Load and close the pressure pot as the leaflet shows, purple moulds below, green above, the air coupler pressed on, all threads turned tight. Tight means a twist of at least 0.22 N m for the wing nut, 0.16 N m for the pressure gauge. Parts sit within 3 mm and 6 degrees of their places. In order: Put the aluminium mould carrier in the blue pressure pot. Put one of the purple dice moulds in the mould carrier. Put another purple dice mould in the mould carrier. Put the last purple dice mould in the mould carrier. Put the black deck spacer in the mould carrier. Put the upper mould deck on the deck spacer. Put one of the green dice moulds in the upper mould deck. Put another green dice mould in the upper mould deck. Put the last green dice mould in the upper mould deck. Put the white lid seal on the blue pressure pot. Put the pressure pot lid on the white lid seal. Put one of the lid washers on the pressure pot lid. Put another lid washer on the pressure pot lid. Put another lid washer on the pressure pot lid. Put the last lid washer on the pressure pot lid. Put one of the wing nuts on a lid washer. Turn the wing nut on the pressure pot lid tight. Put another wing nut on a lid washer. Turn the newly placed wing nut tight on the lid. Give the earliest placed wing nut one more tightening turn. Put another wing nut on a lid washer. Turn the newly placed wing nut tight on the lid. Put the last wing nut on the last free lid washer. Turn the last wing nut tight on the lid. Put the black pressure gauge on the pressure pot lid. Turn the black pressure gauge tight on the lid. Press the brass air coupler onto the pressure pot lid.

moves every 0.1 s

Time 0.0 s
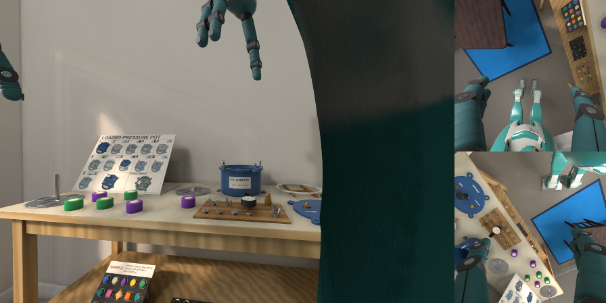C501 R505462321500600500441500419126t500425646i512574647m488574647e577424320 L421481287500600500559500581126t500575645i512426647m488426647e406435215 E446501

hold
B502500497
B506499491
B511498482
B516497472
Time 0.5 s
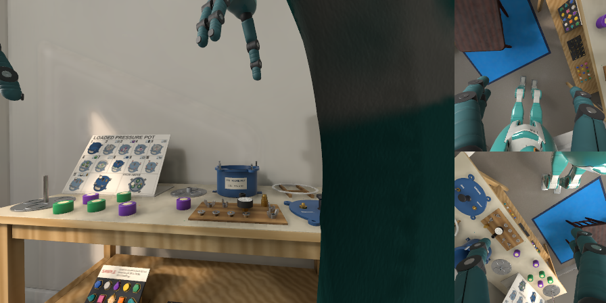C501 R505462321500600500441500419126t500425646i512574647m488574647e576424320 L421481287500600501559500581126t500575645i512426647m488426647e406435215 E446501

B522497463
B527496455
B532494447
B535493441
B538493435
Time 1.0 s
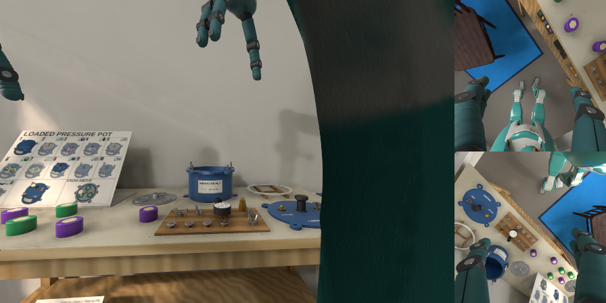C501 R505462321500600500441500419126t500425646i512574647m488574647e575424320 L421481287500600500559500581126t500575645i512426647m488426647e408435210 E446501

B541492430
B543491426
B545491423
B547490420
B548490419
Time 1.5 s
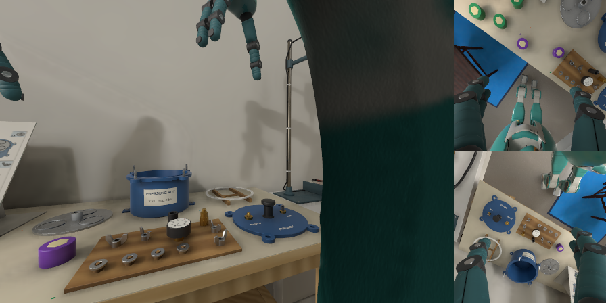C501 R505462321500600500441500419126t500425646i512574647m488574647e575425320 L421481287500600500559500581126t500575645i512426647m488426647e408435210 E446501

B546490421
B545491423
B545491424
B542492429
B539492433
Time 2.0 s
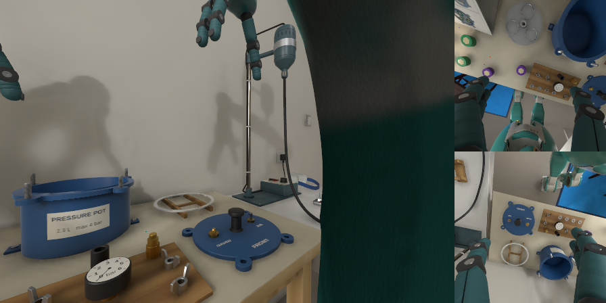C501 R505462321500600500441500419126t500425646i512574647m488574647e577424320 L421481287500600500559500581126t500575645i512426647m488426647e406435215 E446501

B536493438
B532494446
B528495453
B524496460
B519497468
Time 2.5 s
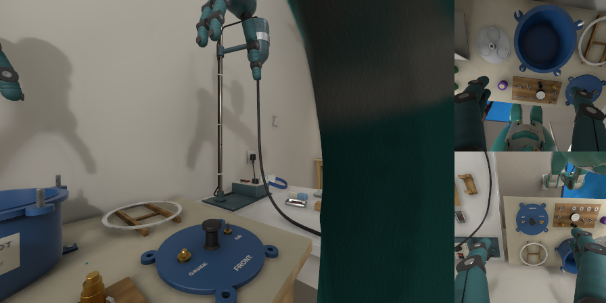C501 R505462321500600500441500419126t500425646i512574647m488574647e576424320 L421481287500600500559500581126t500575645i512426647m488426647e407435213 E446501

B513498478
B507499487
hold
hold
hold
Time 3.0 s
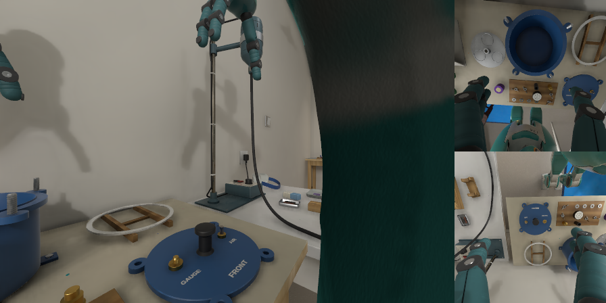C501 R505462321500600500441500419126t500425646i512574647m488574647e576424320 L421481287500600500559500581126t500575645i512426647m488426647e406435215 E446501

hold
hold
E503501
E520504
E547510
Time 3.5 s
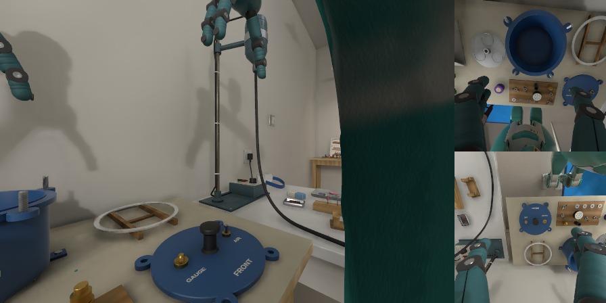C501 R509461320500600500438500422126t500425646i512574647m488574647e581424317 L423481290500600500562500578126t500575645i512426647m488426647e406435219 E449501

E580517
E610524
E633529
E647531
E649532
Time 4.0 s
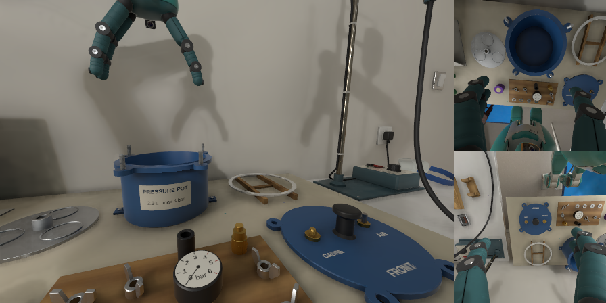C509 R564458296500600500403500475126t500425646i512574647m488574647e619421249 L478477324500600500597500525126t500575645i512426647m488426647e420431277 E486509

E639530
E618525
E588519
E553511
hold
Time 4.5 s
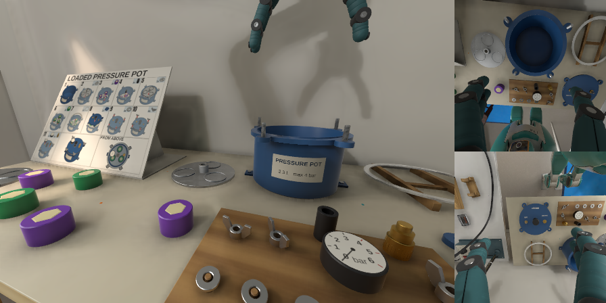C516 R591455253500600500404500528126t500425646i512574647m488574647e615418186 L531474321500600500596500472126t500575645i512426647m488426647e458428311 E517516

hold
hold
hold
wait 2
L485503501t500497500i500503500m500503500
L469506502t500488500i500512500m500512500
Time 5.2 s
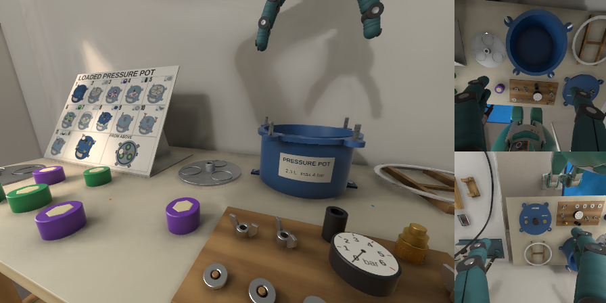C516 R592455252500600500405500530126t500425646i512574647m488574647e614418184 L532474321500600500595500470126t500575645i512426647m488426647e457428312 E518516

L455509504t500488500i500512500m500512500
L446511504t500490500i500511500m500511500
L442512504t500493500i500511500m500511500
L442512504t500494500i500511500m500511500e444506494
L442512504t500494500i500511500m500511500e445505489
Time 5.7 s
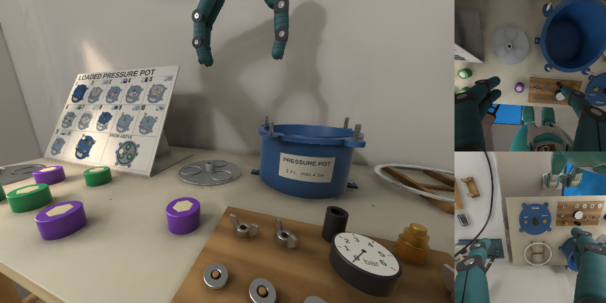C516 R592455252500600500405500530126t500425646i512574647m488574647e614418184 L502481323501600501596499470096t500559646i512446647m488446647e428432313 E518516

L442511504t500494500i500511500m500511500
L442512504t500493500i500511500m500511500
L443512504t500492500i500511500m500511500
L442511505t500491500i500512500m500512500
L442511505t500491500i500512500m500512500
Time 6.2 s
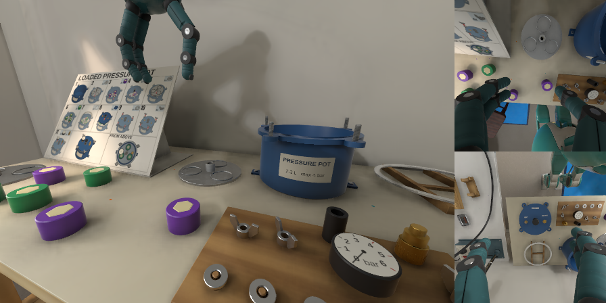C516 R592455252500600500405500530126t500425646i512574647m488574647e614418184 L470487325501600501596499470070t500548646i512462647m488462647e399439302 E518516

L442512504t500491500i500512500m500512500
L442512504t500491500i500505500m500505500
L442512504t500489500i500505500m500505500
L443512504t500488500
L442512504t500497499i500504499m500504499
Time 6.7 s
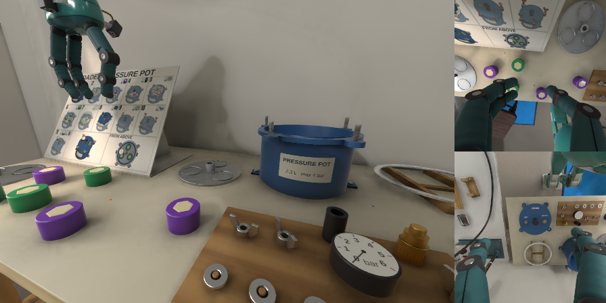C516 R592455252500600500405500530126t500425646i512574647m488574647e614418184 L437494327501600500596499470044t500533646i512473647m488473647e378444282 E518516

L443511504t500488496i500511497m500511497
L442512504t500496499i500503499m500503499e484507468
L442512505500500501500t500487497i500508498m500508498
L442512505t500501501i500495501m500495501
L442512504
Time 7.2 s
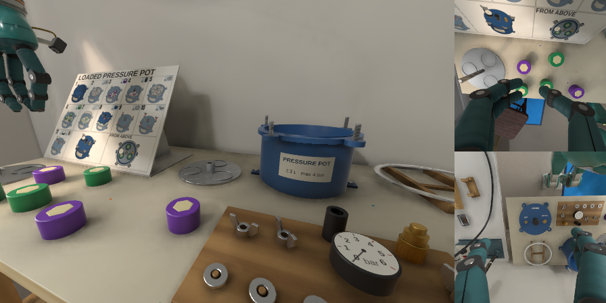C516 R592455252500600500405500530126t500425646i512574647m488574647e614418184 L405501330501600500596499471025t500522643i512480645m488480645e370447264 E518516

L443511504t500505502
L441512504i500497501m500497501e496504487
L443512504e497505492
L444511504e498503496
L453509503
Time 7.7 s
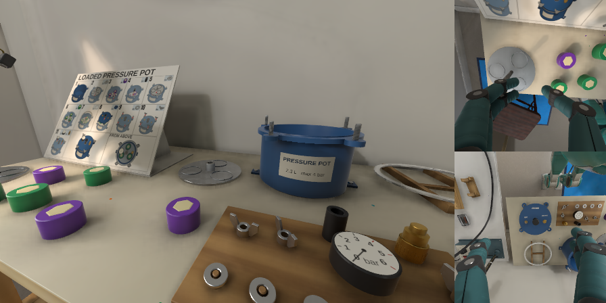C516 R592455252500600500405500530126t500425646i512574647m488574647e614418184 L373507332501600500596499471036t500527645i512474647m488474647e368449257 E518516

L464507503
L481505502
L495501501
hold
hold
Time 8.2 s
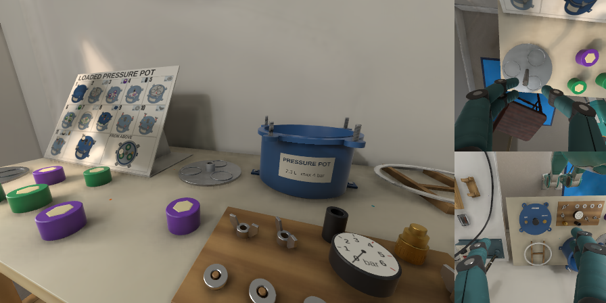C516 R592455252500600500405500530126t500425646i512574647m488574647e614418184 L363509332500600500596500470036t500527645i512474647m488474647e368448258 E518516

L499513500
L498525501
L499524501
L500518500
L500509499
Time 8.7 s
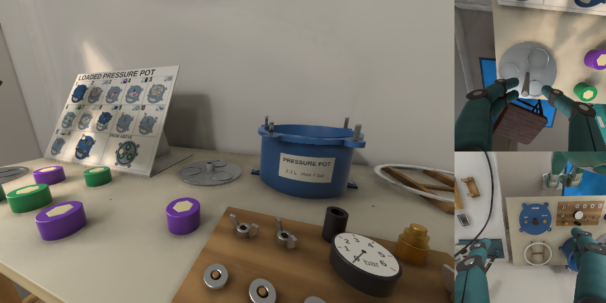C516 R592455252500600500405500530126t500425646i512574647m488574647e614418184 L363519333500600500596500470036t500527645i512474647m488474647e368448259 E518516

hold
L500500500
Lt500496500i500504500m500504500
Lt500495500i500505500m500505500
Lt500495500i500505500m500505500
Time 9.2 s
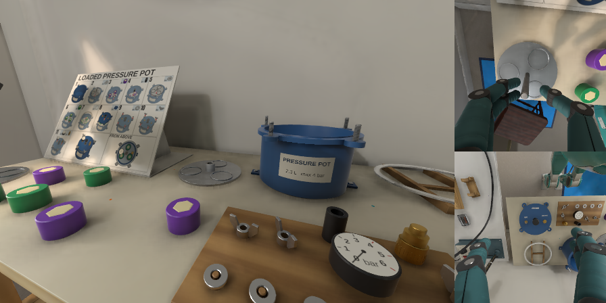C516 R592455252500600500405500530126t500425646i512574647m488574647e614418184 L363520332500600500596500471031t500524645i512476647m488476647e368448259 E518516

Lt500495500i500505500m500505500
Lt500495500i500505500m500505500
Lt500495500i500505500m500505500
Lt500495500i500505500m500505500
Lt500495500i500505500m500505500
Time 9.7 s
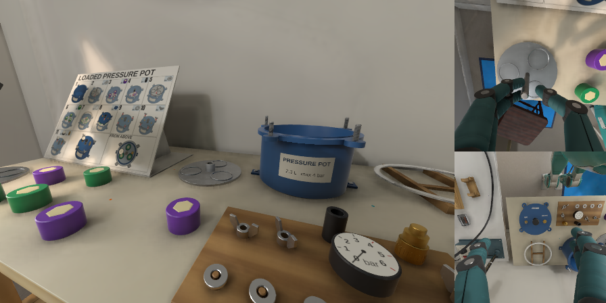C516 R592455252500600500405500530126t500425646i512574647m488574647e614418184 L363520332500600500596500470015t500516645i512484647m488484647e368448259 E518516

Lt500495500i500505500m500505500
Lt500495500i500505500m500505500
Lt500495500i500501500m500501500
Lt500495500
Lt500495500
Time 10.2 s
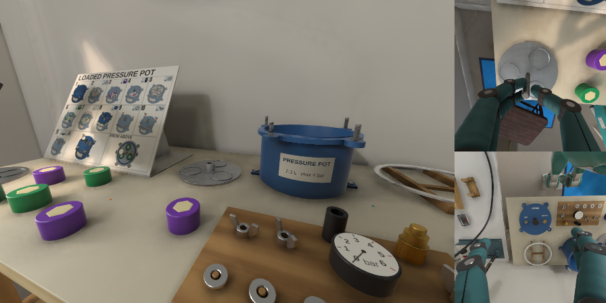C516 R592455252500600500405500530126t500425646i512574647m488574647e614418184 L363520332500600500596500471005t500509645i512487647m488487647e368448259 E518516

Lt500499500i500502499m500502499
Lt500493496i500508497m500508497
Lt500483490i500517493m500517493
L500499500t500474483i500523489m500524489
L500495500t500476484
L500490500t500479486i500517491m500517491
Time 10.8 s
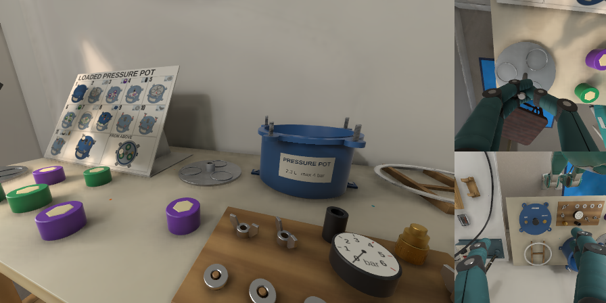C516 R592455252500600500405500530126t500425646i512574647m488574647e614418184 L363519332500600500596500470000t500501642i512496644m488497644e368448259 E518516

L500485500
L500480500
L500477500e499502499
L500479500
L500487500
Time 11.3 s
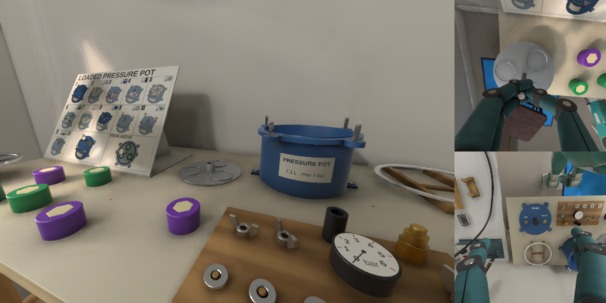C516 R592455252500600500405500530126t500425646i512574647m488574647e614418184 L363509332500600501596500471000t500500641i512496644m488497644e368449258 E518516

L500495500499500501500
hold
hold
L516495499500498500500
L532491497500496500500i500516492
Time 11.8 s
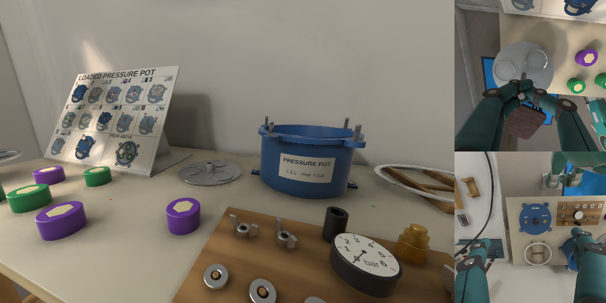C516 R592455252500600499405500530126t500425646i512574647m488574647e614418183 L366508332500600500596500472000t500500641i512496644m488497644e368448258 E518516

L543488496500495500500m500516492
L549486496500494500500
L551485497500493500500e501502506
L551486497500493500500
L551486496500493499500i500517491
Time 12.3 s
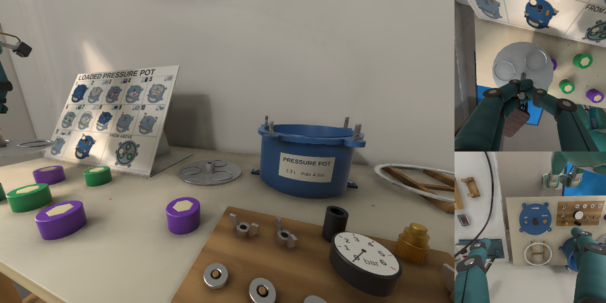C516 R592455252500600499405500530126t500425646i512574647m488574647e614418184 L392501331499600500599501483000t500500641i512496644m488497644e369448260 E518516

L551486496500493499500
L550486496500494500500
L551486496500494500500
L551485496499493499500
L551485497499493499500
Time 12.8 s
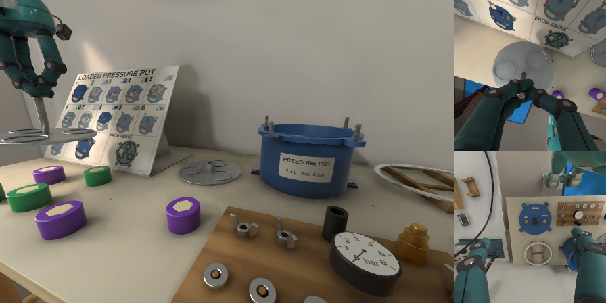C516 R592455252500600499405500530126t500425646i512574647m488574647e614418184 L417494329499600500600501494000t500500641i512497644m488497644e373445271 E518516

L551486497500493500500
L551486496500493500500
L551485496500493500500e524491533
L551486496500493500500t500480487e527488532
L552487498500493500500e531488532
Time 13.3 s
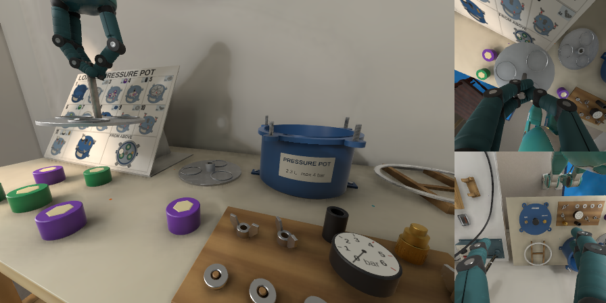C516 R592455252500600500405500530126t500425646i512574647m488574647e614418183 L448486327499600500600501509000t500500641i512497644m488497644e385441290 E518516

L551489500500493499500
L552492504500493499500m500516491
L552494507500493500500
L552496508500493500500
L552496509500493500500m500517491e545491522
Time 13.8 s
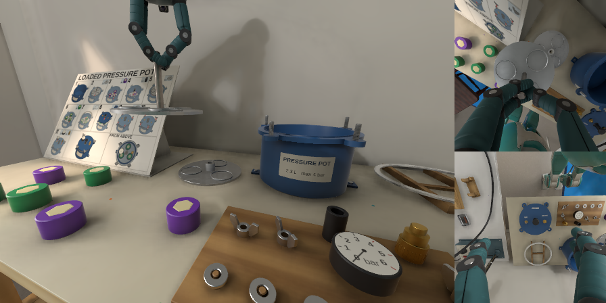C516 R592455252500600499405500530126t500425646i512574647m488574647e614418184 L477482329500600499598501522000t500500642i512497644m488497644e407437307 E518516

L551496510501494500500
L552497509501494500500
L552498509500494499500
L550498509500495499500
L545498508501496500500
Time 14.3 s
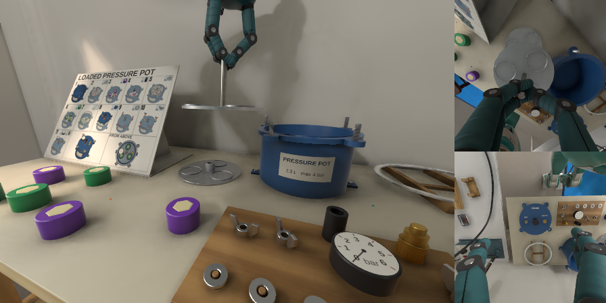C516 R592455252500600499405500530126t500425646i512574647m488574647e614418184 L505481334500600499594500533000t500500642i512497644m488497644e434434315 E518516

L537499507501496500500
L520499504
L505499501
hold
hold
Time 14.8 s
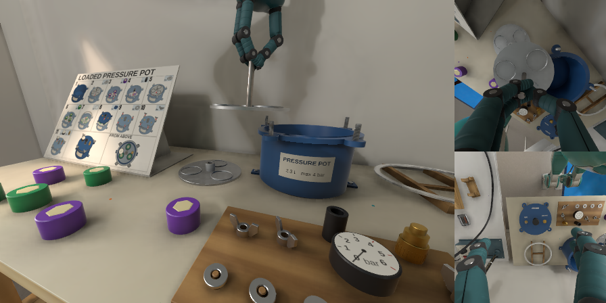C516 R592455252500600499405500530126t500425646i512574647m488574647e614418184 L515481336500600500593500536000t500500642i512497644m488497644e444435316 E518516

hold
Lt500480486
L507499500e506496498
L519499501500500499500
L529499501501501498500
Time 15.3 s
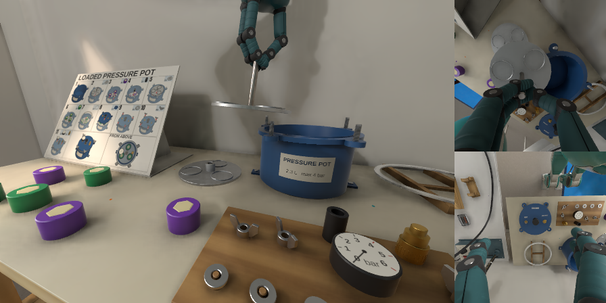C516 R592455252500600500405500530126t500425646i512574647m488574647e614418184 L519481337501600500593499536000t500500642i512497644m488497644e448434316 E518516

L535500501501501497500
L537499501501501497500
L538499501500501497500
L536501501500500497500
L531506501501500497500
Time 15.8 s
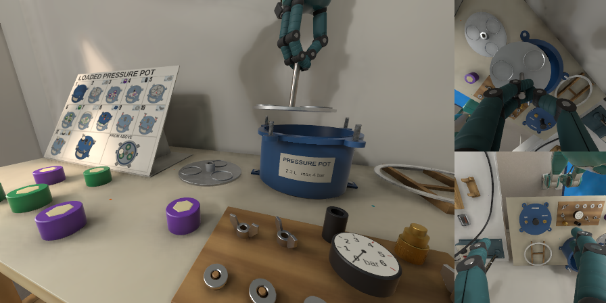C516 R592455252500600499405500530126t500425646i512574647m488574647e614418184 L539481337506600500594494535000t500500642i512497644m488497644e466436314 E518516

L521512500
L509518500
L502516500500500499500
L499507500
hold
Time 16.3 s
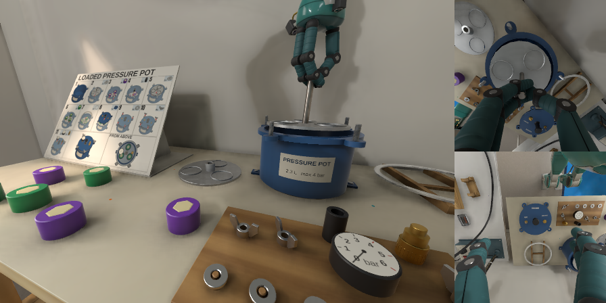C516 R592455252500600499405500530126t500425646i512574647m488574647e614418183 L545489338508600501594492534000t500500642i512497644m488497644e469440314 E518516

hold
hold
L500499500
L500500500
L500506499500500501500
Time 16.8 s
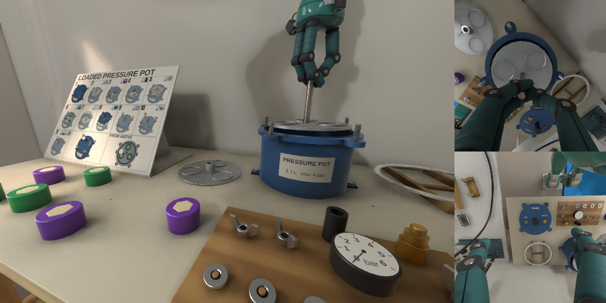C516 R592455252500600500405500530126t500425646i512574647m488574647e614418184 L545489338508600501594492534000t500500642i512497644m488497644e469440314 E518516

L501512499500499502500
L501517499
L500520500
L499527500
L499532500
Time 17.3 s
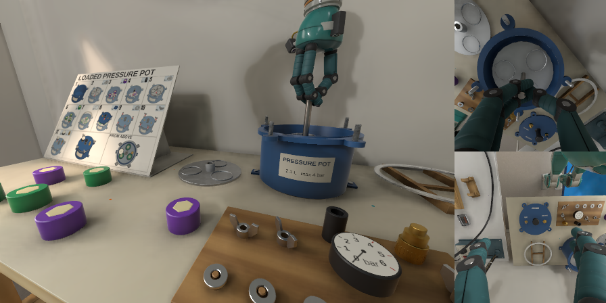C516 R592455252500600500405500530126t500425646i512574647m488574647e614418184 L545498337507600501593493535000t500500642i512497644m488497644e469445316 E518516

L500534500
L500530499
L501523500
L502517501
L502512500e504504500
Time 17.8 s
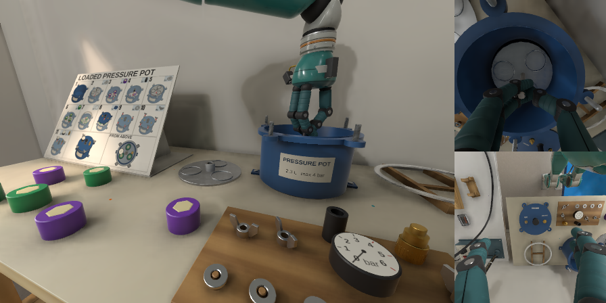C516 R592455252500600500405500530126t500425646i512574647m488574647e614418184 L545514338507600501593493535000t500500642i512497644m488497644e469453318 E518516

L501509500e501500499
Le502500500
L500500500
hold
hold
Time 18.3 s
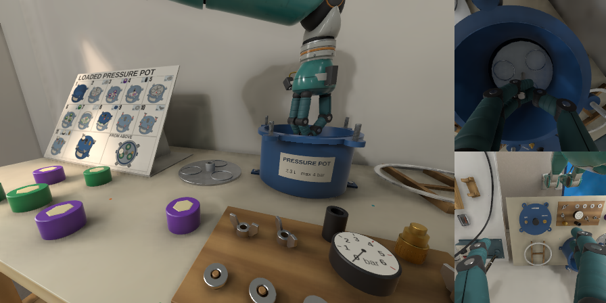C516 R592455252500600500405500530126t500425646i512574647m488574647e614418184 L546517338507600501593493535000t500500642i512497644m488497644e470453318 E518516

L500502499
L500505499t500480487
L500508500t500490493i500508495m500507495
L500511500t500510501i500491501m500491501
L499512499t500525504i500480503m500481503
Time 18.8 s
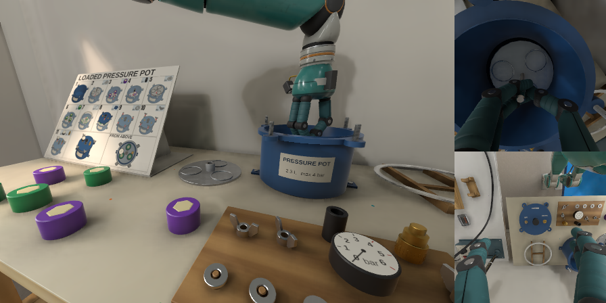C516 R592455252500600500405500530126t500425646i512574647m488574647e614418184 L546519338507600501593493535000t500503641i512495643m488495643e470454318 E518516

L499511499i500479503m500479503
L499511499t500518503i500479503m500479503
L499512500i500483502m500483502
L498512500i500487501m500486501
L498511500i500490501m500489501
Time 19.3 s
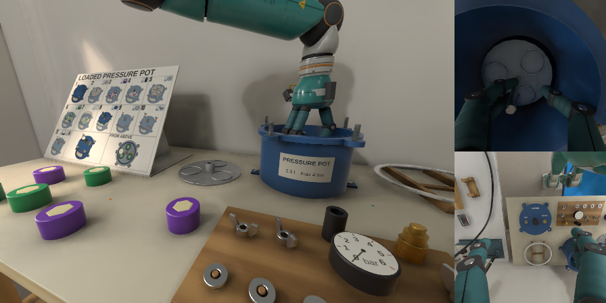C516 R592455252500600500405500530126t500425646i512574647m488574647e614418184 L546524338506600501593494535037t500526646i512471646m488472646e470457318 E518516

Li500493501
Li500500501m500498501
Li500506500m500505500
Li500507500m500507500
Lm500507500
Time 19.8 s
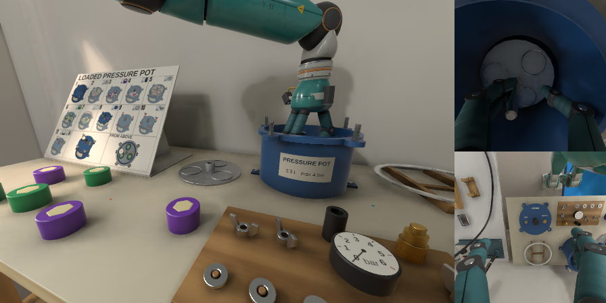C516 R592455252500600500405500530126t500425646i512574647m488574647e614418184 L546525338507600501593493535037t500526646i512472647m488471647e470457318 E518516

Li500503500
Li500502500m500504500
Li500502500m500504499
hold
L501500501
L501500502i500501499
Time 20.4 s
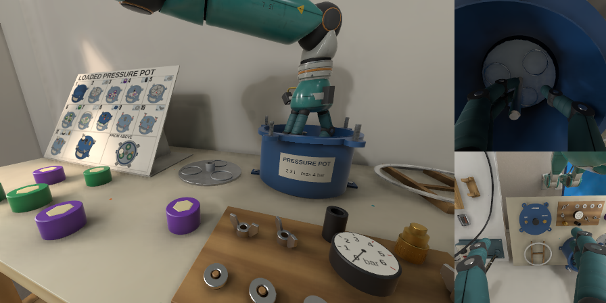C516 R592455252500600500405500530126t500425646i512574647m488574647e614418184 L546525338507600501593493535034t500526646i512475647m488475647e470457318 E518516

Lm500502499
L500500500
L497500498
L493500497
Lm500499500
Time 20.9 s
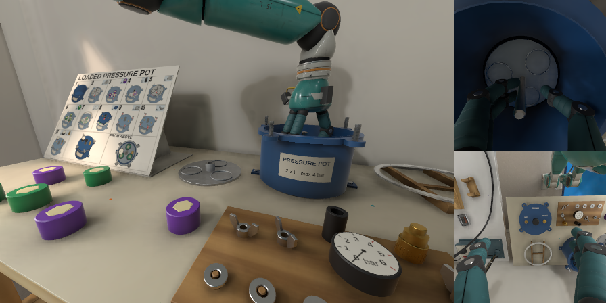C516 R592455252500600500405500530126t500425646i512574647m488574647e614418184 L544525338507600501593493535033t500526646i512476646m488477646e469457319 E518516

Li500499501m500499501
hold
hold
L500487500
L500473500
L500462500
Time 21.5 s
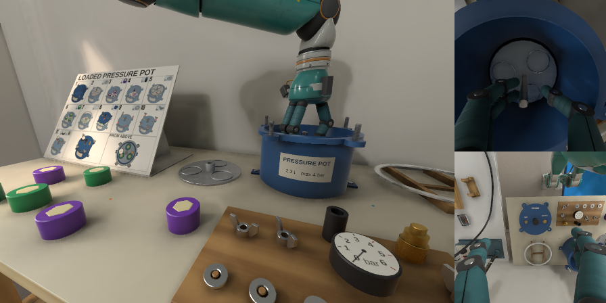C516 R592455252500600500405500530126t500425646i512574647m488574647e614418184 L544519337507600501593493535034t500526646i512475647m488475647e468454318 E518516

L500458500
L500460501
L498469499501499501500t500504500i500497500m500496500
L489479492502492501500t500512500i500488500m500488500
L479487485504485502500m500488500
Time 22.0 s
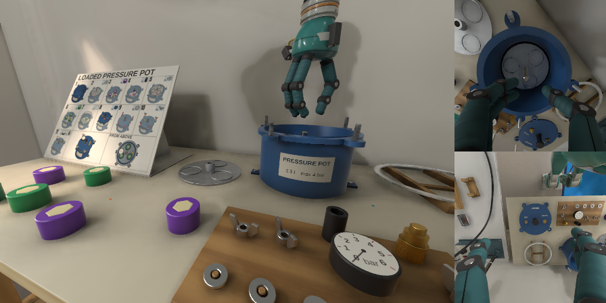C516 R592455252500600500405500530126t500425646i512574647m488574647e614418184 L542501336506600503591493540041t500530646i512472647m488472647e466444317 E518516

L471490481506480503500e474476498
L470491479506478503500e475478497
L475493482504481503500e483484497
L481498488502485503500t500501500
L484501489502486503500
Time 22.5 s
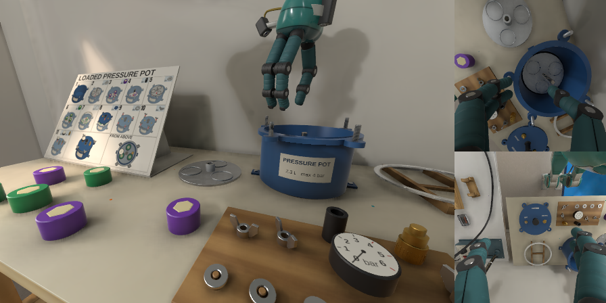C516 R592455252500600500405500530126t500425646i512574647m488574647e614418184 L528497327498599513572492568057t500537646i512463647m488463647e455435316 E518516

L481502487503485504500
L474504482504480505500
L467508477504474507500
L463516474504472508500
L462523474503472508500
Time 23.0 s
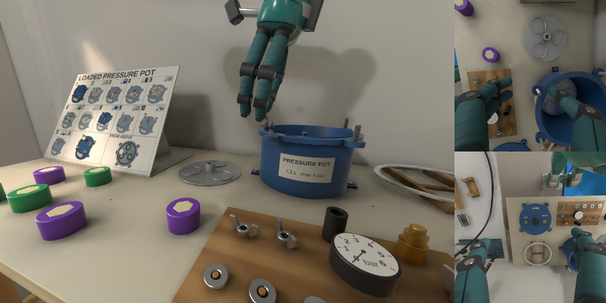C516 R592455252500600500405500530126t500425646i512574647m488574647e614418184 L512502316482597516540492592058t500538646i512463647m488463647e450431314 E518516

L462529474502473507500e493501501
L462533475502475507500e496504502
L462534475501475508500
L464533476500476507500
L470527480499480506500
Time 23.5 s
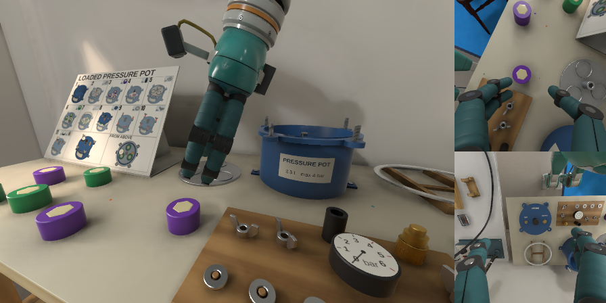C516 R592455252500600500405500530126t500425646i512574647m488574647e614418184 L491519302463593506494491599058t500538646i512463647m488463647e447434316 E518516

L477521485499485505500
L488511492499492503500
L497503498
hold
L500500500500500500500
hold
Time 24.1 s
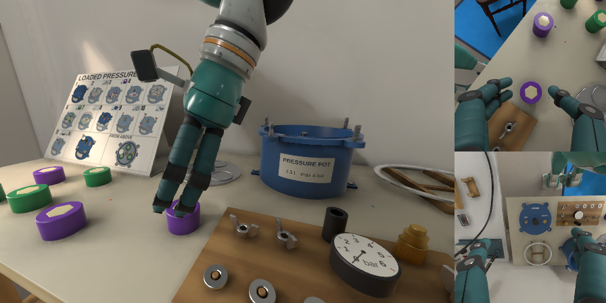C516 R592455252500600500405500530126t500425646i512574647m488574647e614418184 L484525297458591499480492598058t500538646i512463647m488463647e446438317 E518516

L501501501
L503506504
L505512506
L504517505
L501520502
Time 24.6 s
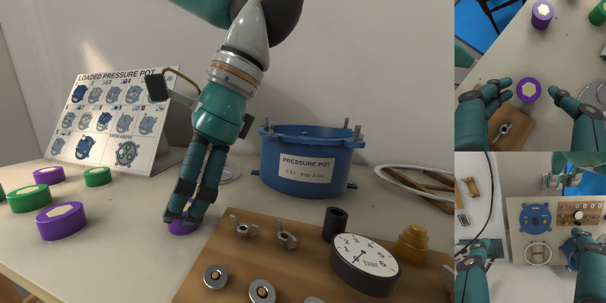C516 R592455252500600500405500530126t500425646i512574647m488574647e614418184 L486531299458591499480492598058t500538646i512463647m488463647e448441318 E518516

L500518500
L500512500
L500506500
hold
hold
Lt500496500i500504500m500504500
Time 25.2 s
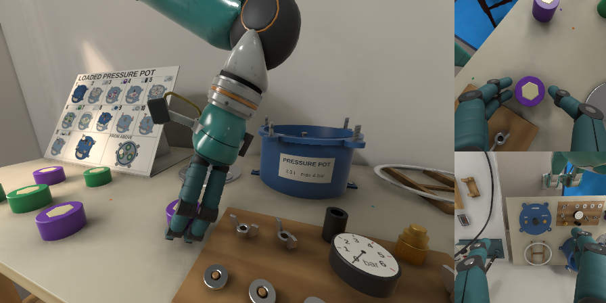C516 R592455252500600500405500530126t500425646i512574647m488574647e614418184 L486535299458591499480492598058t500538646i512463647m488463647e449445319 E518516

Lt500489500i500511500m500511500
Lt500492499i500506499m500506499
Lt500498500i500503500m500502500
Lt500498500i500502500m500502500
Lt500485497i500511498m500512498
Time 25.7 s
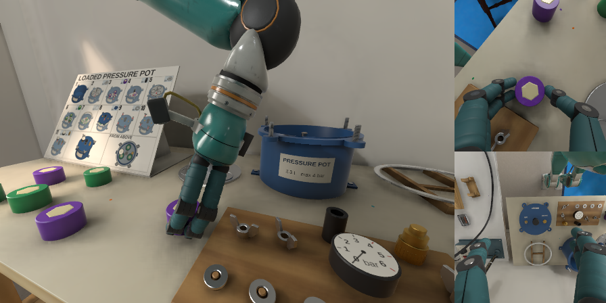C516 R592455252500600500405500530126t500425646i512574647m488574647e614418184 L486535299458591499480492598043t500530645i512471647m488470647e449445319 E518516

Lt500474491i500520494m500521494
Lt500470487i500523492m500525492
Lt500474490i500520494m500522493
Lt500476491
L500499500t500478492i500519495m500521494
L500496500i500518495
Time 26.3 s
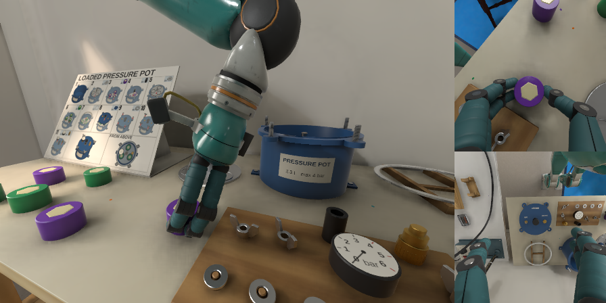C516 R592455252500600500405500530126t500425646i512574647m488574647e614418184 L486535299458591499480492598038t500527645i512473646m488471647e449444319 E518516

L500491500t500479493i500517495m500520494e500491497
L500486500t500480493
L500481500m500519495
L500479500t500480494i500516496
L500481500
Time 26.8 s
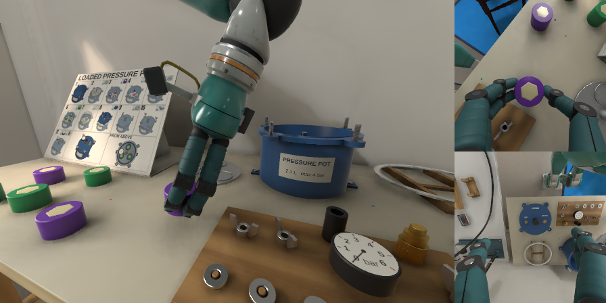C516 R592455252500600500405500530126t500425646i512574647m488574647e614418184 L486527299458591499480491598038t500527645i512473646m488471647e447439318 E518516

L500488500
Lt500481494i500515496m500518495
hold
Lt500482494i500514496m500517496
L502498501m500516496
L509490507500499500500
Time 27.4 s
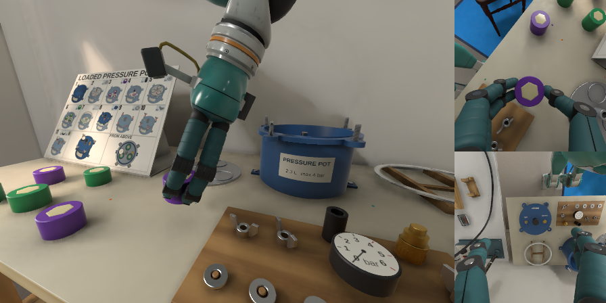C516 R592455252500600500405500530126t500425646i512574647m488574647e614418184 L486524300458591499480492598038t500528645i512473646m488471647e446437317 E518516

L519479514501498500500
L528469521501497500500
L533463526500496500500
L535461527500496500500
L535461527500496500500
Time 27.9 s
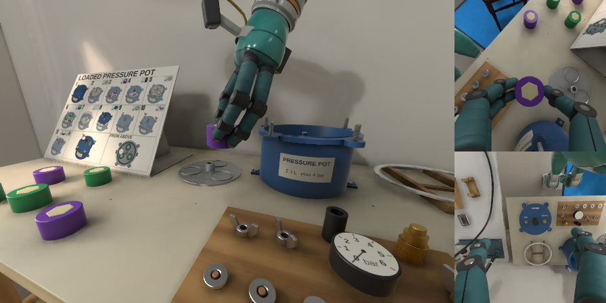C516 R592455252500600500405500530126t500425646i512574647m488574647e614418184 L501506311458591497474491596038t500528645i512473646m488471647e454432314 E518516

L534466526500496500500
L532474525501496500500
L525486520
L519496515501498500500
L516500512
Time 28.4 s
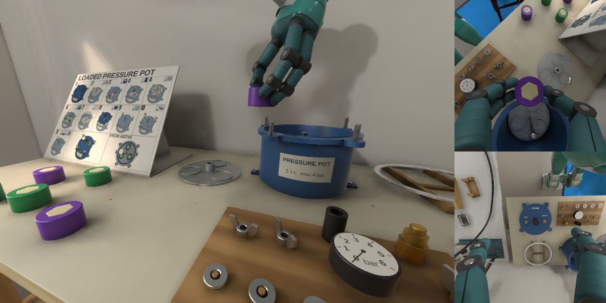C516 R592455252500600499405500530126t500425646i512574647m488574647e614418184 L516495323459591494468491594038t500528645i512473646m488471647e468432311 E518516

L516501513500498500500
L521507516
L525513519501498500500
L526517520501498500500
L523519518
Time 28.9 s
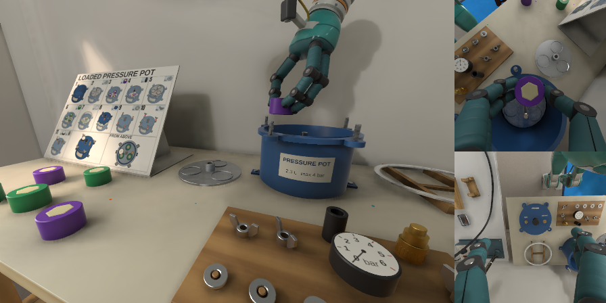C516 R592455252500600500405500530126t500425646i512574647m488574647e614418184 L528499332459591493464491593038t500528645i512473646m488471647e483442308 E518516

L513513510
L504504503
hold
hold
L500514500
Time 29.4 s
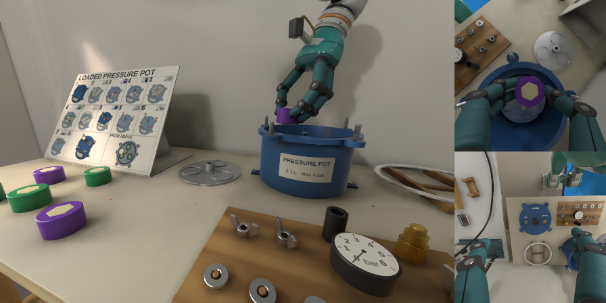C516 R592455252500600500405500530126t500425646i512574647m488574647e614418184 L532503335459591493464491593038t500528645i512473646m488471647e489446307 E518516

L500529500
L500538500
L500541500
L499537500
L498530500
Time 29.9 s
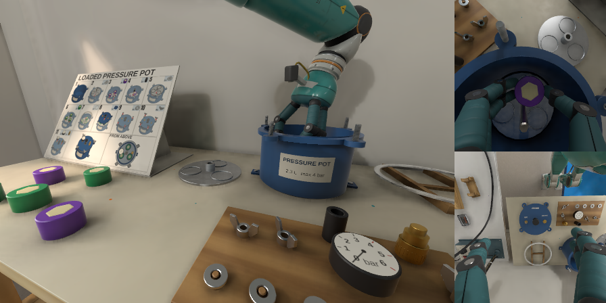C516 R592455252500600500405500530126t500425646i512574647m488574647e614418184 L532522335459591493464491593038t500528645i512473646m488471647e489455309 E518516

L498523499500500499500
L498518499
L498513500
L499510500
L500506500
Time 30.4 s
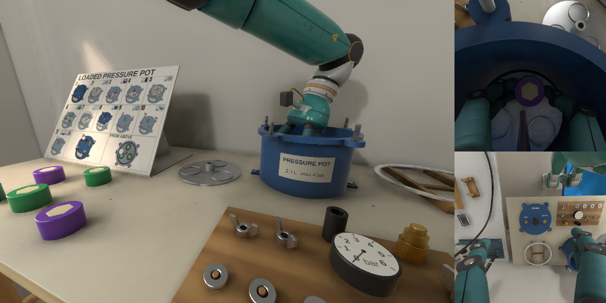C516 R592455252500600500405500530126t500425646i512574647m488574647e614418184 L531531335459591493464491593038t500528645i512473646m488471647e488460310 E518516

hold
hold
hold
Lt500491498i500507499m500508499
Lt500501500i500501500m500501500
Lt500501500i500498500m500498500
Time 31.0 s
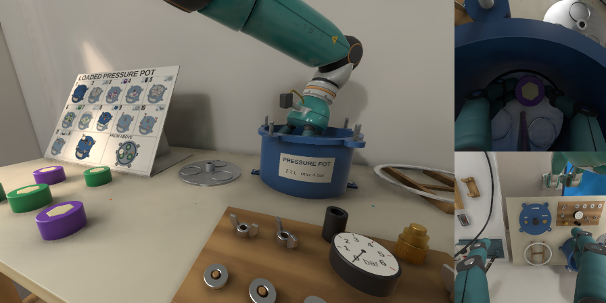C516 R592455252500600500405500530126t500425646i512574647m488574647e614418184 L531532335460591493464491593041t500530645i512473647m488471647e488460310 E518516

Lt500502500i500497500m500497500
Lt500503500i500496500m500496500
Lt500503500i500496500m500496500
Lm500495500
Lm500495500
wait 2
L500496500m500497501
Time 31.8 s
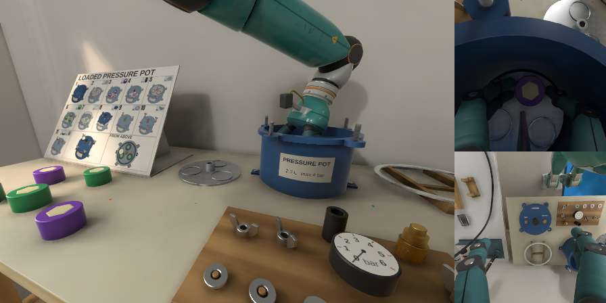C516 R592455252500600500405500530126t500425646i512574647m488574647e614418184 L531532335460591493464491593050t500533645i512468647m488465646e488460310 E518516

L500487500
L501478501t500501500i500499500m500501500
L504473501m500503500
L505465501
L504456500t500501500
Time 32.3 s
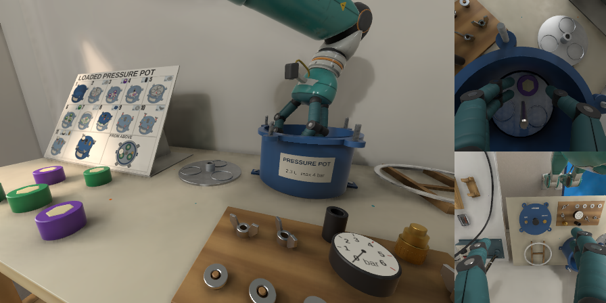C516 R592455252500600500405500530126t500425646i512574647m488574647e614418184 L532517335460591493464491593050t500534645i512467646m488466647e488454309 E518516

L502454500
L501460500
L492470497500499501500t500504500i500496500m500497500e494478498
L478480492500497501500
L464486487500496500500
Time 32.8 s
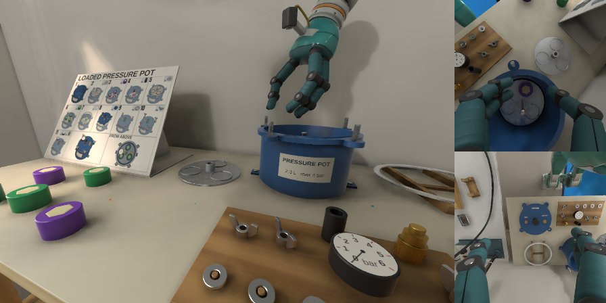C516 R592455252500600500405500530126t500425646i512574647m488574647e614418184 L526500333459591493462491592056t500537645i512464646m488464647e484441308 E518516

L455488483499495500500
L457491482499494500500
L466496485500495500500
L470504488500496500500
L464512486499495500500
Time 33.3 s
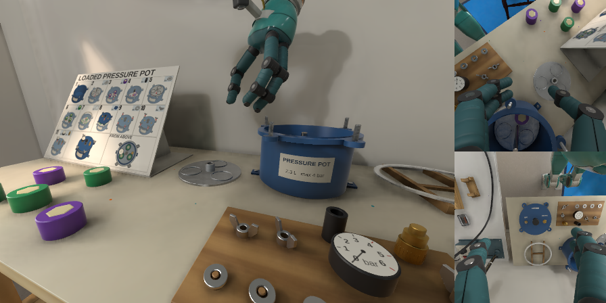C516 R592455252500600500405500530126t500425646i512574647m488574647e614418184 L505498324461591489454491588057t500538645i512463646m488464647e459432313 E518516

L455519483499494500500
L449522480499494500500
L447523479499494500500
L447522478500494500500
L446523478500494501500e451505493
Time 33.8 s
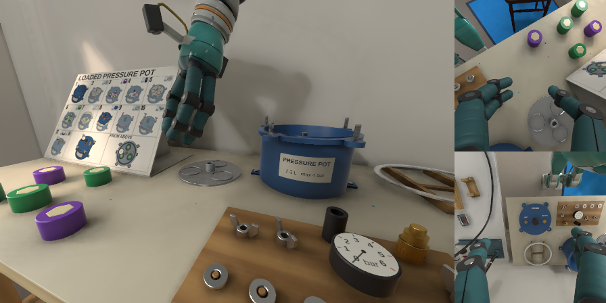C516 R592455252500600500405500530126t500425646i512574647m488574647e614418184 L477510312462591485444491583057t500538645i512463646m488464647e432433314 E518516

L446523478499493501500e451507490
L447523479499493500500e450508486
L446523479499494500500
L452521480500495500500
L461517484500495500500
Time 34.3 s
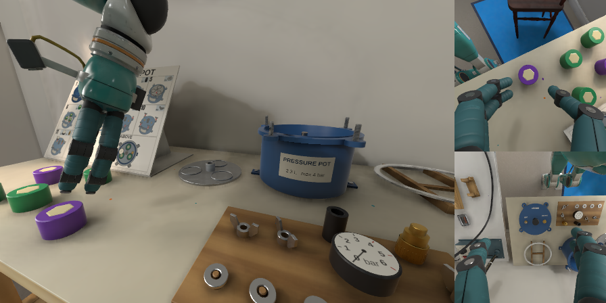C516 R592455252500600500405500530126t500425646i512574647m488574647e614418184 L449523301465591480435491575057t500538645i512463646m488464647e404438306 E518516

L474511489
L489505495
hold
hold
hold
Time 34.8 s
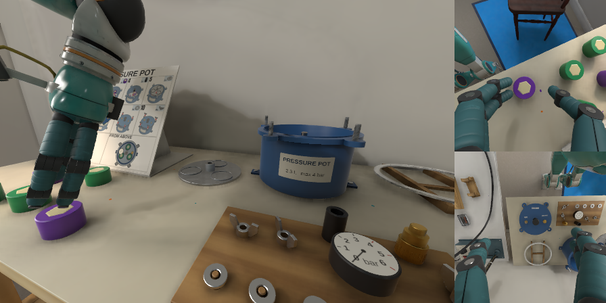C516 R592455252500600500405500530126t500425646i512574647m488574647e614418184 L444525299465591479434491574057t500538645i512463646m488464647e398441302 E518516

L502507498
L503514495
L503518496
L501519499500499500500
L500516500
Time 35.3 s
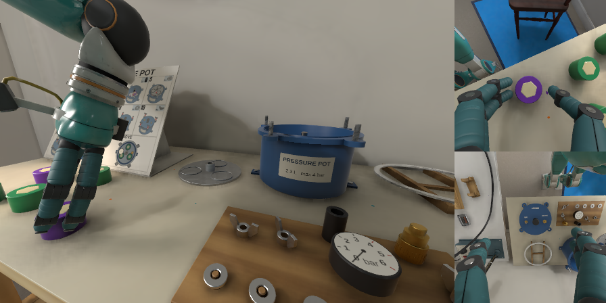C516 R592455252500600500405500530126t500425646i512574647m488574647e614418184 L445532297464591479434491574057t500538645i512463646m488464647e401443305 E518516

L500511500
L500506499
hold
L500500500
Lt500496500i500504500m500504500
Lt500489500i500511500m500511500
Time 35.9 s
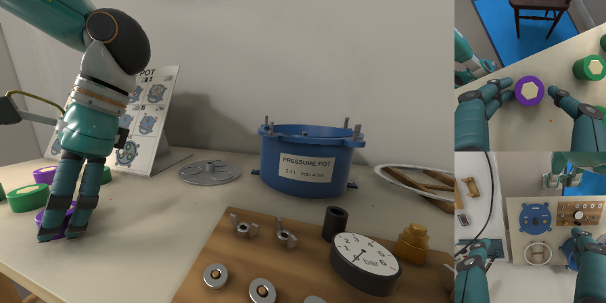C516 R592455252500600500405500530126t500425646i512574647m488574647e614418184 L445535297465591479433491574054t500536645i512465647m488465647e401445306 E518516

Lt500492499i500506499m500506499
Lt500498500i500502500m500503500
Lt500498500i500501500m500502500
Lt500486496i500511498m500512497
Lt500474491i500520495m500521494
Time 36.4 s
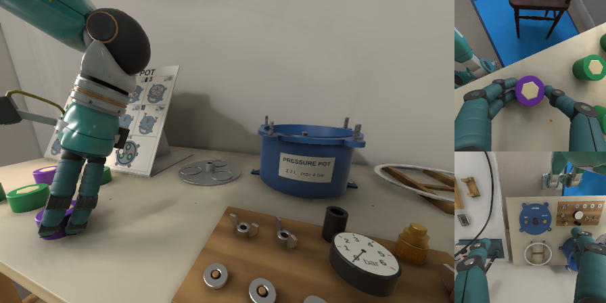C516 R592455252500600500405500530126t500425646i512574647m488574647e614418184 L445535297465591479433491574039t500528645i512472646m488471646e401445306 E518516

Lt500470488i500523493m500525492
Lt500472489i500521493
Lt500473490
L500499500t500475491i500520494m500523493
L500496500t500476492i500519495m500522494
L500491500t500477492m500521494e500493497
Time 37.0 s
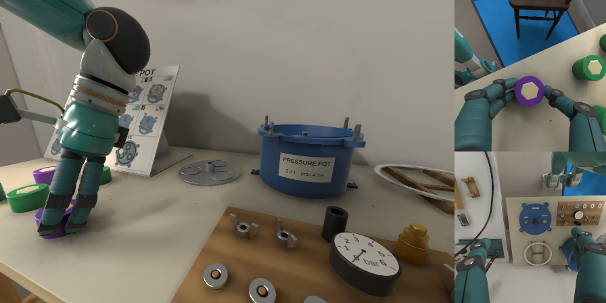C516 R592455252500600500405500530126t500425646i512574647m488574647e614418184 L445535297465591479433491574038t500527645i512473646m488472646e401444306 E518516

L500486500i500518495
L500481500t500480494i500516496m500518495
L500479500t500485496i500512497m500514496
L500480500t500486496i500511497m500514497
L500488500
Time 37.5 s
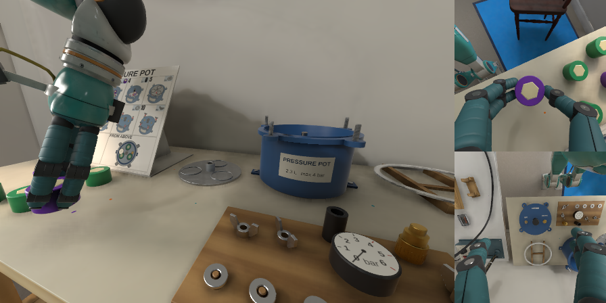C516 R592455252500600500405500530126t500425646i512574647m488574647e614418184 L445525297465591479433491574039t500528645i512473646m488472646e398440302 E518516

Lm500513497
hold
hold
L513496506500510501500
L527491512500520500500
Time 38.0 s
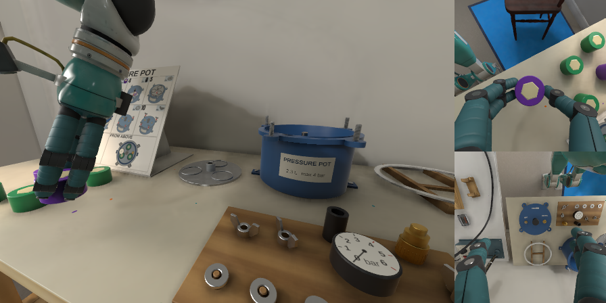C516 R592455252500600500405500530126t500425646i512574647m488574647e614418184 L449523299462591483442491581039t500528645i512473646m488472647e402439304 E518516

L537487516500526500500
L540486519500529500500e546487517
L542485520500532500500t500486496e546486513
L543485519500532500500t500484495i500512497m500514496
L543485519500532500500t500482494i500514496m500516495
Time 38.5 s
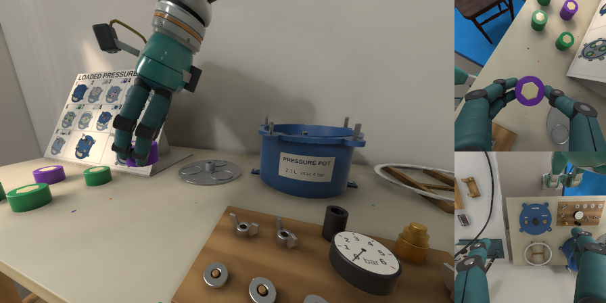C516 R592455252500600499405500530126t500425646i512574647m488574647e614418184 L472514310458591506495491600039t500528645i512473646m488472647e425433313 E518516

L542485519500532499500t500480494i500515496m500518495
L541485519500531499500
L541485519500532500500e527493500
L541485519500532500500m500517495e524493499
L541486520500531499500e520496499
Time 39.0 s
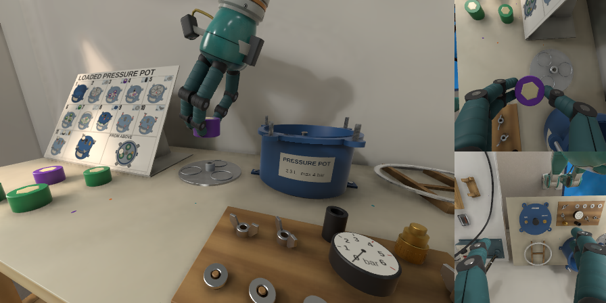C516 R592455252500600500405500530126t500425646i512574647m488574647e614418184 L495506321469591528553492585038t500528645i512473646m488472647e441430314 E518516

L541486520500532499500
L539486519500531500500
L532489515501525500500
L525493512501520499500
L522496511500517499500t500483495i500513497m500515496
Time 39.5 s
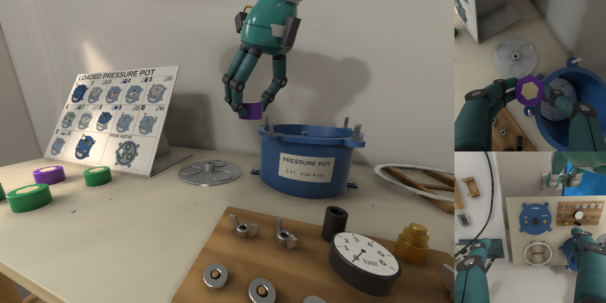C516 R592455252500600500405500530126t500425646i512574647m488574647e614418184 L513500331486591539586491550038t500528645i512473646m488472647e449430314 E518516

L520499510500516500500t500487496i500510497m500512497
L519501509500515500500
L517500509500514499500
L516499508500513499500t500486496
L516500508500513500500t500483495i500513497m500515496
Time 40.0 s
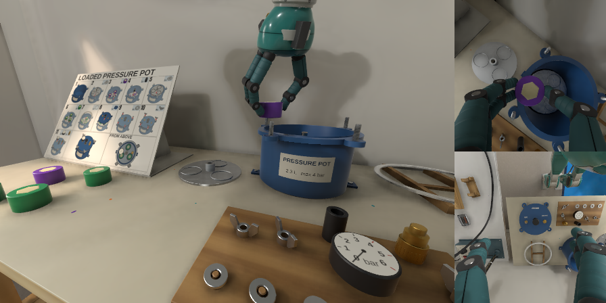C516 R592455252500600500405500530126t500425646i512574647m488574647e614418184 L524500336497591541596491525039t500528645i512473646m488472647e452433315 E518516

L517500508500513500500t500481494i500514496m500516495e505501500
L516500508500513499500t500482495i500513497m500515496
L516500508501513499500t500485496i500511497m500513497
L516501508500513500500
L520502510500512500500
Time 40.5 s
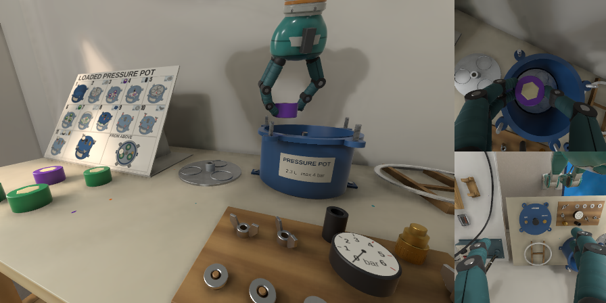C516 R592455252500600500405500530126t500425646i512574647m488574647e614418184 L533500340508591541600492501039t500528645i512473646m488472647e455435315 E518516

L523504512500511500500
L526506513500511500500
L527506513501510499500
L517504508501506499500
Lt500483495i500512497m500514496
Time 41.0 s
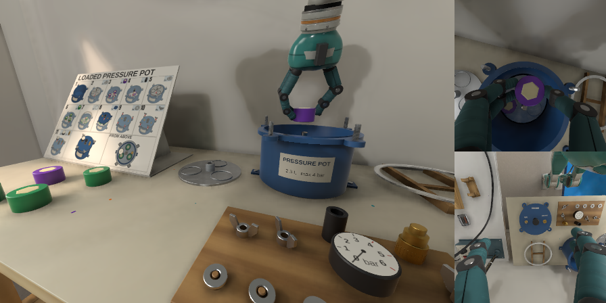C516 R592455252500600499405500530126t500425646i512574647m488574647e614418184 L545503346514591539598491485039t500528645i512473646m488472647e463440316 E518516

L500499500t500485496i500511498m500513497
Lt500486496
L500502500i500511497
L501514500500501500500
L501527500
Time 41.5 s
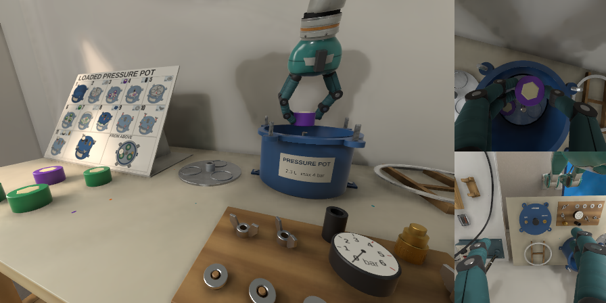C516 R592455252500600500405500530126t500425646i512574647m488574647e614418184 L545507346515591539598491484039t500528645i512473646m488472647e463441316 E518516

L500537500
L501541499
L502537500e505518503
L501530502e507512501
L501522502e506511501
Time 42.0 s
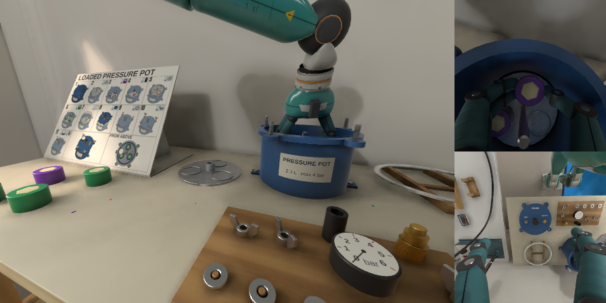C516 R592455252500600500405500530126t500425646i512574647m488574647e614418184 L545526347514591539598491484039t500528645i512473646m488472647e466451318 E518516

L501517502e503510501
L500514501i500510497m500512497
L500510501
L500506500
hold
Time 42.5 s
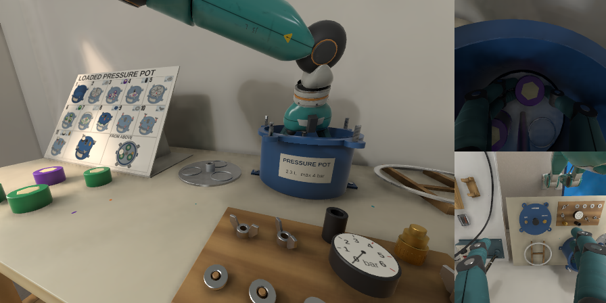C516 R592456252500600500405500530126t500425646i512574647m488574647e614418184 L546532347514591540598491484039t500528645i512473646m488472647e467455319 E518516

Lt500483495i500512497m500515496
L500501499499500500500t500484496m500514497
Lt500482495i500513497m500516496
Lt500480494i500515496m500517495
Lt500484495i500512497m500514496
Lt500495499i500504499m500505499
Lt500501500i500499500m500499500
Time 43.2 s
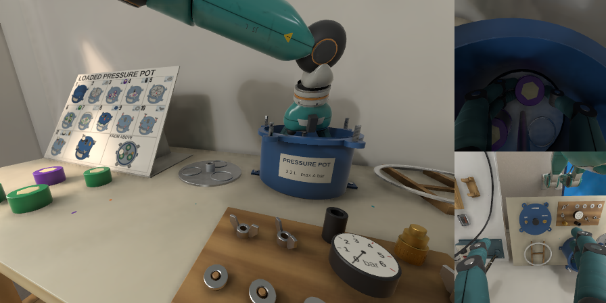C516 R592456252500600500405500530126t500425646i512574647m488574647e614418184 L546532347514591539598491484040t500529645i512473646m488472647e467455319 E518516

L500501500t500502500i500498500m500498500
Lt500503500i500497500m500497500
Lt500504500i500496500m500496500
Lm500496500
Lm500496500
L500499500
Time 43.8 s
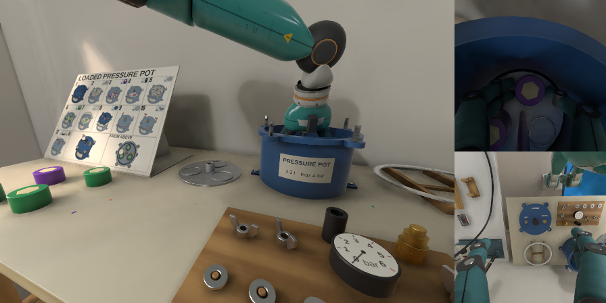C516 R592455252500600500405500530126t500425646i512574647m488574647e614418184 L546532347514591539598491484049t500534645i512468646m488467646e467455319 E518516

L500491500m500497500
L500482500m500499500
L499475498
L499470496i500499500m500501500
L499460497t500501500
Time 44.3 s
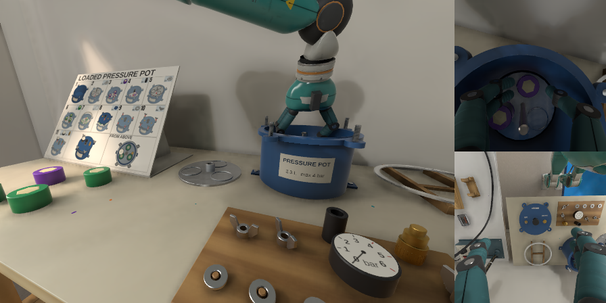C516 R592455252500600500405500530126t500425646i512574647m488574647e614418184 L545520346515591539598491484050t500534645i512467646m488466646e465449318 E518516

L499454498
L500455500
L497464500t500504500i500496500m500497500
L483481497500502500500
L467494495500505500500e464489502
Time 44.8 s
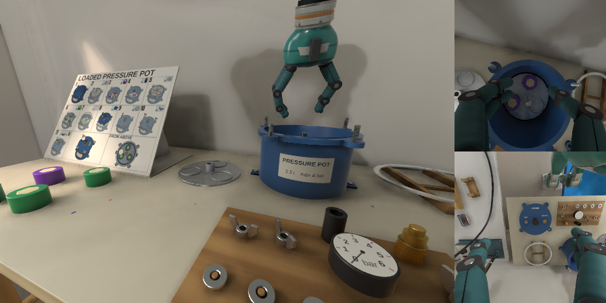C516 R592456252500600500405500530126t500425646i512574647m488574647e614418184 L540502344516591539598491482056t500537645i512464646m488464646e459439317 E518516

L452501493500507500500
L442502491500508500500
L438504490500509500500
L438507490499509501500
L439508490499509501500e435504484
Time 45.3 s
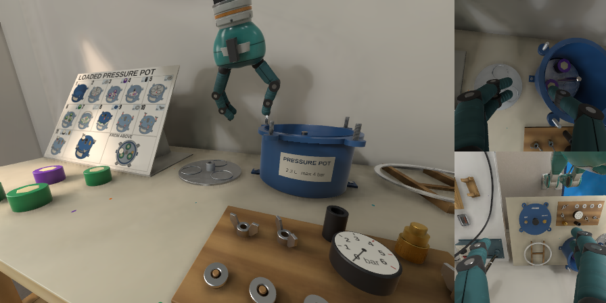C516 R592455252500600500405500530126t500425646i512574647m488574647e614418184 L508504339522591536594491466058t500538645i512463646m488463646e425438315 E518516

L438509490499509501500e435505477
L439509490499509500500e436507470
L439510491499509500500e439511464
L438510492500509500500e441511456
L438511493500509501500
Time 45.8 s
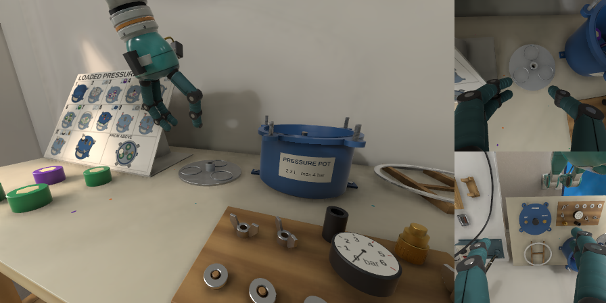C516 R592455252500600500405500530126t500425646i512574647m488574647e614418184 L474509334528591532586491450058t500538645i512463646m488463646e390442296 E518516

L438512495499509501500
L439513498499508500500
L439514499500508500500
L438515499500508501500
L438515499500509501500e482509455
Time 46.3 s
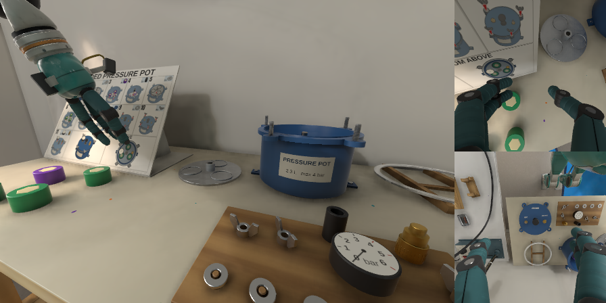C516 R592455252500600500405500530126t500425646i512574647m488574647e614418184 L440517332532591526577491437058t500538645i512463646m488463646e371448267 E518516

L439514499500509500500
L440513499500508500500
L440514498500508501500
L449512499500508501500
L460509499500506501500e497507488
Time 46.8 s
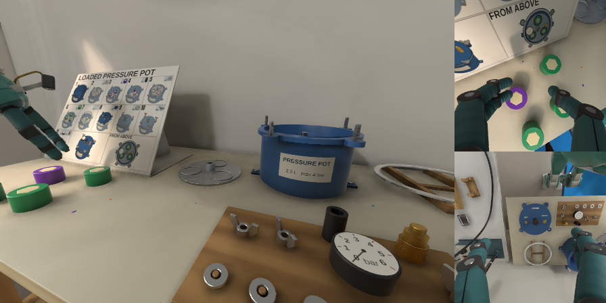C516 R592455252500600500405500530126t500425646i512574647m488574647e614418184 L409524331536591521567491427058t500538645i512463646m488463646e366451251 E518516

L478505499e498506494
hold
hold
hold
L496506502
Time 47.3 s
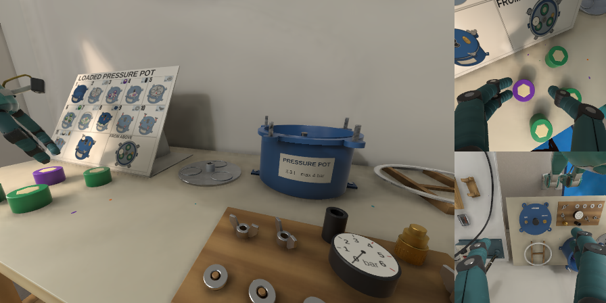C516 R592456252500600500405500530126t500425646i512574647m488574647e614418184 L406525331535591521567491426058t500538645i512463646m488463646e366453249 E518516

L492514502
L493519501
L498520501
L500517500
L500512500
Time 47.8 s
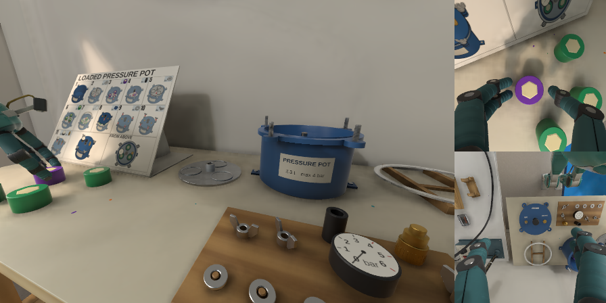C516 R592455252500600500405500530126t500425646i512574647m488574647e614418183 L403535332535591521567491426058t500538645i512463646m488463646e366452252 E518516

L500506500
hold
hold
Lt500496500i500504500m500504500
Lt500489500i500511500m500511500
Lt500492499i500506500m500506500
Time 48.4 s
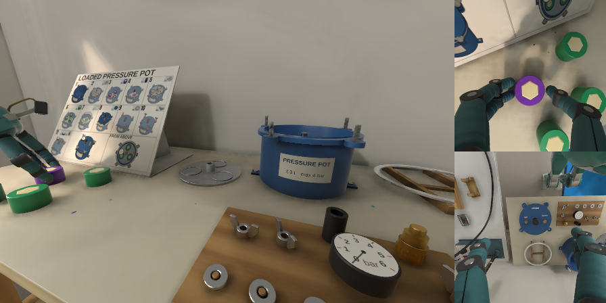C516 R592455252500600500405500530126t500425646i512574647m488574647e614418184 L403536332535591521567491426046t500532645i512469646m488469646e366452253 E518516

Lt500482495i500514497m500514497
Lt500472490i500522494m500522494
Lt500471489i500523493m500525492
Li500523493
Li500523493
L500499500
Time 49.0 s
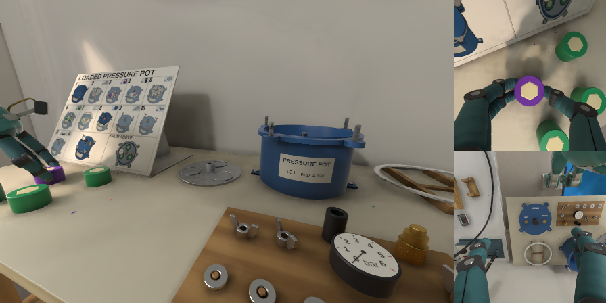C516 R592455252500600500405500530126t500425646i512574647m488574647e614418184 L403536332535591521567491426038t500527644i512473646m488472646e366452253 E518516

L500496500t500474490i500522494m500523493
L500491500
L500486500500501500500
L500481500t500475491i500521494m500522494
L500479500t500476491i500520494m500521494e499503493
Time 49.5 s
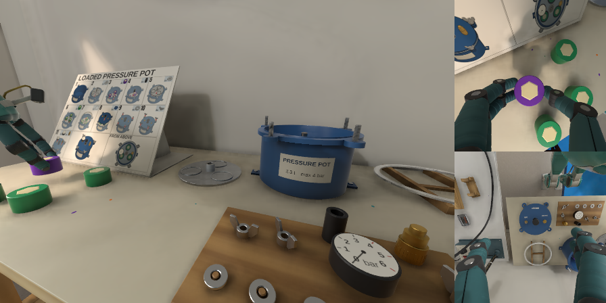C516 R592455252500600500405500530126t500425646i512574647m488574647e614418184 L403528332535591521566491425038t500527644i512473646m488472646e366452251 E518516

L500481500t500476492
L500488500t500477492
hold
Li500519494m500520494
Lt500478492
L503499500t500478493i500518495
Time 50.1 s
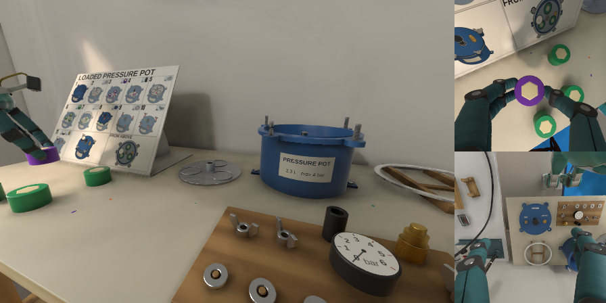C516 R592455252500600500405500530126t500425646i512574647m488574647e614418184 L404524332536591521566491425038t500527644i512473646m488472646e366452249 E518516

L515496500500504500500m500519495
L529492500500509500500
L544489499500513500500
L553487499500515500500
L558485498500517499500
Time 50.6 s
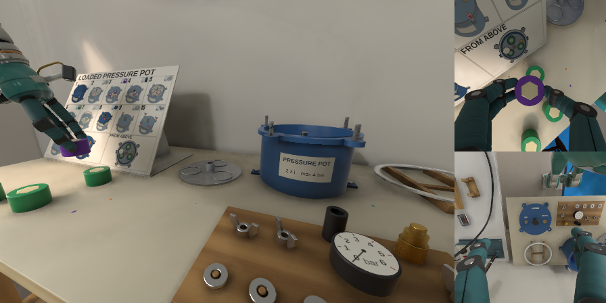C516 R592455252500600500405500530126t500425646i512574647m488574647e614418184 L425518331539591513549492413038t500527645i512473646m488472646e367450257 E518516

L558485498500517499500t500479493i500517495m500518495
L558485498500517500500
L558485499500517500500t500480493
L559485499500517499500
L558485498500517499500e527489542
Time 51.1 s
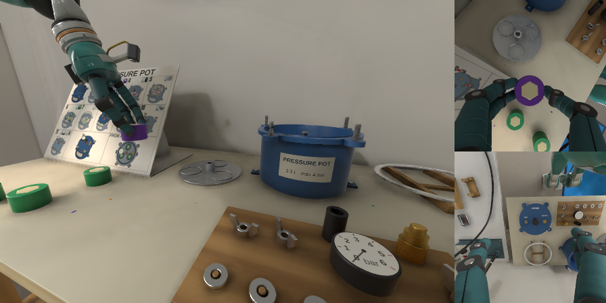C516 R592455252500600499405500530126t500425646i512574647m488574647e614418184 L457510330541591500518491402038t500527645i512473646m488472646e376447279 E518516

L558484498500517499500e533487543
L558484499500517500500e537488542
L557487498499517500500e542489540
L558485499500517499500e547489537
L558484500500517499500e549490533
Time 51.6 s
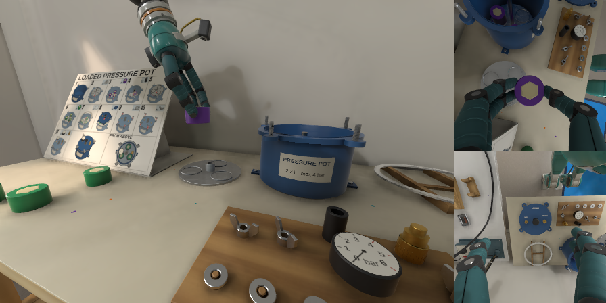C516 R592455252500600499405500530126t500425646i512574647m488574647e614418184 L489502329539591486485491402038t500527645i512473646m488472646e398440302 E518516

L558485500500517499500e553492530
L557486500500516499500
L554487500500515500500
L544492500501513500500
L535497500501510499500
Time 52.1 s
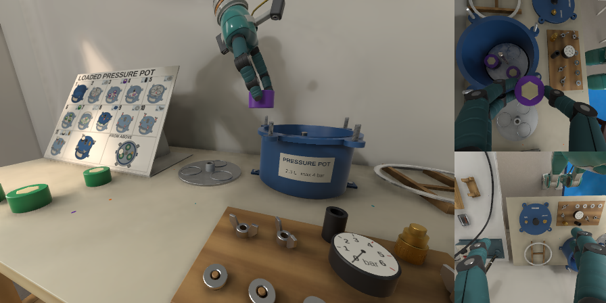C516 R592455252500600499405500530126t500425646i512574647m488574647e614418184 L516496329534591476460491409038t500527645i512473646m488472646e427438315 E518516

L532501500500509499500e535502507
L536505500500509500500
L546511500500510500500
L552515500500511500500
L547516500500510499500
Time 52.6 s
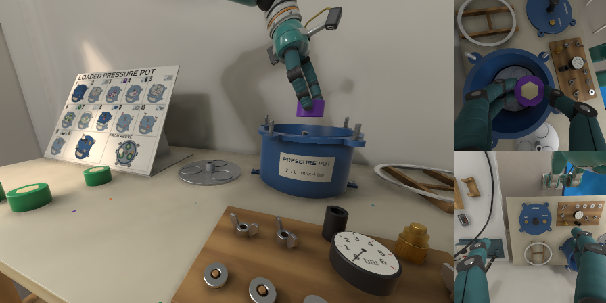C516 R592455252500600499405500530126t500425646i512574647m488574647e614418184 L541500329528591469441490420038t500527645i512473646m488472646e453443319 E518516

L535512500501507499500
L519506500501504500500
hold
hold
hold
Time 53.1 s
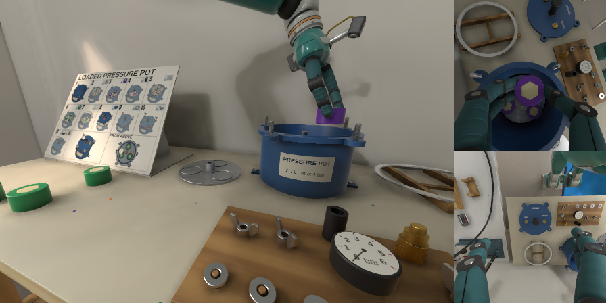C516 R592455252500600500405500530126t500425646i512574647m488574647e614418184 L548503329526591468437491423038t500527645i512473646m488472646e464447318 E518516

L500514501e499503501
L500529501e500510502
L500539501
L500541501500500499500
L500537499
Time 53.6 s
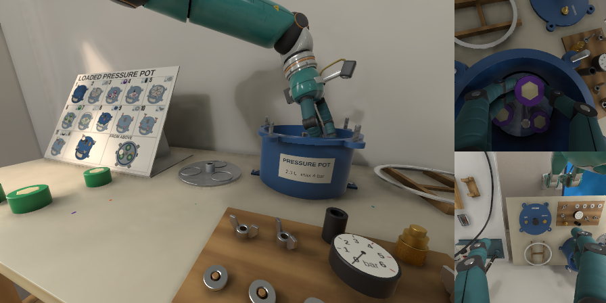C516 R592456252500600499405500530126t500425646i512574647m488574647e614418183 L548521329527591468437491423038t500527645i512473646m488472646e464455319 E518516

L501530498
L502523498
L502518499
L501514499
L500510499
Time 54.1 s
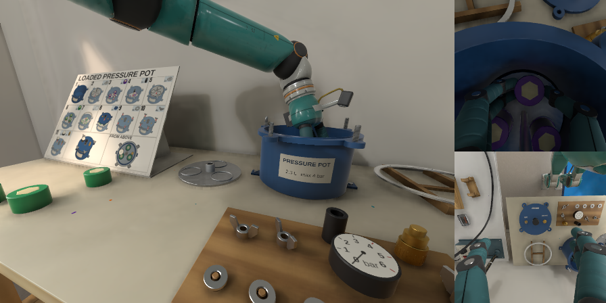C516 R592456252500600500405500530126t500425646i512574647m488574647e614418183 L549532328527591468437491423038t500527645i512473646m488472646e466462320 E518516

L500505500
hold
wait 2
Lt500489497i500508498m500509498
Lt500499500i500500501m500500501
Lt500501500i500498500m500498500
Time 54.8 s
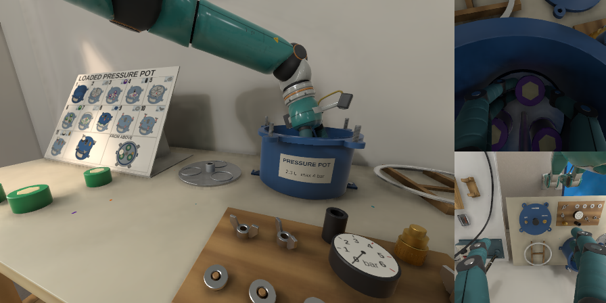C516 R592456252500600500405500530126t500425646i512574647m488574647e614418184 L549532328527591468437492423039t500528645i512473646m488472646e466463320 E518516

Lt500502500i500497500m500497500
Lt500503500i500496500m500496500
Lm500496500
Lm500496500
Lm500495500
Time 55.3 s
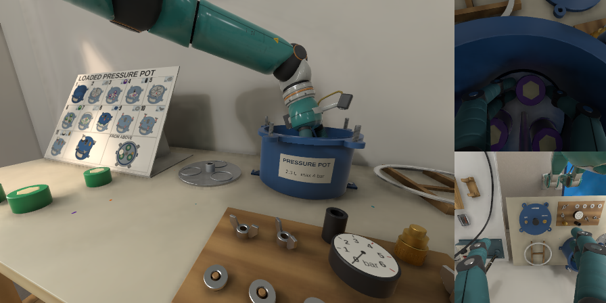C516 R592456252500600500405500530126t500425646i512574647m488574647e614418184 L549532328527591468437492423047t500533645i512469646m488469646e466463320 E518516

hold
hold
L500496500m500496501
L500487500
L499478501i500499500m500499500e499483499
L497473503t500501500m500501500e497482499
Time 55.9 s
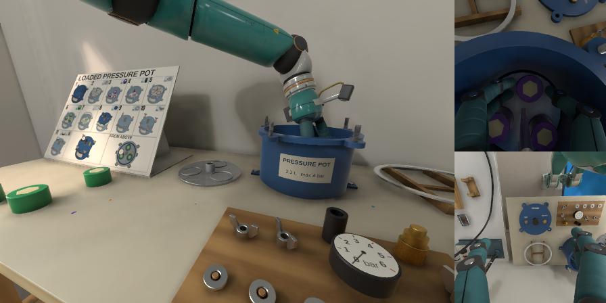C516 R592455252500600499405500530126t500425646i512574647m488574647e614418184 L549527329527591468437492423049t500533645i512468646m488465647e465459320 E518516

L497466503i500498500m500502500
L498456503t500502500
L499453502
L500460500
L497471492502502502500t500492501i500508501m500508500
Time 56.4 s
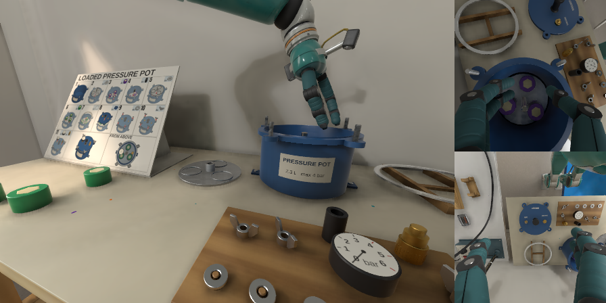C516 R592455252500600500405500530126t500425646i512574647m488574647e614418184 L548505330527591468437492423051t500534645i512467646m488466647e463448318 E518516

L492483478506506505500t500497500i500502500m500503499e495475494
L487490465510509507500t500487497i500510498m500510498
L484492458512511508500t500495500i500506500m500505500
L485494462511511508500i500504501
L489497473508508506500t500500501i500501501
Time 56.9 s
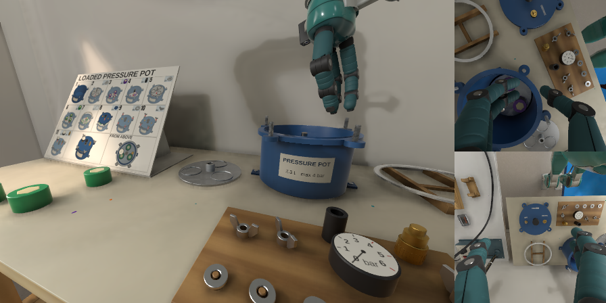C516 R592455252500600500405500530126t500425646i512574647m488574647e614418184 L541499312512598482426496433032t500525645i512475647m488475646e460434314 E518516

L492499479506506504500t500487496i500510497m500511497
L493499481506506503500t500499500i500502500m500502500e503487493
L493503480506506503500t500494499i500506499m500505499e503486492
L492510478507506503500t500506502i500496501m500496501
L491523477506505503500m500497501
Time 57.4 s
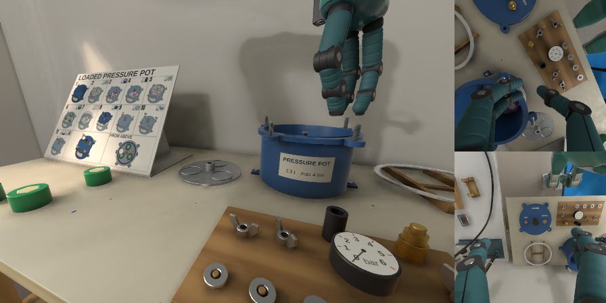C516 R592455252500600500405500530126t500425646i512574647m488574647e614418184 L537500302504600493420499440022t500519644i512481646m488480646e461427311 E518516

L491540476504504502500
L491547477503503502500e513510502
L492541480502502501500e512508501
L494527487501501500500
L497512494
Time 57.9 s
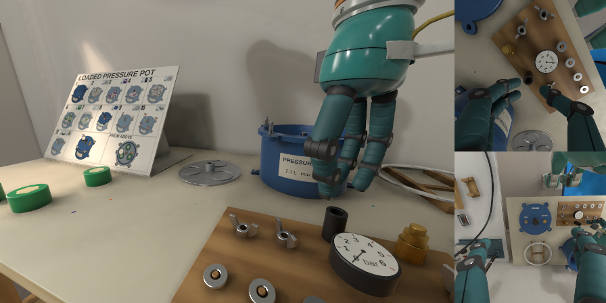C516 R592455252500600500405500530126t500425646i512574647m488574647e614418184 L532521290501600500416500445030t500524645i512477646m488477647e467431311 E518516

hold
hold
L502511501500501501500
L503522502
L502522502
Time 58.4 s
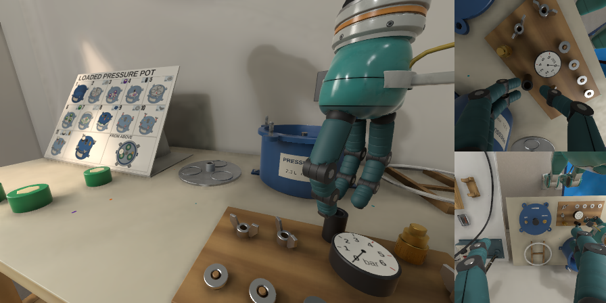C516 R592455252500600500405500530126t500425646i512574647m488574647e614418184 L532526290500600500416500446030t500524645i512477646m488477647e469435312 E518516

L501515501
L500508500
hold
hold
Lt500497500i500503500m500504500
Lt500489500i500511500m500511500
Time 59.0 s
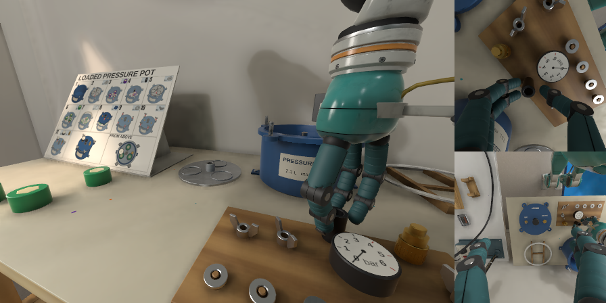C516 R592455252500600500405500530126t500425646i512574647m488574647e614418184 L532530291500600500416500446029t500523645i512477646m488478647e470437313 E518516

Lt500493498i500505499m500505498
Lt500499500i500501500m500502500
Lt500501500i500504500m500500501
Lt500502501i500503501m500498501
Li500504500m500499500
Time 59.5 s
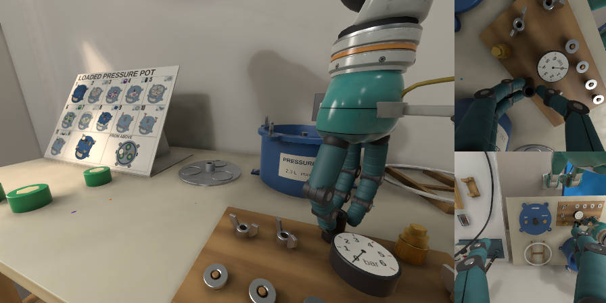C516 R592455252500600500405500530126t500425646i512574647m488574647e614418184 L533530291500600500416500446018t500518645i512485647m488483647e470437313 E518516

Lt500495498i500504498m500506498
Lt500485494i500510495m500514495
Li500509496
Lt500486494i500510496m500512495
L500496500t500484493i500512496m500515495
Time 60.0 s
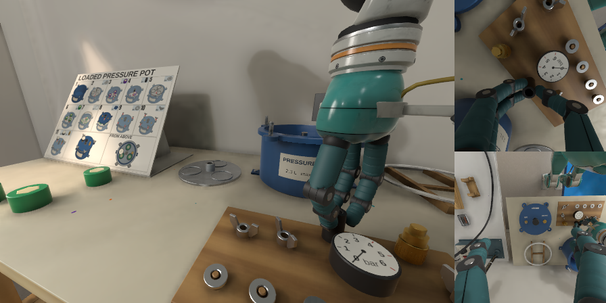C516 R592455252500600500405500530126t500425646i512574647m488574647e614418184 L533530291500600500416500446012t500515644i512488645m488486646e470437313 E518516

L500490500t500482492i500513495m500516494
L500484500t500481492i500513495e496487496
L500479500t500481491i500514495m500517493e495485495
L500477500t500480490i500514494m500518492e494488496
L500479500m500519492
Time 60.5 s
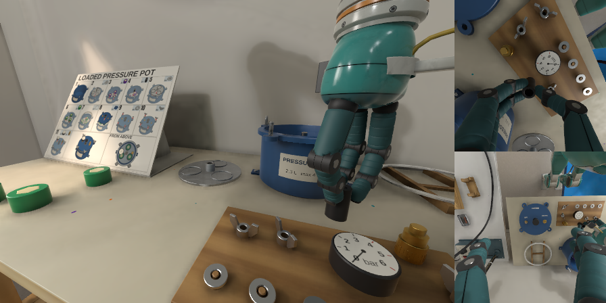C516 R592455252500600499405500530126t500425646i512574647m488574647e614418184 L532521291500600500416500446010t500515644i512489645m488486646e468431311 E518516

L500487501t500479490i500515493
Lm500520491
Lt500479489i500516493
Lt500478489
L500498501501499500500t500477488i500517492m500521490
L502489509501496500500m500522490
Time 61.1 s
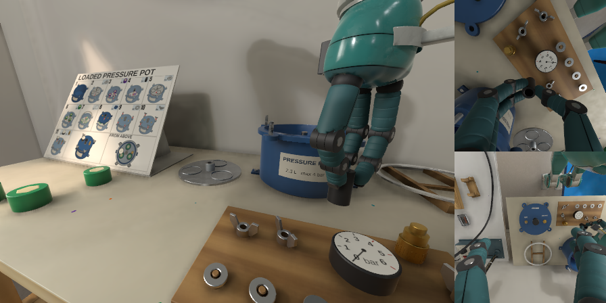C516 R592455252500600500405500530126t500425646i512574647m488574647e614418184 L532517291500600500416500446010t500514644i512489645m488486646e467430310 E518516

L503478518500492500500t500476488
L504467527500488500500t500476487i500518491m500523489
L505462533500486500500
L505465531500486500500t500475487e494488495
L504474526500488500500
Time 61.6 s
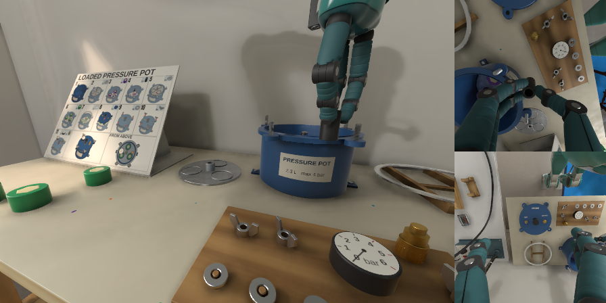C516 R592455252500600500405500530126t500425646i512574647m488574647e614418184 L535501305500600500430500429010t500514644i512489645m488486646e462425309 E518516

L504485522500489500500
L503496519500490500500
L503500518501491501500
L503501518501492501500
L503501518501492500500
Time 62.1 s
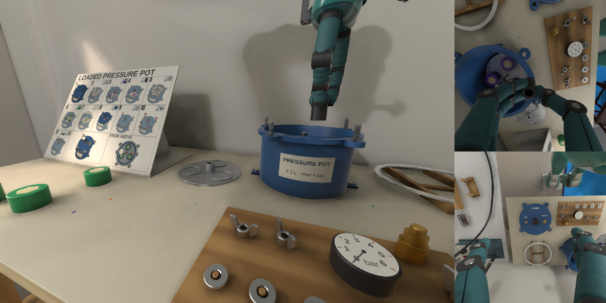C516 R592455252500600500405500530126t500425646i512574647m488574647e614418184 L536497316499600500444500417010t500514644i512489645m488486646e464426309 E518516

L502500518500491500500
L503500518500491500500
L503500518501492500500
L504501522501492500500
L504502526500492500500e508506500
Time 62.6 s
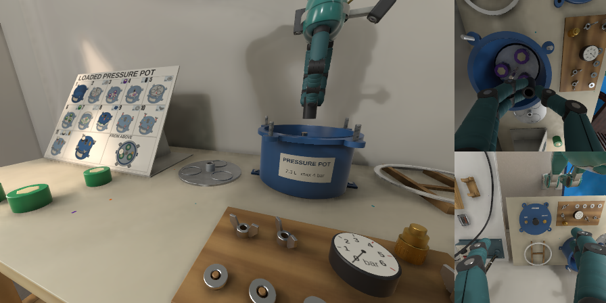C516 R592455252500600500405500530126t500425646i512574647m488574647e614418184 L538497327499600501458500409010t500514644i512489645m488486646e466429310 E518516

L504503529500492500500
L505502528501493499500
L503501518
L501500506500499500500
Lt500476487i500518492m500524488
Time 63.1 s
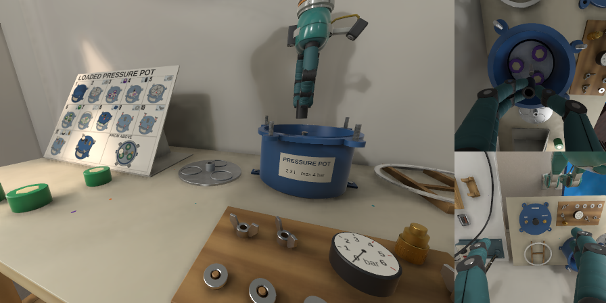C516 R592455252500600500405500530126t500425646i512574647m488574647e614418184 L540498338500600500467500406010t500514644i512489645m488486646e470433311 E518516

hold
L500502499501500500500
L504508497504500501500
L507514494506500503500
L506514494
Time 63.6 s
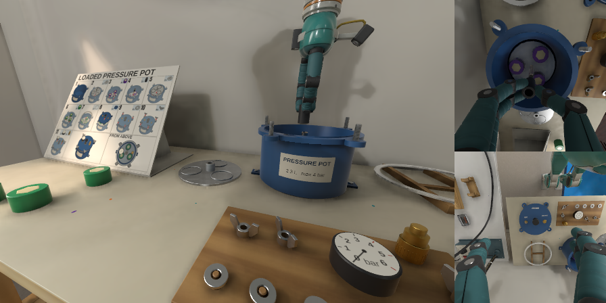C516 R592455252500600500405500530126t500425646i512574647m488574647e614418184 L541501336498600505467504406010t500514644i512489645m488486646e473433310 E518516

L503511496502500501500
L501509499
L501507500
L500506500
L500506500
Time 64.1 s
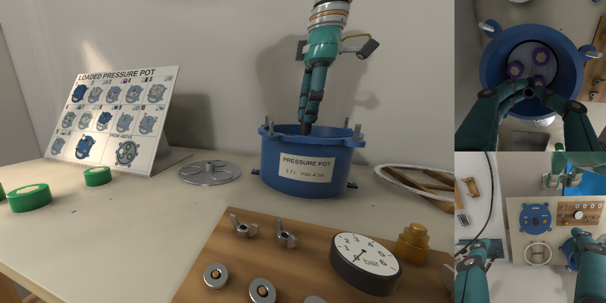C516 R592455252500600500405500530126t500425646i512574647m488574647e614418184 L542506336497600507467506406010t500514644i512489645m488486646e474434310 E518516

hold
hold
hold
L500509500
L500519500
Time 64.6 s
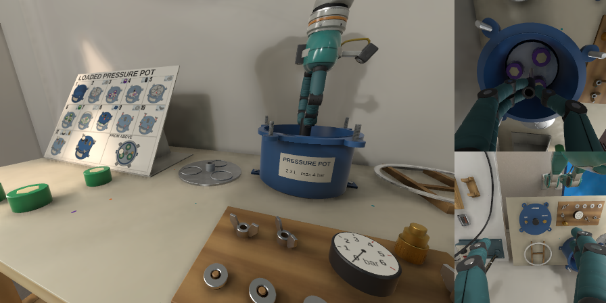C516 R592455252500600500405500530126t500425646i512574647m488574647e614418184 L542508336497600507467506406010t500514644i512489645m488486646e474436311 E518516

L500523500
L500522500e503506501
L500522499e503508502
L500521500e501510503
L500522500e503510502
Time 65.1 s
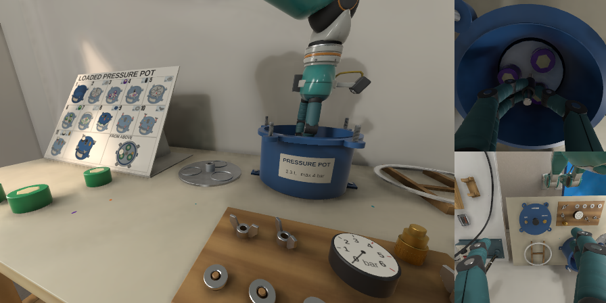C516 R592456252500600500405500530126t500425646i512574647m488574647e614418183 L542521336497600507467505406010t500514644i512489645m488486646e475441312 E518516

L500521500
L500515499
L500509500
Li500517492m500525487
L500502500
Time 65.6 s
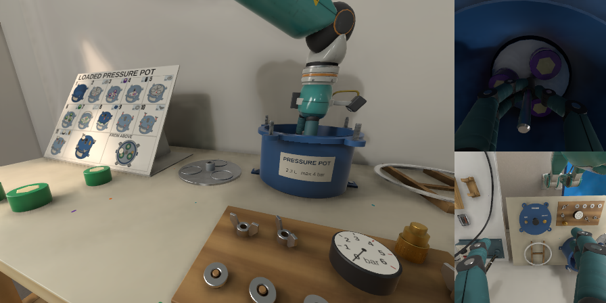C516 R592455252500600500405500530126t500425646i512574647m488574647e614418184 L542528336497600507467505406010t500514644i512489645m488486646e476444313 E518516

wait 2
Lt500481491i500513494m500519491
Lt500493498i500505499m500507498
Lt500501500i500499500m500499500
Lt500502500i500498500m500498500
Lt500503499i500497499m500497499
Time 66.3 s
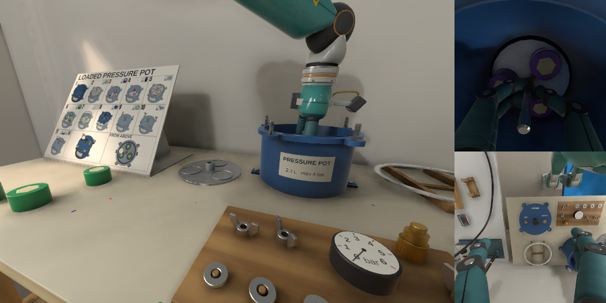C516 R592455252500600500405500530126t500425646i512574647m488574647e614418184 L542528336497600507467505406013t500516645i512487646m488484647e476444313 E518516

hold
hold
Lt500499500i500499500m500499500
L500499500t500503501i500494501m500496501
L500493500t500504501i500494501
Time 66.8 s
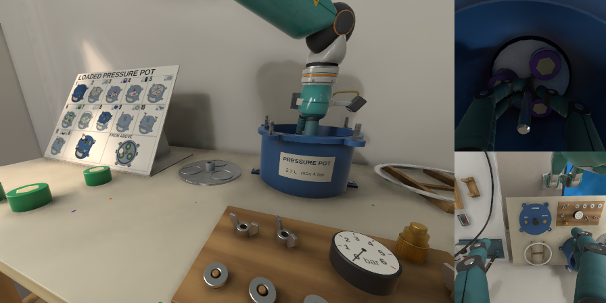C516 R592455252500600500405500530126t500425646i512574647m488574647e614418184 L542528336497600507467505406019t500518644i512484645m488481646e476444313 E518516

L500487500t500505501i500494501
L500480500t500504501i500496501m500498500
L500475500
L500466500
L500461500
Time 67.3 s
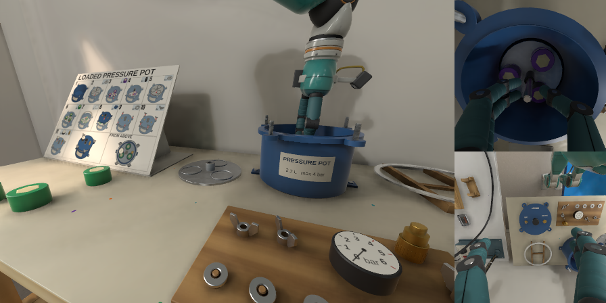C516 R592455252500600500405500530126t500425646i512574647m488574647e614418184 L542515336497600507467506406029t500524645i512478647m488478646e474438312 E518516

L500463500
L498471501t500503500i500497500m500497500
L487484503e488487499
L474495506499500500500t500502500i500498500m500498500
L460500508498499499500
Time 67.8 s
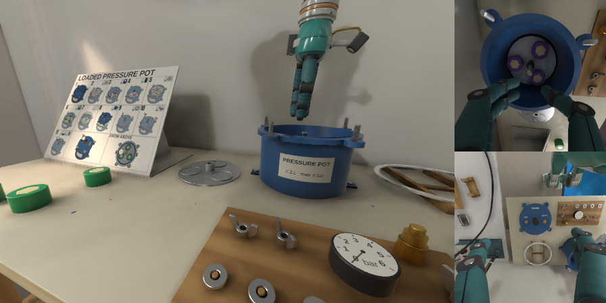C516 R592455252500600500405500530126t500425646i512574647m488574647e614418184 L536503337497600507467505406034t500526645i512475647m488475646e468431311 E518516

L451503510497499499500
L447504511498499499500
L447507510498499500500e452498503
L451516509498499500500e458503502
L455525509498499499500e464509503
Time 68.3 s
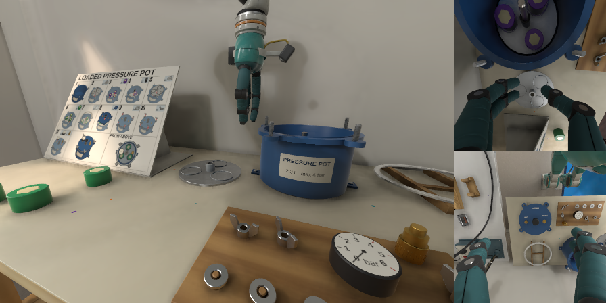C516 R592455252500600500405500530126t500425646i512574647m488574647e614418184 L508507342499600503469502405034t500526645i512475647m488475646e442431314 E518516

L458533508498499500500
L462535507498499500500
L469531506
L477523505
L488513503
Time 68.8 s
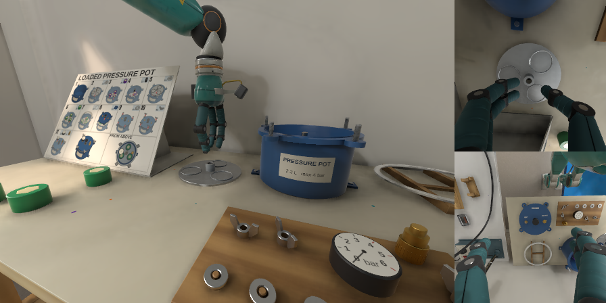C516 R592455252500600500405500530126t500425646i512574647m488574647e614418184 L490524346500600500470500404034t500526645i512475647m488475646e427438315 E518516

L496505500500500500500
hold
hold
L502511501
L504522501
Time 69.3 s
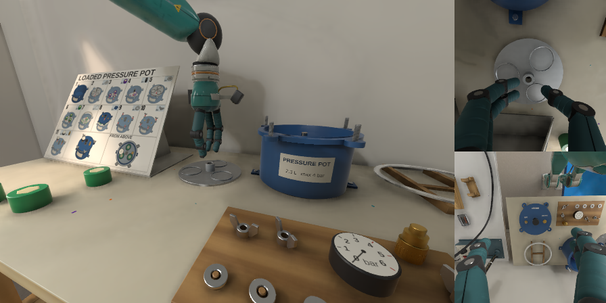C516 R592455252500600500405500530126t500425646i512574647m488574647e614418184 L489527346500600500470500404034t500526645i512475647m488475646e427440316 E518516

L503523500e509509505
L501516500e505503502
L500508500
hold
hold
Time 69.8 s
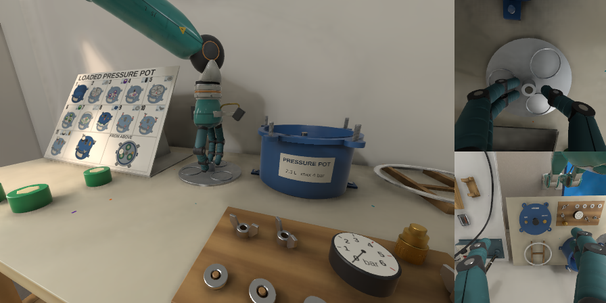C516 R592455252500600500405500530126t500425646i512574647m488574647e614418184 L490534346500600500470500404034t500526645i512475647m488475646e430442317 E518516

L500500500t500496500i500504500m500504500
Lt500488500i500512500m500512500
Lt500497499i500503499m500502499
Lt500488496i500510497m500510497
Lt500495500i500505500m500505500
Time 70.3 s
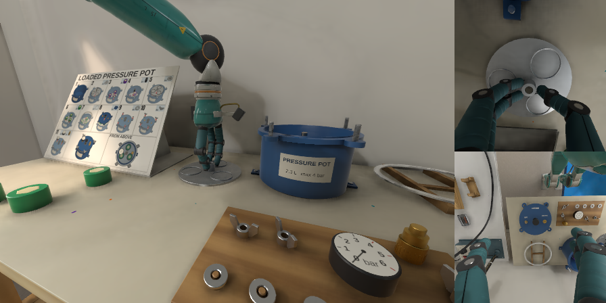C516 R592455252500600500405500530126t500425646i512574647m488574647e614418184 L490534346500600500470500404021t500519645i512482646m488481646e430442317 E518516

Lt500498501i500500501m500503501
Lt500496499i500503499m500502500
Lt500484492i500513494m500511495
Lt500474485i500521490m500519490
Lm500519491
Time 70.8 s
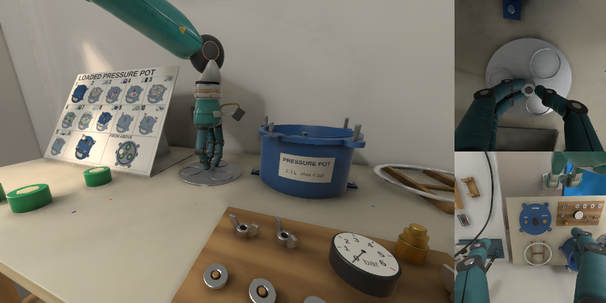C516 R592455252500600500405500530126t500425646i512574647m488574647e614418184 L490534346500600500470500404014t500515644i512485645m488485645e430442317 E518516

L500499500t500474486i500522491m500521491
L500495500i500521491
L500491500
L501485500
L501480500
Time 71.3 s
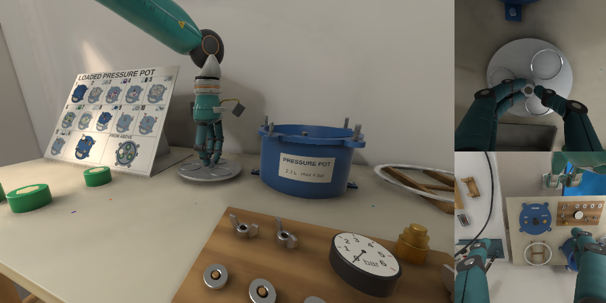C516 R592455252500600500405500530126t500425646i512574647m488574647e614418184 L490531346500600500470500404013t500514644i512485645m488484646e429441317 E518516

L500477500
L500479500
L500487500
hold
hold
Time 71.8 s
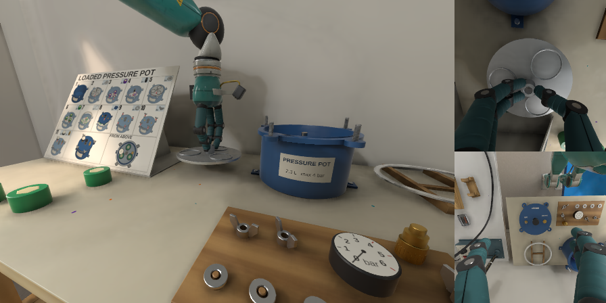C516 R592455252500600500405500530126t500425646i512574647m488574647e614418184 L490523346500600500470500405013t500514644i512485645m488484646e427438315 E518516

L505484499
L511468498
L517455497e510481494
L522449496500499500500m500522490e515478493
L531453494e523480494
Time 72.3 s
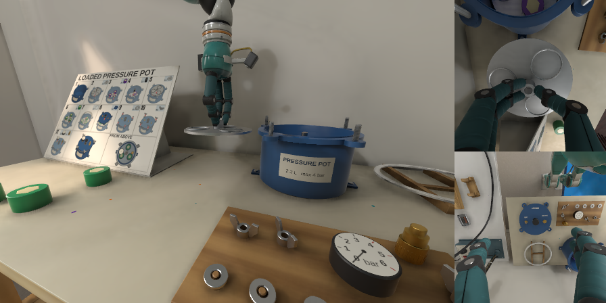C516 R592455252500600500405500530126t500425646i512574647m488574647e614418184 L497505345500600500471500404013t500514644i512485645m488484646e431431313 E518516

L537463493500499500500e530486497
L533477493e528492498
L527488494500499500500e524496499
L528495494e526499500
L533497494500499499500e530499499
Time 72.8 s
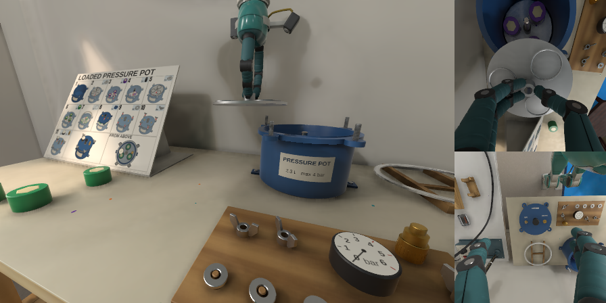C516 R592455252500600500405500530126t500425646i512574647m488574647e614418183 L514493341500600500472500404013t500514644i512485645m488484646e446426312 E518516

L530500494
L523499496
L519499496500499500500
L519499496
L522500496
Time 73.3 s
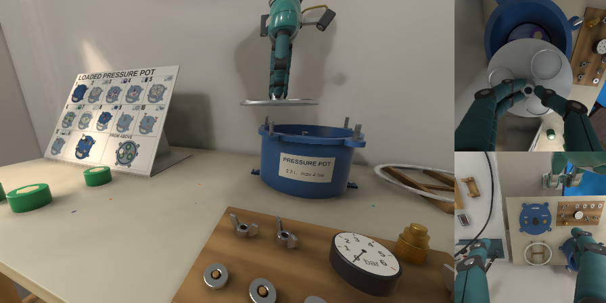C516 R592455252500600499405500530126t500425646i512574647m488574647e614418184 L528493339500600500474500403013t500514644i512485645m488484646e459427311 E518516

L525501495
L529503494
L531503493
L520501495
L506499499
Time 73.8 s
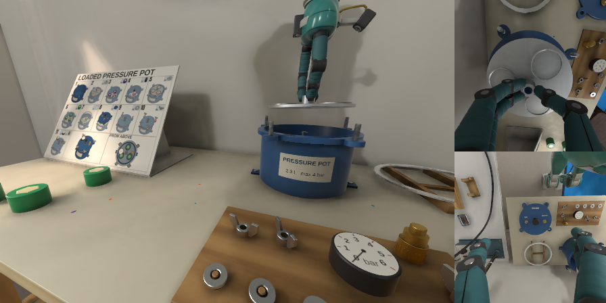C516 R592455252500600500405500530126t500425646i512574647m488574647e614418184 L542495336500600499474499403013t500514644i512485645m488484646e472431309 E518516

hold
hold
L500511499502499499500
L500522499504499500500e498501501
L499525499503500500500e500503502
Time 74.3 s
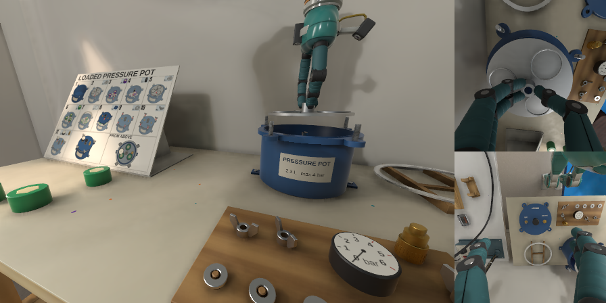C516 R592455252500600500405500530126t500425646i512574647m488574647e614418184 L542500336500600503475502403013t500514644i512485645m488484646e472432310 E518516

L500520499
L499515500
L500510500
L500507500
L500506500t500476487m500523489
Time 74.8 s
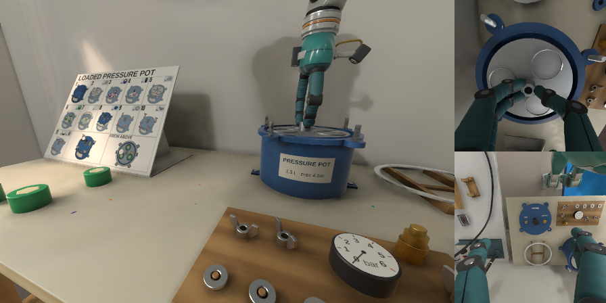C516 R592455252500600500405500530126t500425646i512574647m488574647e614418183 L542508336500600504474504403013t500514644i512485645m488484646e472435311 E518516

L500506500
L500506500
L500506499
L500505499
L500503500
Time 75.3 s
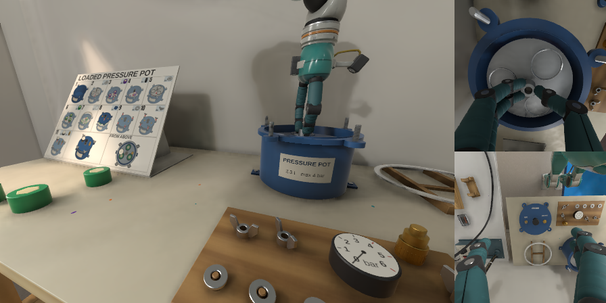C516 R592455252500600500405500530126t500425646i512574647m488574647e614418184 L542512336500600504474504403013t500514644i512485645m488485646e472437312 E518516

hold
hold
hold
L500507500
L500515500
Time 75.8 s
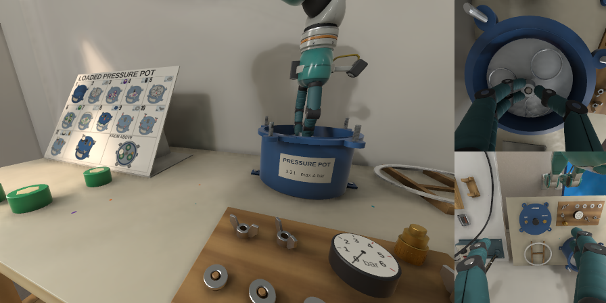C516 R592455252500600500405500530126t500425646i512574647m488574647e614418184 L542515336501600503475504403013t500514644i512485645m488485646e472437312 E518516

L500518500
L500515500
L500512499
L500508499
L500503500
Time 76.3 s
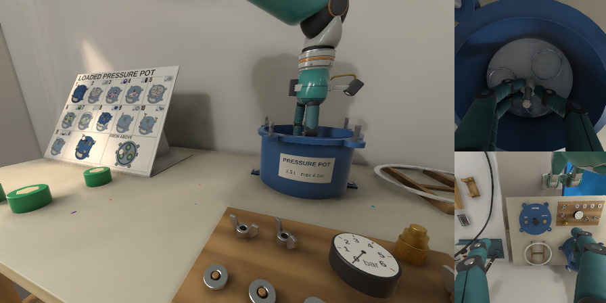C516 R592455252500600500405500530126t500425646i512574647m488574647e614418183 L542522336500600504474503403013t500514644i512485645m488485646e473442313 E518516

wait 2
L500500500t500487494i500511496m500512495
Lt500499500i500501500m500501500
Lt500501500i500499500m500499500
Lt500502500i500497500m500497500
Lt500503500i500497500m500497500
Li500497500m500497500
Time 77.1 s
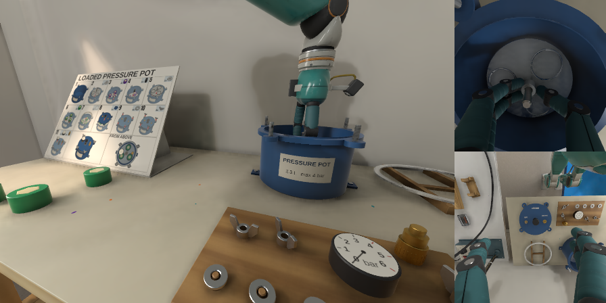C516 R592455252500600500405500530126t500425646i512574647m488574647e614418184 L542522336500600504475504403021t500519644i512481646m488481646e473442313 E518516

Lt500502500
Li500498500
Lt500503500i500498500m500498500
Lt500503501i500497500
L500496500t500503501m500498500
L500489500t500502501
L500479500t500502501e499486495
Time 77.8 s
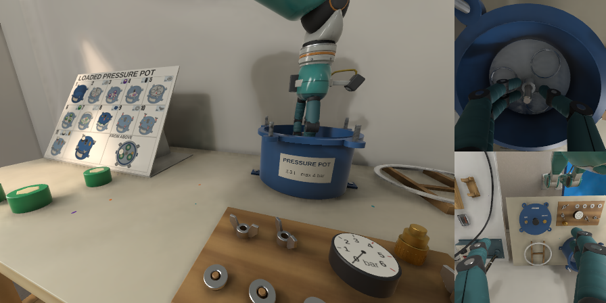C516 R592455252500600500405500530126t500425646i512574647m488574647e614418184 L542518336501600504474504403028t500523645i512477646m488478646e473441313 E518516

L500469501
L500464501t500501500
L500464500
L491471499500496500500t500509500i500491501m500491501
L476484497499490499500t500514500i500486501m500486501
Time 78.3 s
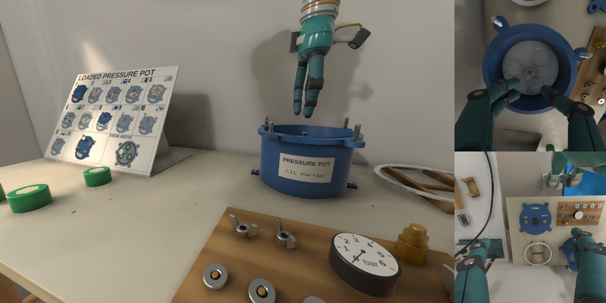C516 R592455252500600500405500530126t500425646i512574647m488574647e614418184 L539501335501600504479504402037t500528646i512474647m488474647e470432310 E518516

L464492497498486498500i500487500m500487500
L458493496498484497500e456483501
L460494496498484497500
L467498496499486498500
L464503496499485498500
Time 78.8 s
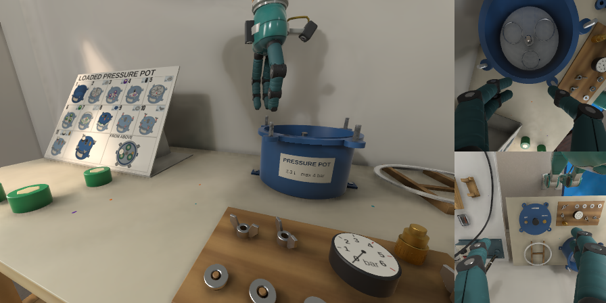C516 R592455252500600500405500530126t500425646i512574647m488574647e614418184 L518499333505600502507502400057t500538646i512463646m488463646e448424311 E518516

L454507495499480497500
L444511495499476496500e444496490
L441515494499475495500e438506489
L441517493500475495500e436515487
L440518494500475496500e435523484
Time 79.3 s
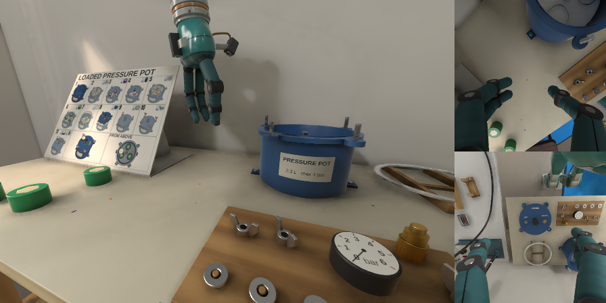C516 R592455252500600500405500530126t500425646i512574647m488574647e614418184 L488506330513599506551498414058t500538646i512463646m488463646e416426305 E518516

L441518497500476496500
L441519500501477496500
L441520501502478497500
L442519502502478497500
L442519503502478497500
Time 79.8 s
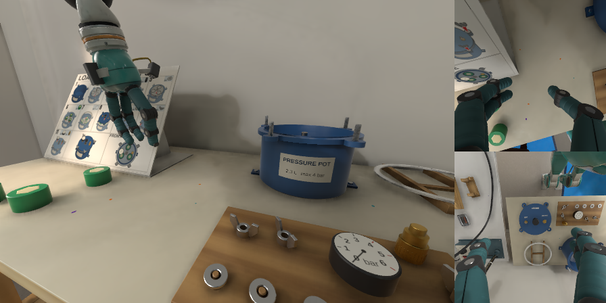C516 R592455252500600500405500530126t500425646i512574647m488574647e614418184 L455517330517597515582495444058t500538646i512463646m488463646e385440289 E518516

L441520504502478498500
L446518503502480498500
L456514502502484498500
L472509502502490499500
L488504502501495500500
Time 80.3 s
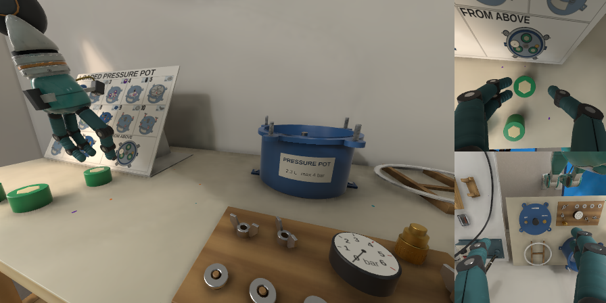C516 R592455252500600500405500530126t500425646i512574647m488574647e614418184 L432525332515596523595492469058t500538646i512463646m488463646e370452269 E518516

hold
L501500500500500501500
hold
hold
L497507499
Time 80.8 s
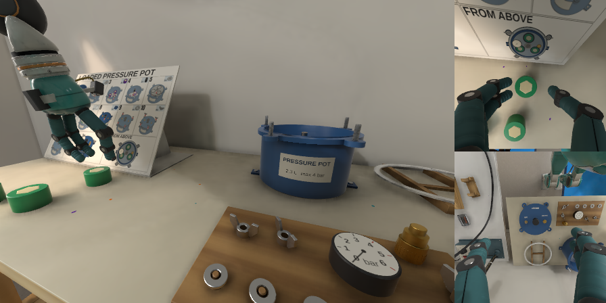C516 R592455252500600500405500530126t500425646i512574647m488574647e614418184 L432525332514596523595493470058t500538646i512463646m488463646e370451269 E518516

L495515498
L496519499
L499519500
L500515500
L500511499
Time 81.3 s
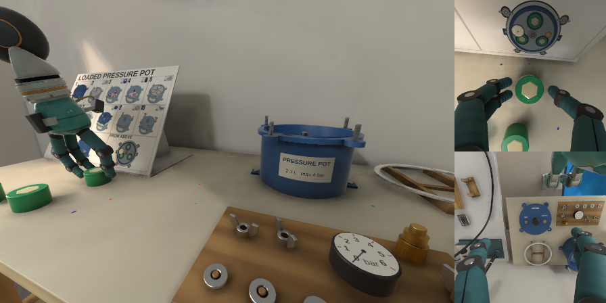C516 R592455252500600500405500530126t500425646i512574647m488574647e614418184 L431534331514596523595493470058t500538646i512463646m488463646e371451271 E518516

hold
L500501500
hold
Lt500492500i500508500m500508500
Lt500497500i500502500m500502500
Lt500487498i500510499m500510499
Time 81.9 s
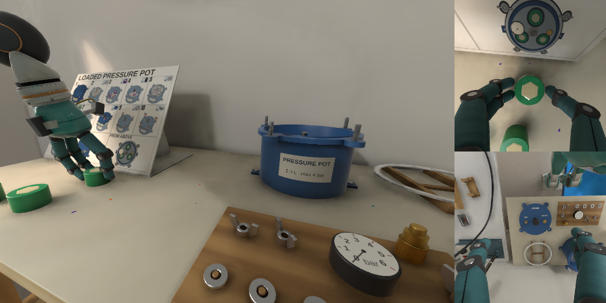C516 R592455252500600500405500530126t500425646i512574647m488574647e614418184 L431535331514596523595493470049t500533646i512467646m488467646e371451271 E518516

Lt500495500i500505500m500505500
Lt500495500
Lt500498500
Lt500485496i500510498m500510498
Lt500474490i500519494m500519494
Lt500472488i500522493m500522493
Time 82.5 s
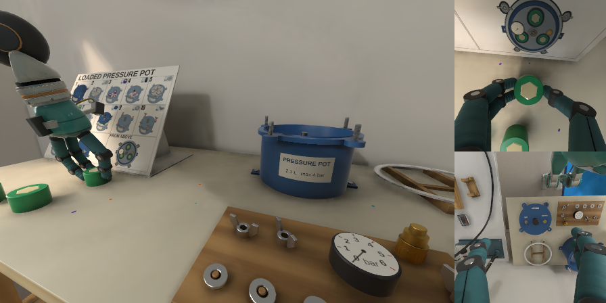C516 R592455252500600500405500530126t500425646i512574647m488574647e614418184 L431535331514596523595493470038t500526645i512471646m488471646e371451271 E518516

Lt500474489i500522493m500523493
L500498500t500476491i500521494m500521494
L500494500t500477492i500520495
L500489500t500478492m500520495
L500483500i500519495m500519495
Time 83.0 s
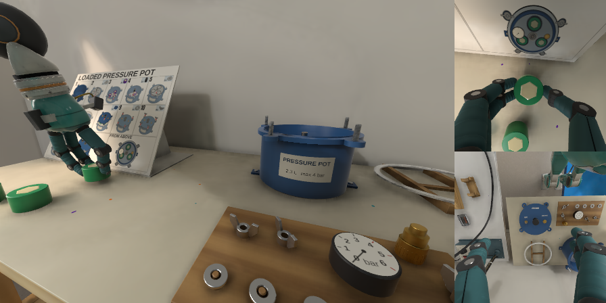C516 R592455252500600500405500530126t500425646i512574647m488574647e614418184 L431532331514596523595493470038t500526645i512472646m488472646e371451270 E518516

L500480500t500479493
L500479500t500480493i500518495m500518495
L500484500i500517495
L500493500m500517495
Lt500481494m500517496
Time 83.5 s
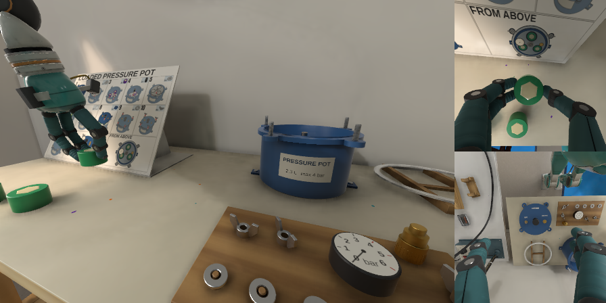C516 R592455252500600500405500530126t500425646i512574647m488574647e614418184 L431524331514596523595493470038t500526645i512471646m488472646e370452267 E518516

hold
hold
L515495499
L531491498500499500500t500481494i500515496m500516496
L544487496500498500500t500482494m500515496
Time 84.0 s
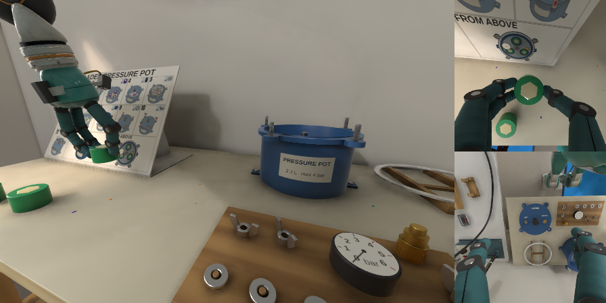C516 R592455252500600500405500530126t500425646i512574647m488574647e614418184 L437522331514596523595493470038t500527645i512472646m488472646e372450272 E518516

L552485496500497500500
L556484499
L556484502500498500500
L556483505500497500500e545477541
L555484508500497499500e549475535
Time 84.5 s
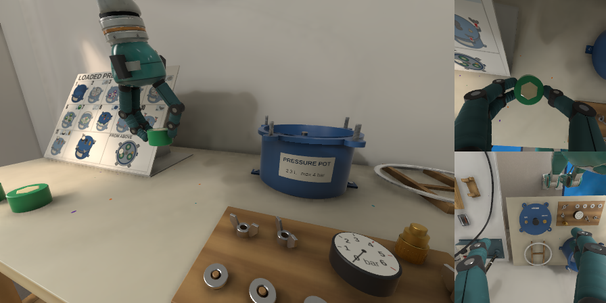C516 R592455252500600499405500530126t500425646i512574647m488574647e614418184 L470512332512596524597494476038t500527645i512472646m488472646e391439295 E518516

L556483510500497499500e551479531
L555484510e552484527
L555484510500498500500
L555483511500497499500
L551485509500497499500
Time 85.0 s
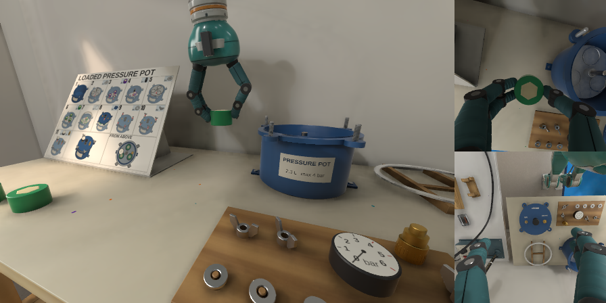C516 R592455252500600499405500530126t500425646i512574647m488574647e614418184 L501503337511596524598493481038t500527645i512472646m488472646e420430309 E518516

L544488508
L534492506501499500500
L526496505501498500500e528495502
L524498504
L524499504500499499500
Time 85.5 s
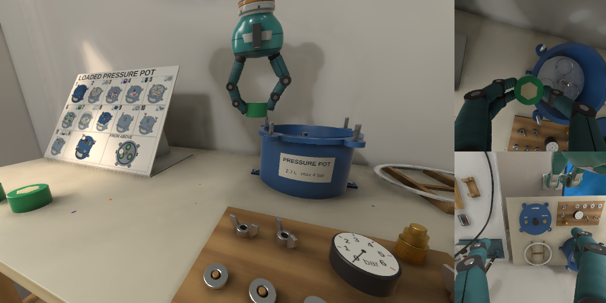C516 R592455252500600499405500530126t500425646i512574647m488574647e614418184 L518500340511596524598493484038t500527645i512472646m488472646e439428313 E518516

L522500504
L519500504500499500500
L518500504
L518500504501499500500
L518500503
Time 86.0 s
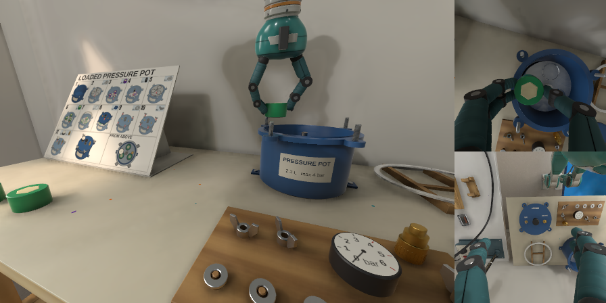C516 R592455252500600500405500530126t500425646i512574647m488574647e614418184 L529500343510596525599493486038t500527645i512472646m488472646e450430314 E518516

L519500503
L522502504500499499500
L525503505
L529505505500499500500
L529506505
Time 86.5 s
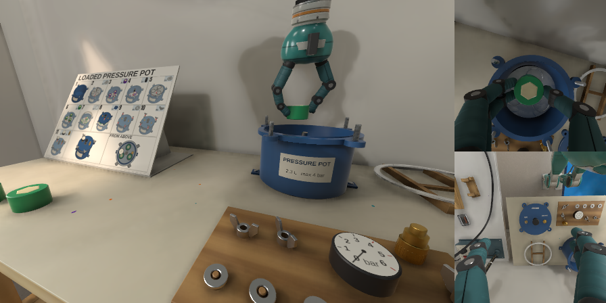C516 R592455252500600500405500530126t500425646i512574647m488574647e614418184 L542502345510596524599493487038t500527645i512472646m488472646e463434313 E518516

L519505503
hold
hold
hold
hold
hold
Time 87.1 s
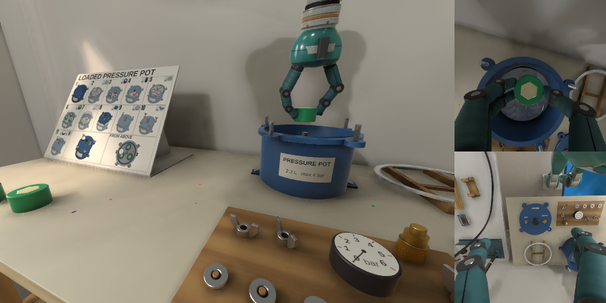C516 R592455252500600500405500530126t500425646i512574647m488574647e614418184 L545503346510596525599493487038t500527645i512472646m488472646e468436313 E518516

L501513500
L501525500
L501529501e505510502
L501526502
L501521502
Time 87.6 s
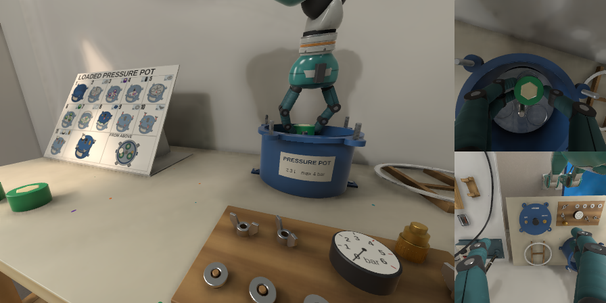C516 R592455252500600499405500530126t500425646i512574647m488574647e614418184 L546514346510596525599493487038t500527645i512472646m488472646e470440314 E518516

L501516502
L500513501
L500510500
L500506500
hold
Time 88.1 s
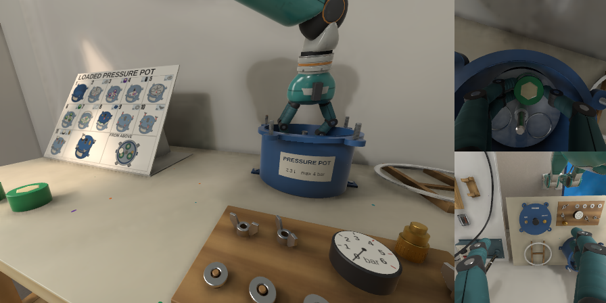C516 R592455252500600500405500530126t500425646i512574647m488574647e614418184 L546520347510596525599493487038t500527645i512472646m488472646e471443315 E518516

L500500500
hold
Lt500487496i500511497m500511497
Lt500495499i500504499m500504499
Lt500501500i500499500m500499500
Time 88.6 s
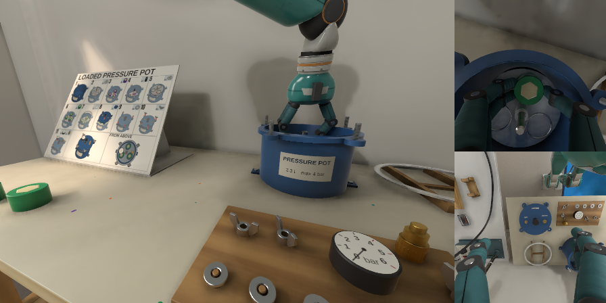C516 R592455252500600500405500530126t500425646i512574647m488574647e614418184 L546520347510596525599493487039t500527645i512471646m488471646e471443315 E518516

Lt500502500i500498500m500498500
Lt500503500i500497500m500497500
Lt500504500i500496500m500496500
hold
Lt500503500i500498500m500498500
L500499500t500502500
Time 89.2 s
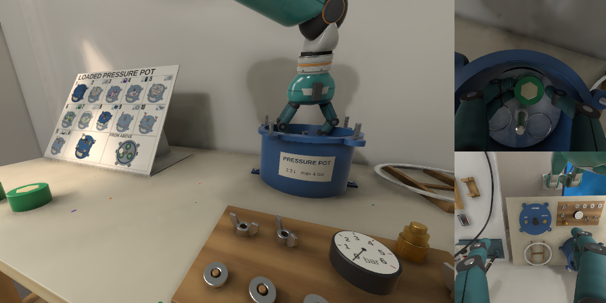C516 R592455252500600500405500530126t500425646i512574647m488574647e614418184 L546520347510596525599493487049t500532645i512467646m488467646e471443315 E518516

L500491500t500502500
L500481500
L499474498
L498470496
L498466496
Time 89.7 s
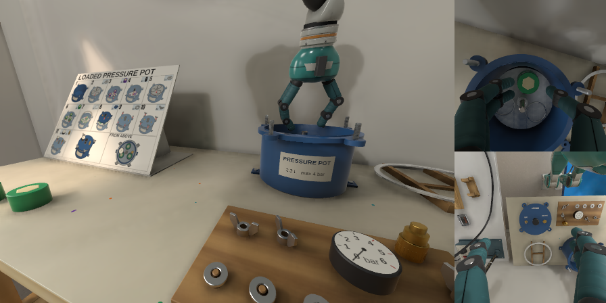C516 R592455252500600500405500530126t500425646i512574647m488574647e614418184 L546508345510596525599493487051t500534645i512467646m488467646e469438314 E518516

L497468497500498500500t500504500i500496500m500496500
L485481496500492500500
L470494492500485501500
L457501489500479501500e470481498
L449503486500475500500
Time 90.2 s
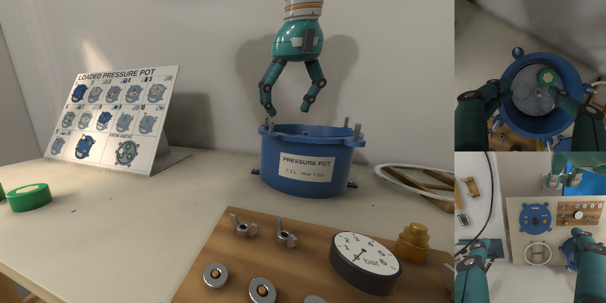C516 R592455252500600500405500530126t500425646i512574647m488574647e614418184 L531501341503596527599493513058t500538645i512463646m488463646e459430312 E518516

L449504486500475500500
L455505488499477500500
L465504491499481501500
L471504493499485501500
L465506491500482501500e479494496
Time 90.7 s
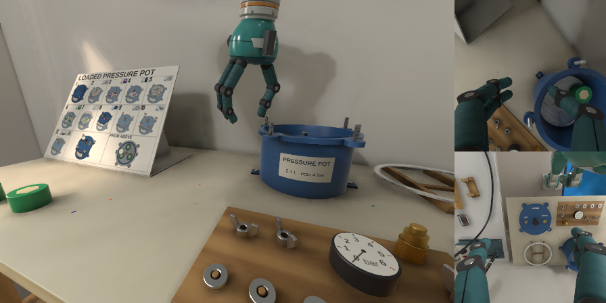C516 R592455252500600500405500530126t500425646i512574647m488574647e614418184 L509504335494596526587493549058t500538645i512463646m488463646e444424311 E518516

L454509488500477501500e472493494
L447511486500474500500e466497494
L445512486500473500500e463500493
L445512486499473500500e458509495
L444512486499473501500e455515495
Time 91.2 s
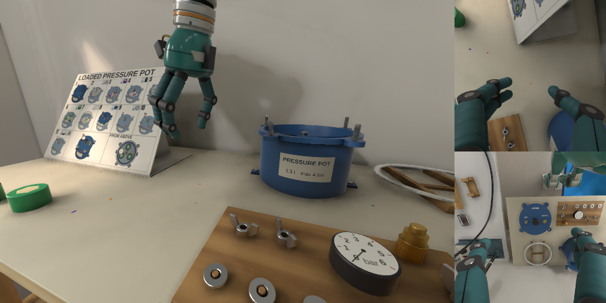C516 R592455252500600500405500530126t500425646i512574647m488574647e614418184 L479510327482596519553493584058t500538645i512463646m488463646e424424308 E518516

L445512487500473501500e457514491
L444513486500473501500e454517487
L444513485500473501500e451521483
L444513486499473500500e452520477
L443512486500473500500
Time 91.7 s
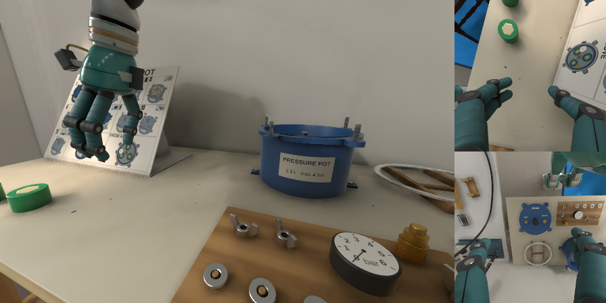C516 R592455252500600500405500530126t500425646i512574647m488574647e614418184 L448518319475597508504493600058t500538645i512463646m488463646e397435299 E518516

L445512486500473501500
L444513486499473501500
L446512487500475501500
L454510488500478501500
L465507491500483501500
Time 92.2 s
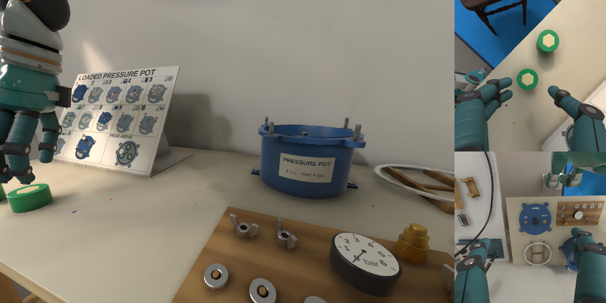C516 R592455252500600500405500530126t500425646i512574647m488574647e614418184 L420524312474596495459494591058t500538645i512463646m488463646e375448278 E518516

L481504496500491501500
L494501499
L500500500
L501500500500500500500
L501501500
L505507499
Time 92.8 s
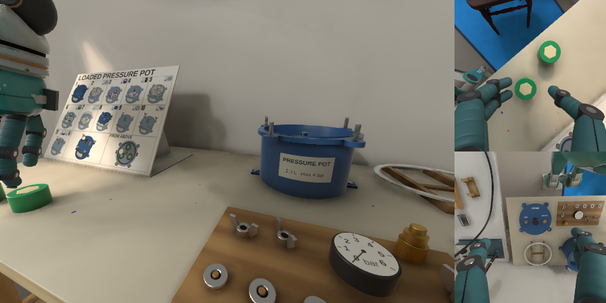C516 R592455252500600500405500530126t500425646i512574647m488574647e614418184 L417525311474596494454493589058t500538645i512463646m488463646e372450273 E518516

L508513499
L505518499
L502520500
L500517500
L500512500
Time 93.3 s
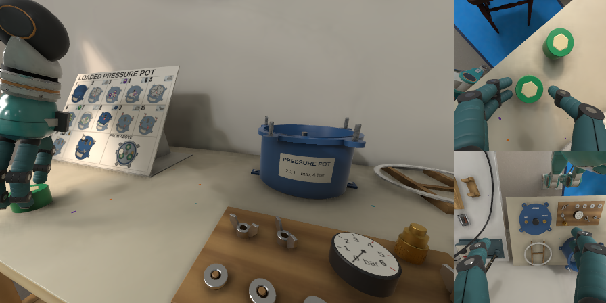C516 R592455252500600500405500530126t500425646i512574647m488574647e614418184 L419534311474596494454493589058t500538645i512463646m488463646e375448279 E518516

L500506500
hold
hold
Lt500496500i500504500m500504500
Lt500489500i500511500m500511500
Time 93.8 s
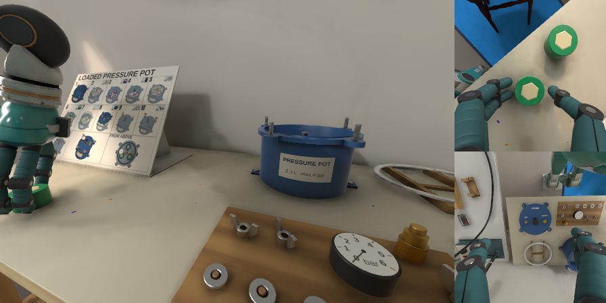C516 R592455252500600500405500530126t500425646i512574647m488574647e614418184 L419535311474596494454493589055t500536645i512465646m488465646e376448279 E518516

Lt500492499i500506499m500506499
Lt500498500i500502500m500502500
Lt500496500i500504500m500505500
Lt500490498i500508499m500508499
Lt500478493i500517496m500517496
Lt500470488i500522493m500523493
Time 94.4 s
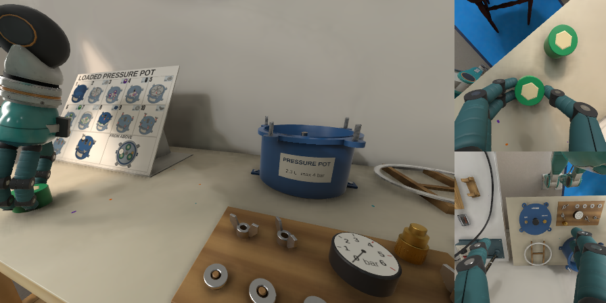C516 R592455252500600500405500530126t500425646i512574647m488574647e614418184 L419535311474596494454493589039t500528645i512472646m488471646e376448279 E518516

Lt500473489
Lm500523493
L500499499t500475491i500521494m500522493
L500496500t500476491i500520494
L500492500t500477492m500521494
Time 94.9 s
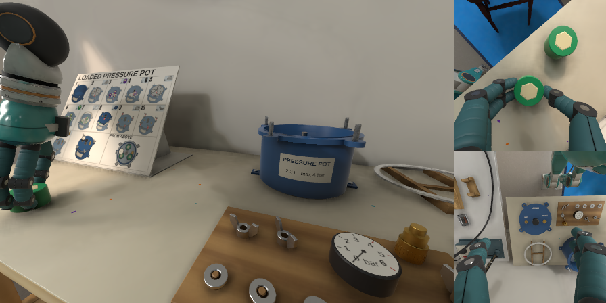C516 R592455252500600500405500530126t500425646i512574647m488574647e614418184 L419535311474596494454493589038t500526644i512472646m488472646e375448279 E518516

L500486500i500519495
L500481500t500478492m500520494
L500479501
L500481500i500518495
L500488500
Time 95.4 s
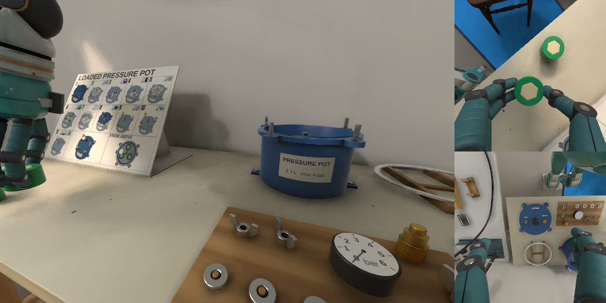C516 R592455252500600500405500530126t500425646i512574647m488574647e614418184 L419525311474596494454493589038t500527644i512473646m488472646e373449275 E518516

Lt500479493m500519495
L500500500
hold
L502500500
L514496503
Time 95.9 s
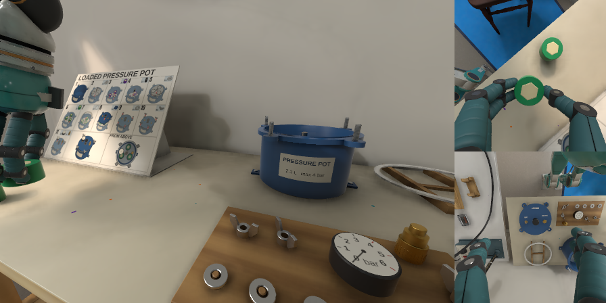C516 R592455252500600500405500530126t500425646i512574647m488574647e614418184 L419524311474596494454493589038t500527645i512473646m488472646e374449275 E518516

L528491506i500517495m500518495
L542488509500501500500t500479493
L551485511t500480493
L555484512500501500500
L555484512500501500500
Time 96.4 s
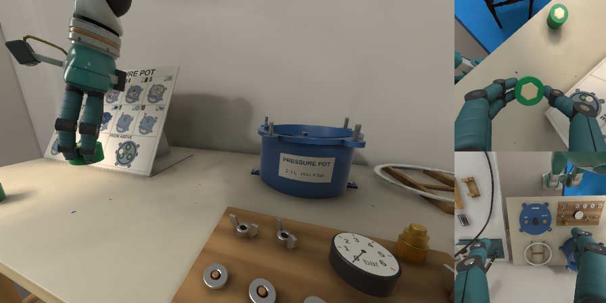C516 R592455252500600499405500530126t500425646i512574647m488574647e614418184 L445516316473596494456493589038t500527645i512473646m488472646e390440295 E518516

L556484512
L555484511500501499500
L554484511500502499500e550487522
L555484512e552487518
L555484512e552491515
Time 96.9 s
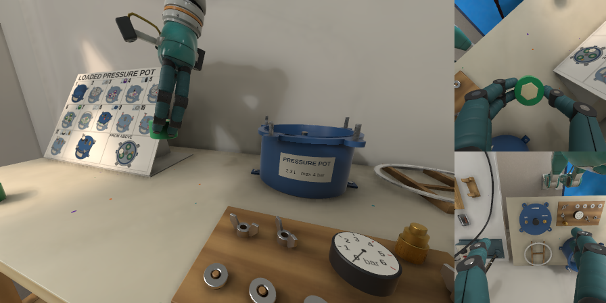C516 R592455252500600499405500530126t500425646i512574647m488574647e614418184 L476507323473596495457493590038t500527645i512473646m488472646e418432310 E518516

L555484512500501500500e552494512
L554484512500502500500e552495508
L554485511e551497504
L553485511501501499500
L547487510
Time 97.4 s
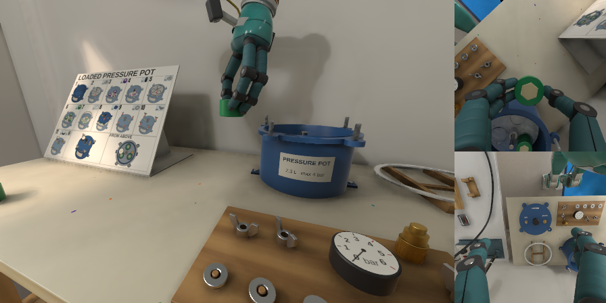C516 R592455252500600499405500530126t500425646i512574647m488574647e614418184 L506498329473596495459493591038t500527645i512473646m488472646e447430314 E518516

L538492508501501499500
L529499506500501500500
L531505507500501500500
L538511508
L538513508
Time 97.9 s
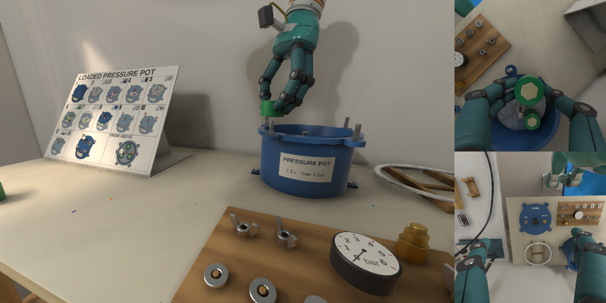C516 R592455252500600500405500530126t500425646i512574647m488574647e614418184 L525500333473596495460494592038t500527645i512473646m488472646e468435313 E518516

L532512506
L518507504
L505502501501501499500
L500500500
hold
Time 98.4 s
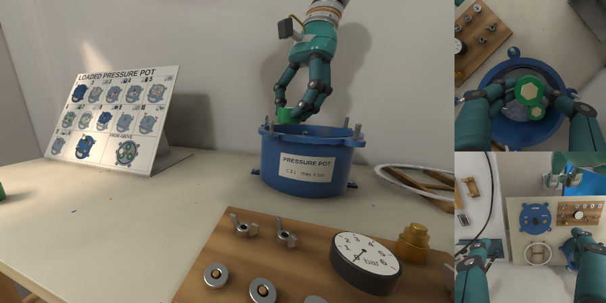C516 R592455252500600500405500530126t500425646i512574647m488574647e614418184 L532503335474596496461493592038t500527645i512473646m488472646e478440311 E518516

L500502501
L499513501
L498525501
L498529500
L498527499
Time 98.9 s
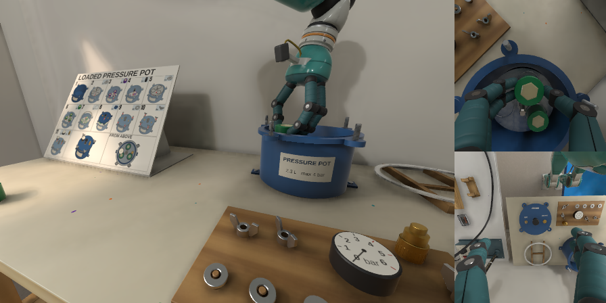C516 R592455252500600500405500530126t500425646i512574647m488574647e614418184 L531513335474596496461493592038t500527645i512473646m488472646e477444312 E518516

L497522499
L498517500
L498513500
L500510500
L500505500
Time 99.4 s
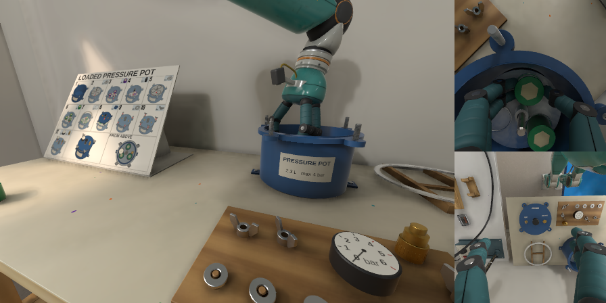C516 R592455252500600500405500530126t500425646i512574647m488574647e614418184 L530521335474596496461493592038t500527645i512473646m488472646e477448314 E518516

hold
hold
L500501500t500485496i500513497m500514497
Lt500495499i500505499m500505499
Lt500501500i500499500m500499500
Lt500502500i500498500m500498500
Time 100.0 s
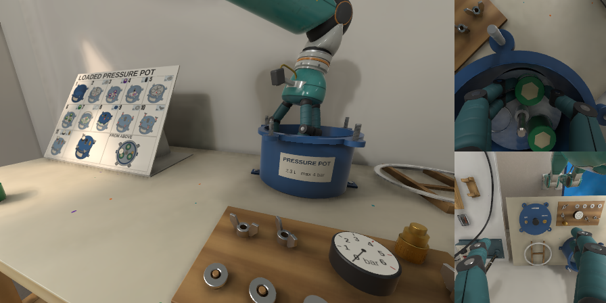C516 R592455252500600500405500530126t500425646i512574647m488574647e614418184 L530521335474596496461493592040t500529645i512472646m488471646e477448314 E518516

Lt500502500i500496500m500496500
Lt500503500i500496500m500496500
hold
hold
L500498500t500502500
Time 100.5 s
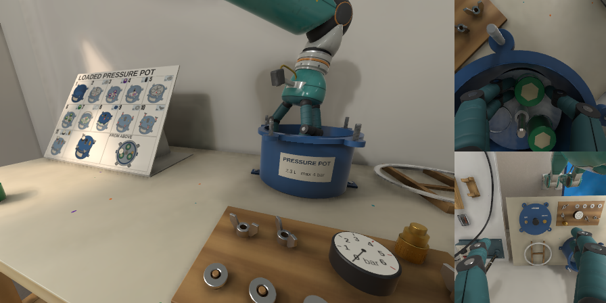C516 R592455252500600500405500530126t500425646i512574647m488574647e614418184 L530521335474596496461493592048t500532645i512468646m488467646e477448314 E518516

L500491500i500499500
L501481500t500502500
L503474501
L505469501
L504467501
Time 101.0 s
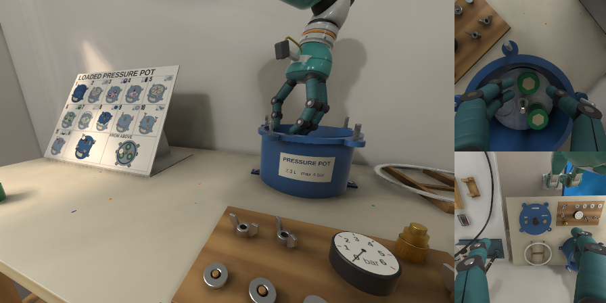C516 R592455252500600500405500530126t500425646i512574647m488574647e614418184 L532509335474596496461493592050t500534645i512467646m488467646e477443312 E518516

L500467500t500504500i500496500m500496500
L486475498500504499500e482478499
L472484495501509498500e463477505
L466489494501510497500e456481507
L467491495501510497500
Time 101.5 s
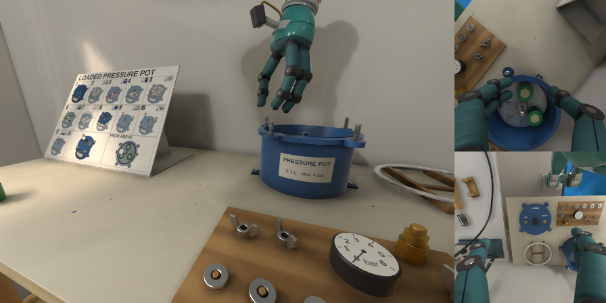C516 R592455252500600500405500530126t500425646i512574647m488574647e614418184 L520498333477597501472493596058t500538645i512464646m488463646e465433313 E518516

L473495496500509497500
L478499496500507498500
L478501496500507498500
L474503495500508497500
L462507494500512496500
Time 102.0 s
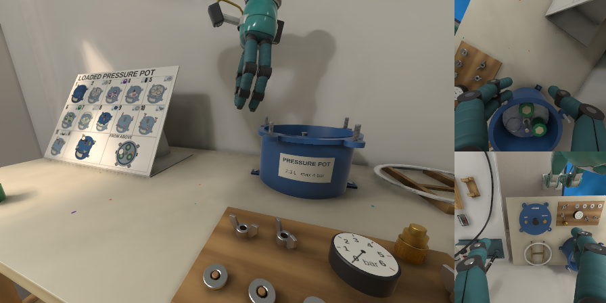C516 R592455252500600500405500530126t500425646i512574647m488574647e614418184 L506498331483598505488493599058t500538645i512463646m488463646e446430314 E518516

L450511492500516495500
L443513490500518494500
L441514490499518493500e427510482
L440514490498518494500e429513475
L440514490498519494500e431516467
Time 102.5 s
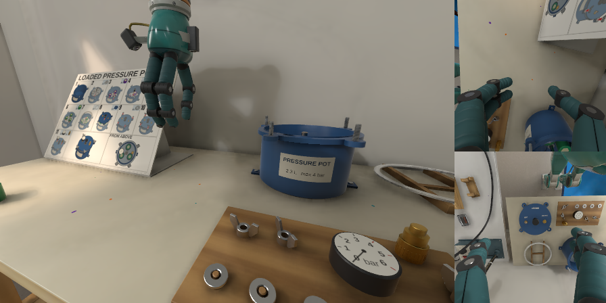C516 R592455252500600500405500530126t500425646i512574647m488574647e614418184 L474506325498600508522493597058t500538645i512463646m488463646e408435306 E518516

L440514490498519494500
L440514490497518494500
L440514491497519495500
L440514491497519495500
L441514491496519495500
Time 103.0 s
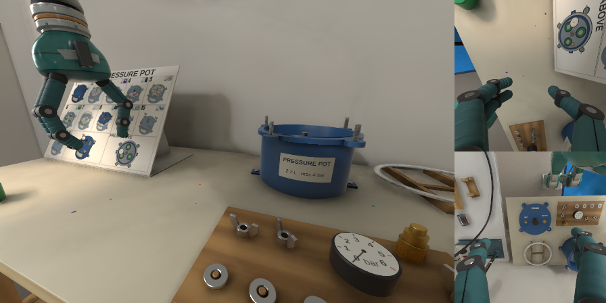C516 R592455252500600500405500530126t500425646i512574647m488574647e614418184 L442514320511599501554493584058t500538645i512463646m488463646e376446279 E518516

L440513491496519495500
L440514491495519496500e481515457
L440514491495519496500e487512464
L441514491495520496500e492508472
L442514491495519497500e495504479
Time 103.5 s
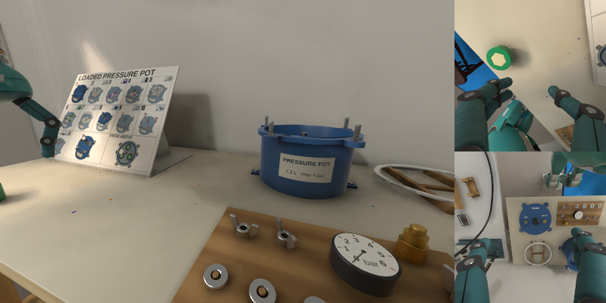C516 R592455252500600500405500530126t500425646i512574647m488574647e614418184 L409522314518597487580493560058t500538645i512463646m488463646e367453256 E518516

L451512493496516497500e497504487
L462509495497513498500
L480505497498507500500
hold
L500500500500501501500
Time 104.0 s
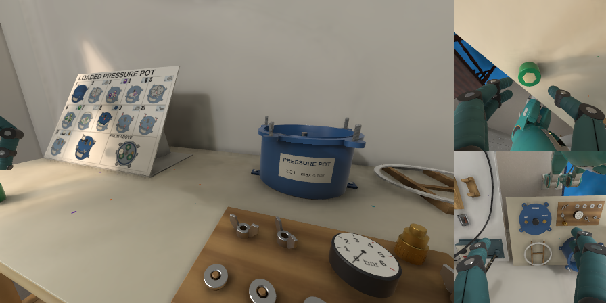C516 R592455252500600500405500530126t500425646i512574647m488574647e614418184 L395525312518596480587493548058t500538645i512463646m488463646e366454253 E518516

hold
L500500501500500500500
hold
L500501500
L501508500
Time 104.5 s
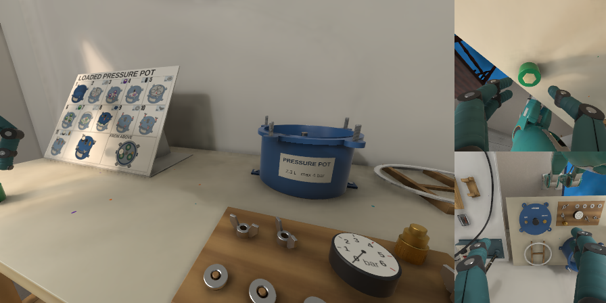C516 R592455252500600500405500530126t500425646i512574647m488574647e614418184 L395526312518596480588493548058t500538645i512463646m488463646e366453253 E518516

L501515500
L501518500
L500518500
L500515500
L500511500
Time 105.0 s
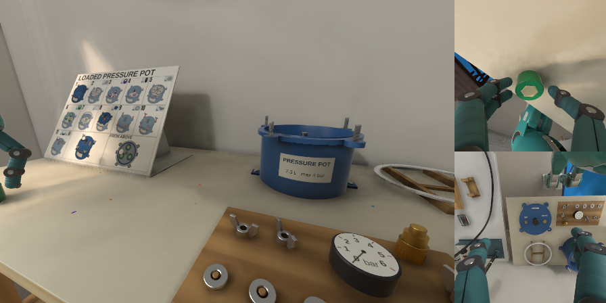C516 R592455252500600500405500530126t500425646i512574647m488574647e614418184 L396534312518596480588493547058t500538645i512463646m488463646e367453256 E518516

hold
hold
L500500500
Lt500492500i500508500m500508500
Lt500497500i500502500m500502500
Lt500487498i500510499m500510499
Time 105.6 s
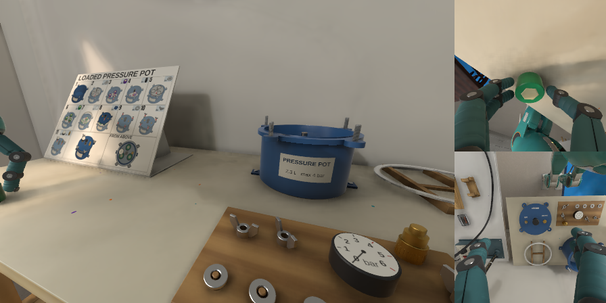C516 R592455252500600500405500530126t500425646i512574647m488574647e614418184 L396535312518596480588493548052t500535645i512466646m488466646e367452256 E518516

Lt500496500i500505500m500505500
Lt500496500
Li500501500m500501500
Lt500487497i500509498m500509498
Lt500476492i500518495m500518495
Lt500470488i500523493m500523493
Lt500473489m500522493
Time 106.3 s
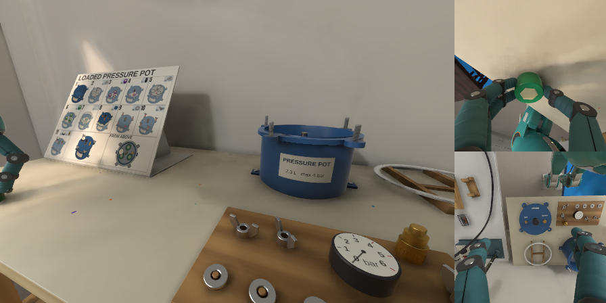C516 R592455252500600500405500530126t500425646i512574647m488574647e614418184 L396535312518596480588493548038t500526644i512472646m488472646e367452256 E518516

Lt500473489i500523493m500523493
Lt500475490i500522494m500522494
L500498500t500476491i500521494m500521494
L500494500i500520494m500520494
L500488500t500477492
L500483500i500519495m500519495e498505493
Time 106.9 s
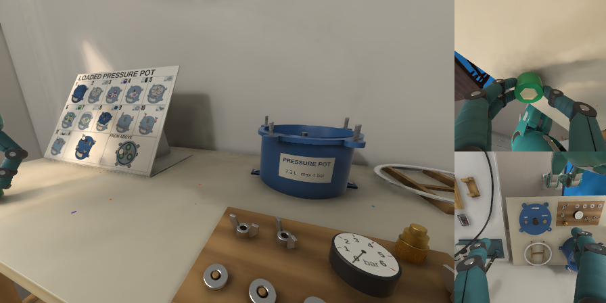C516 R592455252500600500405500530126t500425646i512574647m488574647e614418184 L396533312518596480588493548037t500526644i512472646m488472646e367452255 E518516

L500480500t500478492e498505493
L500479500m500518495
L500484500i500518495
hold
Lt500479493
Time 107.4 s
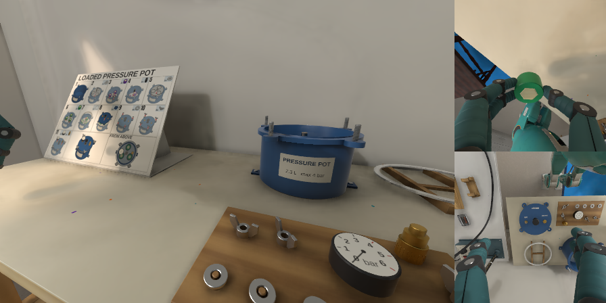C516 R592455252500600500405500530126t500425646i512574647m488574647e614418184 L396524312518596481588493548038t500526644i512472646m488472646e366453253 E518516

hold
hold
L515496502
L532492504
L546489505m500517495
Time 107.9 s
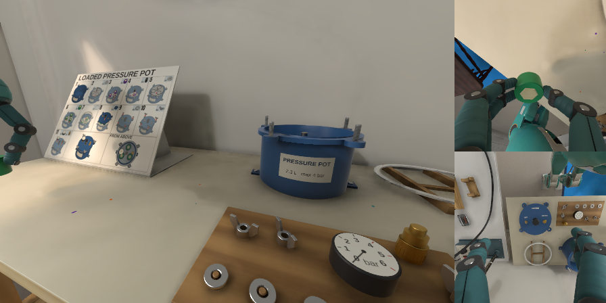C516 R592455252500600500405500530126t500425646i512574647m488574647e614418184 L405522313518596481588493548038t500527645i512472646m488472646e367453256 E518516

L554486506
L558485506i500517495
L559486506
L559486506
L559485507
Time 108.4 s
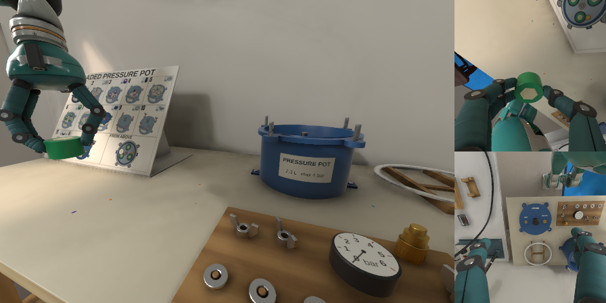C516 R592455252500600499405500530126t500425646i512574647m488574647e614418184 L437514317518596480588494548038t500527645i512472646m488472646e373448274 E518516

L559485506
L558486506e530486539
L558486507
L558485507
L559486506
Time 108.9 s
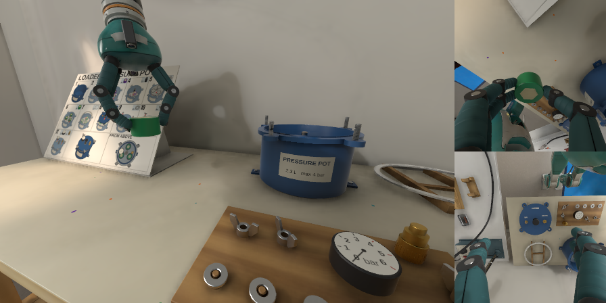C516 R592455252500600499405500530126t500425646i512574647m488574647e614418184 L466506320517596480588494547038t500527645i512472646m488472646e391440296 E518516

L558486506e545485530
L559485506
L559485507
L558486506
L556487506e550492515
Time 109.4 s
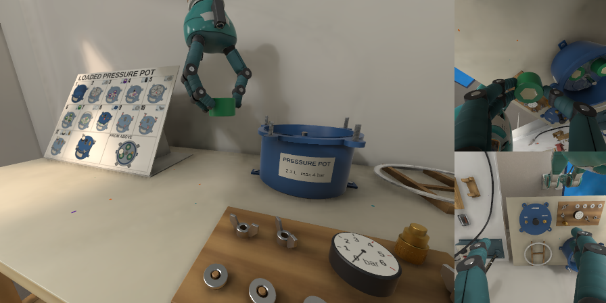C516 R592455252500600499405500530126t500425646i512574647m488574647e614418184 L502498324517596480588494547038t500527645i512472646m488472646e418434311 E518516

L547489505e543492509
L538492504
L529496503
L525500503
L529502503
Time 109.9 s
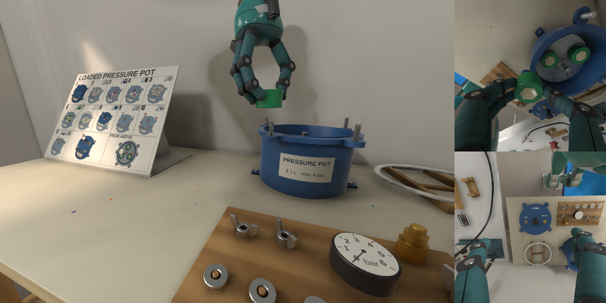C516 R592455252500600499405500530126t500425646i512574647m488574647e614418184 L521495326518596480588494547038t500527645i512472646m488472646e438432315 E518516

L537504504
L547510505
L552516506
L546517505
L536513503
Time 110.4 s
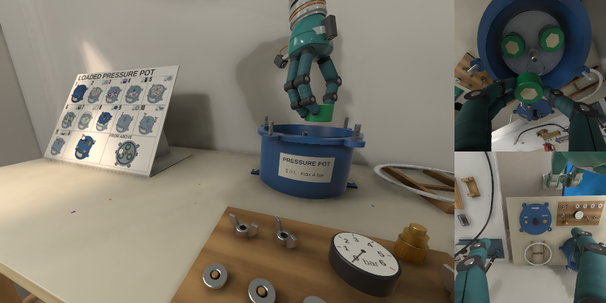C516 R592455252500600499405500530126t500425646i512574647m488574647e614418184 L543501328517596480588494547038t500527645i512472646m488472646e463439316 E518516

L520507502501499499500
L506502501
hold
hold
L500513500e500501500
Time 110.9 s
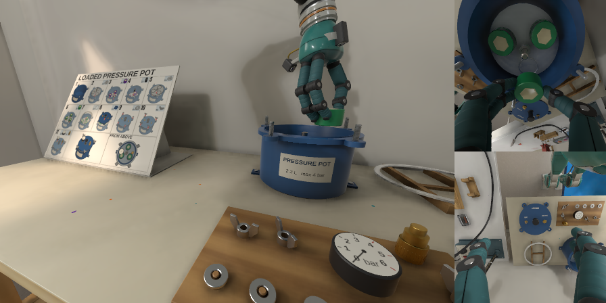C516 R592455252500600500405500530126t500425646i512574647m488574647e614418184 L548503329519596481587493548038t500527645i512472646m488472646e468441315 E518516

L500526500
L501529499
L501526498
L501521497
L501516498
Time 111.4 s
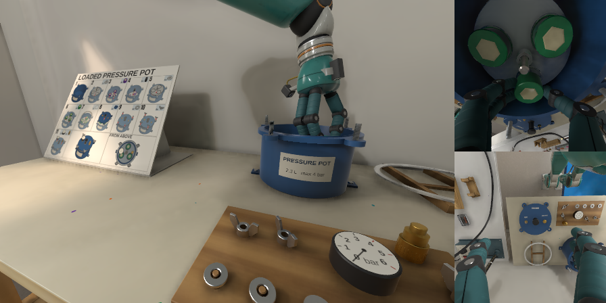C516 R592455252500600500405500530126t500425646i512574647m488574647e614418184 L549517328518596481587493548038t500527645i512472646m488472646e469446316 E518516

L501513499
L500510499
L500506500
hold
hold
hold
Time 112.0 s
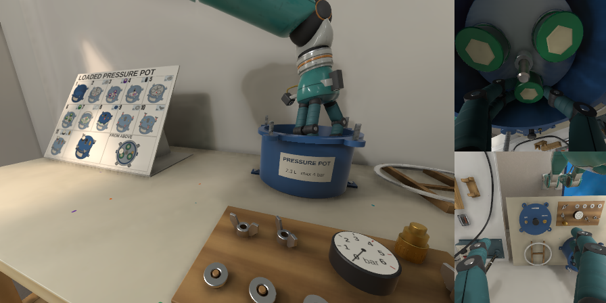C516 R592455252500600500405500530126t500425646i512574647m488574647e614418184 L549521328518596481587493548038t500527645i512472646m488472646e469448317 E518516

Lt500489497i500509498m500509498
Lt500499500i500501500m500501500
Lt500501500i500499500m500498500
Lt500502500i500497500m500497500
Lt500503500i500496500m500496500
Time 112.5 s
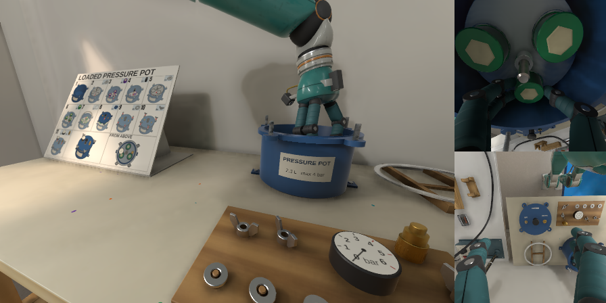C516 R592455252500600500405500530126t500425646i512574647m488574647e614418184 L549521328518596481587493548042t500529645i512470646m488470646e469448317 E518516

Lt500503500
hold
Lt500503500
L500495500
L500486500
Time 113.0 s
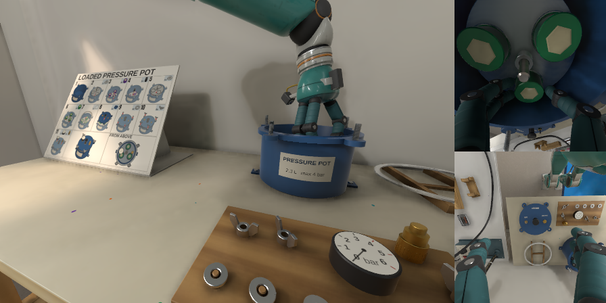C516 R592455252500600500405500530126t500425646i512574647m488574647e614418184 L549519328518596481587493548049t500533645i512467646m488467646e469448317 E518516

L499477501t500501500
L497471503
L497468504
L499466503
L500473501
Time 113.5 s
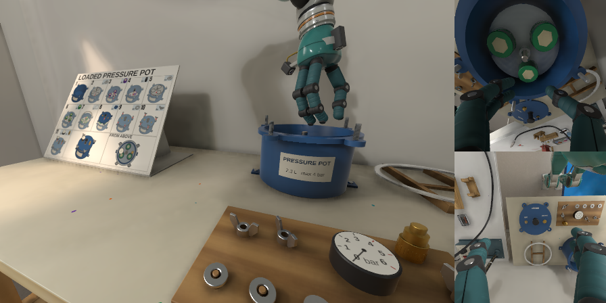C516 R592455252500600500405500530126t500425646i512574647m488574647e614418184 L548503329519596481587493548050t500534645i512467646m488467646e467441315 E518516

L500487500
hold
hold
hold
R500497499e497494497 L500497500e500498500
R500489499501500500500e490482492 L500489500501500500500e499497500
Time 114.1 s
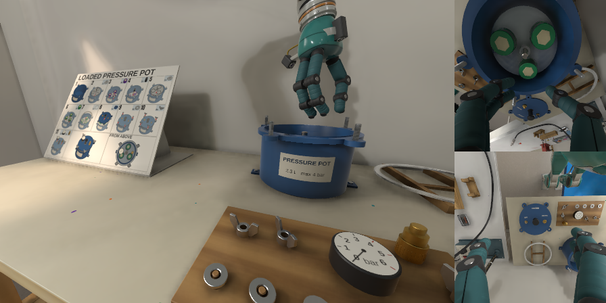C516 R592455252500600499405500530126t500425646i512574647m488574647e613417183 L548501329518596481587493548050t500534645i512467646m488467646e467440315 E518516

R499481498e484470489 L500479500e498493499
R499475498501500499500e481463489 L499473499501500500500e499489498
R499472499e479461490 L500470499e500487495
R500475500e481464492 L500475500e502487494
R501480500e484466494 L500482500e503489493
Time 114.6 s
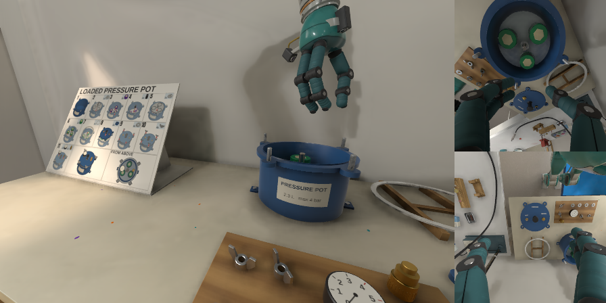C516 R591454249501600501405501530126t500425646i512574647m488574647e602411176 L547499328519597482587492548050t500534645i512467646m488467646e467446311 E518516

R501486501e485466496 L501488500e504492492
R501494503499500501500e486469499 L501497501499500500500e505498492
R501501503e491483502 L500505501e504505497
Re497497502 L500506500499500500500e501505501
R500500501
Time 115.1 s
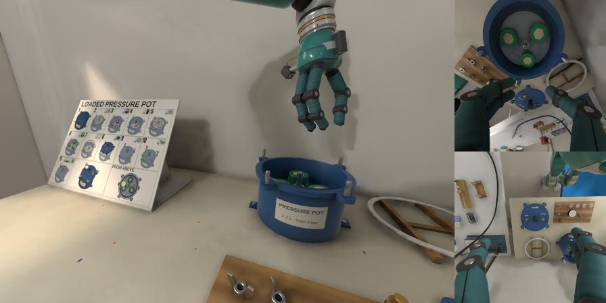C516 R591460249500600499405500530126t500425646i512574647m488574647e597408175 L547507327518596480587493548050t500534645i512467646m488467646e469455308 E518516

hold
L500497500
E491500
R500500500 E467500
E437500
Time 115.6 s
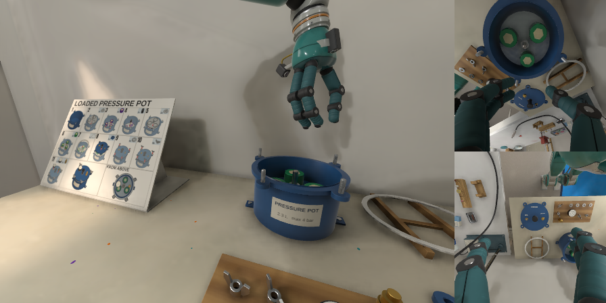C516 R590460253500600500403500526126t500425646i512574647m488574647e598408179 L543506329519596481585493552050t500534645i512467646m488467646e465454306 E515516

E414500
E411500
E431500
hold
hold
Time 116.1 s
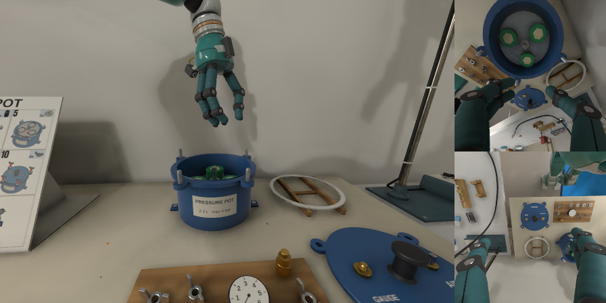C516 R572460285500600500401500487126t500425646i512574647m488574647e609408220 L500506337525596490559493581050t500534645i512467646m488467646e436454286 E493516

hold
hold
hold
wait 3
R499500500500499501500
R496501501500497503500
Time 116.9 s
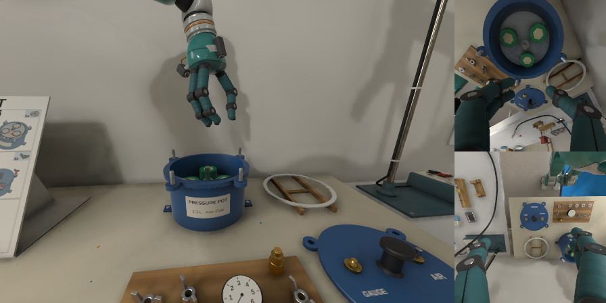C516 R571460286499600500401499484126t500425646i512574647m488574647e609408222 L498506337525596491557493582050t500534645i512467646m488467646e435454285 E492516

R493503502501495505500e502501499
R491504502502493507500e502501498
R488503502503491508500e504503498
R485504503503489510500e506505499
R482504504504487513500e507505499
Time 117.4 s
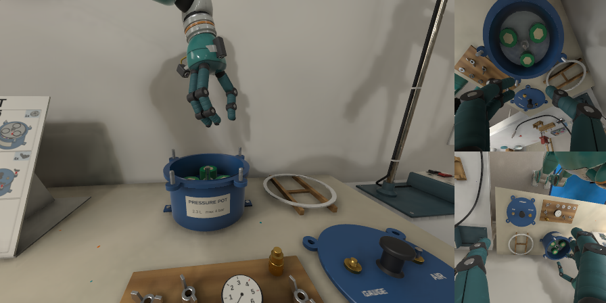C516 R564462288483598502407484467126t500425646i512574647m488574647e611409222 L498506337525596491557493582050t500534645i512467646m488467646e435454285 E492516

R479502504506486515500e508506498
R477501504508486516500e509507498
R476500506509485517500e509508499
R474497507511485518500e510508499 L500500500
R473494508513486519500e511509499
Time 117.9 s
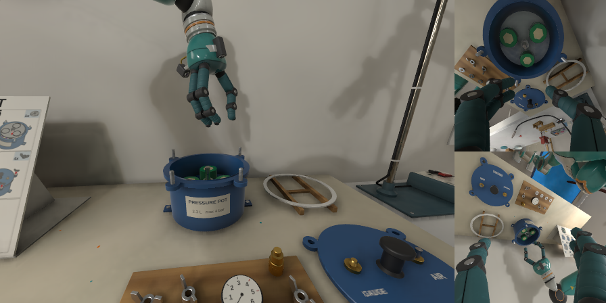C516 R551461291454589508426467442126t500425646i512574647m488574647e616413221 L498506337525596491557493582050t500534645i512467646m488467646e435454285 E492516

R473491509516486520500e512510499
R475489510517487520500e512511500
R476486512519490520500e512512500
R479484514521493519500e512513500
R483483515522495518500e512513501
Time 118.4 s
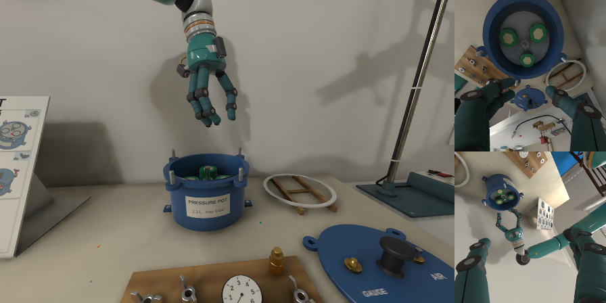C516 R535453298421557522455470416126t500425646i512574647m488574647e622419222 L498506337525596491557493582050t500534645i512467646m488467646e435454285 E492516

R486482517523498517500e512513503
R491484520523502515500e511513503
R496487522522505512500e511514504
R500490523521508509500e510515505
R504494524520511506500e510514506
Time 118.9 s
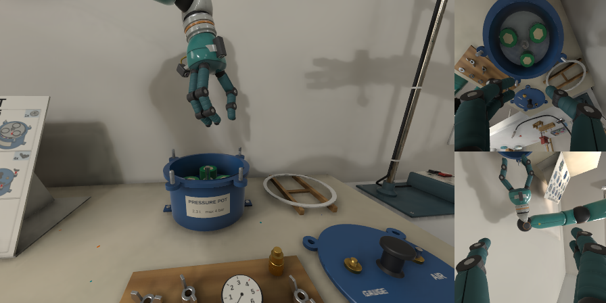C516 R532445310414523545452496412126t500425646i512574647m488574647e628426224 L498505337525596491557493582050t500534645i512467646m488467646e435454285 E492516

R508501524518513502500e510514507
R512504523516514498500e508512506
R516508522512515495500
R518511520510515491500
R522515521504516492500e505509506
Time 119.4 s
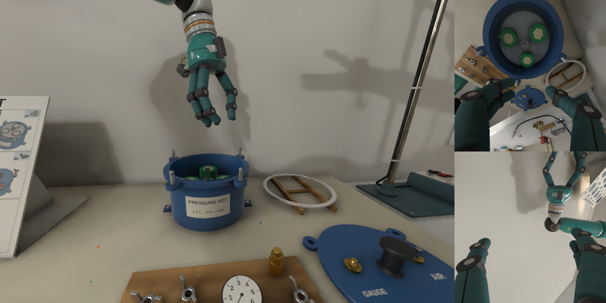C516 R540449323431515571432521430126t500425646i512574647m488574647e632432227 L498506337525596491557493582050t500534645i512467646m488467646e435454285 E492516

R532520528492522500500e508516511
R537528531482525507500e508518515
R536537526477524508500e506517518
R531543516475522506500e505516519
R523547506473519503500e503513519
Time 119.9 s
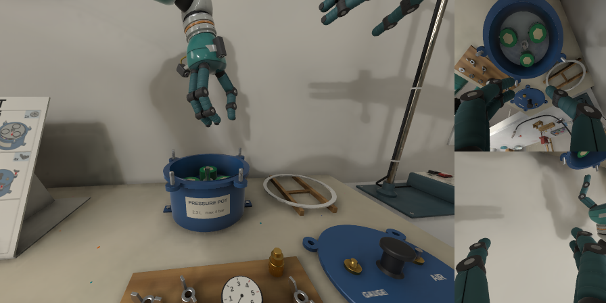C516 R559468335463541583408494462126t500425646i512574647m488574647e635441235 L498506337525596491557493582050t500534645i512467646m488467646e435454285 E492516

R517550497472515500500e500511520
R512550488472512498500e500511520
R508545481472509496500
R505541476473506495500
R503537472473504494500
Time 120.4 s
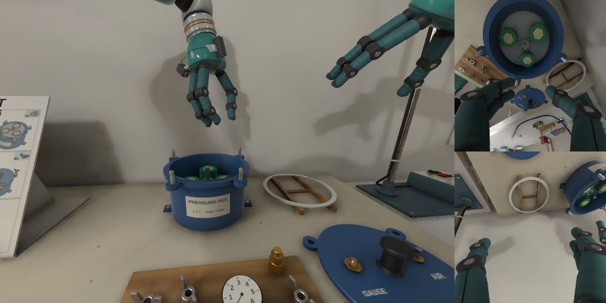C516 R565494325481581556402487485126t500425646i512574647m488574647e635446245 L498505337525596491557493582050t500534645i512467646m488467646e435454285 E492516

R502529470475502493500
R502523470477500493500e495500515
R502518470479499494500
R501513472481498494500
R502511474483498494500
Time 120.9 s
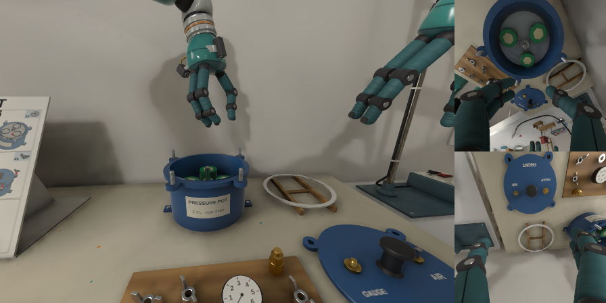C516 R567506308492598519401495487126t500425646i512574647m488574647e633447253 L498506337525596491557493582050t500534645i512467646m488467646e435454285 E492516

R502506478486498495500
R502503481488498495500e496498508
R501502485491498496500e495496507
R501501490493499497500
R501501493495499498500
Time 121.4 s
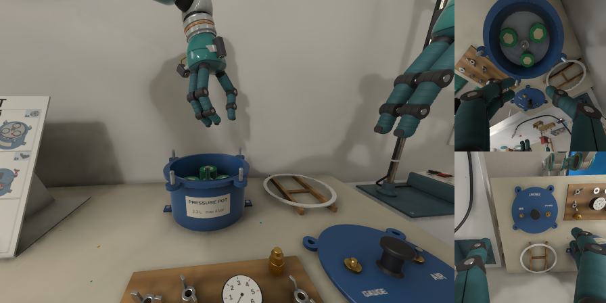C516 R568507299500600501401500485126t500425646i512574647m488574647e631446257 L498506337525596491557493582050t500534645i512467646m488467646e435454285 E492516

hold
hold
R500500500
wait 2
R492506512500499500500t500508500i500492500m500492500 L488501492500500501500
R483512525500498500500t500512500i500488500m500488500 L475502483501500503500
R474517537500497500500t500511500i500489500m500489500 L462504477501500504500
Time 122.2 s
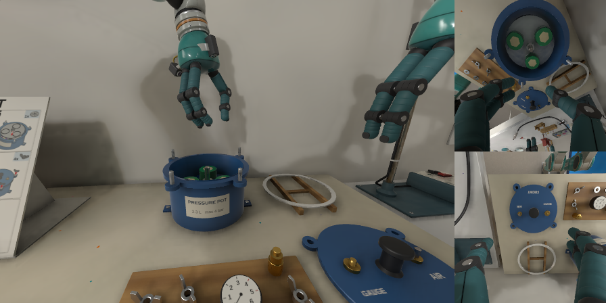C516 R564509304500600500401500483117t500432646i512566647m488566647e627447264 L492506333523597492557493582050t500534645i512467646m488467646e428453284 E492516

R469520544500497500500t500509499i500490499m500490499 L455505472501500504500
R467522547500496500500t500507500i500489500m500489500e465512546 L451505469501500504500
R468522547501496500500t500506500i500489500m500489500e463512541 L452505468501500504500
R468521548501496500500t500506500i500488500m500488500e462515537 L452505468501500505500
R468522547501496500500t500507500i500489500m500489500e459516534 L452505468501500505500
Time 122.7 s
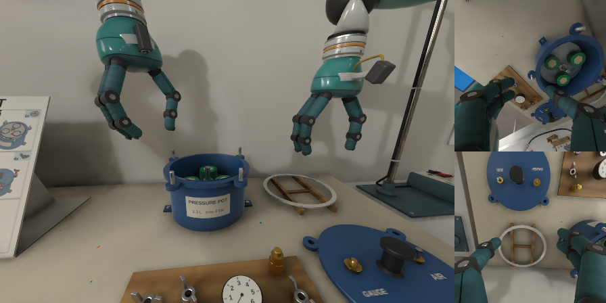C516 R548520326500600499403499477092t500443646i512552647m488552647e608455287 L469509318516599495557495582050t500534645i512467646m488467646e401449271 E492516

R470520545501497500500t500507500i500489500m500489500e459515529 L452505469501501505500
R472518541502497500500t500508500i500488500m500488500e460515524 L451504469501501505500
R479515531t500508500i500488500m500488500e469512516 L453504468501500505500
R486514522501499500500t500509500i500488500m500488500 L453504468501500505500
R491527516501499499500t500509500i500488500m500488500 L453506469500500505500
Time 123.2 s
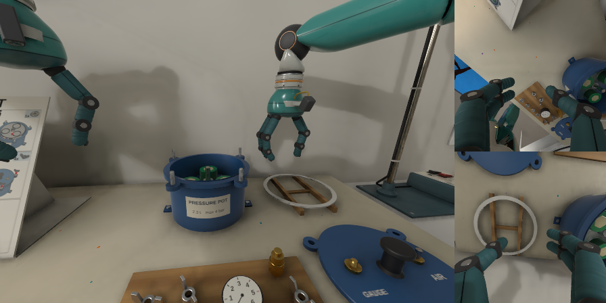C516 R533531348500600499404499472060t500455646i512533647m488533647e589463299 L440512299506600499558498581050t500534645i512467646m488467646e380448250 E492516

R493540513t500510500i500488500m500488500 L454505471501500505500
R495542508t500512500i500493500m500493500 L462504475501500504500
R497535505t500512500i500494500m500494500 L471502481500500503500
R499520502t500513500i500496500m500496500 L485501489
R500507500t500503499i500498499m500498499 L495501497
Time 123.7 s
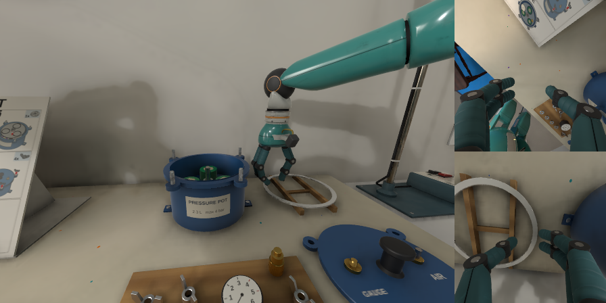C516 R530550352500600499404500471032t500472646i512521647m488521647e582474301 L421514287500600500558500581050t500534645i512467646m488467646e371448232 E492516

Rt500508498i500492498m500492498
Rt500504500i500499500m500499500
R500500500t500508498i500496499m500496499
Rt500517494i500489496m500489496
Rt500501501i500502501m500502501
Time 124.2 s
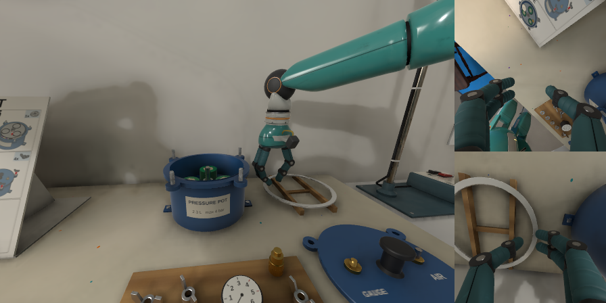C516 R530550352500600500404500471014t500483643i512514645m488514645e583474301 L421514287500600500558500581050t500534645i512467646m488467646e371448232 E492516

hold
hold
R496503497
R492507494t500499500
R494513495e497503501
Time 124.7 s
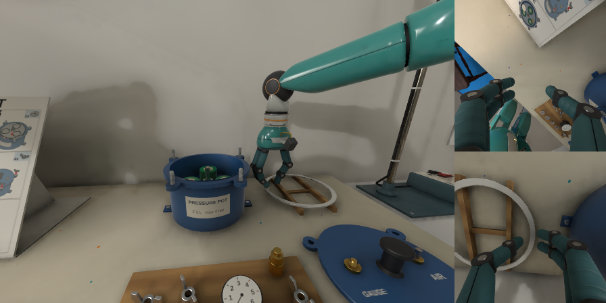C516 R529551351500600500404500471021t500480646i512519647m488519647e582474301 L421514287500600500558500581050t500534645i512467646m488467646e371448233 E492516

R498518498
R500517500
R500511500
R500506500
hold
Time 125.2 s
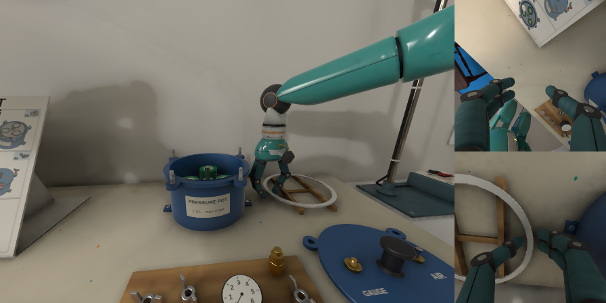C516 R528558350500600500404500471021t500480646i512519647m488519647e581477302 L421513287500600500558500581050t500534645i512467646m488467646e371448233 E492516

R500500500
Rt500504500i500495500m500495500
Rt500505500i500494500m500494500
Rt500505500
Rt500505500i500494500m500494500
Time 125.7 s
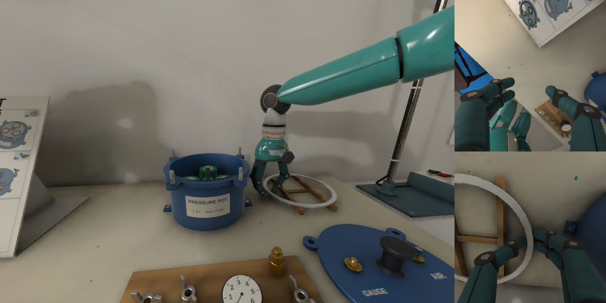C516 R528558350500600500404500471011t500485646i512513647m488513647e581477302 L421513287500600500558500581050t500534645i512467646m488467646e371448233 E492516

Rt500505500i500494500m500494500
Rt500505500i500494500m500494500
Rt500500499i500499499m500496499
Rt500511495i500491496m500491496
Rt500522488i500482491m500483491
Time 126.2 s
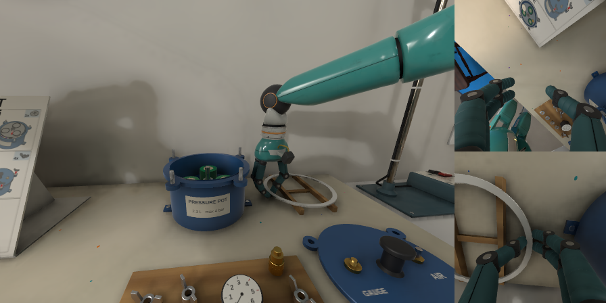C516 R528558350500600500404500471005t500487645i512510647m488509647e581477302 L421513287500600500558500581050t500534645i512467646m488467646e371448233 E492516

Rt500530482i500477488m500478488
hold
hold
R500499500i500477488
R500493500m500478488
R500486500
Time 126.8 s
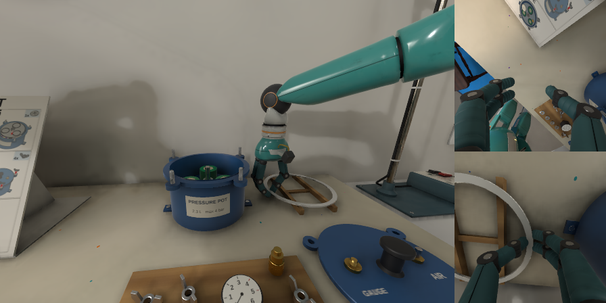C516 R528557350500600500404500471003t500489644i512509646m488508646e581477302 L421513287500600500558500581050t500534645i512467646m488467646e371448233 E492516

R500478500
R499475499
R500483500t500515491i500485492m500485492
hold
hold
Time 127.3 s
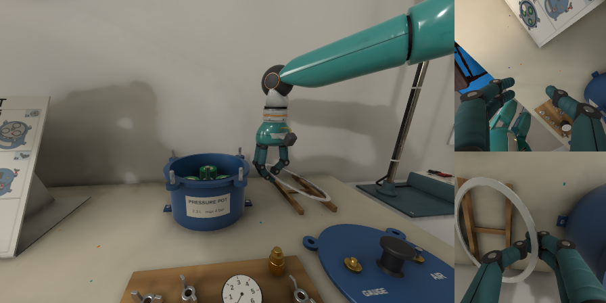C516 R528548350500600500404500471000t500500640i512501643m488501643e583472301 L421513287500600500558500581050t500534645i512467646m488467646e371448233 E492516

Rt500516490
hold
Rm500485492
R499503500
R500509500
R500513500
R500514500t500517490i500485492
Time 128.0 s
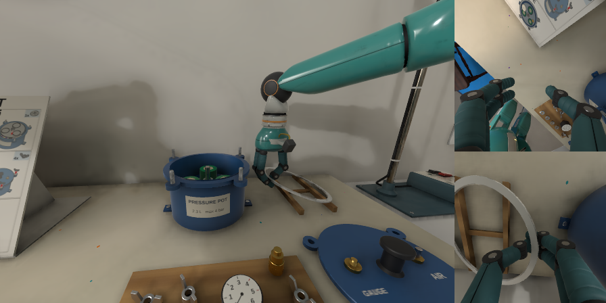C516 R528552350500600500404500471000t500500640i512501643m488501643e582474302 L421513287500600500558500581050t500534645i512467646m488467646e371448233 E492516

R500513500
R501514500i500484491m500484491e498504500
R500511500t500513491i500487493m500487493
R500504500t500500498i500499498m500499498
Rt500485504i500513502m500513502
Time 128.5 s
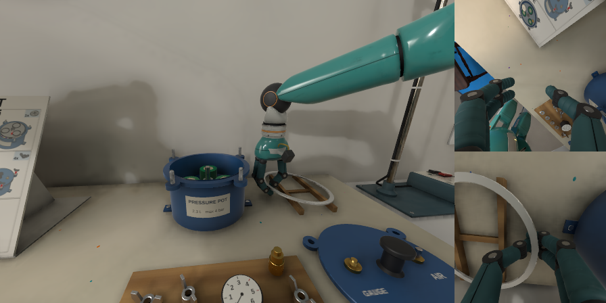C516 R528557350500600500404500471000t500499640i512502644m488502644e581476302 L421513287500600500558500581050t500534645i512467646m488467646e371448232 E492516

R500500500t500480505i500517503m500518503
hold
hold
Ri500504500
Rm500501500
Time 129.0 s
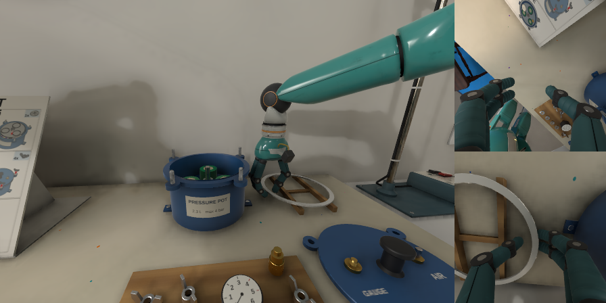C516 R528557350500600500404500471022t500480645i512519647m488519647e581477302 L421513287500600500558500581050t500534645i512467646m488467646e371448233 E492516

R500495500
R500487500
R500482500
R500481499
R500484500
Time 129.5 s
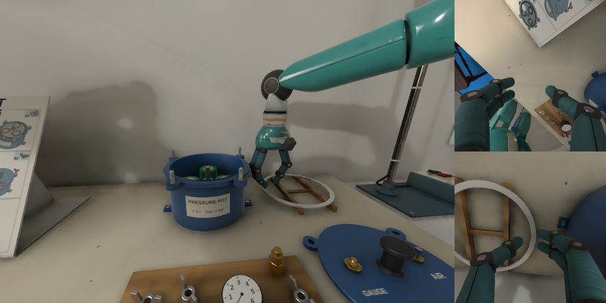C516 R528550350500600500404500471022t500480645i512519646m488519647e582473302 L421513287500600500558500581050t500534645i512467646m488467646e371448233 E492516

hold
hold
hold
hold
R496511499500499501500
R494521498
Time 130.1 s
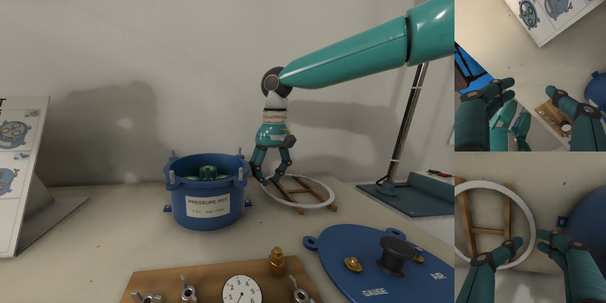C516 R527550350499600500404499471022t500480645i512519646m488519647e582473302 L421513287500600500558500581050t500534645i512467646m488467646e371448233 E492516

R496522499
R499516501
R500509500
hold
R500500500
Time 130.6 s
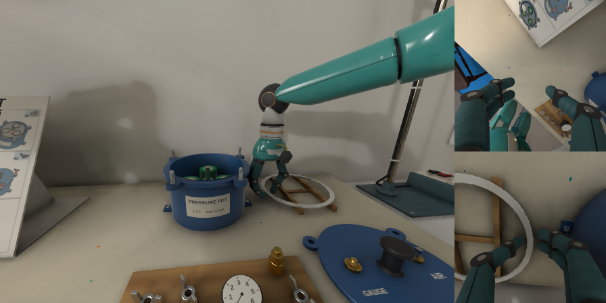C516 R526558350499600500404499470022t500480645i512519646m488519647e580478302 L421513287500600500558500581050t500534645i512467646m488467646e371448233 E492516

Rt500504500i500496500m500496500
Rt500505500m500495500
Rt500505500i500496500m500495500
Rt500505500i500495500m500495500
Rt500505500m500495500
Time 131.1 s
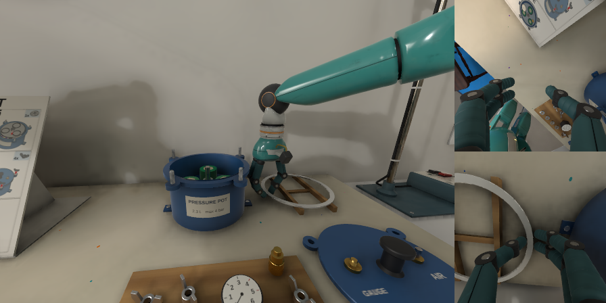C516 R526558350499600500404499470010t500486645i512514646m488513647e580478302 L421513287500600500558500581050t500534645i512467646m488467646e371448233 E492516

Rt500505500i500495500m500495500
Rt500505500i500495500m500495500
Rt500500499i500495500m500499500
Rt500506497i500496498m500495497
Rt500517491i500488494m500486493
Rt500527485i500481490m500479490
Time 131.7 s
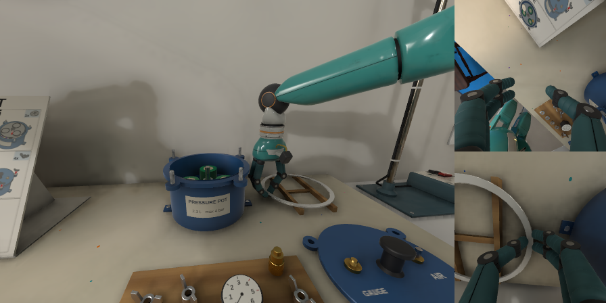C516 R526558350499600500404499470003t500489645i512509646m488509646e580478302 L421513287500600500558500581050t500534645i512467646m488467646e371448233 E492516

Rt500529482i500479489m500478489
Rt500528483
hold
R500499500
R500493500
R500486500
R500478500e502485500
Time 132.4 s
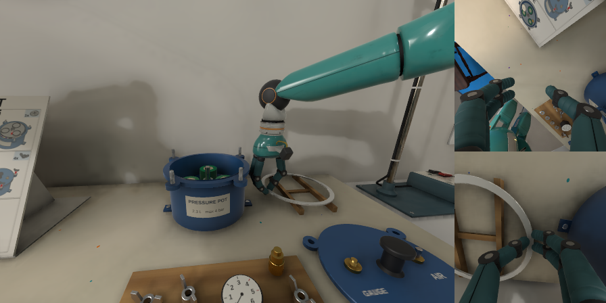C516 R527555350499600500404499470002t500491645i512509646m488509646e581476302 L421513287500600500558500581050t500534645i512467646m488467646e371448232 E492516

R499475499
R499483500
hold
R500500500t500516490m500484491 L500500500
hold
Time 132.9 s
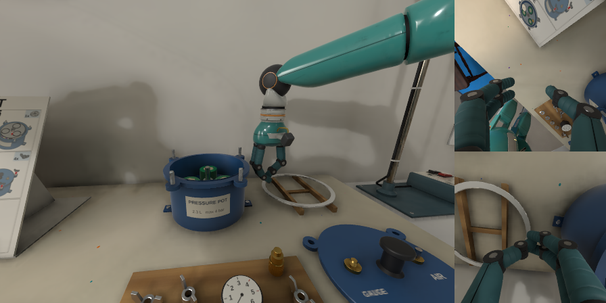C516 R526548349499600500405499470000t500502639i512503643m488502643e582472302 L421514287500600499558500581050t500534645i512467646m488467646e371448232 E492516

Rm500484492
Rt500513492i500487494m500487493
Rt500501498i500497498m500497498
Rt500486504i500510502m500511502
Rt500479505i500516503m500517503
hold
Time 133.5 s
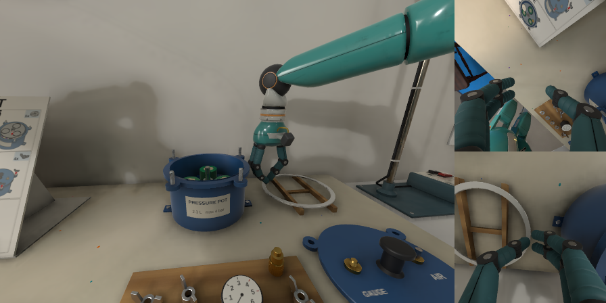C516 R526548349499600500404499470009t500487644i512513645m488513646e582472302 L421514287500600500558500581050t500534645i512467646m488467646e371448232 E492516

hold
hold
hold
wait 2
R502508501
R503515501500500499500
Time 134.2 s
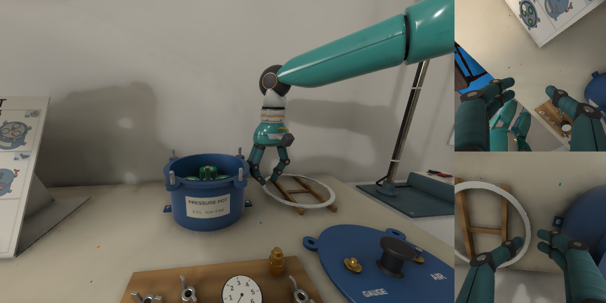C516 R527549350499600500404499470022t500480645i512519646m488519647e582473302 L421514287500600500558500581050t500534645i512467646m488467646e371448232 E492516

R503519501
R501518501
R500515500
R500511500
hold
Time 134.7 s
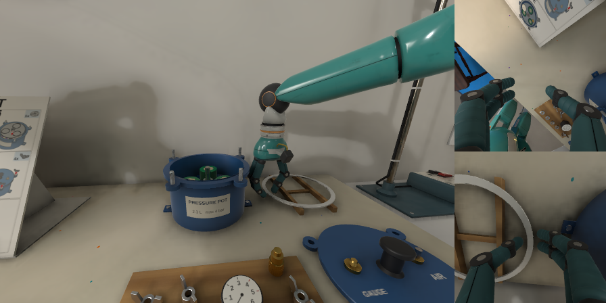C516 R527558350500600500404500470022t500480645i512519646m488519647e580478302 L421514287500600500558500581050t500534645i512467646m488467646e371448232 E492516

R500502500
R500500500t500504500i500496500m500496500
Ri500495500m500495500
Rt500504500m500495500
Rt500504500i500495500m500495500
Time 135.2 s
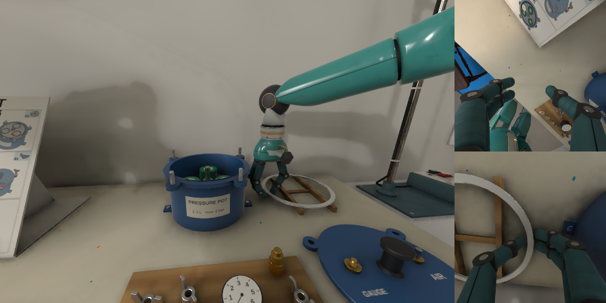C516 R527558350500600500404500470014t500483645i512515647m488515647e580478302 L421514287500600500558500581050t500534645i512467646m488467646e371448232 E492516

Rt500504500i500495500m500495500
Rt500504500i500495500m500495500
Rt500504500i500495500m500494500
Rt500502500i500495500m500494500
Rt500505498i500496498m500496498
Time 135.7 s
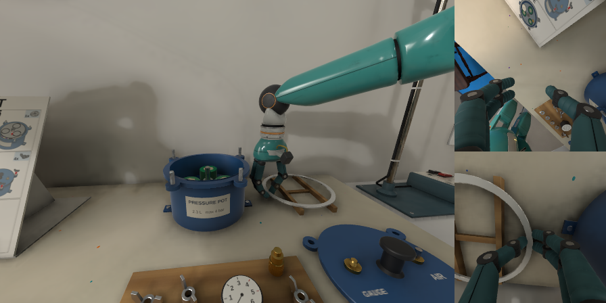C516 R527558350500600500404500470005t500487646i512510647m488509648e580478302 L421514287500600500558500581050t500534645i512467646m488467646e371448232 E492516

Rt500516492i500488494m500488494
Rt500527484i500481489m500481488
Rt500528483i500479489m500479488
Rt500528483i500479489m500479489
hold
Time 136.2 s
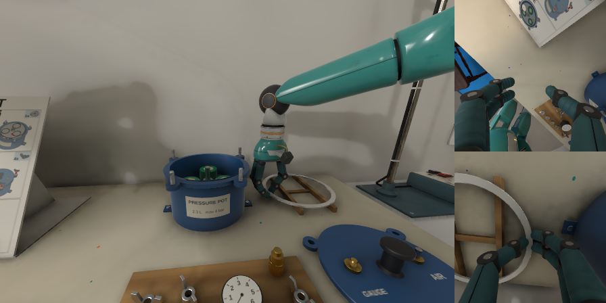C516 R527558350500600500404500470002t500489644i512508646m488508646e580478302 L421514287500600500558500581050t500534645i512467646m488467646e371448232 E492516

R500499500
R500493500
R500486500
R500478500
R500475499e503483500
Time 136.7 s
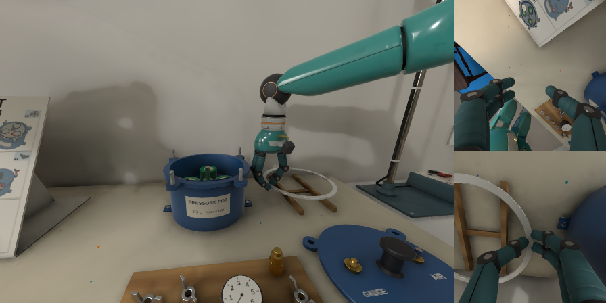C516 R527551350500600500404500470002t500489644i512508646m488508646e581475301 L421514287500600500558500581050t500534645i512467646m488467646e371448232 E492516

R500483499
R500494500
hold
hold
R496485500
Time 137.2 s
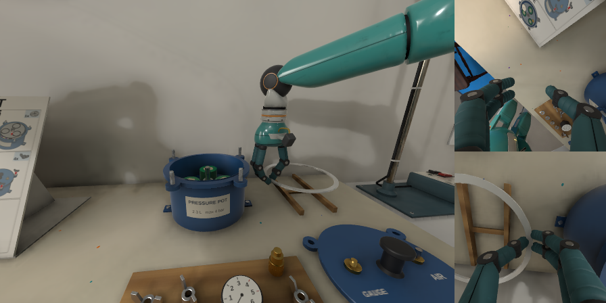C516 R527548350500600500404500470002t500489644i512508646m488508646e582472301 L421514287500600499558500581050t500534645i512467646m488467646e371448232 E492516

R492472498
R491469497
R490472497
R487471497
R484471496
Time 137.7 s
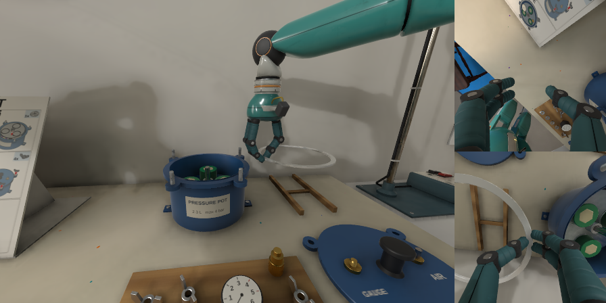C516 R521531348500600500405500470002t500489644i512508646m488508646e580465302 L421514287500600500558500581050t500534645i512467646m488467646e371448232 E492516

R480472494500501500500
R476474494e484485502
R475483494e482489502
R476494494e482496502
R478499494
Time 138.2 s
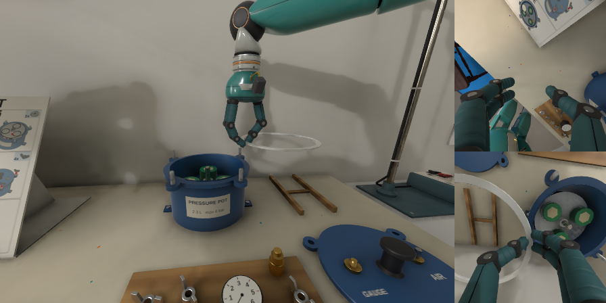C516 R509522345500600500404500471002t500489644i512508646m488508646e572459303 L421514287500600500558500581050t500534645i512467646m488467646e371448232 E492516

R477500494
R470500492
R461500490501500500500
R455500489
R454500489e459499498
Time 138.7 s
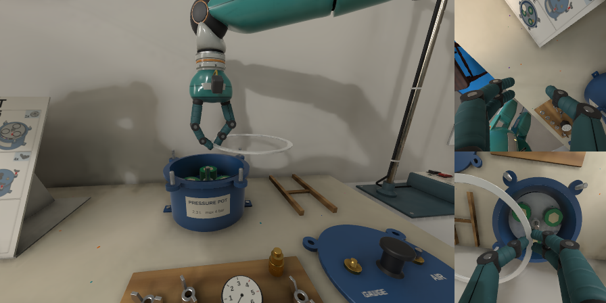C516 R489522340500600500404500471002t500489644i512508646m488508646e557460304 L421514287500600499558501581050t500534645i512467646m488467646e371448232 E492516

R453501488e456499496
R453502488501500500500e457502493
R458503489e460504491
R466501491e466503491
R481501495e481502494
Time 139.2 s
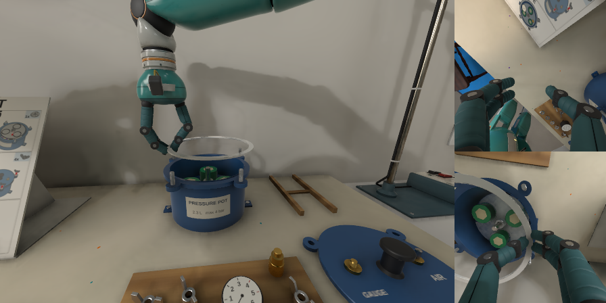C516 R467524334501600501404501471002t500489644i512508646m488508646e535461299 L421514287500600500558500581050t500534645i512467646m488467646e371448232 E492516

Re494501499
hold
R500500500
R500501499
R501508496499500502500
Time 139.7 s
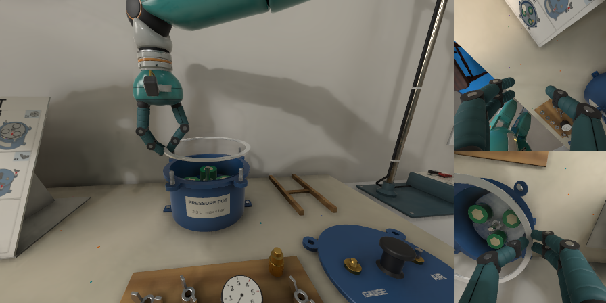C516 R467524333500600501404501471002t500489644i512508646m488508646e533461299 L421514287500600500558500581050t500534645i512467646m488467646e371448232 E492516

R502515494499500504500
R502517497499500503500
R501516499
R500513500
R500508500
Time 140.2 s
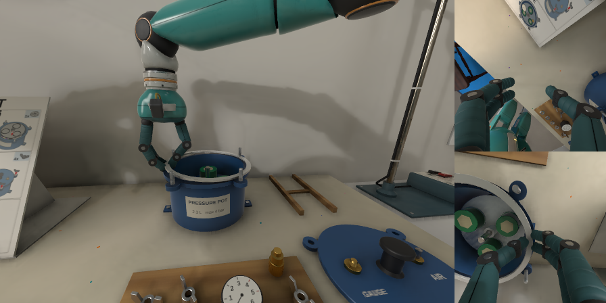C516 R467532332496600500404496471002t500489644i512508646m488508646e537466301 L421514287500600500558500581050t500534645i512467646m488467646e371448232 E492516

R500503500
R500502500
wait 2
Rt500515493i500489495m500489495
Rt500501500i500500501m500499500
Rt500499500i500501500m500501500
Rt500498500i500503500m500503500
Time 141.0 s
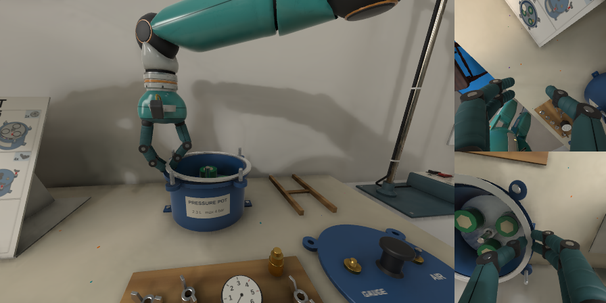C516 R467532332496600499404496471004t500487645i512508646m488508646e537467301 L421514287500600500558500581050t500534645i512467646m488467646e371448232 E492516

Rt500498499i500504500m500504500
Rt500496499i500507500m500508500
Rt500495500i500509501m500509501
Rt500497501i500510502
Rt500499501i500504501m500502501
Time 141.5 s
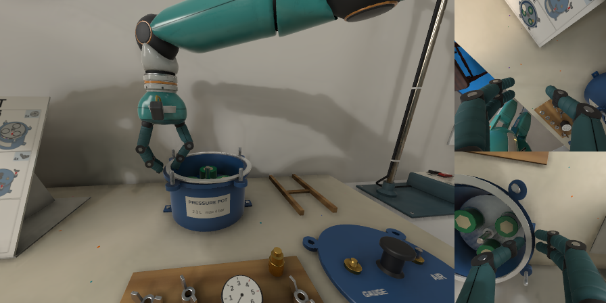C516 R467533332496600500404496471018t500482645i512517646m488517646e537467301 L421514287500600500558500581050t500534645i512467646m488467646e371448232 E492516

hold
Ri500499500
hold
Ri500499500
R500493500
R500480500
R508475501500501500500
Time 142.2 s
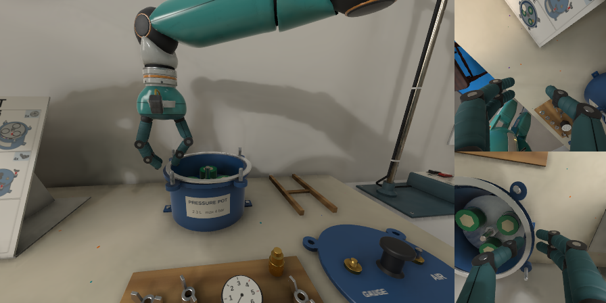C516 R467529332496600500404496471018t500482646i512517646m488517647e537465301 L421514287500600500558500581050t500534645i512467646m488467646e371448232 E492516

R523482503500503500500e524486505
R536491506500505500500e535489507
R542496508500507499500
R543500507499507499500
R543501507499507499500
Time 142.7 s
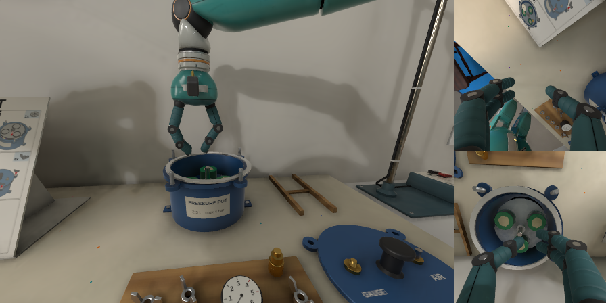C516 R483523335497600501402497479018t500482646i512517646m488517647e555460303 L421514287500600500558500581050t500534645i512467646m488467646e371448232 E492516

R543500507500507499500
R543500507500506498500e535495498
R542502507499506498500e531496497
R540504507499506499500e530499496
R530511505500505499500
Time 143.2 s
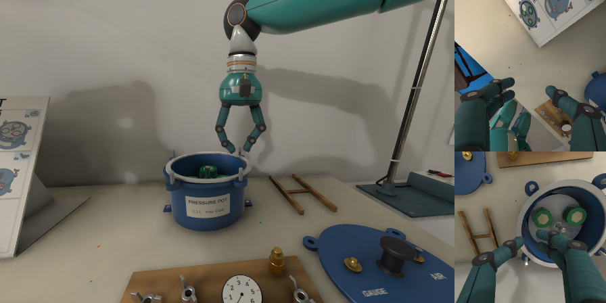C516 R509524339499600500400499493018t500482646i512517646m488517647e574459302 L421513287500600500558500581050t500534645i512467646m488467646e371448232 E492516

R515521503
R503523501
R498517500
R497509500
R497504500
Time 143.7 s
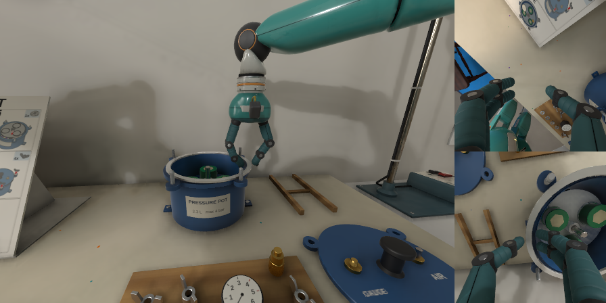C516 R512533340500600500400500495018t500482646i512517646m488517647e576463303 L421514287500600500558500581050t500534645i512467646m488467646e371448232 E492516

R496502500
R494500500m500500499
R495499500
hold
R502500500
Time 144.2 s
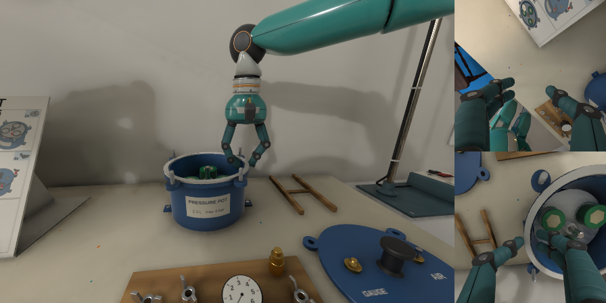C516 R510533340500600500400500495018t500482646i512517646m488517646e574464303 L421514287500600500558500581050t500534645i512467646m488467646e371448232 E492516

R507500500
R509500500
hold
Rm500499500
Rm500498500
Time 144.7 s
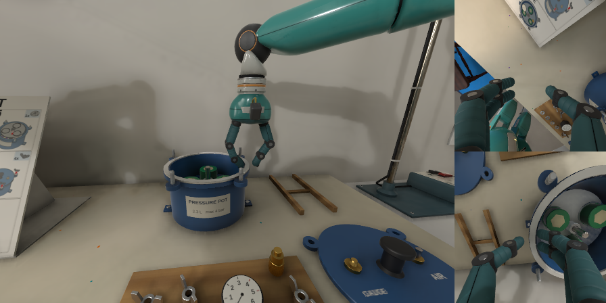C516 R512533340500600501400500495020t500482646i512518647m488519646e577464303 L421514287500600500558500581050t500534645i512467646m488467646e371448232 E492516

Ri500498500
R500497500m500497500
R498490500i500497500
R497481500i500497499m500496500
R497473500m500499500
R505478495t500492500i500508500m500509500e508485496
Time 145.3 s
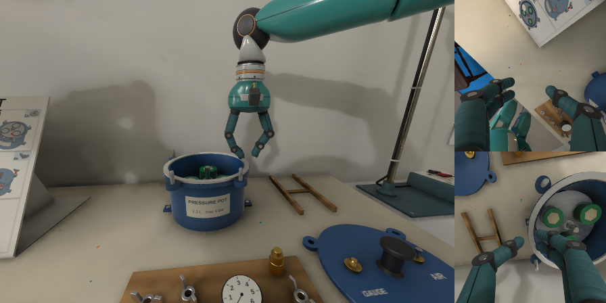C516 R511525340500600501400500495017t500482646i512516646m488516647e576460302 L421514287500600500558500581050t500534645i512467646m488467646e371448232 E492516

R518494485499501500500t500484500i500517500m500518500
R531506476t500485500i500517500
R541512469500501500500
R545514465500502501500
R547517462499502500500
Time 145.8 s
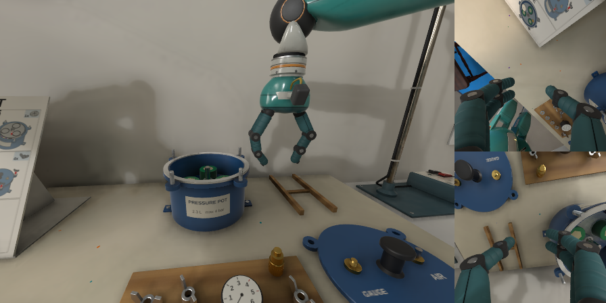C516 R529528326500600501400500497050t500466646i512533647m488533647e597458295 L421514287500600500558500581050t500534645i512467646m488467646e371448232 E492516

R546517463499502500500e545498472
R545518464e542496469 Le500497500
R545518465499501500500
R546517465499502500500
R542517467
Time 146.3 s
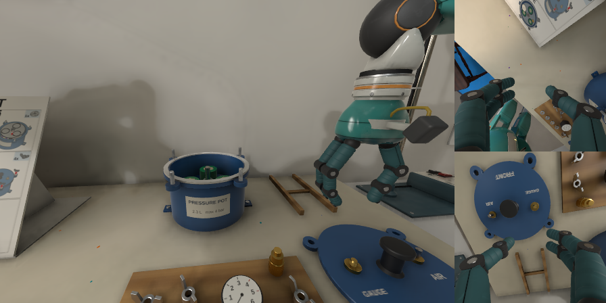C516 R554537306499600500400499501051t500465646i512534647m488534647e620457277 L421514287500600500558500581050t500534645i512467646m488467646e371447232 E492516

R534513473500501499500
R522509482
R509504492
hold
hold
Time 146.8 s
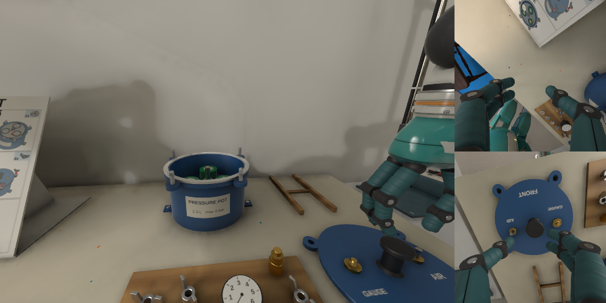C516 R565541298500600500400500501051t500465646i512534647m488534647e628456267 L421514287500600500558500581050t500534645i512467646m488467646e371447232 E492516

hold
R496507498
R492515496
R493523496
R498526499
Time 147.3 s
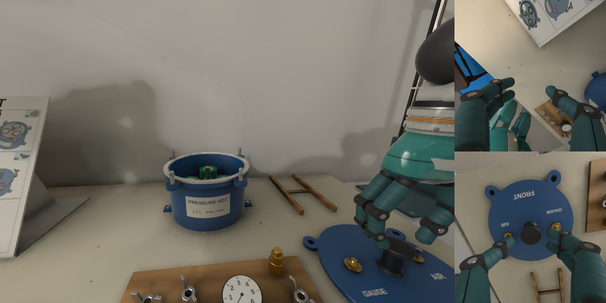C516 R563546297500600500400500501051t500465646i512534647m488534647e626460270 L421514287500600500558500581050t500534645i512467646m488467646e371447232 E492516

R501523500
R500517500
R500509500
hold
hold
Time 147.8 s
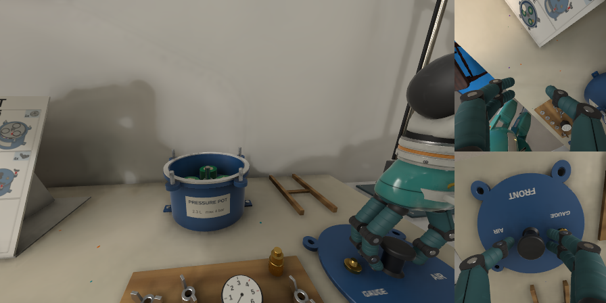C516 R562555297500600500400500502051t500465646i512534647m488534647e625463272 L421514287500600500558500581050t500534645i512467646m488467646e371447232 E492516

Rt500505500i500496500m500495500
Rt500512500i500488500m500488500
Rt500512500i500488500m500487500
Rt500513500i500488500m500487500
Rt500512500i500488500m500488500
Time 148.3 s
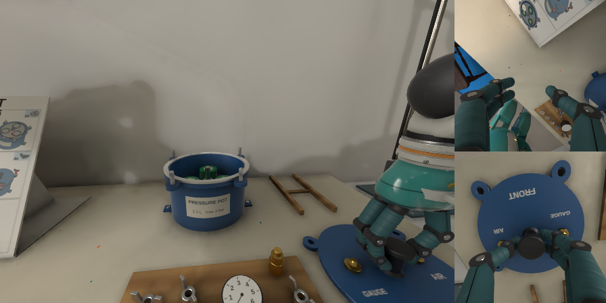C516 R562555297500600500400500502024t500480646i512521647m488520647e625463272 L421514287500600500558500581050t500534645i512467646m488467646e371447232 E492516

Rt500504499i500497500m500496499
Rt500512495i500491497m500490496
Rt500522489i500484493m500484493
Rt500528484i500478490m500480490
R499499500t500527485m500481492
R499498500t500525487i500480492m500482493
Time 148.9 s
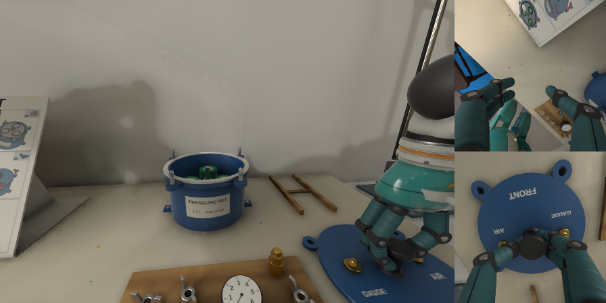C516 R562555297500600500400500502013t500485644i512517646m488513645e625463272 L421514287500600500558500581050t500534645i512467646m488467646e371447232 E492516

R499494500t500519491i500484494m500487495
R499490500
R500484500t500522490i500482493m500485494
R500479500t500524488i500479491m500482492
R499474500t500526486i500477490m500480491
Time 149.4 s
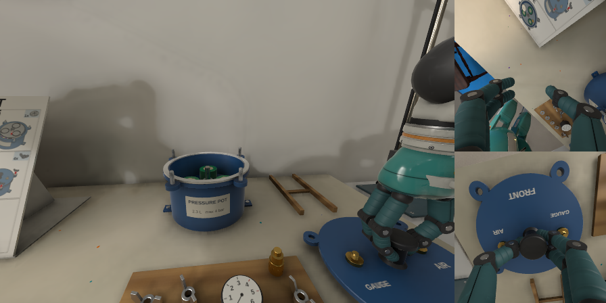C516 R562551297500600500400500502013t500485644i512517646m488514646e626461270 L421513287500600500558500581050t500534645i512467646m488467646e371447232 E492516

R499475500i500476489e502487494
R500484500e501491496
Re500496499
hold
hold
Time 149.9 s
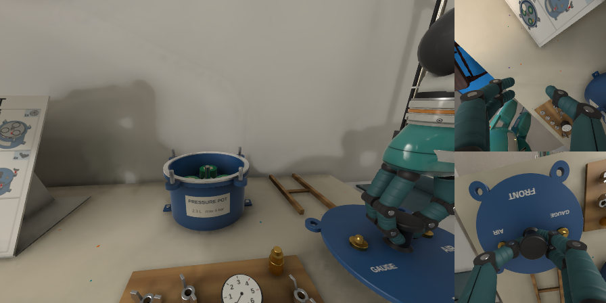C516 R562543297500600500400500501013t500486644i512517646m488514646e626457269 L421514287500600499558501581050t500534645i512467646m488467646e371447233 E492516

R490486505500501501500 L500498500501500500500
R481477510
R473468515 L499501499
R470464517
R469463518500500501500
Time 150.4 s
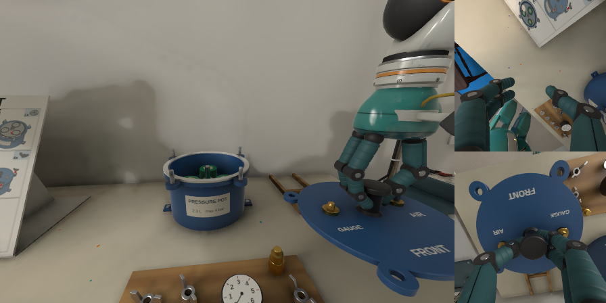C516 R552531303500600500400500502013t500486644i512517646m488513646e620455276 L421513287500600500558500581050t500534645i512467646m488467646e371447232 E492516

R469463518e478490520
R470464516500500501500e476489519
R471467515500501501500e476488517
R476478513e479493515
R479488512500500501500e481496513
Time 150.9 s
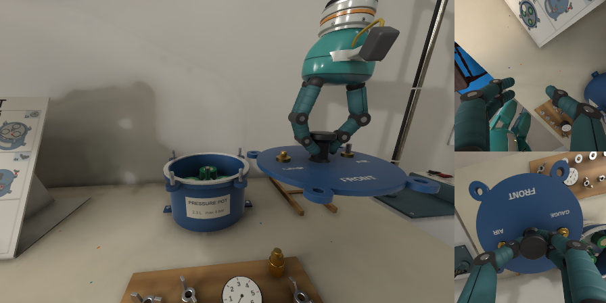C516 R538516311498600500400498503013t500486644i512517646m488513646e608451286 L421514287500600500558500581050t500534645i512467646m488467646e371447232 E492516

R474495516
R465496520500500501500
R459498523500501501500
R458499524
R458498525500500501500 L500500500
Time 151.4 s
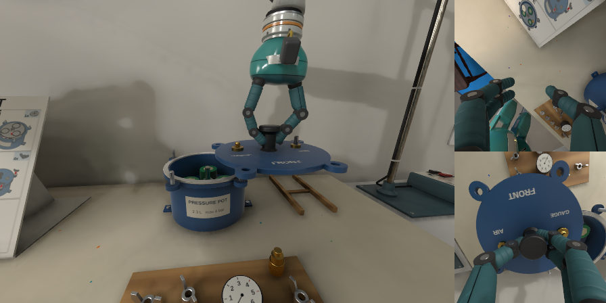C516 R520515321497600499400497504013t500486644i512517646m488513646e589453297 L421514287500600500558500581050t500534645i512467646m488467646e371447232 E492516

R457498525500500502500e457503514
R457498525e455502511
R458498524e455504508
R462499521501500501500e457505506
R469501518e463506503
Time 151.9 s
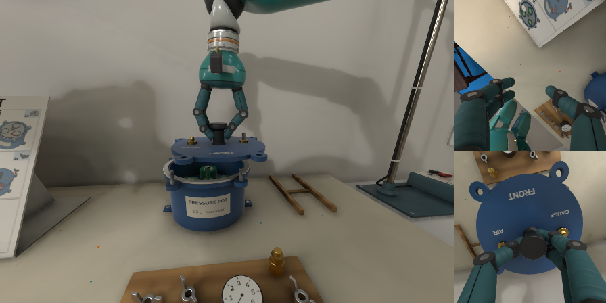C516 R494516335496600498400496504013t500486644i512517646m488513646e564455303 L421514287500600500558500581050t500534645i512467646m488467646e371447232 E492516

R481505512e477505501
R493507505e491504500
R499505501e499503500
R500499501i500476488e501499500
Re501499500
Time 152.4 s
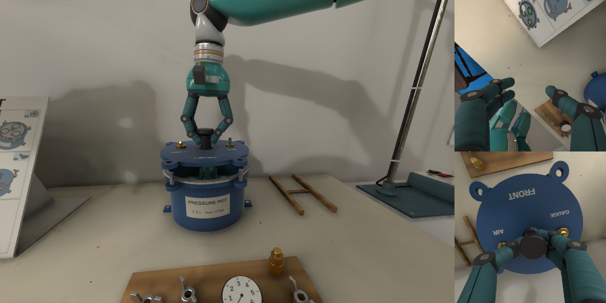C516 R489519339495600498400495504013t500486644i512517646m488513646e557458303 L421514287500600500558500581050t500534645i512467646m488467646e371447232 E492516

hold
R500496499
R501501499500501501500
R501504499
R501505499
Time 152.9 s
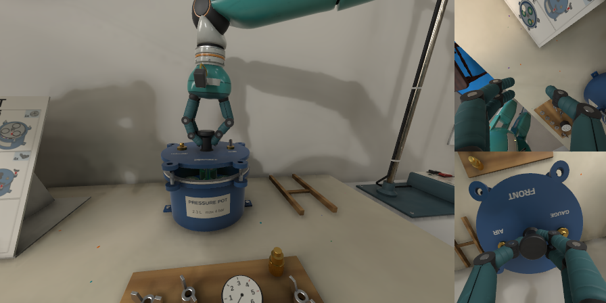C516 R489521339494600499400494505013t500485644i512517646m488513646e558459303 L421514287500600500558500581050t500534645i512467646m488467646e371447232 E492516

R500504499
hold
hold
hold
hold
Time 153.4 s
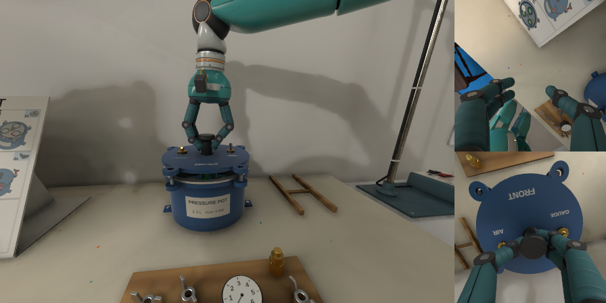C516 R489523339494600499400494505013t500485644i512517646m488513646e558460304 L421514287500600500558500581050t500534645i512467646m488467646e371447232 E492516

hold
R500497499
hold
R500497499
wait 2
R500497500t500525487i500475487
R500498502
R499498503
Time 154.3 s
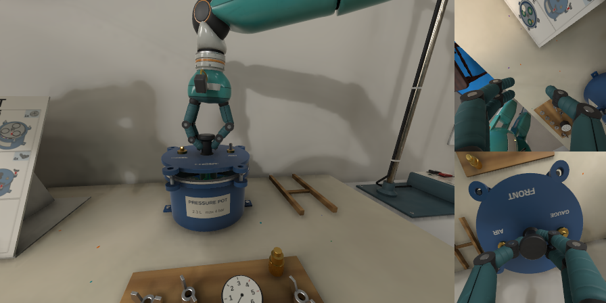C516 R489523339494600499400494505012t500485644i512517646m488513646e558460304 L421514287500600500558500581050t500534645i512467646m488467646e371447232 E492516

R499498502
R500498501
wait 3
R499497500
R498497499
R497497499
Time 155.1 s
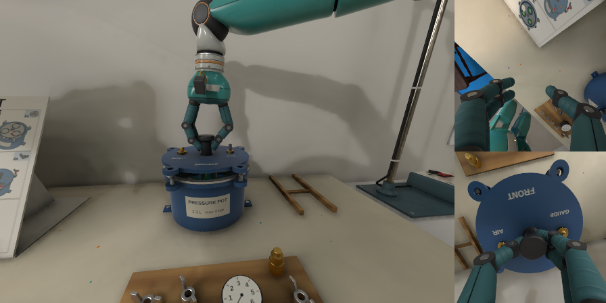C516 R489523339495600498400495505012t500485645i512516646m488513646e557460304 L421514287500600500558500581050t500534645i512467646m488467646e371447232 E492516

R496497498
hold
hold
hold
R499500499
R501504499
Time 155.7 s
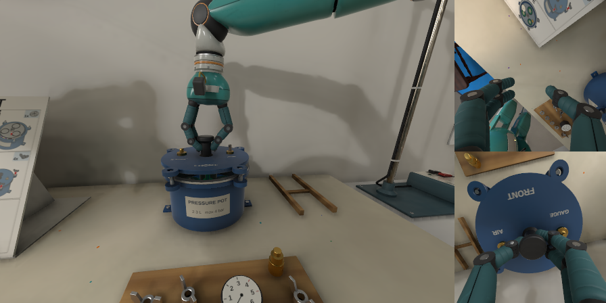C516 R489524339495600499400495505012t500485645i512516646m488513646e557460304 L421514287500600500558500581050t500534645i512467646m488467646e371447232 E492516

R502505499
R501504499
hold
hold
R500497500
hold
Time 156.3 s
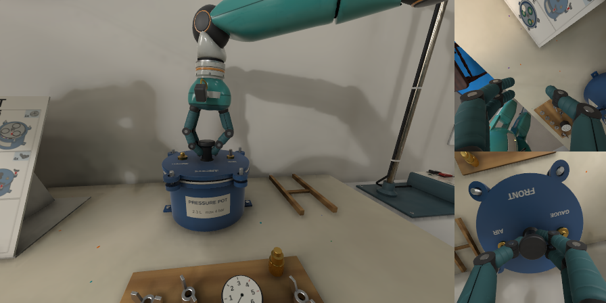C516 R489526339494600499400494505012t500485645i512516646m488513646e558462304 L421514287500600500558500581050t500534645i512467646m488467646e371447232 E492516

R500500500t500520491i500481491m500486494
Rt500507497i500493497m500495498
Rt500499500i500501500m500501500
Rt500498500i500502500m500502500
Rt500497500i500503500m500503500
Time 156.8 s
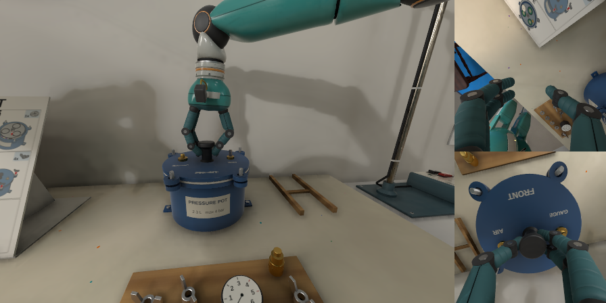C516 R489526339494600499400494505018t500482645i512519646m488516646e558462304 L421514287500600500558500581050t500534645i512467646m488467646e371447232 E492516

Rt500497500i500503500m500503500
Rt500487500i500512500m500514500
Rt500485500i500513500m500517500
Rt500488500i500510500m500514500
Rm500507500
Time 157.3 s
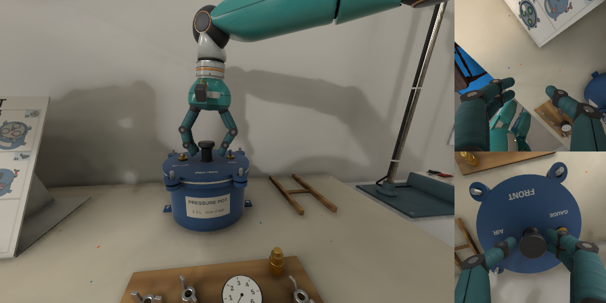C516 R489526339494600499400494505047t500467645i512532646m488532646e558462304 L421514287500600500558500581050t500534645i512467646m488467646e371447232 E492516

hold
hold
R500498500
R500489500
R500480500
R500476499e499485498
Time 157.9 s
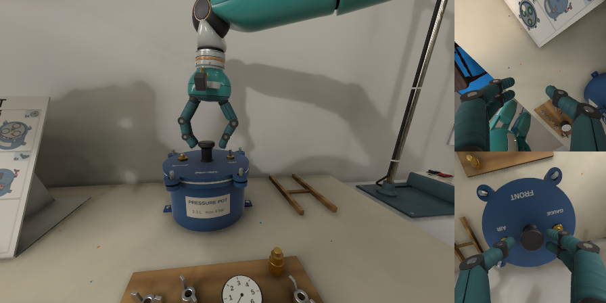C516 R489521339494600499400494505049t500467645i512532646m488533646e558460304 L421514287500600500558500581050t500534645i512467646m488467646e371447232 E492516

R500478499e498485498
R500486500
R500496500
hold
hold
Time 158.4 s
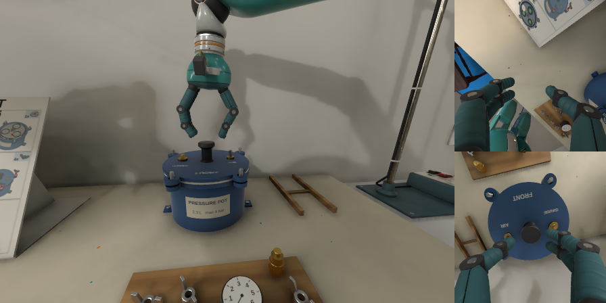C516 R489516339494600499400494505049t500466645i512532646m488533646e558456303 L421514287500600500558500581050t500534645i512467646m488467646e371447232 E492516

Rt500499500i500501500
Rt500493502i500507502m500506502
Rt500480504i500519503m500519503
Rt500469502i500528502m500530502
Rt500466498i500534498m500530499
Rt500478497m500522497
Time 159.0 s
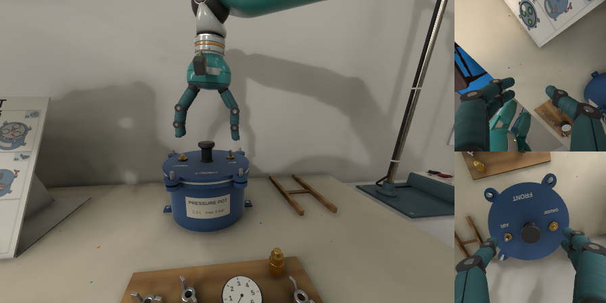C516 R489516339494600499400494505115t500432647i512565649m488564649e558456303 L421514287500600500558500581050t500534645i512467646m488467646e371447232 E492516

Rt500488497m500514497
Rt500495499i500505499
Rt500498499
R500500499500499500500t500504500i500496500m500497500
R498503487500493499500t500512500i500488500m500488500
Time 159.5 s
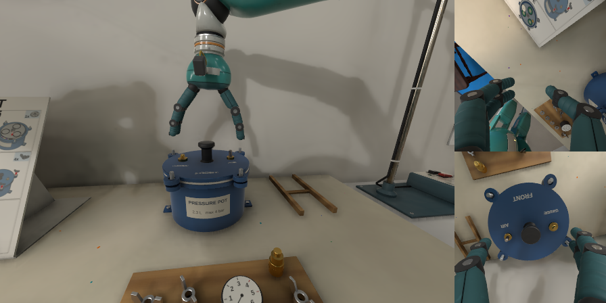C516 R489516338494600499400495503126t500428646i512571647m488571647e558456303 L421514287500600500558500581050t500534645i512467646m488467646e371447232 E492516

R495506472500485499500t500512500i500488500m500488500
R492508458500477499500t500510499i500489499m500489499
R490509449501471499500t500507500i500489500m500489500
R490510446501470499500t500505500i500489500m500489500e501499500
R491511449500472498500t500505500i500488500m500488500e497499500
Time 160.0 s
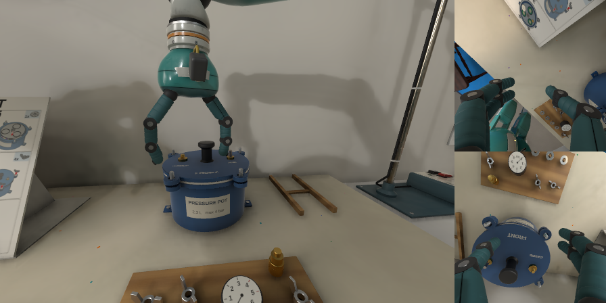C516 R485521313497600498410497456093t500442646i512552647m488552647e561457303 L421514287500600500558500581050t500534645i512467646m488467646e371447232 E492516

R493510460500478499500t500506500i500488498m500489498e495501500
R494509469500483499500t500508500i500488493m500488493
R495513469500484499500t500509500i500487487m500487487
R494522465500482499500t500509498i500488486m500488486
R493530461500480500500t500509495i500490491m500489491
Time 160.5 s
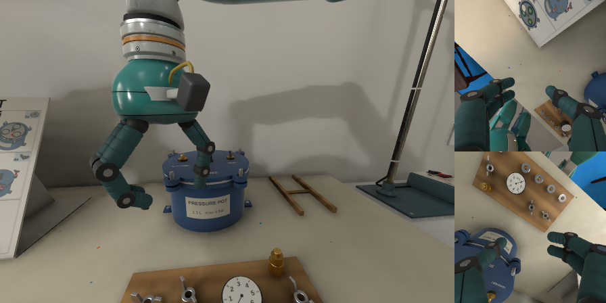C516 R482530293499600499432499427060t500454645i512532633m488532633e556460303 L421514287500600500558500581050t500534645i512467646m488467646e371447232 E492516

R493537458500480500500t500509491i500490496m500490496
R493540457501481499500t500510488i500492499m500492499
R493540458501482499500t500511488e475520498
R494533465500484500500t500509492e478517497
R495526472500487500500t500507496
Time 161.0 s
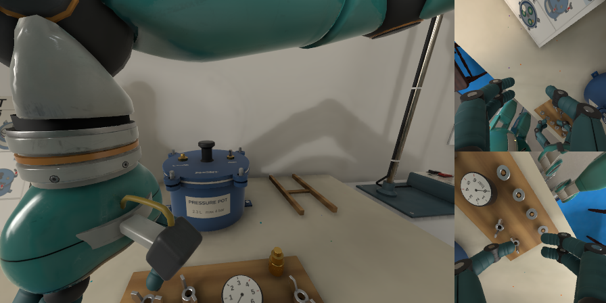C516 R478549271500600500460500408036t500470630i512523631m488523631e545470303 L421514287500600500558500581050t500534645i512467646m488467646e371447232 E492516

R497514484500493500500t500506499
R499505495t500502501
Rt500504501
R500500500500500500500
hold
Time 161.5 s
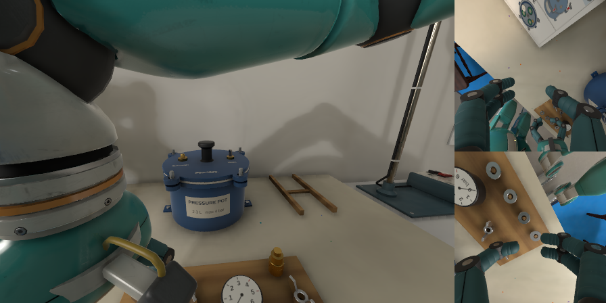C516 R478551268500600500464500407030t500475630i512523631m488523631e542473302 L421514287500600500558500581050t500534645i512467646m488467646e371447232 E492516

R497503498
R494508495
R495514495
R498518498
R500516500501500501500
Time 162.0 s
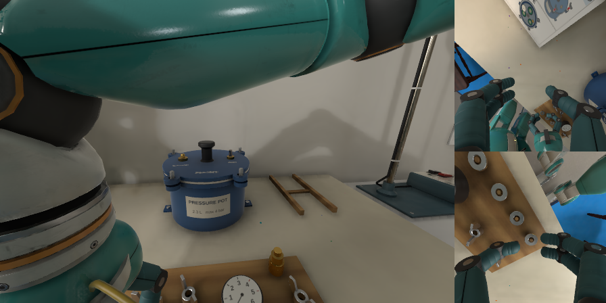C516 R476558267500600500464500407029t500476630i512523631m488523631e539477301 L421514287500600500558500581050t500534645i512467646m488467646e371447232 E492516

R500512500
R500506500
hold
hold
Rt500504500i500495500m500495500
hold
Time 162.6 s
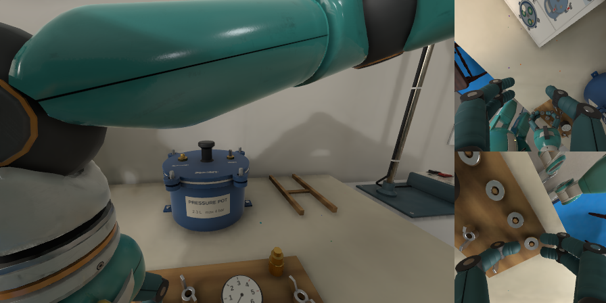C516 R476560267499600500464500407025t500478630i512521631m488521631e539479301 L421514287500600500558500581050t500534645i512467646m488467646e371447232 E492516

Ri500495500m500495500
Rt500503500i500494500m500494500
Rt500503500
Rt500503500
Rt500504499
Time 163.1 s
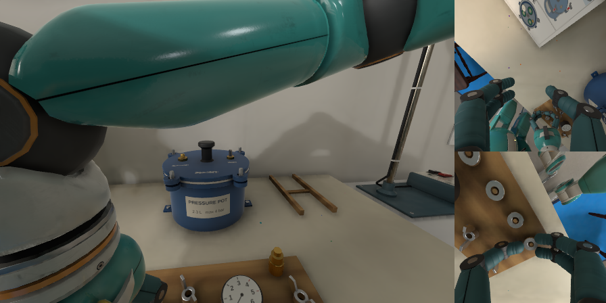C516 R476560267499600500464500407014t500483630i512514631m488514631e539479301 L421514287500600500558500581050t500534645i512467646m488467646e371447232 E492516

Rt500501499i500498499m500498499
Rt500502498i500496498m500496498
hold
R500498500t500502499m500497499
R500493500i500497499
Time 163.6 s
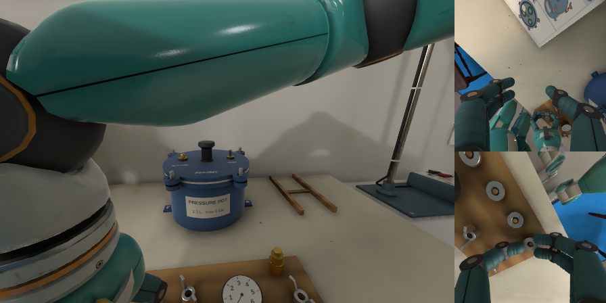C516 R476559267500600500464500407012t500483629i512512630m488512630e539479301 L421514287500600500558500581050t500534645i512467646m488467646e371447232 E492516

R500486500t500503498i500497499m500497499
R500479500t500504498i500496499
R500480500t500503498i500497499
R500490500t500502499i500498500m500498500
R500498500m500499500
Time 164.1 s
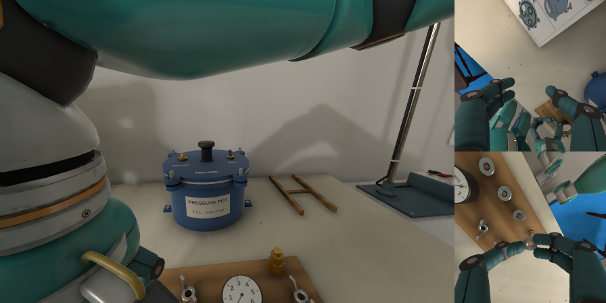C516 R476552267499600501464500407011t500483630i512512631m488512630e540474302 L421514287500600500558500581050t500534645i512467646m488467646e371447232 E492516

hold
Rt500501499i500499499
hold
hold
Ri500499500
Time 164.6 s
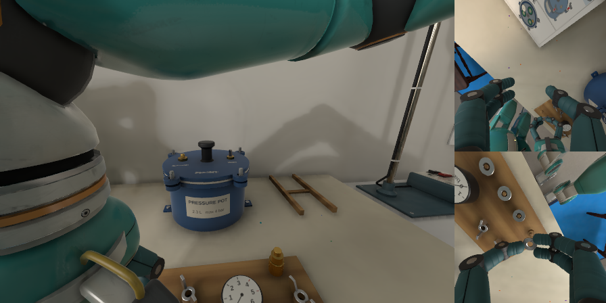C516 R476552267500600501464500407012t500483630i512512630m488512631e540474302 L421514287500600500558500581050t500534645i512467646m488467646e371447232 E492516

R500501501t500501500
hold
R500500500
hold
R500499501
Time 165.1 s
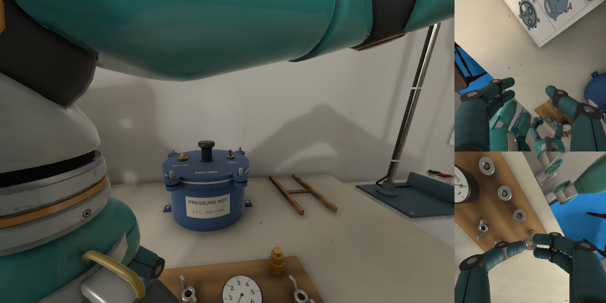C516 R476552267500600501464500407012t500483630i512512631m488512631e540474302 L421514287500600500558500581050t500534645i512467646m488467646e371447232 E492516

R503493511
R508484523
R512476535
R515472543e529478504
R516470546m500500501e529478503
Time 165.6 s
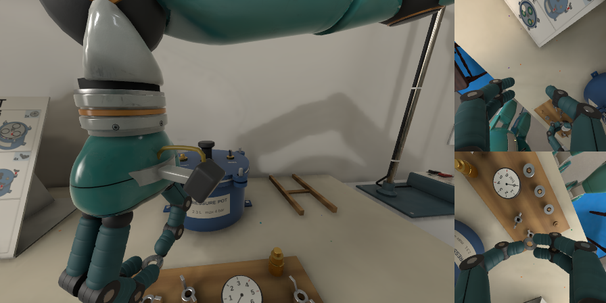C516 R482541284499600501464500407012t500483630i512512631m488512631e551467304 L421514287500600500558500581050t500534645i512467646m488467646e371447232 E492516

R516468548e528481501
R516470548e524485500
R516470550m500500499e521485498
R517475550e517490498
R517476551e513491498
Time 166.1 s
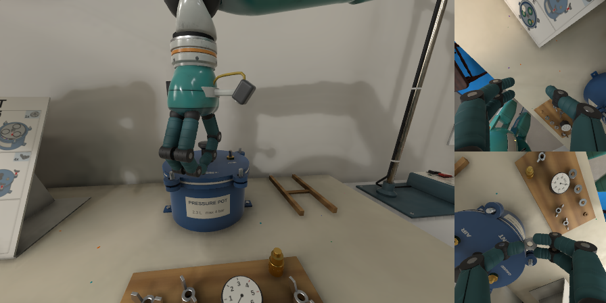C516 R490526311500600500464500407012t500483630i512512631m488512631e564458303 L421514287500600500558500581050t500534645i512467646m488467646e371447232 E492516

R517479551e508493499
R518478553500500499500e504493499
R518483552e500497499
R517489550e495500500
R514495541e492503501
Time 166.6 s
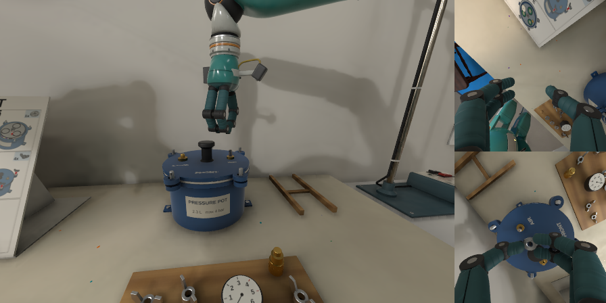C516 R499517337500600499464499407012t500483630i512512631m488512631e565456303 L421513287500600500558500581050t500534645i512467646m488467646e371447232 E492516

R511501531e493504501
R509509528e492507501
R509516528e490511501
R509520527
R509521525
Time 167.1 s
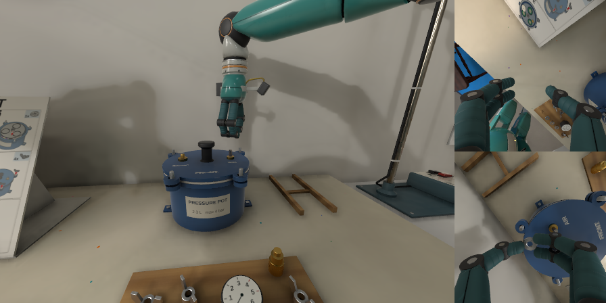C516 R504522354500600499464499407012t500483630i512512631m488512631e559461304 L421514287500600500558500581050t500534645i512467646m488467646e371447232 E492516

R506515515
R501504505
hold
hold
R506505498
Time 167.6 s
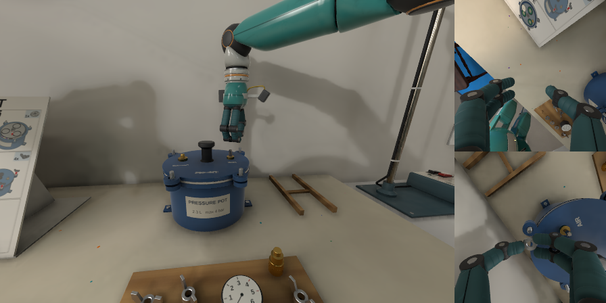C516 R505526358500600500464500407012t500483630i512512631m488512631e557464304 L421514287500600500558500581050t500534645i512467646m488467646e371447232 E492516

R511510496
R508511497
R502508499
R500509499
R500509499
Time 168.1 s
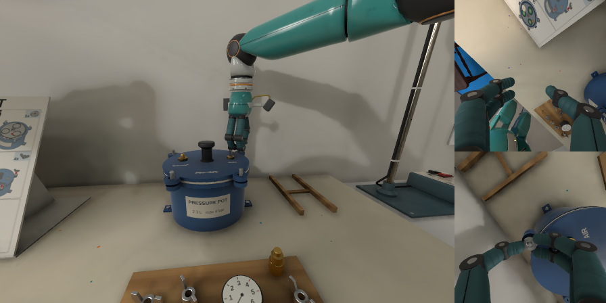C516 R508532356500600500464500407012t500483630i512512631m488512631e561466304 L421514287500600500558500581050t500534645i512467646m488467646e371447232 E492516

R500506500
hold
hold
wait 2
Rt500499500i500499500
Rt500498500i500502500m500502500
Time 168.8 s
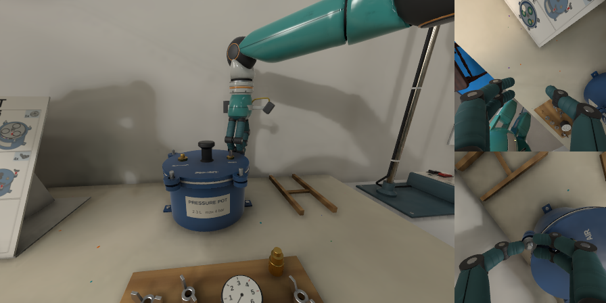C516 R508533356500600500464500407012t500483630i512512631m488512631e561467304 L421514287500600500558500581050t500534645i512467646m488467646e371447232 E492516

Rt500497500i500503500m500503500
Rt500496500i500505500m500505500
Ri500507500m500507500
hold
hold
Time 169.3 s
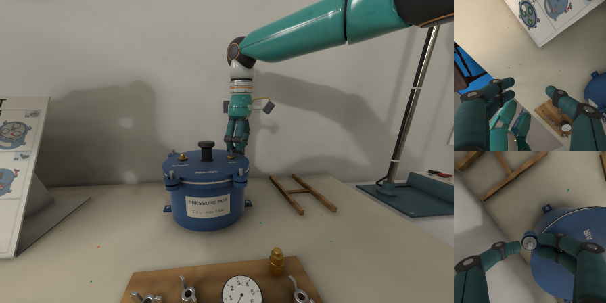C516 R508533356500600500464500407023t500479630i512518631m488519631e561467304 L421514287500600500558500581050t500534645i512467646m488467646e371447232 E492516

hold
hold
R500494500t500501500
R500484500
R498479493t500498500i500503500m500502500
R495482480500501500500e513484498
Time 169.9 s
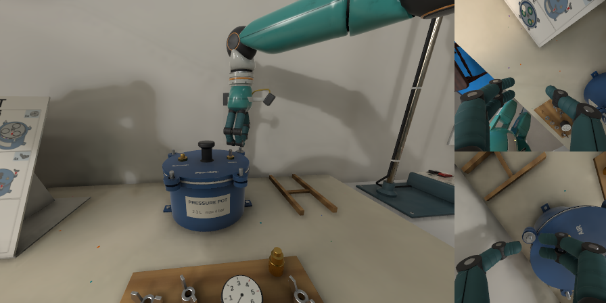C516 R508528356500600500464500407024t500479630i512520631m488520631e562464304 L421514287500600500558500581050t500534645i512467646m488467646e371447232 E492516

R493486473m500502500
R493489474500502500500
R492495472
R490500464499502500500
R488504455499503500500
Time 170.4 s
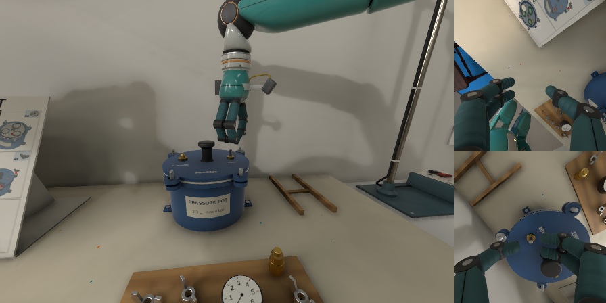C516 R504522339500600500461501408029t500476630i512523631m488522631e569459303 L421514287500600500558500581050t500534645i512467646m488467646e371447232 E492516

R486505447499503500500e508495498
R485506444499504501500e504494499
R485507444499504501500
R488509452499503500500
R491508466
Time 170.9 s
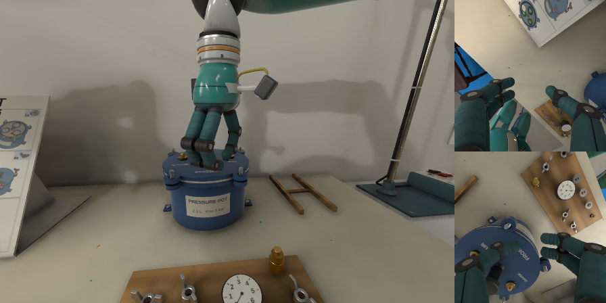C516 R497525310500600501455501411029t500476630i512523631m488522631e571457303 L421513287500600500558500581050t500534645i512467646m488467646e371447232 E492516

R492513472499502500500
R491519469
R490525463500502500500
R488530456500502500500e480513502
R487532451500502500500e474515502
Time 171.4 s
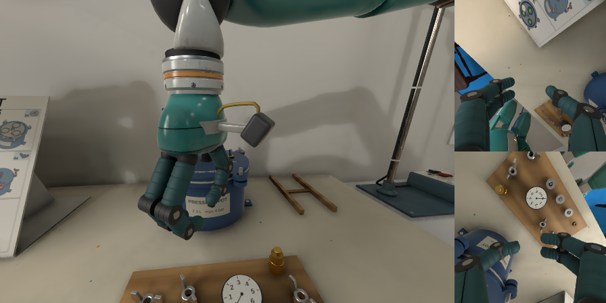C516 R492537290500600500452500412029t500476630i512523631m488522631e564463304 L421514287500600500558500581050t500534645i512467646m488467646e371447232 E492516

R487532451500503500500e471519501
R489530455e472522500
R491523464500502500500e476517498
R494516476
R497506489
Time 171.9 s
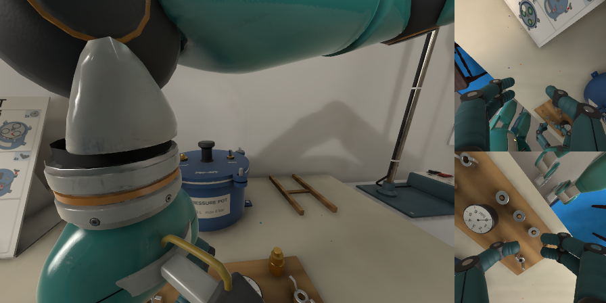C516 R487551269501600501448501414029t500476630i512523631m488522631e549472303 L421514287500600500558500581050t500534645i512467646m488467646e371447232 E492516

hold
R500500501
hold
R500506500
R501516500
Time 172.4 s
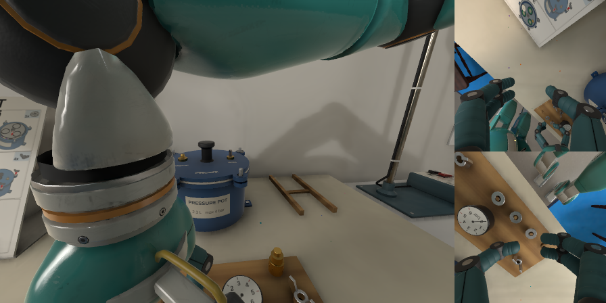C516 R486552268500600501448501414029t500476630i512523631m488522631e549473303 L421514287500600500558500581050t500534645i512467646m488467646e371447232 E492516

R501521500499500500500
R501518500
R500511500
R500504500
hold
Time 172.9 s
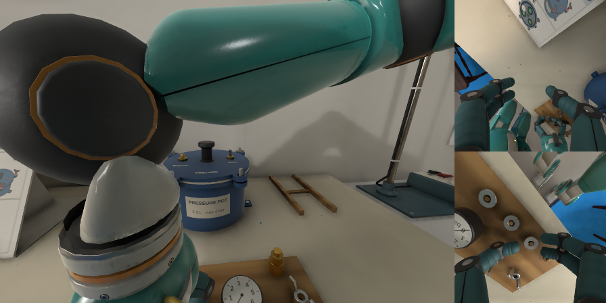C516 R487560268500600500448500414029t500476630i512523631m488522631e549479303 L421514287500600500558500581050t500534645i512467646m488467646e371447232 E492516

hold
R500500500t500507500i500494500m500495500
hold
Rm500495500
Ri500494500m500495500
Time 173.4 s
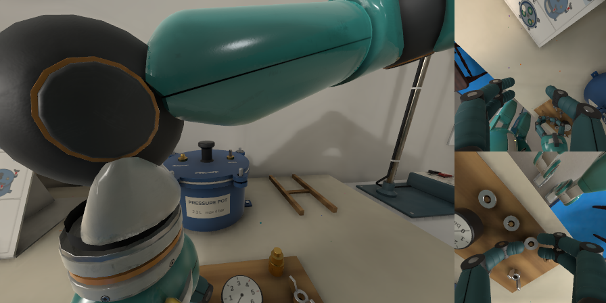C516 R487560268500600500448500414017t500483630i512517631m488518631e549479303 L421514287500600500558500581050t500534645i512467646m488467646e371447232 E492516

Rt500502500m500495500
hold
Rt500500499i500498499m500499499
Rt500502498i500496498m500497499
Rt500505496i500495497m500495497
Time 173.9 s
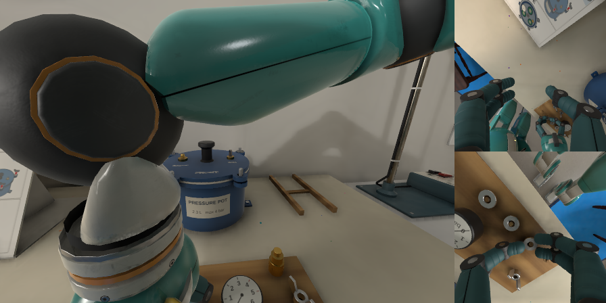C516 R487560268500600500448500414013t500483630i512513631m488514630e549479303 L421514287500600500558500581050t500534645i512467646m488467646e371447232 E492516

hold
Rt500506497i500494498m500495498
hold
R500497500t500505498i500495498
R500492500m500496499
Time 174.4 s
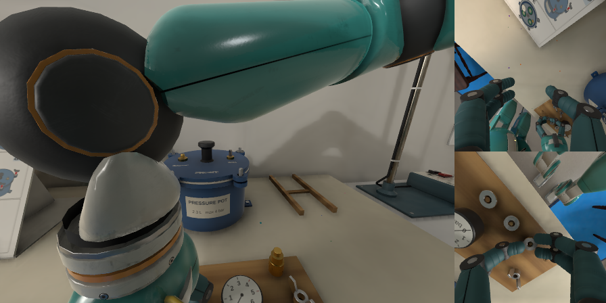C516 R487559268500600500448500414013t500483630i512513631m488513630e549478303 L421514287500600500558500581050t500534645i512467646m488467646e371447232 E492516

R500485500t500504498i500497498m500497499
R499478500t500503498m500498499
R499481500t500502499i500498499
R500491500m500499499
Rt500501499i500499499
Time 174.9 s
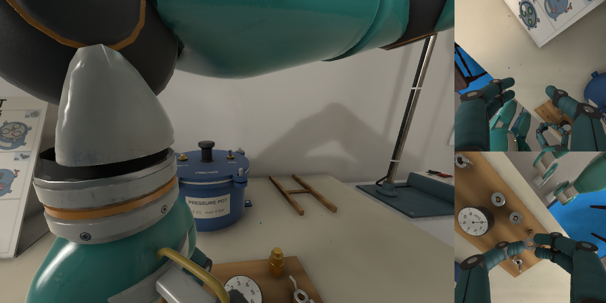C516 R487551268500600500448500414013t500483630i512513631m488514631e550473303 L421514287500600500558500581050t500534645i512467646m488467646e371447232 E492516

hold
hold
R503493511t500502499
R508486522500501501500i500498499
R512479533500502501500
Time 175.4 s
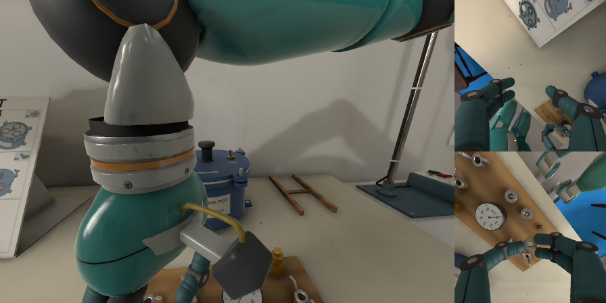C516 R489547275500600500448500415013t500483630i512513631m488513630e554471304 L421514287500600500558500581050t500534645i512467646m488467646e371447232 E492516

R514475540500502500500
R514472543500503500500
R515472544500503500500e526479497
R515472544500502500500
R515473544500502500500
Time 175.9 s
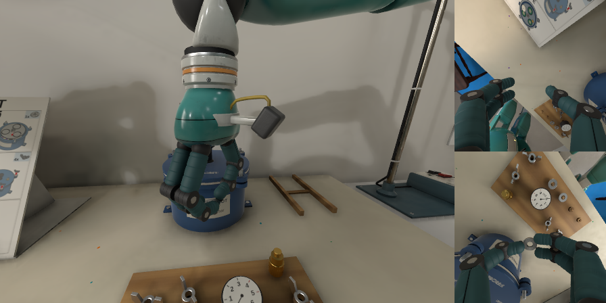C516 R496534296499600500444499417013t500483630i512513631m488513630e569461303 L421514287500600500558500581050t500534645i512467646m488467646e371447232 E492516

R516478546500502500500
R516483546501502500500
R515490541
R512497532500501499500
R506500517
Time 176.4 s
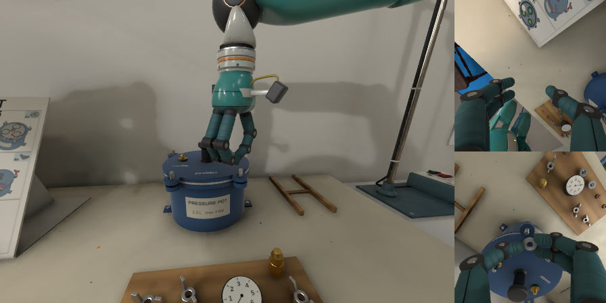C516 R504526320500600499441499419013t500483630i512513631m488513630e576459302 L421514287500600500558500581050t500534645i512467646m488467646e371447232 E492516

R501500505501501500500
R500500500
hold
R501501499
R505504496
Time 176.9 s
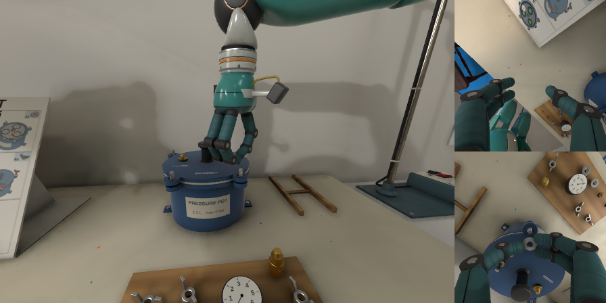C516 R504527320500600500441500419013t500483630i512513631m488513630e577459302 L421514287500600500558500581050t500534645i512467646m488467646e371447232 E492516

R509508493e509499498
R507509494
R503507498
R501509500
R500509500
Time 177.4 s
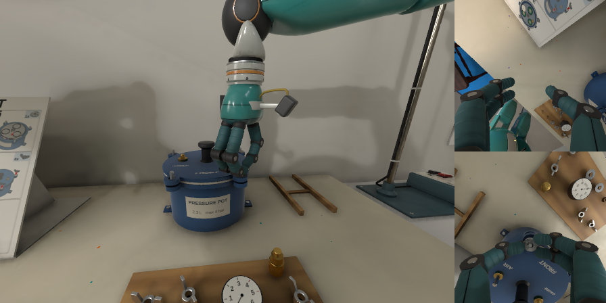C516 R507531318500600500441500419012t500484630i512512631m488513630e579460301 L421514287500600500558500581050t500534645i512467646m488467646e371447232 E492516

R499506500
Rt500502499m500498500
R500500500
hold
Lt500501500i500499500m500499500
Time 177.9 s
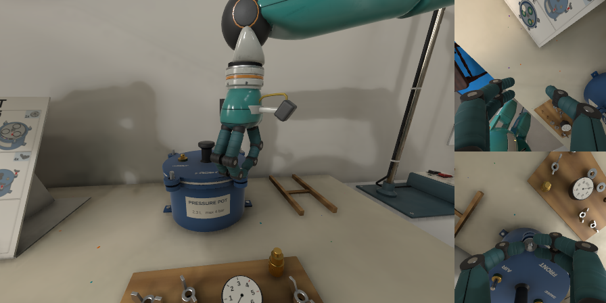C516 R507532318500600500441500419012t500484630i512512630m488513631e579461302 L421514287500600500558500581050t500534645i512467646m488467646e371447232 E492516

Lt500507503i500494502m500493502
Lt500517504i500481503m500481503
Lt500532502i500468502m500470502
Lt500531499i500468499m500470499
Lt500524496i500478497m500478497
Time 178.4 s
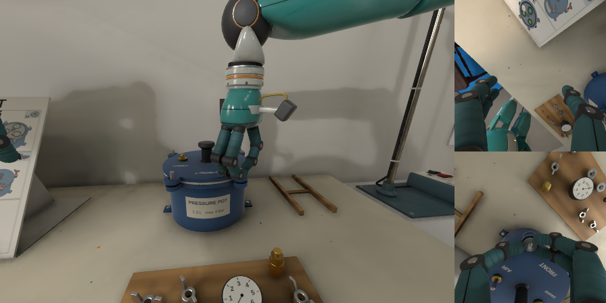C516 R507532318500600500441500419012t500484630i512512630m488513631e579461302 L421514287500600500558500581115t500567648i512434649m488436649e371447232 E492516

Lt500512497i500488497m500487497
Lt500506498
hold
L502501499t500496501i500504500m500504500
R500502500i500499500 L514507496500496500500t500487500i500512500m500512500
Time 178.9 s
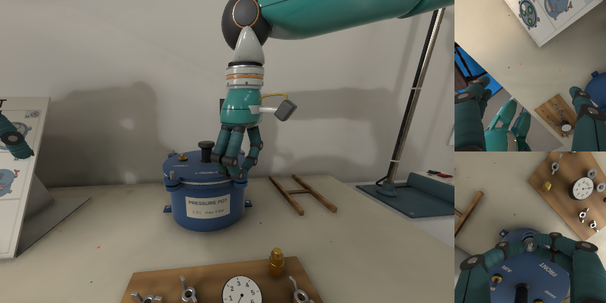C516 R507532318500600500441500419012t500484630i512512630m488513631e579461302 L422514287500600500557500582126t500573646i512429647m488430647e371447232 E492516

R500503500t500501499m500499499 L529514493500491500500i500512500
Rt500501500i500499500m500499500 L542520491500488500500t500490499i500511499m500511499
Rt500499500i500501500m500501500 L551524488500485500500t500494499i500511499m500511499
Rt500498500i500503500m500502500 L555526487500484500500t500495500i500511500m500511500e524507545
Rt500496500i500504500m500504500 L555526487500484500500t500495500i500512500m500512500
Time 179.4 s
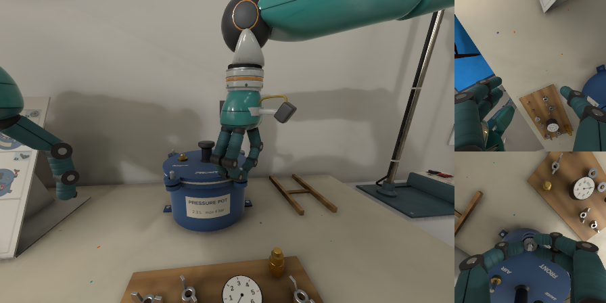C516 R507533318500600500441500419014t500482630i512513631m488514631e579461302 L448527281499600500535500594093t500558646i512448646m488448646e380450250 E492516

Rt500495500i500505500m500505500 L554526487500483500500t500493500i500513496m500513496
R500500500500499500500t500497500i500506500m500505500 L554526486500483499500t500492500i500512492m500512492
L554527486500483499500t500491500i500513485m500513485
R500499500 L555527487500483499500t500491498i500512488m500512488e552521540
R500494500 L556526487500483499500t500491494i500511492m500511492e556522535
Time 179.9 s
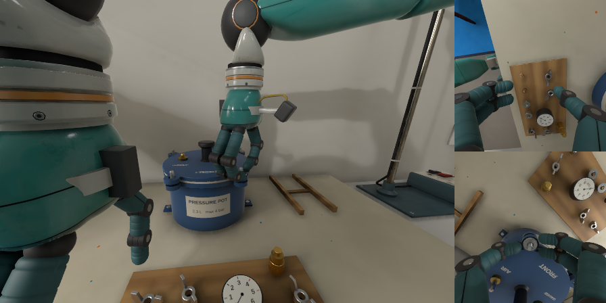C516 R507533318500600500442500419024t500479630i512520631m488520631e579461302 L475540274500600500507500600063t500547645i512467633m488468633e404461275 E492516

R500488500 L553525487500484500500t500491490i500510497m500510497e556524527
R500485500 L545521489500487500500t500489487i500506499m500506499e548522518
R502486500 L534517491500489499500t500488489i500504500m500504500e536518511
R510487505 L519510495t500490493i500502500
R520484511 Lt500493498
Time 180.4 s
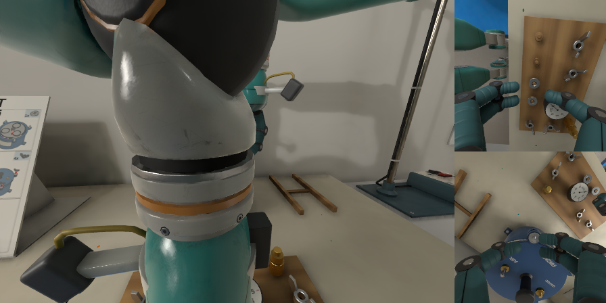C516 R510524320500600500442500419024t500479630i512520631m488520631e581457301 L497550269500600500485500599035t500529629i512477631m488477631e427471285 E492516

R530480516 Lt500495500
R537477519 Lt500500501i500502500m500502500
R534479517e522489489 Lt500497500i500501500m500501500
R526484513e516490491
R513491507 Li500499500
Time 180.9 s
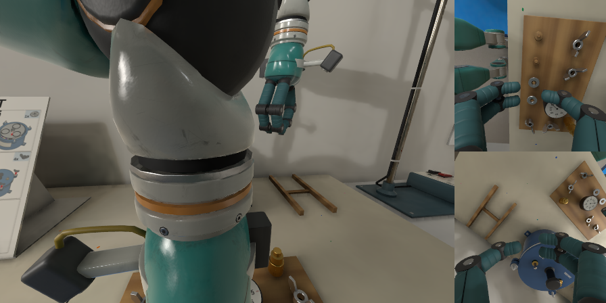C516 R526514328499600500442500419024t500479630i512520631m488520631e593452295 L497550269500600500485500599029t500524630i512478631m488478631e427471285 E492516

R504499502 Lm500499500
hold
R500500500
L500501500
L499506504
L498513507500499500500
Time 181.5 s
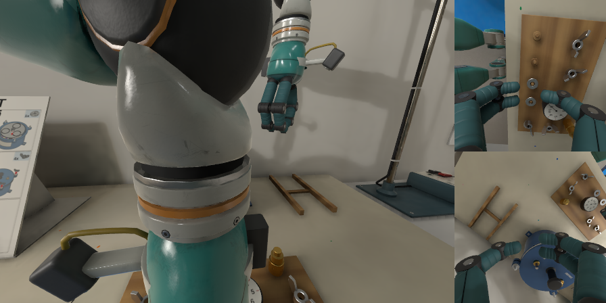C516 R526514328500600500442500419024t500479630i512520631m488520631e594452295 L496552271500600500485500599030t500524630i512477631m488477631e426472285 E492516

L499516505
L500516502
L500514500
L500511499
L500505500
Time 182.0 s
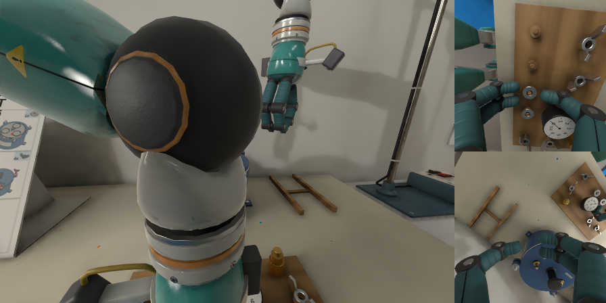C516 R526514328500600500442500419024t500479630i512520631m488520631e594452295 L496559271500600500484500599030t500524630i512477631m488477631e427477285 E492516

hold
L500500500
Lt500495500i500505500m500505500
hold
Li500505500m500505500
Lt500497500i500505500m500505500
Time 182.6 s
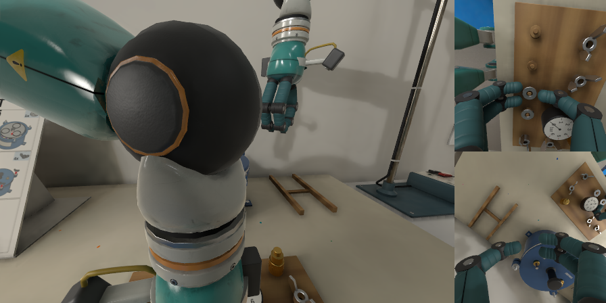C516 R526514328500600500442500419024t500479630i512520631m488520631e594452295 L496559271500600500484500599022t500520630i512481631m488481631e427477285 E492516

Li500505500m500505500
Lt500497500
Lt500497500
Lt500499499i500501499m500502499
Lt500497498i500503499m500504498
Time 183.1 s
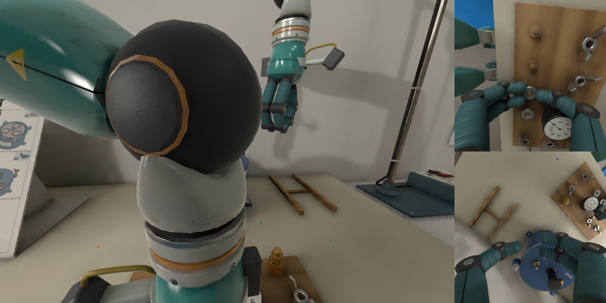C516 R526514328500600500442500419024t500479630i512520631m488520631e594452295 L496559271500600500484500599014t500517630i512486630m488485631e427477285 E492516

Lt500495496i500504498m500506497
Li500504498
Lt500494497i500504499m500507497
L500497500t500495498
L500492500t500496498i500503499m500506497
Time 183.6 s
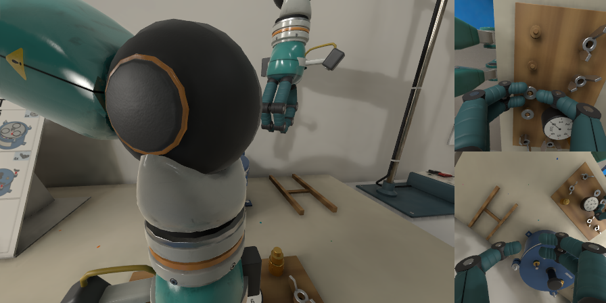C516 R526514328500600500442500419024t500479630i512520631m488520631e594452295 L496559271500600500484500599013t500517629i512488630m488485631e427477285 E492516

L500485500i500502499m500505498
L500479501t500497498i500501499m500504498
L500481501
L500491500t500498499
Lm500503499
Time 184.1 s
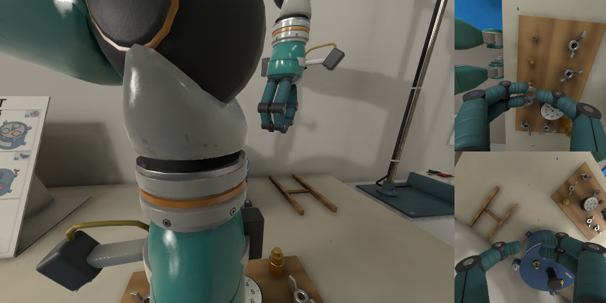C516 R526514328500600500442500419024t500479630i512520631m488520631e594452295 L496551271500600500484500599013t500517630i512488630m488486631e425472285 E492516

Li500501500
hold
L498495506
L494487518
L489478530e485479496
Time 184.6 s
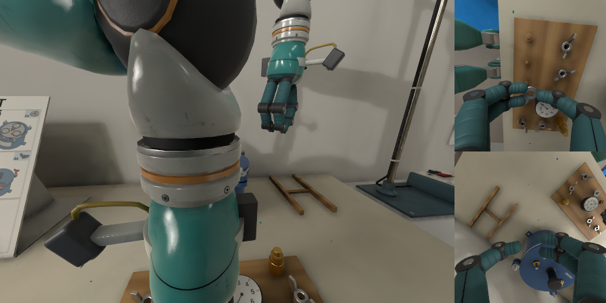C516 R526514328500600500442500419024t500479630i512520631m488520631e593452295 L495549274500600500484500599013t500517630i512488630m488486631e423470284 E492516

L485471539
L483466545i500500499m500503498
L482465547i500499500
L482468547
L482472549501500501500i500501500
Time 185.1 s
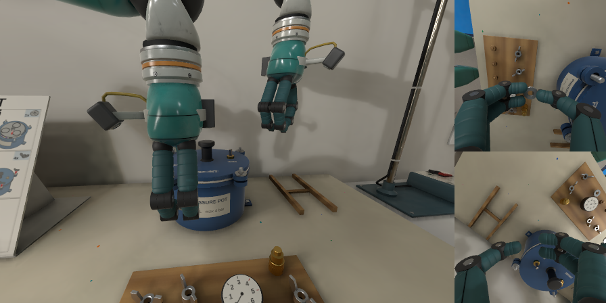C516 R526514328500600500442500419024t500479630i512520631m488520631e594452295 L486530299500600500484501599013t500517630i512488630m488486631e414459281 E492516

L482479547i500501500
L484487540
L489493528
L496498513
hold
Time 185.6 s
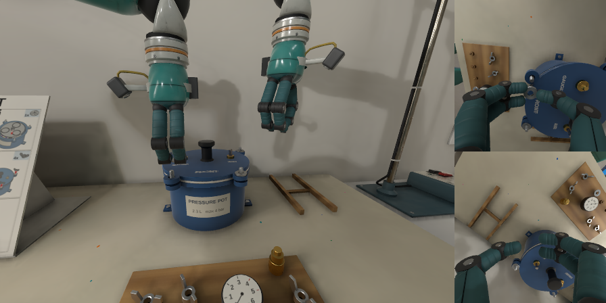C516 R526514328500600500442500419024t500479630i512520631m488520631e594452295 L479523317500600500484500599013t500517630i512488630m488486631e414457280 E492516

hold
hold
hold
L494506500
L489512499
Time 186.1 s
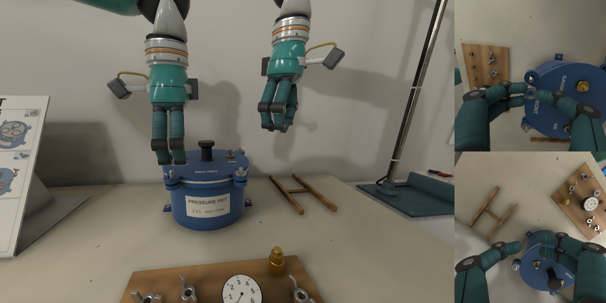C516 R526514328500600500442500419024t500479630i512520631m488520631e594452295 L479524317500600500484500599013t500517630i512488630m488486631e413458280 E492516

L491512499
L497510500
L500509500
L501509500
L500506500
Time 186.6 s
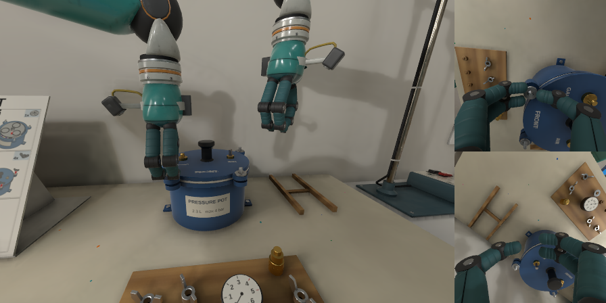C516 R526514328500600500442500419024t500479630i512520631m488520631e594452295 L476530317500600500484500599013t500517630i512488630m488486631e412461280 E492516

hold
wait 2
Lt500499499m500502499
Lt500501500m500501500
Lt500502500i500498500m500498500
Lt500503500i500497500m500497500
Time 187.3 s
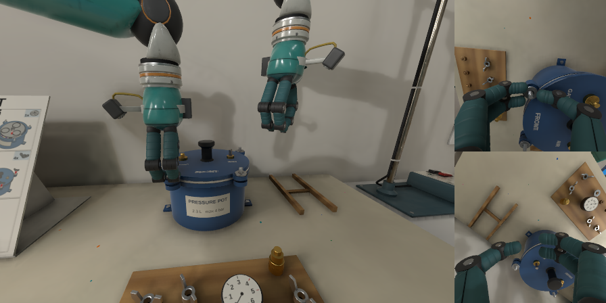C516 R526514328500600500442500419024t500479630i512520631m488520631e594452295 L476531317500600500484500599014t500518630i512488630m488486631e412461280 E492516

Lt500505500i500492500m500494500
Lt500503500
Lt500501500
hold
hold
hold
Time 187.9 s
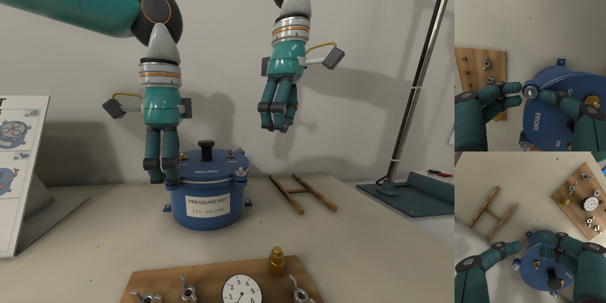C516 R526514328500600500442500419024t500479630i512520631m488520631e594452295 L476531317500600500484500599024t500522630i512480630m488480631e412461280 E492516

L500494500
L500484500
L505482493500506500500t500502500i500497501m500497500
L514491479500515500500e504491500
L521501470499521500500
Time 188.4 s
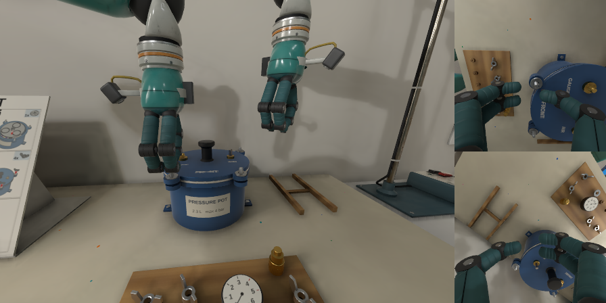C516 R526514328500600500442500419024t500479630i512520631m488520631e594452295 L478525312500600501495499600027t500523630i512479631m488478631e412457279 E492516

L523506468499524500500i500499500
L522510470500523500500
L519512474500519499500
L519518472500519499500
L524526465500523500500
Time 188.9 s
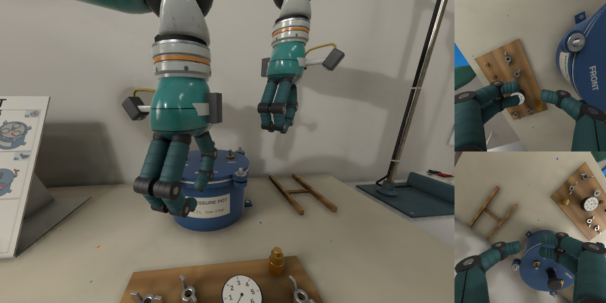C516 R526514328500600500442500419024t500479630i512520631m488520631e593452295 L489530298500600500531500595029t500524630i512478631m488477631e418461282 E492516

L529531458500527500500
L531532457499528500500
L528530460499526500500e533517507
L522525467500521500500
L515517478500514499500
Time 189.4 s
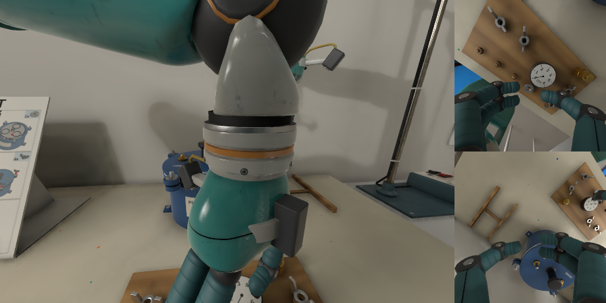C516 R526514328500600500442500419024t500479630i512520631m488520631e593452295 L505548275499600500574500567029t500524630i512478631m488477631e434470286 E492516

L507508490
hold
hold
L500506501500495500500
L501513501500490500500
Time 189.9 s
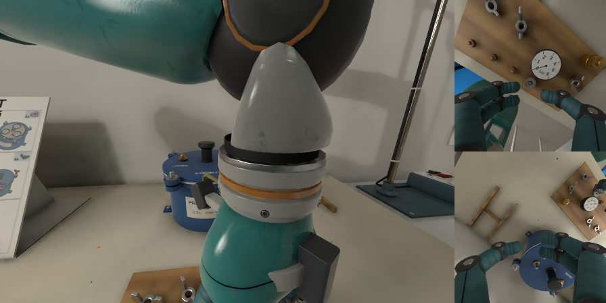C516 R526514328500600500442500419024t500479630i512520631m488520631e593452295 L507551273500600500576500565029t500524630i512478631m488477631e436473286 E492516

L501517501500492500500
L501517500
L500514500500499500500
L500511500
hold
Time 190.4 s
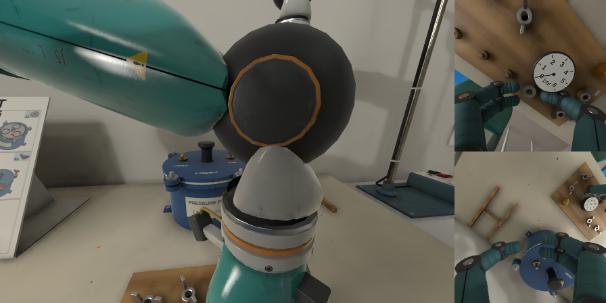C516 R526514328500600500442500419024t500479630i512520631m488520631e593452295 L507559273500600500571500571029t500524630i512478631m488477631e437479286 E492516

hold
Lt500495500i500504500m500505500
Lt500494500i500505500
Li500505500m500506500
Lt500497500i500505500m500506500
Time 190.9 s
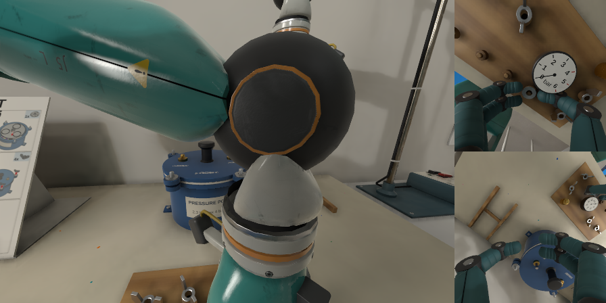C516 R526514328500600500442500419024t500479630i512520631m488520631e593452295 L507560273500600500571500571020t500518630i512482631m488482631e437479286 E492516

Lt500498500i500505500
Lt500498500
Lt500501499i500501499m500501499
Lt500499498i500502499m500503498
Lt500496497i500504498m500505498
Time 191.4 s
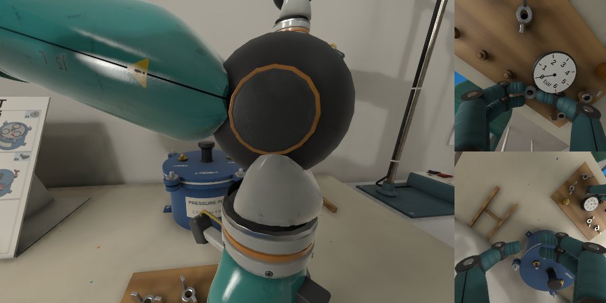C516 R526514328500600500442500419024t500479630i512520631m488520631e593452295 L507560273500600500571500571014t500517629i512486630m488486631e437479286 E492516

Lt500494497i500505498m500506497
Lt500495498i500504498m500505498
hold
hold
L500495500
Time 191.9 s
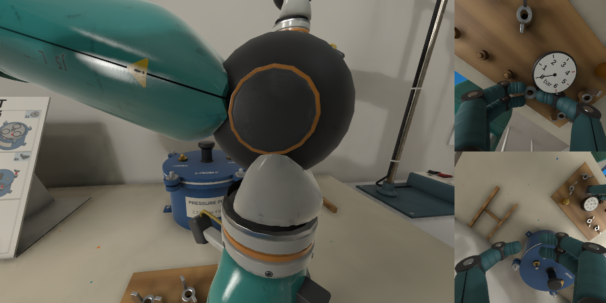C516 R526514328500600500442500419024t500479630i512520631m488520631e593452295 L507560273500600500571500571013t500517629i512486630m488486631e437479286 E492516

L500489500
L500482500
L500478500i500504499
L500486500
Lt500496498i500503499
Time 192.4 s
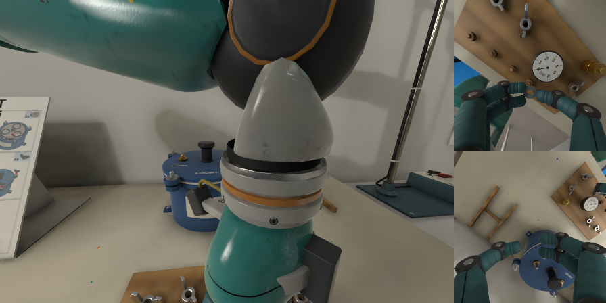C516 R526514328500600500442500419024t500479630i512520631m488520631e593452295 L507551273500600500571500571013t500517629i512487631m488487631e436474286 E492516

L500500500
Lm500504498
L499498502t500497498
L494492512i500502499
L487484525500498500500m500503499
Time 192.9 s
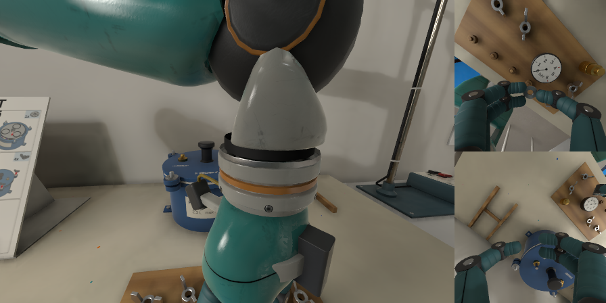C516 R526514328500600500442500419024t500479630i512520631m488520631e593452295 L506550275500600500571500571013t500517629i512487631m488487631e435473286 E492516

L482476537500497500500
L478471544500498500500e476477495
L477469546500498500500
L477468547500497500500
L476469548500497501500
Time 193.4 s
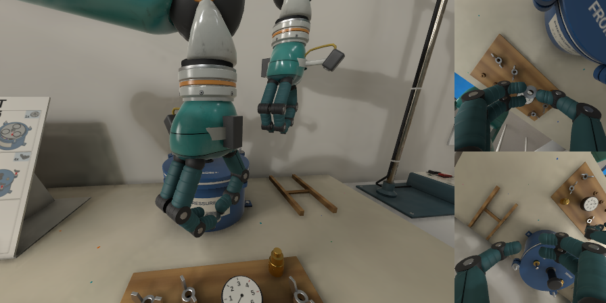C516 R526514328500600500442500419024t500479630i512520631m488520631e594452295 L494534298500600500567500574013t500517629i512487631m488487631e422462283 E492516

L476470548501497501500
L476471548501497500500
L477474546500497500500
L480479539500497500500
L484485532
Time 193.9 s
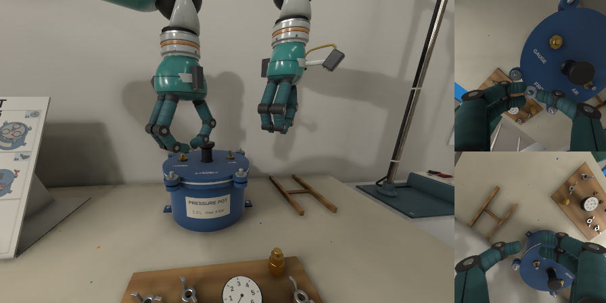C516 R526514328500600500442500419024t500479630i512520631m488520631e594452295 L482519323500600499563500578013t500517629i512487631m488487631e419457282 E492516

L485491530501498501500
L485497531501498501500
L481508539501498500500
L477517545500498500500
L479519541500498501500
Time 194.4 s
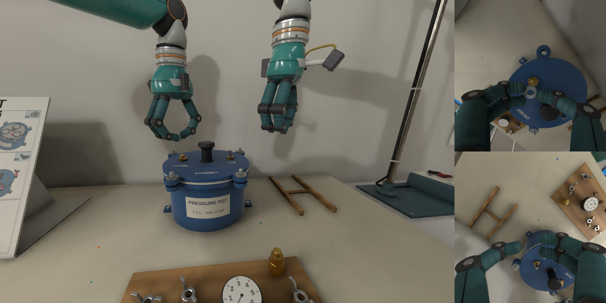C516 R526514328500600500442500419024t500479630i512520631m488520631e593452295 L472520343500600499560500580013t500517629i512487631m488487631e426460284 E492516

L484516532
L492510517
hold
L500500501
L500500501501499500500
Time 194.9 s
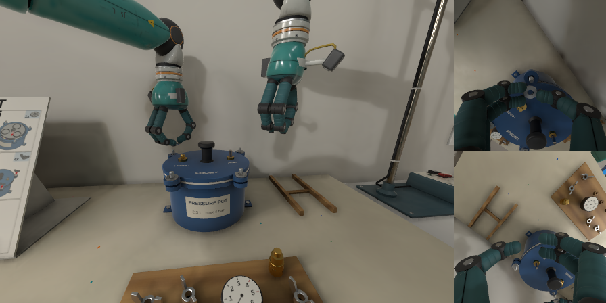C516 R526514328500600500442500419024t500479630i512520631m488520631e593452295 L467525351500600499559501581013t500517629i512487631m488487631e433464286 E492516

L500500500
hold
hold
L496506503
L493511506500501500500
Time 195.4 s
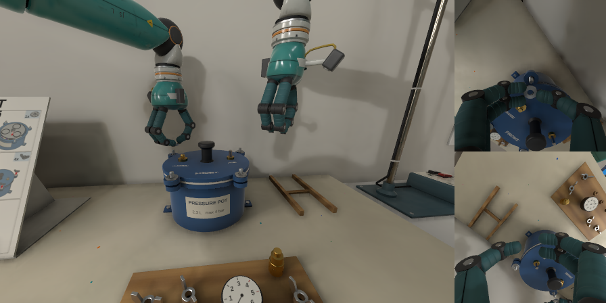C516 R526514328500600500442500419024t500479630i512520631m488520631e593452295 L466525352500600500558500581013t500517629i512487631m488487631e432465286 E492516

L495511505
L498508502
L500509500
L500509499
L500505500
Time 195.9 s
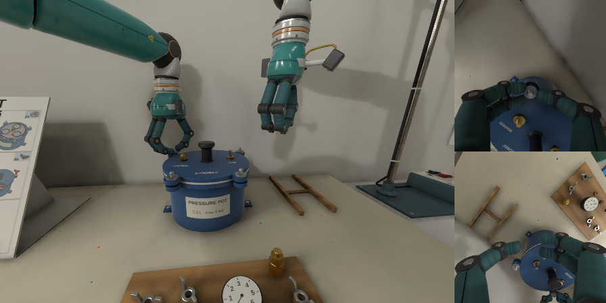C516 R526514328500600500442500419024t500479630i512520631m488520631e593452295 L465530353500600500559500581013t500517629i512487631m488487631e433468286 E492516

L500501500
hold
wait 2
Rt500494506i500506506m500506506
Rt500479515i500523515m500523515
Rt500463517i500541516m500542516
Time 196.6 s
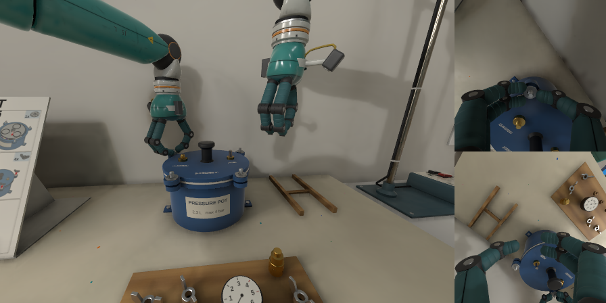C516 R526514328500600500442500419038t500472636i512527638m488527638e593452295 L465531353500600500559500581013t500517629i512487631m488487631e433468286 E492516

Rt500458510i500546509m500546509
hold
Rt500481498i500516498m500516498
hold
hold
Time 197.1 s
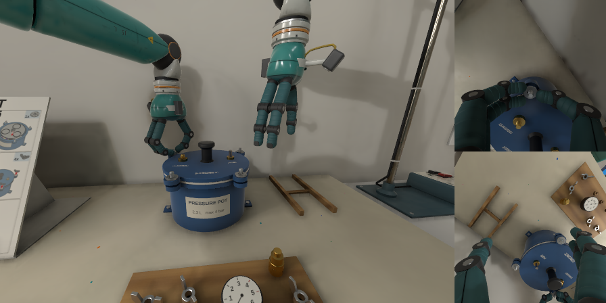C516 R526514328500600500442500419126t500427646i512573647m488573647e593452295 L465531353500600500559500581013t500517629i512487631m488487631e433468286 E492516

R499509487500491500500t500504500i500496500m500496500 Lt500498499i500501499
R498518473500481500500t500512500i500488500m500488500 Lt500499500i500501500m500501500
R498524462500473500500i500488500 Lt500501500i500499500m500499500
R498526457500469500500t500510499i500489499m500490499 L500500500t500502500i500498500m500497500
R498528455500467500500t500507499i500489499m500489499 Lt500504500i500496500m500496500
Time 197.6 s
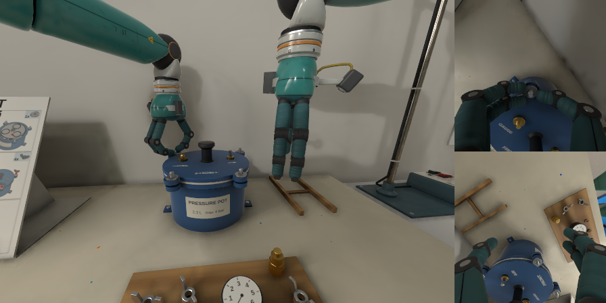C516 R526523316500600500470500405108t500437646i512561647m488562647e598456294 L465531353500600500559500581014t500517629i512486631m488486631e433468286 E492516

R498529454499467499500t500506500i500489500m500489500e504509500 Lt500504500i500494500m500494500
R497529454499467499500t500505500i500487500m500488500
R497528455500467500500t500506500i500487500m500487500 L500498500t500501500
R498529454500467500500t500508500i500488500m500488500 L500489500
R498528456499469500500t500509500i500488500m500488500 L499480499
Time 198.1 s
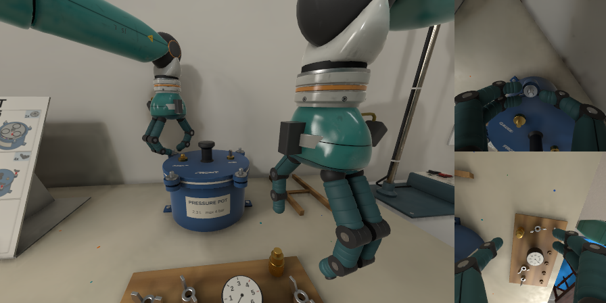C516 R525540288500600501538501408078t500447646i512542646m488543646e597464295 L465529353500600500559500581024t500521629i512480631m488480631e433467286 E492516

R498525460499472499500t500509500i500488500m500488500 L489480494
R498520468500477499500t500509500i500488500m500488500 L476483487
R499511483500487500500t500509500i500488500m500488500 L465481482
R500504494t500510500i500488500m500488500 L459478478
Rt500512500i500490500m500489500 L463480479
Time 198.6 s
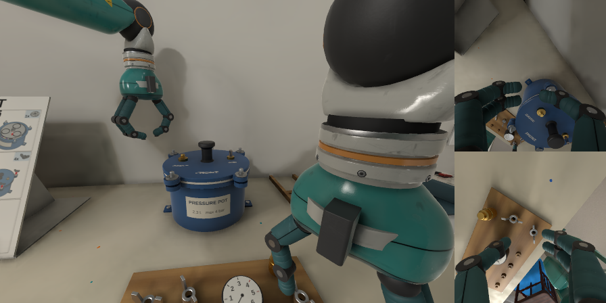C516 R524548274500600500567500426047t500461646i512525647m488526647e593471298 L451518346500600501559500581024t500521630i512480631m488480631e414459280 E492516

Rt500512500i500495500m500495500 L472485484
Rt500512500i500496500m500496500 L485492492
Rt500512500i500498500 L495497498
Rt500503499i500496499m500496499
Rt500503500i500499500m500499500
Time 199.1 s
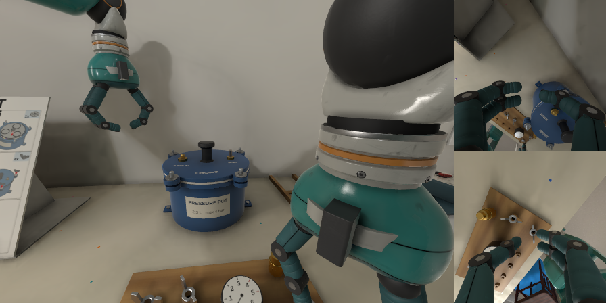C516 R524548274500600500567500425023t500478646i512518646m488519646e593471298 L443514341500600500559500581024t500521630i512480631m488480631e406457276 E492516

R500501500t500503499i500499500m500498500
R501507498t500503500i500501500m500500501
R501515497t500503499i500498499m500498499
R501519498t500507498i500495498m500494498
R501519499t500501501i500501501m500501500
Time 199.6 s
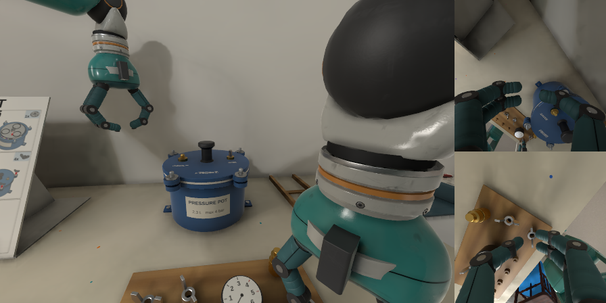C516 R524553273500600500567500425017t500482644i512516645m488516646e593475298 L443514341500600500559500581024t500521630i512480631m488480631e407457276 E492516

R500515499t500499501
R500510500
R500506500
Ri500501500e497499501
Rt500504500i500496500m500497500
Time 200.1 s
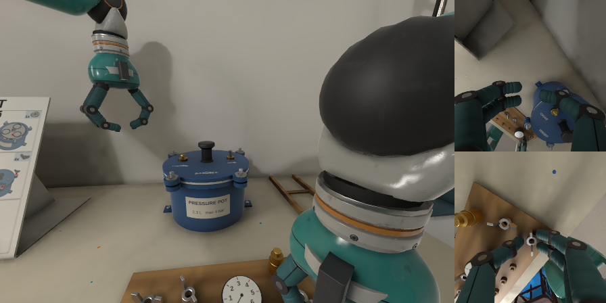C516 R524558273500600500566500425019t500481645i512517646m488517646e592477298 L443514341500600500559500581024t500521630i512480631m488480631e406457276 E492516

Rm500496500 L500500500
hold
Rt500505500i500496500m500496500
Ri500496500m500496500
Rt500505500i500496500m500496500
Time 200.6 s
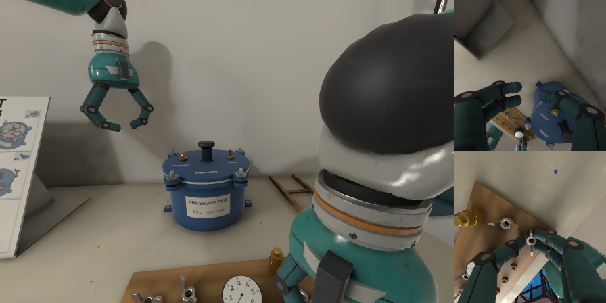C516 R524558274499600500566501425011t500485646i512513646m488513646e592477298 L443514341500600500559500581024t500521630i512480631m488480631e406457276 E492516

Rt500503500i500495500m500496500
Rt500503499i500499500m500499500
Rt500507497i500496498m500496498
Rt500512495i500493497m500493497
Rt500512495i500492497
Rt500512495i500492497m500493497
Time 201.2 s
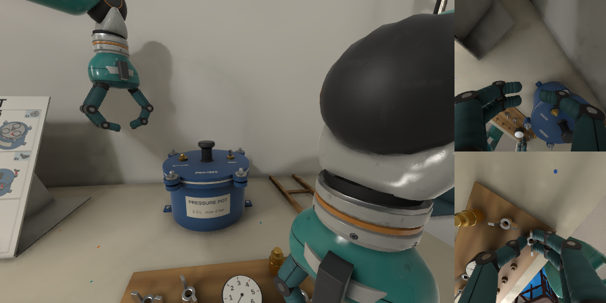C516 R524558273499600500566501425007t500487645i512511646m488511646e592477298 L443514341500600500559500581024t500521630i512480631m488480631e406457276 E492516

R501502499
R501498499
R501493499
R500485500
R500480500
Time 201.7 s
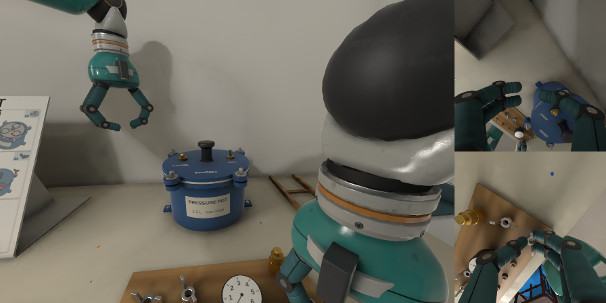C516 R524554273500600500566500425006t500488645i512511646m488511646e592475298 L443513341500600500559500581024t500521630i512480631m488480631e406457276 E492516

R500478500
R499480500
R499488500
hold
hold
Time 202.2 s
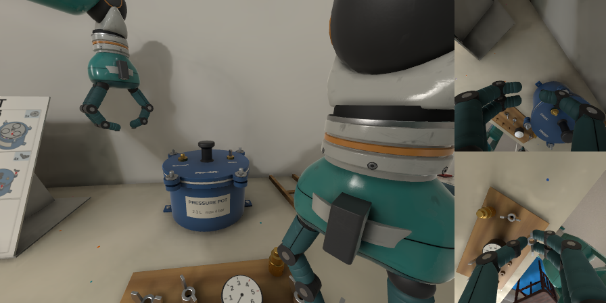C516 R524546273500600500567500425006t500488645i512511646m488511646e593469298 L443514341500600500559500581024t500521630i512480631m488480631e406457276 E492516

hold
R494493512
R488485525499501499500
R482478536499502499500
R478475543
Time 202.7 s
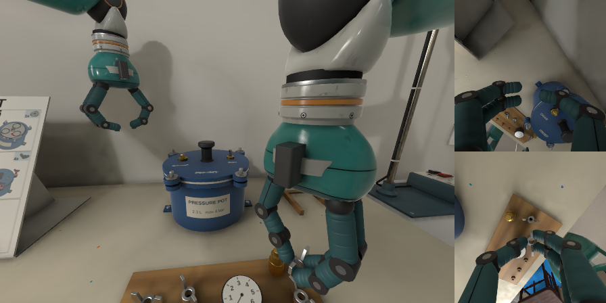C516 R518539285501600499565499424006t500488645i512511646m488511646e590465298 L443514341500600500559500581024t500521630i512480631m488480631e406457276 E492516

R476472547499501500500
R476472548499502499500
R477472547499502499500e476487506
R478473545e476488505 Le500497499
R481477539500501500500e477491504
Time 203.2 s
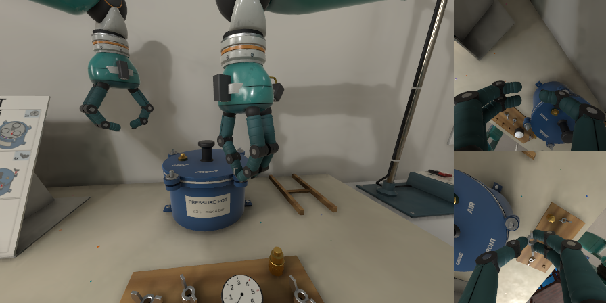C516 R505524311502600497563496423006t500488645i512511646m488511646e579458301 L443513341500600500559500581024t500521630i512480631m488480631e406456276 E492516

R486483528500501500500
R493491516
R498497505
hold
hold
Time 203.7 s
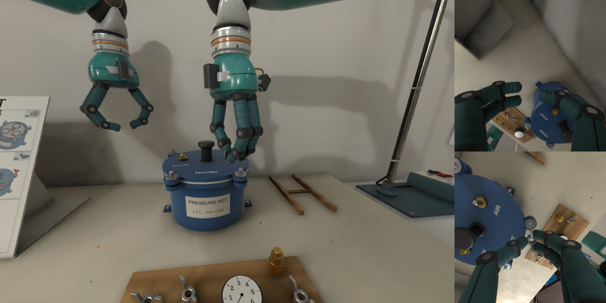C516 R503521316503600496563495422006t500488645i512511646m488511646e574456302 L443514341500600500559500581024t500521630i512480631m488480631e406456276 E492516

R506506505499500500500
R512512509498500500500t500510496m500492497
R510513507
R504510503499500501500
R500509501
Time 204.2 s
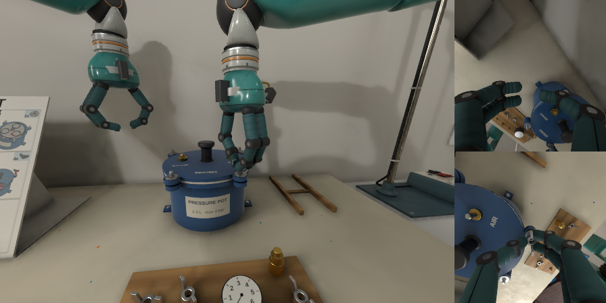C516 R506526319502600494563494422006t500487645i512511646m488511646e577460302 L443514341500600500559500581024t500521630i512480631m488480631e406456276 E492516

R499507500
R499504499
R500504499500503500500
R500504500500518500500
R500503500500533500500e503498499
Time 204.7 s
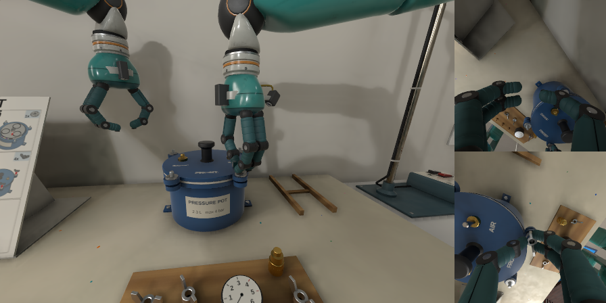C516 R506527319501600494548494412006t500488645i512510646m488512646e577460302 L443514341500600500559500581024t500521630i512480631m488480631e406456276 E492516

R501503500500540500500
R501503500499541500500
R500503500499542501500e505498499
R500503499500543501500
R500503499500542500500
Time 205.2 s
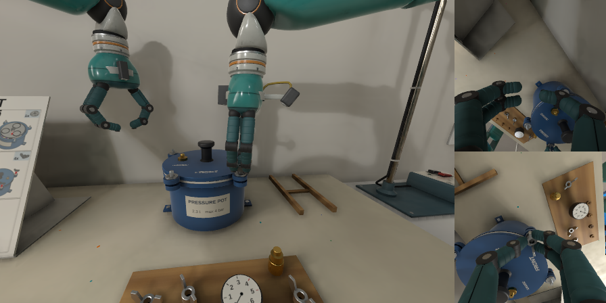C516 R507527319496600495480494402006t500488645i512510646m488512646e580458301 L443514341500600500559500581024t500521630i512480631m488480631e406456276 E492516

R500503500500541500500e504496498
R500503499500542501500
R500503499500539501500
R500500500499525500500m500490496
R499498500499509500500
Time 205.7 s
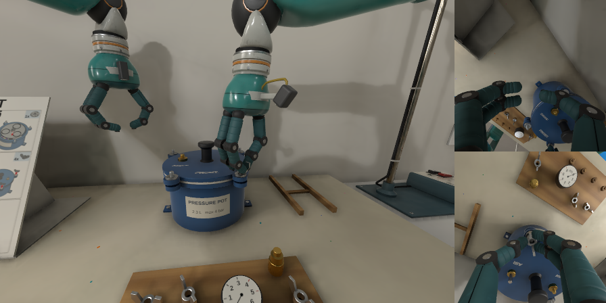C516 R507527319494600498423494437006t500488645i512510646m488512646e582457300 L443514341500600500559500581024t500521630i512480631m488480631e406456276 E492516

R499498500
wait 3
Rt500505498i500496498m500495498
Rt500501500i500499500m500500501
Rt500499500i500502500m500502500
Rt500498500i500503500m500503500
Rt500497499i500504499m500504499
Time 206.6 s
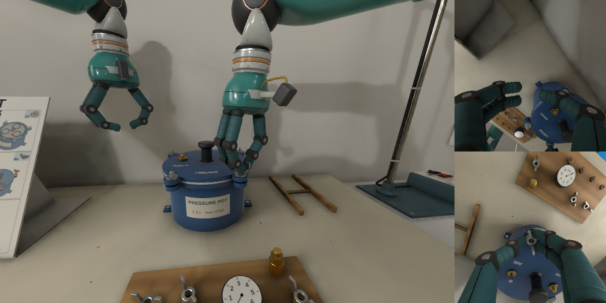C516 R507527319494600498422494437010t500485646i512511646m488513647e582457300 L443514341500600500559500581024t500521630i512480631m488480631e406456276 E492516

Rt500492500i500509500m500508500
Rt500488500i500516500m500511500
Rt500490500i500512500
Ri500507500m500506500
hold
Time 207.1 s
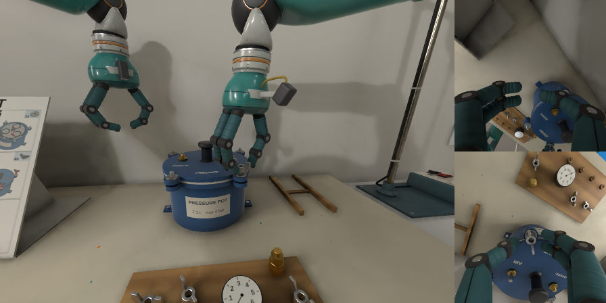C516 R507527319494600498422494437035t500473645i512526646m488525646e582457300 L443514341500600500559500581024t500521630i512480631m488480631e407456276 E492516

R498500498500500498500i500500501
R495500493501500495500
R496499490502500494500
R500500488e496493500
R500500487
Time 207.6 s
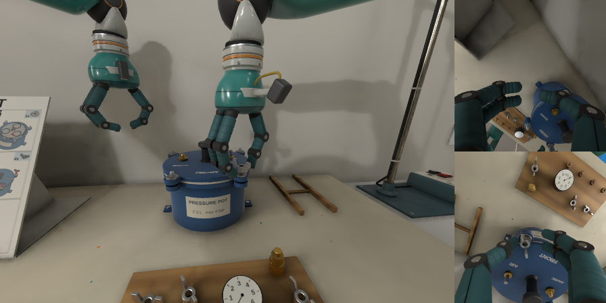C516 R506526315500600500422500437036t500473645i512526647m488526646e579455301 L443514341500600500559500581024t500521630i512480631m488480631e407456276 E492516

R496500484
R490500485
R483501489t500502500
R480500497t500503500
R480500506t500505500
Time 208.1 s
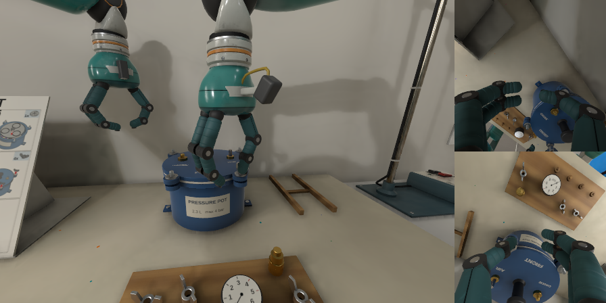C516 R500526309500600500422500437039t500470646i512526647m488526646e573454302 L443513341500600500559500581024t500521630i512480631m488480631e406456276 E492516

R485500513
R491500519t500504499
R500500521
R509501519
R516501513t500498501e512498498
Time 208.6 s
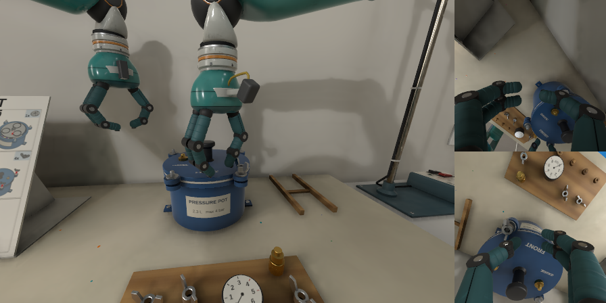C516 R497526317500600500422500437032t500477645i512526647m488526646e570456303 L443513341500600500559500581024t500521630i512480631m488480631e407456276 E492516

R520501506t500497501e517496497
R520500497t500495501
R517501489t500495501
R511500484t500495501
R503501480
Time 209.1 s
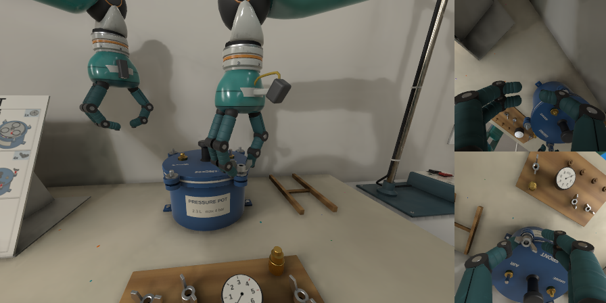C516 R506526316500600500422500437037t500472646i512526647m488526646e579454301 L443513341500600500559500581024t500521630i512480631m488480631e406456276 E492516

R494501480
R486500485
R481500492t500503500
R479500499t500504499
R481499507t500505499
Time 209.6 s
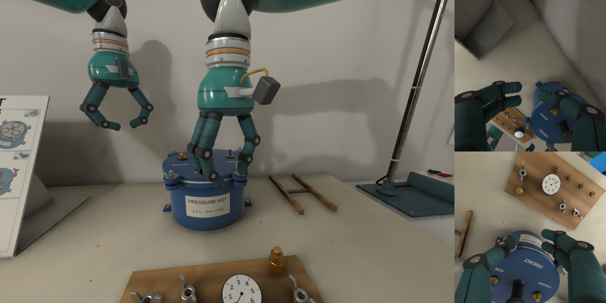C516 R501527309500600500422500437040t500468646i512526647m488526646e573455302 L443513341500600500559500581024t500521630i512480631m488480631e406456276 E492516

R485499516t500506499
R493499521t500505499e491501501
R502500522e498500500
R511501518e507499499
R518502511t500498500
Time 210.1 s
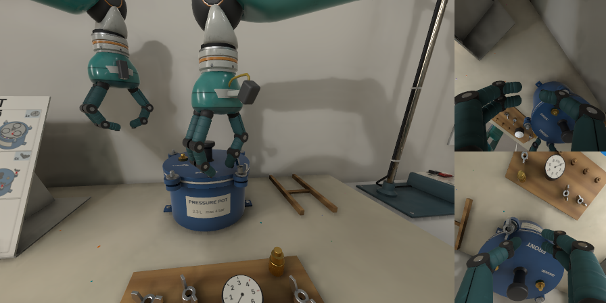C516 R497527317500600500422500437032t500477645i512526647m488526646e570455303 L443513341500600500559500581024t500521630i512480631m488480631e407456276 E492516

R520501504t500496501
R520500496t500495501
R515500487t500495501
R509501481t500496501
R500501480t500497501
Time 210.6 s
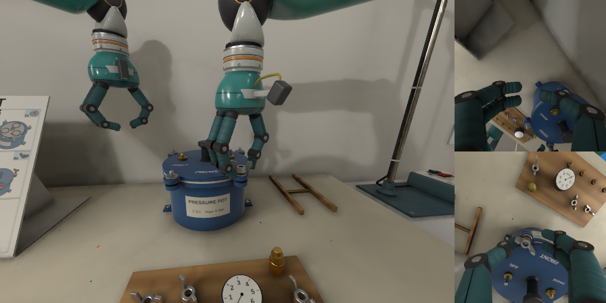C516 R506527315500600500422500437037t500472646i512526647m488526646e579455301 L443513341500600500559500581024t500521630i512480631m488480631e406456276 E492516

R492500482
R485499487t500501500
R480500493t500503499
R479500501t500505499
R482500510t500506499
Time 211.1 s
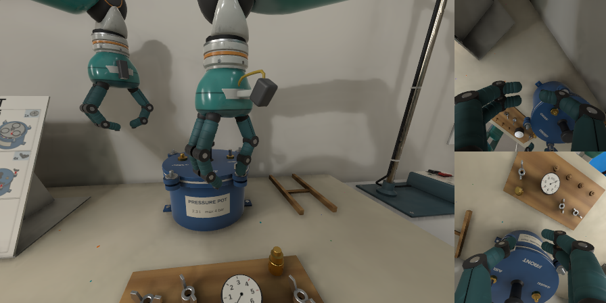C516 R499527309501600500422500437040t500469646i512526647m488526646e572455302 L443513341500600500559500581024t500521630i512480631m488480631e406456276 E492516

R488499517t500505499e488499501
R495500521t500504499
R504500521
R513502517t500499500
R518501510t500497501
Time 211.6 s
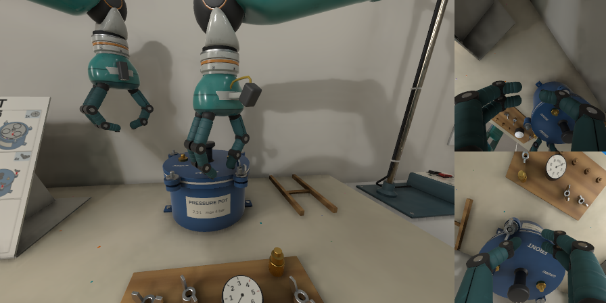C516 R498527318500600500422500437032t500477644i512526647m488526646e571456303 L443514341500600500559500581024t500521630i512480631m488480631e407456276 E492516

R521501502t500496501
R519500493t500495501
R514500485
R506500481t500496501
R497500480
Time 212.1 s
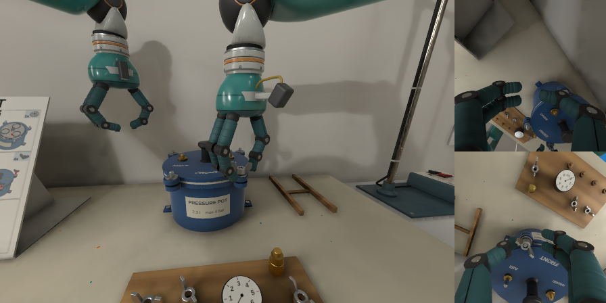C516 R506528314500600500422500437037t500471646i512526647m488526646e579456301 L443514341500600500559500581024t500521630i512480631m488480631e406456276 E492516

R490500483
R483500488t500502500e485497503
R480500495t500504499e482497503
R480500504t500505499
R483500512t500506499
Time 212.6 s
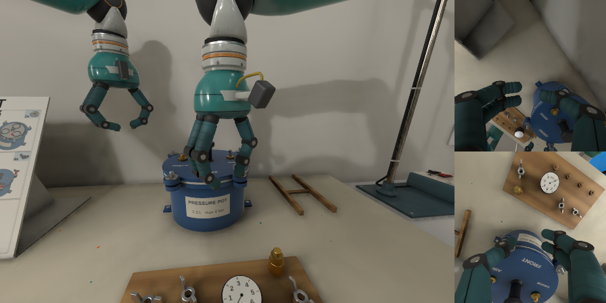C516 R498528310500600500422500437039t500470646i512526647m488526646e572455302 L443513341500600500559500581024t500521630i512480631m488480631e407456276 E492516

R490501519t500505499
R499500521t500503499
R508500519
R510501514t500498500
R506501507
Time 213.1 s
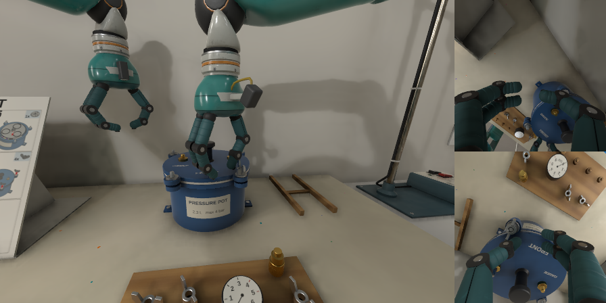C516 R498528318500600500422500437032t500477644i512526647m488526646e570457303 L443514341500600500559500581024t500521630i512480631m488480631e407456276 E492516

Rt500496501
Rt500495501
Rt500495502
R504500499t500495502
R509500499
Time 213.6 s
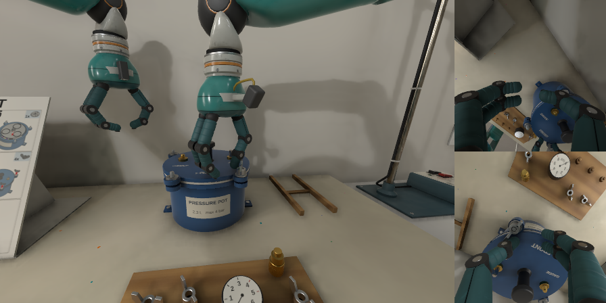C516 R499528319500600500422500437035t500473646i512526647m488526646e571457302 L443514341500600500559500581024t500521630i512480631m488480631e407456276 E492516

R510500499t500496501
hold
hold
Rt500498500
hold
R499498500t500499499 L501497494
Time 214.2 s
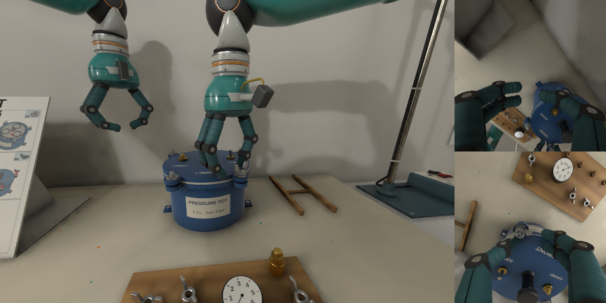C516 R501528318500600500422500437038t500471646i512526647m488526646e574457302 L443514341500600500559500581024t500521630i512480631m488480631e407456276 E492516

R497493501t500500499 L503493482
R496487501 L504489474500500499500
R497484500t500502500 L504488471
R503484498 L502491478
R510484496e511488496 L501496490
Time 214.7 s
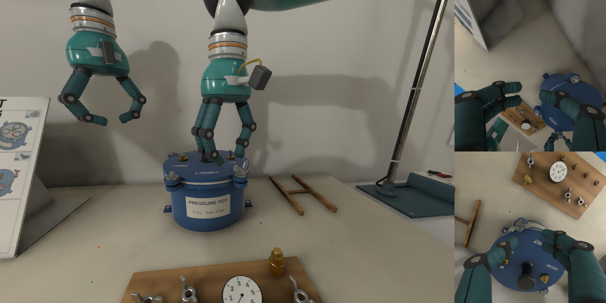C516 R501521319500600500422500437037t500472645i512526647m488526646e573454302 L445509329500600501559499581024t500521630i512480631m488480631e399453270 E492516

R517483493e517487494
R523479491e524486491
R524478491
R520483492
R513489494
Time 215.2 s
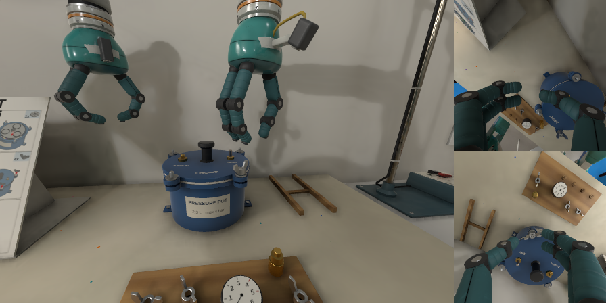C516 R512511314500600500422500437036t500473645i512526647m488526646e585447297 L445509329500600500559500581024t500521630i512480631m488480631e398452270 E492516

R505495498
hold
hold
R500500500
B504500500
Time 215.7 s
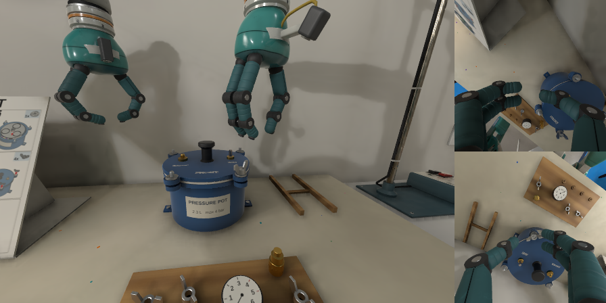C516 R513510314500600500422500437036t500473645i512526647m488526646e586446297 L445509329500600500559500581024t500521630i512480631m488480631e398452270 E492516

B515499501
B526497502
B529497501
B520498501
hold
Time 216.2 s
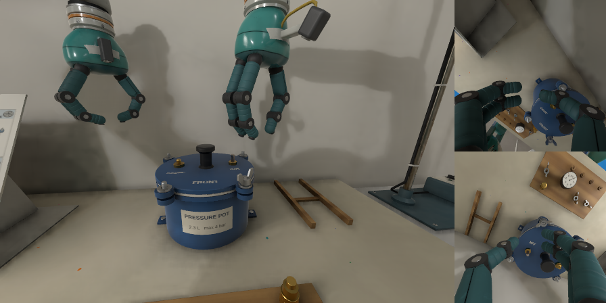C517 R513510314500600499422500437036t500473645i512526647m488526646e586446295 L445509329500600499559500581024t500521630i512480631m488480631e398452269 E492516

hold
hold
hold
hold
hold
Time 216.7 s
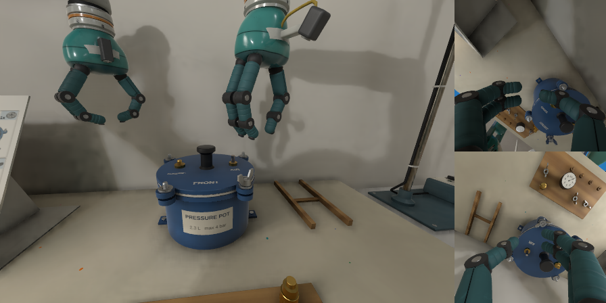C516 R513510314500600500422500437036t500473645i512526647m488526646e586446296 L445509329500600500559500581024t500521630i512480631m488480631e398452270 E492516

hold
hold
hold
hold
Lt500502502i500498502m500498502
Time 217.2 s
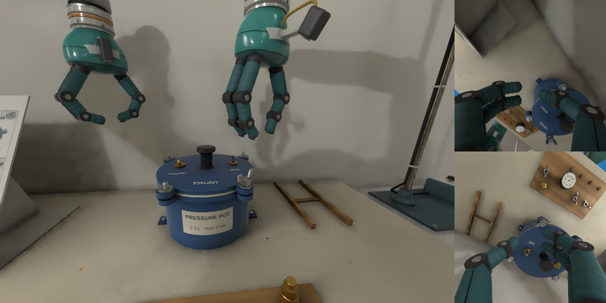C516 R513510314500600500422500437036t500473645i512526647m488526646e586446297 L445509329500600500559500581024t500521630i512480631m488480631e398452270 E492516

Lt500513511i500487510m500487510
Lt500530517i500467517m500467517
Lt500546514i500458514m500458514
Lt500538506i500463506m500463506
Lt500524499
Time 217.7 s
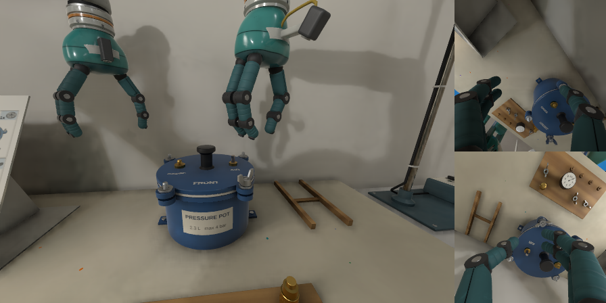C516 R513510314500600500422500437036t500473645i512526647m488526646e586446297 L445509329500600500559500581109t500565648i512439648m488439649e398452270 E492516

Lt500510498i500487498m500487498
hold
Lt500502499
R505501506 L507501495t500492500i500509500m500508500
R515502516 L519502487500501500500t500488500i500512500m500512500
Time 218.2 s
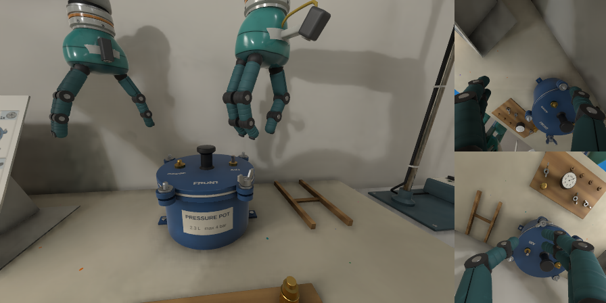C516 R514510315500600500422500437036t500473645i512526647m488526646e587446297 L446509328500600500559500581126t500573646i512429647m488428647e399452270 E492516

R525504528 L532503479500502500500t500489499i500511499
R534506538 L543505472500503500500t500491499i500510499m500509499
R538507543 L549506468500503500500t500494499i500511499m500510499
R539507543e512506496 L549506467500503500500t500494500i500512500m500511499
R535505539 L548507467499503500500t500494500i500513500m500511500
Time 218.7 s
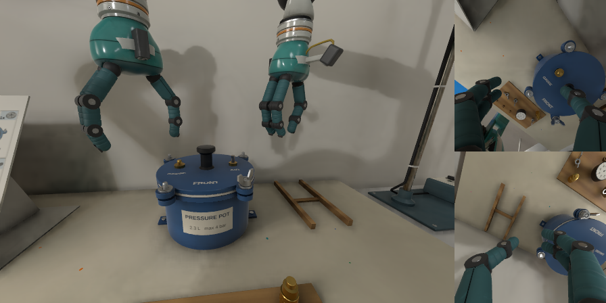C516 R531513335500600499422499437036t500473645i512526647m488526646e594451294 L469512313500600501563500577094t500558645i512448646m488446646e405452274 E492516

R528504531 L548508467499503500500t500493500i500513500m500512500
R518504521 L549510467500503499500t500492500i500513500m500513500
R508502509 L549511467500503499500t500492500i500512500m500512500e535501514
L546516468499503500500t500491500i500512500m500512500e537502513
L544524469499503500500t500491500i500512500m500512500
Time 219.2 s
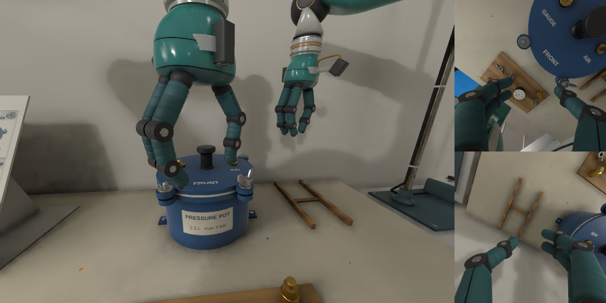C516 R540515345500600499422499437036t500473645i512526647m488526646e595453295 L496518295500600500568500574065t500547645i512466646m488463647e423452282 E492516

L541532472500503499500t500491500i500512500m500512500
L538538474t500489500i500511500m500512500
L536539475500502500500t500488500i500504500m500510500
R500499500 L536540476500502500500t500488500i500504500m500505500
L532537478t500488500m500503500
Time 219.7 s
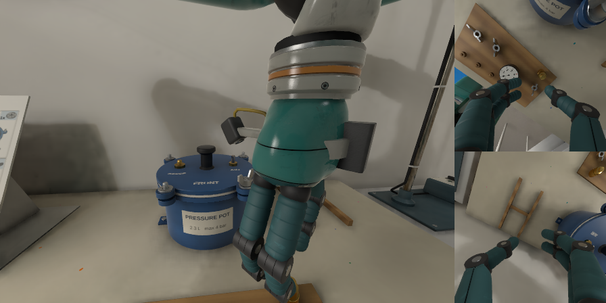C516 R540514345500600500422500437036t500473645i512526647m488526646e595453294 L515536281499600500571501571037t500532646i512478646m488478647e445464287 E492516

L527531481500501499500t500499500m500502500
L517519488500501499500t500497499i500505499m500505499
L507508495t500498500i500499500m500501500
Lt500494499i500502499m500502499
Lt500498500i500499500m500499500
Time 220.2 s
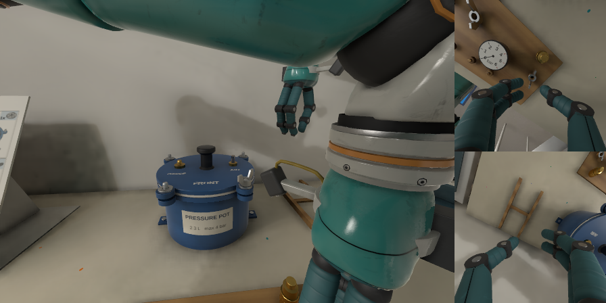C516 R540514345500600500422500437036t500473645i512526647m488526646e595453294 L525548275500600500571500570026t500524645i512481646m488482646e454470286 E492516

L500500500t500499500i500501500m500501500
L500504502500501500500t500498501i500499501m500498501
L499510506t500497499i500501500m500502500
L499516507t500492498i500505499m500505499
L500519504t500499500i500499500m500499500
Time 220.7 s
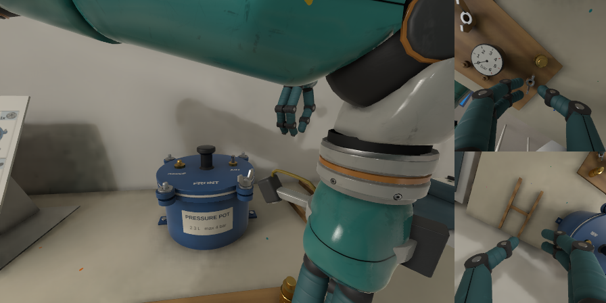C516 R540514345500600500422500437036t500473645i512526647m488526646e595453294 L525552277500600500572500569019t500519644i512482646m488483646e454473286 E492516

L500517501
R500500500 L500513500i500497501
L500508500t500502501
hold
hold
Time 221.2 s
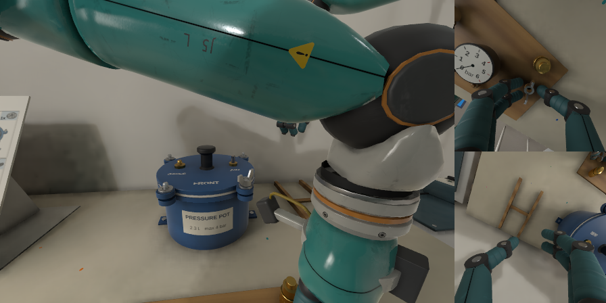C516 R540514345500600500422500437036t500473645i512526647m488526646e595453295 L525557277500600500572500569022t500519645i512481646m488481646e455476286 E492516

Lt500497500i500504500m500504500
Lt500496500
Lt500495500i500505500m500504500
Lt500495500i500505500m500505500
Lt500495500i500505500
Lt500495500i500505500m500505500
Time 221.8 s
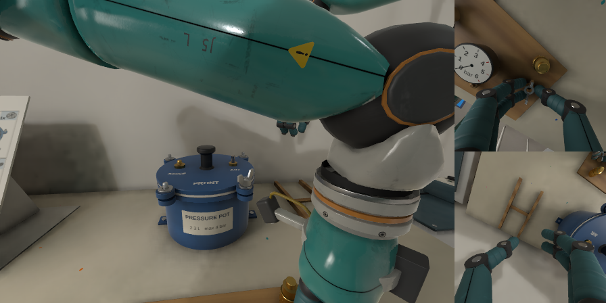C516 R540514345500600500422500437036t500473645i512526647m488526646e595453295 L525557277500600500572500569011t500515646i512487647m488486647e455476286 E492516

Lt500499500i500505500m500501500
Lt500501500i500505500
Li500502500
Lt500494498i500502499m500504499
Lt500489496i500504497m500507497
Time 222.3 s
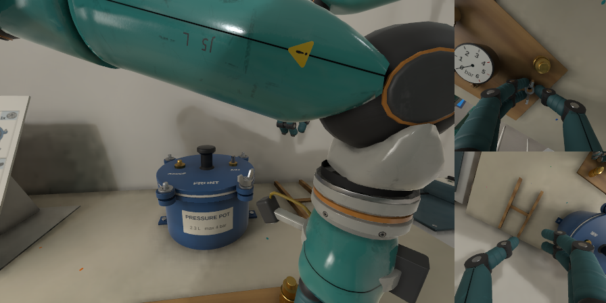C516 R540514345500600500422500437036t500473645i512526647m488526646e595453295 L525557277500600500572500569009t500515646i512491647m488487647e455476286 E492516

Lt500486494i500507496m500510496
Lt500488495
hold
hold
L500497500
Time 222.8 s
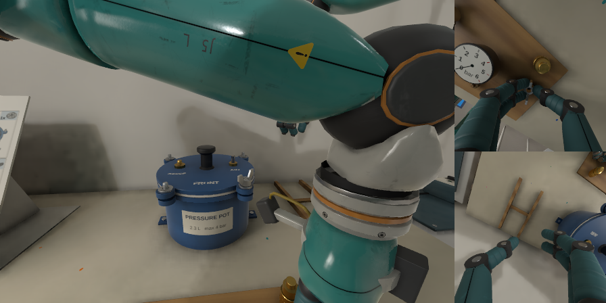C516 R540514345500600500422500437036t500473645i512526647m488526646e595453295 L525557277500600500572500569006t500512645i512491646m488488646e455476286 E492516

L500492500
L500485500
L500480500
L500478500
L499480500
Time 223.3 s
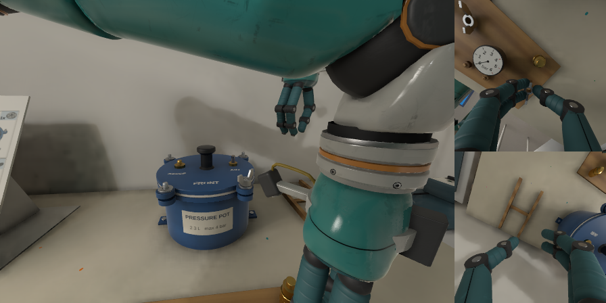C516 R540514345500600500422500437036t500473645i512526647m488526646e595453294 L525548277500600500572500569006t500512645i512491646m488488646e454471286 E492516

L500488500
hold
L500500500
hold
L499498502500499500500
L493489509500495500500
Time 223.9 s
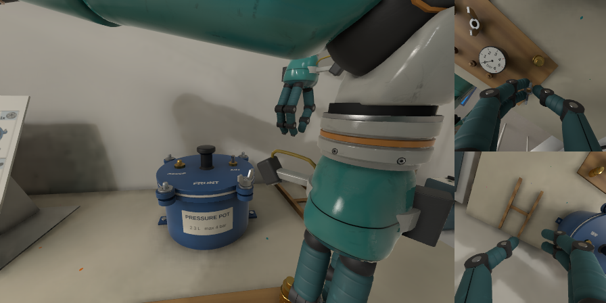C516 R540514345500600500422500437036t500473645i512526647m488526646e595453295 L525546277500600500572500570006t500512645i512491646m488488646e453469286 E492516

L486477519499489500500
L479467527499483500500e474478500
L474461533499479500500e470474499
L472458535499478499500
L473460534499479499500
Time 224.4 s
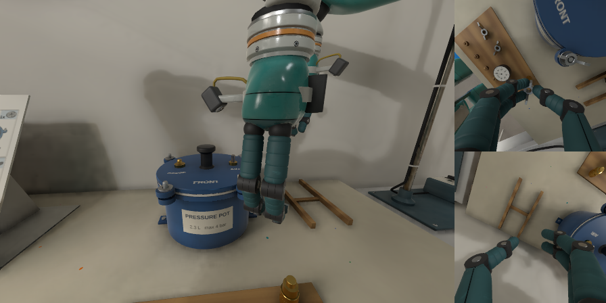C516 R540514345500600500422500437036t500473645i512526647m488526646e595453295 L512525294502600498542501591006t500512645i512491646m488488646e439458286 E492516

L477466530500482500500
L481478524499485500500
L481486525499484500500
L478490529500482500500
L472491536500476500500
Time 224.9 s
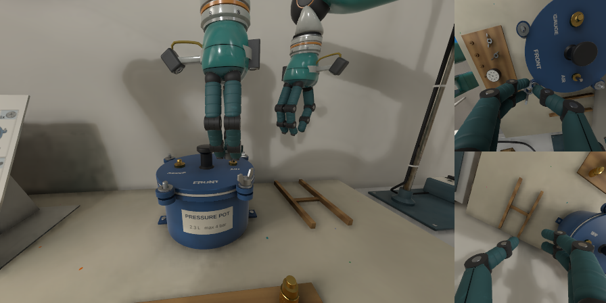C516 R540514345500600500422500437036t500473645i512526647m488526646e595453295 L500515309503600498510502600006t500512645i512491646m488488646e429453284 E492516

L466490543499472499500i500506498m500511496
L468492540500474499500
L474495532500479499500
L482497523500485500500
L487499517500489500500
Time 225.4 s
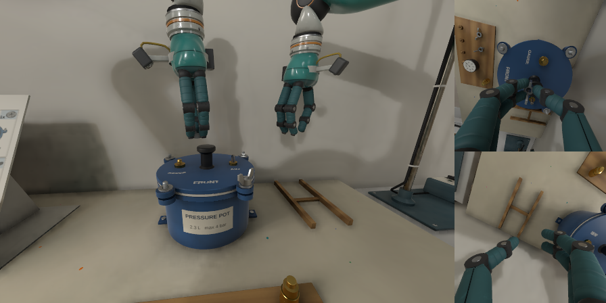C516 R540514345500600500422500437036t500473645i512526647m488526646e595453295 L485511327506600499469503595006t500512645i512491646m488488646e423452282 E492516

L488501515501490500500
L488501516501490500500
L488500515500490500500
L488502516500490500500
L483509522501489499500
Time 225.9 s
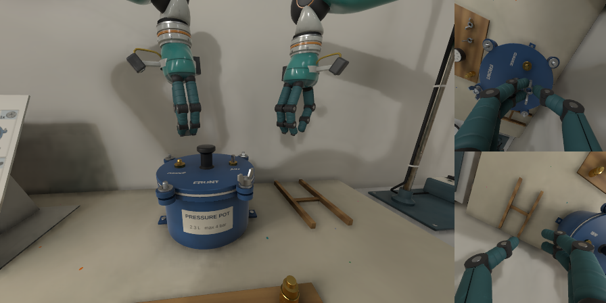C516 R540514345500600500422500437036t500473645i512526647m488526646e595453295 L478512336506600500451503587006t500512645i512491646m488488646e423453282 E492516

L479516527501488499500
L478519528500488500500
L481517524500491500500
L488510514501495500500
hold
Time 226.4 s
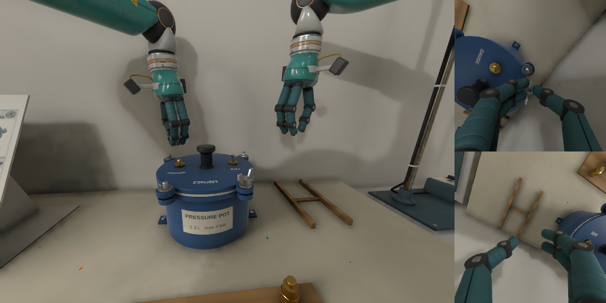C516 R540514345500600500422500437036t500473645i512526647m488526646e595453295 L469520348507600502438503578006t500512645i512491646m488488646e424460284 E492516

L499500501
L500500501500500500500
L501500500
L500501498
L495505493498500499500
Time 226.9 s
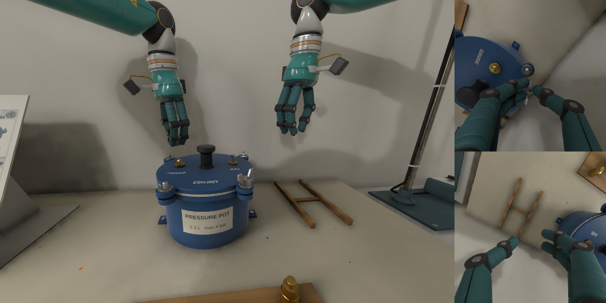C516 R540514345500600500422500437036t500473645i512526647m488526646e595453295 L469520347507600501438503578006t500512645i512491646m488488646e424460284 E492516

L491510488497500498500
L493512489497500498500
L497511495
L500509498
L500508499
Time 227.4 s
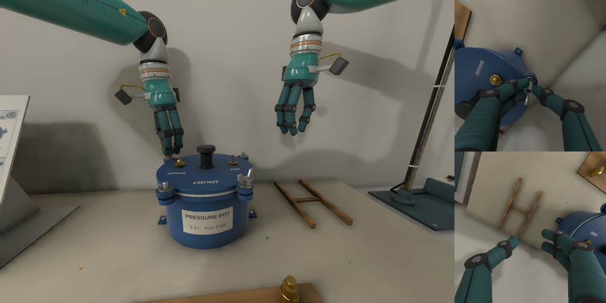C516 R540514345500600500422500437036t500473645i512526647m488526646e595453295 L466525344509600498438507578005t500512645i512491646m488488646e419462283 E492516

L500508499
L500507499499503500500
L500506499499519500500
L500506499499537500500
L500506500500545500500
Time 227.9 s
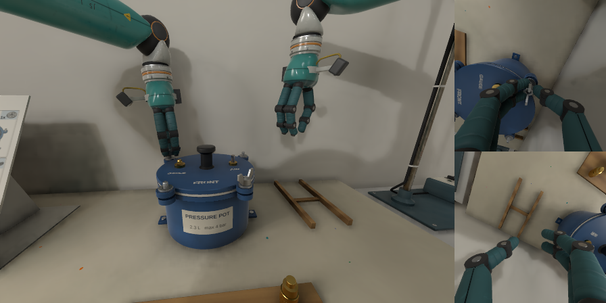C516 R540514345500600500422500437036t500473645i512526647m488526646e595453295 L466525344508599495470508595005t500512645i512491645m488488646e421463284 E492516

L501505500500546500500
L502505500500547500500
L503501499500544500500
L503499499500527500500
L502497499500510500500
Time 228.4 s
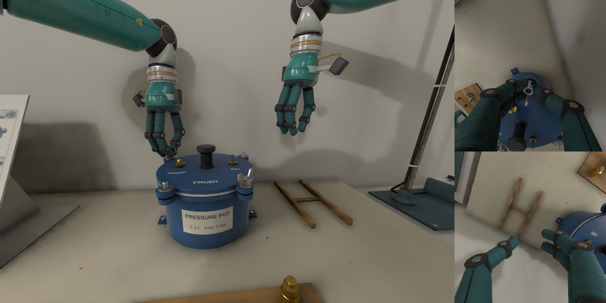C516 R540514345500600500422500437036t500473645i512526647m488526646e595453295 L466526343503600491535507593006t500512645i512490646m488488646e426465285 E492516

hold
Lt500490496i500508497m500511495
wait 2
Lt500495498i500504499m500505498
Lt500499500i500499500m500500501
Lt500501500i500498500m500498500
L502498499t500502500i500497500m500497500
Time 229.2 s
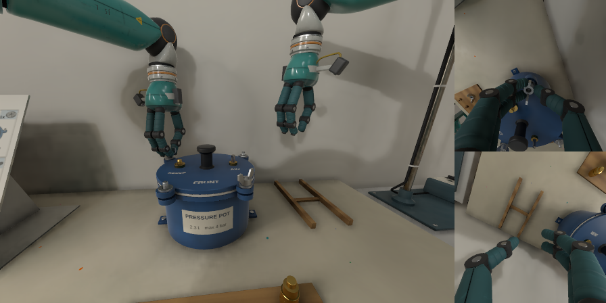C516 R540514345500600500422500437036t500473645i512526647m488526646e595452295 L467526343503600491536507593009t500514646i512489647m488487647e426465285 E492516

Lt500504499i500496499m500496499
Lt500508500i500491500m500492500
Lt500512500i500484499m500489500
Li500486500
Li500493500m500494500
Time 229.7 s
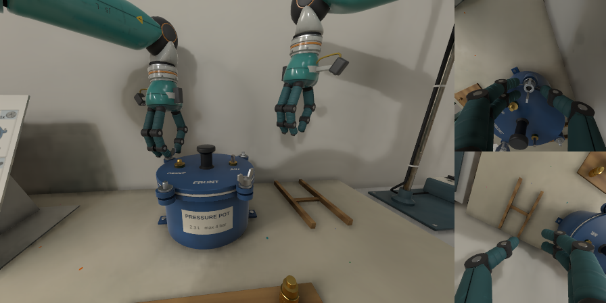C516 R540514345500600500422500437036t500473645i512526647m488526646e595453295 L467525343503600491537507593034t500526645i512474646m488476647e426464285 E492516

Lt500502500
L500500497503500501500
L502499491507500503500i500501500
L504499487508500503500
L506499487e489492495
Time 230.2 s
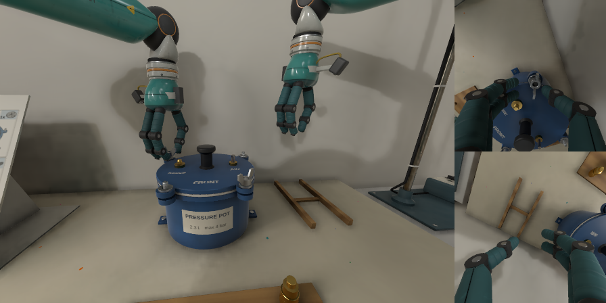C516 R540514345500600500422500437036t500473645i512526647m488526646e595453295 L468525340500600499537501593036t500527645i512474646m488474647e421462283 E492516

L505500487e492494496
L502500484
L495501482
L487499485
L482500492
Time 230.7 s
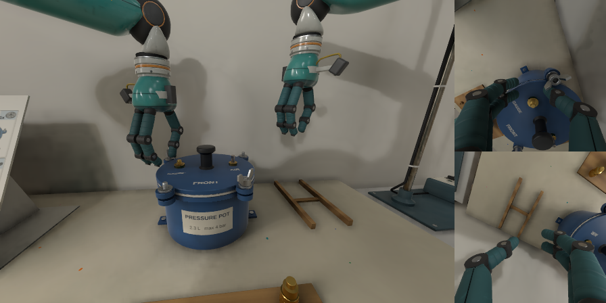C516 R540514345500600500422500437036t500473645i512526647m488526646e595453295 L466525331500600500537500593039t500530646i512474646m488474647e413460280 E492516

L480501500t500496499
L481501508
L485501515t500496499
L492501520t500499500
L502501521
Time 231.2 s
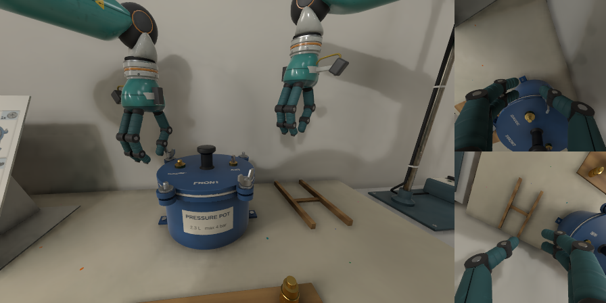C516 R540514345500600500422500437036t500473645i512526647m488526646e595453295 L459525338500600499537501593032t500523644i512474646m488474647e412461280 E492516

L511501518t500503501
L518500512t500504501
L520500503t500505501
L520500494t500504501
L516500487t500504501
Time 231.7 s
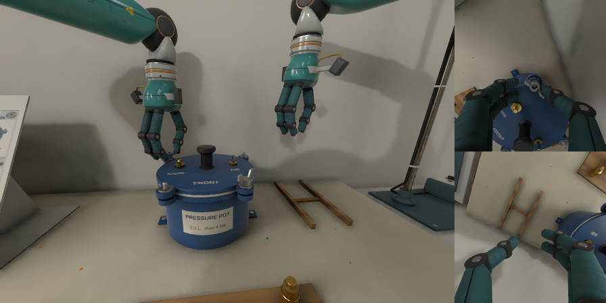C516 R540514345500600500422500437036t500473645i512526647m488526646e595453294 L468526340500600500536501593037t500528646i512474646m488474647e420462283 E492516

L510500482t500502501
L500500481
L491500481t500498500
L485500486t500496499
L480501494t500495499
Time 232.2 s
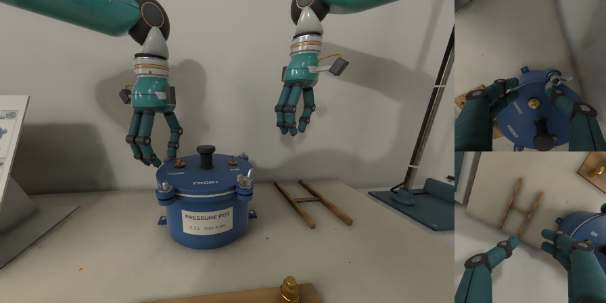C516 R540514345500600500422500437036t500473645i512526647m488526646e595453295 L465525331500600500537500593040t500531647i512474646m488474647e413461280 E492516

L480501502
L481500511t500495499
L487500517
L494501521
L504501521
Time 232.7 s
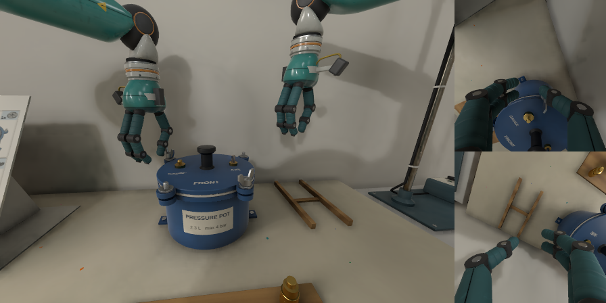C516 R540514345500600500422500437036t500473645i512526647m488526646e595453295 L459526338500600499537501593032t500523645i512474646m488474647e412462280 E492516

L513501517t500503500
L519500509t500504501
L521500501t500505501
L519500493
L515500485t500503500
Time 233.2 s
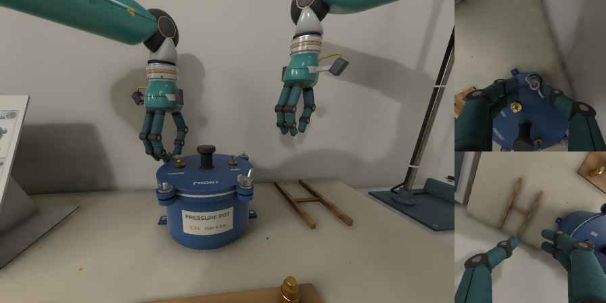C516 R540514345500600500422500437036t500473645i512526647m488526646e595453294 L468526340500600500536501593037t500528646i512474646m488474647e421463283 E492516

L507500481
L498500480
L489500483
L483500488t500496500
L480500496e485496493
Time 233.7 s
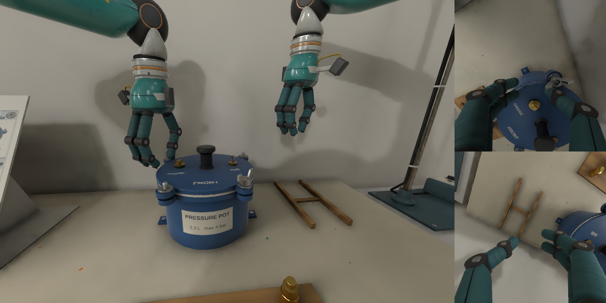C516 R540514345500600500422500437036t500473645i512526647m488526646e595453295 L466526332500600500537500593040t500531646i512474646m488474647e412461280 E492516

L480500504t500494499
L483500513
L488501519t500497499
L497501521
L507501520
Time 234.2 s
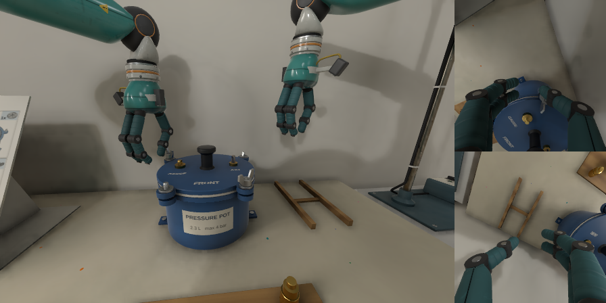C516 R540514345500600500422500437036t500473645i512526647m488526646e595453295 L459526338500600499537501593032t500523644i512474646m488474647e413462280 E492516

L515501514t500503501
L520500507t500504501
L520500499t500505501
L518500490
L513501483t500503501
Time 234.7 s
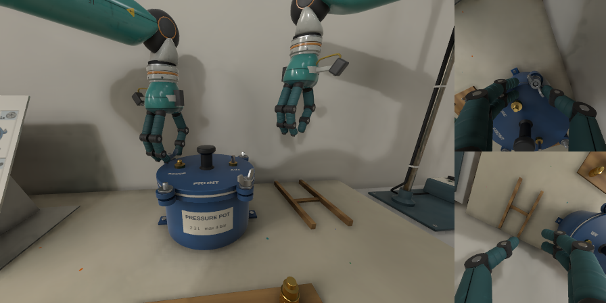C516 R540514345500600500422500437036t500473645i512526647m488526646e595453294 L469526339500600500536500593038t500529646i512474646m488474647e420462283 E492516

L505500480
L495500481
L487500484
L482500491t500496499
L480501499
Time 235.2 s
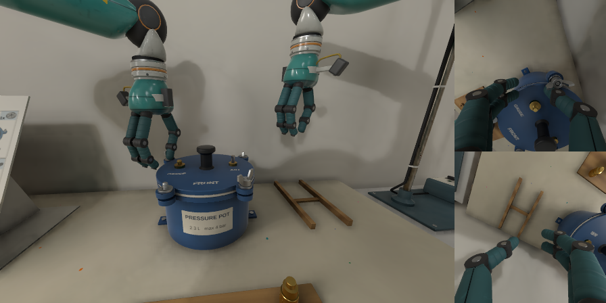C516 R540514345500600500422500437036t500473645i512526647m488526646e595453295 L464526331500600500537500593039t500530646i512474646m488474647e412461280 E492516

L481501507t500495499
L484500514t500496499
L490500519
L499501522
L504501517
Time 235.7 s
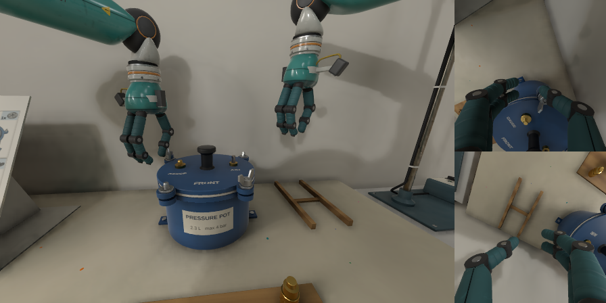C516 R540514345500600500422500437036t500473645i512526647m488526646e595453295 L460527339500600499537501593032t500523644i512474646m488474647e413462280 E492516

L504501508t500503501
L502500502t500504501
Lt500505501
Lt500505501
L505500502
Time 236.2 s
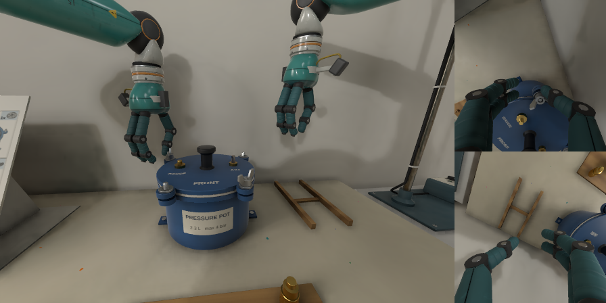C516 R540514345500600500422500437036t500473645i512526647m488526646e595453295 L460527340500600500536500593036t500526645i512474646m488474647e415463281 E492516

L513500504t500504501
L516500503
L513500499
L508500495
L508500493
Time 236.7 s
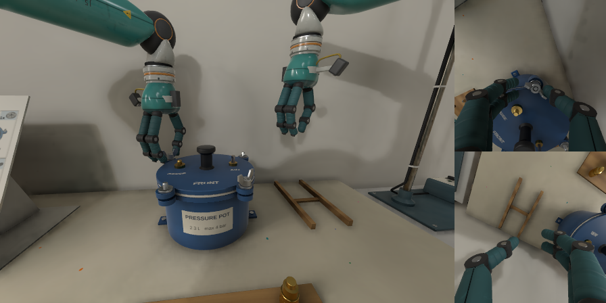C516 R540514345500600500422500437036t500473645i512526647m488526646e595453294 L466527340500600500536500593039t500530646i512474646m488474647e420463283 E492516

L507500492t500499500
L506500490
L503500488t500497499
L500500488
L498500488t500495499
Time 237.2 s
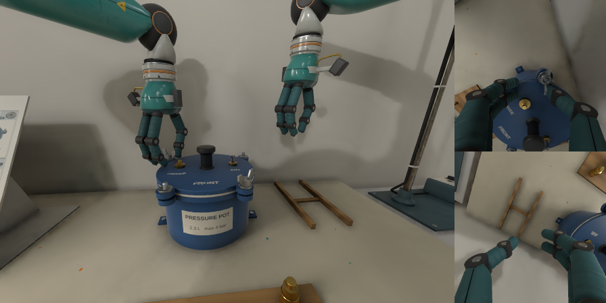C516 R540514345500600500422500437036t500473645i512526647m488526646e595453294 L468527335500600500536500593041t500532646i512474646m488474647e417462282 E492516

L496500489
L492500490t500492498
L488501490t500491498
L488501491t500489498
Lt500486497
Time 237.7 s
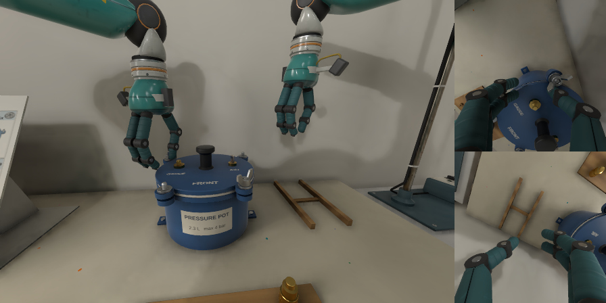C516 R540514345500600500422500437036t500473645i512526647m488526646e595453294 L466526331500600501537499593046t500537647i512474646m488474647e411461279 E492516

Lt500483497
Lt500481496
Lt500479496
Lt500478495
Lt500476494
Lt500476494
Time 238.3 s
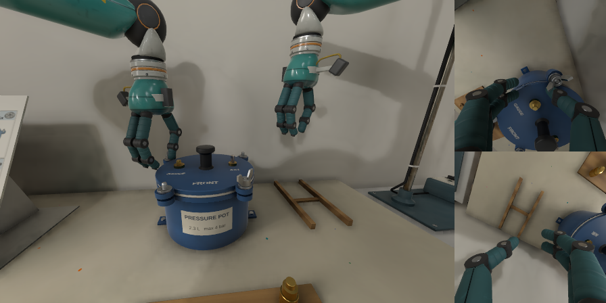C516 R540515345500600499422500437036t500473645i512526647m488526646e595453294 L466526331501600500538499593042t500533646i512474646m488474647e411461279 E492516

Lt500476494
R498499498 Lt500479494
R489501491500499500500 L497500504
R480503483500497500500 L507500508t500509503
R471504473500495500500 L510496508t500515505
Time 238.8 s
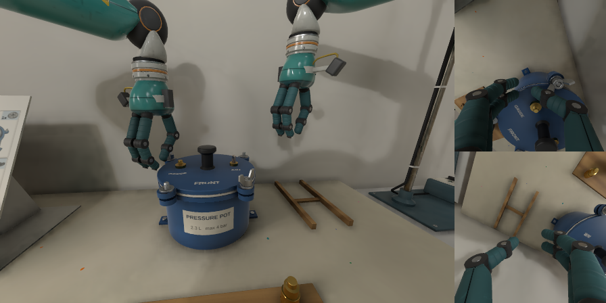C516 R535515341500600500423500436036t500473645i512526647m488526646e595453295 L466527332500600499537501593019t500510640i512474646m488474647e413462280 E492516

R463504466500495500500e489496504 L508492507t500518505
R458505463500494500500e483495506 L503487506t500519505
R457505462500494500500e481497507 L499484502t500512502
R458505462500494500500e477499508 L487486492t500502500
R459505462499494500500e473500509 L473491481
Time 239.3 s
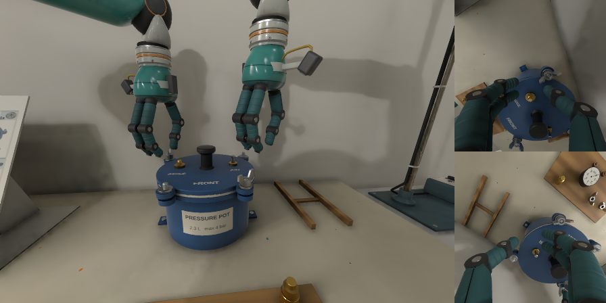C516 R514518320500600501431501428036t500473645i512526647m488526646e585451298 L466520332500600500537501593040t500531646i512474646m488474647e413458280 E492516

R464503468499495500500e475499507 L460493473t500497499e457489476
R473504476500497500500e480500505 L452495468t500498500
R485501486500498501500 L449492467
L449494466
L449493467
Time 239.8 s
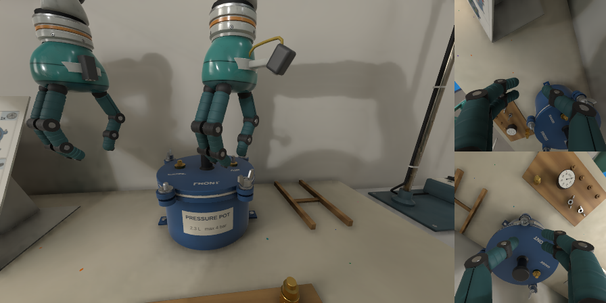C516 R502519309500600500435500424036t500473645i512526647m488526646e576451301 L440517315500600500537500593037t500528646i512474646m488474647e388454262 E492516

L451493468
L458495472
L466496477
L481497488
L494499496
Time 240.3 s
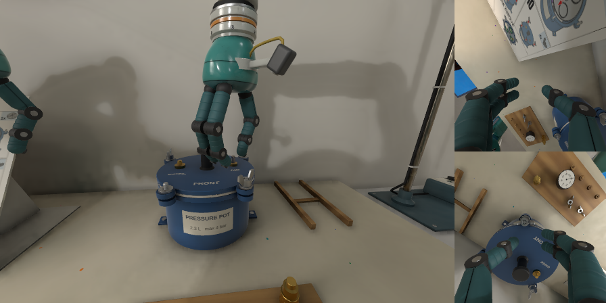C516 R502519309500600500435500424036t500473645i512526647m488526646e576451301 L420514302500600500537500593037t500527646i512474646m488474647e375452243 E492516

hold
hold
R500509497
R501517494
R502521495
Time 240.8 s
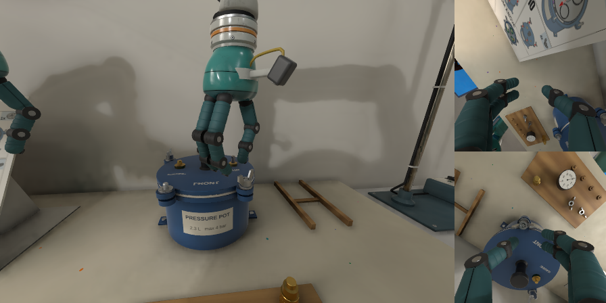C516 R502523308500600500435500424036t500473645i512526647m488526646e576453301 L420514301500600500537500593037t500527646i512474646m488474647e375452243 E492516

R502519498
R507512496
R512503494
R511500492 L500500500
R509500489
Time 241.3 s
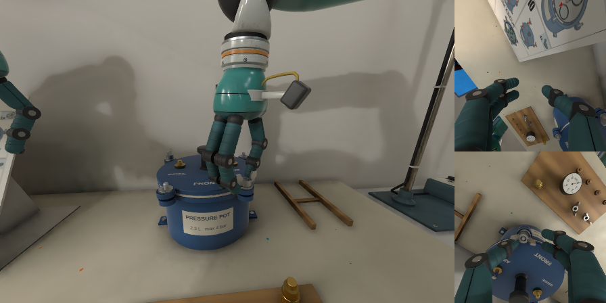C516 R506528306499600500435500424036t500473646i512526647m488526646e580456300 L420514301500600500537500593037t500527646i512474646m488474647e375451242 E492516

R506501487
R504501485
R501501484
R499501484t500506499e495497501
R495501483t500510498e492496502 Le501497498
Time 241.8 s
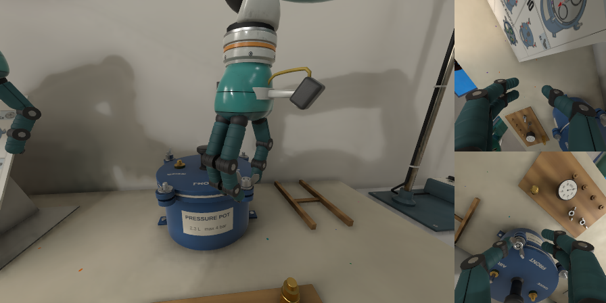C516 R506527301499600502436501423045t500463647i512526647m488526646e580454300 L420514301500600499537501593037t500527646i512474646m488474647e375451242 E492516

R492501483t500513498
R494501485t500518497
Rt500524497
Rt500528496
Rt500531495
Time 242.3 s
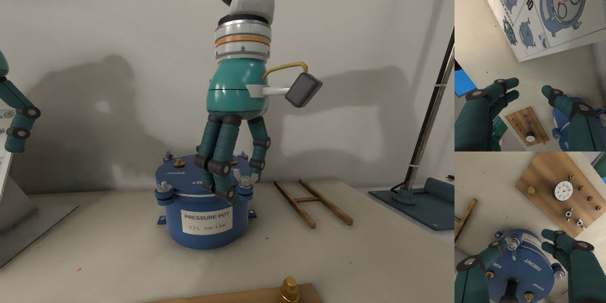C516 R505527299500600502436502423052t500457647i512526647m488526646e578453300 L420514301500600499537501593037t500527646i512474646m488474647e375450242 E492516

Rt500533493
Rt500535492
Rt500537491
Rt500538490
Rt500539488
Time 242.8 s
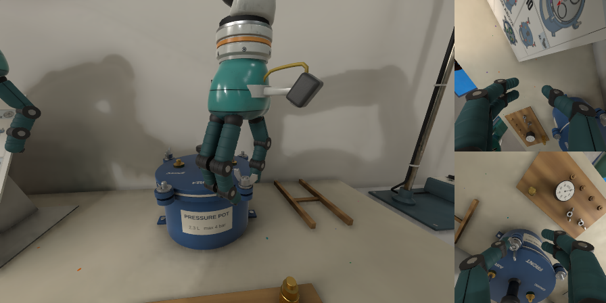C516 R505527300500600502435502424047t500462647i512526647m488526646e578453300 L420514301500600499537501593037t500527646i512474646m488474647e375450242 E492516

R493501487t500539487
R490501486t500539487
R487501485t500539486
hold
R488500485
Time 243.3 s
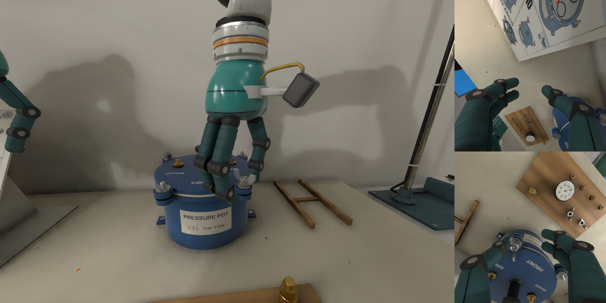C516 R505527299501600502434503425045t500463647i512526647m488526646e577453300 L420514301499600499537501593037t500527646i512474646m488474647e374450242 E492516

hold
hold
hold
R489500486
R494500492
R499500498
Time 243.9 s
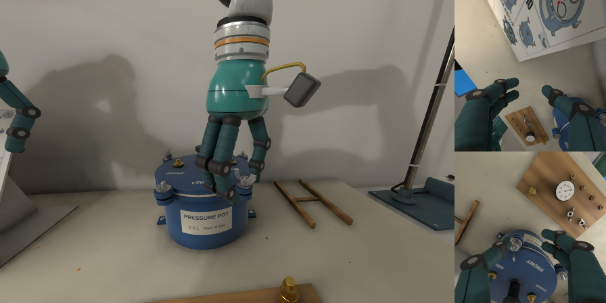C516 R505527300501600502434503425045t500464647i512526647m488526646e578454300 L420514301499600499537501593037t500527646i512474646m488474647e374450242 E492516

R502499502t500537486
R503496503
R500485500
R495475495500498501500t500511496i500495500m500496500
R484481485500494501500t500497502m500495500
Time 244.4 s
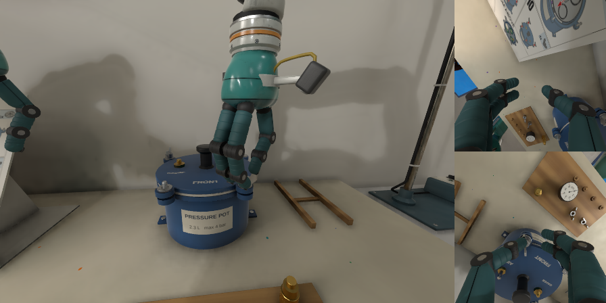C516 R508524303500600500435500424022t500486641i512526647m488526646e582452299 L420513301500600500537501593037t500527646i512474646m488474647e375450242 E492516

R477497478500489499500t500484506i500494499
R471514474500486499500t500485505i500495499m500495500e468505508
R468525471500484500500t500499502i500498500m500499500e462510508
R467532469500484500500t500512497i500493498m500493498e460517507
R468534469500484500500t500503500i500499500m500498500e458521505
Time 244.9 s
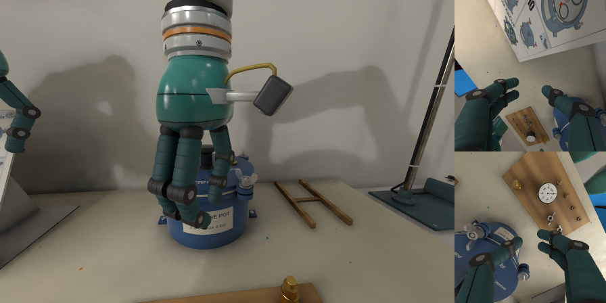C516 R493531288500600500457501409020t500482645i512518646m488519646e564456303 L420514301500600500537500593037t500527646i512474646m488474647e375450242 E492516

R468535469500484500500t500507498i500492498m500491498e458522502
R470534471500485500500t500495502i500502501m500501501e459523499
R475527476500487501500e466519497
R482522481500490500500
R490512490500495500500t500498501
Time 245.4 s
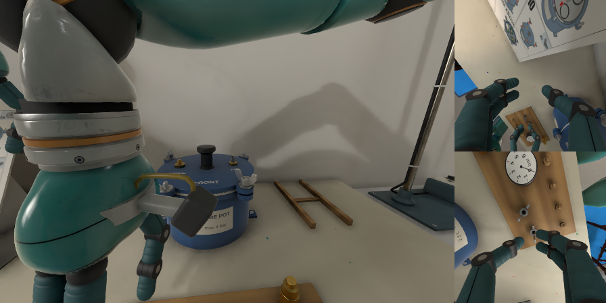C516 R478547273501600500482500402019t500481645i512517646m488517646e544467303 L420514301500600500537501593037t500527646i512474646m488474647e375450243 E492516

R496503497
R500500500500500501500
hold
hold
R500508502500499500500
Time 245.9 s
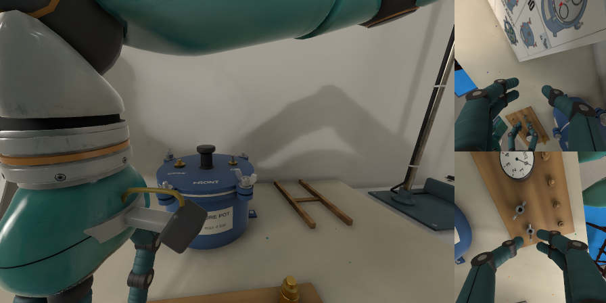C516 R477548273500600500483500401020t500481646i512518646m488517646e543468302 L420514302500600500537500593037t500527646i512474646m488474647e375450242 E492516

R500516503
R501520502
R501519501
R500515500
R500511500
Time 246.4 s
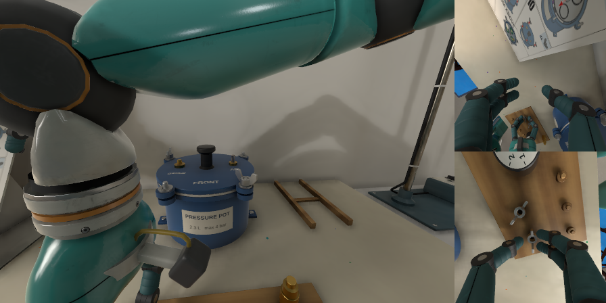C516 R477557273500600500484500401020t500481646i512518646m488517646e542474302 L420514301500600500537500593037t500527646i512474646m488474647e375450243 E492516

R500506500
hold
Rt500505500i500496500m500496500
hold
Rm500496500
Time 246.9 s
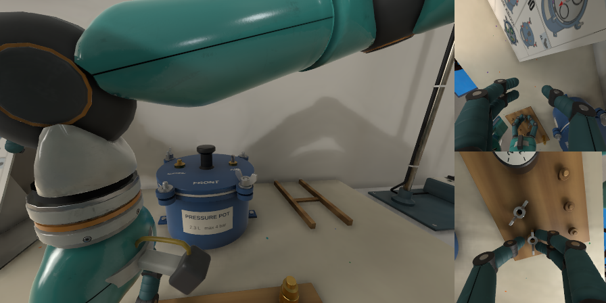C516 R477558274500600501484501401015t500483646i512515646m488515646e542474302 L420514301500600500537500593037t500527646i512474646m488474647e375450243 E492516

Rt500506499i500496500m500496500
Ri500496500m500496500
Rt500505500i500496500m500496500
Rt500499500i500501500m500501500
Rt500504498i500498499m500498499
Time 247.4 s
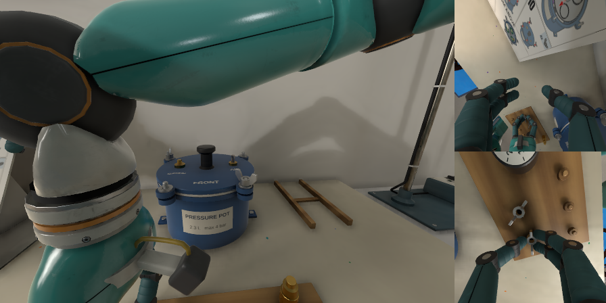C516 R477557273500600500484500401009t500486646i512513646m488512647e542474302 L420514301500600500537500593037t500527646i512474646m488474647e375450243 E492516

Rt500509496i500494498m500494498
Rt500512495i500492497m500492497
Rm500492497
Ri500492497
R501499501m500492497
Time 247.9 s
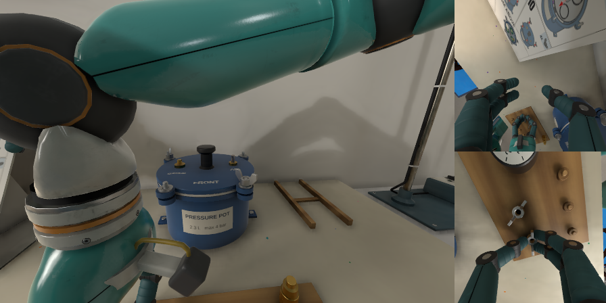C516 R477558273500600500484500401006t500488644i512512646m488511646e542475302 L420514302500600500537500593037t500527646i512474646m488474647e375450243 E492516

R501495501
R500489500
R499482500
R499478500
R500478499
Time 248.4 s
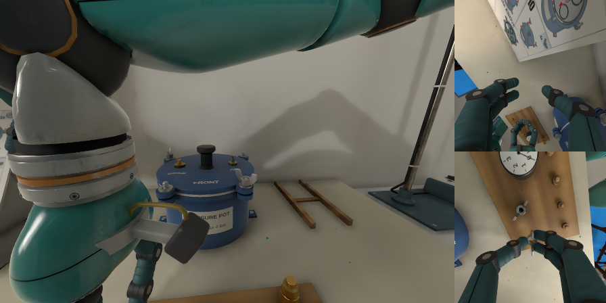C516 R477549273500600500484500401006t500488645i512512646m488511646e543470302 L420514302500600500537500593037t500527646i512474646m488474647e375450243 E492516

R500484499
R500493500
hold
hold
hold
R499489510499500500500e504490500
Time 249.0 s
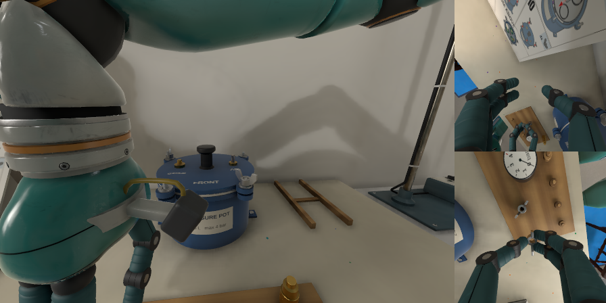C516 R477546273500600500484500401006t500488645i512512646m488511646e543468303 L420514301500600500537500593037t500527646i512474646m488474647e375450243 E492516

R497477521
R496467531499501501500
R496462536498502501500
R495461535498502500500
R496467531498501500500
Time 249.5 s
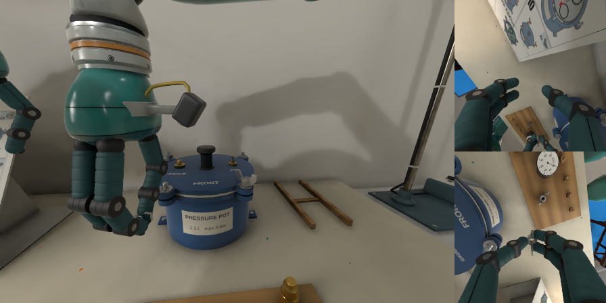C516 R475529289499600497482497402006t500488645i512512646m488511646e549459303 L420514301500600500537500593037t500527646i512474646m488474647e375450242 E492516

R497476527499501501500
R497486524
R497493526500501500500
R496496527e495498499
R497499518
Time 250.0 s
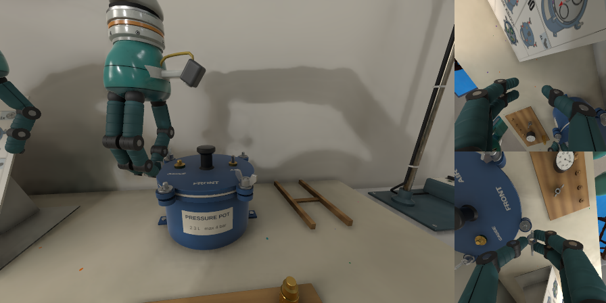C516 R473522304499600495481495402006t500488645i512512646m488511646e548457302 L420514301500600500537500593037t500527646i512474646m488474647e375450242 E492516

hold
hold
R501500500
hold
hold
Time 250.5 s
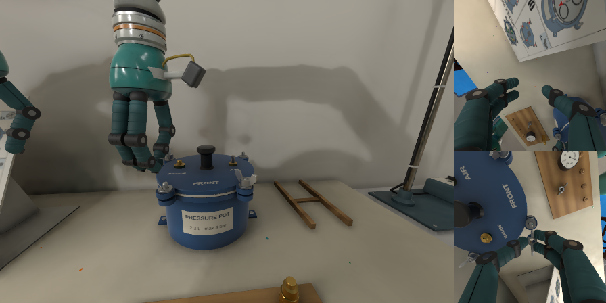C516 R473521306499600496481496402006t500488645i512512646m488511646e548456302 L420514301500600500537500593037t500527646i512474646m488474647e375450242 E492516

R507506498501500501500
R514512497501500502500
R512513497
R505510499
R500508500
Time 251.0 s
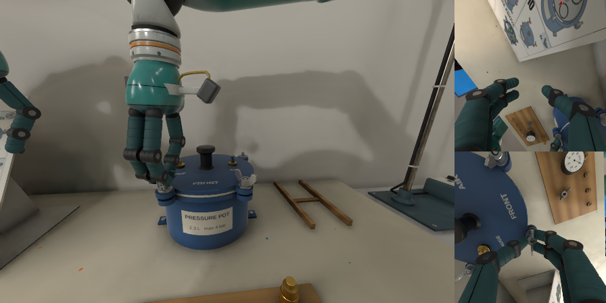C516 R477526305497600497481496402006t500488644i512512646m488511646e553459303 L420514301500600500537500593037t500527646i512474646m488474647e375450242 E492516

R499507500
hold
R500504501500503500500
R500504501500518500500
R500503500500533500500e502496500
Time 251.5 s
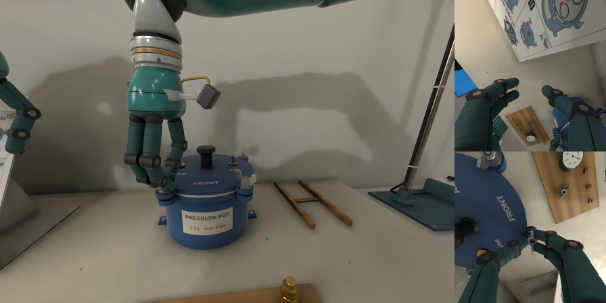C516 R477528305496600497470496405006t500488644i512512646m488511646e554460303 L420514301500600500537500593037t500527646i512474646m488474647e375450243 E492516

R500503500500540500500t500509497i500491497
R500503500500542500500
R500503500500542501500
R500503500500542501500e500494499
R500503500500542500500
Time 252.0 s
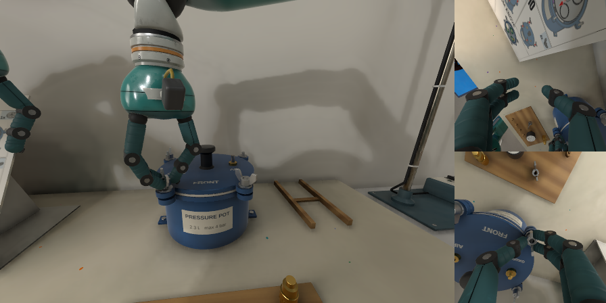C516 R477527305495600501412496452006t500487645i512511645m488510645e554456303 L420514302500600500537500593037t500527646i512474646m488474647e375450243 E492516

R500503500500543500500
R500503500500542501500
R499503500499539501500e497495499
R499500500499525500500
R499498501500509500500t500510496i500493498m500494498
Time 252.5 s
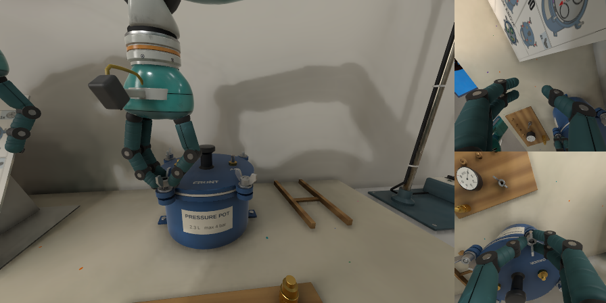C516 R478527304497600503402497518006t500487645i512511645m488510646e553453303 L420514302500600500537500593037t500527646i512474646m488474647e375450243 E492516

R499498501
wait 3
Rt500505498i500497499m500496499
Rt500501500i500500501m500501500
Rt500498500i500502500m500502500
Rt500497500i500503500m500503500
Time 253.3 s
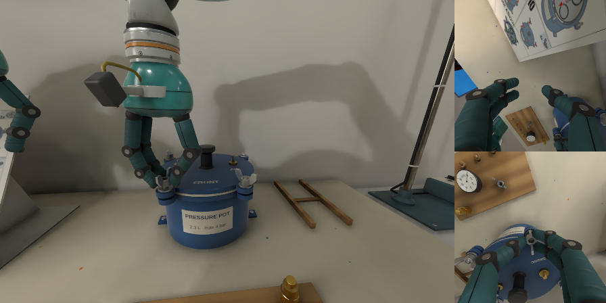C516 R478527304497600503402496519010t500485646i512512647m488512646e553453302 L420513302500600500537500593037t500527646i512474646m488474647e375450243 E492516

Rt500497500i500504500m500504500
Rt500493500i500509500m500508500
Rt500489500i500512500m500512500
hold
hold
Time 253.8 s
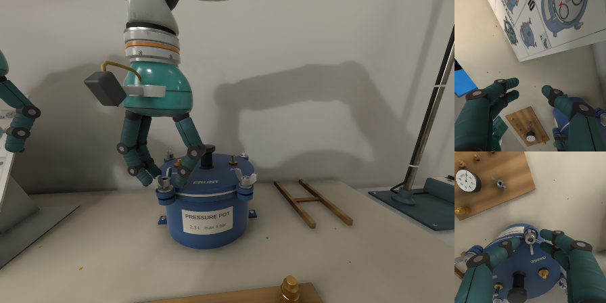C516 R477526304497600504402496519033t500474646i512524647m488524646e553453302 L420513302500600500537500593037t500527646i512474646m488474647e375450243 E492516

Rt500498500
hold
hold
R497500499499500499500
R492500498497500497500
R489499495497500497500
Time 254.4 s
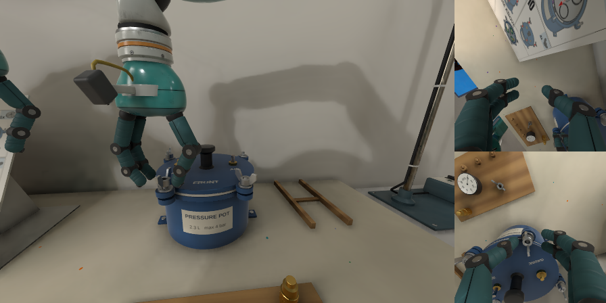C516 R475526303500600501402499519036t500473646i512526647m488526646e550453302 L420513302500600500537500593037t500527646i512474646m488474647e375450243 E492516

R490500492
R489500492
R485500494
R482500499
R482500507
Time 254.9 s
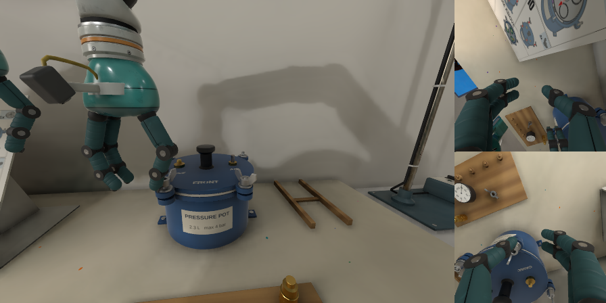C516 R469526301500600500402500519039t500470646i512526647m488526646e542454301 L420513302500600500537500593037t500527646i512474646m488474647e375450243 E492516

R487500514t500504499
R494500520
R503500521t500505499
R511501518
R518501512e516497503
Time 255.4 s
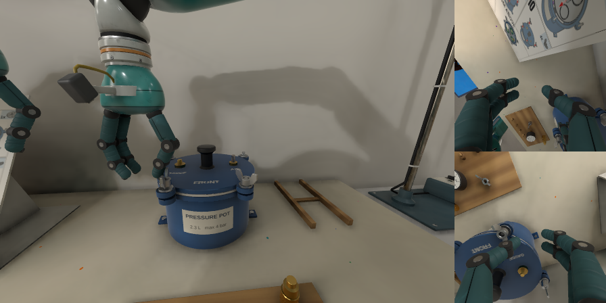C516 R467526310500600500402500520033t500476645i512526647m488526646e541456301 L420514302500600500537500593037t500527646i512474646m488474647e375450243 E492516

R522501503500500500500
R520501494t500498500
R516502486t500496500
R508501481t500495501
R499500480t500495501
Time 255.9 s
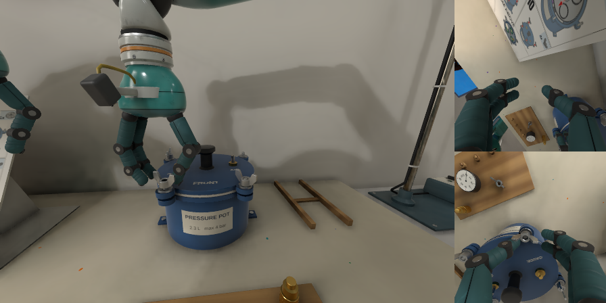C516 R475527305500600500402500520034t500474645i512526647m488526646e549455302 L420514301500600500537500593037t500527646i512474646m488474647e375450242 E492516

R490500482t500496501
R483500486
R480500495
R480500504
R484500512t500503500e485501496
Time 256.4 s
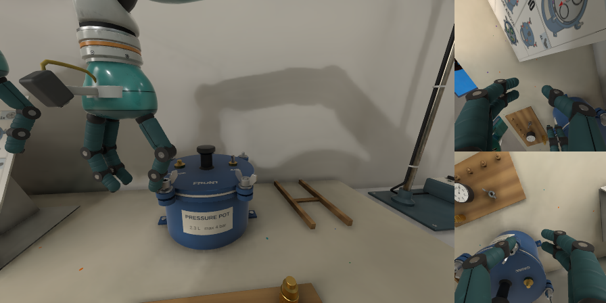C516 R467527302500600500402500519040t500468646i512526647m488526646e541456301 L420514301500600500537500593037t500527646i512474646m488474647e375450243 E492516

R490500518t500505499e490499497
R498500520t500506499e498502500
R508501520t500505499
R516500516t500503500
R521501509
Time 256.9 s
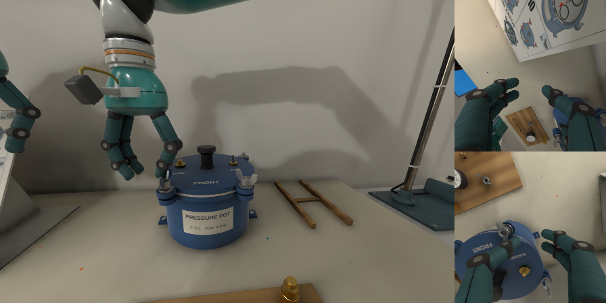C516 R469527310500600500402500520032t500476645i512526647m488526646e542456301 L420514301500600500537500593037t500527646i512474646m488474647e375450242 E492516

R521502499
R518501491t500497501
R512501484t500496501
R504501480t500495501
R495500480t500495500
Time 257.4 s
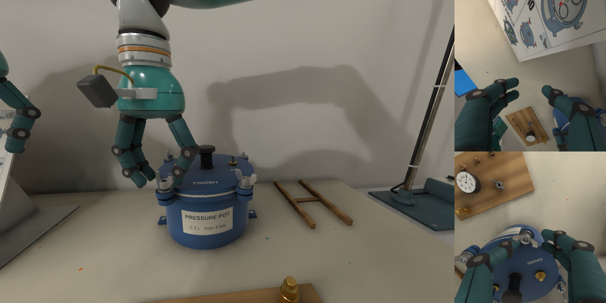C516 R475527304500600500402500520035t500474646i512526647m488526646e549455302 L420514301500600500537500593037t500527646i512474646m488474647e375450242 E492516

R487500483t500496500e487496497
R481500490
R479500499
R481500508t500503500
R487499516
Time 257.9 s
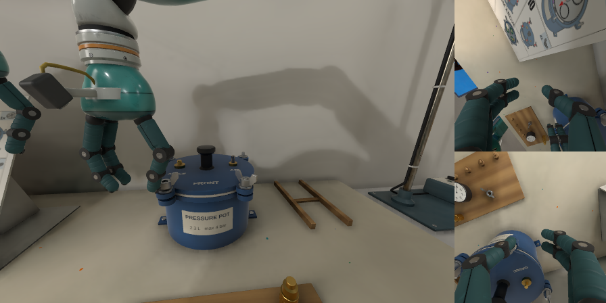C516 R466527303500600500402500519040t500468646i512526647m488526646e540456301 L420514301500600500537500593037t500527646i512474646m488474647e375450243 E492516

R494500519t500505499
R503500521t500506499
R512500518
R519501512t500502500
R521501504
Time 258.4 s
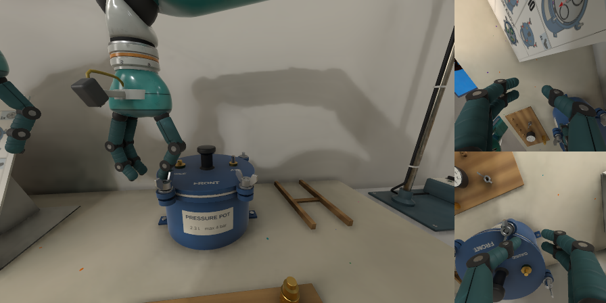C516 R470527310500600500402500520032t500477645i512526647m488526646e543457301 L420514301500600500537500593037t500527646i512474646m488474647e375450242 E492516

R520501495t500498500e520494503
R515501487t500496501
R508501481
R500500480t500495501
R491500481
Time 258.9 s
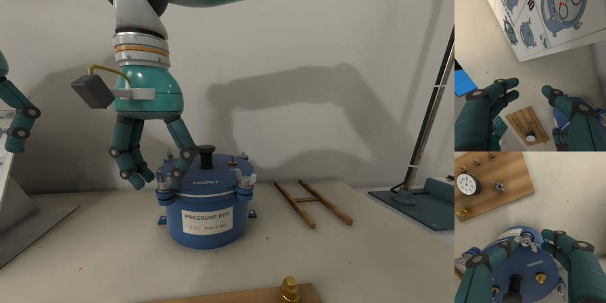C516 R475528303500600500402500519036t500473646i512526647m488526646e549455302 L420514301500600500537500593037t500527646i512474646m488474647e375450242 E492516

R483500487t500497500
R479500495
R480500504t500501500
R484500512t500503500
R491500517t500505500
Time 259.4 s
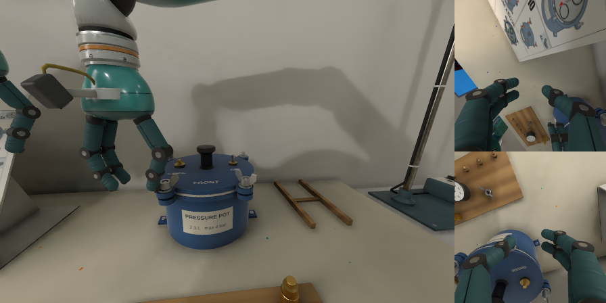C516 R465528303500600500402500520040t500468646i512526647m488526646e540456301 L420514301500600500537500593037t500527646i512474646m488474647e375450243 E492516

R499500521t500506499e498501499
R507500520t500506499e506499501
R515501516e514499503
R520503508e519500505
R521501499t500498500e521497504
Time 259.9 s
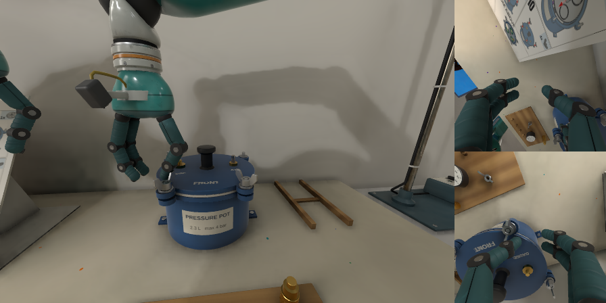C516 R470528310500600500402500520032t500477645i512526647m488526646e544456301 L420514302500600500537500593037t500527646i512474646m488474647e375450242 E492516

R517501494
Rt500496501
Rt500495501
Rt500495501
Rt500495501
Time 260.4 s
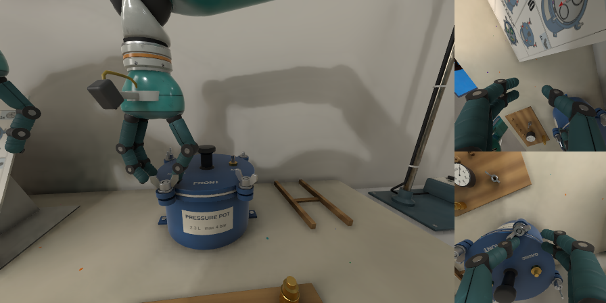C516 R474528309500600500402500519034t500474645i512526647m488526646e548456302 L420514301500600500537500593037t500527646i512474646m488474647e375450242 E492516

R501500498
R501500495
R501500492
R501500490
R500500489
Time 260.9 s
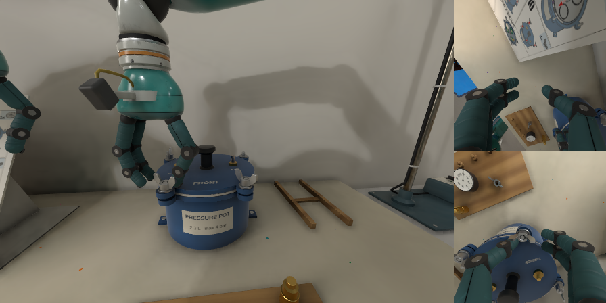C516 R475528306500600500402500519037t500472646i512526647m488526646e548455302 L420514301500600500537500593037t500527646i512474646m488474647e375450242 E492516

R497500488
R494500489
R491500490
R490500492t500502500
R488499494
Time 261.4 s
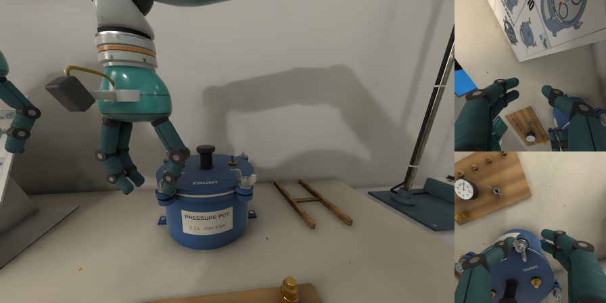C516 R472528301501600500402500519042t500467647i512526647m488526646e545455302 L420514301500600500537500593037t500527646i512474646m488474647e375450242 E492516

R486499497t500506499
R483499499t500509498
R484500499t500512498
R488500499t500516497
Rt500521497
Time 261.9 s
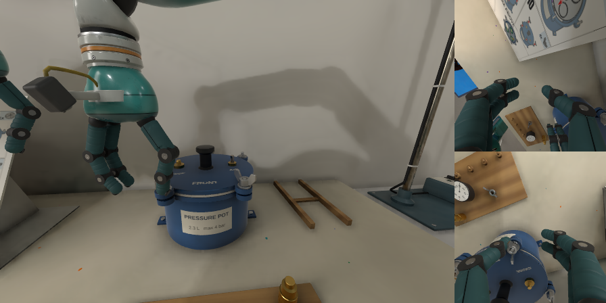C516 R468528301502600500402502519049t500459647i512526647m488526646e540456301 L420514301499600500537500593037t500527646i512474646m488474647e374450243 E492516

Rt500524496
Rt500526495
R491499499t500528494
R491499499t500530493
Rt500531492
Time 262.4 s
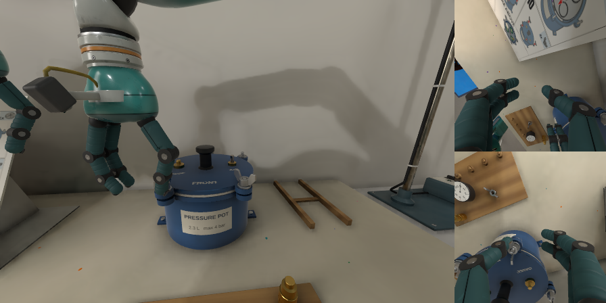C516 R468528301502600500402502519046t500463647i512526647m488526646e540456301 L420514301499600500537501593037t500527646i512474646m488474647e374450243 E492516

Rt500532492
Rt500533491 L497501500
R495499500t500534490 L486501498
R501499500t500534489e508495501 L471501497
R503496500t500532489 L463500496
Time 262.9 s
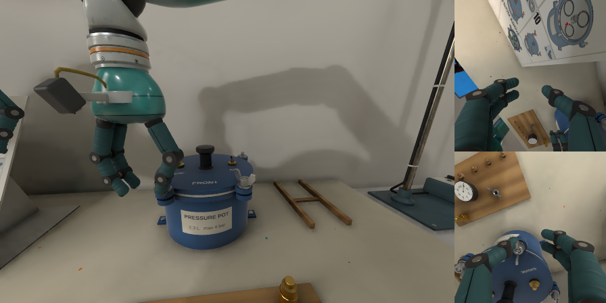C516 R471528301502600500402502520034t500475645i512526647m488526646e543455301 L412513301500600500536500593037t500527646i512474646m488474647e373450239 E492516

R503493501t500528489 L463500495500500499500
R500485502 L476501496
R497477501t500516494i500498500m500498500 L491501499
R499487496500494501500t500501500i500495500m500495500
R506506488500486500500t500491504
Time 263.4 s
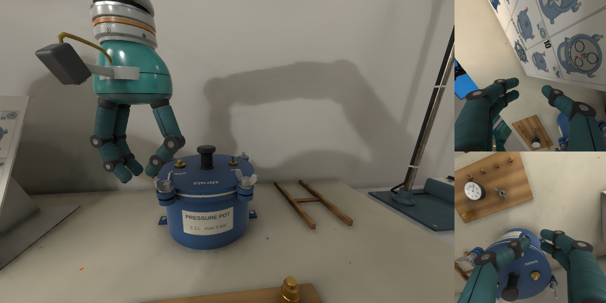C516 R474524299500600500401500513017t500489642i512523647m488523646e547452301 L404514299501600500537500593037t500527646i512474646m488474647e371450233 E492516

R513521481500480500500t500486505i500495500m500496500
R517526476500475500500t500496502i500499500m500500501
R518528473500473500500t500506499i500496499m500496499e510511503
R518528473500473499500t500501500i500499500m500498500
R518529473500472499500t500503499i500496499m500495499
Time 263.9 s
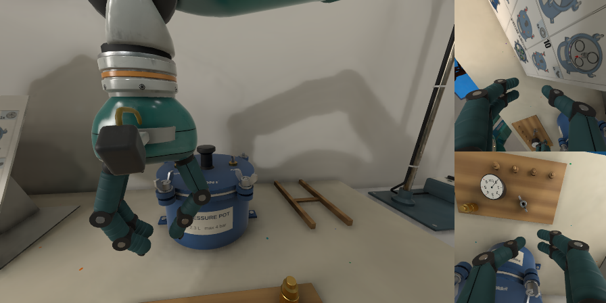C516 R483538286500600500406500465019t500483645i512519646m488519646e553458303 L404514299500600500537500593037t500527646i512474646m488474647e371451233 E492516

R518529473500472500500t500497501i500499500m500499500
R516525476500476500500
R513520481500481499500i500500501
R507511489499488500500
R503505495
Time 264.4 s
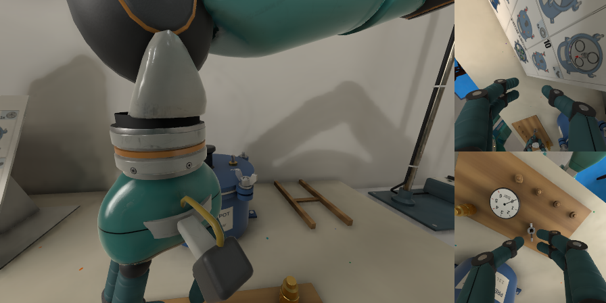C516 R490548276499600500424499435020t500481645i512518647m488518646e555465304 L404514299500600500536500593037t500527646i512474646m488474647e371451233 E492516

hold
hold
R500508500
R500516500501500499500
R500519500e494509500
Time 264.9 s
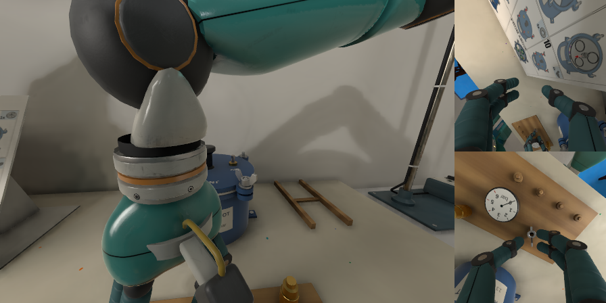C516 R490553275500600500424500435020t500481645i512518647m488518646e554467304 L404514299500600500536500593037t500527646i512474646m488474647e370451233 E492516

R500518500e496508500
R500515500
R500511500
hold
hold
Rt500505500i500496500m500496500
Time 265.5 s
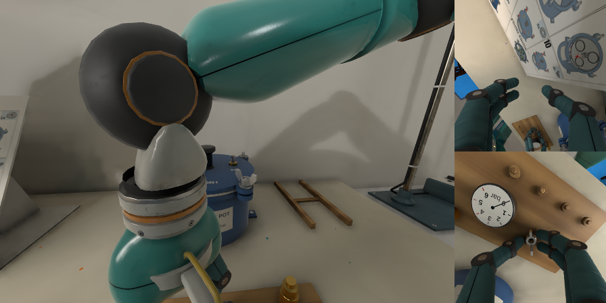C516 R489558275500600500424500435019t500481645i512517646m488518646e553471304 L404514299500600500537500593037t500527646i512474646m488474647e371451233 E492516

hold
hold
R500503500t500505500i500496500m500496500
Rt500505500i500496500m500496500
Rt500505500i500496500m500496500
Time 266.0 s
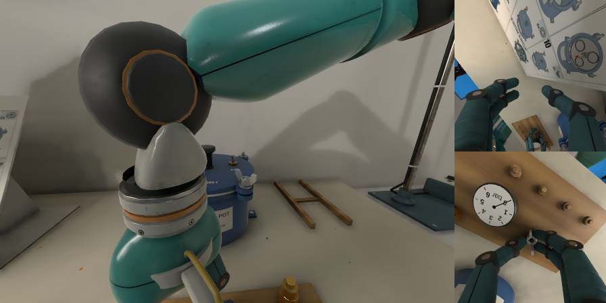C516 R490558276501600501424501435010t500486646i512513646m488512646e553471304 L404514299500600500537500593037t500527646i512474646m488474647e370451233 E492516

Rt500501500i500501500m500496500
Rt500503499i500499500m500499500
Rt500507497i500496498m500496498
Rt500512495i500492497m500494497
Rt500513495i500491497m500493497
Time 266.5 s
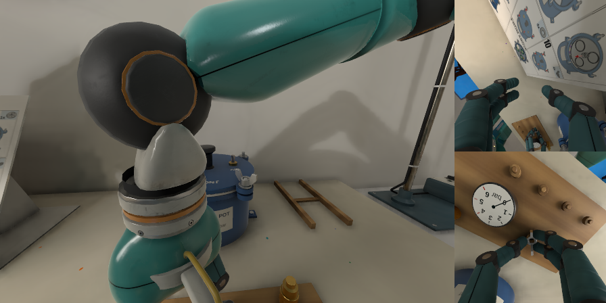C516 R490558276501600501424501435007t500487645i512512646m488511646e553471304 L404514299500600500537500593037t500527646i512474646m488474647e370451233 E492516

Rm500493497
R500501499
R500496499
R500490499
R500482500
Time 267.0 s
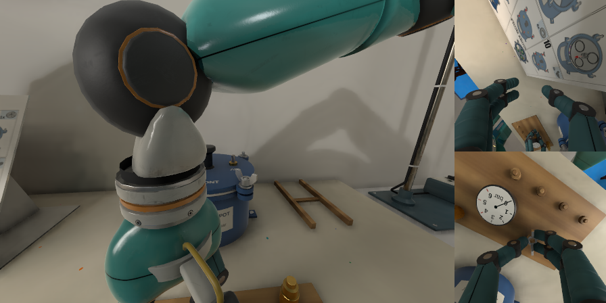C516 R490555275500600500424500435006t500488645i512512647m488511646e553469304 L404514299500600500536500593037t500527646i512474646m488474647e371450233 E492516

R500479500t500510496i500490496
R500478500
R500483500
R500492500
hold
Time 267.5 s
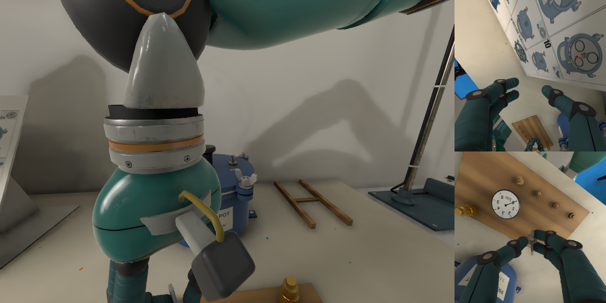C516 R490547275500600500424501435006t500488645i512512646m488511646e555464304 L404514299500600500536500593037t500527646i512474646m488474647e371450233 E492516

hold
R502488512499500500500
R506476524499499500500
R509466534
R510460540500498500500e525475496
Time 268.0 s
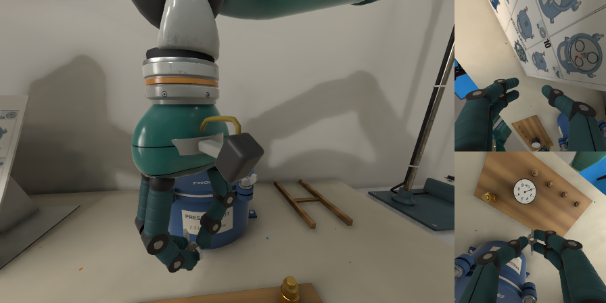C516 R492535287500600500425500434006t500488645i512512646m488511646e561458304 L404514299500600500537500593037t500527646i512474646m488474647e370450233 E492516

R510459543499497501500e524478495
R510463541499497500500e519483495
R508473533e512489496
R506482527500499500500e508495498
R508485533500498500500e508496498
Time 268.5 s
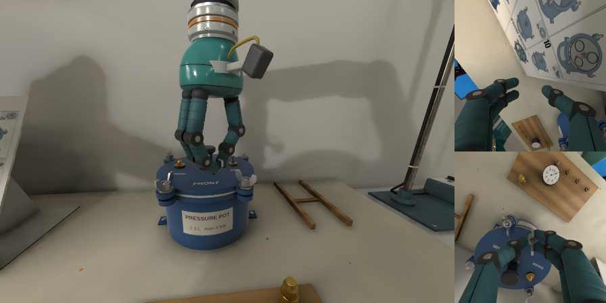C516 R497520306500600498428498431006t500488645i512512646m488511646e570450301 L404514299500600500537500593037t500527646i512474646m488474647e371450233 E492516

R511482541500497500500
R511481542
R510488538500498500500
R508494534500498500500
R508501533500498500500
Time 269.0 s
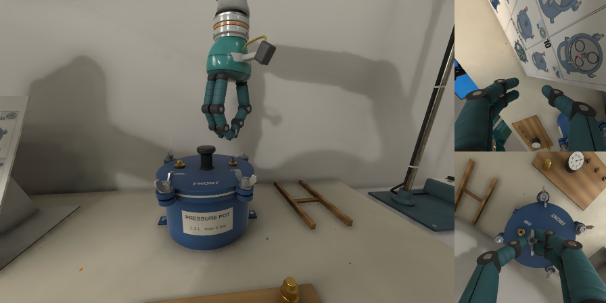C516 R502513327499600497431497428006t500488645i512512646m488511646e572450301 L404514299500600500537500593037t500527646i512474646m488474647e371451233 E492516

R510510541500498500500e492508503
R512516549500498499500
R512518546501498499500
R509516536501498500500
R505508520
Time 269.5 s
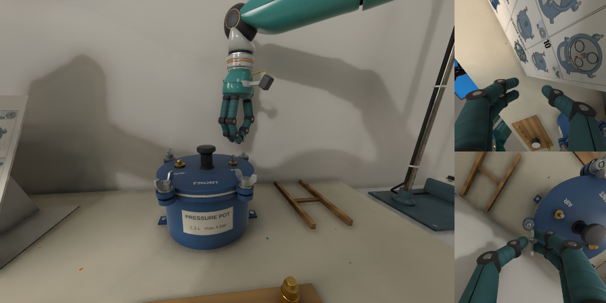C516 R507521348500600496434497425006t500488645i512512646m488511646e565457303 L404514299500600500536500593037t500527646i512474646m488474647e371450233 E492516

hold
R500500500
hold
R501501499
R505506494
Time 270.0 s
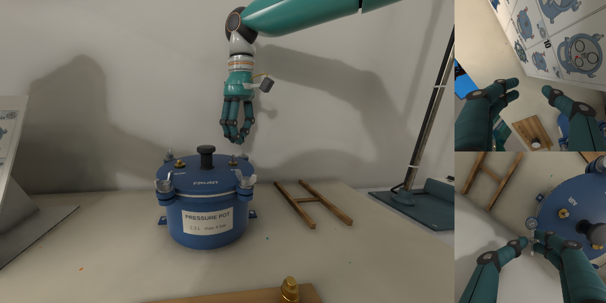C516 R507522349500600497434497425006t500488645i512512646m488511646e565458303 L404514299500600500536500593037t500527646i512474646m488474647e371451233 E492516

R508511490
R507512491
R503510496
R501509499
R500507500
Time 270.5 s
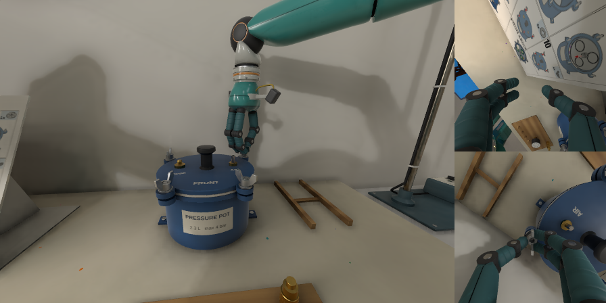C516 R510527346500600497434498425006t500488645i512512646m488510646e570460303 L404514299500600500537500593037t500527646i512474646m488474647e371451233 E492516

R499504500
R499503500500503500500
R500503500500519501500e501497500
R500503500500537501500
R500503500499545501500
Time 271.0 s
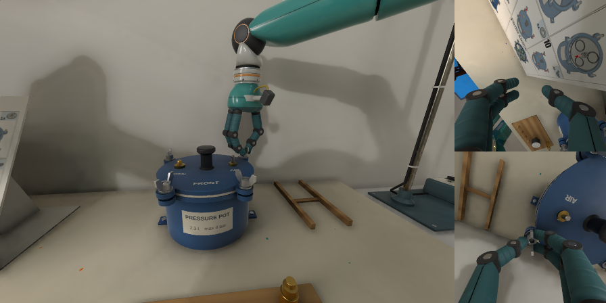C516 R510528346498600498415497447006t500488645i512512646m488510645e570460303 L404514299500600500537500593037t500527646i512474646m488474647e371451233 E492516

R500503499499546501500
R500503499500546500500e503495499
R500502499500543500500
R499499500500528501500
R499497500
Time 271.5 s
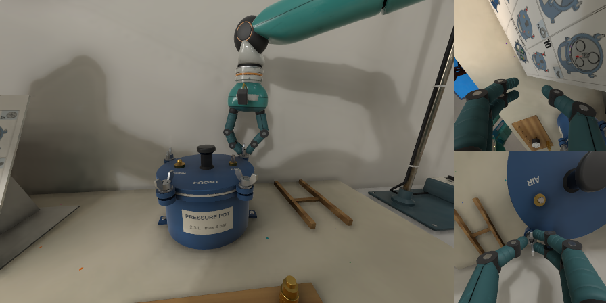C516 R510527346497600499402497519006t500488645i512511646m488511646e572458303 L404514299500600500536500593037t500527646i512474646m488474647e370451233 E492516

hold
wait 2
Rt500505498i500495498m500497499
Rt500501500i500501500m500499500
Rt500499500i500502500m500502500
Rt500498500i500503500m500503500
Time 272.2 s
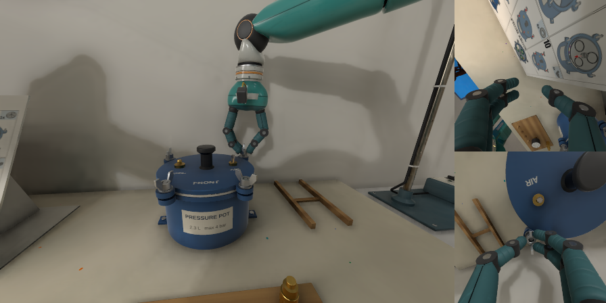C516 R510527346497600499402497520010t500485646i512513646m488512646e572457303 L404514299500600500536500593037t500527646i512474646m488474647e370450233 E492516

Rt500497499i500504500m500504500
R500500500t500492499i500508500m500508500
Rt500487499i500511500m500512500
Rt500490500i500510500
Rt500495500
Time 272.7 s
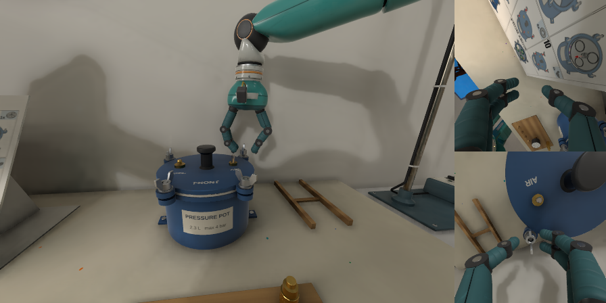C516 R510526346497600499402497520032t500474645i512523646m488523646e572457303 L404514299500600500536500593037t500527646i512474646m488474647e371451233 E492516

hold
R497500499500500499500
R492500497501500497500
R489500495501500497500m500501500
R489500492
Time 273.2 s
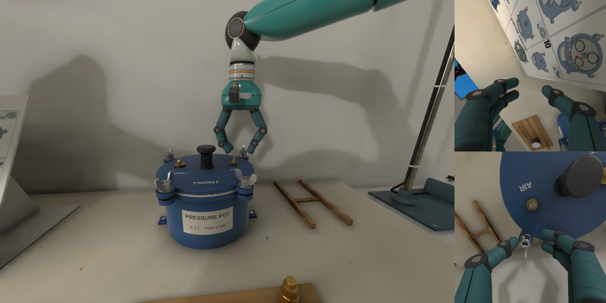C516 R507526344500600500402500520036t500473645i512526646m488526646e569457303 L404514299500600500536500593037t500527646i512474646m488474647e371450233 E492516

R488500492
R484500494
R482501500e481499501
R482500508
R486500514500500500500t500503499
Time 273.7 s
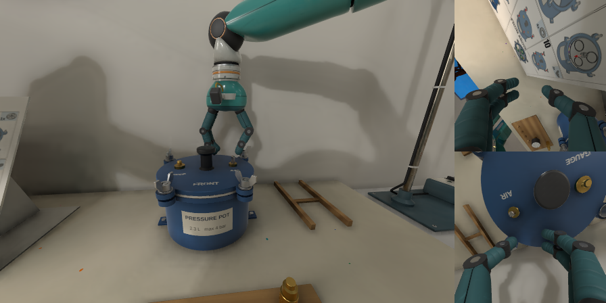C516 R498527344500600500402500520039t500470646i512526646m488526646e561457303 L404514299500600500537500593037t500527646i512474646m488474647e371451233 E492516

R494501519t500504499
R503500520t500504499
R512500518t500504500
R518501511
R521501503
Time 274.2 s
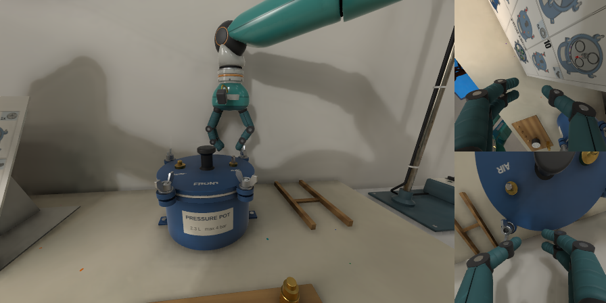C516 R501527352500600500402500520032t500477645i512526646m488526646e558460303 L404514299500600500537500593037t500527646i512474646m488474647e371451233 E492516

R520501495t500497501
R516501487t500495501
R508501482t500494501
R500501480e512492498
R491500481t500496501
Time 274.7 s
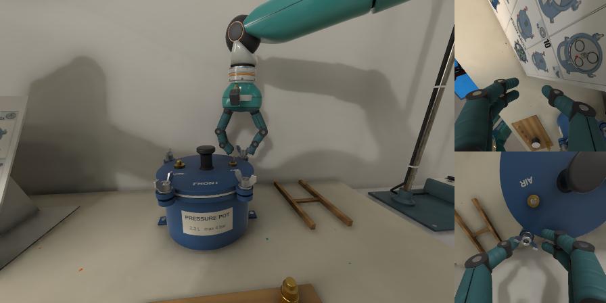C516 R508527346500600500402500520036t500473645i512526646m488526646e568457303 L404514299500600500536500593037t500527646i512474646m488474647e370451233 E492516

R484499486
R480500494t500499500
R479500502
R483500510t500503499
R489500517t500505499
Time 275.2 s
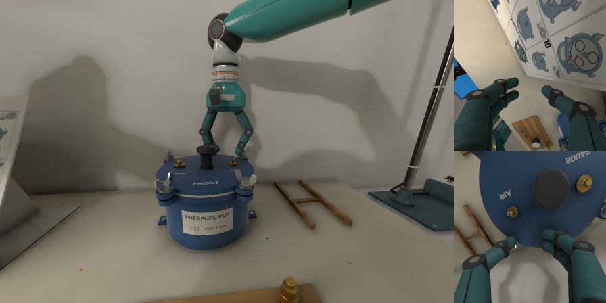C516 R499527344500600500402500520041t500468646i512526646m488526646e561458303 L404514299500600500536500593037t500527646i512474646m488474647e371451233 E492516

R496500520t500506499
R505500521t500505499
R514500517t500504499
R520501510
R521501501
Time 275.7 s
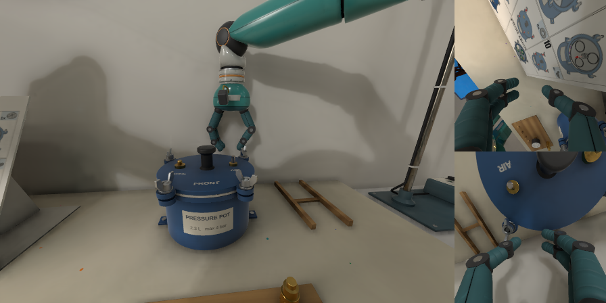C516 R502527352500600500402500520032t500477644i512526646m488526646e559460304 L404514299500600500537500593037t500527646i512474646m488474647e371451233 E492516

R519501492t500497501e523493499
R514501486
R506501481t500495501
R498501480t500495501
R489500482
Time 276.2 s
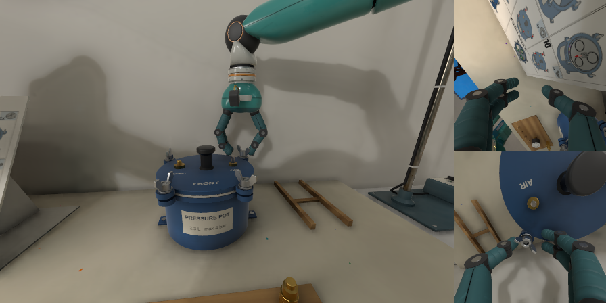C516 R507528344500600500402500520037t500472645i512526646m488526646e568457303 L404514299500600500537500593037t500527646i512474646m488474647e370451233 E492516

R482499488
R479500496
R481500505
R484500512t500503500
R491499518t500504499
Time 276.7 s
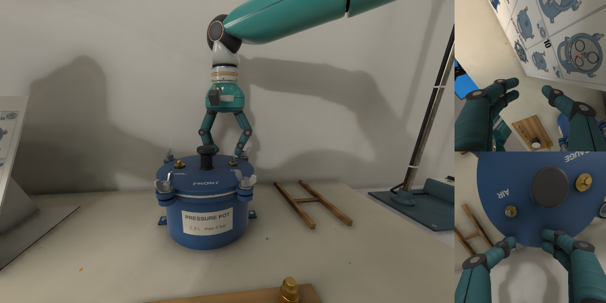C516 R498528344500600500402500520041t500468646i512526646m488526646e560459303 L404514299500600500536500593037t500527646i512474646m488474647e371451233 E492516

R499500521t500506499
R508500519 L500500500
R516501515t500503500
R520501507e513496500
R521501498
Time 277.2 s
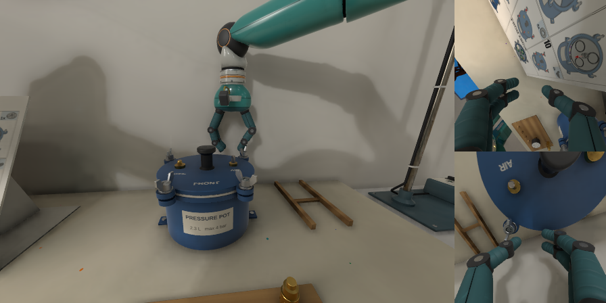C516 R504528352500600500402500520032t500477645i512526646m488526646e559460304 L404514299500600500537500593037t500527646i512474646m488474647e371451233 E492516

R518501490t500497501
R513501484t500496501
R504501481t500495501
R495501480
R487500484t500496500
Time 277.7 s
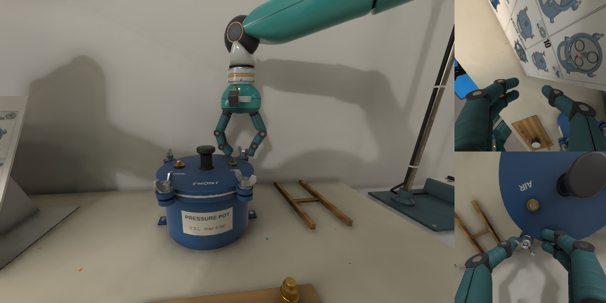C516 R507528343500600500402500520037t500472646i512526646m488526646e569458303 L404514299500600500537500593037t500527646i512474646m488474647e370451233 E492516

R481499490
R479500499
R481500507t500502499
R486500514t500504499
R493500519t500506499
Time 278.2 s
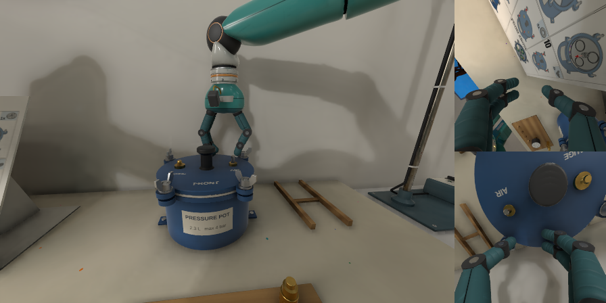C516 R498528346500600500402500520040t500469646i512526646m488526646e560459304 L404514299500600500536500593037t500527646i512474646m488474647e371451233 E492516

R502500520t500506499
R510500518t500505499
R517501513t500502500e506498500
R521501505t500500501
R518500501
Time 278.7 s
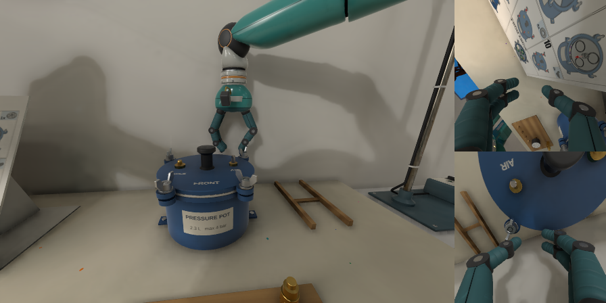C516 R503528352500600500402500520032t500477644i512526646m488526646e560460304 L404514299500600500537500593037t500527646i512474646m488474647e371451233 E492516

R509501499t500497501
Rt500496501
Rt500495501
Rt500495501
R503501496t500495501
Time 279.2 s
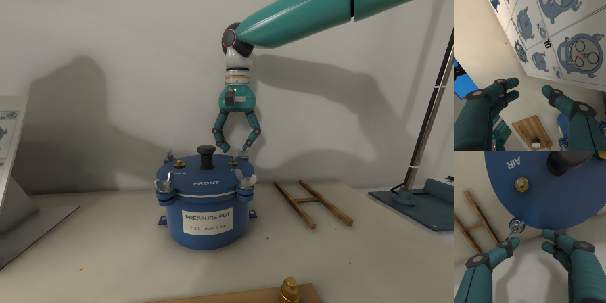C516 R505528352500600500402500520035t500474645i512526646m488526646e562459304 L404514299500600500536500593037t500527646i512474646m488474647e371451233 E492516

R508501489
R508500486t500496501
R502500488
R496500491t500498500
R495500491t500499500
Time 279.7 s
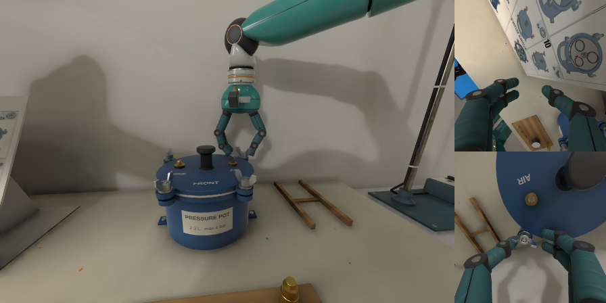C516 R507528346500600500402500520039t500470646i512526646m488526646e567458303 L404514299500600500536500593037t500527646i512474646m488474647e371451233 E492516

R494500490
R492500491t500501499
R489499494t500502499
R487499496t500503499
R487499499t500505499
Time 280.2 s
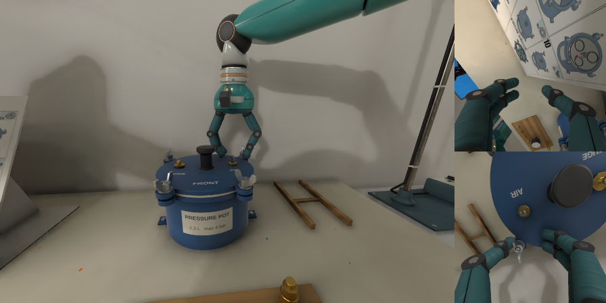C516 R503528343501600500402501520043t500466646i512526646m488526646e566458303 L404514299500600500536500593037t500527646i512474646m488474647e370451233 E492516

R486499501t500507499
R485499503t500510499
R484499507t500514498
R485499508t500517497
Rt500522496
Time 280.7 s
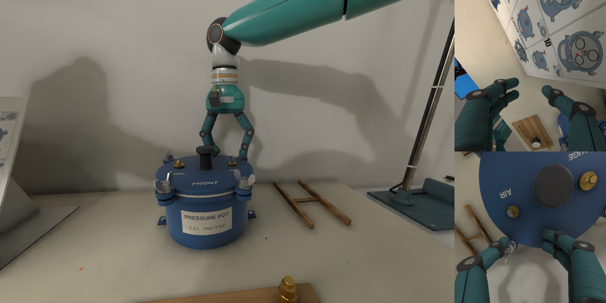C516 R499528345502600499402502521052t500457647i512526646m488526646e559459304 L404514299500600500537500593037t500527646i512474646m488474647e370451233 E492516

Rt500527496
Rt500530495
Rt500533493
Rt500535492
Rt500537491
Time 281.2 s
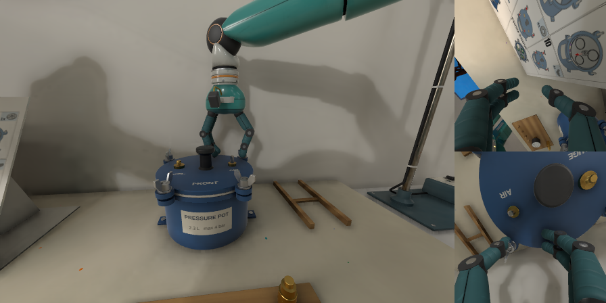C516 R499528344502600499402502521049t500460647i512526646m488526646e559459304 L404514299500600500537500593037t500527646i512474646m488474647e370451233 E492516

R490499506t500538490
Rt500539488
R489499506t500539487
R493499504e501496500
R499499501t500538486e509494499
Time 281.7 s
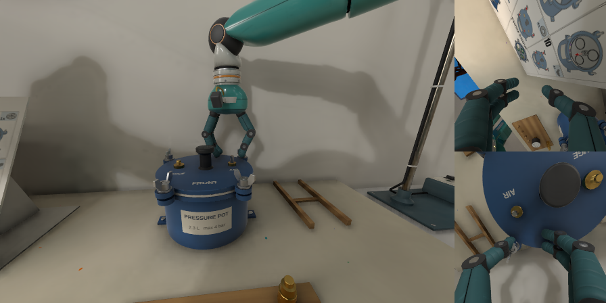C516 R501528344502600499402502522038t500470646i512526646m488526646e560458304 L404513299500600500536500593037t500527646i512474646m488474647e370450233 E492516

R502497499
R503494497
R500485498t500524489
R497476500t500516492i500501501m500501501
R496472494501501501500t500503497i500510501m500510501
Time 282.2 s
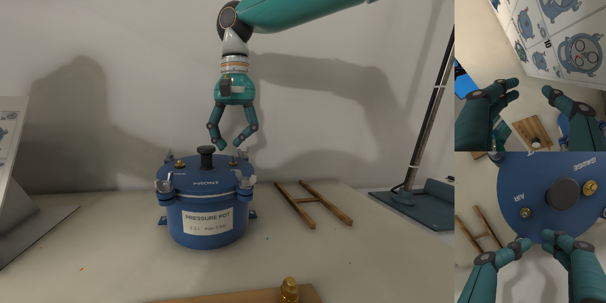C516 R503522342500600500402500520014t500496636i512527647m488527647e567455303 L404514299500600500536500593037t500527646i512474646m488474647e371451233 E492516

R498476482500503500500t500482505i500511500m500511500
R501482475500503500500t500470509
R502485474500503500500t500473507e512485495
R501492470499505500500t500483503e511487495
R500497465499506500500e512490495
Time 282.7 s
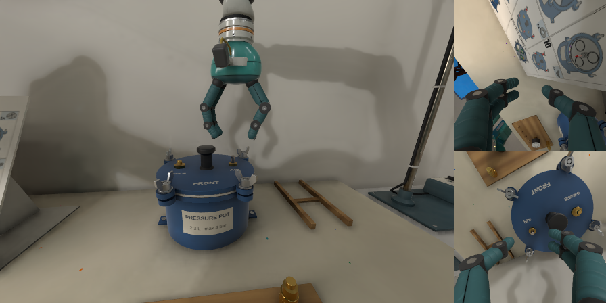C516 R504514327500600500404500528056t500464646i512537647m488537646e573447300 L404514299500600500537500593037t500527646i512474646m488474647e371451233 E492516

R501504456499507500500e513494496
R501510447499508500500e512494496
R501518445499508500500
R501523445500509500500
R501530448499508500500
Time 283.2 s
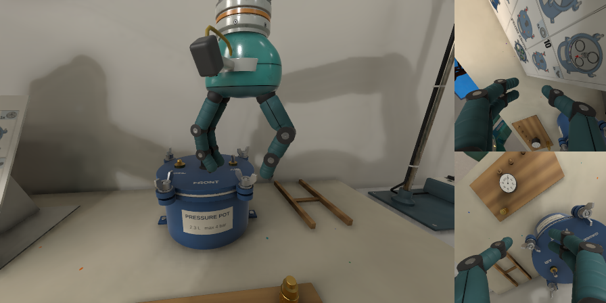C516 R505522298500600501409500542058t500462645i512537646m488537646e578445299 L404514299500600500536500593037t500527646i512474646m488474647e370450233 E492516

R501533450499507500500
R501536452499506500500e487512506
R501537455499505500500e483515507
R501534461499505500500e482518507
R501528469500504500500
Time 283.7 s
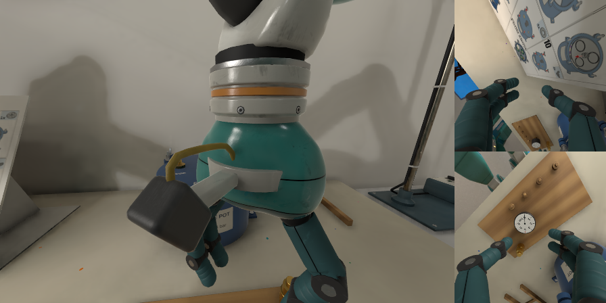C516 R506541274501600500414501551058t500462645i512537646m488537646e570453302 L404514299500600500536500593037t500527646i512474646m488474647e371451233 E492516

R501516482
R500506494
R500501499
hold
hold
R501509501
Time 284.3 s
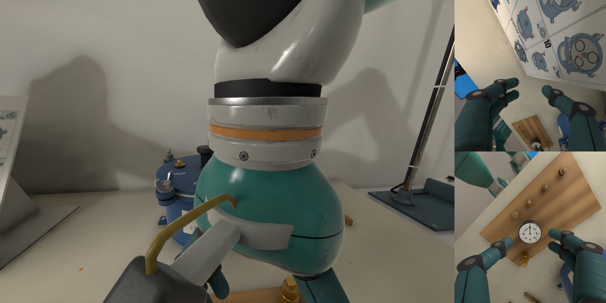C516 R506544271500600500415500552058t500462645i512537646m488537646e567456303 L404514299500600500537500593037t500527646i512474646m488474647e371451233 E492516

R501520501
R501522501
R500518500500500501500
R500510500
R500503500
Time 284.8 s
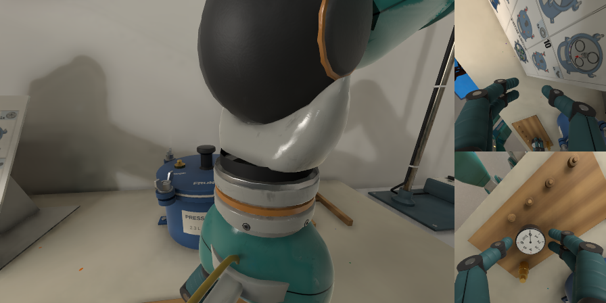C516 R506553271500600500415500552058t500462645i512537646m488537646e566463304 L404514299500600500537500593037t500527646i512474646m488474647e371451233 E492516

hold
Rt500503500i500498500m500498500
Rt500511500i500489500m500489500
Rt500512500i500488500m500488500
Rt500507500i500492500m500493500
Rt500507498i500495499m500495499
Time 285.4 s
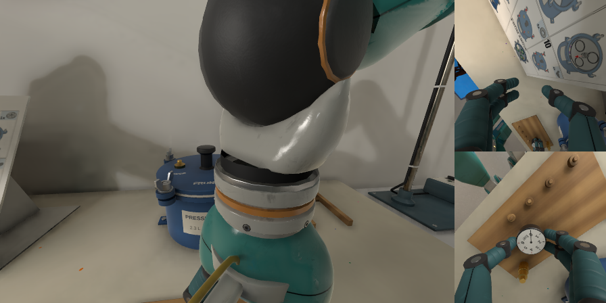C516 R506553271500600500415500552041t500471646i512529647m488529647e566463304 L404514299500600500536500593037t500527646i512474646m488474647e371451233 E492516

Rt500518493i500487496m500488496
Rt500529488i500478493m500479493
Rt500529488i500476492m500478493
Rt500530488i500475492m500476493
Rt500529488
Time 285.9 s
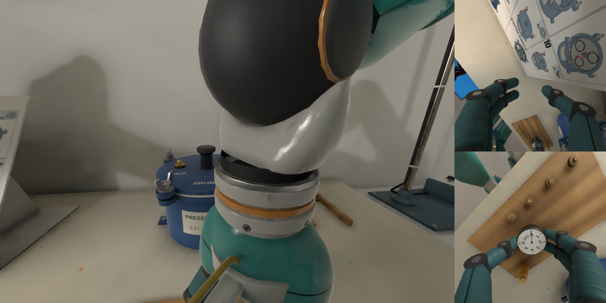C516 R506553271500600500415500552037t500474645i512529646m488528646e566463304 L404514299500600500537500593037t500527646i512474646m488474647e371451233 E492516

hold
R500497500m500476492
R500492500
R500486500
R500482500
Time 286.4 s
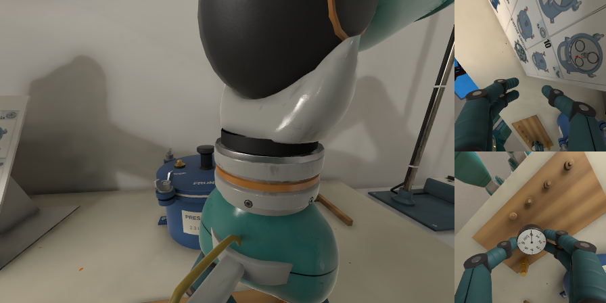C516 R506549271499600500415499552037t500474645i512528646m488528646e567461304 L404514299500600500537500593037t500527646i512474646m488474647e371451233 E492516

R499479500
R499479500
R500486499e501487498
hold
hold
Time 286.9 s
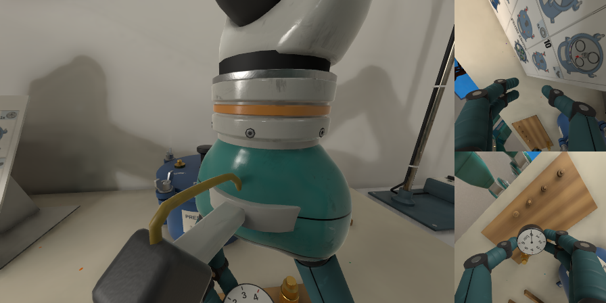C516 R506542271500600500415500552037t500474645i512528646m488528646e568454303 L404514299500600500536500593037t500527646i512474646m488474647e371451233 E492516

hold
R495489512
R489477525500501500500
R484468535
R482464540499501501500
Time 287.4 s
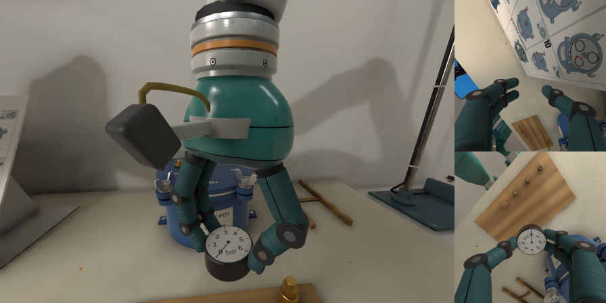C516 R501531282500600500415500553037t500474645i512528646m488528646e570450301 L404514299500600500536500593037t500527646i512474646m488474647e371450233 E492516

R481461544500502501500
R481462545e493484496
R479465546500501501500
R479468547
R481474544501501501500
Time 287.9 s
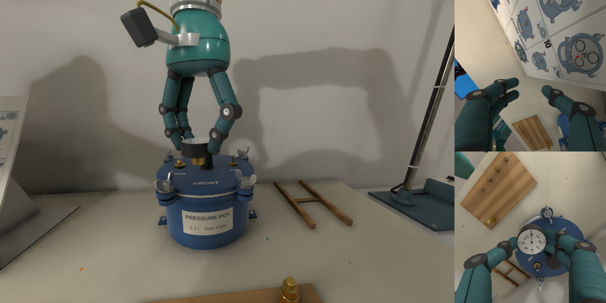C516 R490512308498600499416499555037t500474645i512528646m488528646e566444300 L404514299500600500537500593037t500527646i512474646m488474647e371451233 E492516

R484479538501502501500
R488488529
R490495522
R491502522e486502500
R490506524
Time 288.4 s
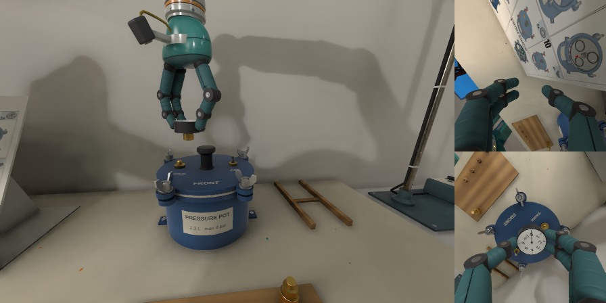C516 R483509323498600499417499556037t500474645i512528646m488528646e557445300 L404514299500600500537500593037t500527646i512474646m488474647e371451233 E492516

R488509527501501500500
R488512528
R493508518
hold
R500499500
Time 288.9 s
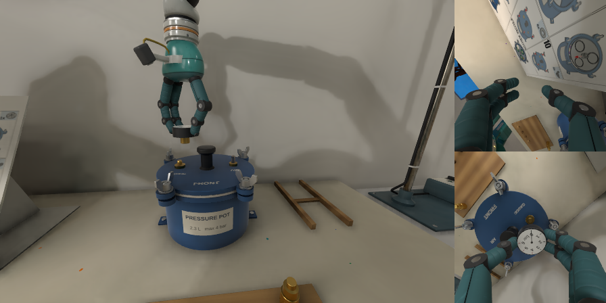C516 R479513332498600499418498557037t500474645i512528646m488528646e548450301 L404514299500600500537500593037t500527646i512474646m488474647e371451233 E492516

hold
R499501499
R496508495501500501500
R494515492
R494516492501500500500
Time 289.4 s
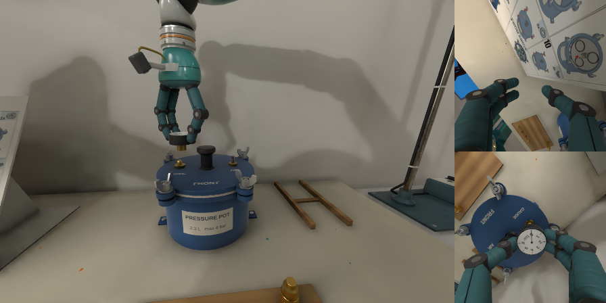C516 R477517330497600501418497557037t500474645i512528646m488528646e548451301 L404514299500600500536500593037t500527646i512474646m488474647e371451233 E492516

R495515493
R497511496
R500508499
R500507500
R500506500
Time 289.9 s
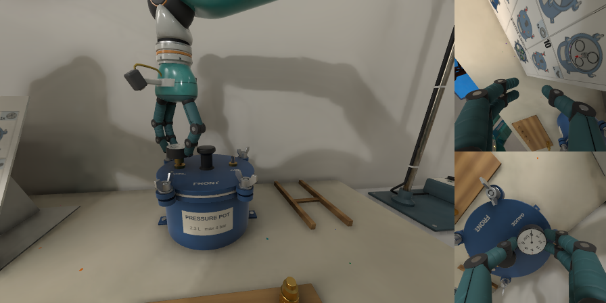C516 R476522328497600501418497557037t500474645i512528646m488528646e548454302 L404514299500600500537500593037t500527646i512474646m488474647e371451233 E492516

R500503500
R500502500500503500500
R500502500500518500500e498495499
R499502499500535501500
R499502499500543501500
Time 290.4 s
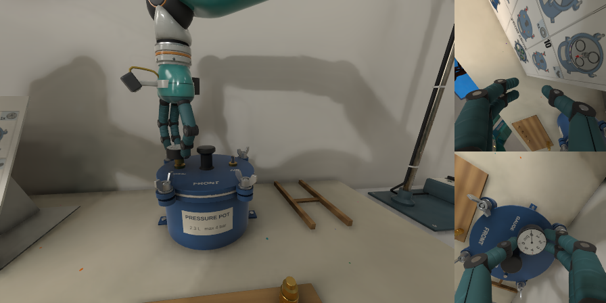C516 R476523328498600502442497582037t500474644i512528646m488528646e547453301 L404514299500600500537500593037t500527646i512474646m488474647e371451233 E492516

R499502500500544501500e497493498
R498502500500545501500
R498502500500544501500
R498502500500544501500
R497502500500544501500e493494497
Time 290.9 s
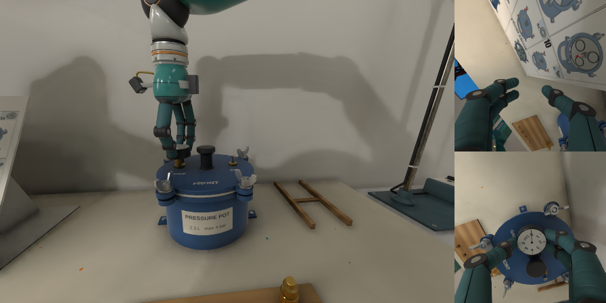C516 R476523327500600503521497598037t500474644i512528646m488528646e545450300 L404514299500600500537500593037t500527646i512474646m488474647e370451233 E492516

R497501501500545501500
R497501501500542501500
R498499501500526501500
R498496501500509500500
hold
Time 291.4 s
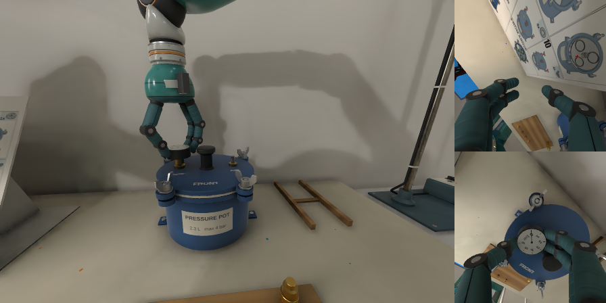C516 R475523327502600502564497576037t500474645i512528646m488528646e543448299 L404514299500600500537500593037t500527646i512474646m488474647e371451233 E492516

hold
Rt500522493i500480494m500481495
Rt500508498i500493498m500493498
Rt500499500i500501500m500501500
Rt500498500i500502500m500502500
Rt500497500i500503500m500503500
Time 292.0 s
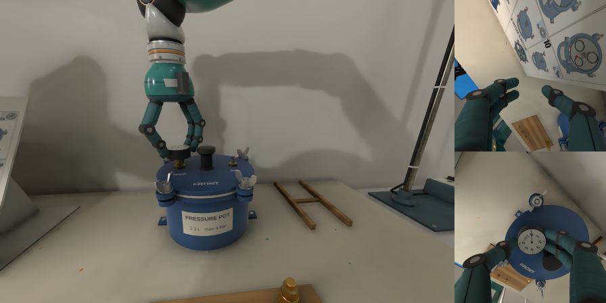C516 R475522328501600502565497576042t500471645i512531647m488530647e543448299 L404514299500600500537500593037t500527646i512474646m488474647e371451233 E492516

R499498500t500497500i500504500m500503500
Ri500503500m500503500
Ri500501500
R500500500500496500500t500498500m500501500
R501501501499477500500t500498500e502502501
R502503502498457500500t500497500
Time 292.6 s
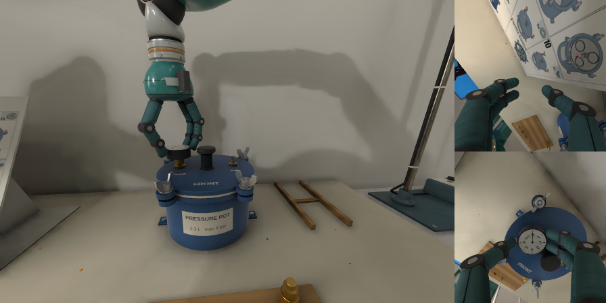C516 R475522328501600502552498585048t500468645i512533647m488533647e543448299 L404514299500600500536500593037t500527646i512474646m488474647e371451233 E492516

R502502502498447499500
R501501501500445499500e502507503
R500501500500445499500
R501500500500446499500t500503501i500496500m500496500
R501499500500445499500t500504501i500495500m500495500e502504501
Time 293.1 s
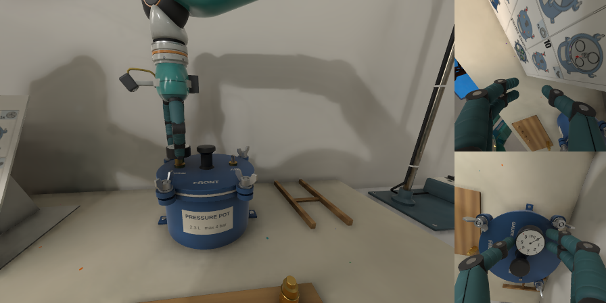C516 R475522328500600500455500589049t500466645i512533647m488533647e545453301 L404514299500600500536500593037t500527646i512474646m488474647e371450233 E492516

R501500500500448499500t500504500i500495500m500495500
R500500500500468500500t500504499
R500501500500492500500t500512497i500491498m500491498
R500500500500521500500t500517495i500487497m500487497
R499500500500544500500m500489497e498492497
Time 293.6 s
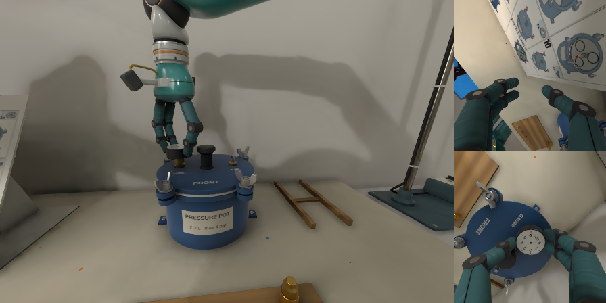C516 R476522328500600500426500568039t500471645i512528646m488527646e545454301 L404514299500600500536500593037t500527646i512474646m488474647e370451233 E492516

R499500500500554501500t500514496
R499500500500555501500t500512497i500491498m500491498
R499500500500555501500t500510498i500492499m500493499
R499500500500555501500t500509498i500493499m500494499e497493498
R499500501500554501500
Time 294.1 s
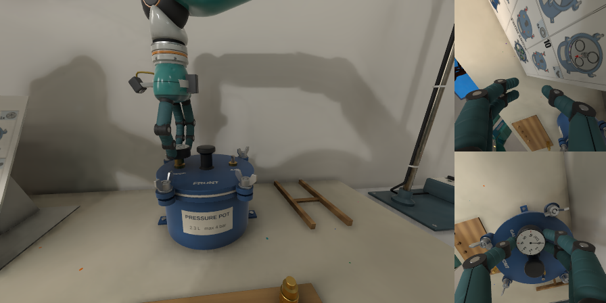C516 R475522328500600500510500599039t500471645i512527647m488527646e544450300 L404514299500600500537500593037t500527646i512474646m488474647e370451233 E492516

R499500501500552501500t500506499i500495499m500496499e496492497
R499500501500533501500t500502500i500498500m500498500
Rt500499500i500501500m500501500
Rt500498500i500502500m500502500
Rt500497500i500504500m500503500
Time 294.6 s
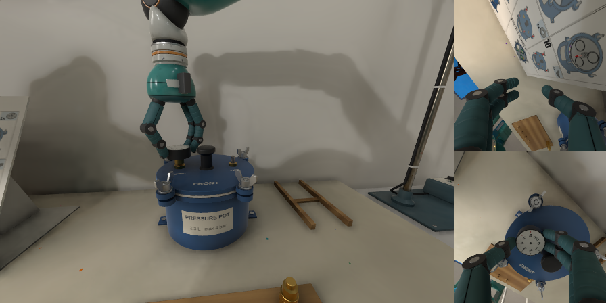C516 R475522328500600500565500576043t500469645i512529647m488529647e543448299 L404514299500600500537500593037t500527646i512474646m488474647e371451233 E492516

R500500500t500496500i500504500m500504500
Rt500498500
Ri500503500
R500500500500496500500t500499500
R500500500500477499500m500501500
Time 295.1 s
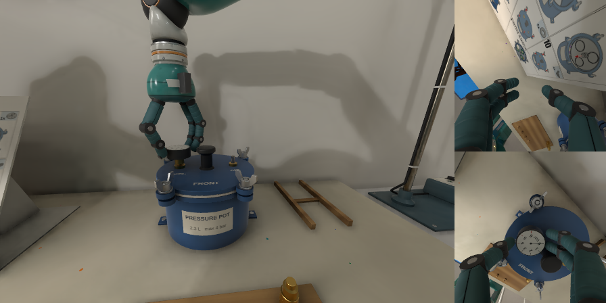C516 R475522328500600501559500581050t500466645i512533647m488533647e543448300 L404514299500600500537500593037t500527646i512474646m488474647e371451233 E492516

R501500500500456499500
R500500499500447499500e503505502
R501501500500446499500
R501500500500446499500
R501500500500445499500t500504500i500495500m500496500e502505501
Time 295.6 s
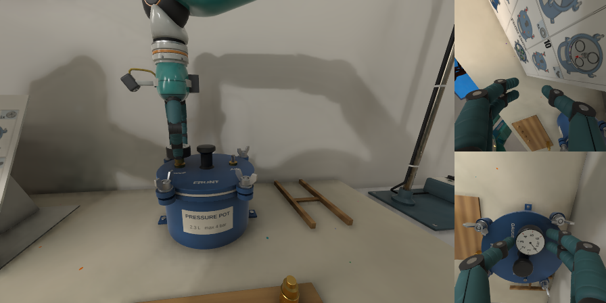C516 R476522328500600500464500593051t500466645i512534647m488533647e545452301 L404513299500600500536500593037t500527646i512474646m488474647e370450233 E492516

R500500500500445499500t500505500m500495500
R500500500500449500500t500505500i500494500m500495500
R500501500500468500500t500504499i500496499
R500500501500493500500t500510497i500492498m500493498
R500500500500522500500t500516495i500488497m500489497e498495499
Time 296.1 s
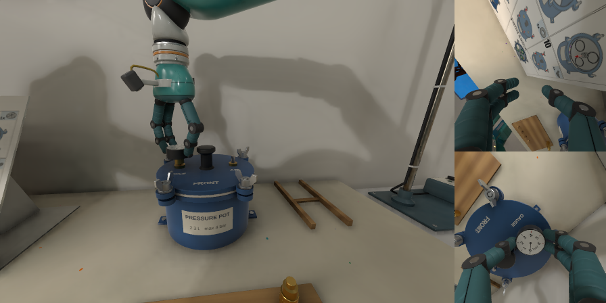C516 R475522328500600500419500558041t500470645i512528647m488528646e545455301 L404514299500600500537500593037t500527646i512474646m488474647e371451233 E492516

R500500500500544500500t500514496i500490497m500490497
R499500500500553501500t500514497i500490498m500490498e498492498
R499499500500555501500t500513497m500491498
R499499500500555501500t500512497i500491498
R499500500500555501500t500511497i500492498m500492498e497493498
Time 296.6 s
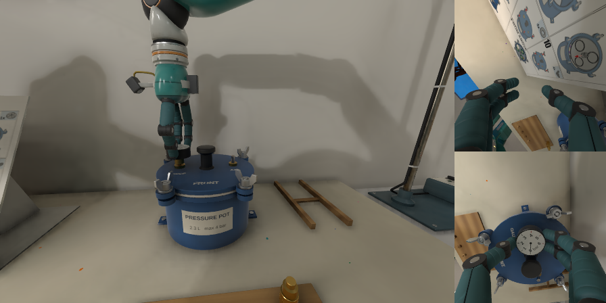C516 R475522328500600500511500599039t500471645i512527646m488527646e544451301 L404514299500600500537500593037t500527646i512474646m488474647e370451233 E492516

R499499501500555501500t500510498i500493499m500493499
R499499501500551501500t500507499i500495499m500495499
R499499501500532500500t500502500i500498500m500498500
R499500500500511500500t500499500i500501500m500501500
Rt500498500i500502500m500502500
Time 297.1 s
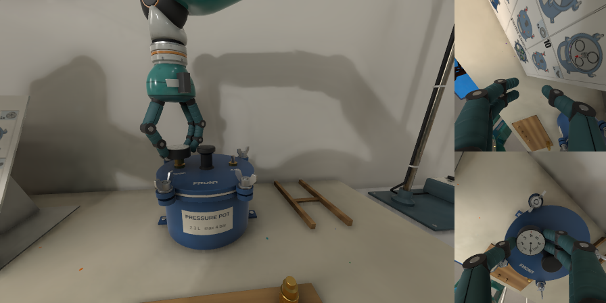C516 R475522328500600500565499576042t500470645i512529647m488529647e543449300 L404514299500600500537500593037t500527646i512474646m488474647e371451233 E492516

R500500500t500497500i500503500m500503500
Rt500497500i500503500m500503500
hold
R500500500i500503500m500502500
Rt500499500m500502500
Rt500499500
R500500500500496500500
R500500500500477500500e501500500
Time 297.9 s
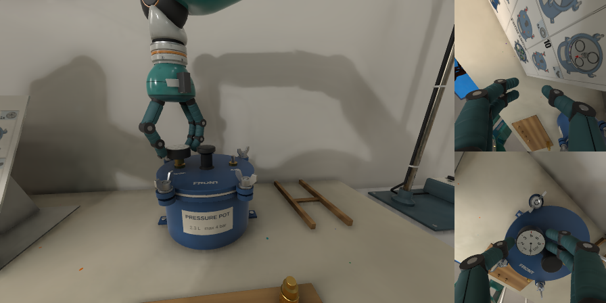C516 R475522328500600500563500578050t500466645i512533647m488533646e543449300 L404514299500600500536500593037t500527646i512474646m488474647e371451233 E492516

R501500500500456499500
R501500500500447499500
R501501500500445499500e503506502
R501501500500445499500
R500500500501445499500t500504500i500495500m500496500
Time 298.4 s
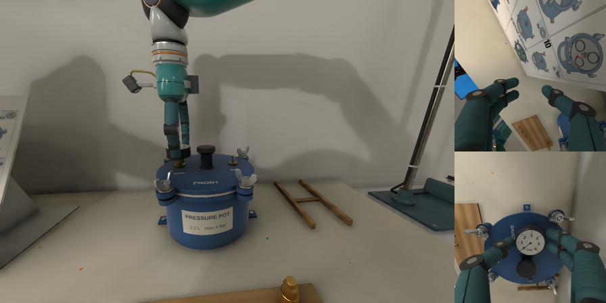C516 R475522328500600500484500599050t500466645i512533647m488533646e544452301 L404514299500600500537500593037t500527646i512474646m488474647e370451233 E492516

R500500500500445500500t500505500m500495500e503504501
R501500500500449500500t500505500i500495500m500495500
R501500501500468499500t500504499i500497499
R500500500500492499500t500510497i500493498m500493498
R499500500500521500500t500513496i500490497m500492498
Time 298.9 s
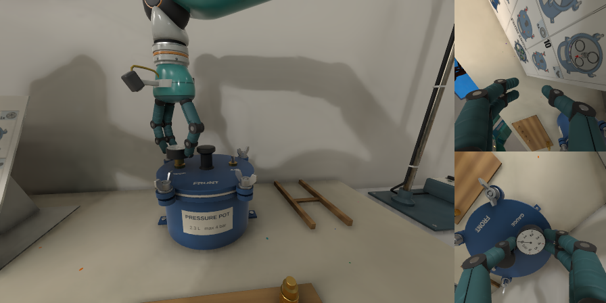C516 R476522328500600500418500558042t500470645i512529647m488529647e545454301 L404514299500600500536500593037t500527646i512474646m488474647e370451233 E492516

R499500500500544501500t500512497m500492498
R499500500500554501500t500513497i500490498m500491498e498493498
R499499500500555501500
R499499500500555501500
R499500500500556501500t500512497i500491498m500492498e497492498
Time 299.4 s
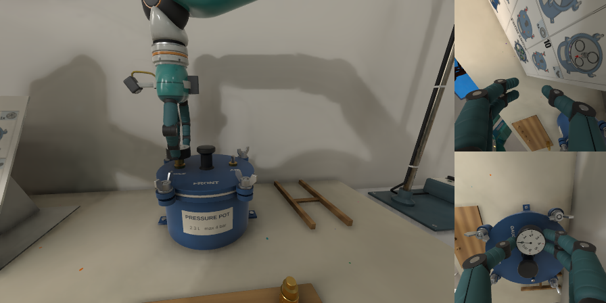C516 R475523328500600500499500600039t500471645i512528646m488527646e544452301 L404514299500600500537500593037t500527646i512474646m488474647e371451233 E492516

R499499501500556501500t500511497i500492498m500493498
R499499501500552501500t500510498m500494499
R499499501500532501500
Ri500493499
hold
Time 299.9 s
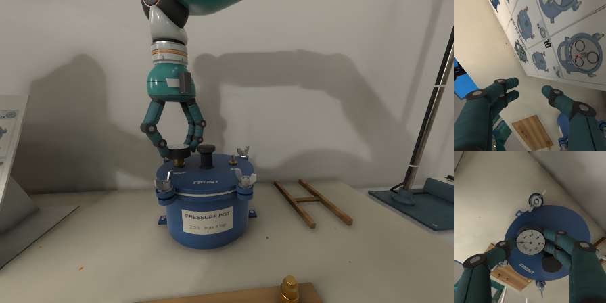C516 R475522328500600500565500576040t500471645i512528646m488528646e543449300 L404513299500600500536500593037t500527646i512474646m488474647e370450233 E492516

R499500501500500500500t500509498m500494499
Rt500508498i500493499m500495499
Rt500506499i500495499m500496499
Rt500502500i500498500m500499500
Rt500499500i500501500m500501500
Rt500498500i500502500m500502500
Rt500497500i500504500m500503500
R500500500t500497500i500504500m500504500
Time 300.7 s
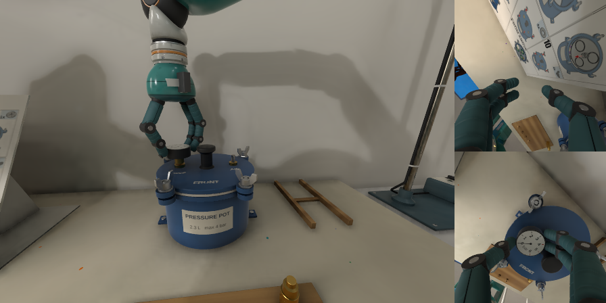C516 R475522328500600500565500576045t500468646i512531647m488530646e543449300 L404514299500600500537500593037t500527646i512474646m488474647e370450233 E492516

hold
Rt500498500i500502500
R500500500500496500500
R500500500500477499500e500500499
R501500500500456499500
R501500500500447499500
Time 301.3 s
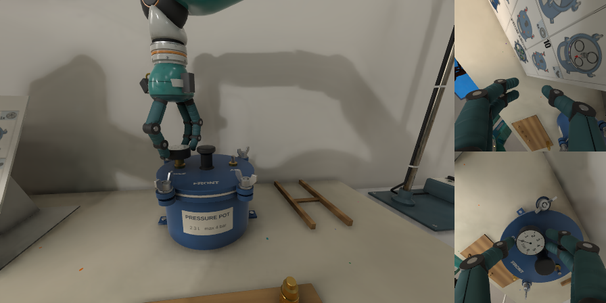C516 R475522328500600500535500594050t500466646i512533647m488533646e544450300 L404514299500600500537500593037t500527646i512474646m488474647e371451233 E492516

R501502500500446499500e503506502
R500500500501445500500
R500499500500445500500t500504500i500496500m500496500
R501500500500445499500t500505500i500495500m500495500e502505501
R501501500500449499500t500505500i500495500
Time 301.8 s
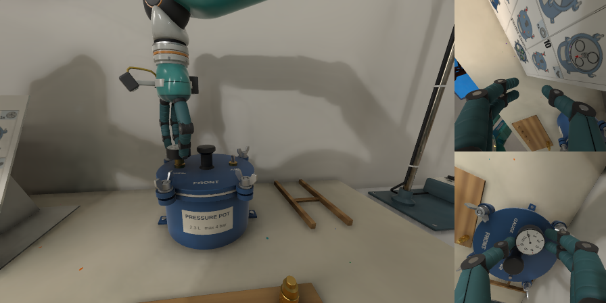C516 R475522328499600500445500584047t500467646i512532647m488531646e545453301 L404514299500600500536500593037t500527646i512474646m488474647e370450233 E492516

R500500500500468499500t500504499i500497499
R500501500500492500500t500510497i500493498m500494499
R499500500500522501500t500515495i500489497m500490497
R499500500500544501500t500514496m500490498e498493498
R499500500500553500500m500490498
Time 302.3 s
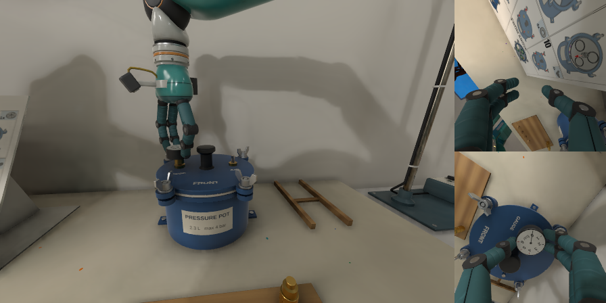C516 R476523328499600500441500581039t500471645i512528646m488527646e545453301 L404514299500600500537500593037t500527646i512474646m488474647e370451233 E492516

R499499500500555500500t500513497m500491498
R499499500500555501500t500512497i500491498m500492498e499492498
R499499501500555501500
R499499501500555501500t500511498i500492499m500493499
R499499501500552501500t500508498i500494499m500495499e497493498
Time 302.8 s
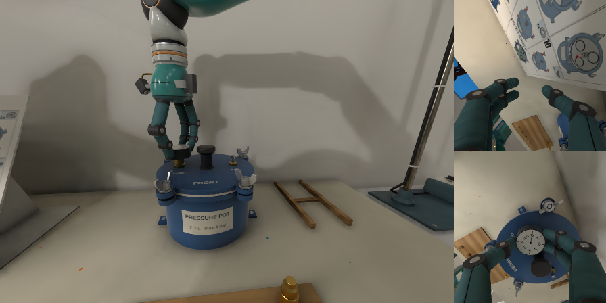C516 R475523328500600500540500592039t500471645i512527646m488527646e544450300 L404514299500600500536500593037t500527646i512474646m488474647e370451233 E492516

R499499501500532501500t500503500i500498500m500498500
R499500501500511500500t500499500i500501500m500501500
Rt500498500i500502500m500502500
R499500501500500500500t500497500i500503500m500503500
R500500500t500497500i500503500m500503500
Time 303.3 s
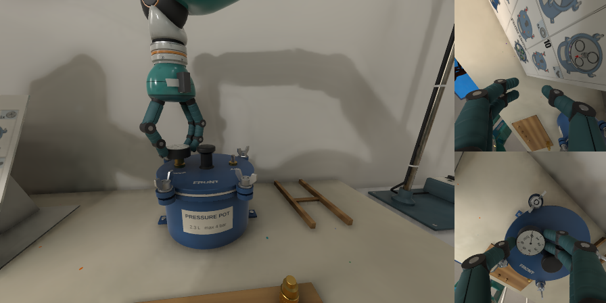C516 R475522328500600500565500576044t500468646i512530647m488530646e543448300 L404513299500600500536500593037t500527646i512474646m488474647e370450233 E492516

hold
Ri500502500m500502500
R500500500500496500500i500502500
R500500500500477500500t500499500
R501500500500456500500m500501500
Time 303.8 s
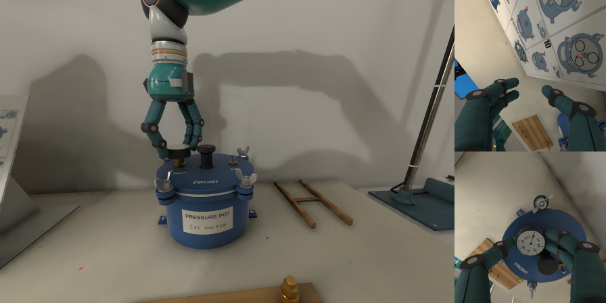C516 R475522328500600500544500590049t500466646i512533647m488532646e543449300 L404513299500600500537500593037t500527646i512474646m488474647e370450233 E492516

R501500500500447499500e503505501
R500500500501445499500
R500501499501445499500
R501501500500446499500t500504500i500496500m500496500e502506502
R501500501500446499500t500505500i500495500m500495500
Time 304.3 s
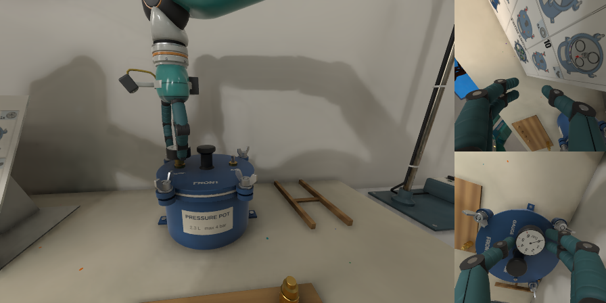C516 R475523328500600500455500589049t500466646i512532647m488532646e545453301 L404514299500600500537500593037t500527646i512474646m488474647e371451233 E492516

R500500500500448499500t500505500i500495500
R500500500500468500500t500504499
R500500500500493500500t500510497i500493498m500493498e500498499
R500500500500522500500t500517495i500489497m500489497
R499500500500544501500t500515496
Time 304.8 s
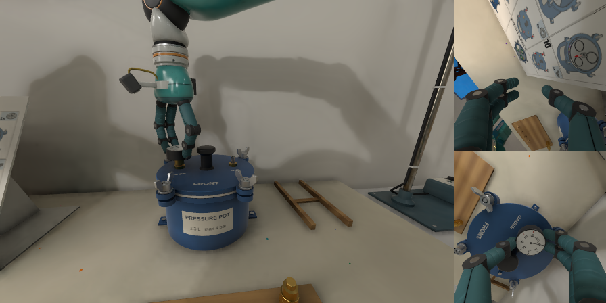C516 R476523328500600500434500575039t500471645i512527646m488528646e545454301 L404514299500600500537500593037t500527646i512474646m488474647e371451233 E492516

R499500500500553501500t500515496i500489498m500489498e497494499
R499499500500555501500t500514497i500490498m500490498
R499499500500555501500t500513497i500491498m500491498e497492498
R499499501500555501500t500511497i500492498m500492498
R499500501500555501500t500510498i500493499m500493499
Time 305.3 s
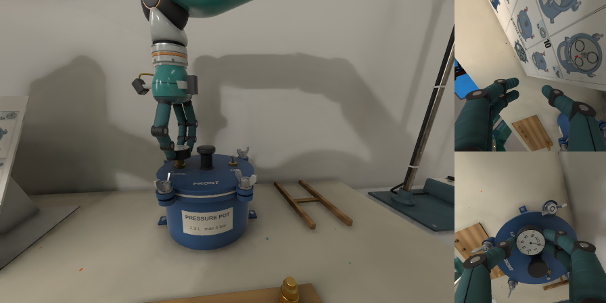C516 R475523328500600500531500595039t500471645i512527646m488528646e544451300 L404514299500600500537500593037t500527646i512474646m488474647e371451233 E492516

R499500501500551501500t500507498i500495499m500495499e498492497
R499499501500532501500t500502500i500498500m500498500
R499499501500511500500t500499500i500501500m500501500
R499500501500502500500t500498500i500502500m500502500
Rt500497500i500503500m500503500
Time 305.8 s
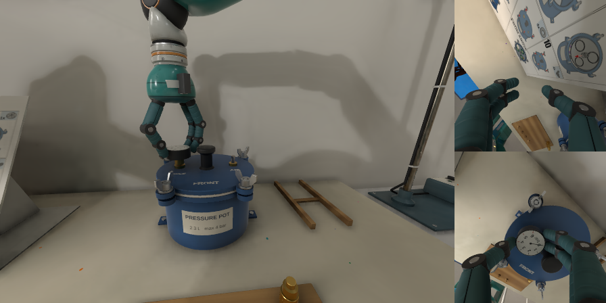C516 R475523328500600500565500576043t500469646i512529647m488530646e543449300 L404514299500600500537500593037t500527646i512474646m488474647e371451233 E492516

R500500500t500497500i500504500m500503500
hold
Rt500498500i500503500m500502500
R500500500500496500500
R500500500500477500500
R501500499500456499500m500501500
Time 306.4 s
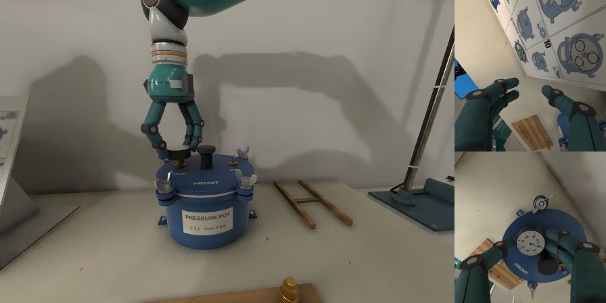C516 R475523328500600500553500585050t500466645i512533647m488532646e543450300 L404514299500600500536500593037t500527646i512474646m488474647e371451233 E492516

R501501499500446499500e503505502
R501501500500445499500
R501500500500446499500
R500499500500445499500t500504500i500496500m500496500e502505501
R500500500500444500500t500505500i500495500m500495500
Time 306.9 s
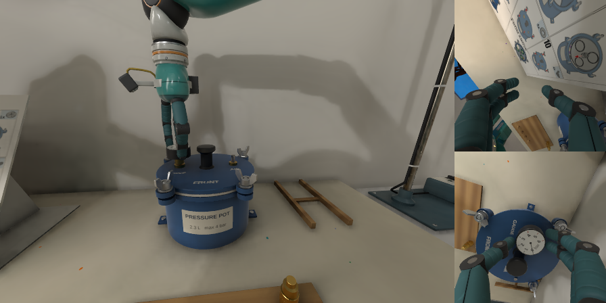C516 R475522328500600500445500584047t500467646i512532647m488532646e545453301 L404513299500600500536500593037t500527646i512474646m488474647e370450233 E492516

R500500500500449500500t500505500i500495500
R501501501500469499500t500504499i500497499
R500500501501493500500t500511497i500492498m500493498
R499500500500521500500t500517495i500488497m500488497e499495498
R499500500500544501500t500516495m500489497
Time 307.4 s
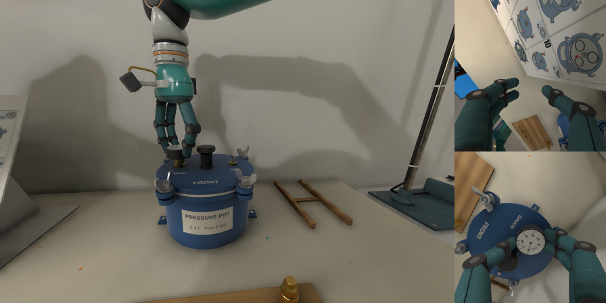C516 R476523328500600500434500575039t500471645i512527646m488527646e545454301 L404514299500600500537500593037t500527646i512474646m488474647e370451233 E492516

R499500500500553501500t500515496m500489498
R499500500500554501500t500514496i500491498m500491498e497493498
R499500500500556501500t500512497m500492498
R499500500500555501500t500511498i500492499m500493499
R499500501499555501500t500510498i500493499e496493498
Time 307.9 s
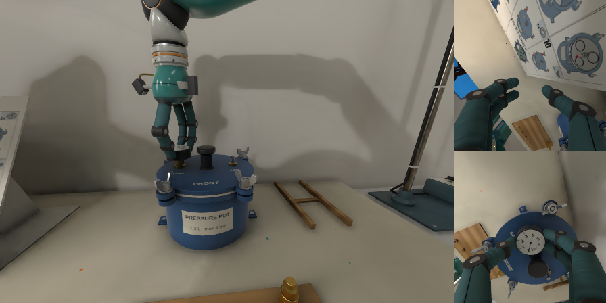C516 R475523328500600500531500595039t500471645i512527646m488527646e544451301 L404514299500600500537500593037t500527646i512474646m488474647e371451233 E492516

R499500501499552501500m500494499
R499500501500532501500t500509498i500494499
R499500501500511500500t500508498i500495499m500495499
Rt500507498m500496499
Ri500496499
Rt500505499i500497499m500497499
Rt500502500i500499500m500499500
Rt500499500i500501500m500501500
Rt500498500i500502500m500502500
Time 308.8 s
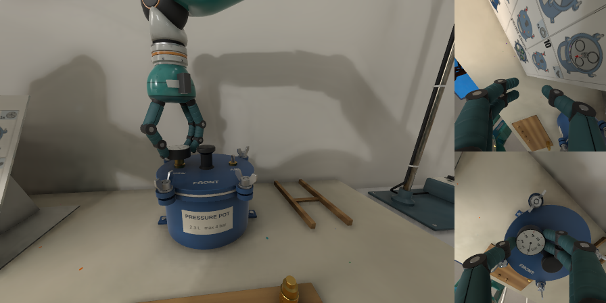C516 R475523328500600500565500576041t500470646i512528647m488528646e543449300 L404514299500600500536500593037t500527646i512474646m488474647e370450233 E492516

Rt500497500i500503500m500503500
R500500500t500496500i500504500m500504500
Rt500497500m500503500
hold
R500500500500496500500
R500500500500477500500i500501500
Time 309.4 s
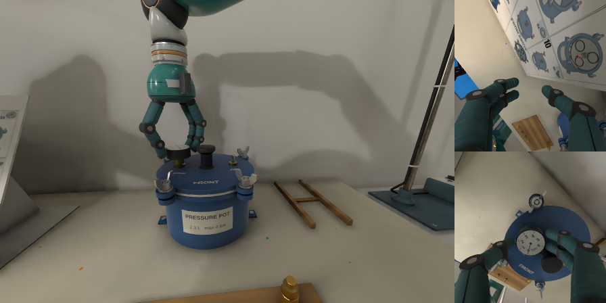C516 R475523328500600500563500578050t500466645i512532647m488533646e543449300 L404514299500600500537500593037t500527646i512474646m488474647e370450233 E492516

R501500500501456499500m500501500e502503501
R501501500501447499500
R500500499500446499500
R501501500500446499500e503506502
R501500500500445499500t500504500i500496500m500496500
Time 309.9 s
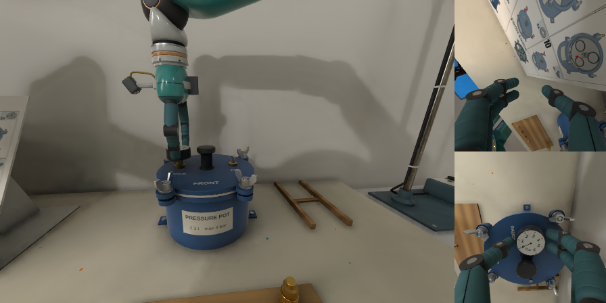C516 R475523328500600500474500597050t500466645i512533647m488533646e545452301 L404514299500600500537500593037t500527646i512474646m488474647e371451233 E492516

R500500500500444499500t500505500i500495500
R500500500500449500500t500505500i500495500m500496500e501504501
R500500501500468500500i500498500
R501501501500493500500t500511497i500493498m500493498
R500501500500522500500t500518495i500488497m500488497
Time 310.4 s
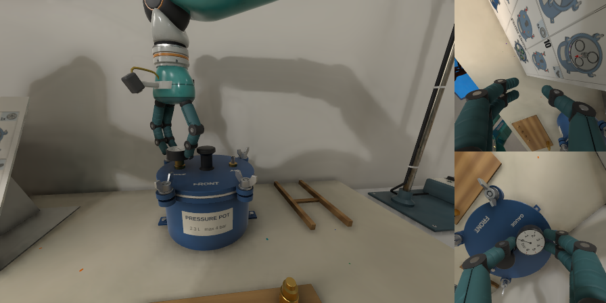C516 R476523328499600500419500558041t500470645i512528646m488529646e545455301 L404514299500600500537500593037t500527646i512474646m488474647e371451233 E492516

R500500500500544500500
R499500500500553501500i500488497m500489498e497493499
R499500501500555501500t500514496m500490498
R499500501500555501500t500512497i500490498m500491499
R499500501500555501500t500511497i500492498m500493499e497493498
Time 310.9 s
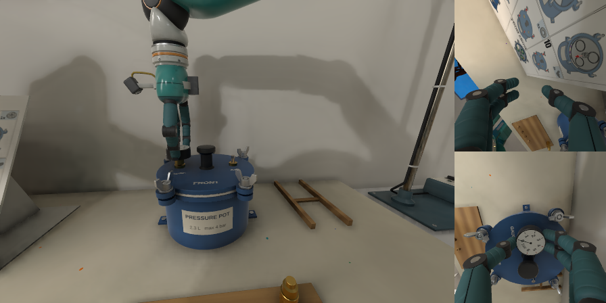C516 R475523328500600500500500600039t500471645i512527646m488527646e544452301 L404514299500600500536500593037t500527646i512474646m488474647e370451233 E492516

R499500501500555501500t500510498i500493499
R499500501500552501500t500507498i500495499m500495499
R499500501500532501500t500503500i500498500m500498500
Rt500499500i500501500m500501500
Rt500498500i500502500m500502500
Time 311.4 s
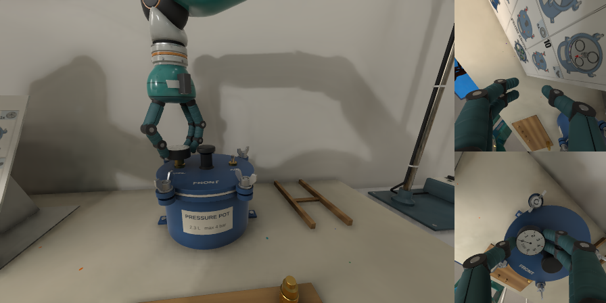C516 R475523328500600500565500576041t500470646i512528646m488528646e543450300 L404514299500600500536500593037t500527646i512474646m488474647e370450233 E492516

R500500500500500500500t500497500i500503500m500503500
R500500500t500497500i500504500m500504500
Rm500503500
Rt500498500
R500500500500496500500e499497499
R500500500500477499500i500501500m500501500
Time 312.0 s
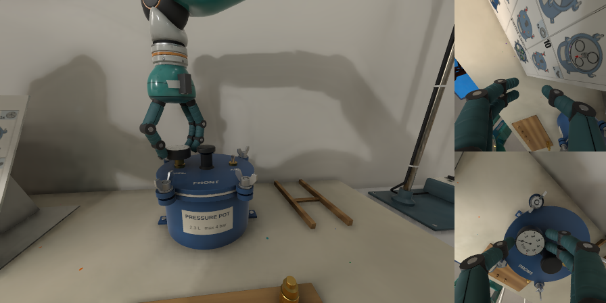C516 R475523328500600501559499581049t500466646i512532646m488532646e543449300 L404514299500600500537500593037t500527646i512474646m488474647e370451233 E492516

R500500499500456499500
R501501499500447499500e503506502
R501500500500446500500
R500500500500445500500
R500501500500445499500t500504500i500496500m500496500e500507502
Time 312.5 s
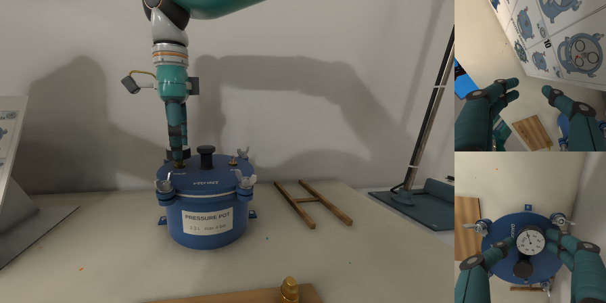C516 R475523328499600500464500593050t500466646i512533646m488533646e545453301 L404514299500600500537500593037t500527646i512474646m488474647e371451233 E492516

R500500501501444499500t500505500i500495500
R501500500500448499500t500505500m500496500
R501500500500468499500t500503499i500498500m500498500e501502500
R500501500500493500500t500511497i500493499m500493499
R499500500500521501500t500516495i500488497m500489497
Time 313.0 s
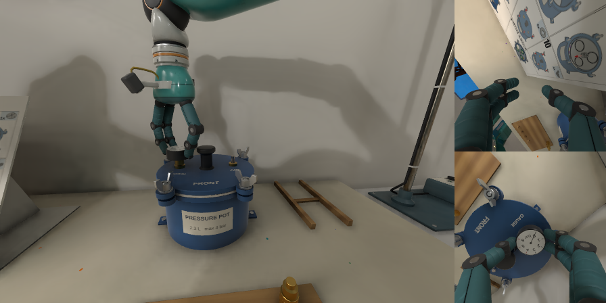C516 R476523328500600500421500562040t500471645i512528646m488528646e545455301 L404514299500600500537500593037t500527646i512474646m488474647e371451233 E492516

R499500500500544501500e498495499
R499500500500554500500t500516496i500488497m500489498
R499500500500555501500t500514497i500490498m500490499e498492498
R499499500500555501500t500513497m500491499
R499500501500555501500t500512497i500492498m500492498
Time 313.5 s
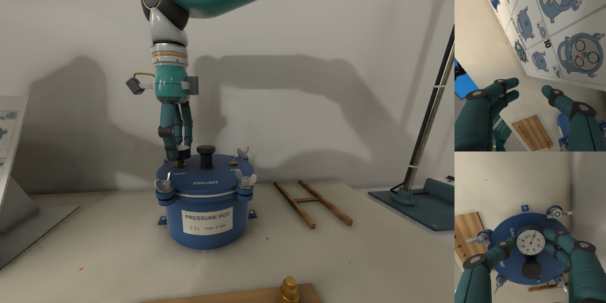C516 R475523328500600501510499599039t500471645i512527646m488527647e544451301 L404514299500600500537500593037t500527646i512474646m488474647e370451233 E492516

R499500501500555501500t500510497i500493498m500493498e497494498
R499500501500552501500t500507499i500495499m500496499
R499500501500532501500t500502500i500498500m500498500
R499500501500511501500t500499500i500501500m500501500
R500500501500502500500t500498500i500502500m500502500
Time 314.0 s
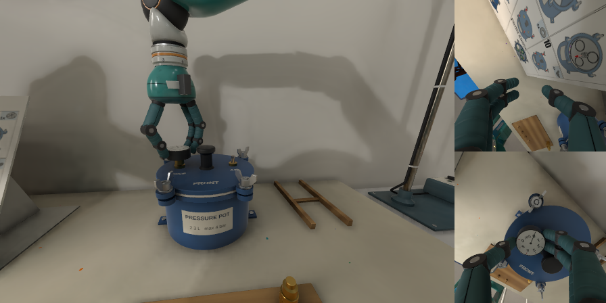C516 R475523328500600501565500576042t500470646i512529647m488529647e543450300 L404514299500600500536500593037t500527646i512474646m488474647e370451233 E492516

R500500500t500497500i500503500m500503500
Rt500497500i500504500m500504500
R500500500
Rm500503500
R500500500500496500500t500499500
R500500500500477500500i500501500e501502501
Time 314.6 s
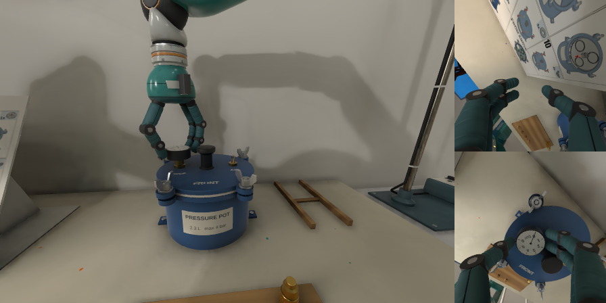C516 R475523328500600501563499578049t500466646i512532647m488533646e543450300 L404514299500600500537500593037t500527646i512474646m488474647e371451233 E492516

R501500500500456499500
R501501499500447499500e502505502
R500501500500445499500
R500500500500445499500
R501500500500444499500t500504500i500496500m500496500e503505501
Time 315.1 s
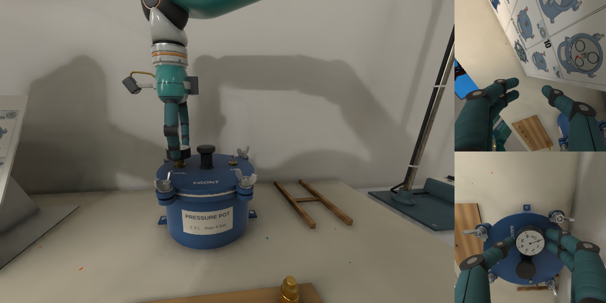C516 R475523328500600500474500596050t500466646i512533647m488533646e544453301 L404514299500600500536500593037t500527646i512474646m488474647e370450233 E492516

R501500500500445500500t500505500i500495500m500495500
R500500500500449500500t500505500i500495500
R500501500500469499500i500498500m500498500
R500500501500493500500t500510497i500494498m500494498
R500500500500521500500t500516495i500489497m500489497e499494499
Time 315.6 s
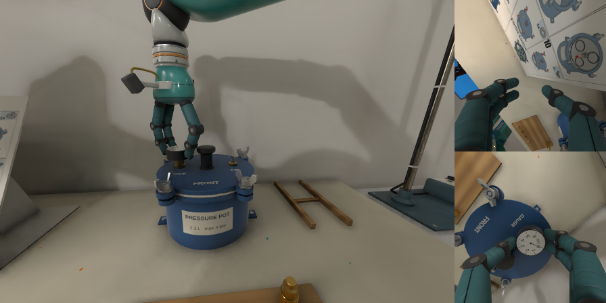C516 R476523328500600500418500557042t500470646i512529647m488529646e545455302 L404514299500600500537500593037t500527646i512474646m488474647e371451233 E492516

R500500500500544501500
R499499500500554501500t500515496i500489498m500490498
R499499501500555501500t500514496e497493498
R499499501500555501500t500513497i500490498
R499499501500555501500i500491498m500492499
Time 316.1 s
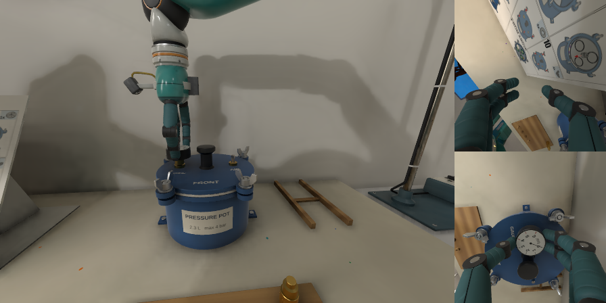C516 R475523328500600500500500600039t500471645i512527646m488527646e545452301 L404513299500600500536500593037t500527646i512474646m488474647e370450233 E492516

R499499501500555501500t500512497i500492498m500493499e495493498
R499499501500551501500t500511497i500493498m500494499
R499499501500532500500t500510498i500494499
Rt500509498i500495499m500495499
R500499501500502500500
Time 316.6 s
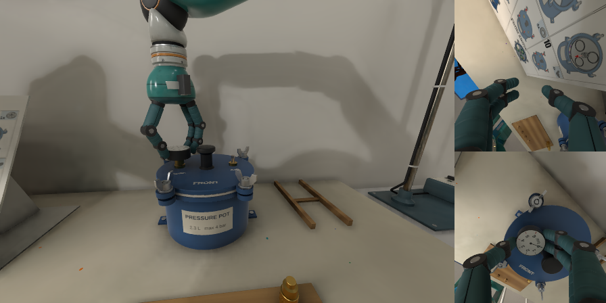C516 R475523328501600500565499576040t500471645i512528646m488528646e543450300 L404514299500600500536500593037t500527646i512474646m488474647e370451233 E492516

Rt500508498m500496499
Ri500495499
Rt500506499i500497500m500497500
Rt500502500i500499500m500499500
Rt500499500i500501500m500501500
Rt500498500i500502500m500502500
R500500500t500497500i500503500m500503500
Rt500497500i500504500m500504500
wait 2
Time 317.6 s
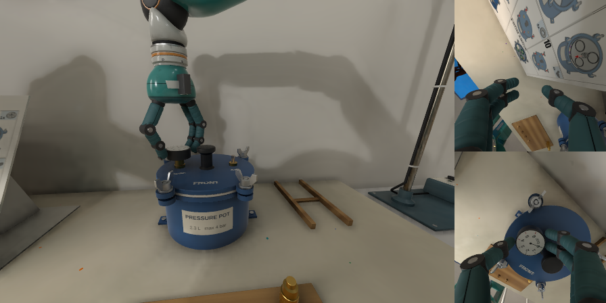C516 R475523328500600500565499576049t500466646i512532647m488532647e543450300 L404514299500600500536500593037t500527646i512474646m488474647e371451233 E492516

R500500500500496500500
R500500500500476500500i500501500e501500500
R500501500500456500500
R501501499500447499500
R501501499500445499500
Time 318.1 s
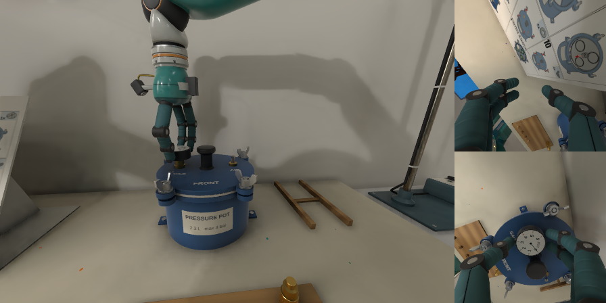C516 R475523328500600500516500599050t500466646i512533647m488533647e544452301 L404514299500600500537500593037t500527646i512474646m488474647e371451233 E492516

R500499500500445499500e502504501
R501500500500445499500t500505500i500496500m500496500
R500500500500445499500i500495500m500495500
R500500501500448500500i500495500m500495500e502504501
R500500501500468500500t500507498i500495499m500495499
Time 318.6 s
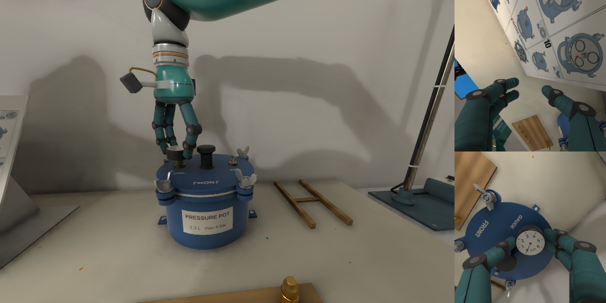C516 R475523328499600500420500560042t500469646i512529647m488529647e545454301 L404514299500600500536500593037t500527646i512474646m488474647e370450233 E492516

R500500501501493500500t500514496i500491498m500491498
R500500500500522500500t500513496m500492498
R499500500500544501500t500512497i500491498m500492498
R499500500500553501500t500511498i500492499m500493499e497493498
R499500500500555501500t500510498i500493499m500494499
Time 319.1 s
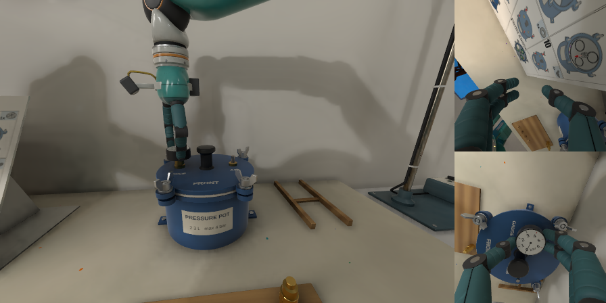C516 R476523328500600500459500591039t500471645i512528646m488527646e545453301 L404514299500600500536500593037t500527646i512474646m488474647e370451233 E492516

R499500500500555501500i500494499
R499500500499555501500t500508498i500495499m500495499e498493498
R499500501499556501500t500507499i500496499m500496500
R499500501500551500500t500506499m500497500
R499499501500532500500i500497499
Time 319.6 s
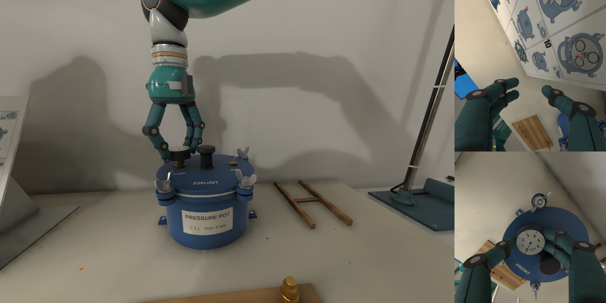C516 R475523328501600500562500579040t500471646i512528647m488528647e543450300 L404514299500600500536500593037t500527646i512474646m488474647e370451233 E492516

R499500501t500505499m500497499
Rt500504499i500498499m500498499
hold
Rt500503500
Rt500501500i500499500m500499500
Rt500499500i500501500m500501500
Rt500498500i500502500m500502500
Rt500497500i500503500m500503500
Rt500496500i500504500m500504500
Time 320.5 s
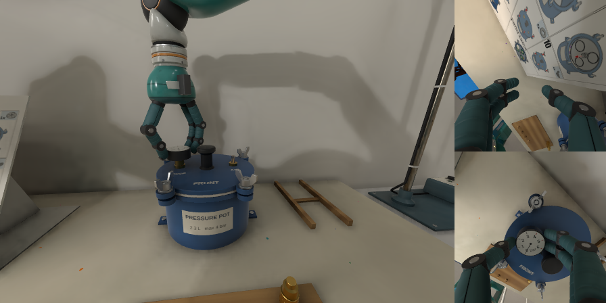C516 R475523328500600500565500576047t500467646i512531646m488531646e543450300 L404514299500600500536500593037t500527646i512474646m488474647e371451233 E492516

R500500500500500500500
hold
R500500499500497500500
R500500499500479500500
R501500500500461500500e502502501
R501501500500453499500
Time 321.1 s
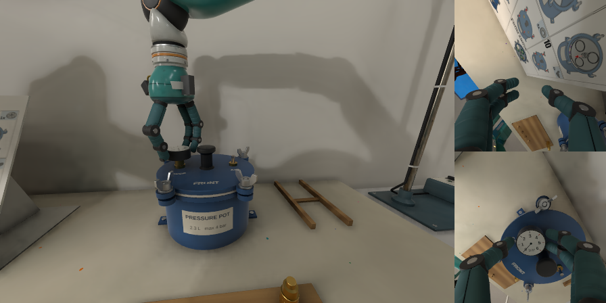C516 R475523328500600500539500592051t500465646i512533646m488533646e544451300 L404514299500600500537500593037t500527646i512474646m488474647e371451233 E492516

R501500500501451499500
R500501500500452500500
R500500500500452500500t500504499i500497500m500497500e502505502
R501500500500451499500t500508498i500495499m500495499
R501499500501454499500t500504500i500497500m500497500
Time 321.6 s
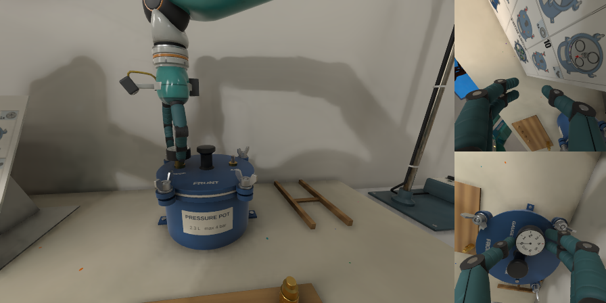C516 R475523328500600500450500587046t500468645i512531646m488531646e545454301 L404514299500600500537500593037t500527646i512474646m488474647e371451233 E492516

R500500500500471500500t500504500i500496500m500496500
R500501501500490500500t500499501i500496501m500496501
Rt500506499i500496500m500496500
R500500500t500518495i500488497m500488497
Rt500529489i500480494m500481494
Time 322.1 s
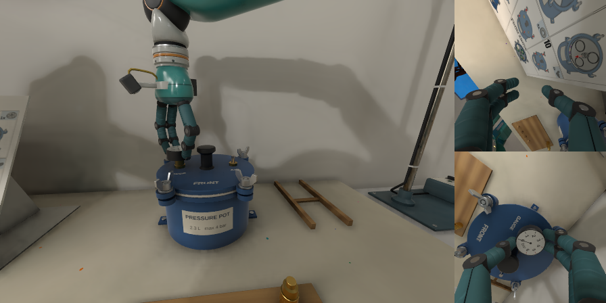C516 R476523328500600500430500571039t500471645i512527646m488527646e545455302 L404514299500600500536500593037t500527646i512474646m488474647e371451233 E492516

R500500500500503500500t500528489i500480494m500481494e499496499
R500500500500521500500t500527490i500480494m500480494e498494499
R499500501500540500500t500525491i500481494m500481494
R499500501500548501500t500523492i500482495m500482495
R499500501500550501500t500522492i500483495m500484495e498494498
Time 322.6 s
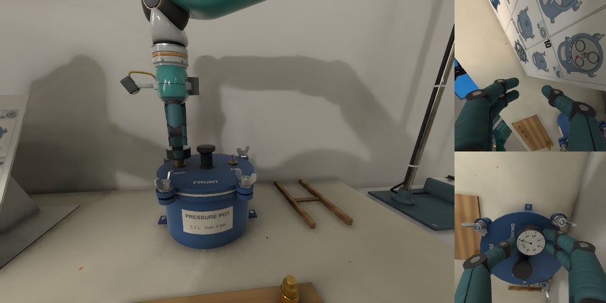C516 R475523328500600501481499598038t500472645i512527646m488527646e545453301 L404513299500600500536500593037t500527646i512474646m488474647e370450233 E492516

R499500501500550501500t500522493i500484496m500484496
R499500501500546501500t500521493
R500500501500529501500
R500500501500511500500i500485496m500484496
hold
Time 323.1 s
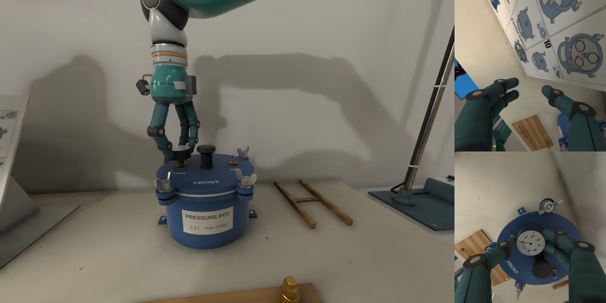C516 R475523328500600501533499594038t500472645i512526646m488528647e544451301 L404514299500600500536500593037t500527646i512474646m488474647e370450233 E492516

Rt500520494i500486496m500485496
Rt500515496i500490497m500488497
Rt500505499i500496499m500496499
Rt500499500i500501500m500501500
R500500500t500498500i500502500m500502500
Rt500498500i500503500m500503500
Rt500497500i500504500m500504500
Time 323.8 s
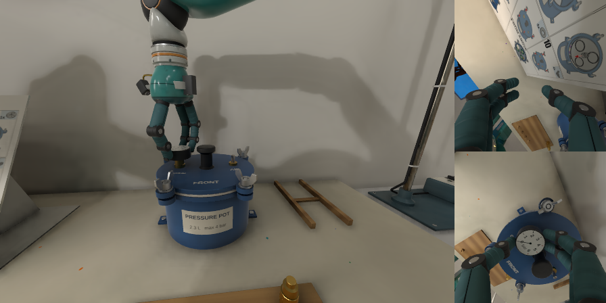C516 R475523328500600501534499594043t500469645i512529646m488530647e544451301 L404514299500600500537500593037t500527646i512474646m488474647e370450233 E492516

Rt500495500i500506500m500505500
hold
Rt500498500
hold
R500498500
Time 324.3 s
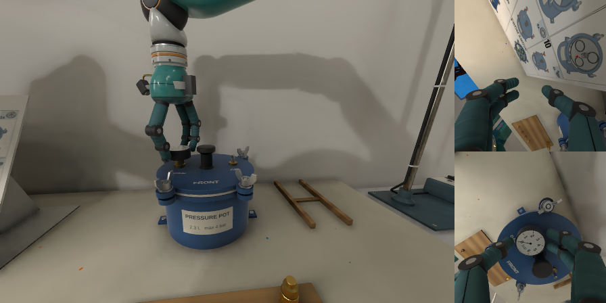C516 R475523328500600501535499594053t500465645i512534646m488534647e544451301 L404514299500600500537500593037t500527646i512474646m488474647e370450233 E492516

R500488500e499492498
R502479498499499500500t500504500i500496500m500496500e503485496
R511481489500494500500t500508500i500493500m500493500
R521489480500489500500t500508499i500494499m500494499
R527492474500484500500t500502500i500498500m500497500
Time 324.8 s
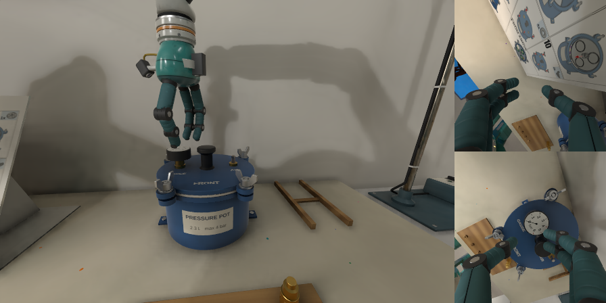C516 R480516324500600501526499596041t500471645i512529646m488529646e551445300 L404514299500600500537500593037t500527646i512474646m488474647e371451233 E492516

R529494471499482500500t500504500i500496500m500495500
R525497475499485500500t500504501
R522500479499487499500i500496500m500496500
R525504475499484499500t500506498i500495499m500495499
R532507467499479500500t500517494i500487497m500487497e534497495
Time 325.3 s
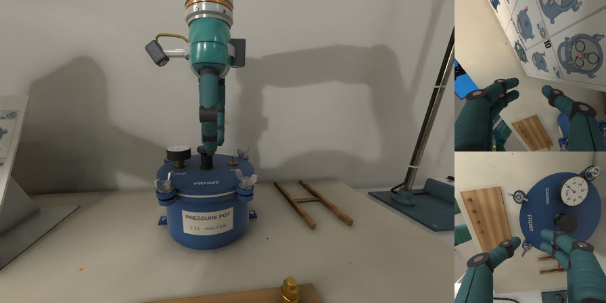C516 R497515308500600501491499600028t500478645i512523646m488523646e568442299 L404514299501600500536500593037t500527646i512474646m488474647e371451233 E492516

R537509464500477500500t500499500i500499500m500500501e537498493
R537510464500477499500i500502501m500503501e536499492
R530510470499481499500
R522509478499486499500t500496501
R517516483499490500500
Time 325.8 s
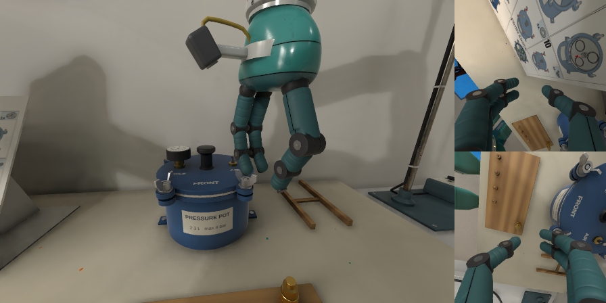C516 R512519293500600501459499591030t500476645i512523646m488523647e585442295 L404514299500600500537500593037t500527646i512474646m488474647e370451233 E492516

R516526485499492500500
R514540487500496499500
R512549489500499499500
R509546492e499524507
R507535494
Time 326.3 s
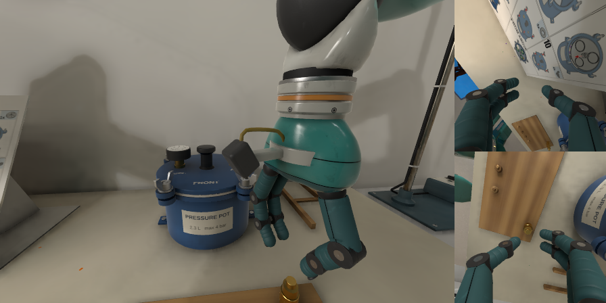C516 R520542286500600500452500588031t500475645i512523646m488523647e588453298 L404514299500600500537500593037t500527646i512474646m488474647e371450233 E492516

R504519496
hold
hold
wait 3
R500500501
hold
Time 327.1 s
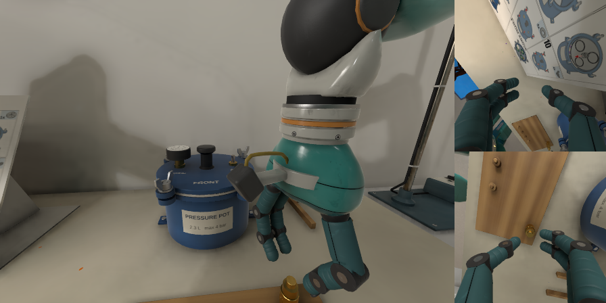C516 R520545285500600500452500588031t500475645i512523646m488523647e588456298 L404514299500600500536500593037t500527646i512474646m488474647e370450233 E492516

hold
hold
R500509500
R501518500500499500500
R501522500
R500521500
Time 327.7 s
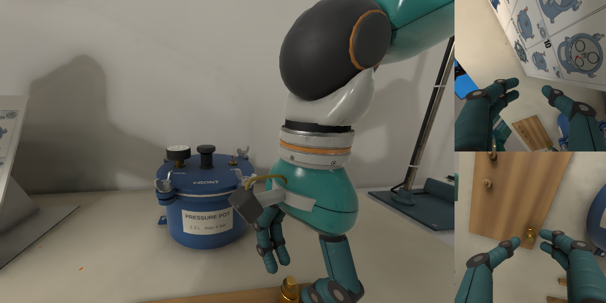C516 R520551285500600500452500588031t500475645i512523646m488523647e587460299 L404514299500600500537500593037t500527646i512474646m488474647e370450233 E492516

R500518500
R500512500
R500506500
hold
hold
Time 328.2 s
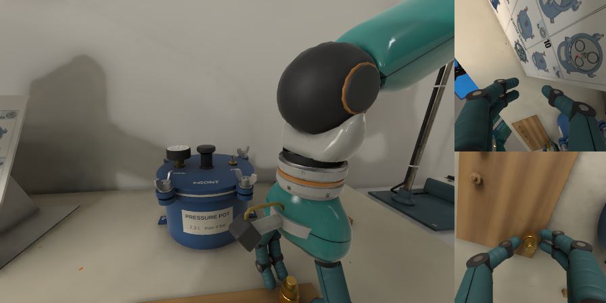C516 R520557285500600500452500588031t500475645i512523646m488523647e586465300 L404514299500600500537500593037t500527646i512474646m488474647e370450233 E492516

Rt500504500i500497500m500496500
Ri500496500m500495500
Rt500504500i500496500m500495500
Rt500504500i500496500m500495500
Rt500504500i500496500m500495500
Rt500504500i500496500m500495500
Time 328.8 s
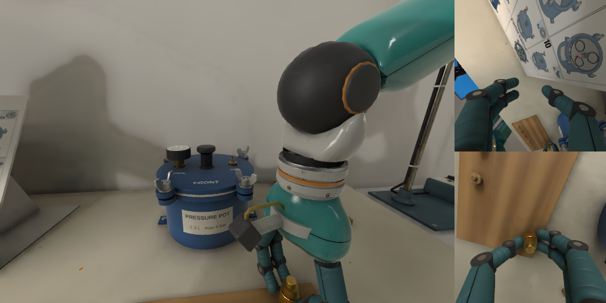C516 R520557285500600500452500588019t500481645i512518646m488517647e586465300 L404514299500600500536500593037t500527646i512474646m488474647e370450233 E492516

Rt500505500i500496500m500495500
Rt500502500i500496500m500495500
Rt500505498i500497499m500496499
Rt500516493i500488496m500488495
Rt500526486i500481491m500481490
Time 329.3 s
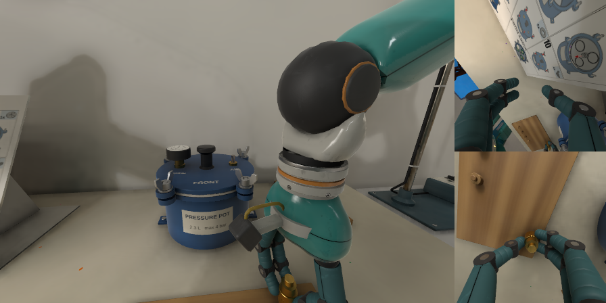C516 R520557285500600500452500588011t500485645i512515646m488512646e586464300 L404514299500600500536500593037t500527646i512474646m488474647e370450233 E492516

Rt500528484i500478489m500479489
Rt500527485i500476489m500479490
Ri500476489
R500499500
R500495500
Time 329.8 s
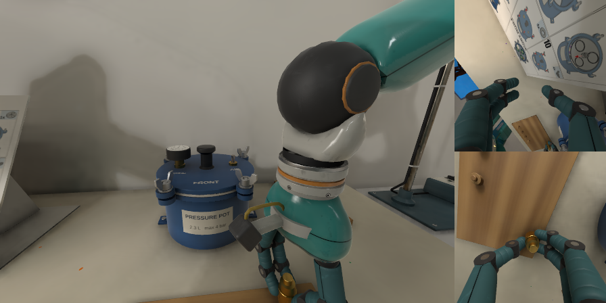C516 R520557285500600500452500588009t500486644i512515646m488511646e586464300 L404514299500600500537500593037t500527646i512474646m488474647e370450233 E492516

R500490500
R500484499e501486498
R499479499
R499477500
R500478500
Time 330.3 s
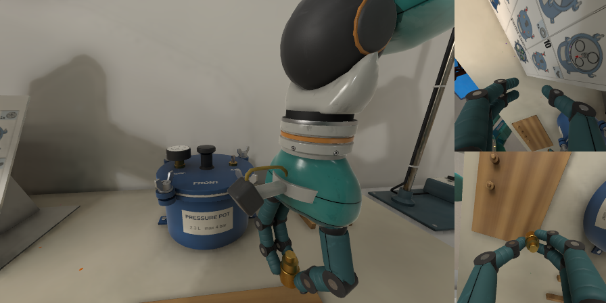C516 R520547285500600500452500588009t500486644i512515646m488511646e587458299 L404514299500600500536500593037t500527646i512474646m488474647e371451233 E492516

R500486500
hold
hold
hold
hold
R499485506
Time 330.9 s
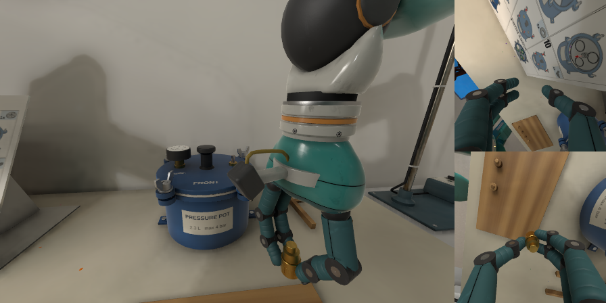C516 R520544285500600500452500588009t500486644i512515646m488511646e588456298 L404514299500600500537500593037t500527646i512474646m488474647e371450233 E492516

R496468513
R494454519501500501500
R494449522t500526486i500475488e507470489
R493455526500500501500
R492466528500500501500
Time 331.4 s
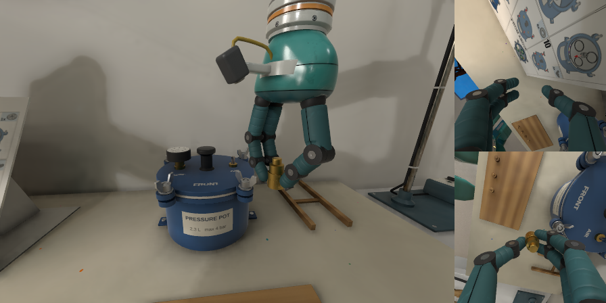C516 R517521297498600501452498588009t500486644i512515646m488511646e590444294 L404514299500600500537500593037t500527646i512474646m488474647e371451233 E492516

R493482525500500501500
R494493521501500501500
R495499519
R495500519
R495500520501501501500
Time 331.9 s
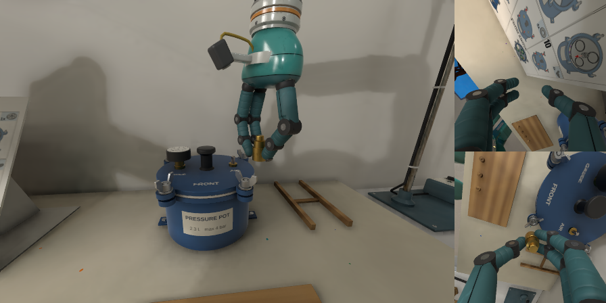C516 R514517308497600501452498588009t500486644i512515646m488511646e588444295 L404514299500600500537500593037t500527646i512474646m488474647e371451233 E492516

R494500523
R491501534502500501500e487504506
R489501544e481505508
R488500544501500501500e480507508
R490500536501500501500
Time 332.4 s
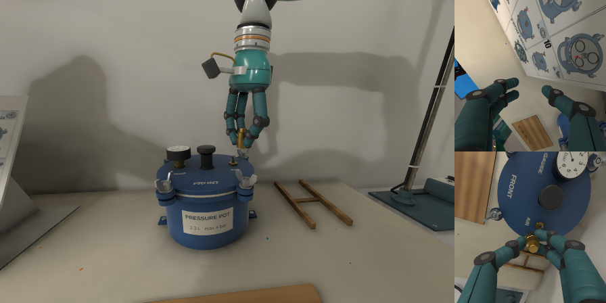C516 R508518329495600503452495588009t500486644i512515646m488511645e580447298 L404514299500600500536500593037t500527646i512474646m488474647e371451233 E492516

R494500521
R499501506
hold
R500499500
R499501500
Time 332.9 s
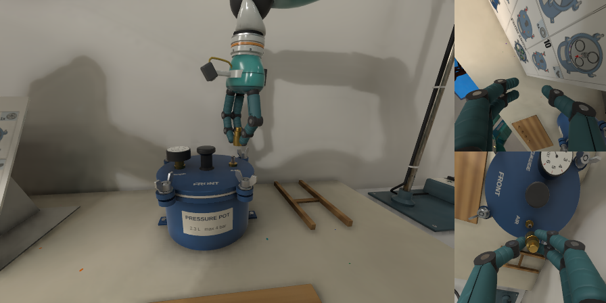C516 R507518332495600503452495588009t500486644i512515646m488511645e577448300 L404514299500600500537500593037t500527646i512474646m488474647e371451233 E492516

R495507497
R492513495
R493513496
R497510498i500474487m500481491
R500508500
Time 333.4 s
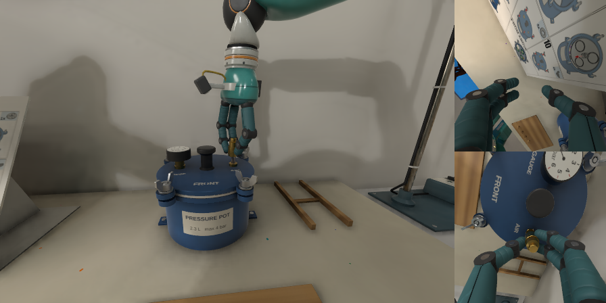C516 R504524331495600503452495588009t500486644i512515646m488511646e575451301 L404514299500600500537500593037t500527646i512474646m488474647e371451233 E492516

R501507500500500501500
R500507500
R500507500
hold
hold
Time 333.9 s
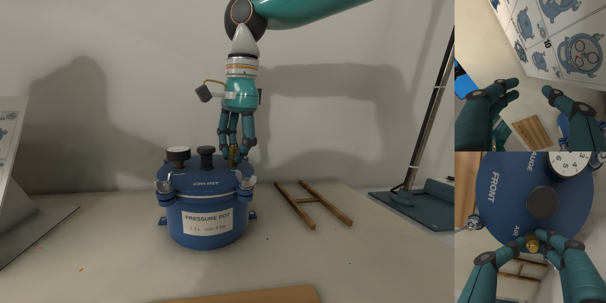C516 R504527331494600503452494588009t500486644i512515646m488511646e576453301 L404514299500600500537500593037t500527646i512474646m488474647e371451233 E492516

hold
R500503501
R500506501
R500507500
R501509500
R501512501
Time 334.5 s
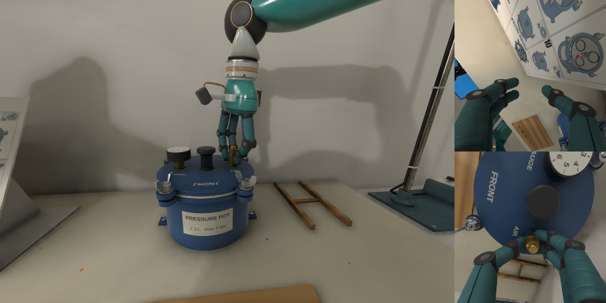C516 R504528331494600504452494588009t500486644i512515646m488510645e576453301 L404514299500600500537500593037t500527646i512474646m488474647e371451233 E492516

R501514501
R501513501t500527485i500478490m500480490
R501512501
R501508501
R501503501e498497500
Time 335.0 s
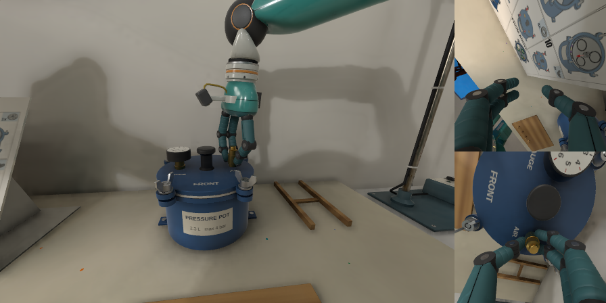C516 R504528331494600504452494588009t500487644i512515646m488510645e576454301 L404514299500600500537500593037t500527646i512474646m488474647e371451233 E492516

R500499501
R500496501
R500496501
hold
hold
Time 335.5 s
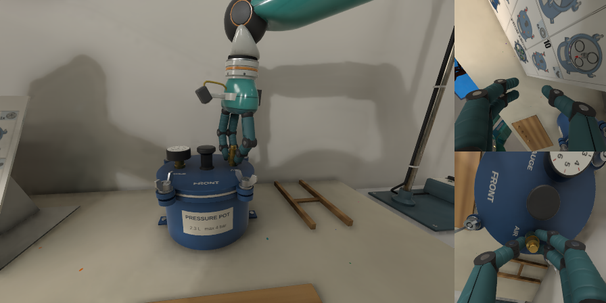C516 R504527331494600503452495588009t500486644i512515646m488510645e575452301 L404514299500600500536500593037t500527646i512474646m488474647e371451233 E492516

hold
Rt500521490i500482493m500485493
Rt500507497i500494498m500495498
Rt500499500i500501500m500501500
Rt500498500i500502500m500502500
Rt500498500i500503500m500503500
Rt500497500i500504500m500504500
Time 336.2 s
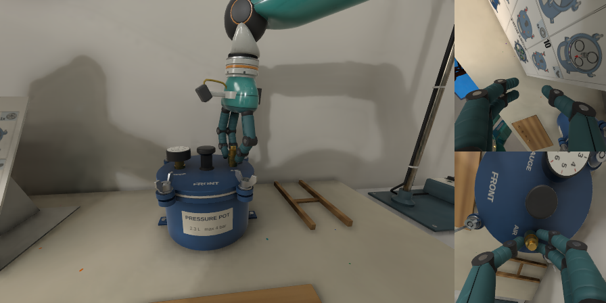C516 R504527331494600504452494588016t500482645i512518647m488513646e575452301 L404514299500600500537500593037t500527646i512474646m488474647e371451233 E492516

Rt500495500i500505500m500509501
Rt500495500i500503500
hold
hold
R500499499
R500490499m500501500
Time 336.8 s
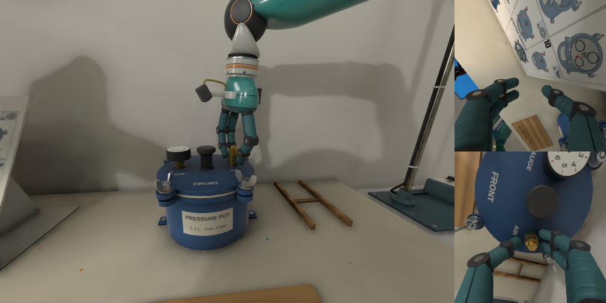C516 R504527331494600503452494588027t500477645i512522647m488521647e575452301 L404514299500600500537500593037t500527646i512474646m488474647e371451233 E492516

R500480500
R500475500
R500475499
R503479495
R505483489
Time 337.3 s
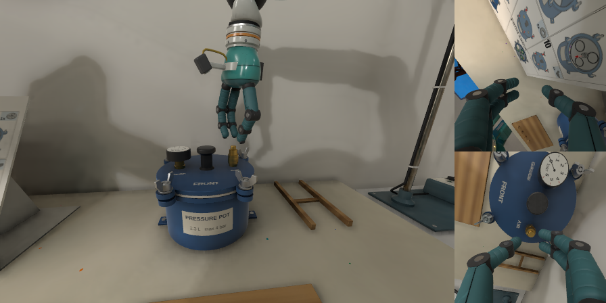C516 R505515330494600504452494588027t500477645i512522647m488522647e577447299 L404514299500600500536500593037t500527646i512474646m488474647e371451233 E492516

R509484482
R512483476e517486491
R513483475e518484489
R511487478
R506492487
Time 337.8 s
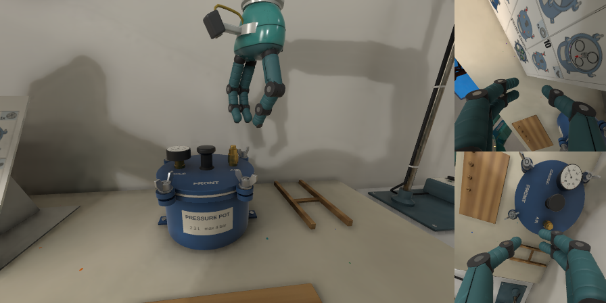C516 R511506319494600504452493588027t500477645i512522647m488522647e585440294 L404514299500600500536500593037t500527646i512474646m488474647e371451233 E492516

R502499496
hold
hold
hold
hold
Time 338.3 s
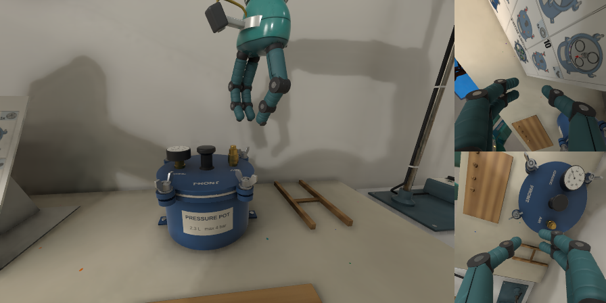C516 R511505318494600504452494588027t500477645i512522647m488522647e586439294 L404514299500600500537500593037t500527646i512474646m488474647e371451233 E492516

R500500500
hold
hold
hold
hold
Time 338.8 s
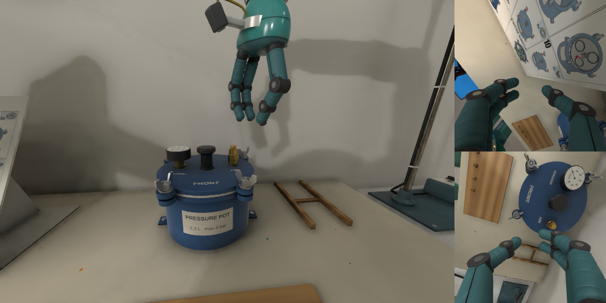C516 R511505318494600504452494588027t500477645i512522647m488522647e586439294 L404514299500600500537500593037t500527646i512474646m488474647e371451233 E492516

done
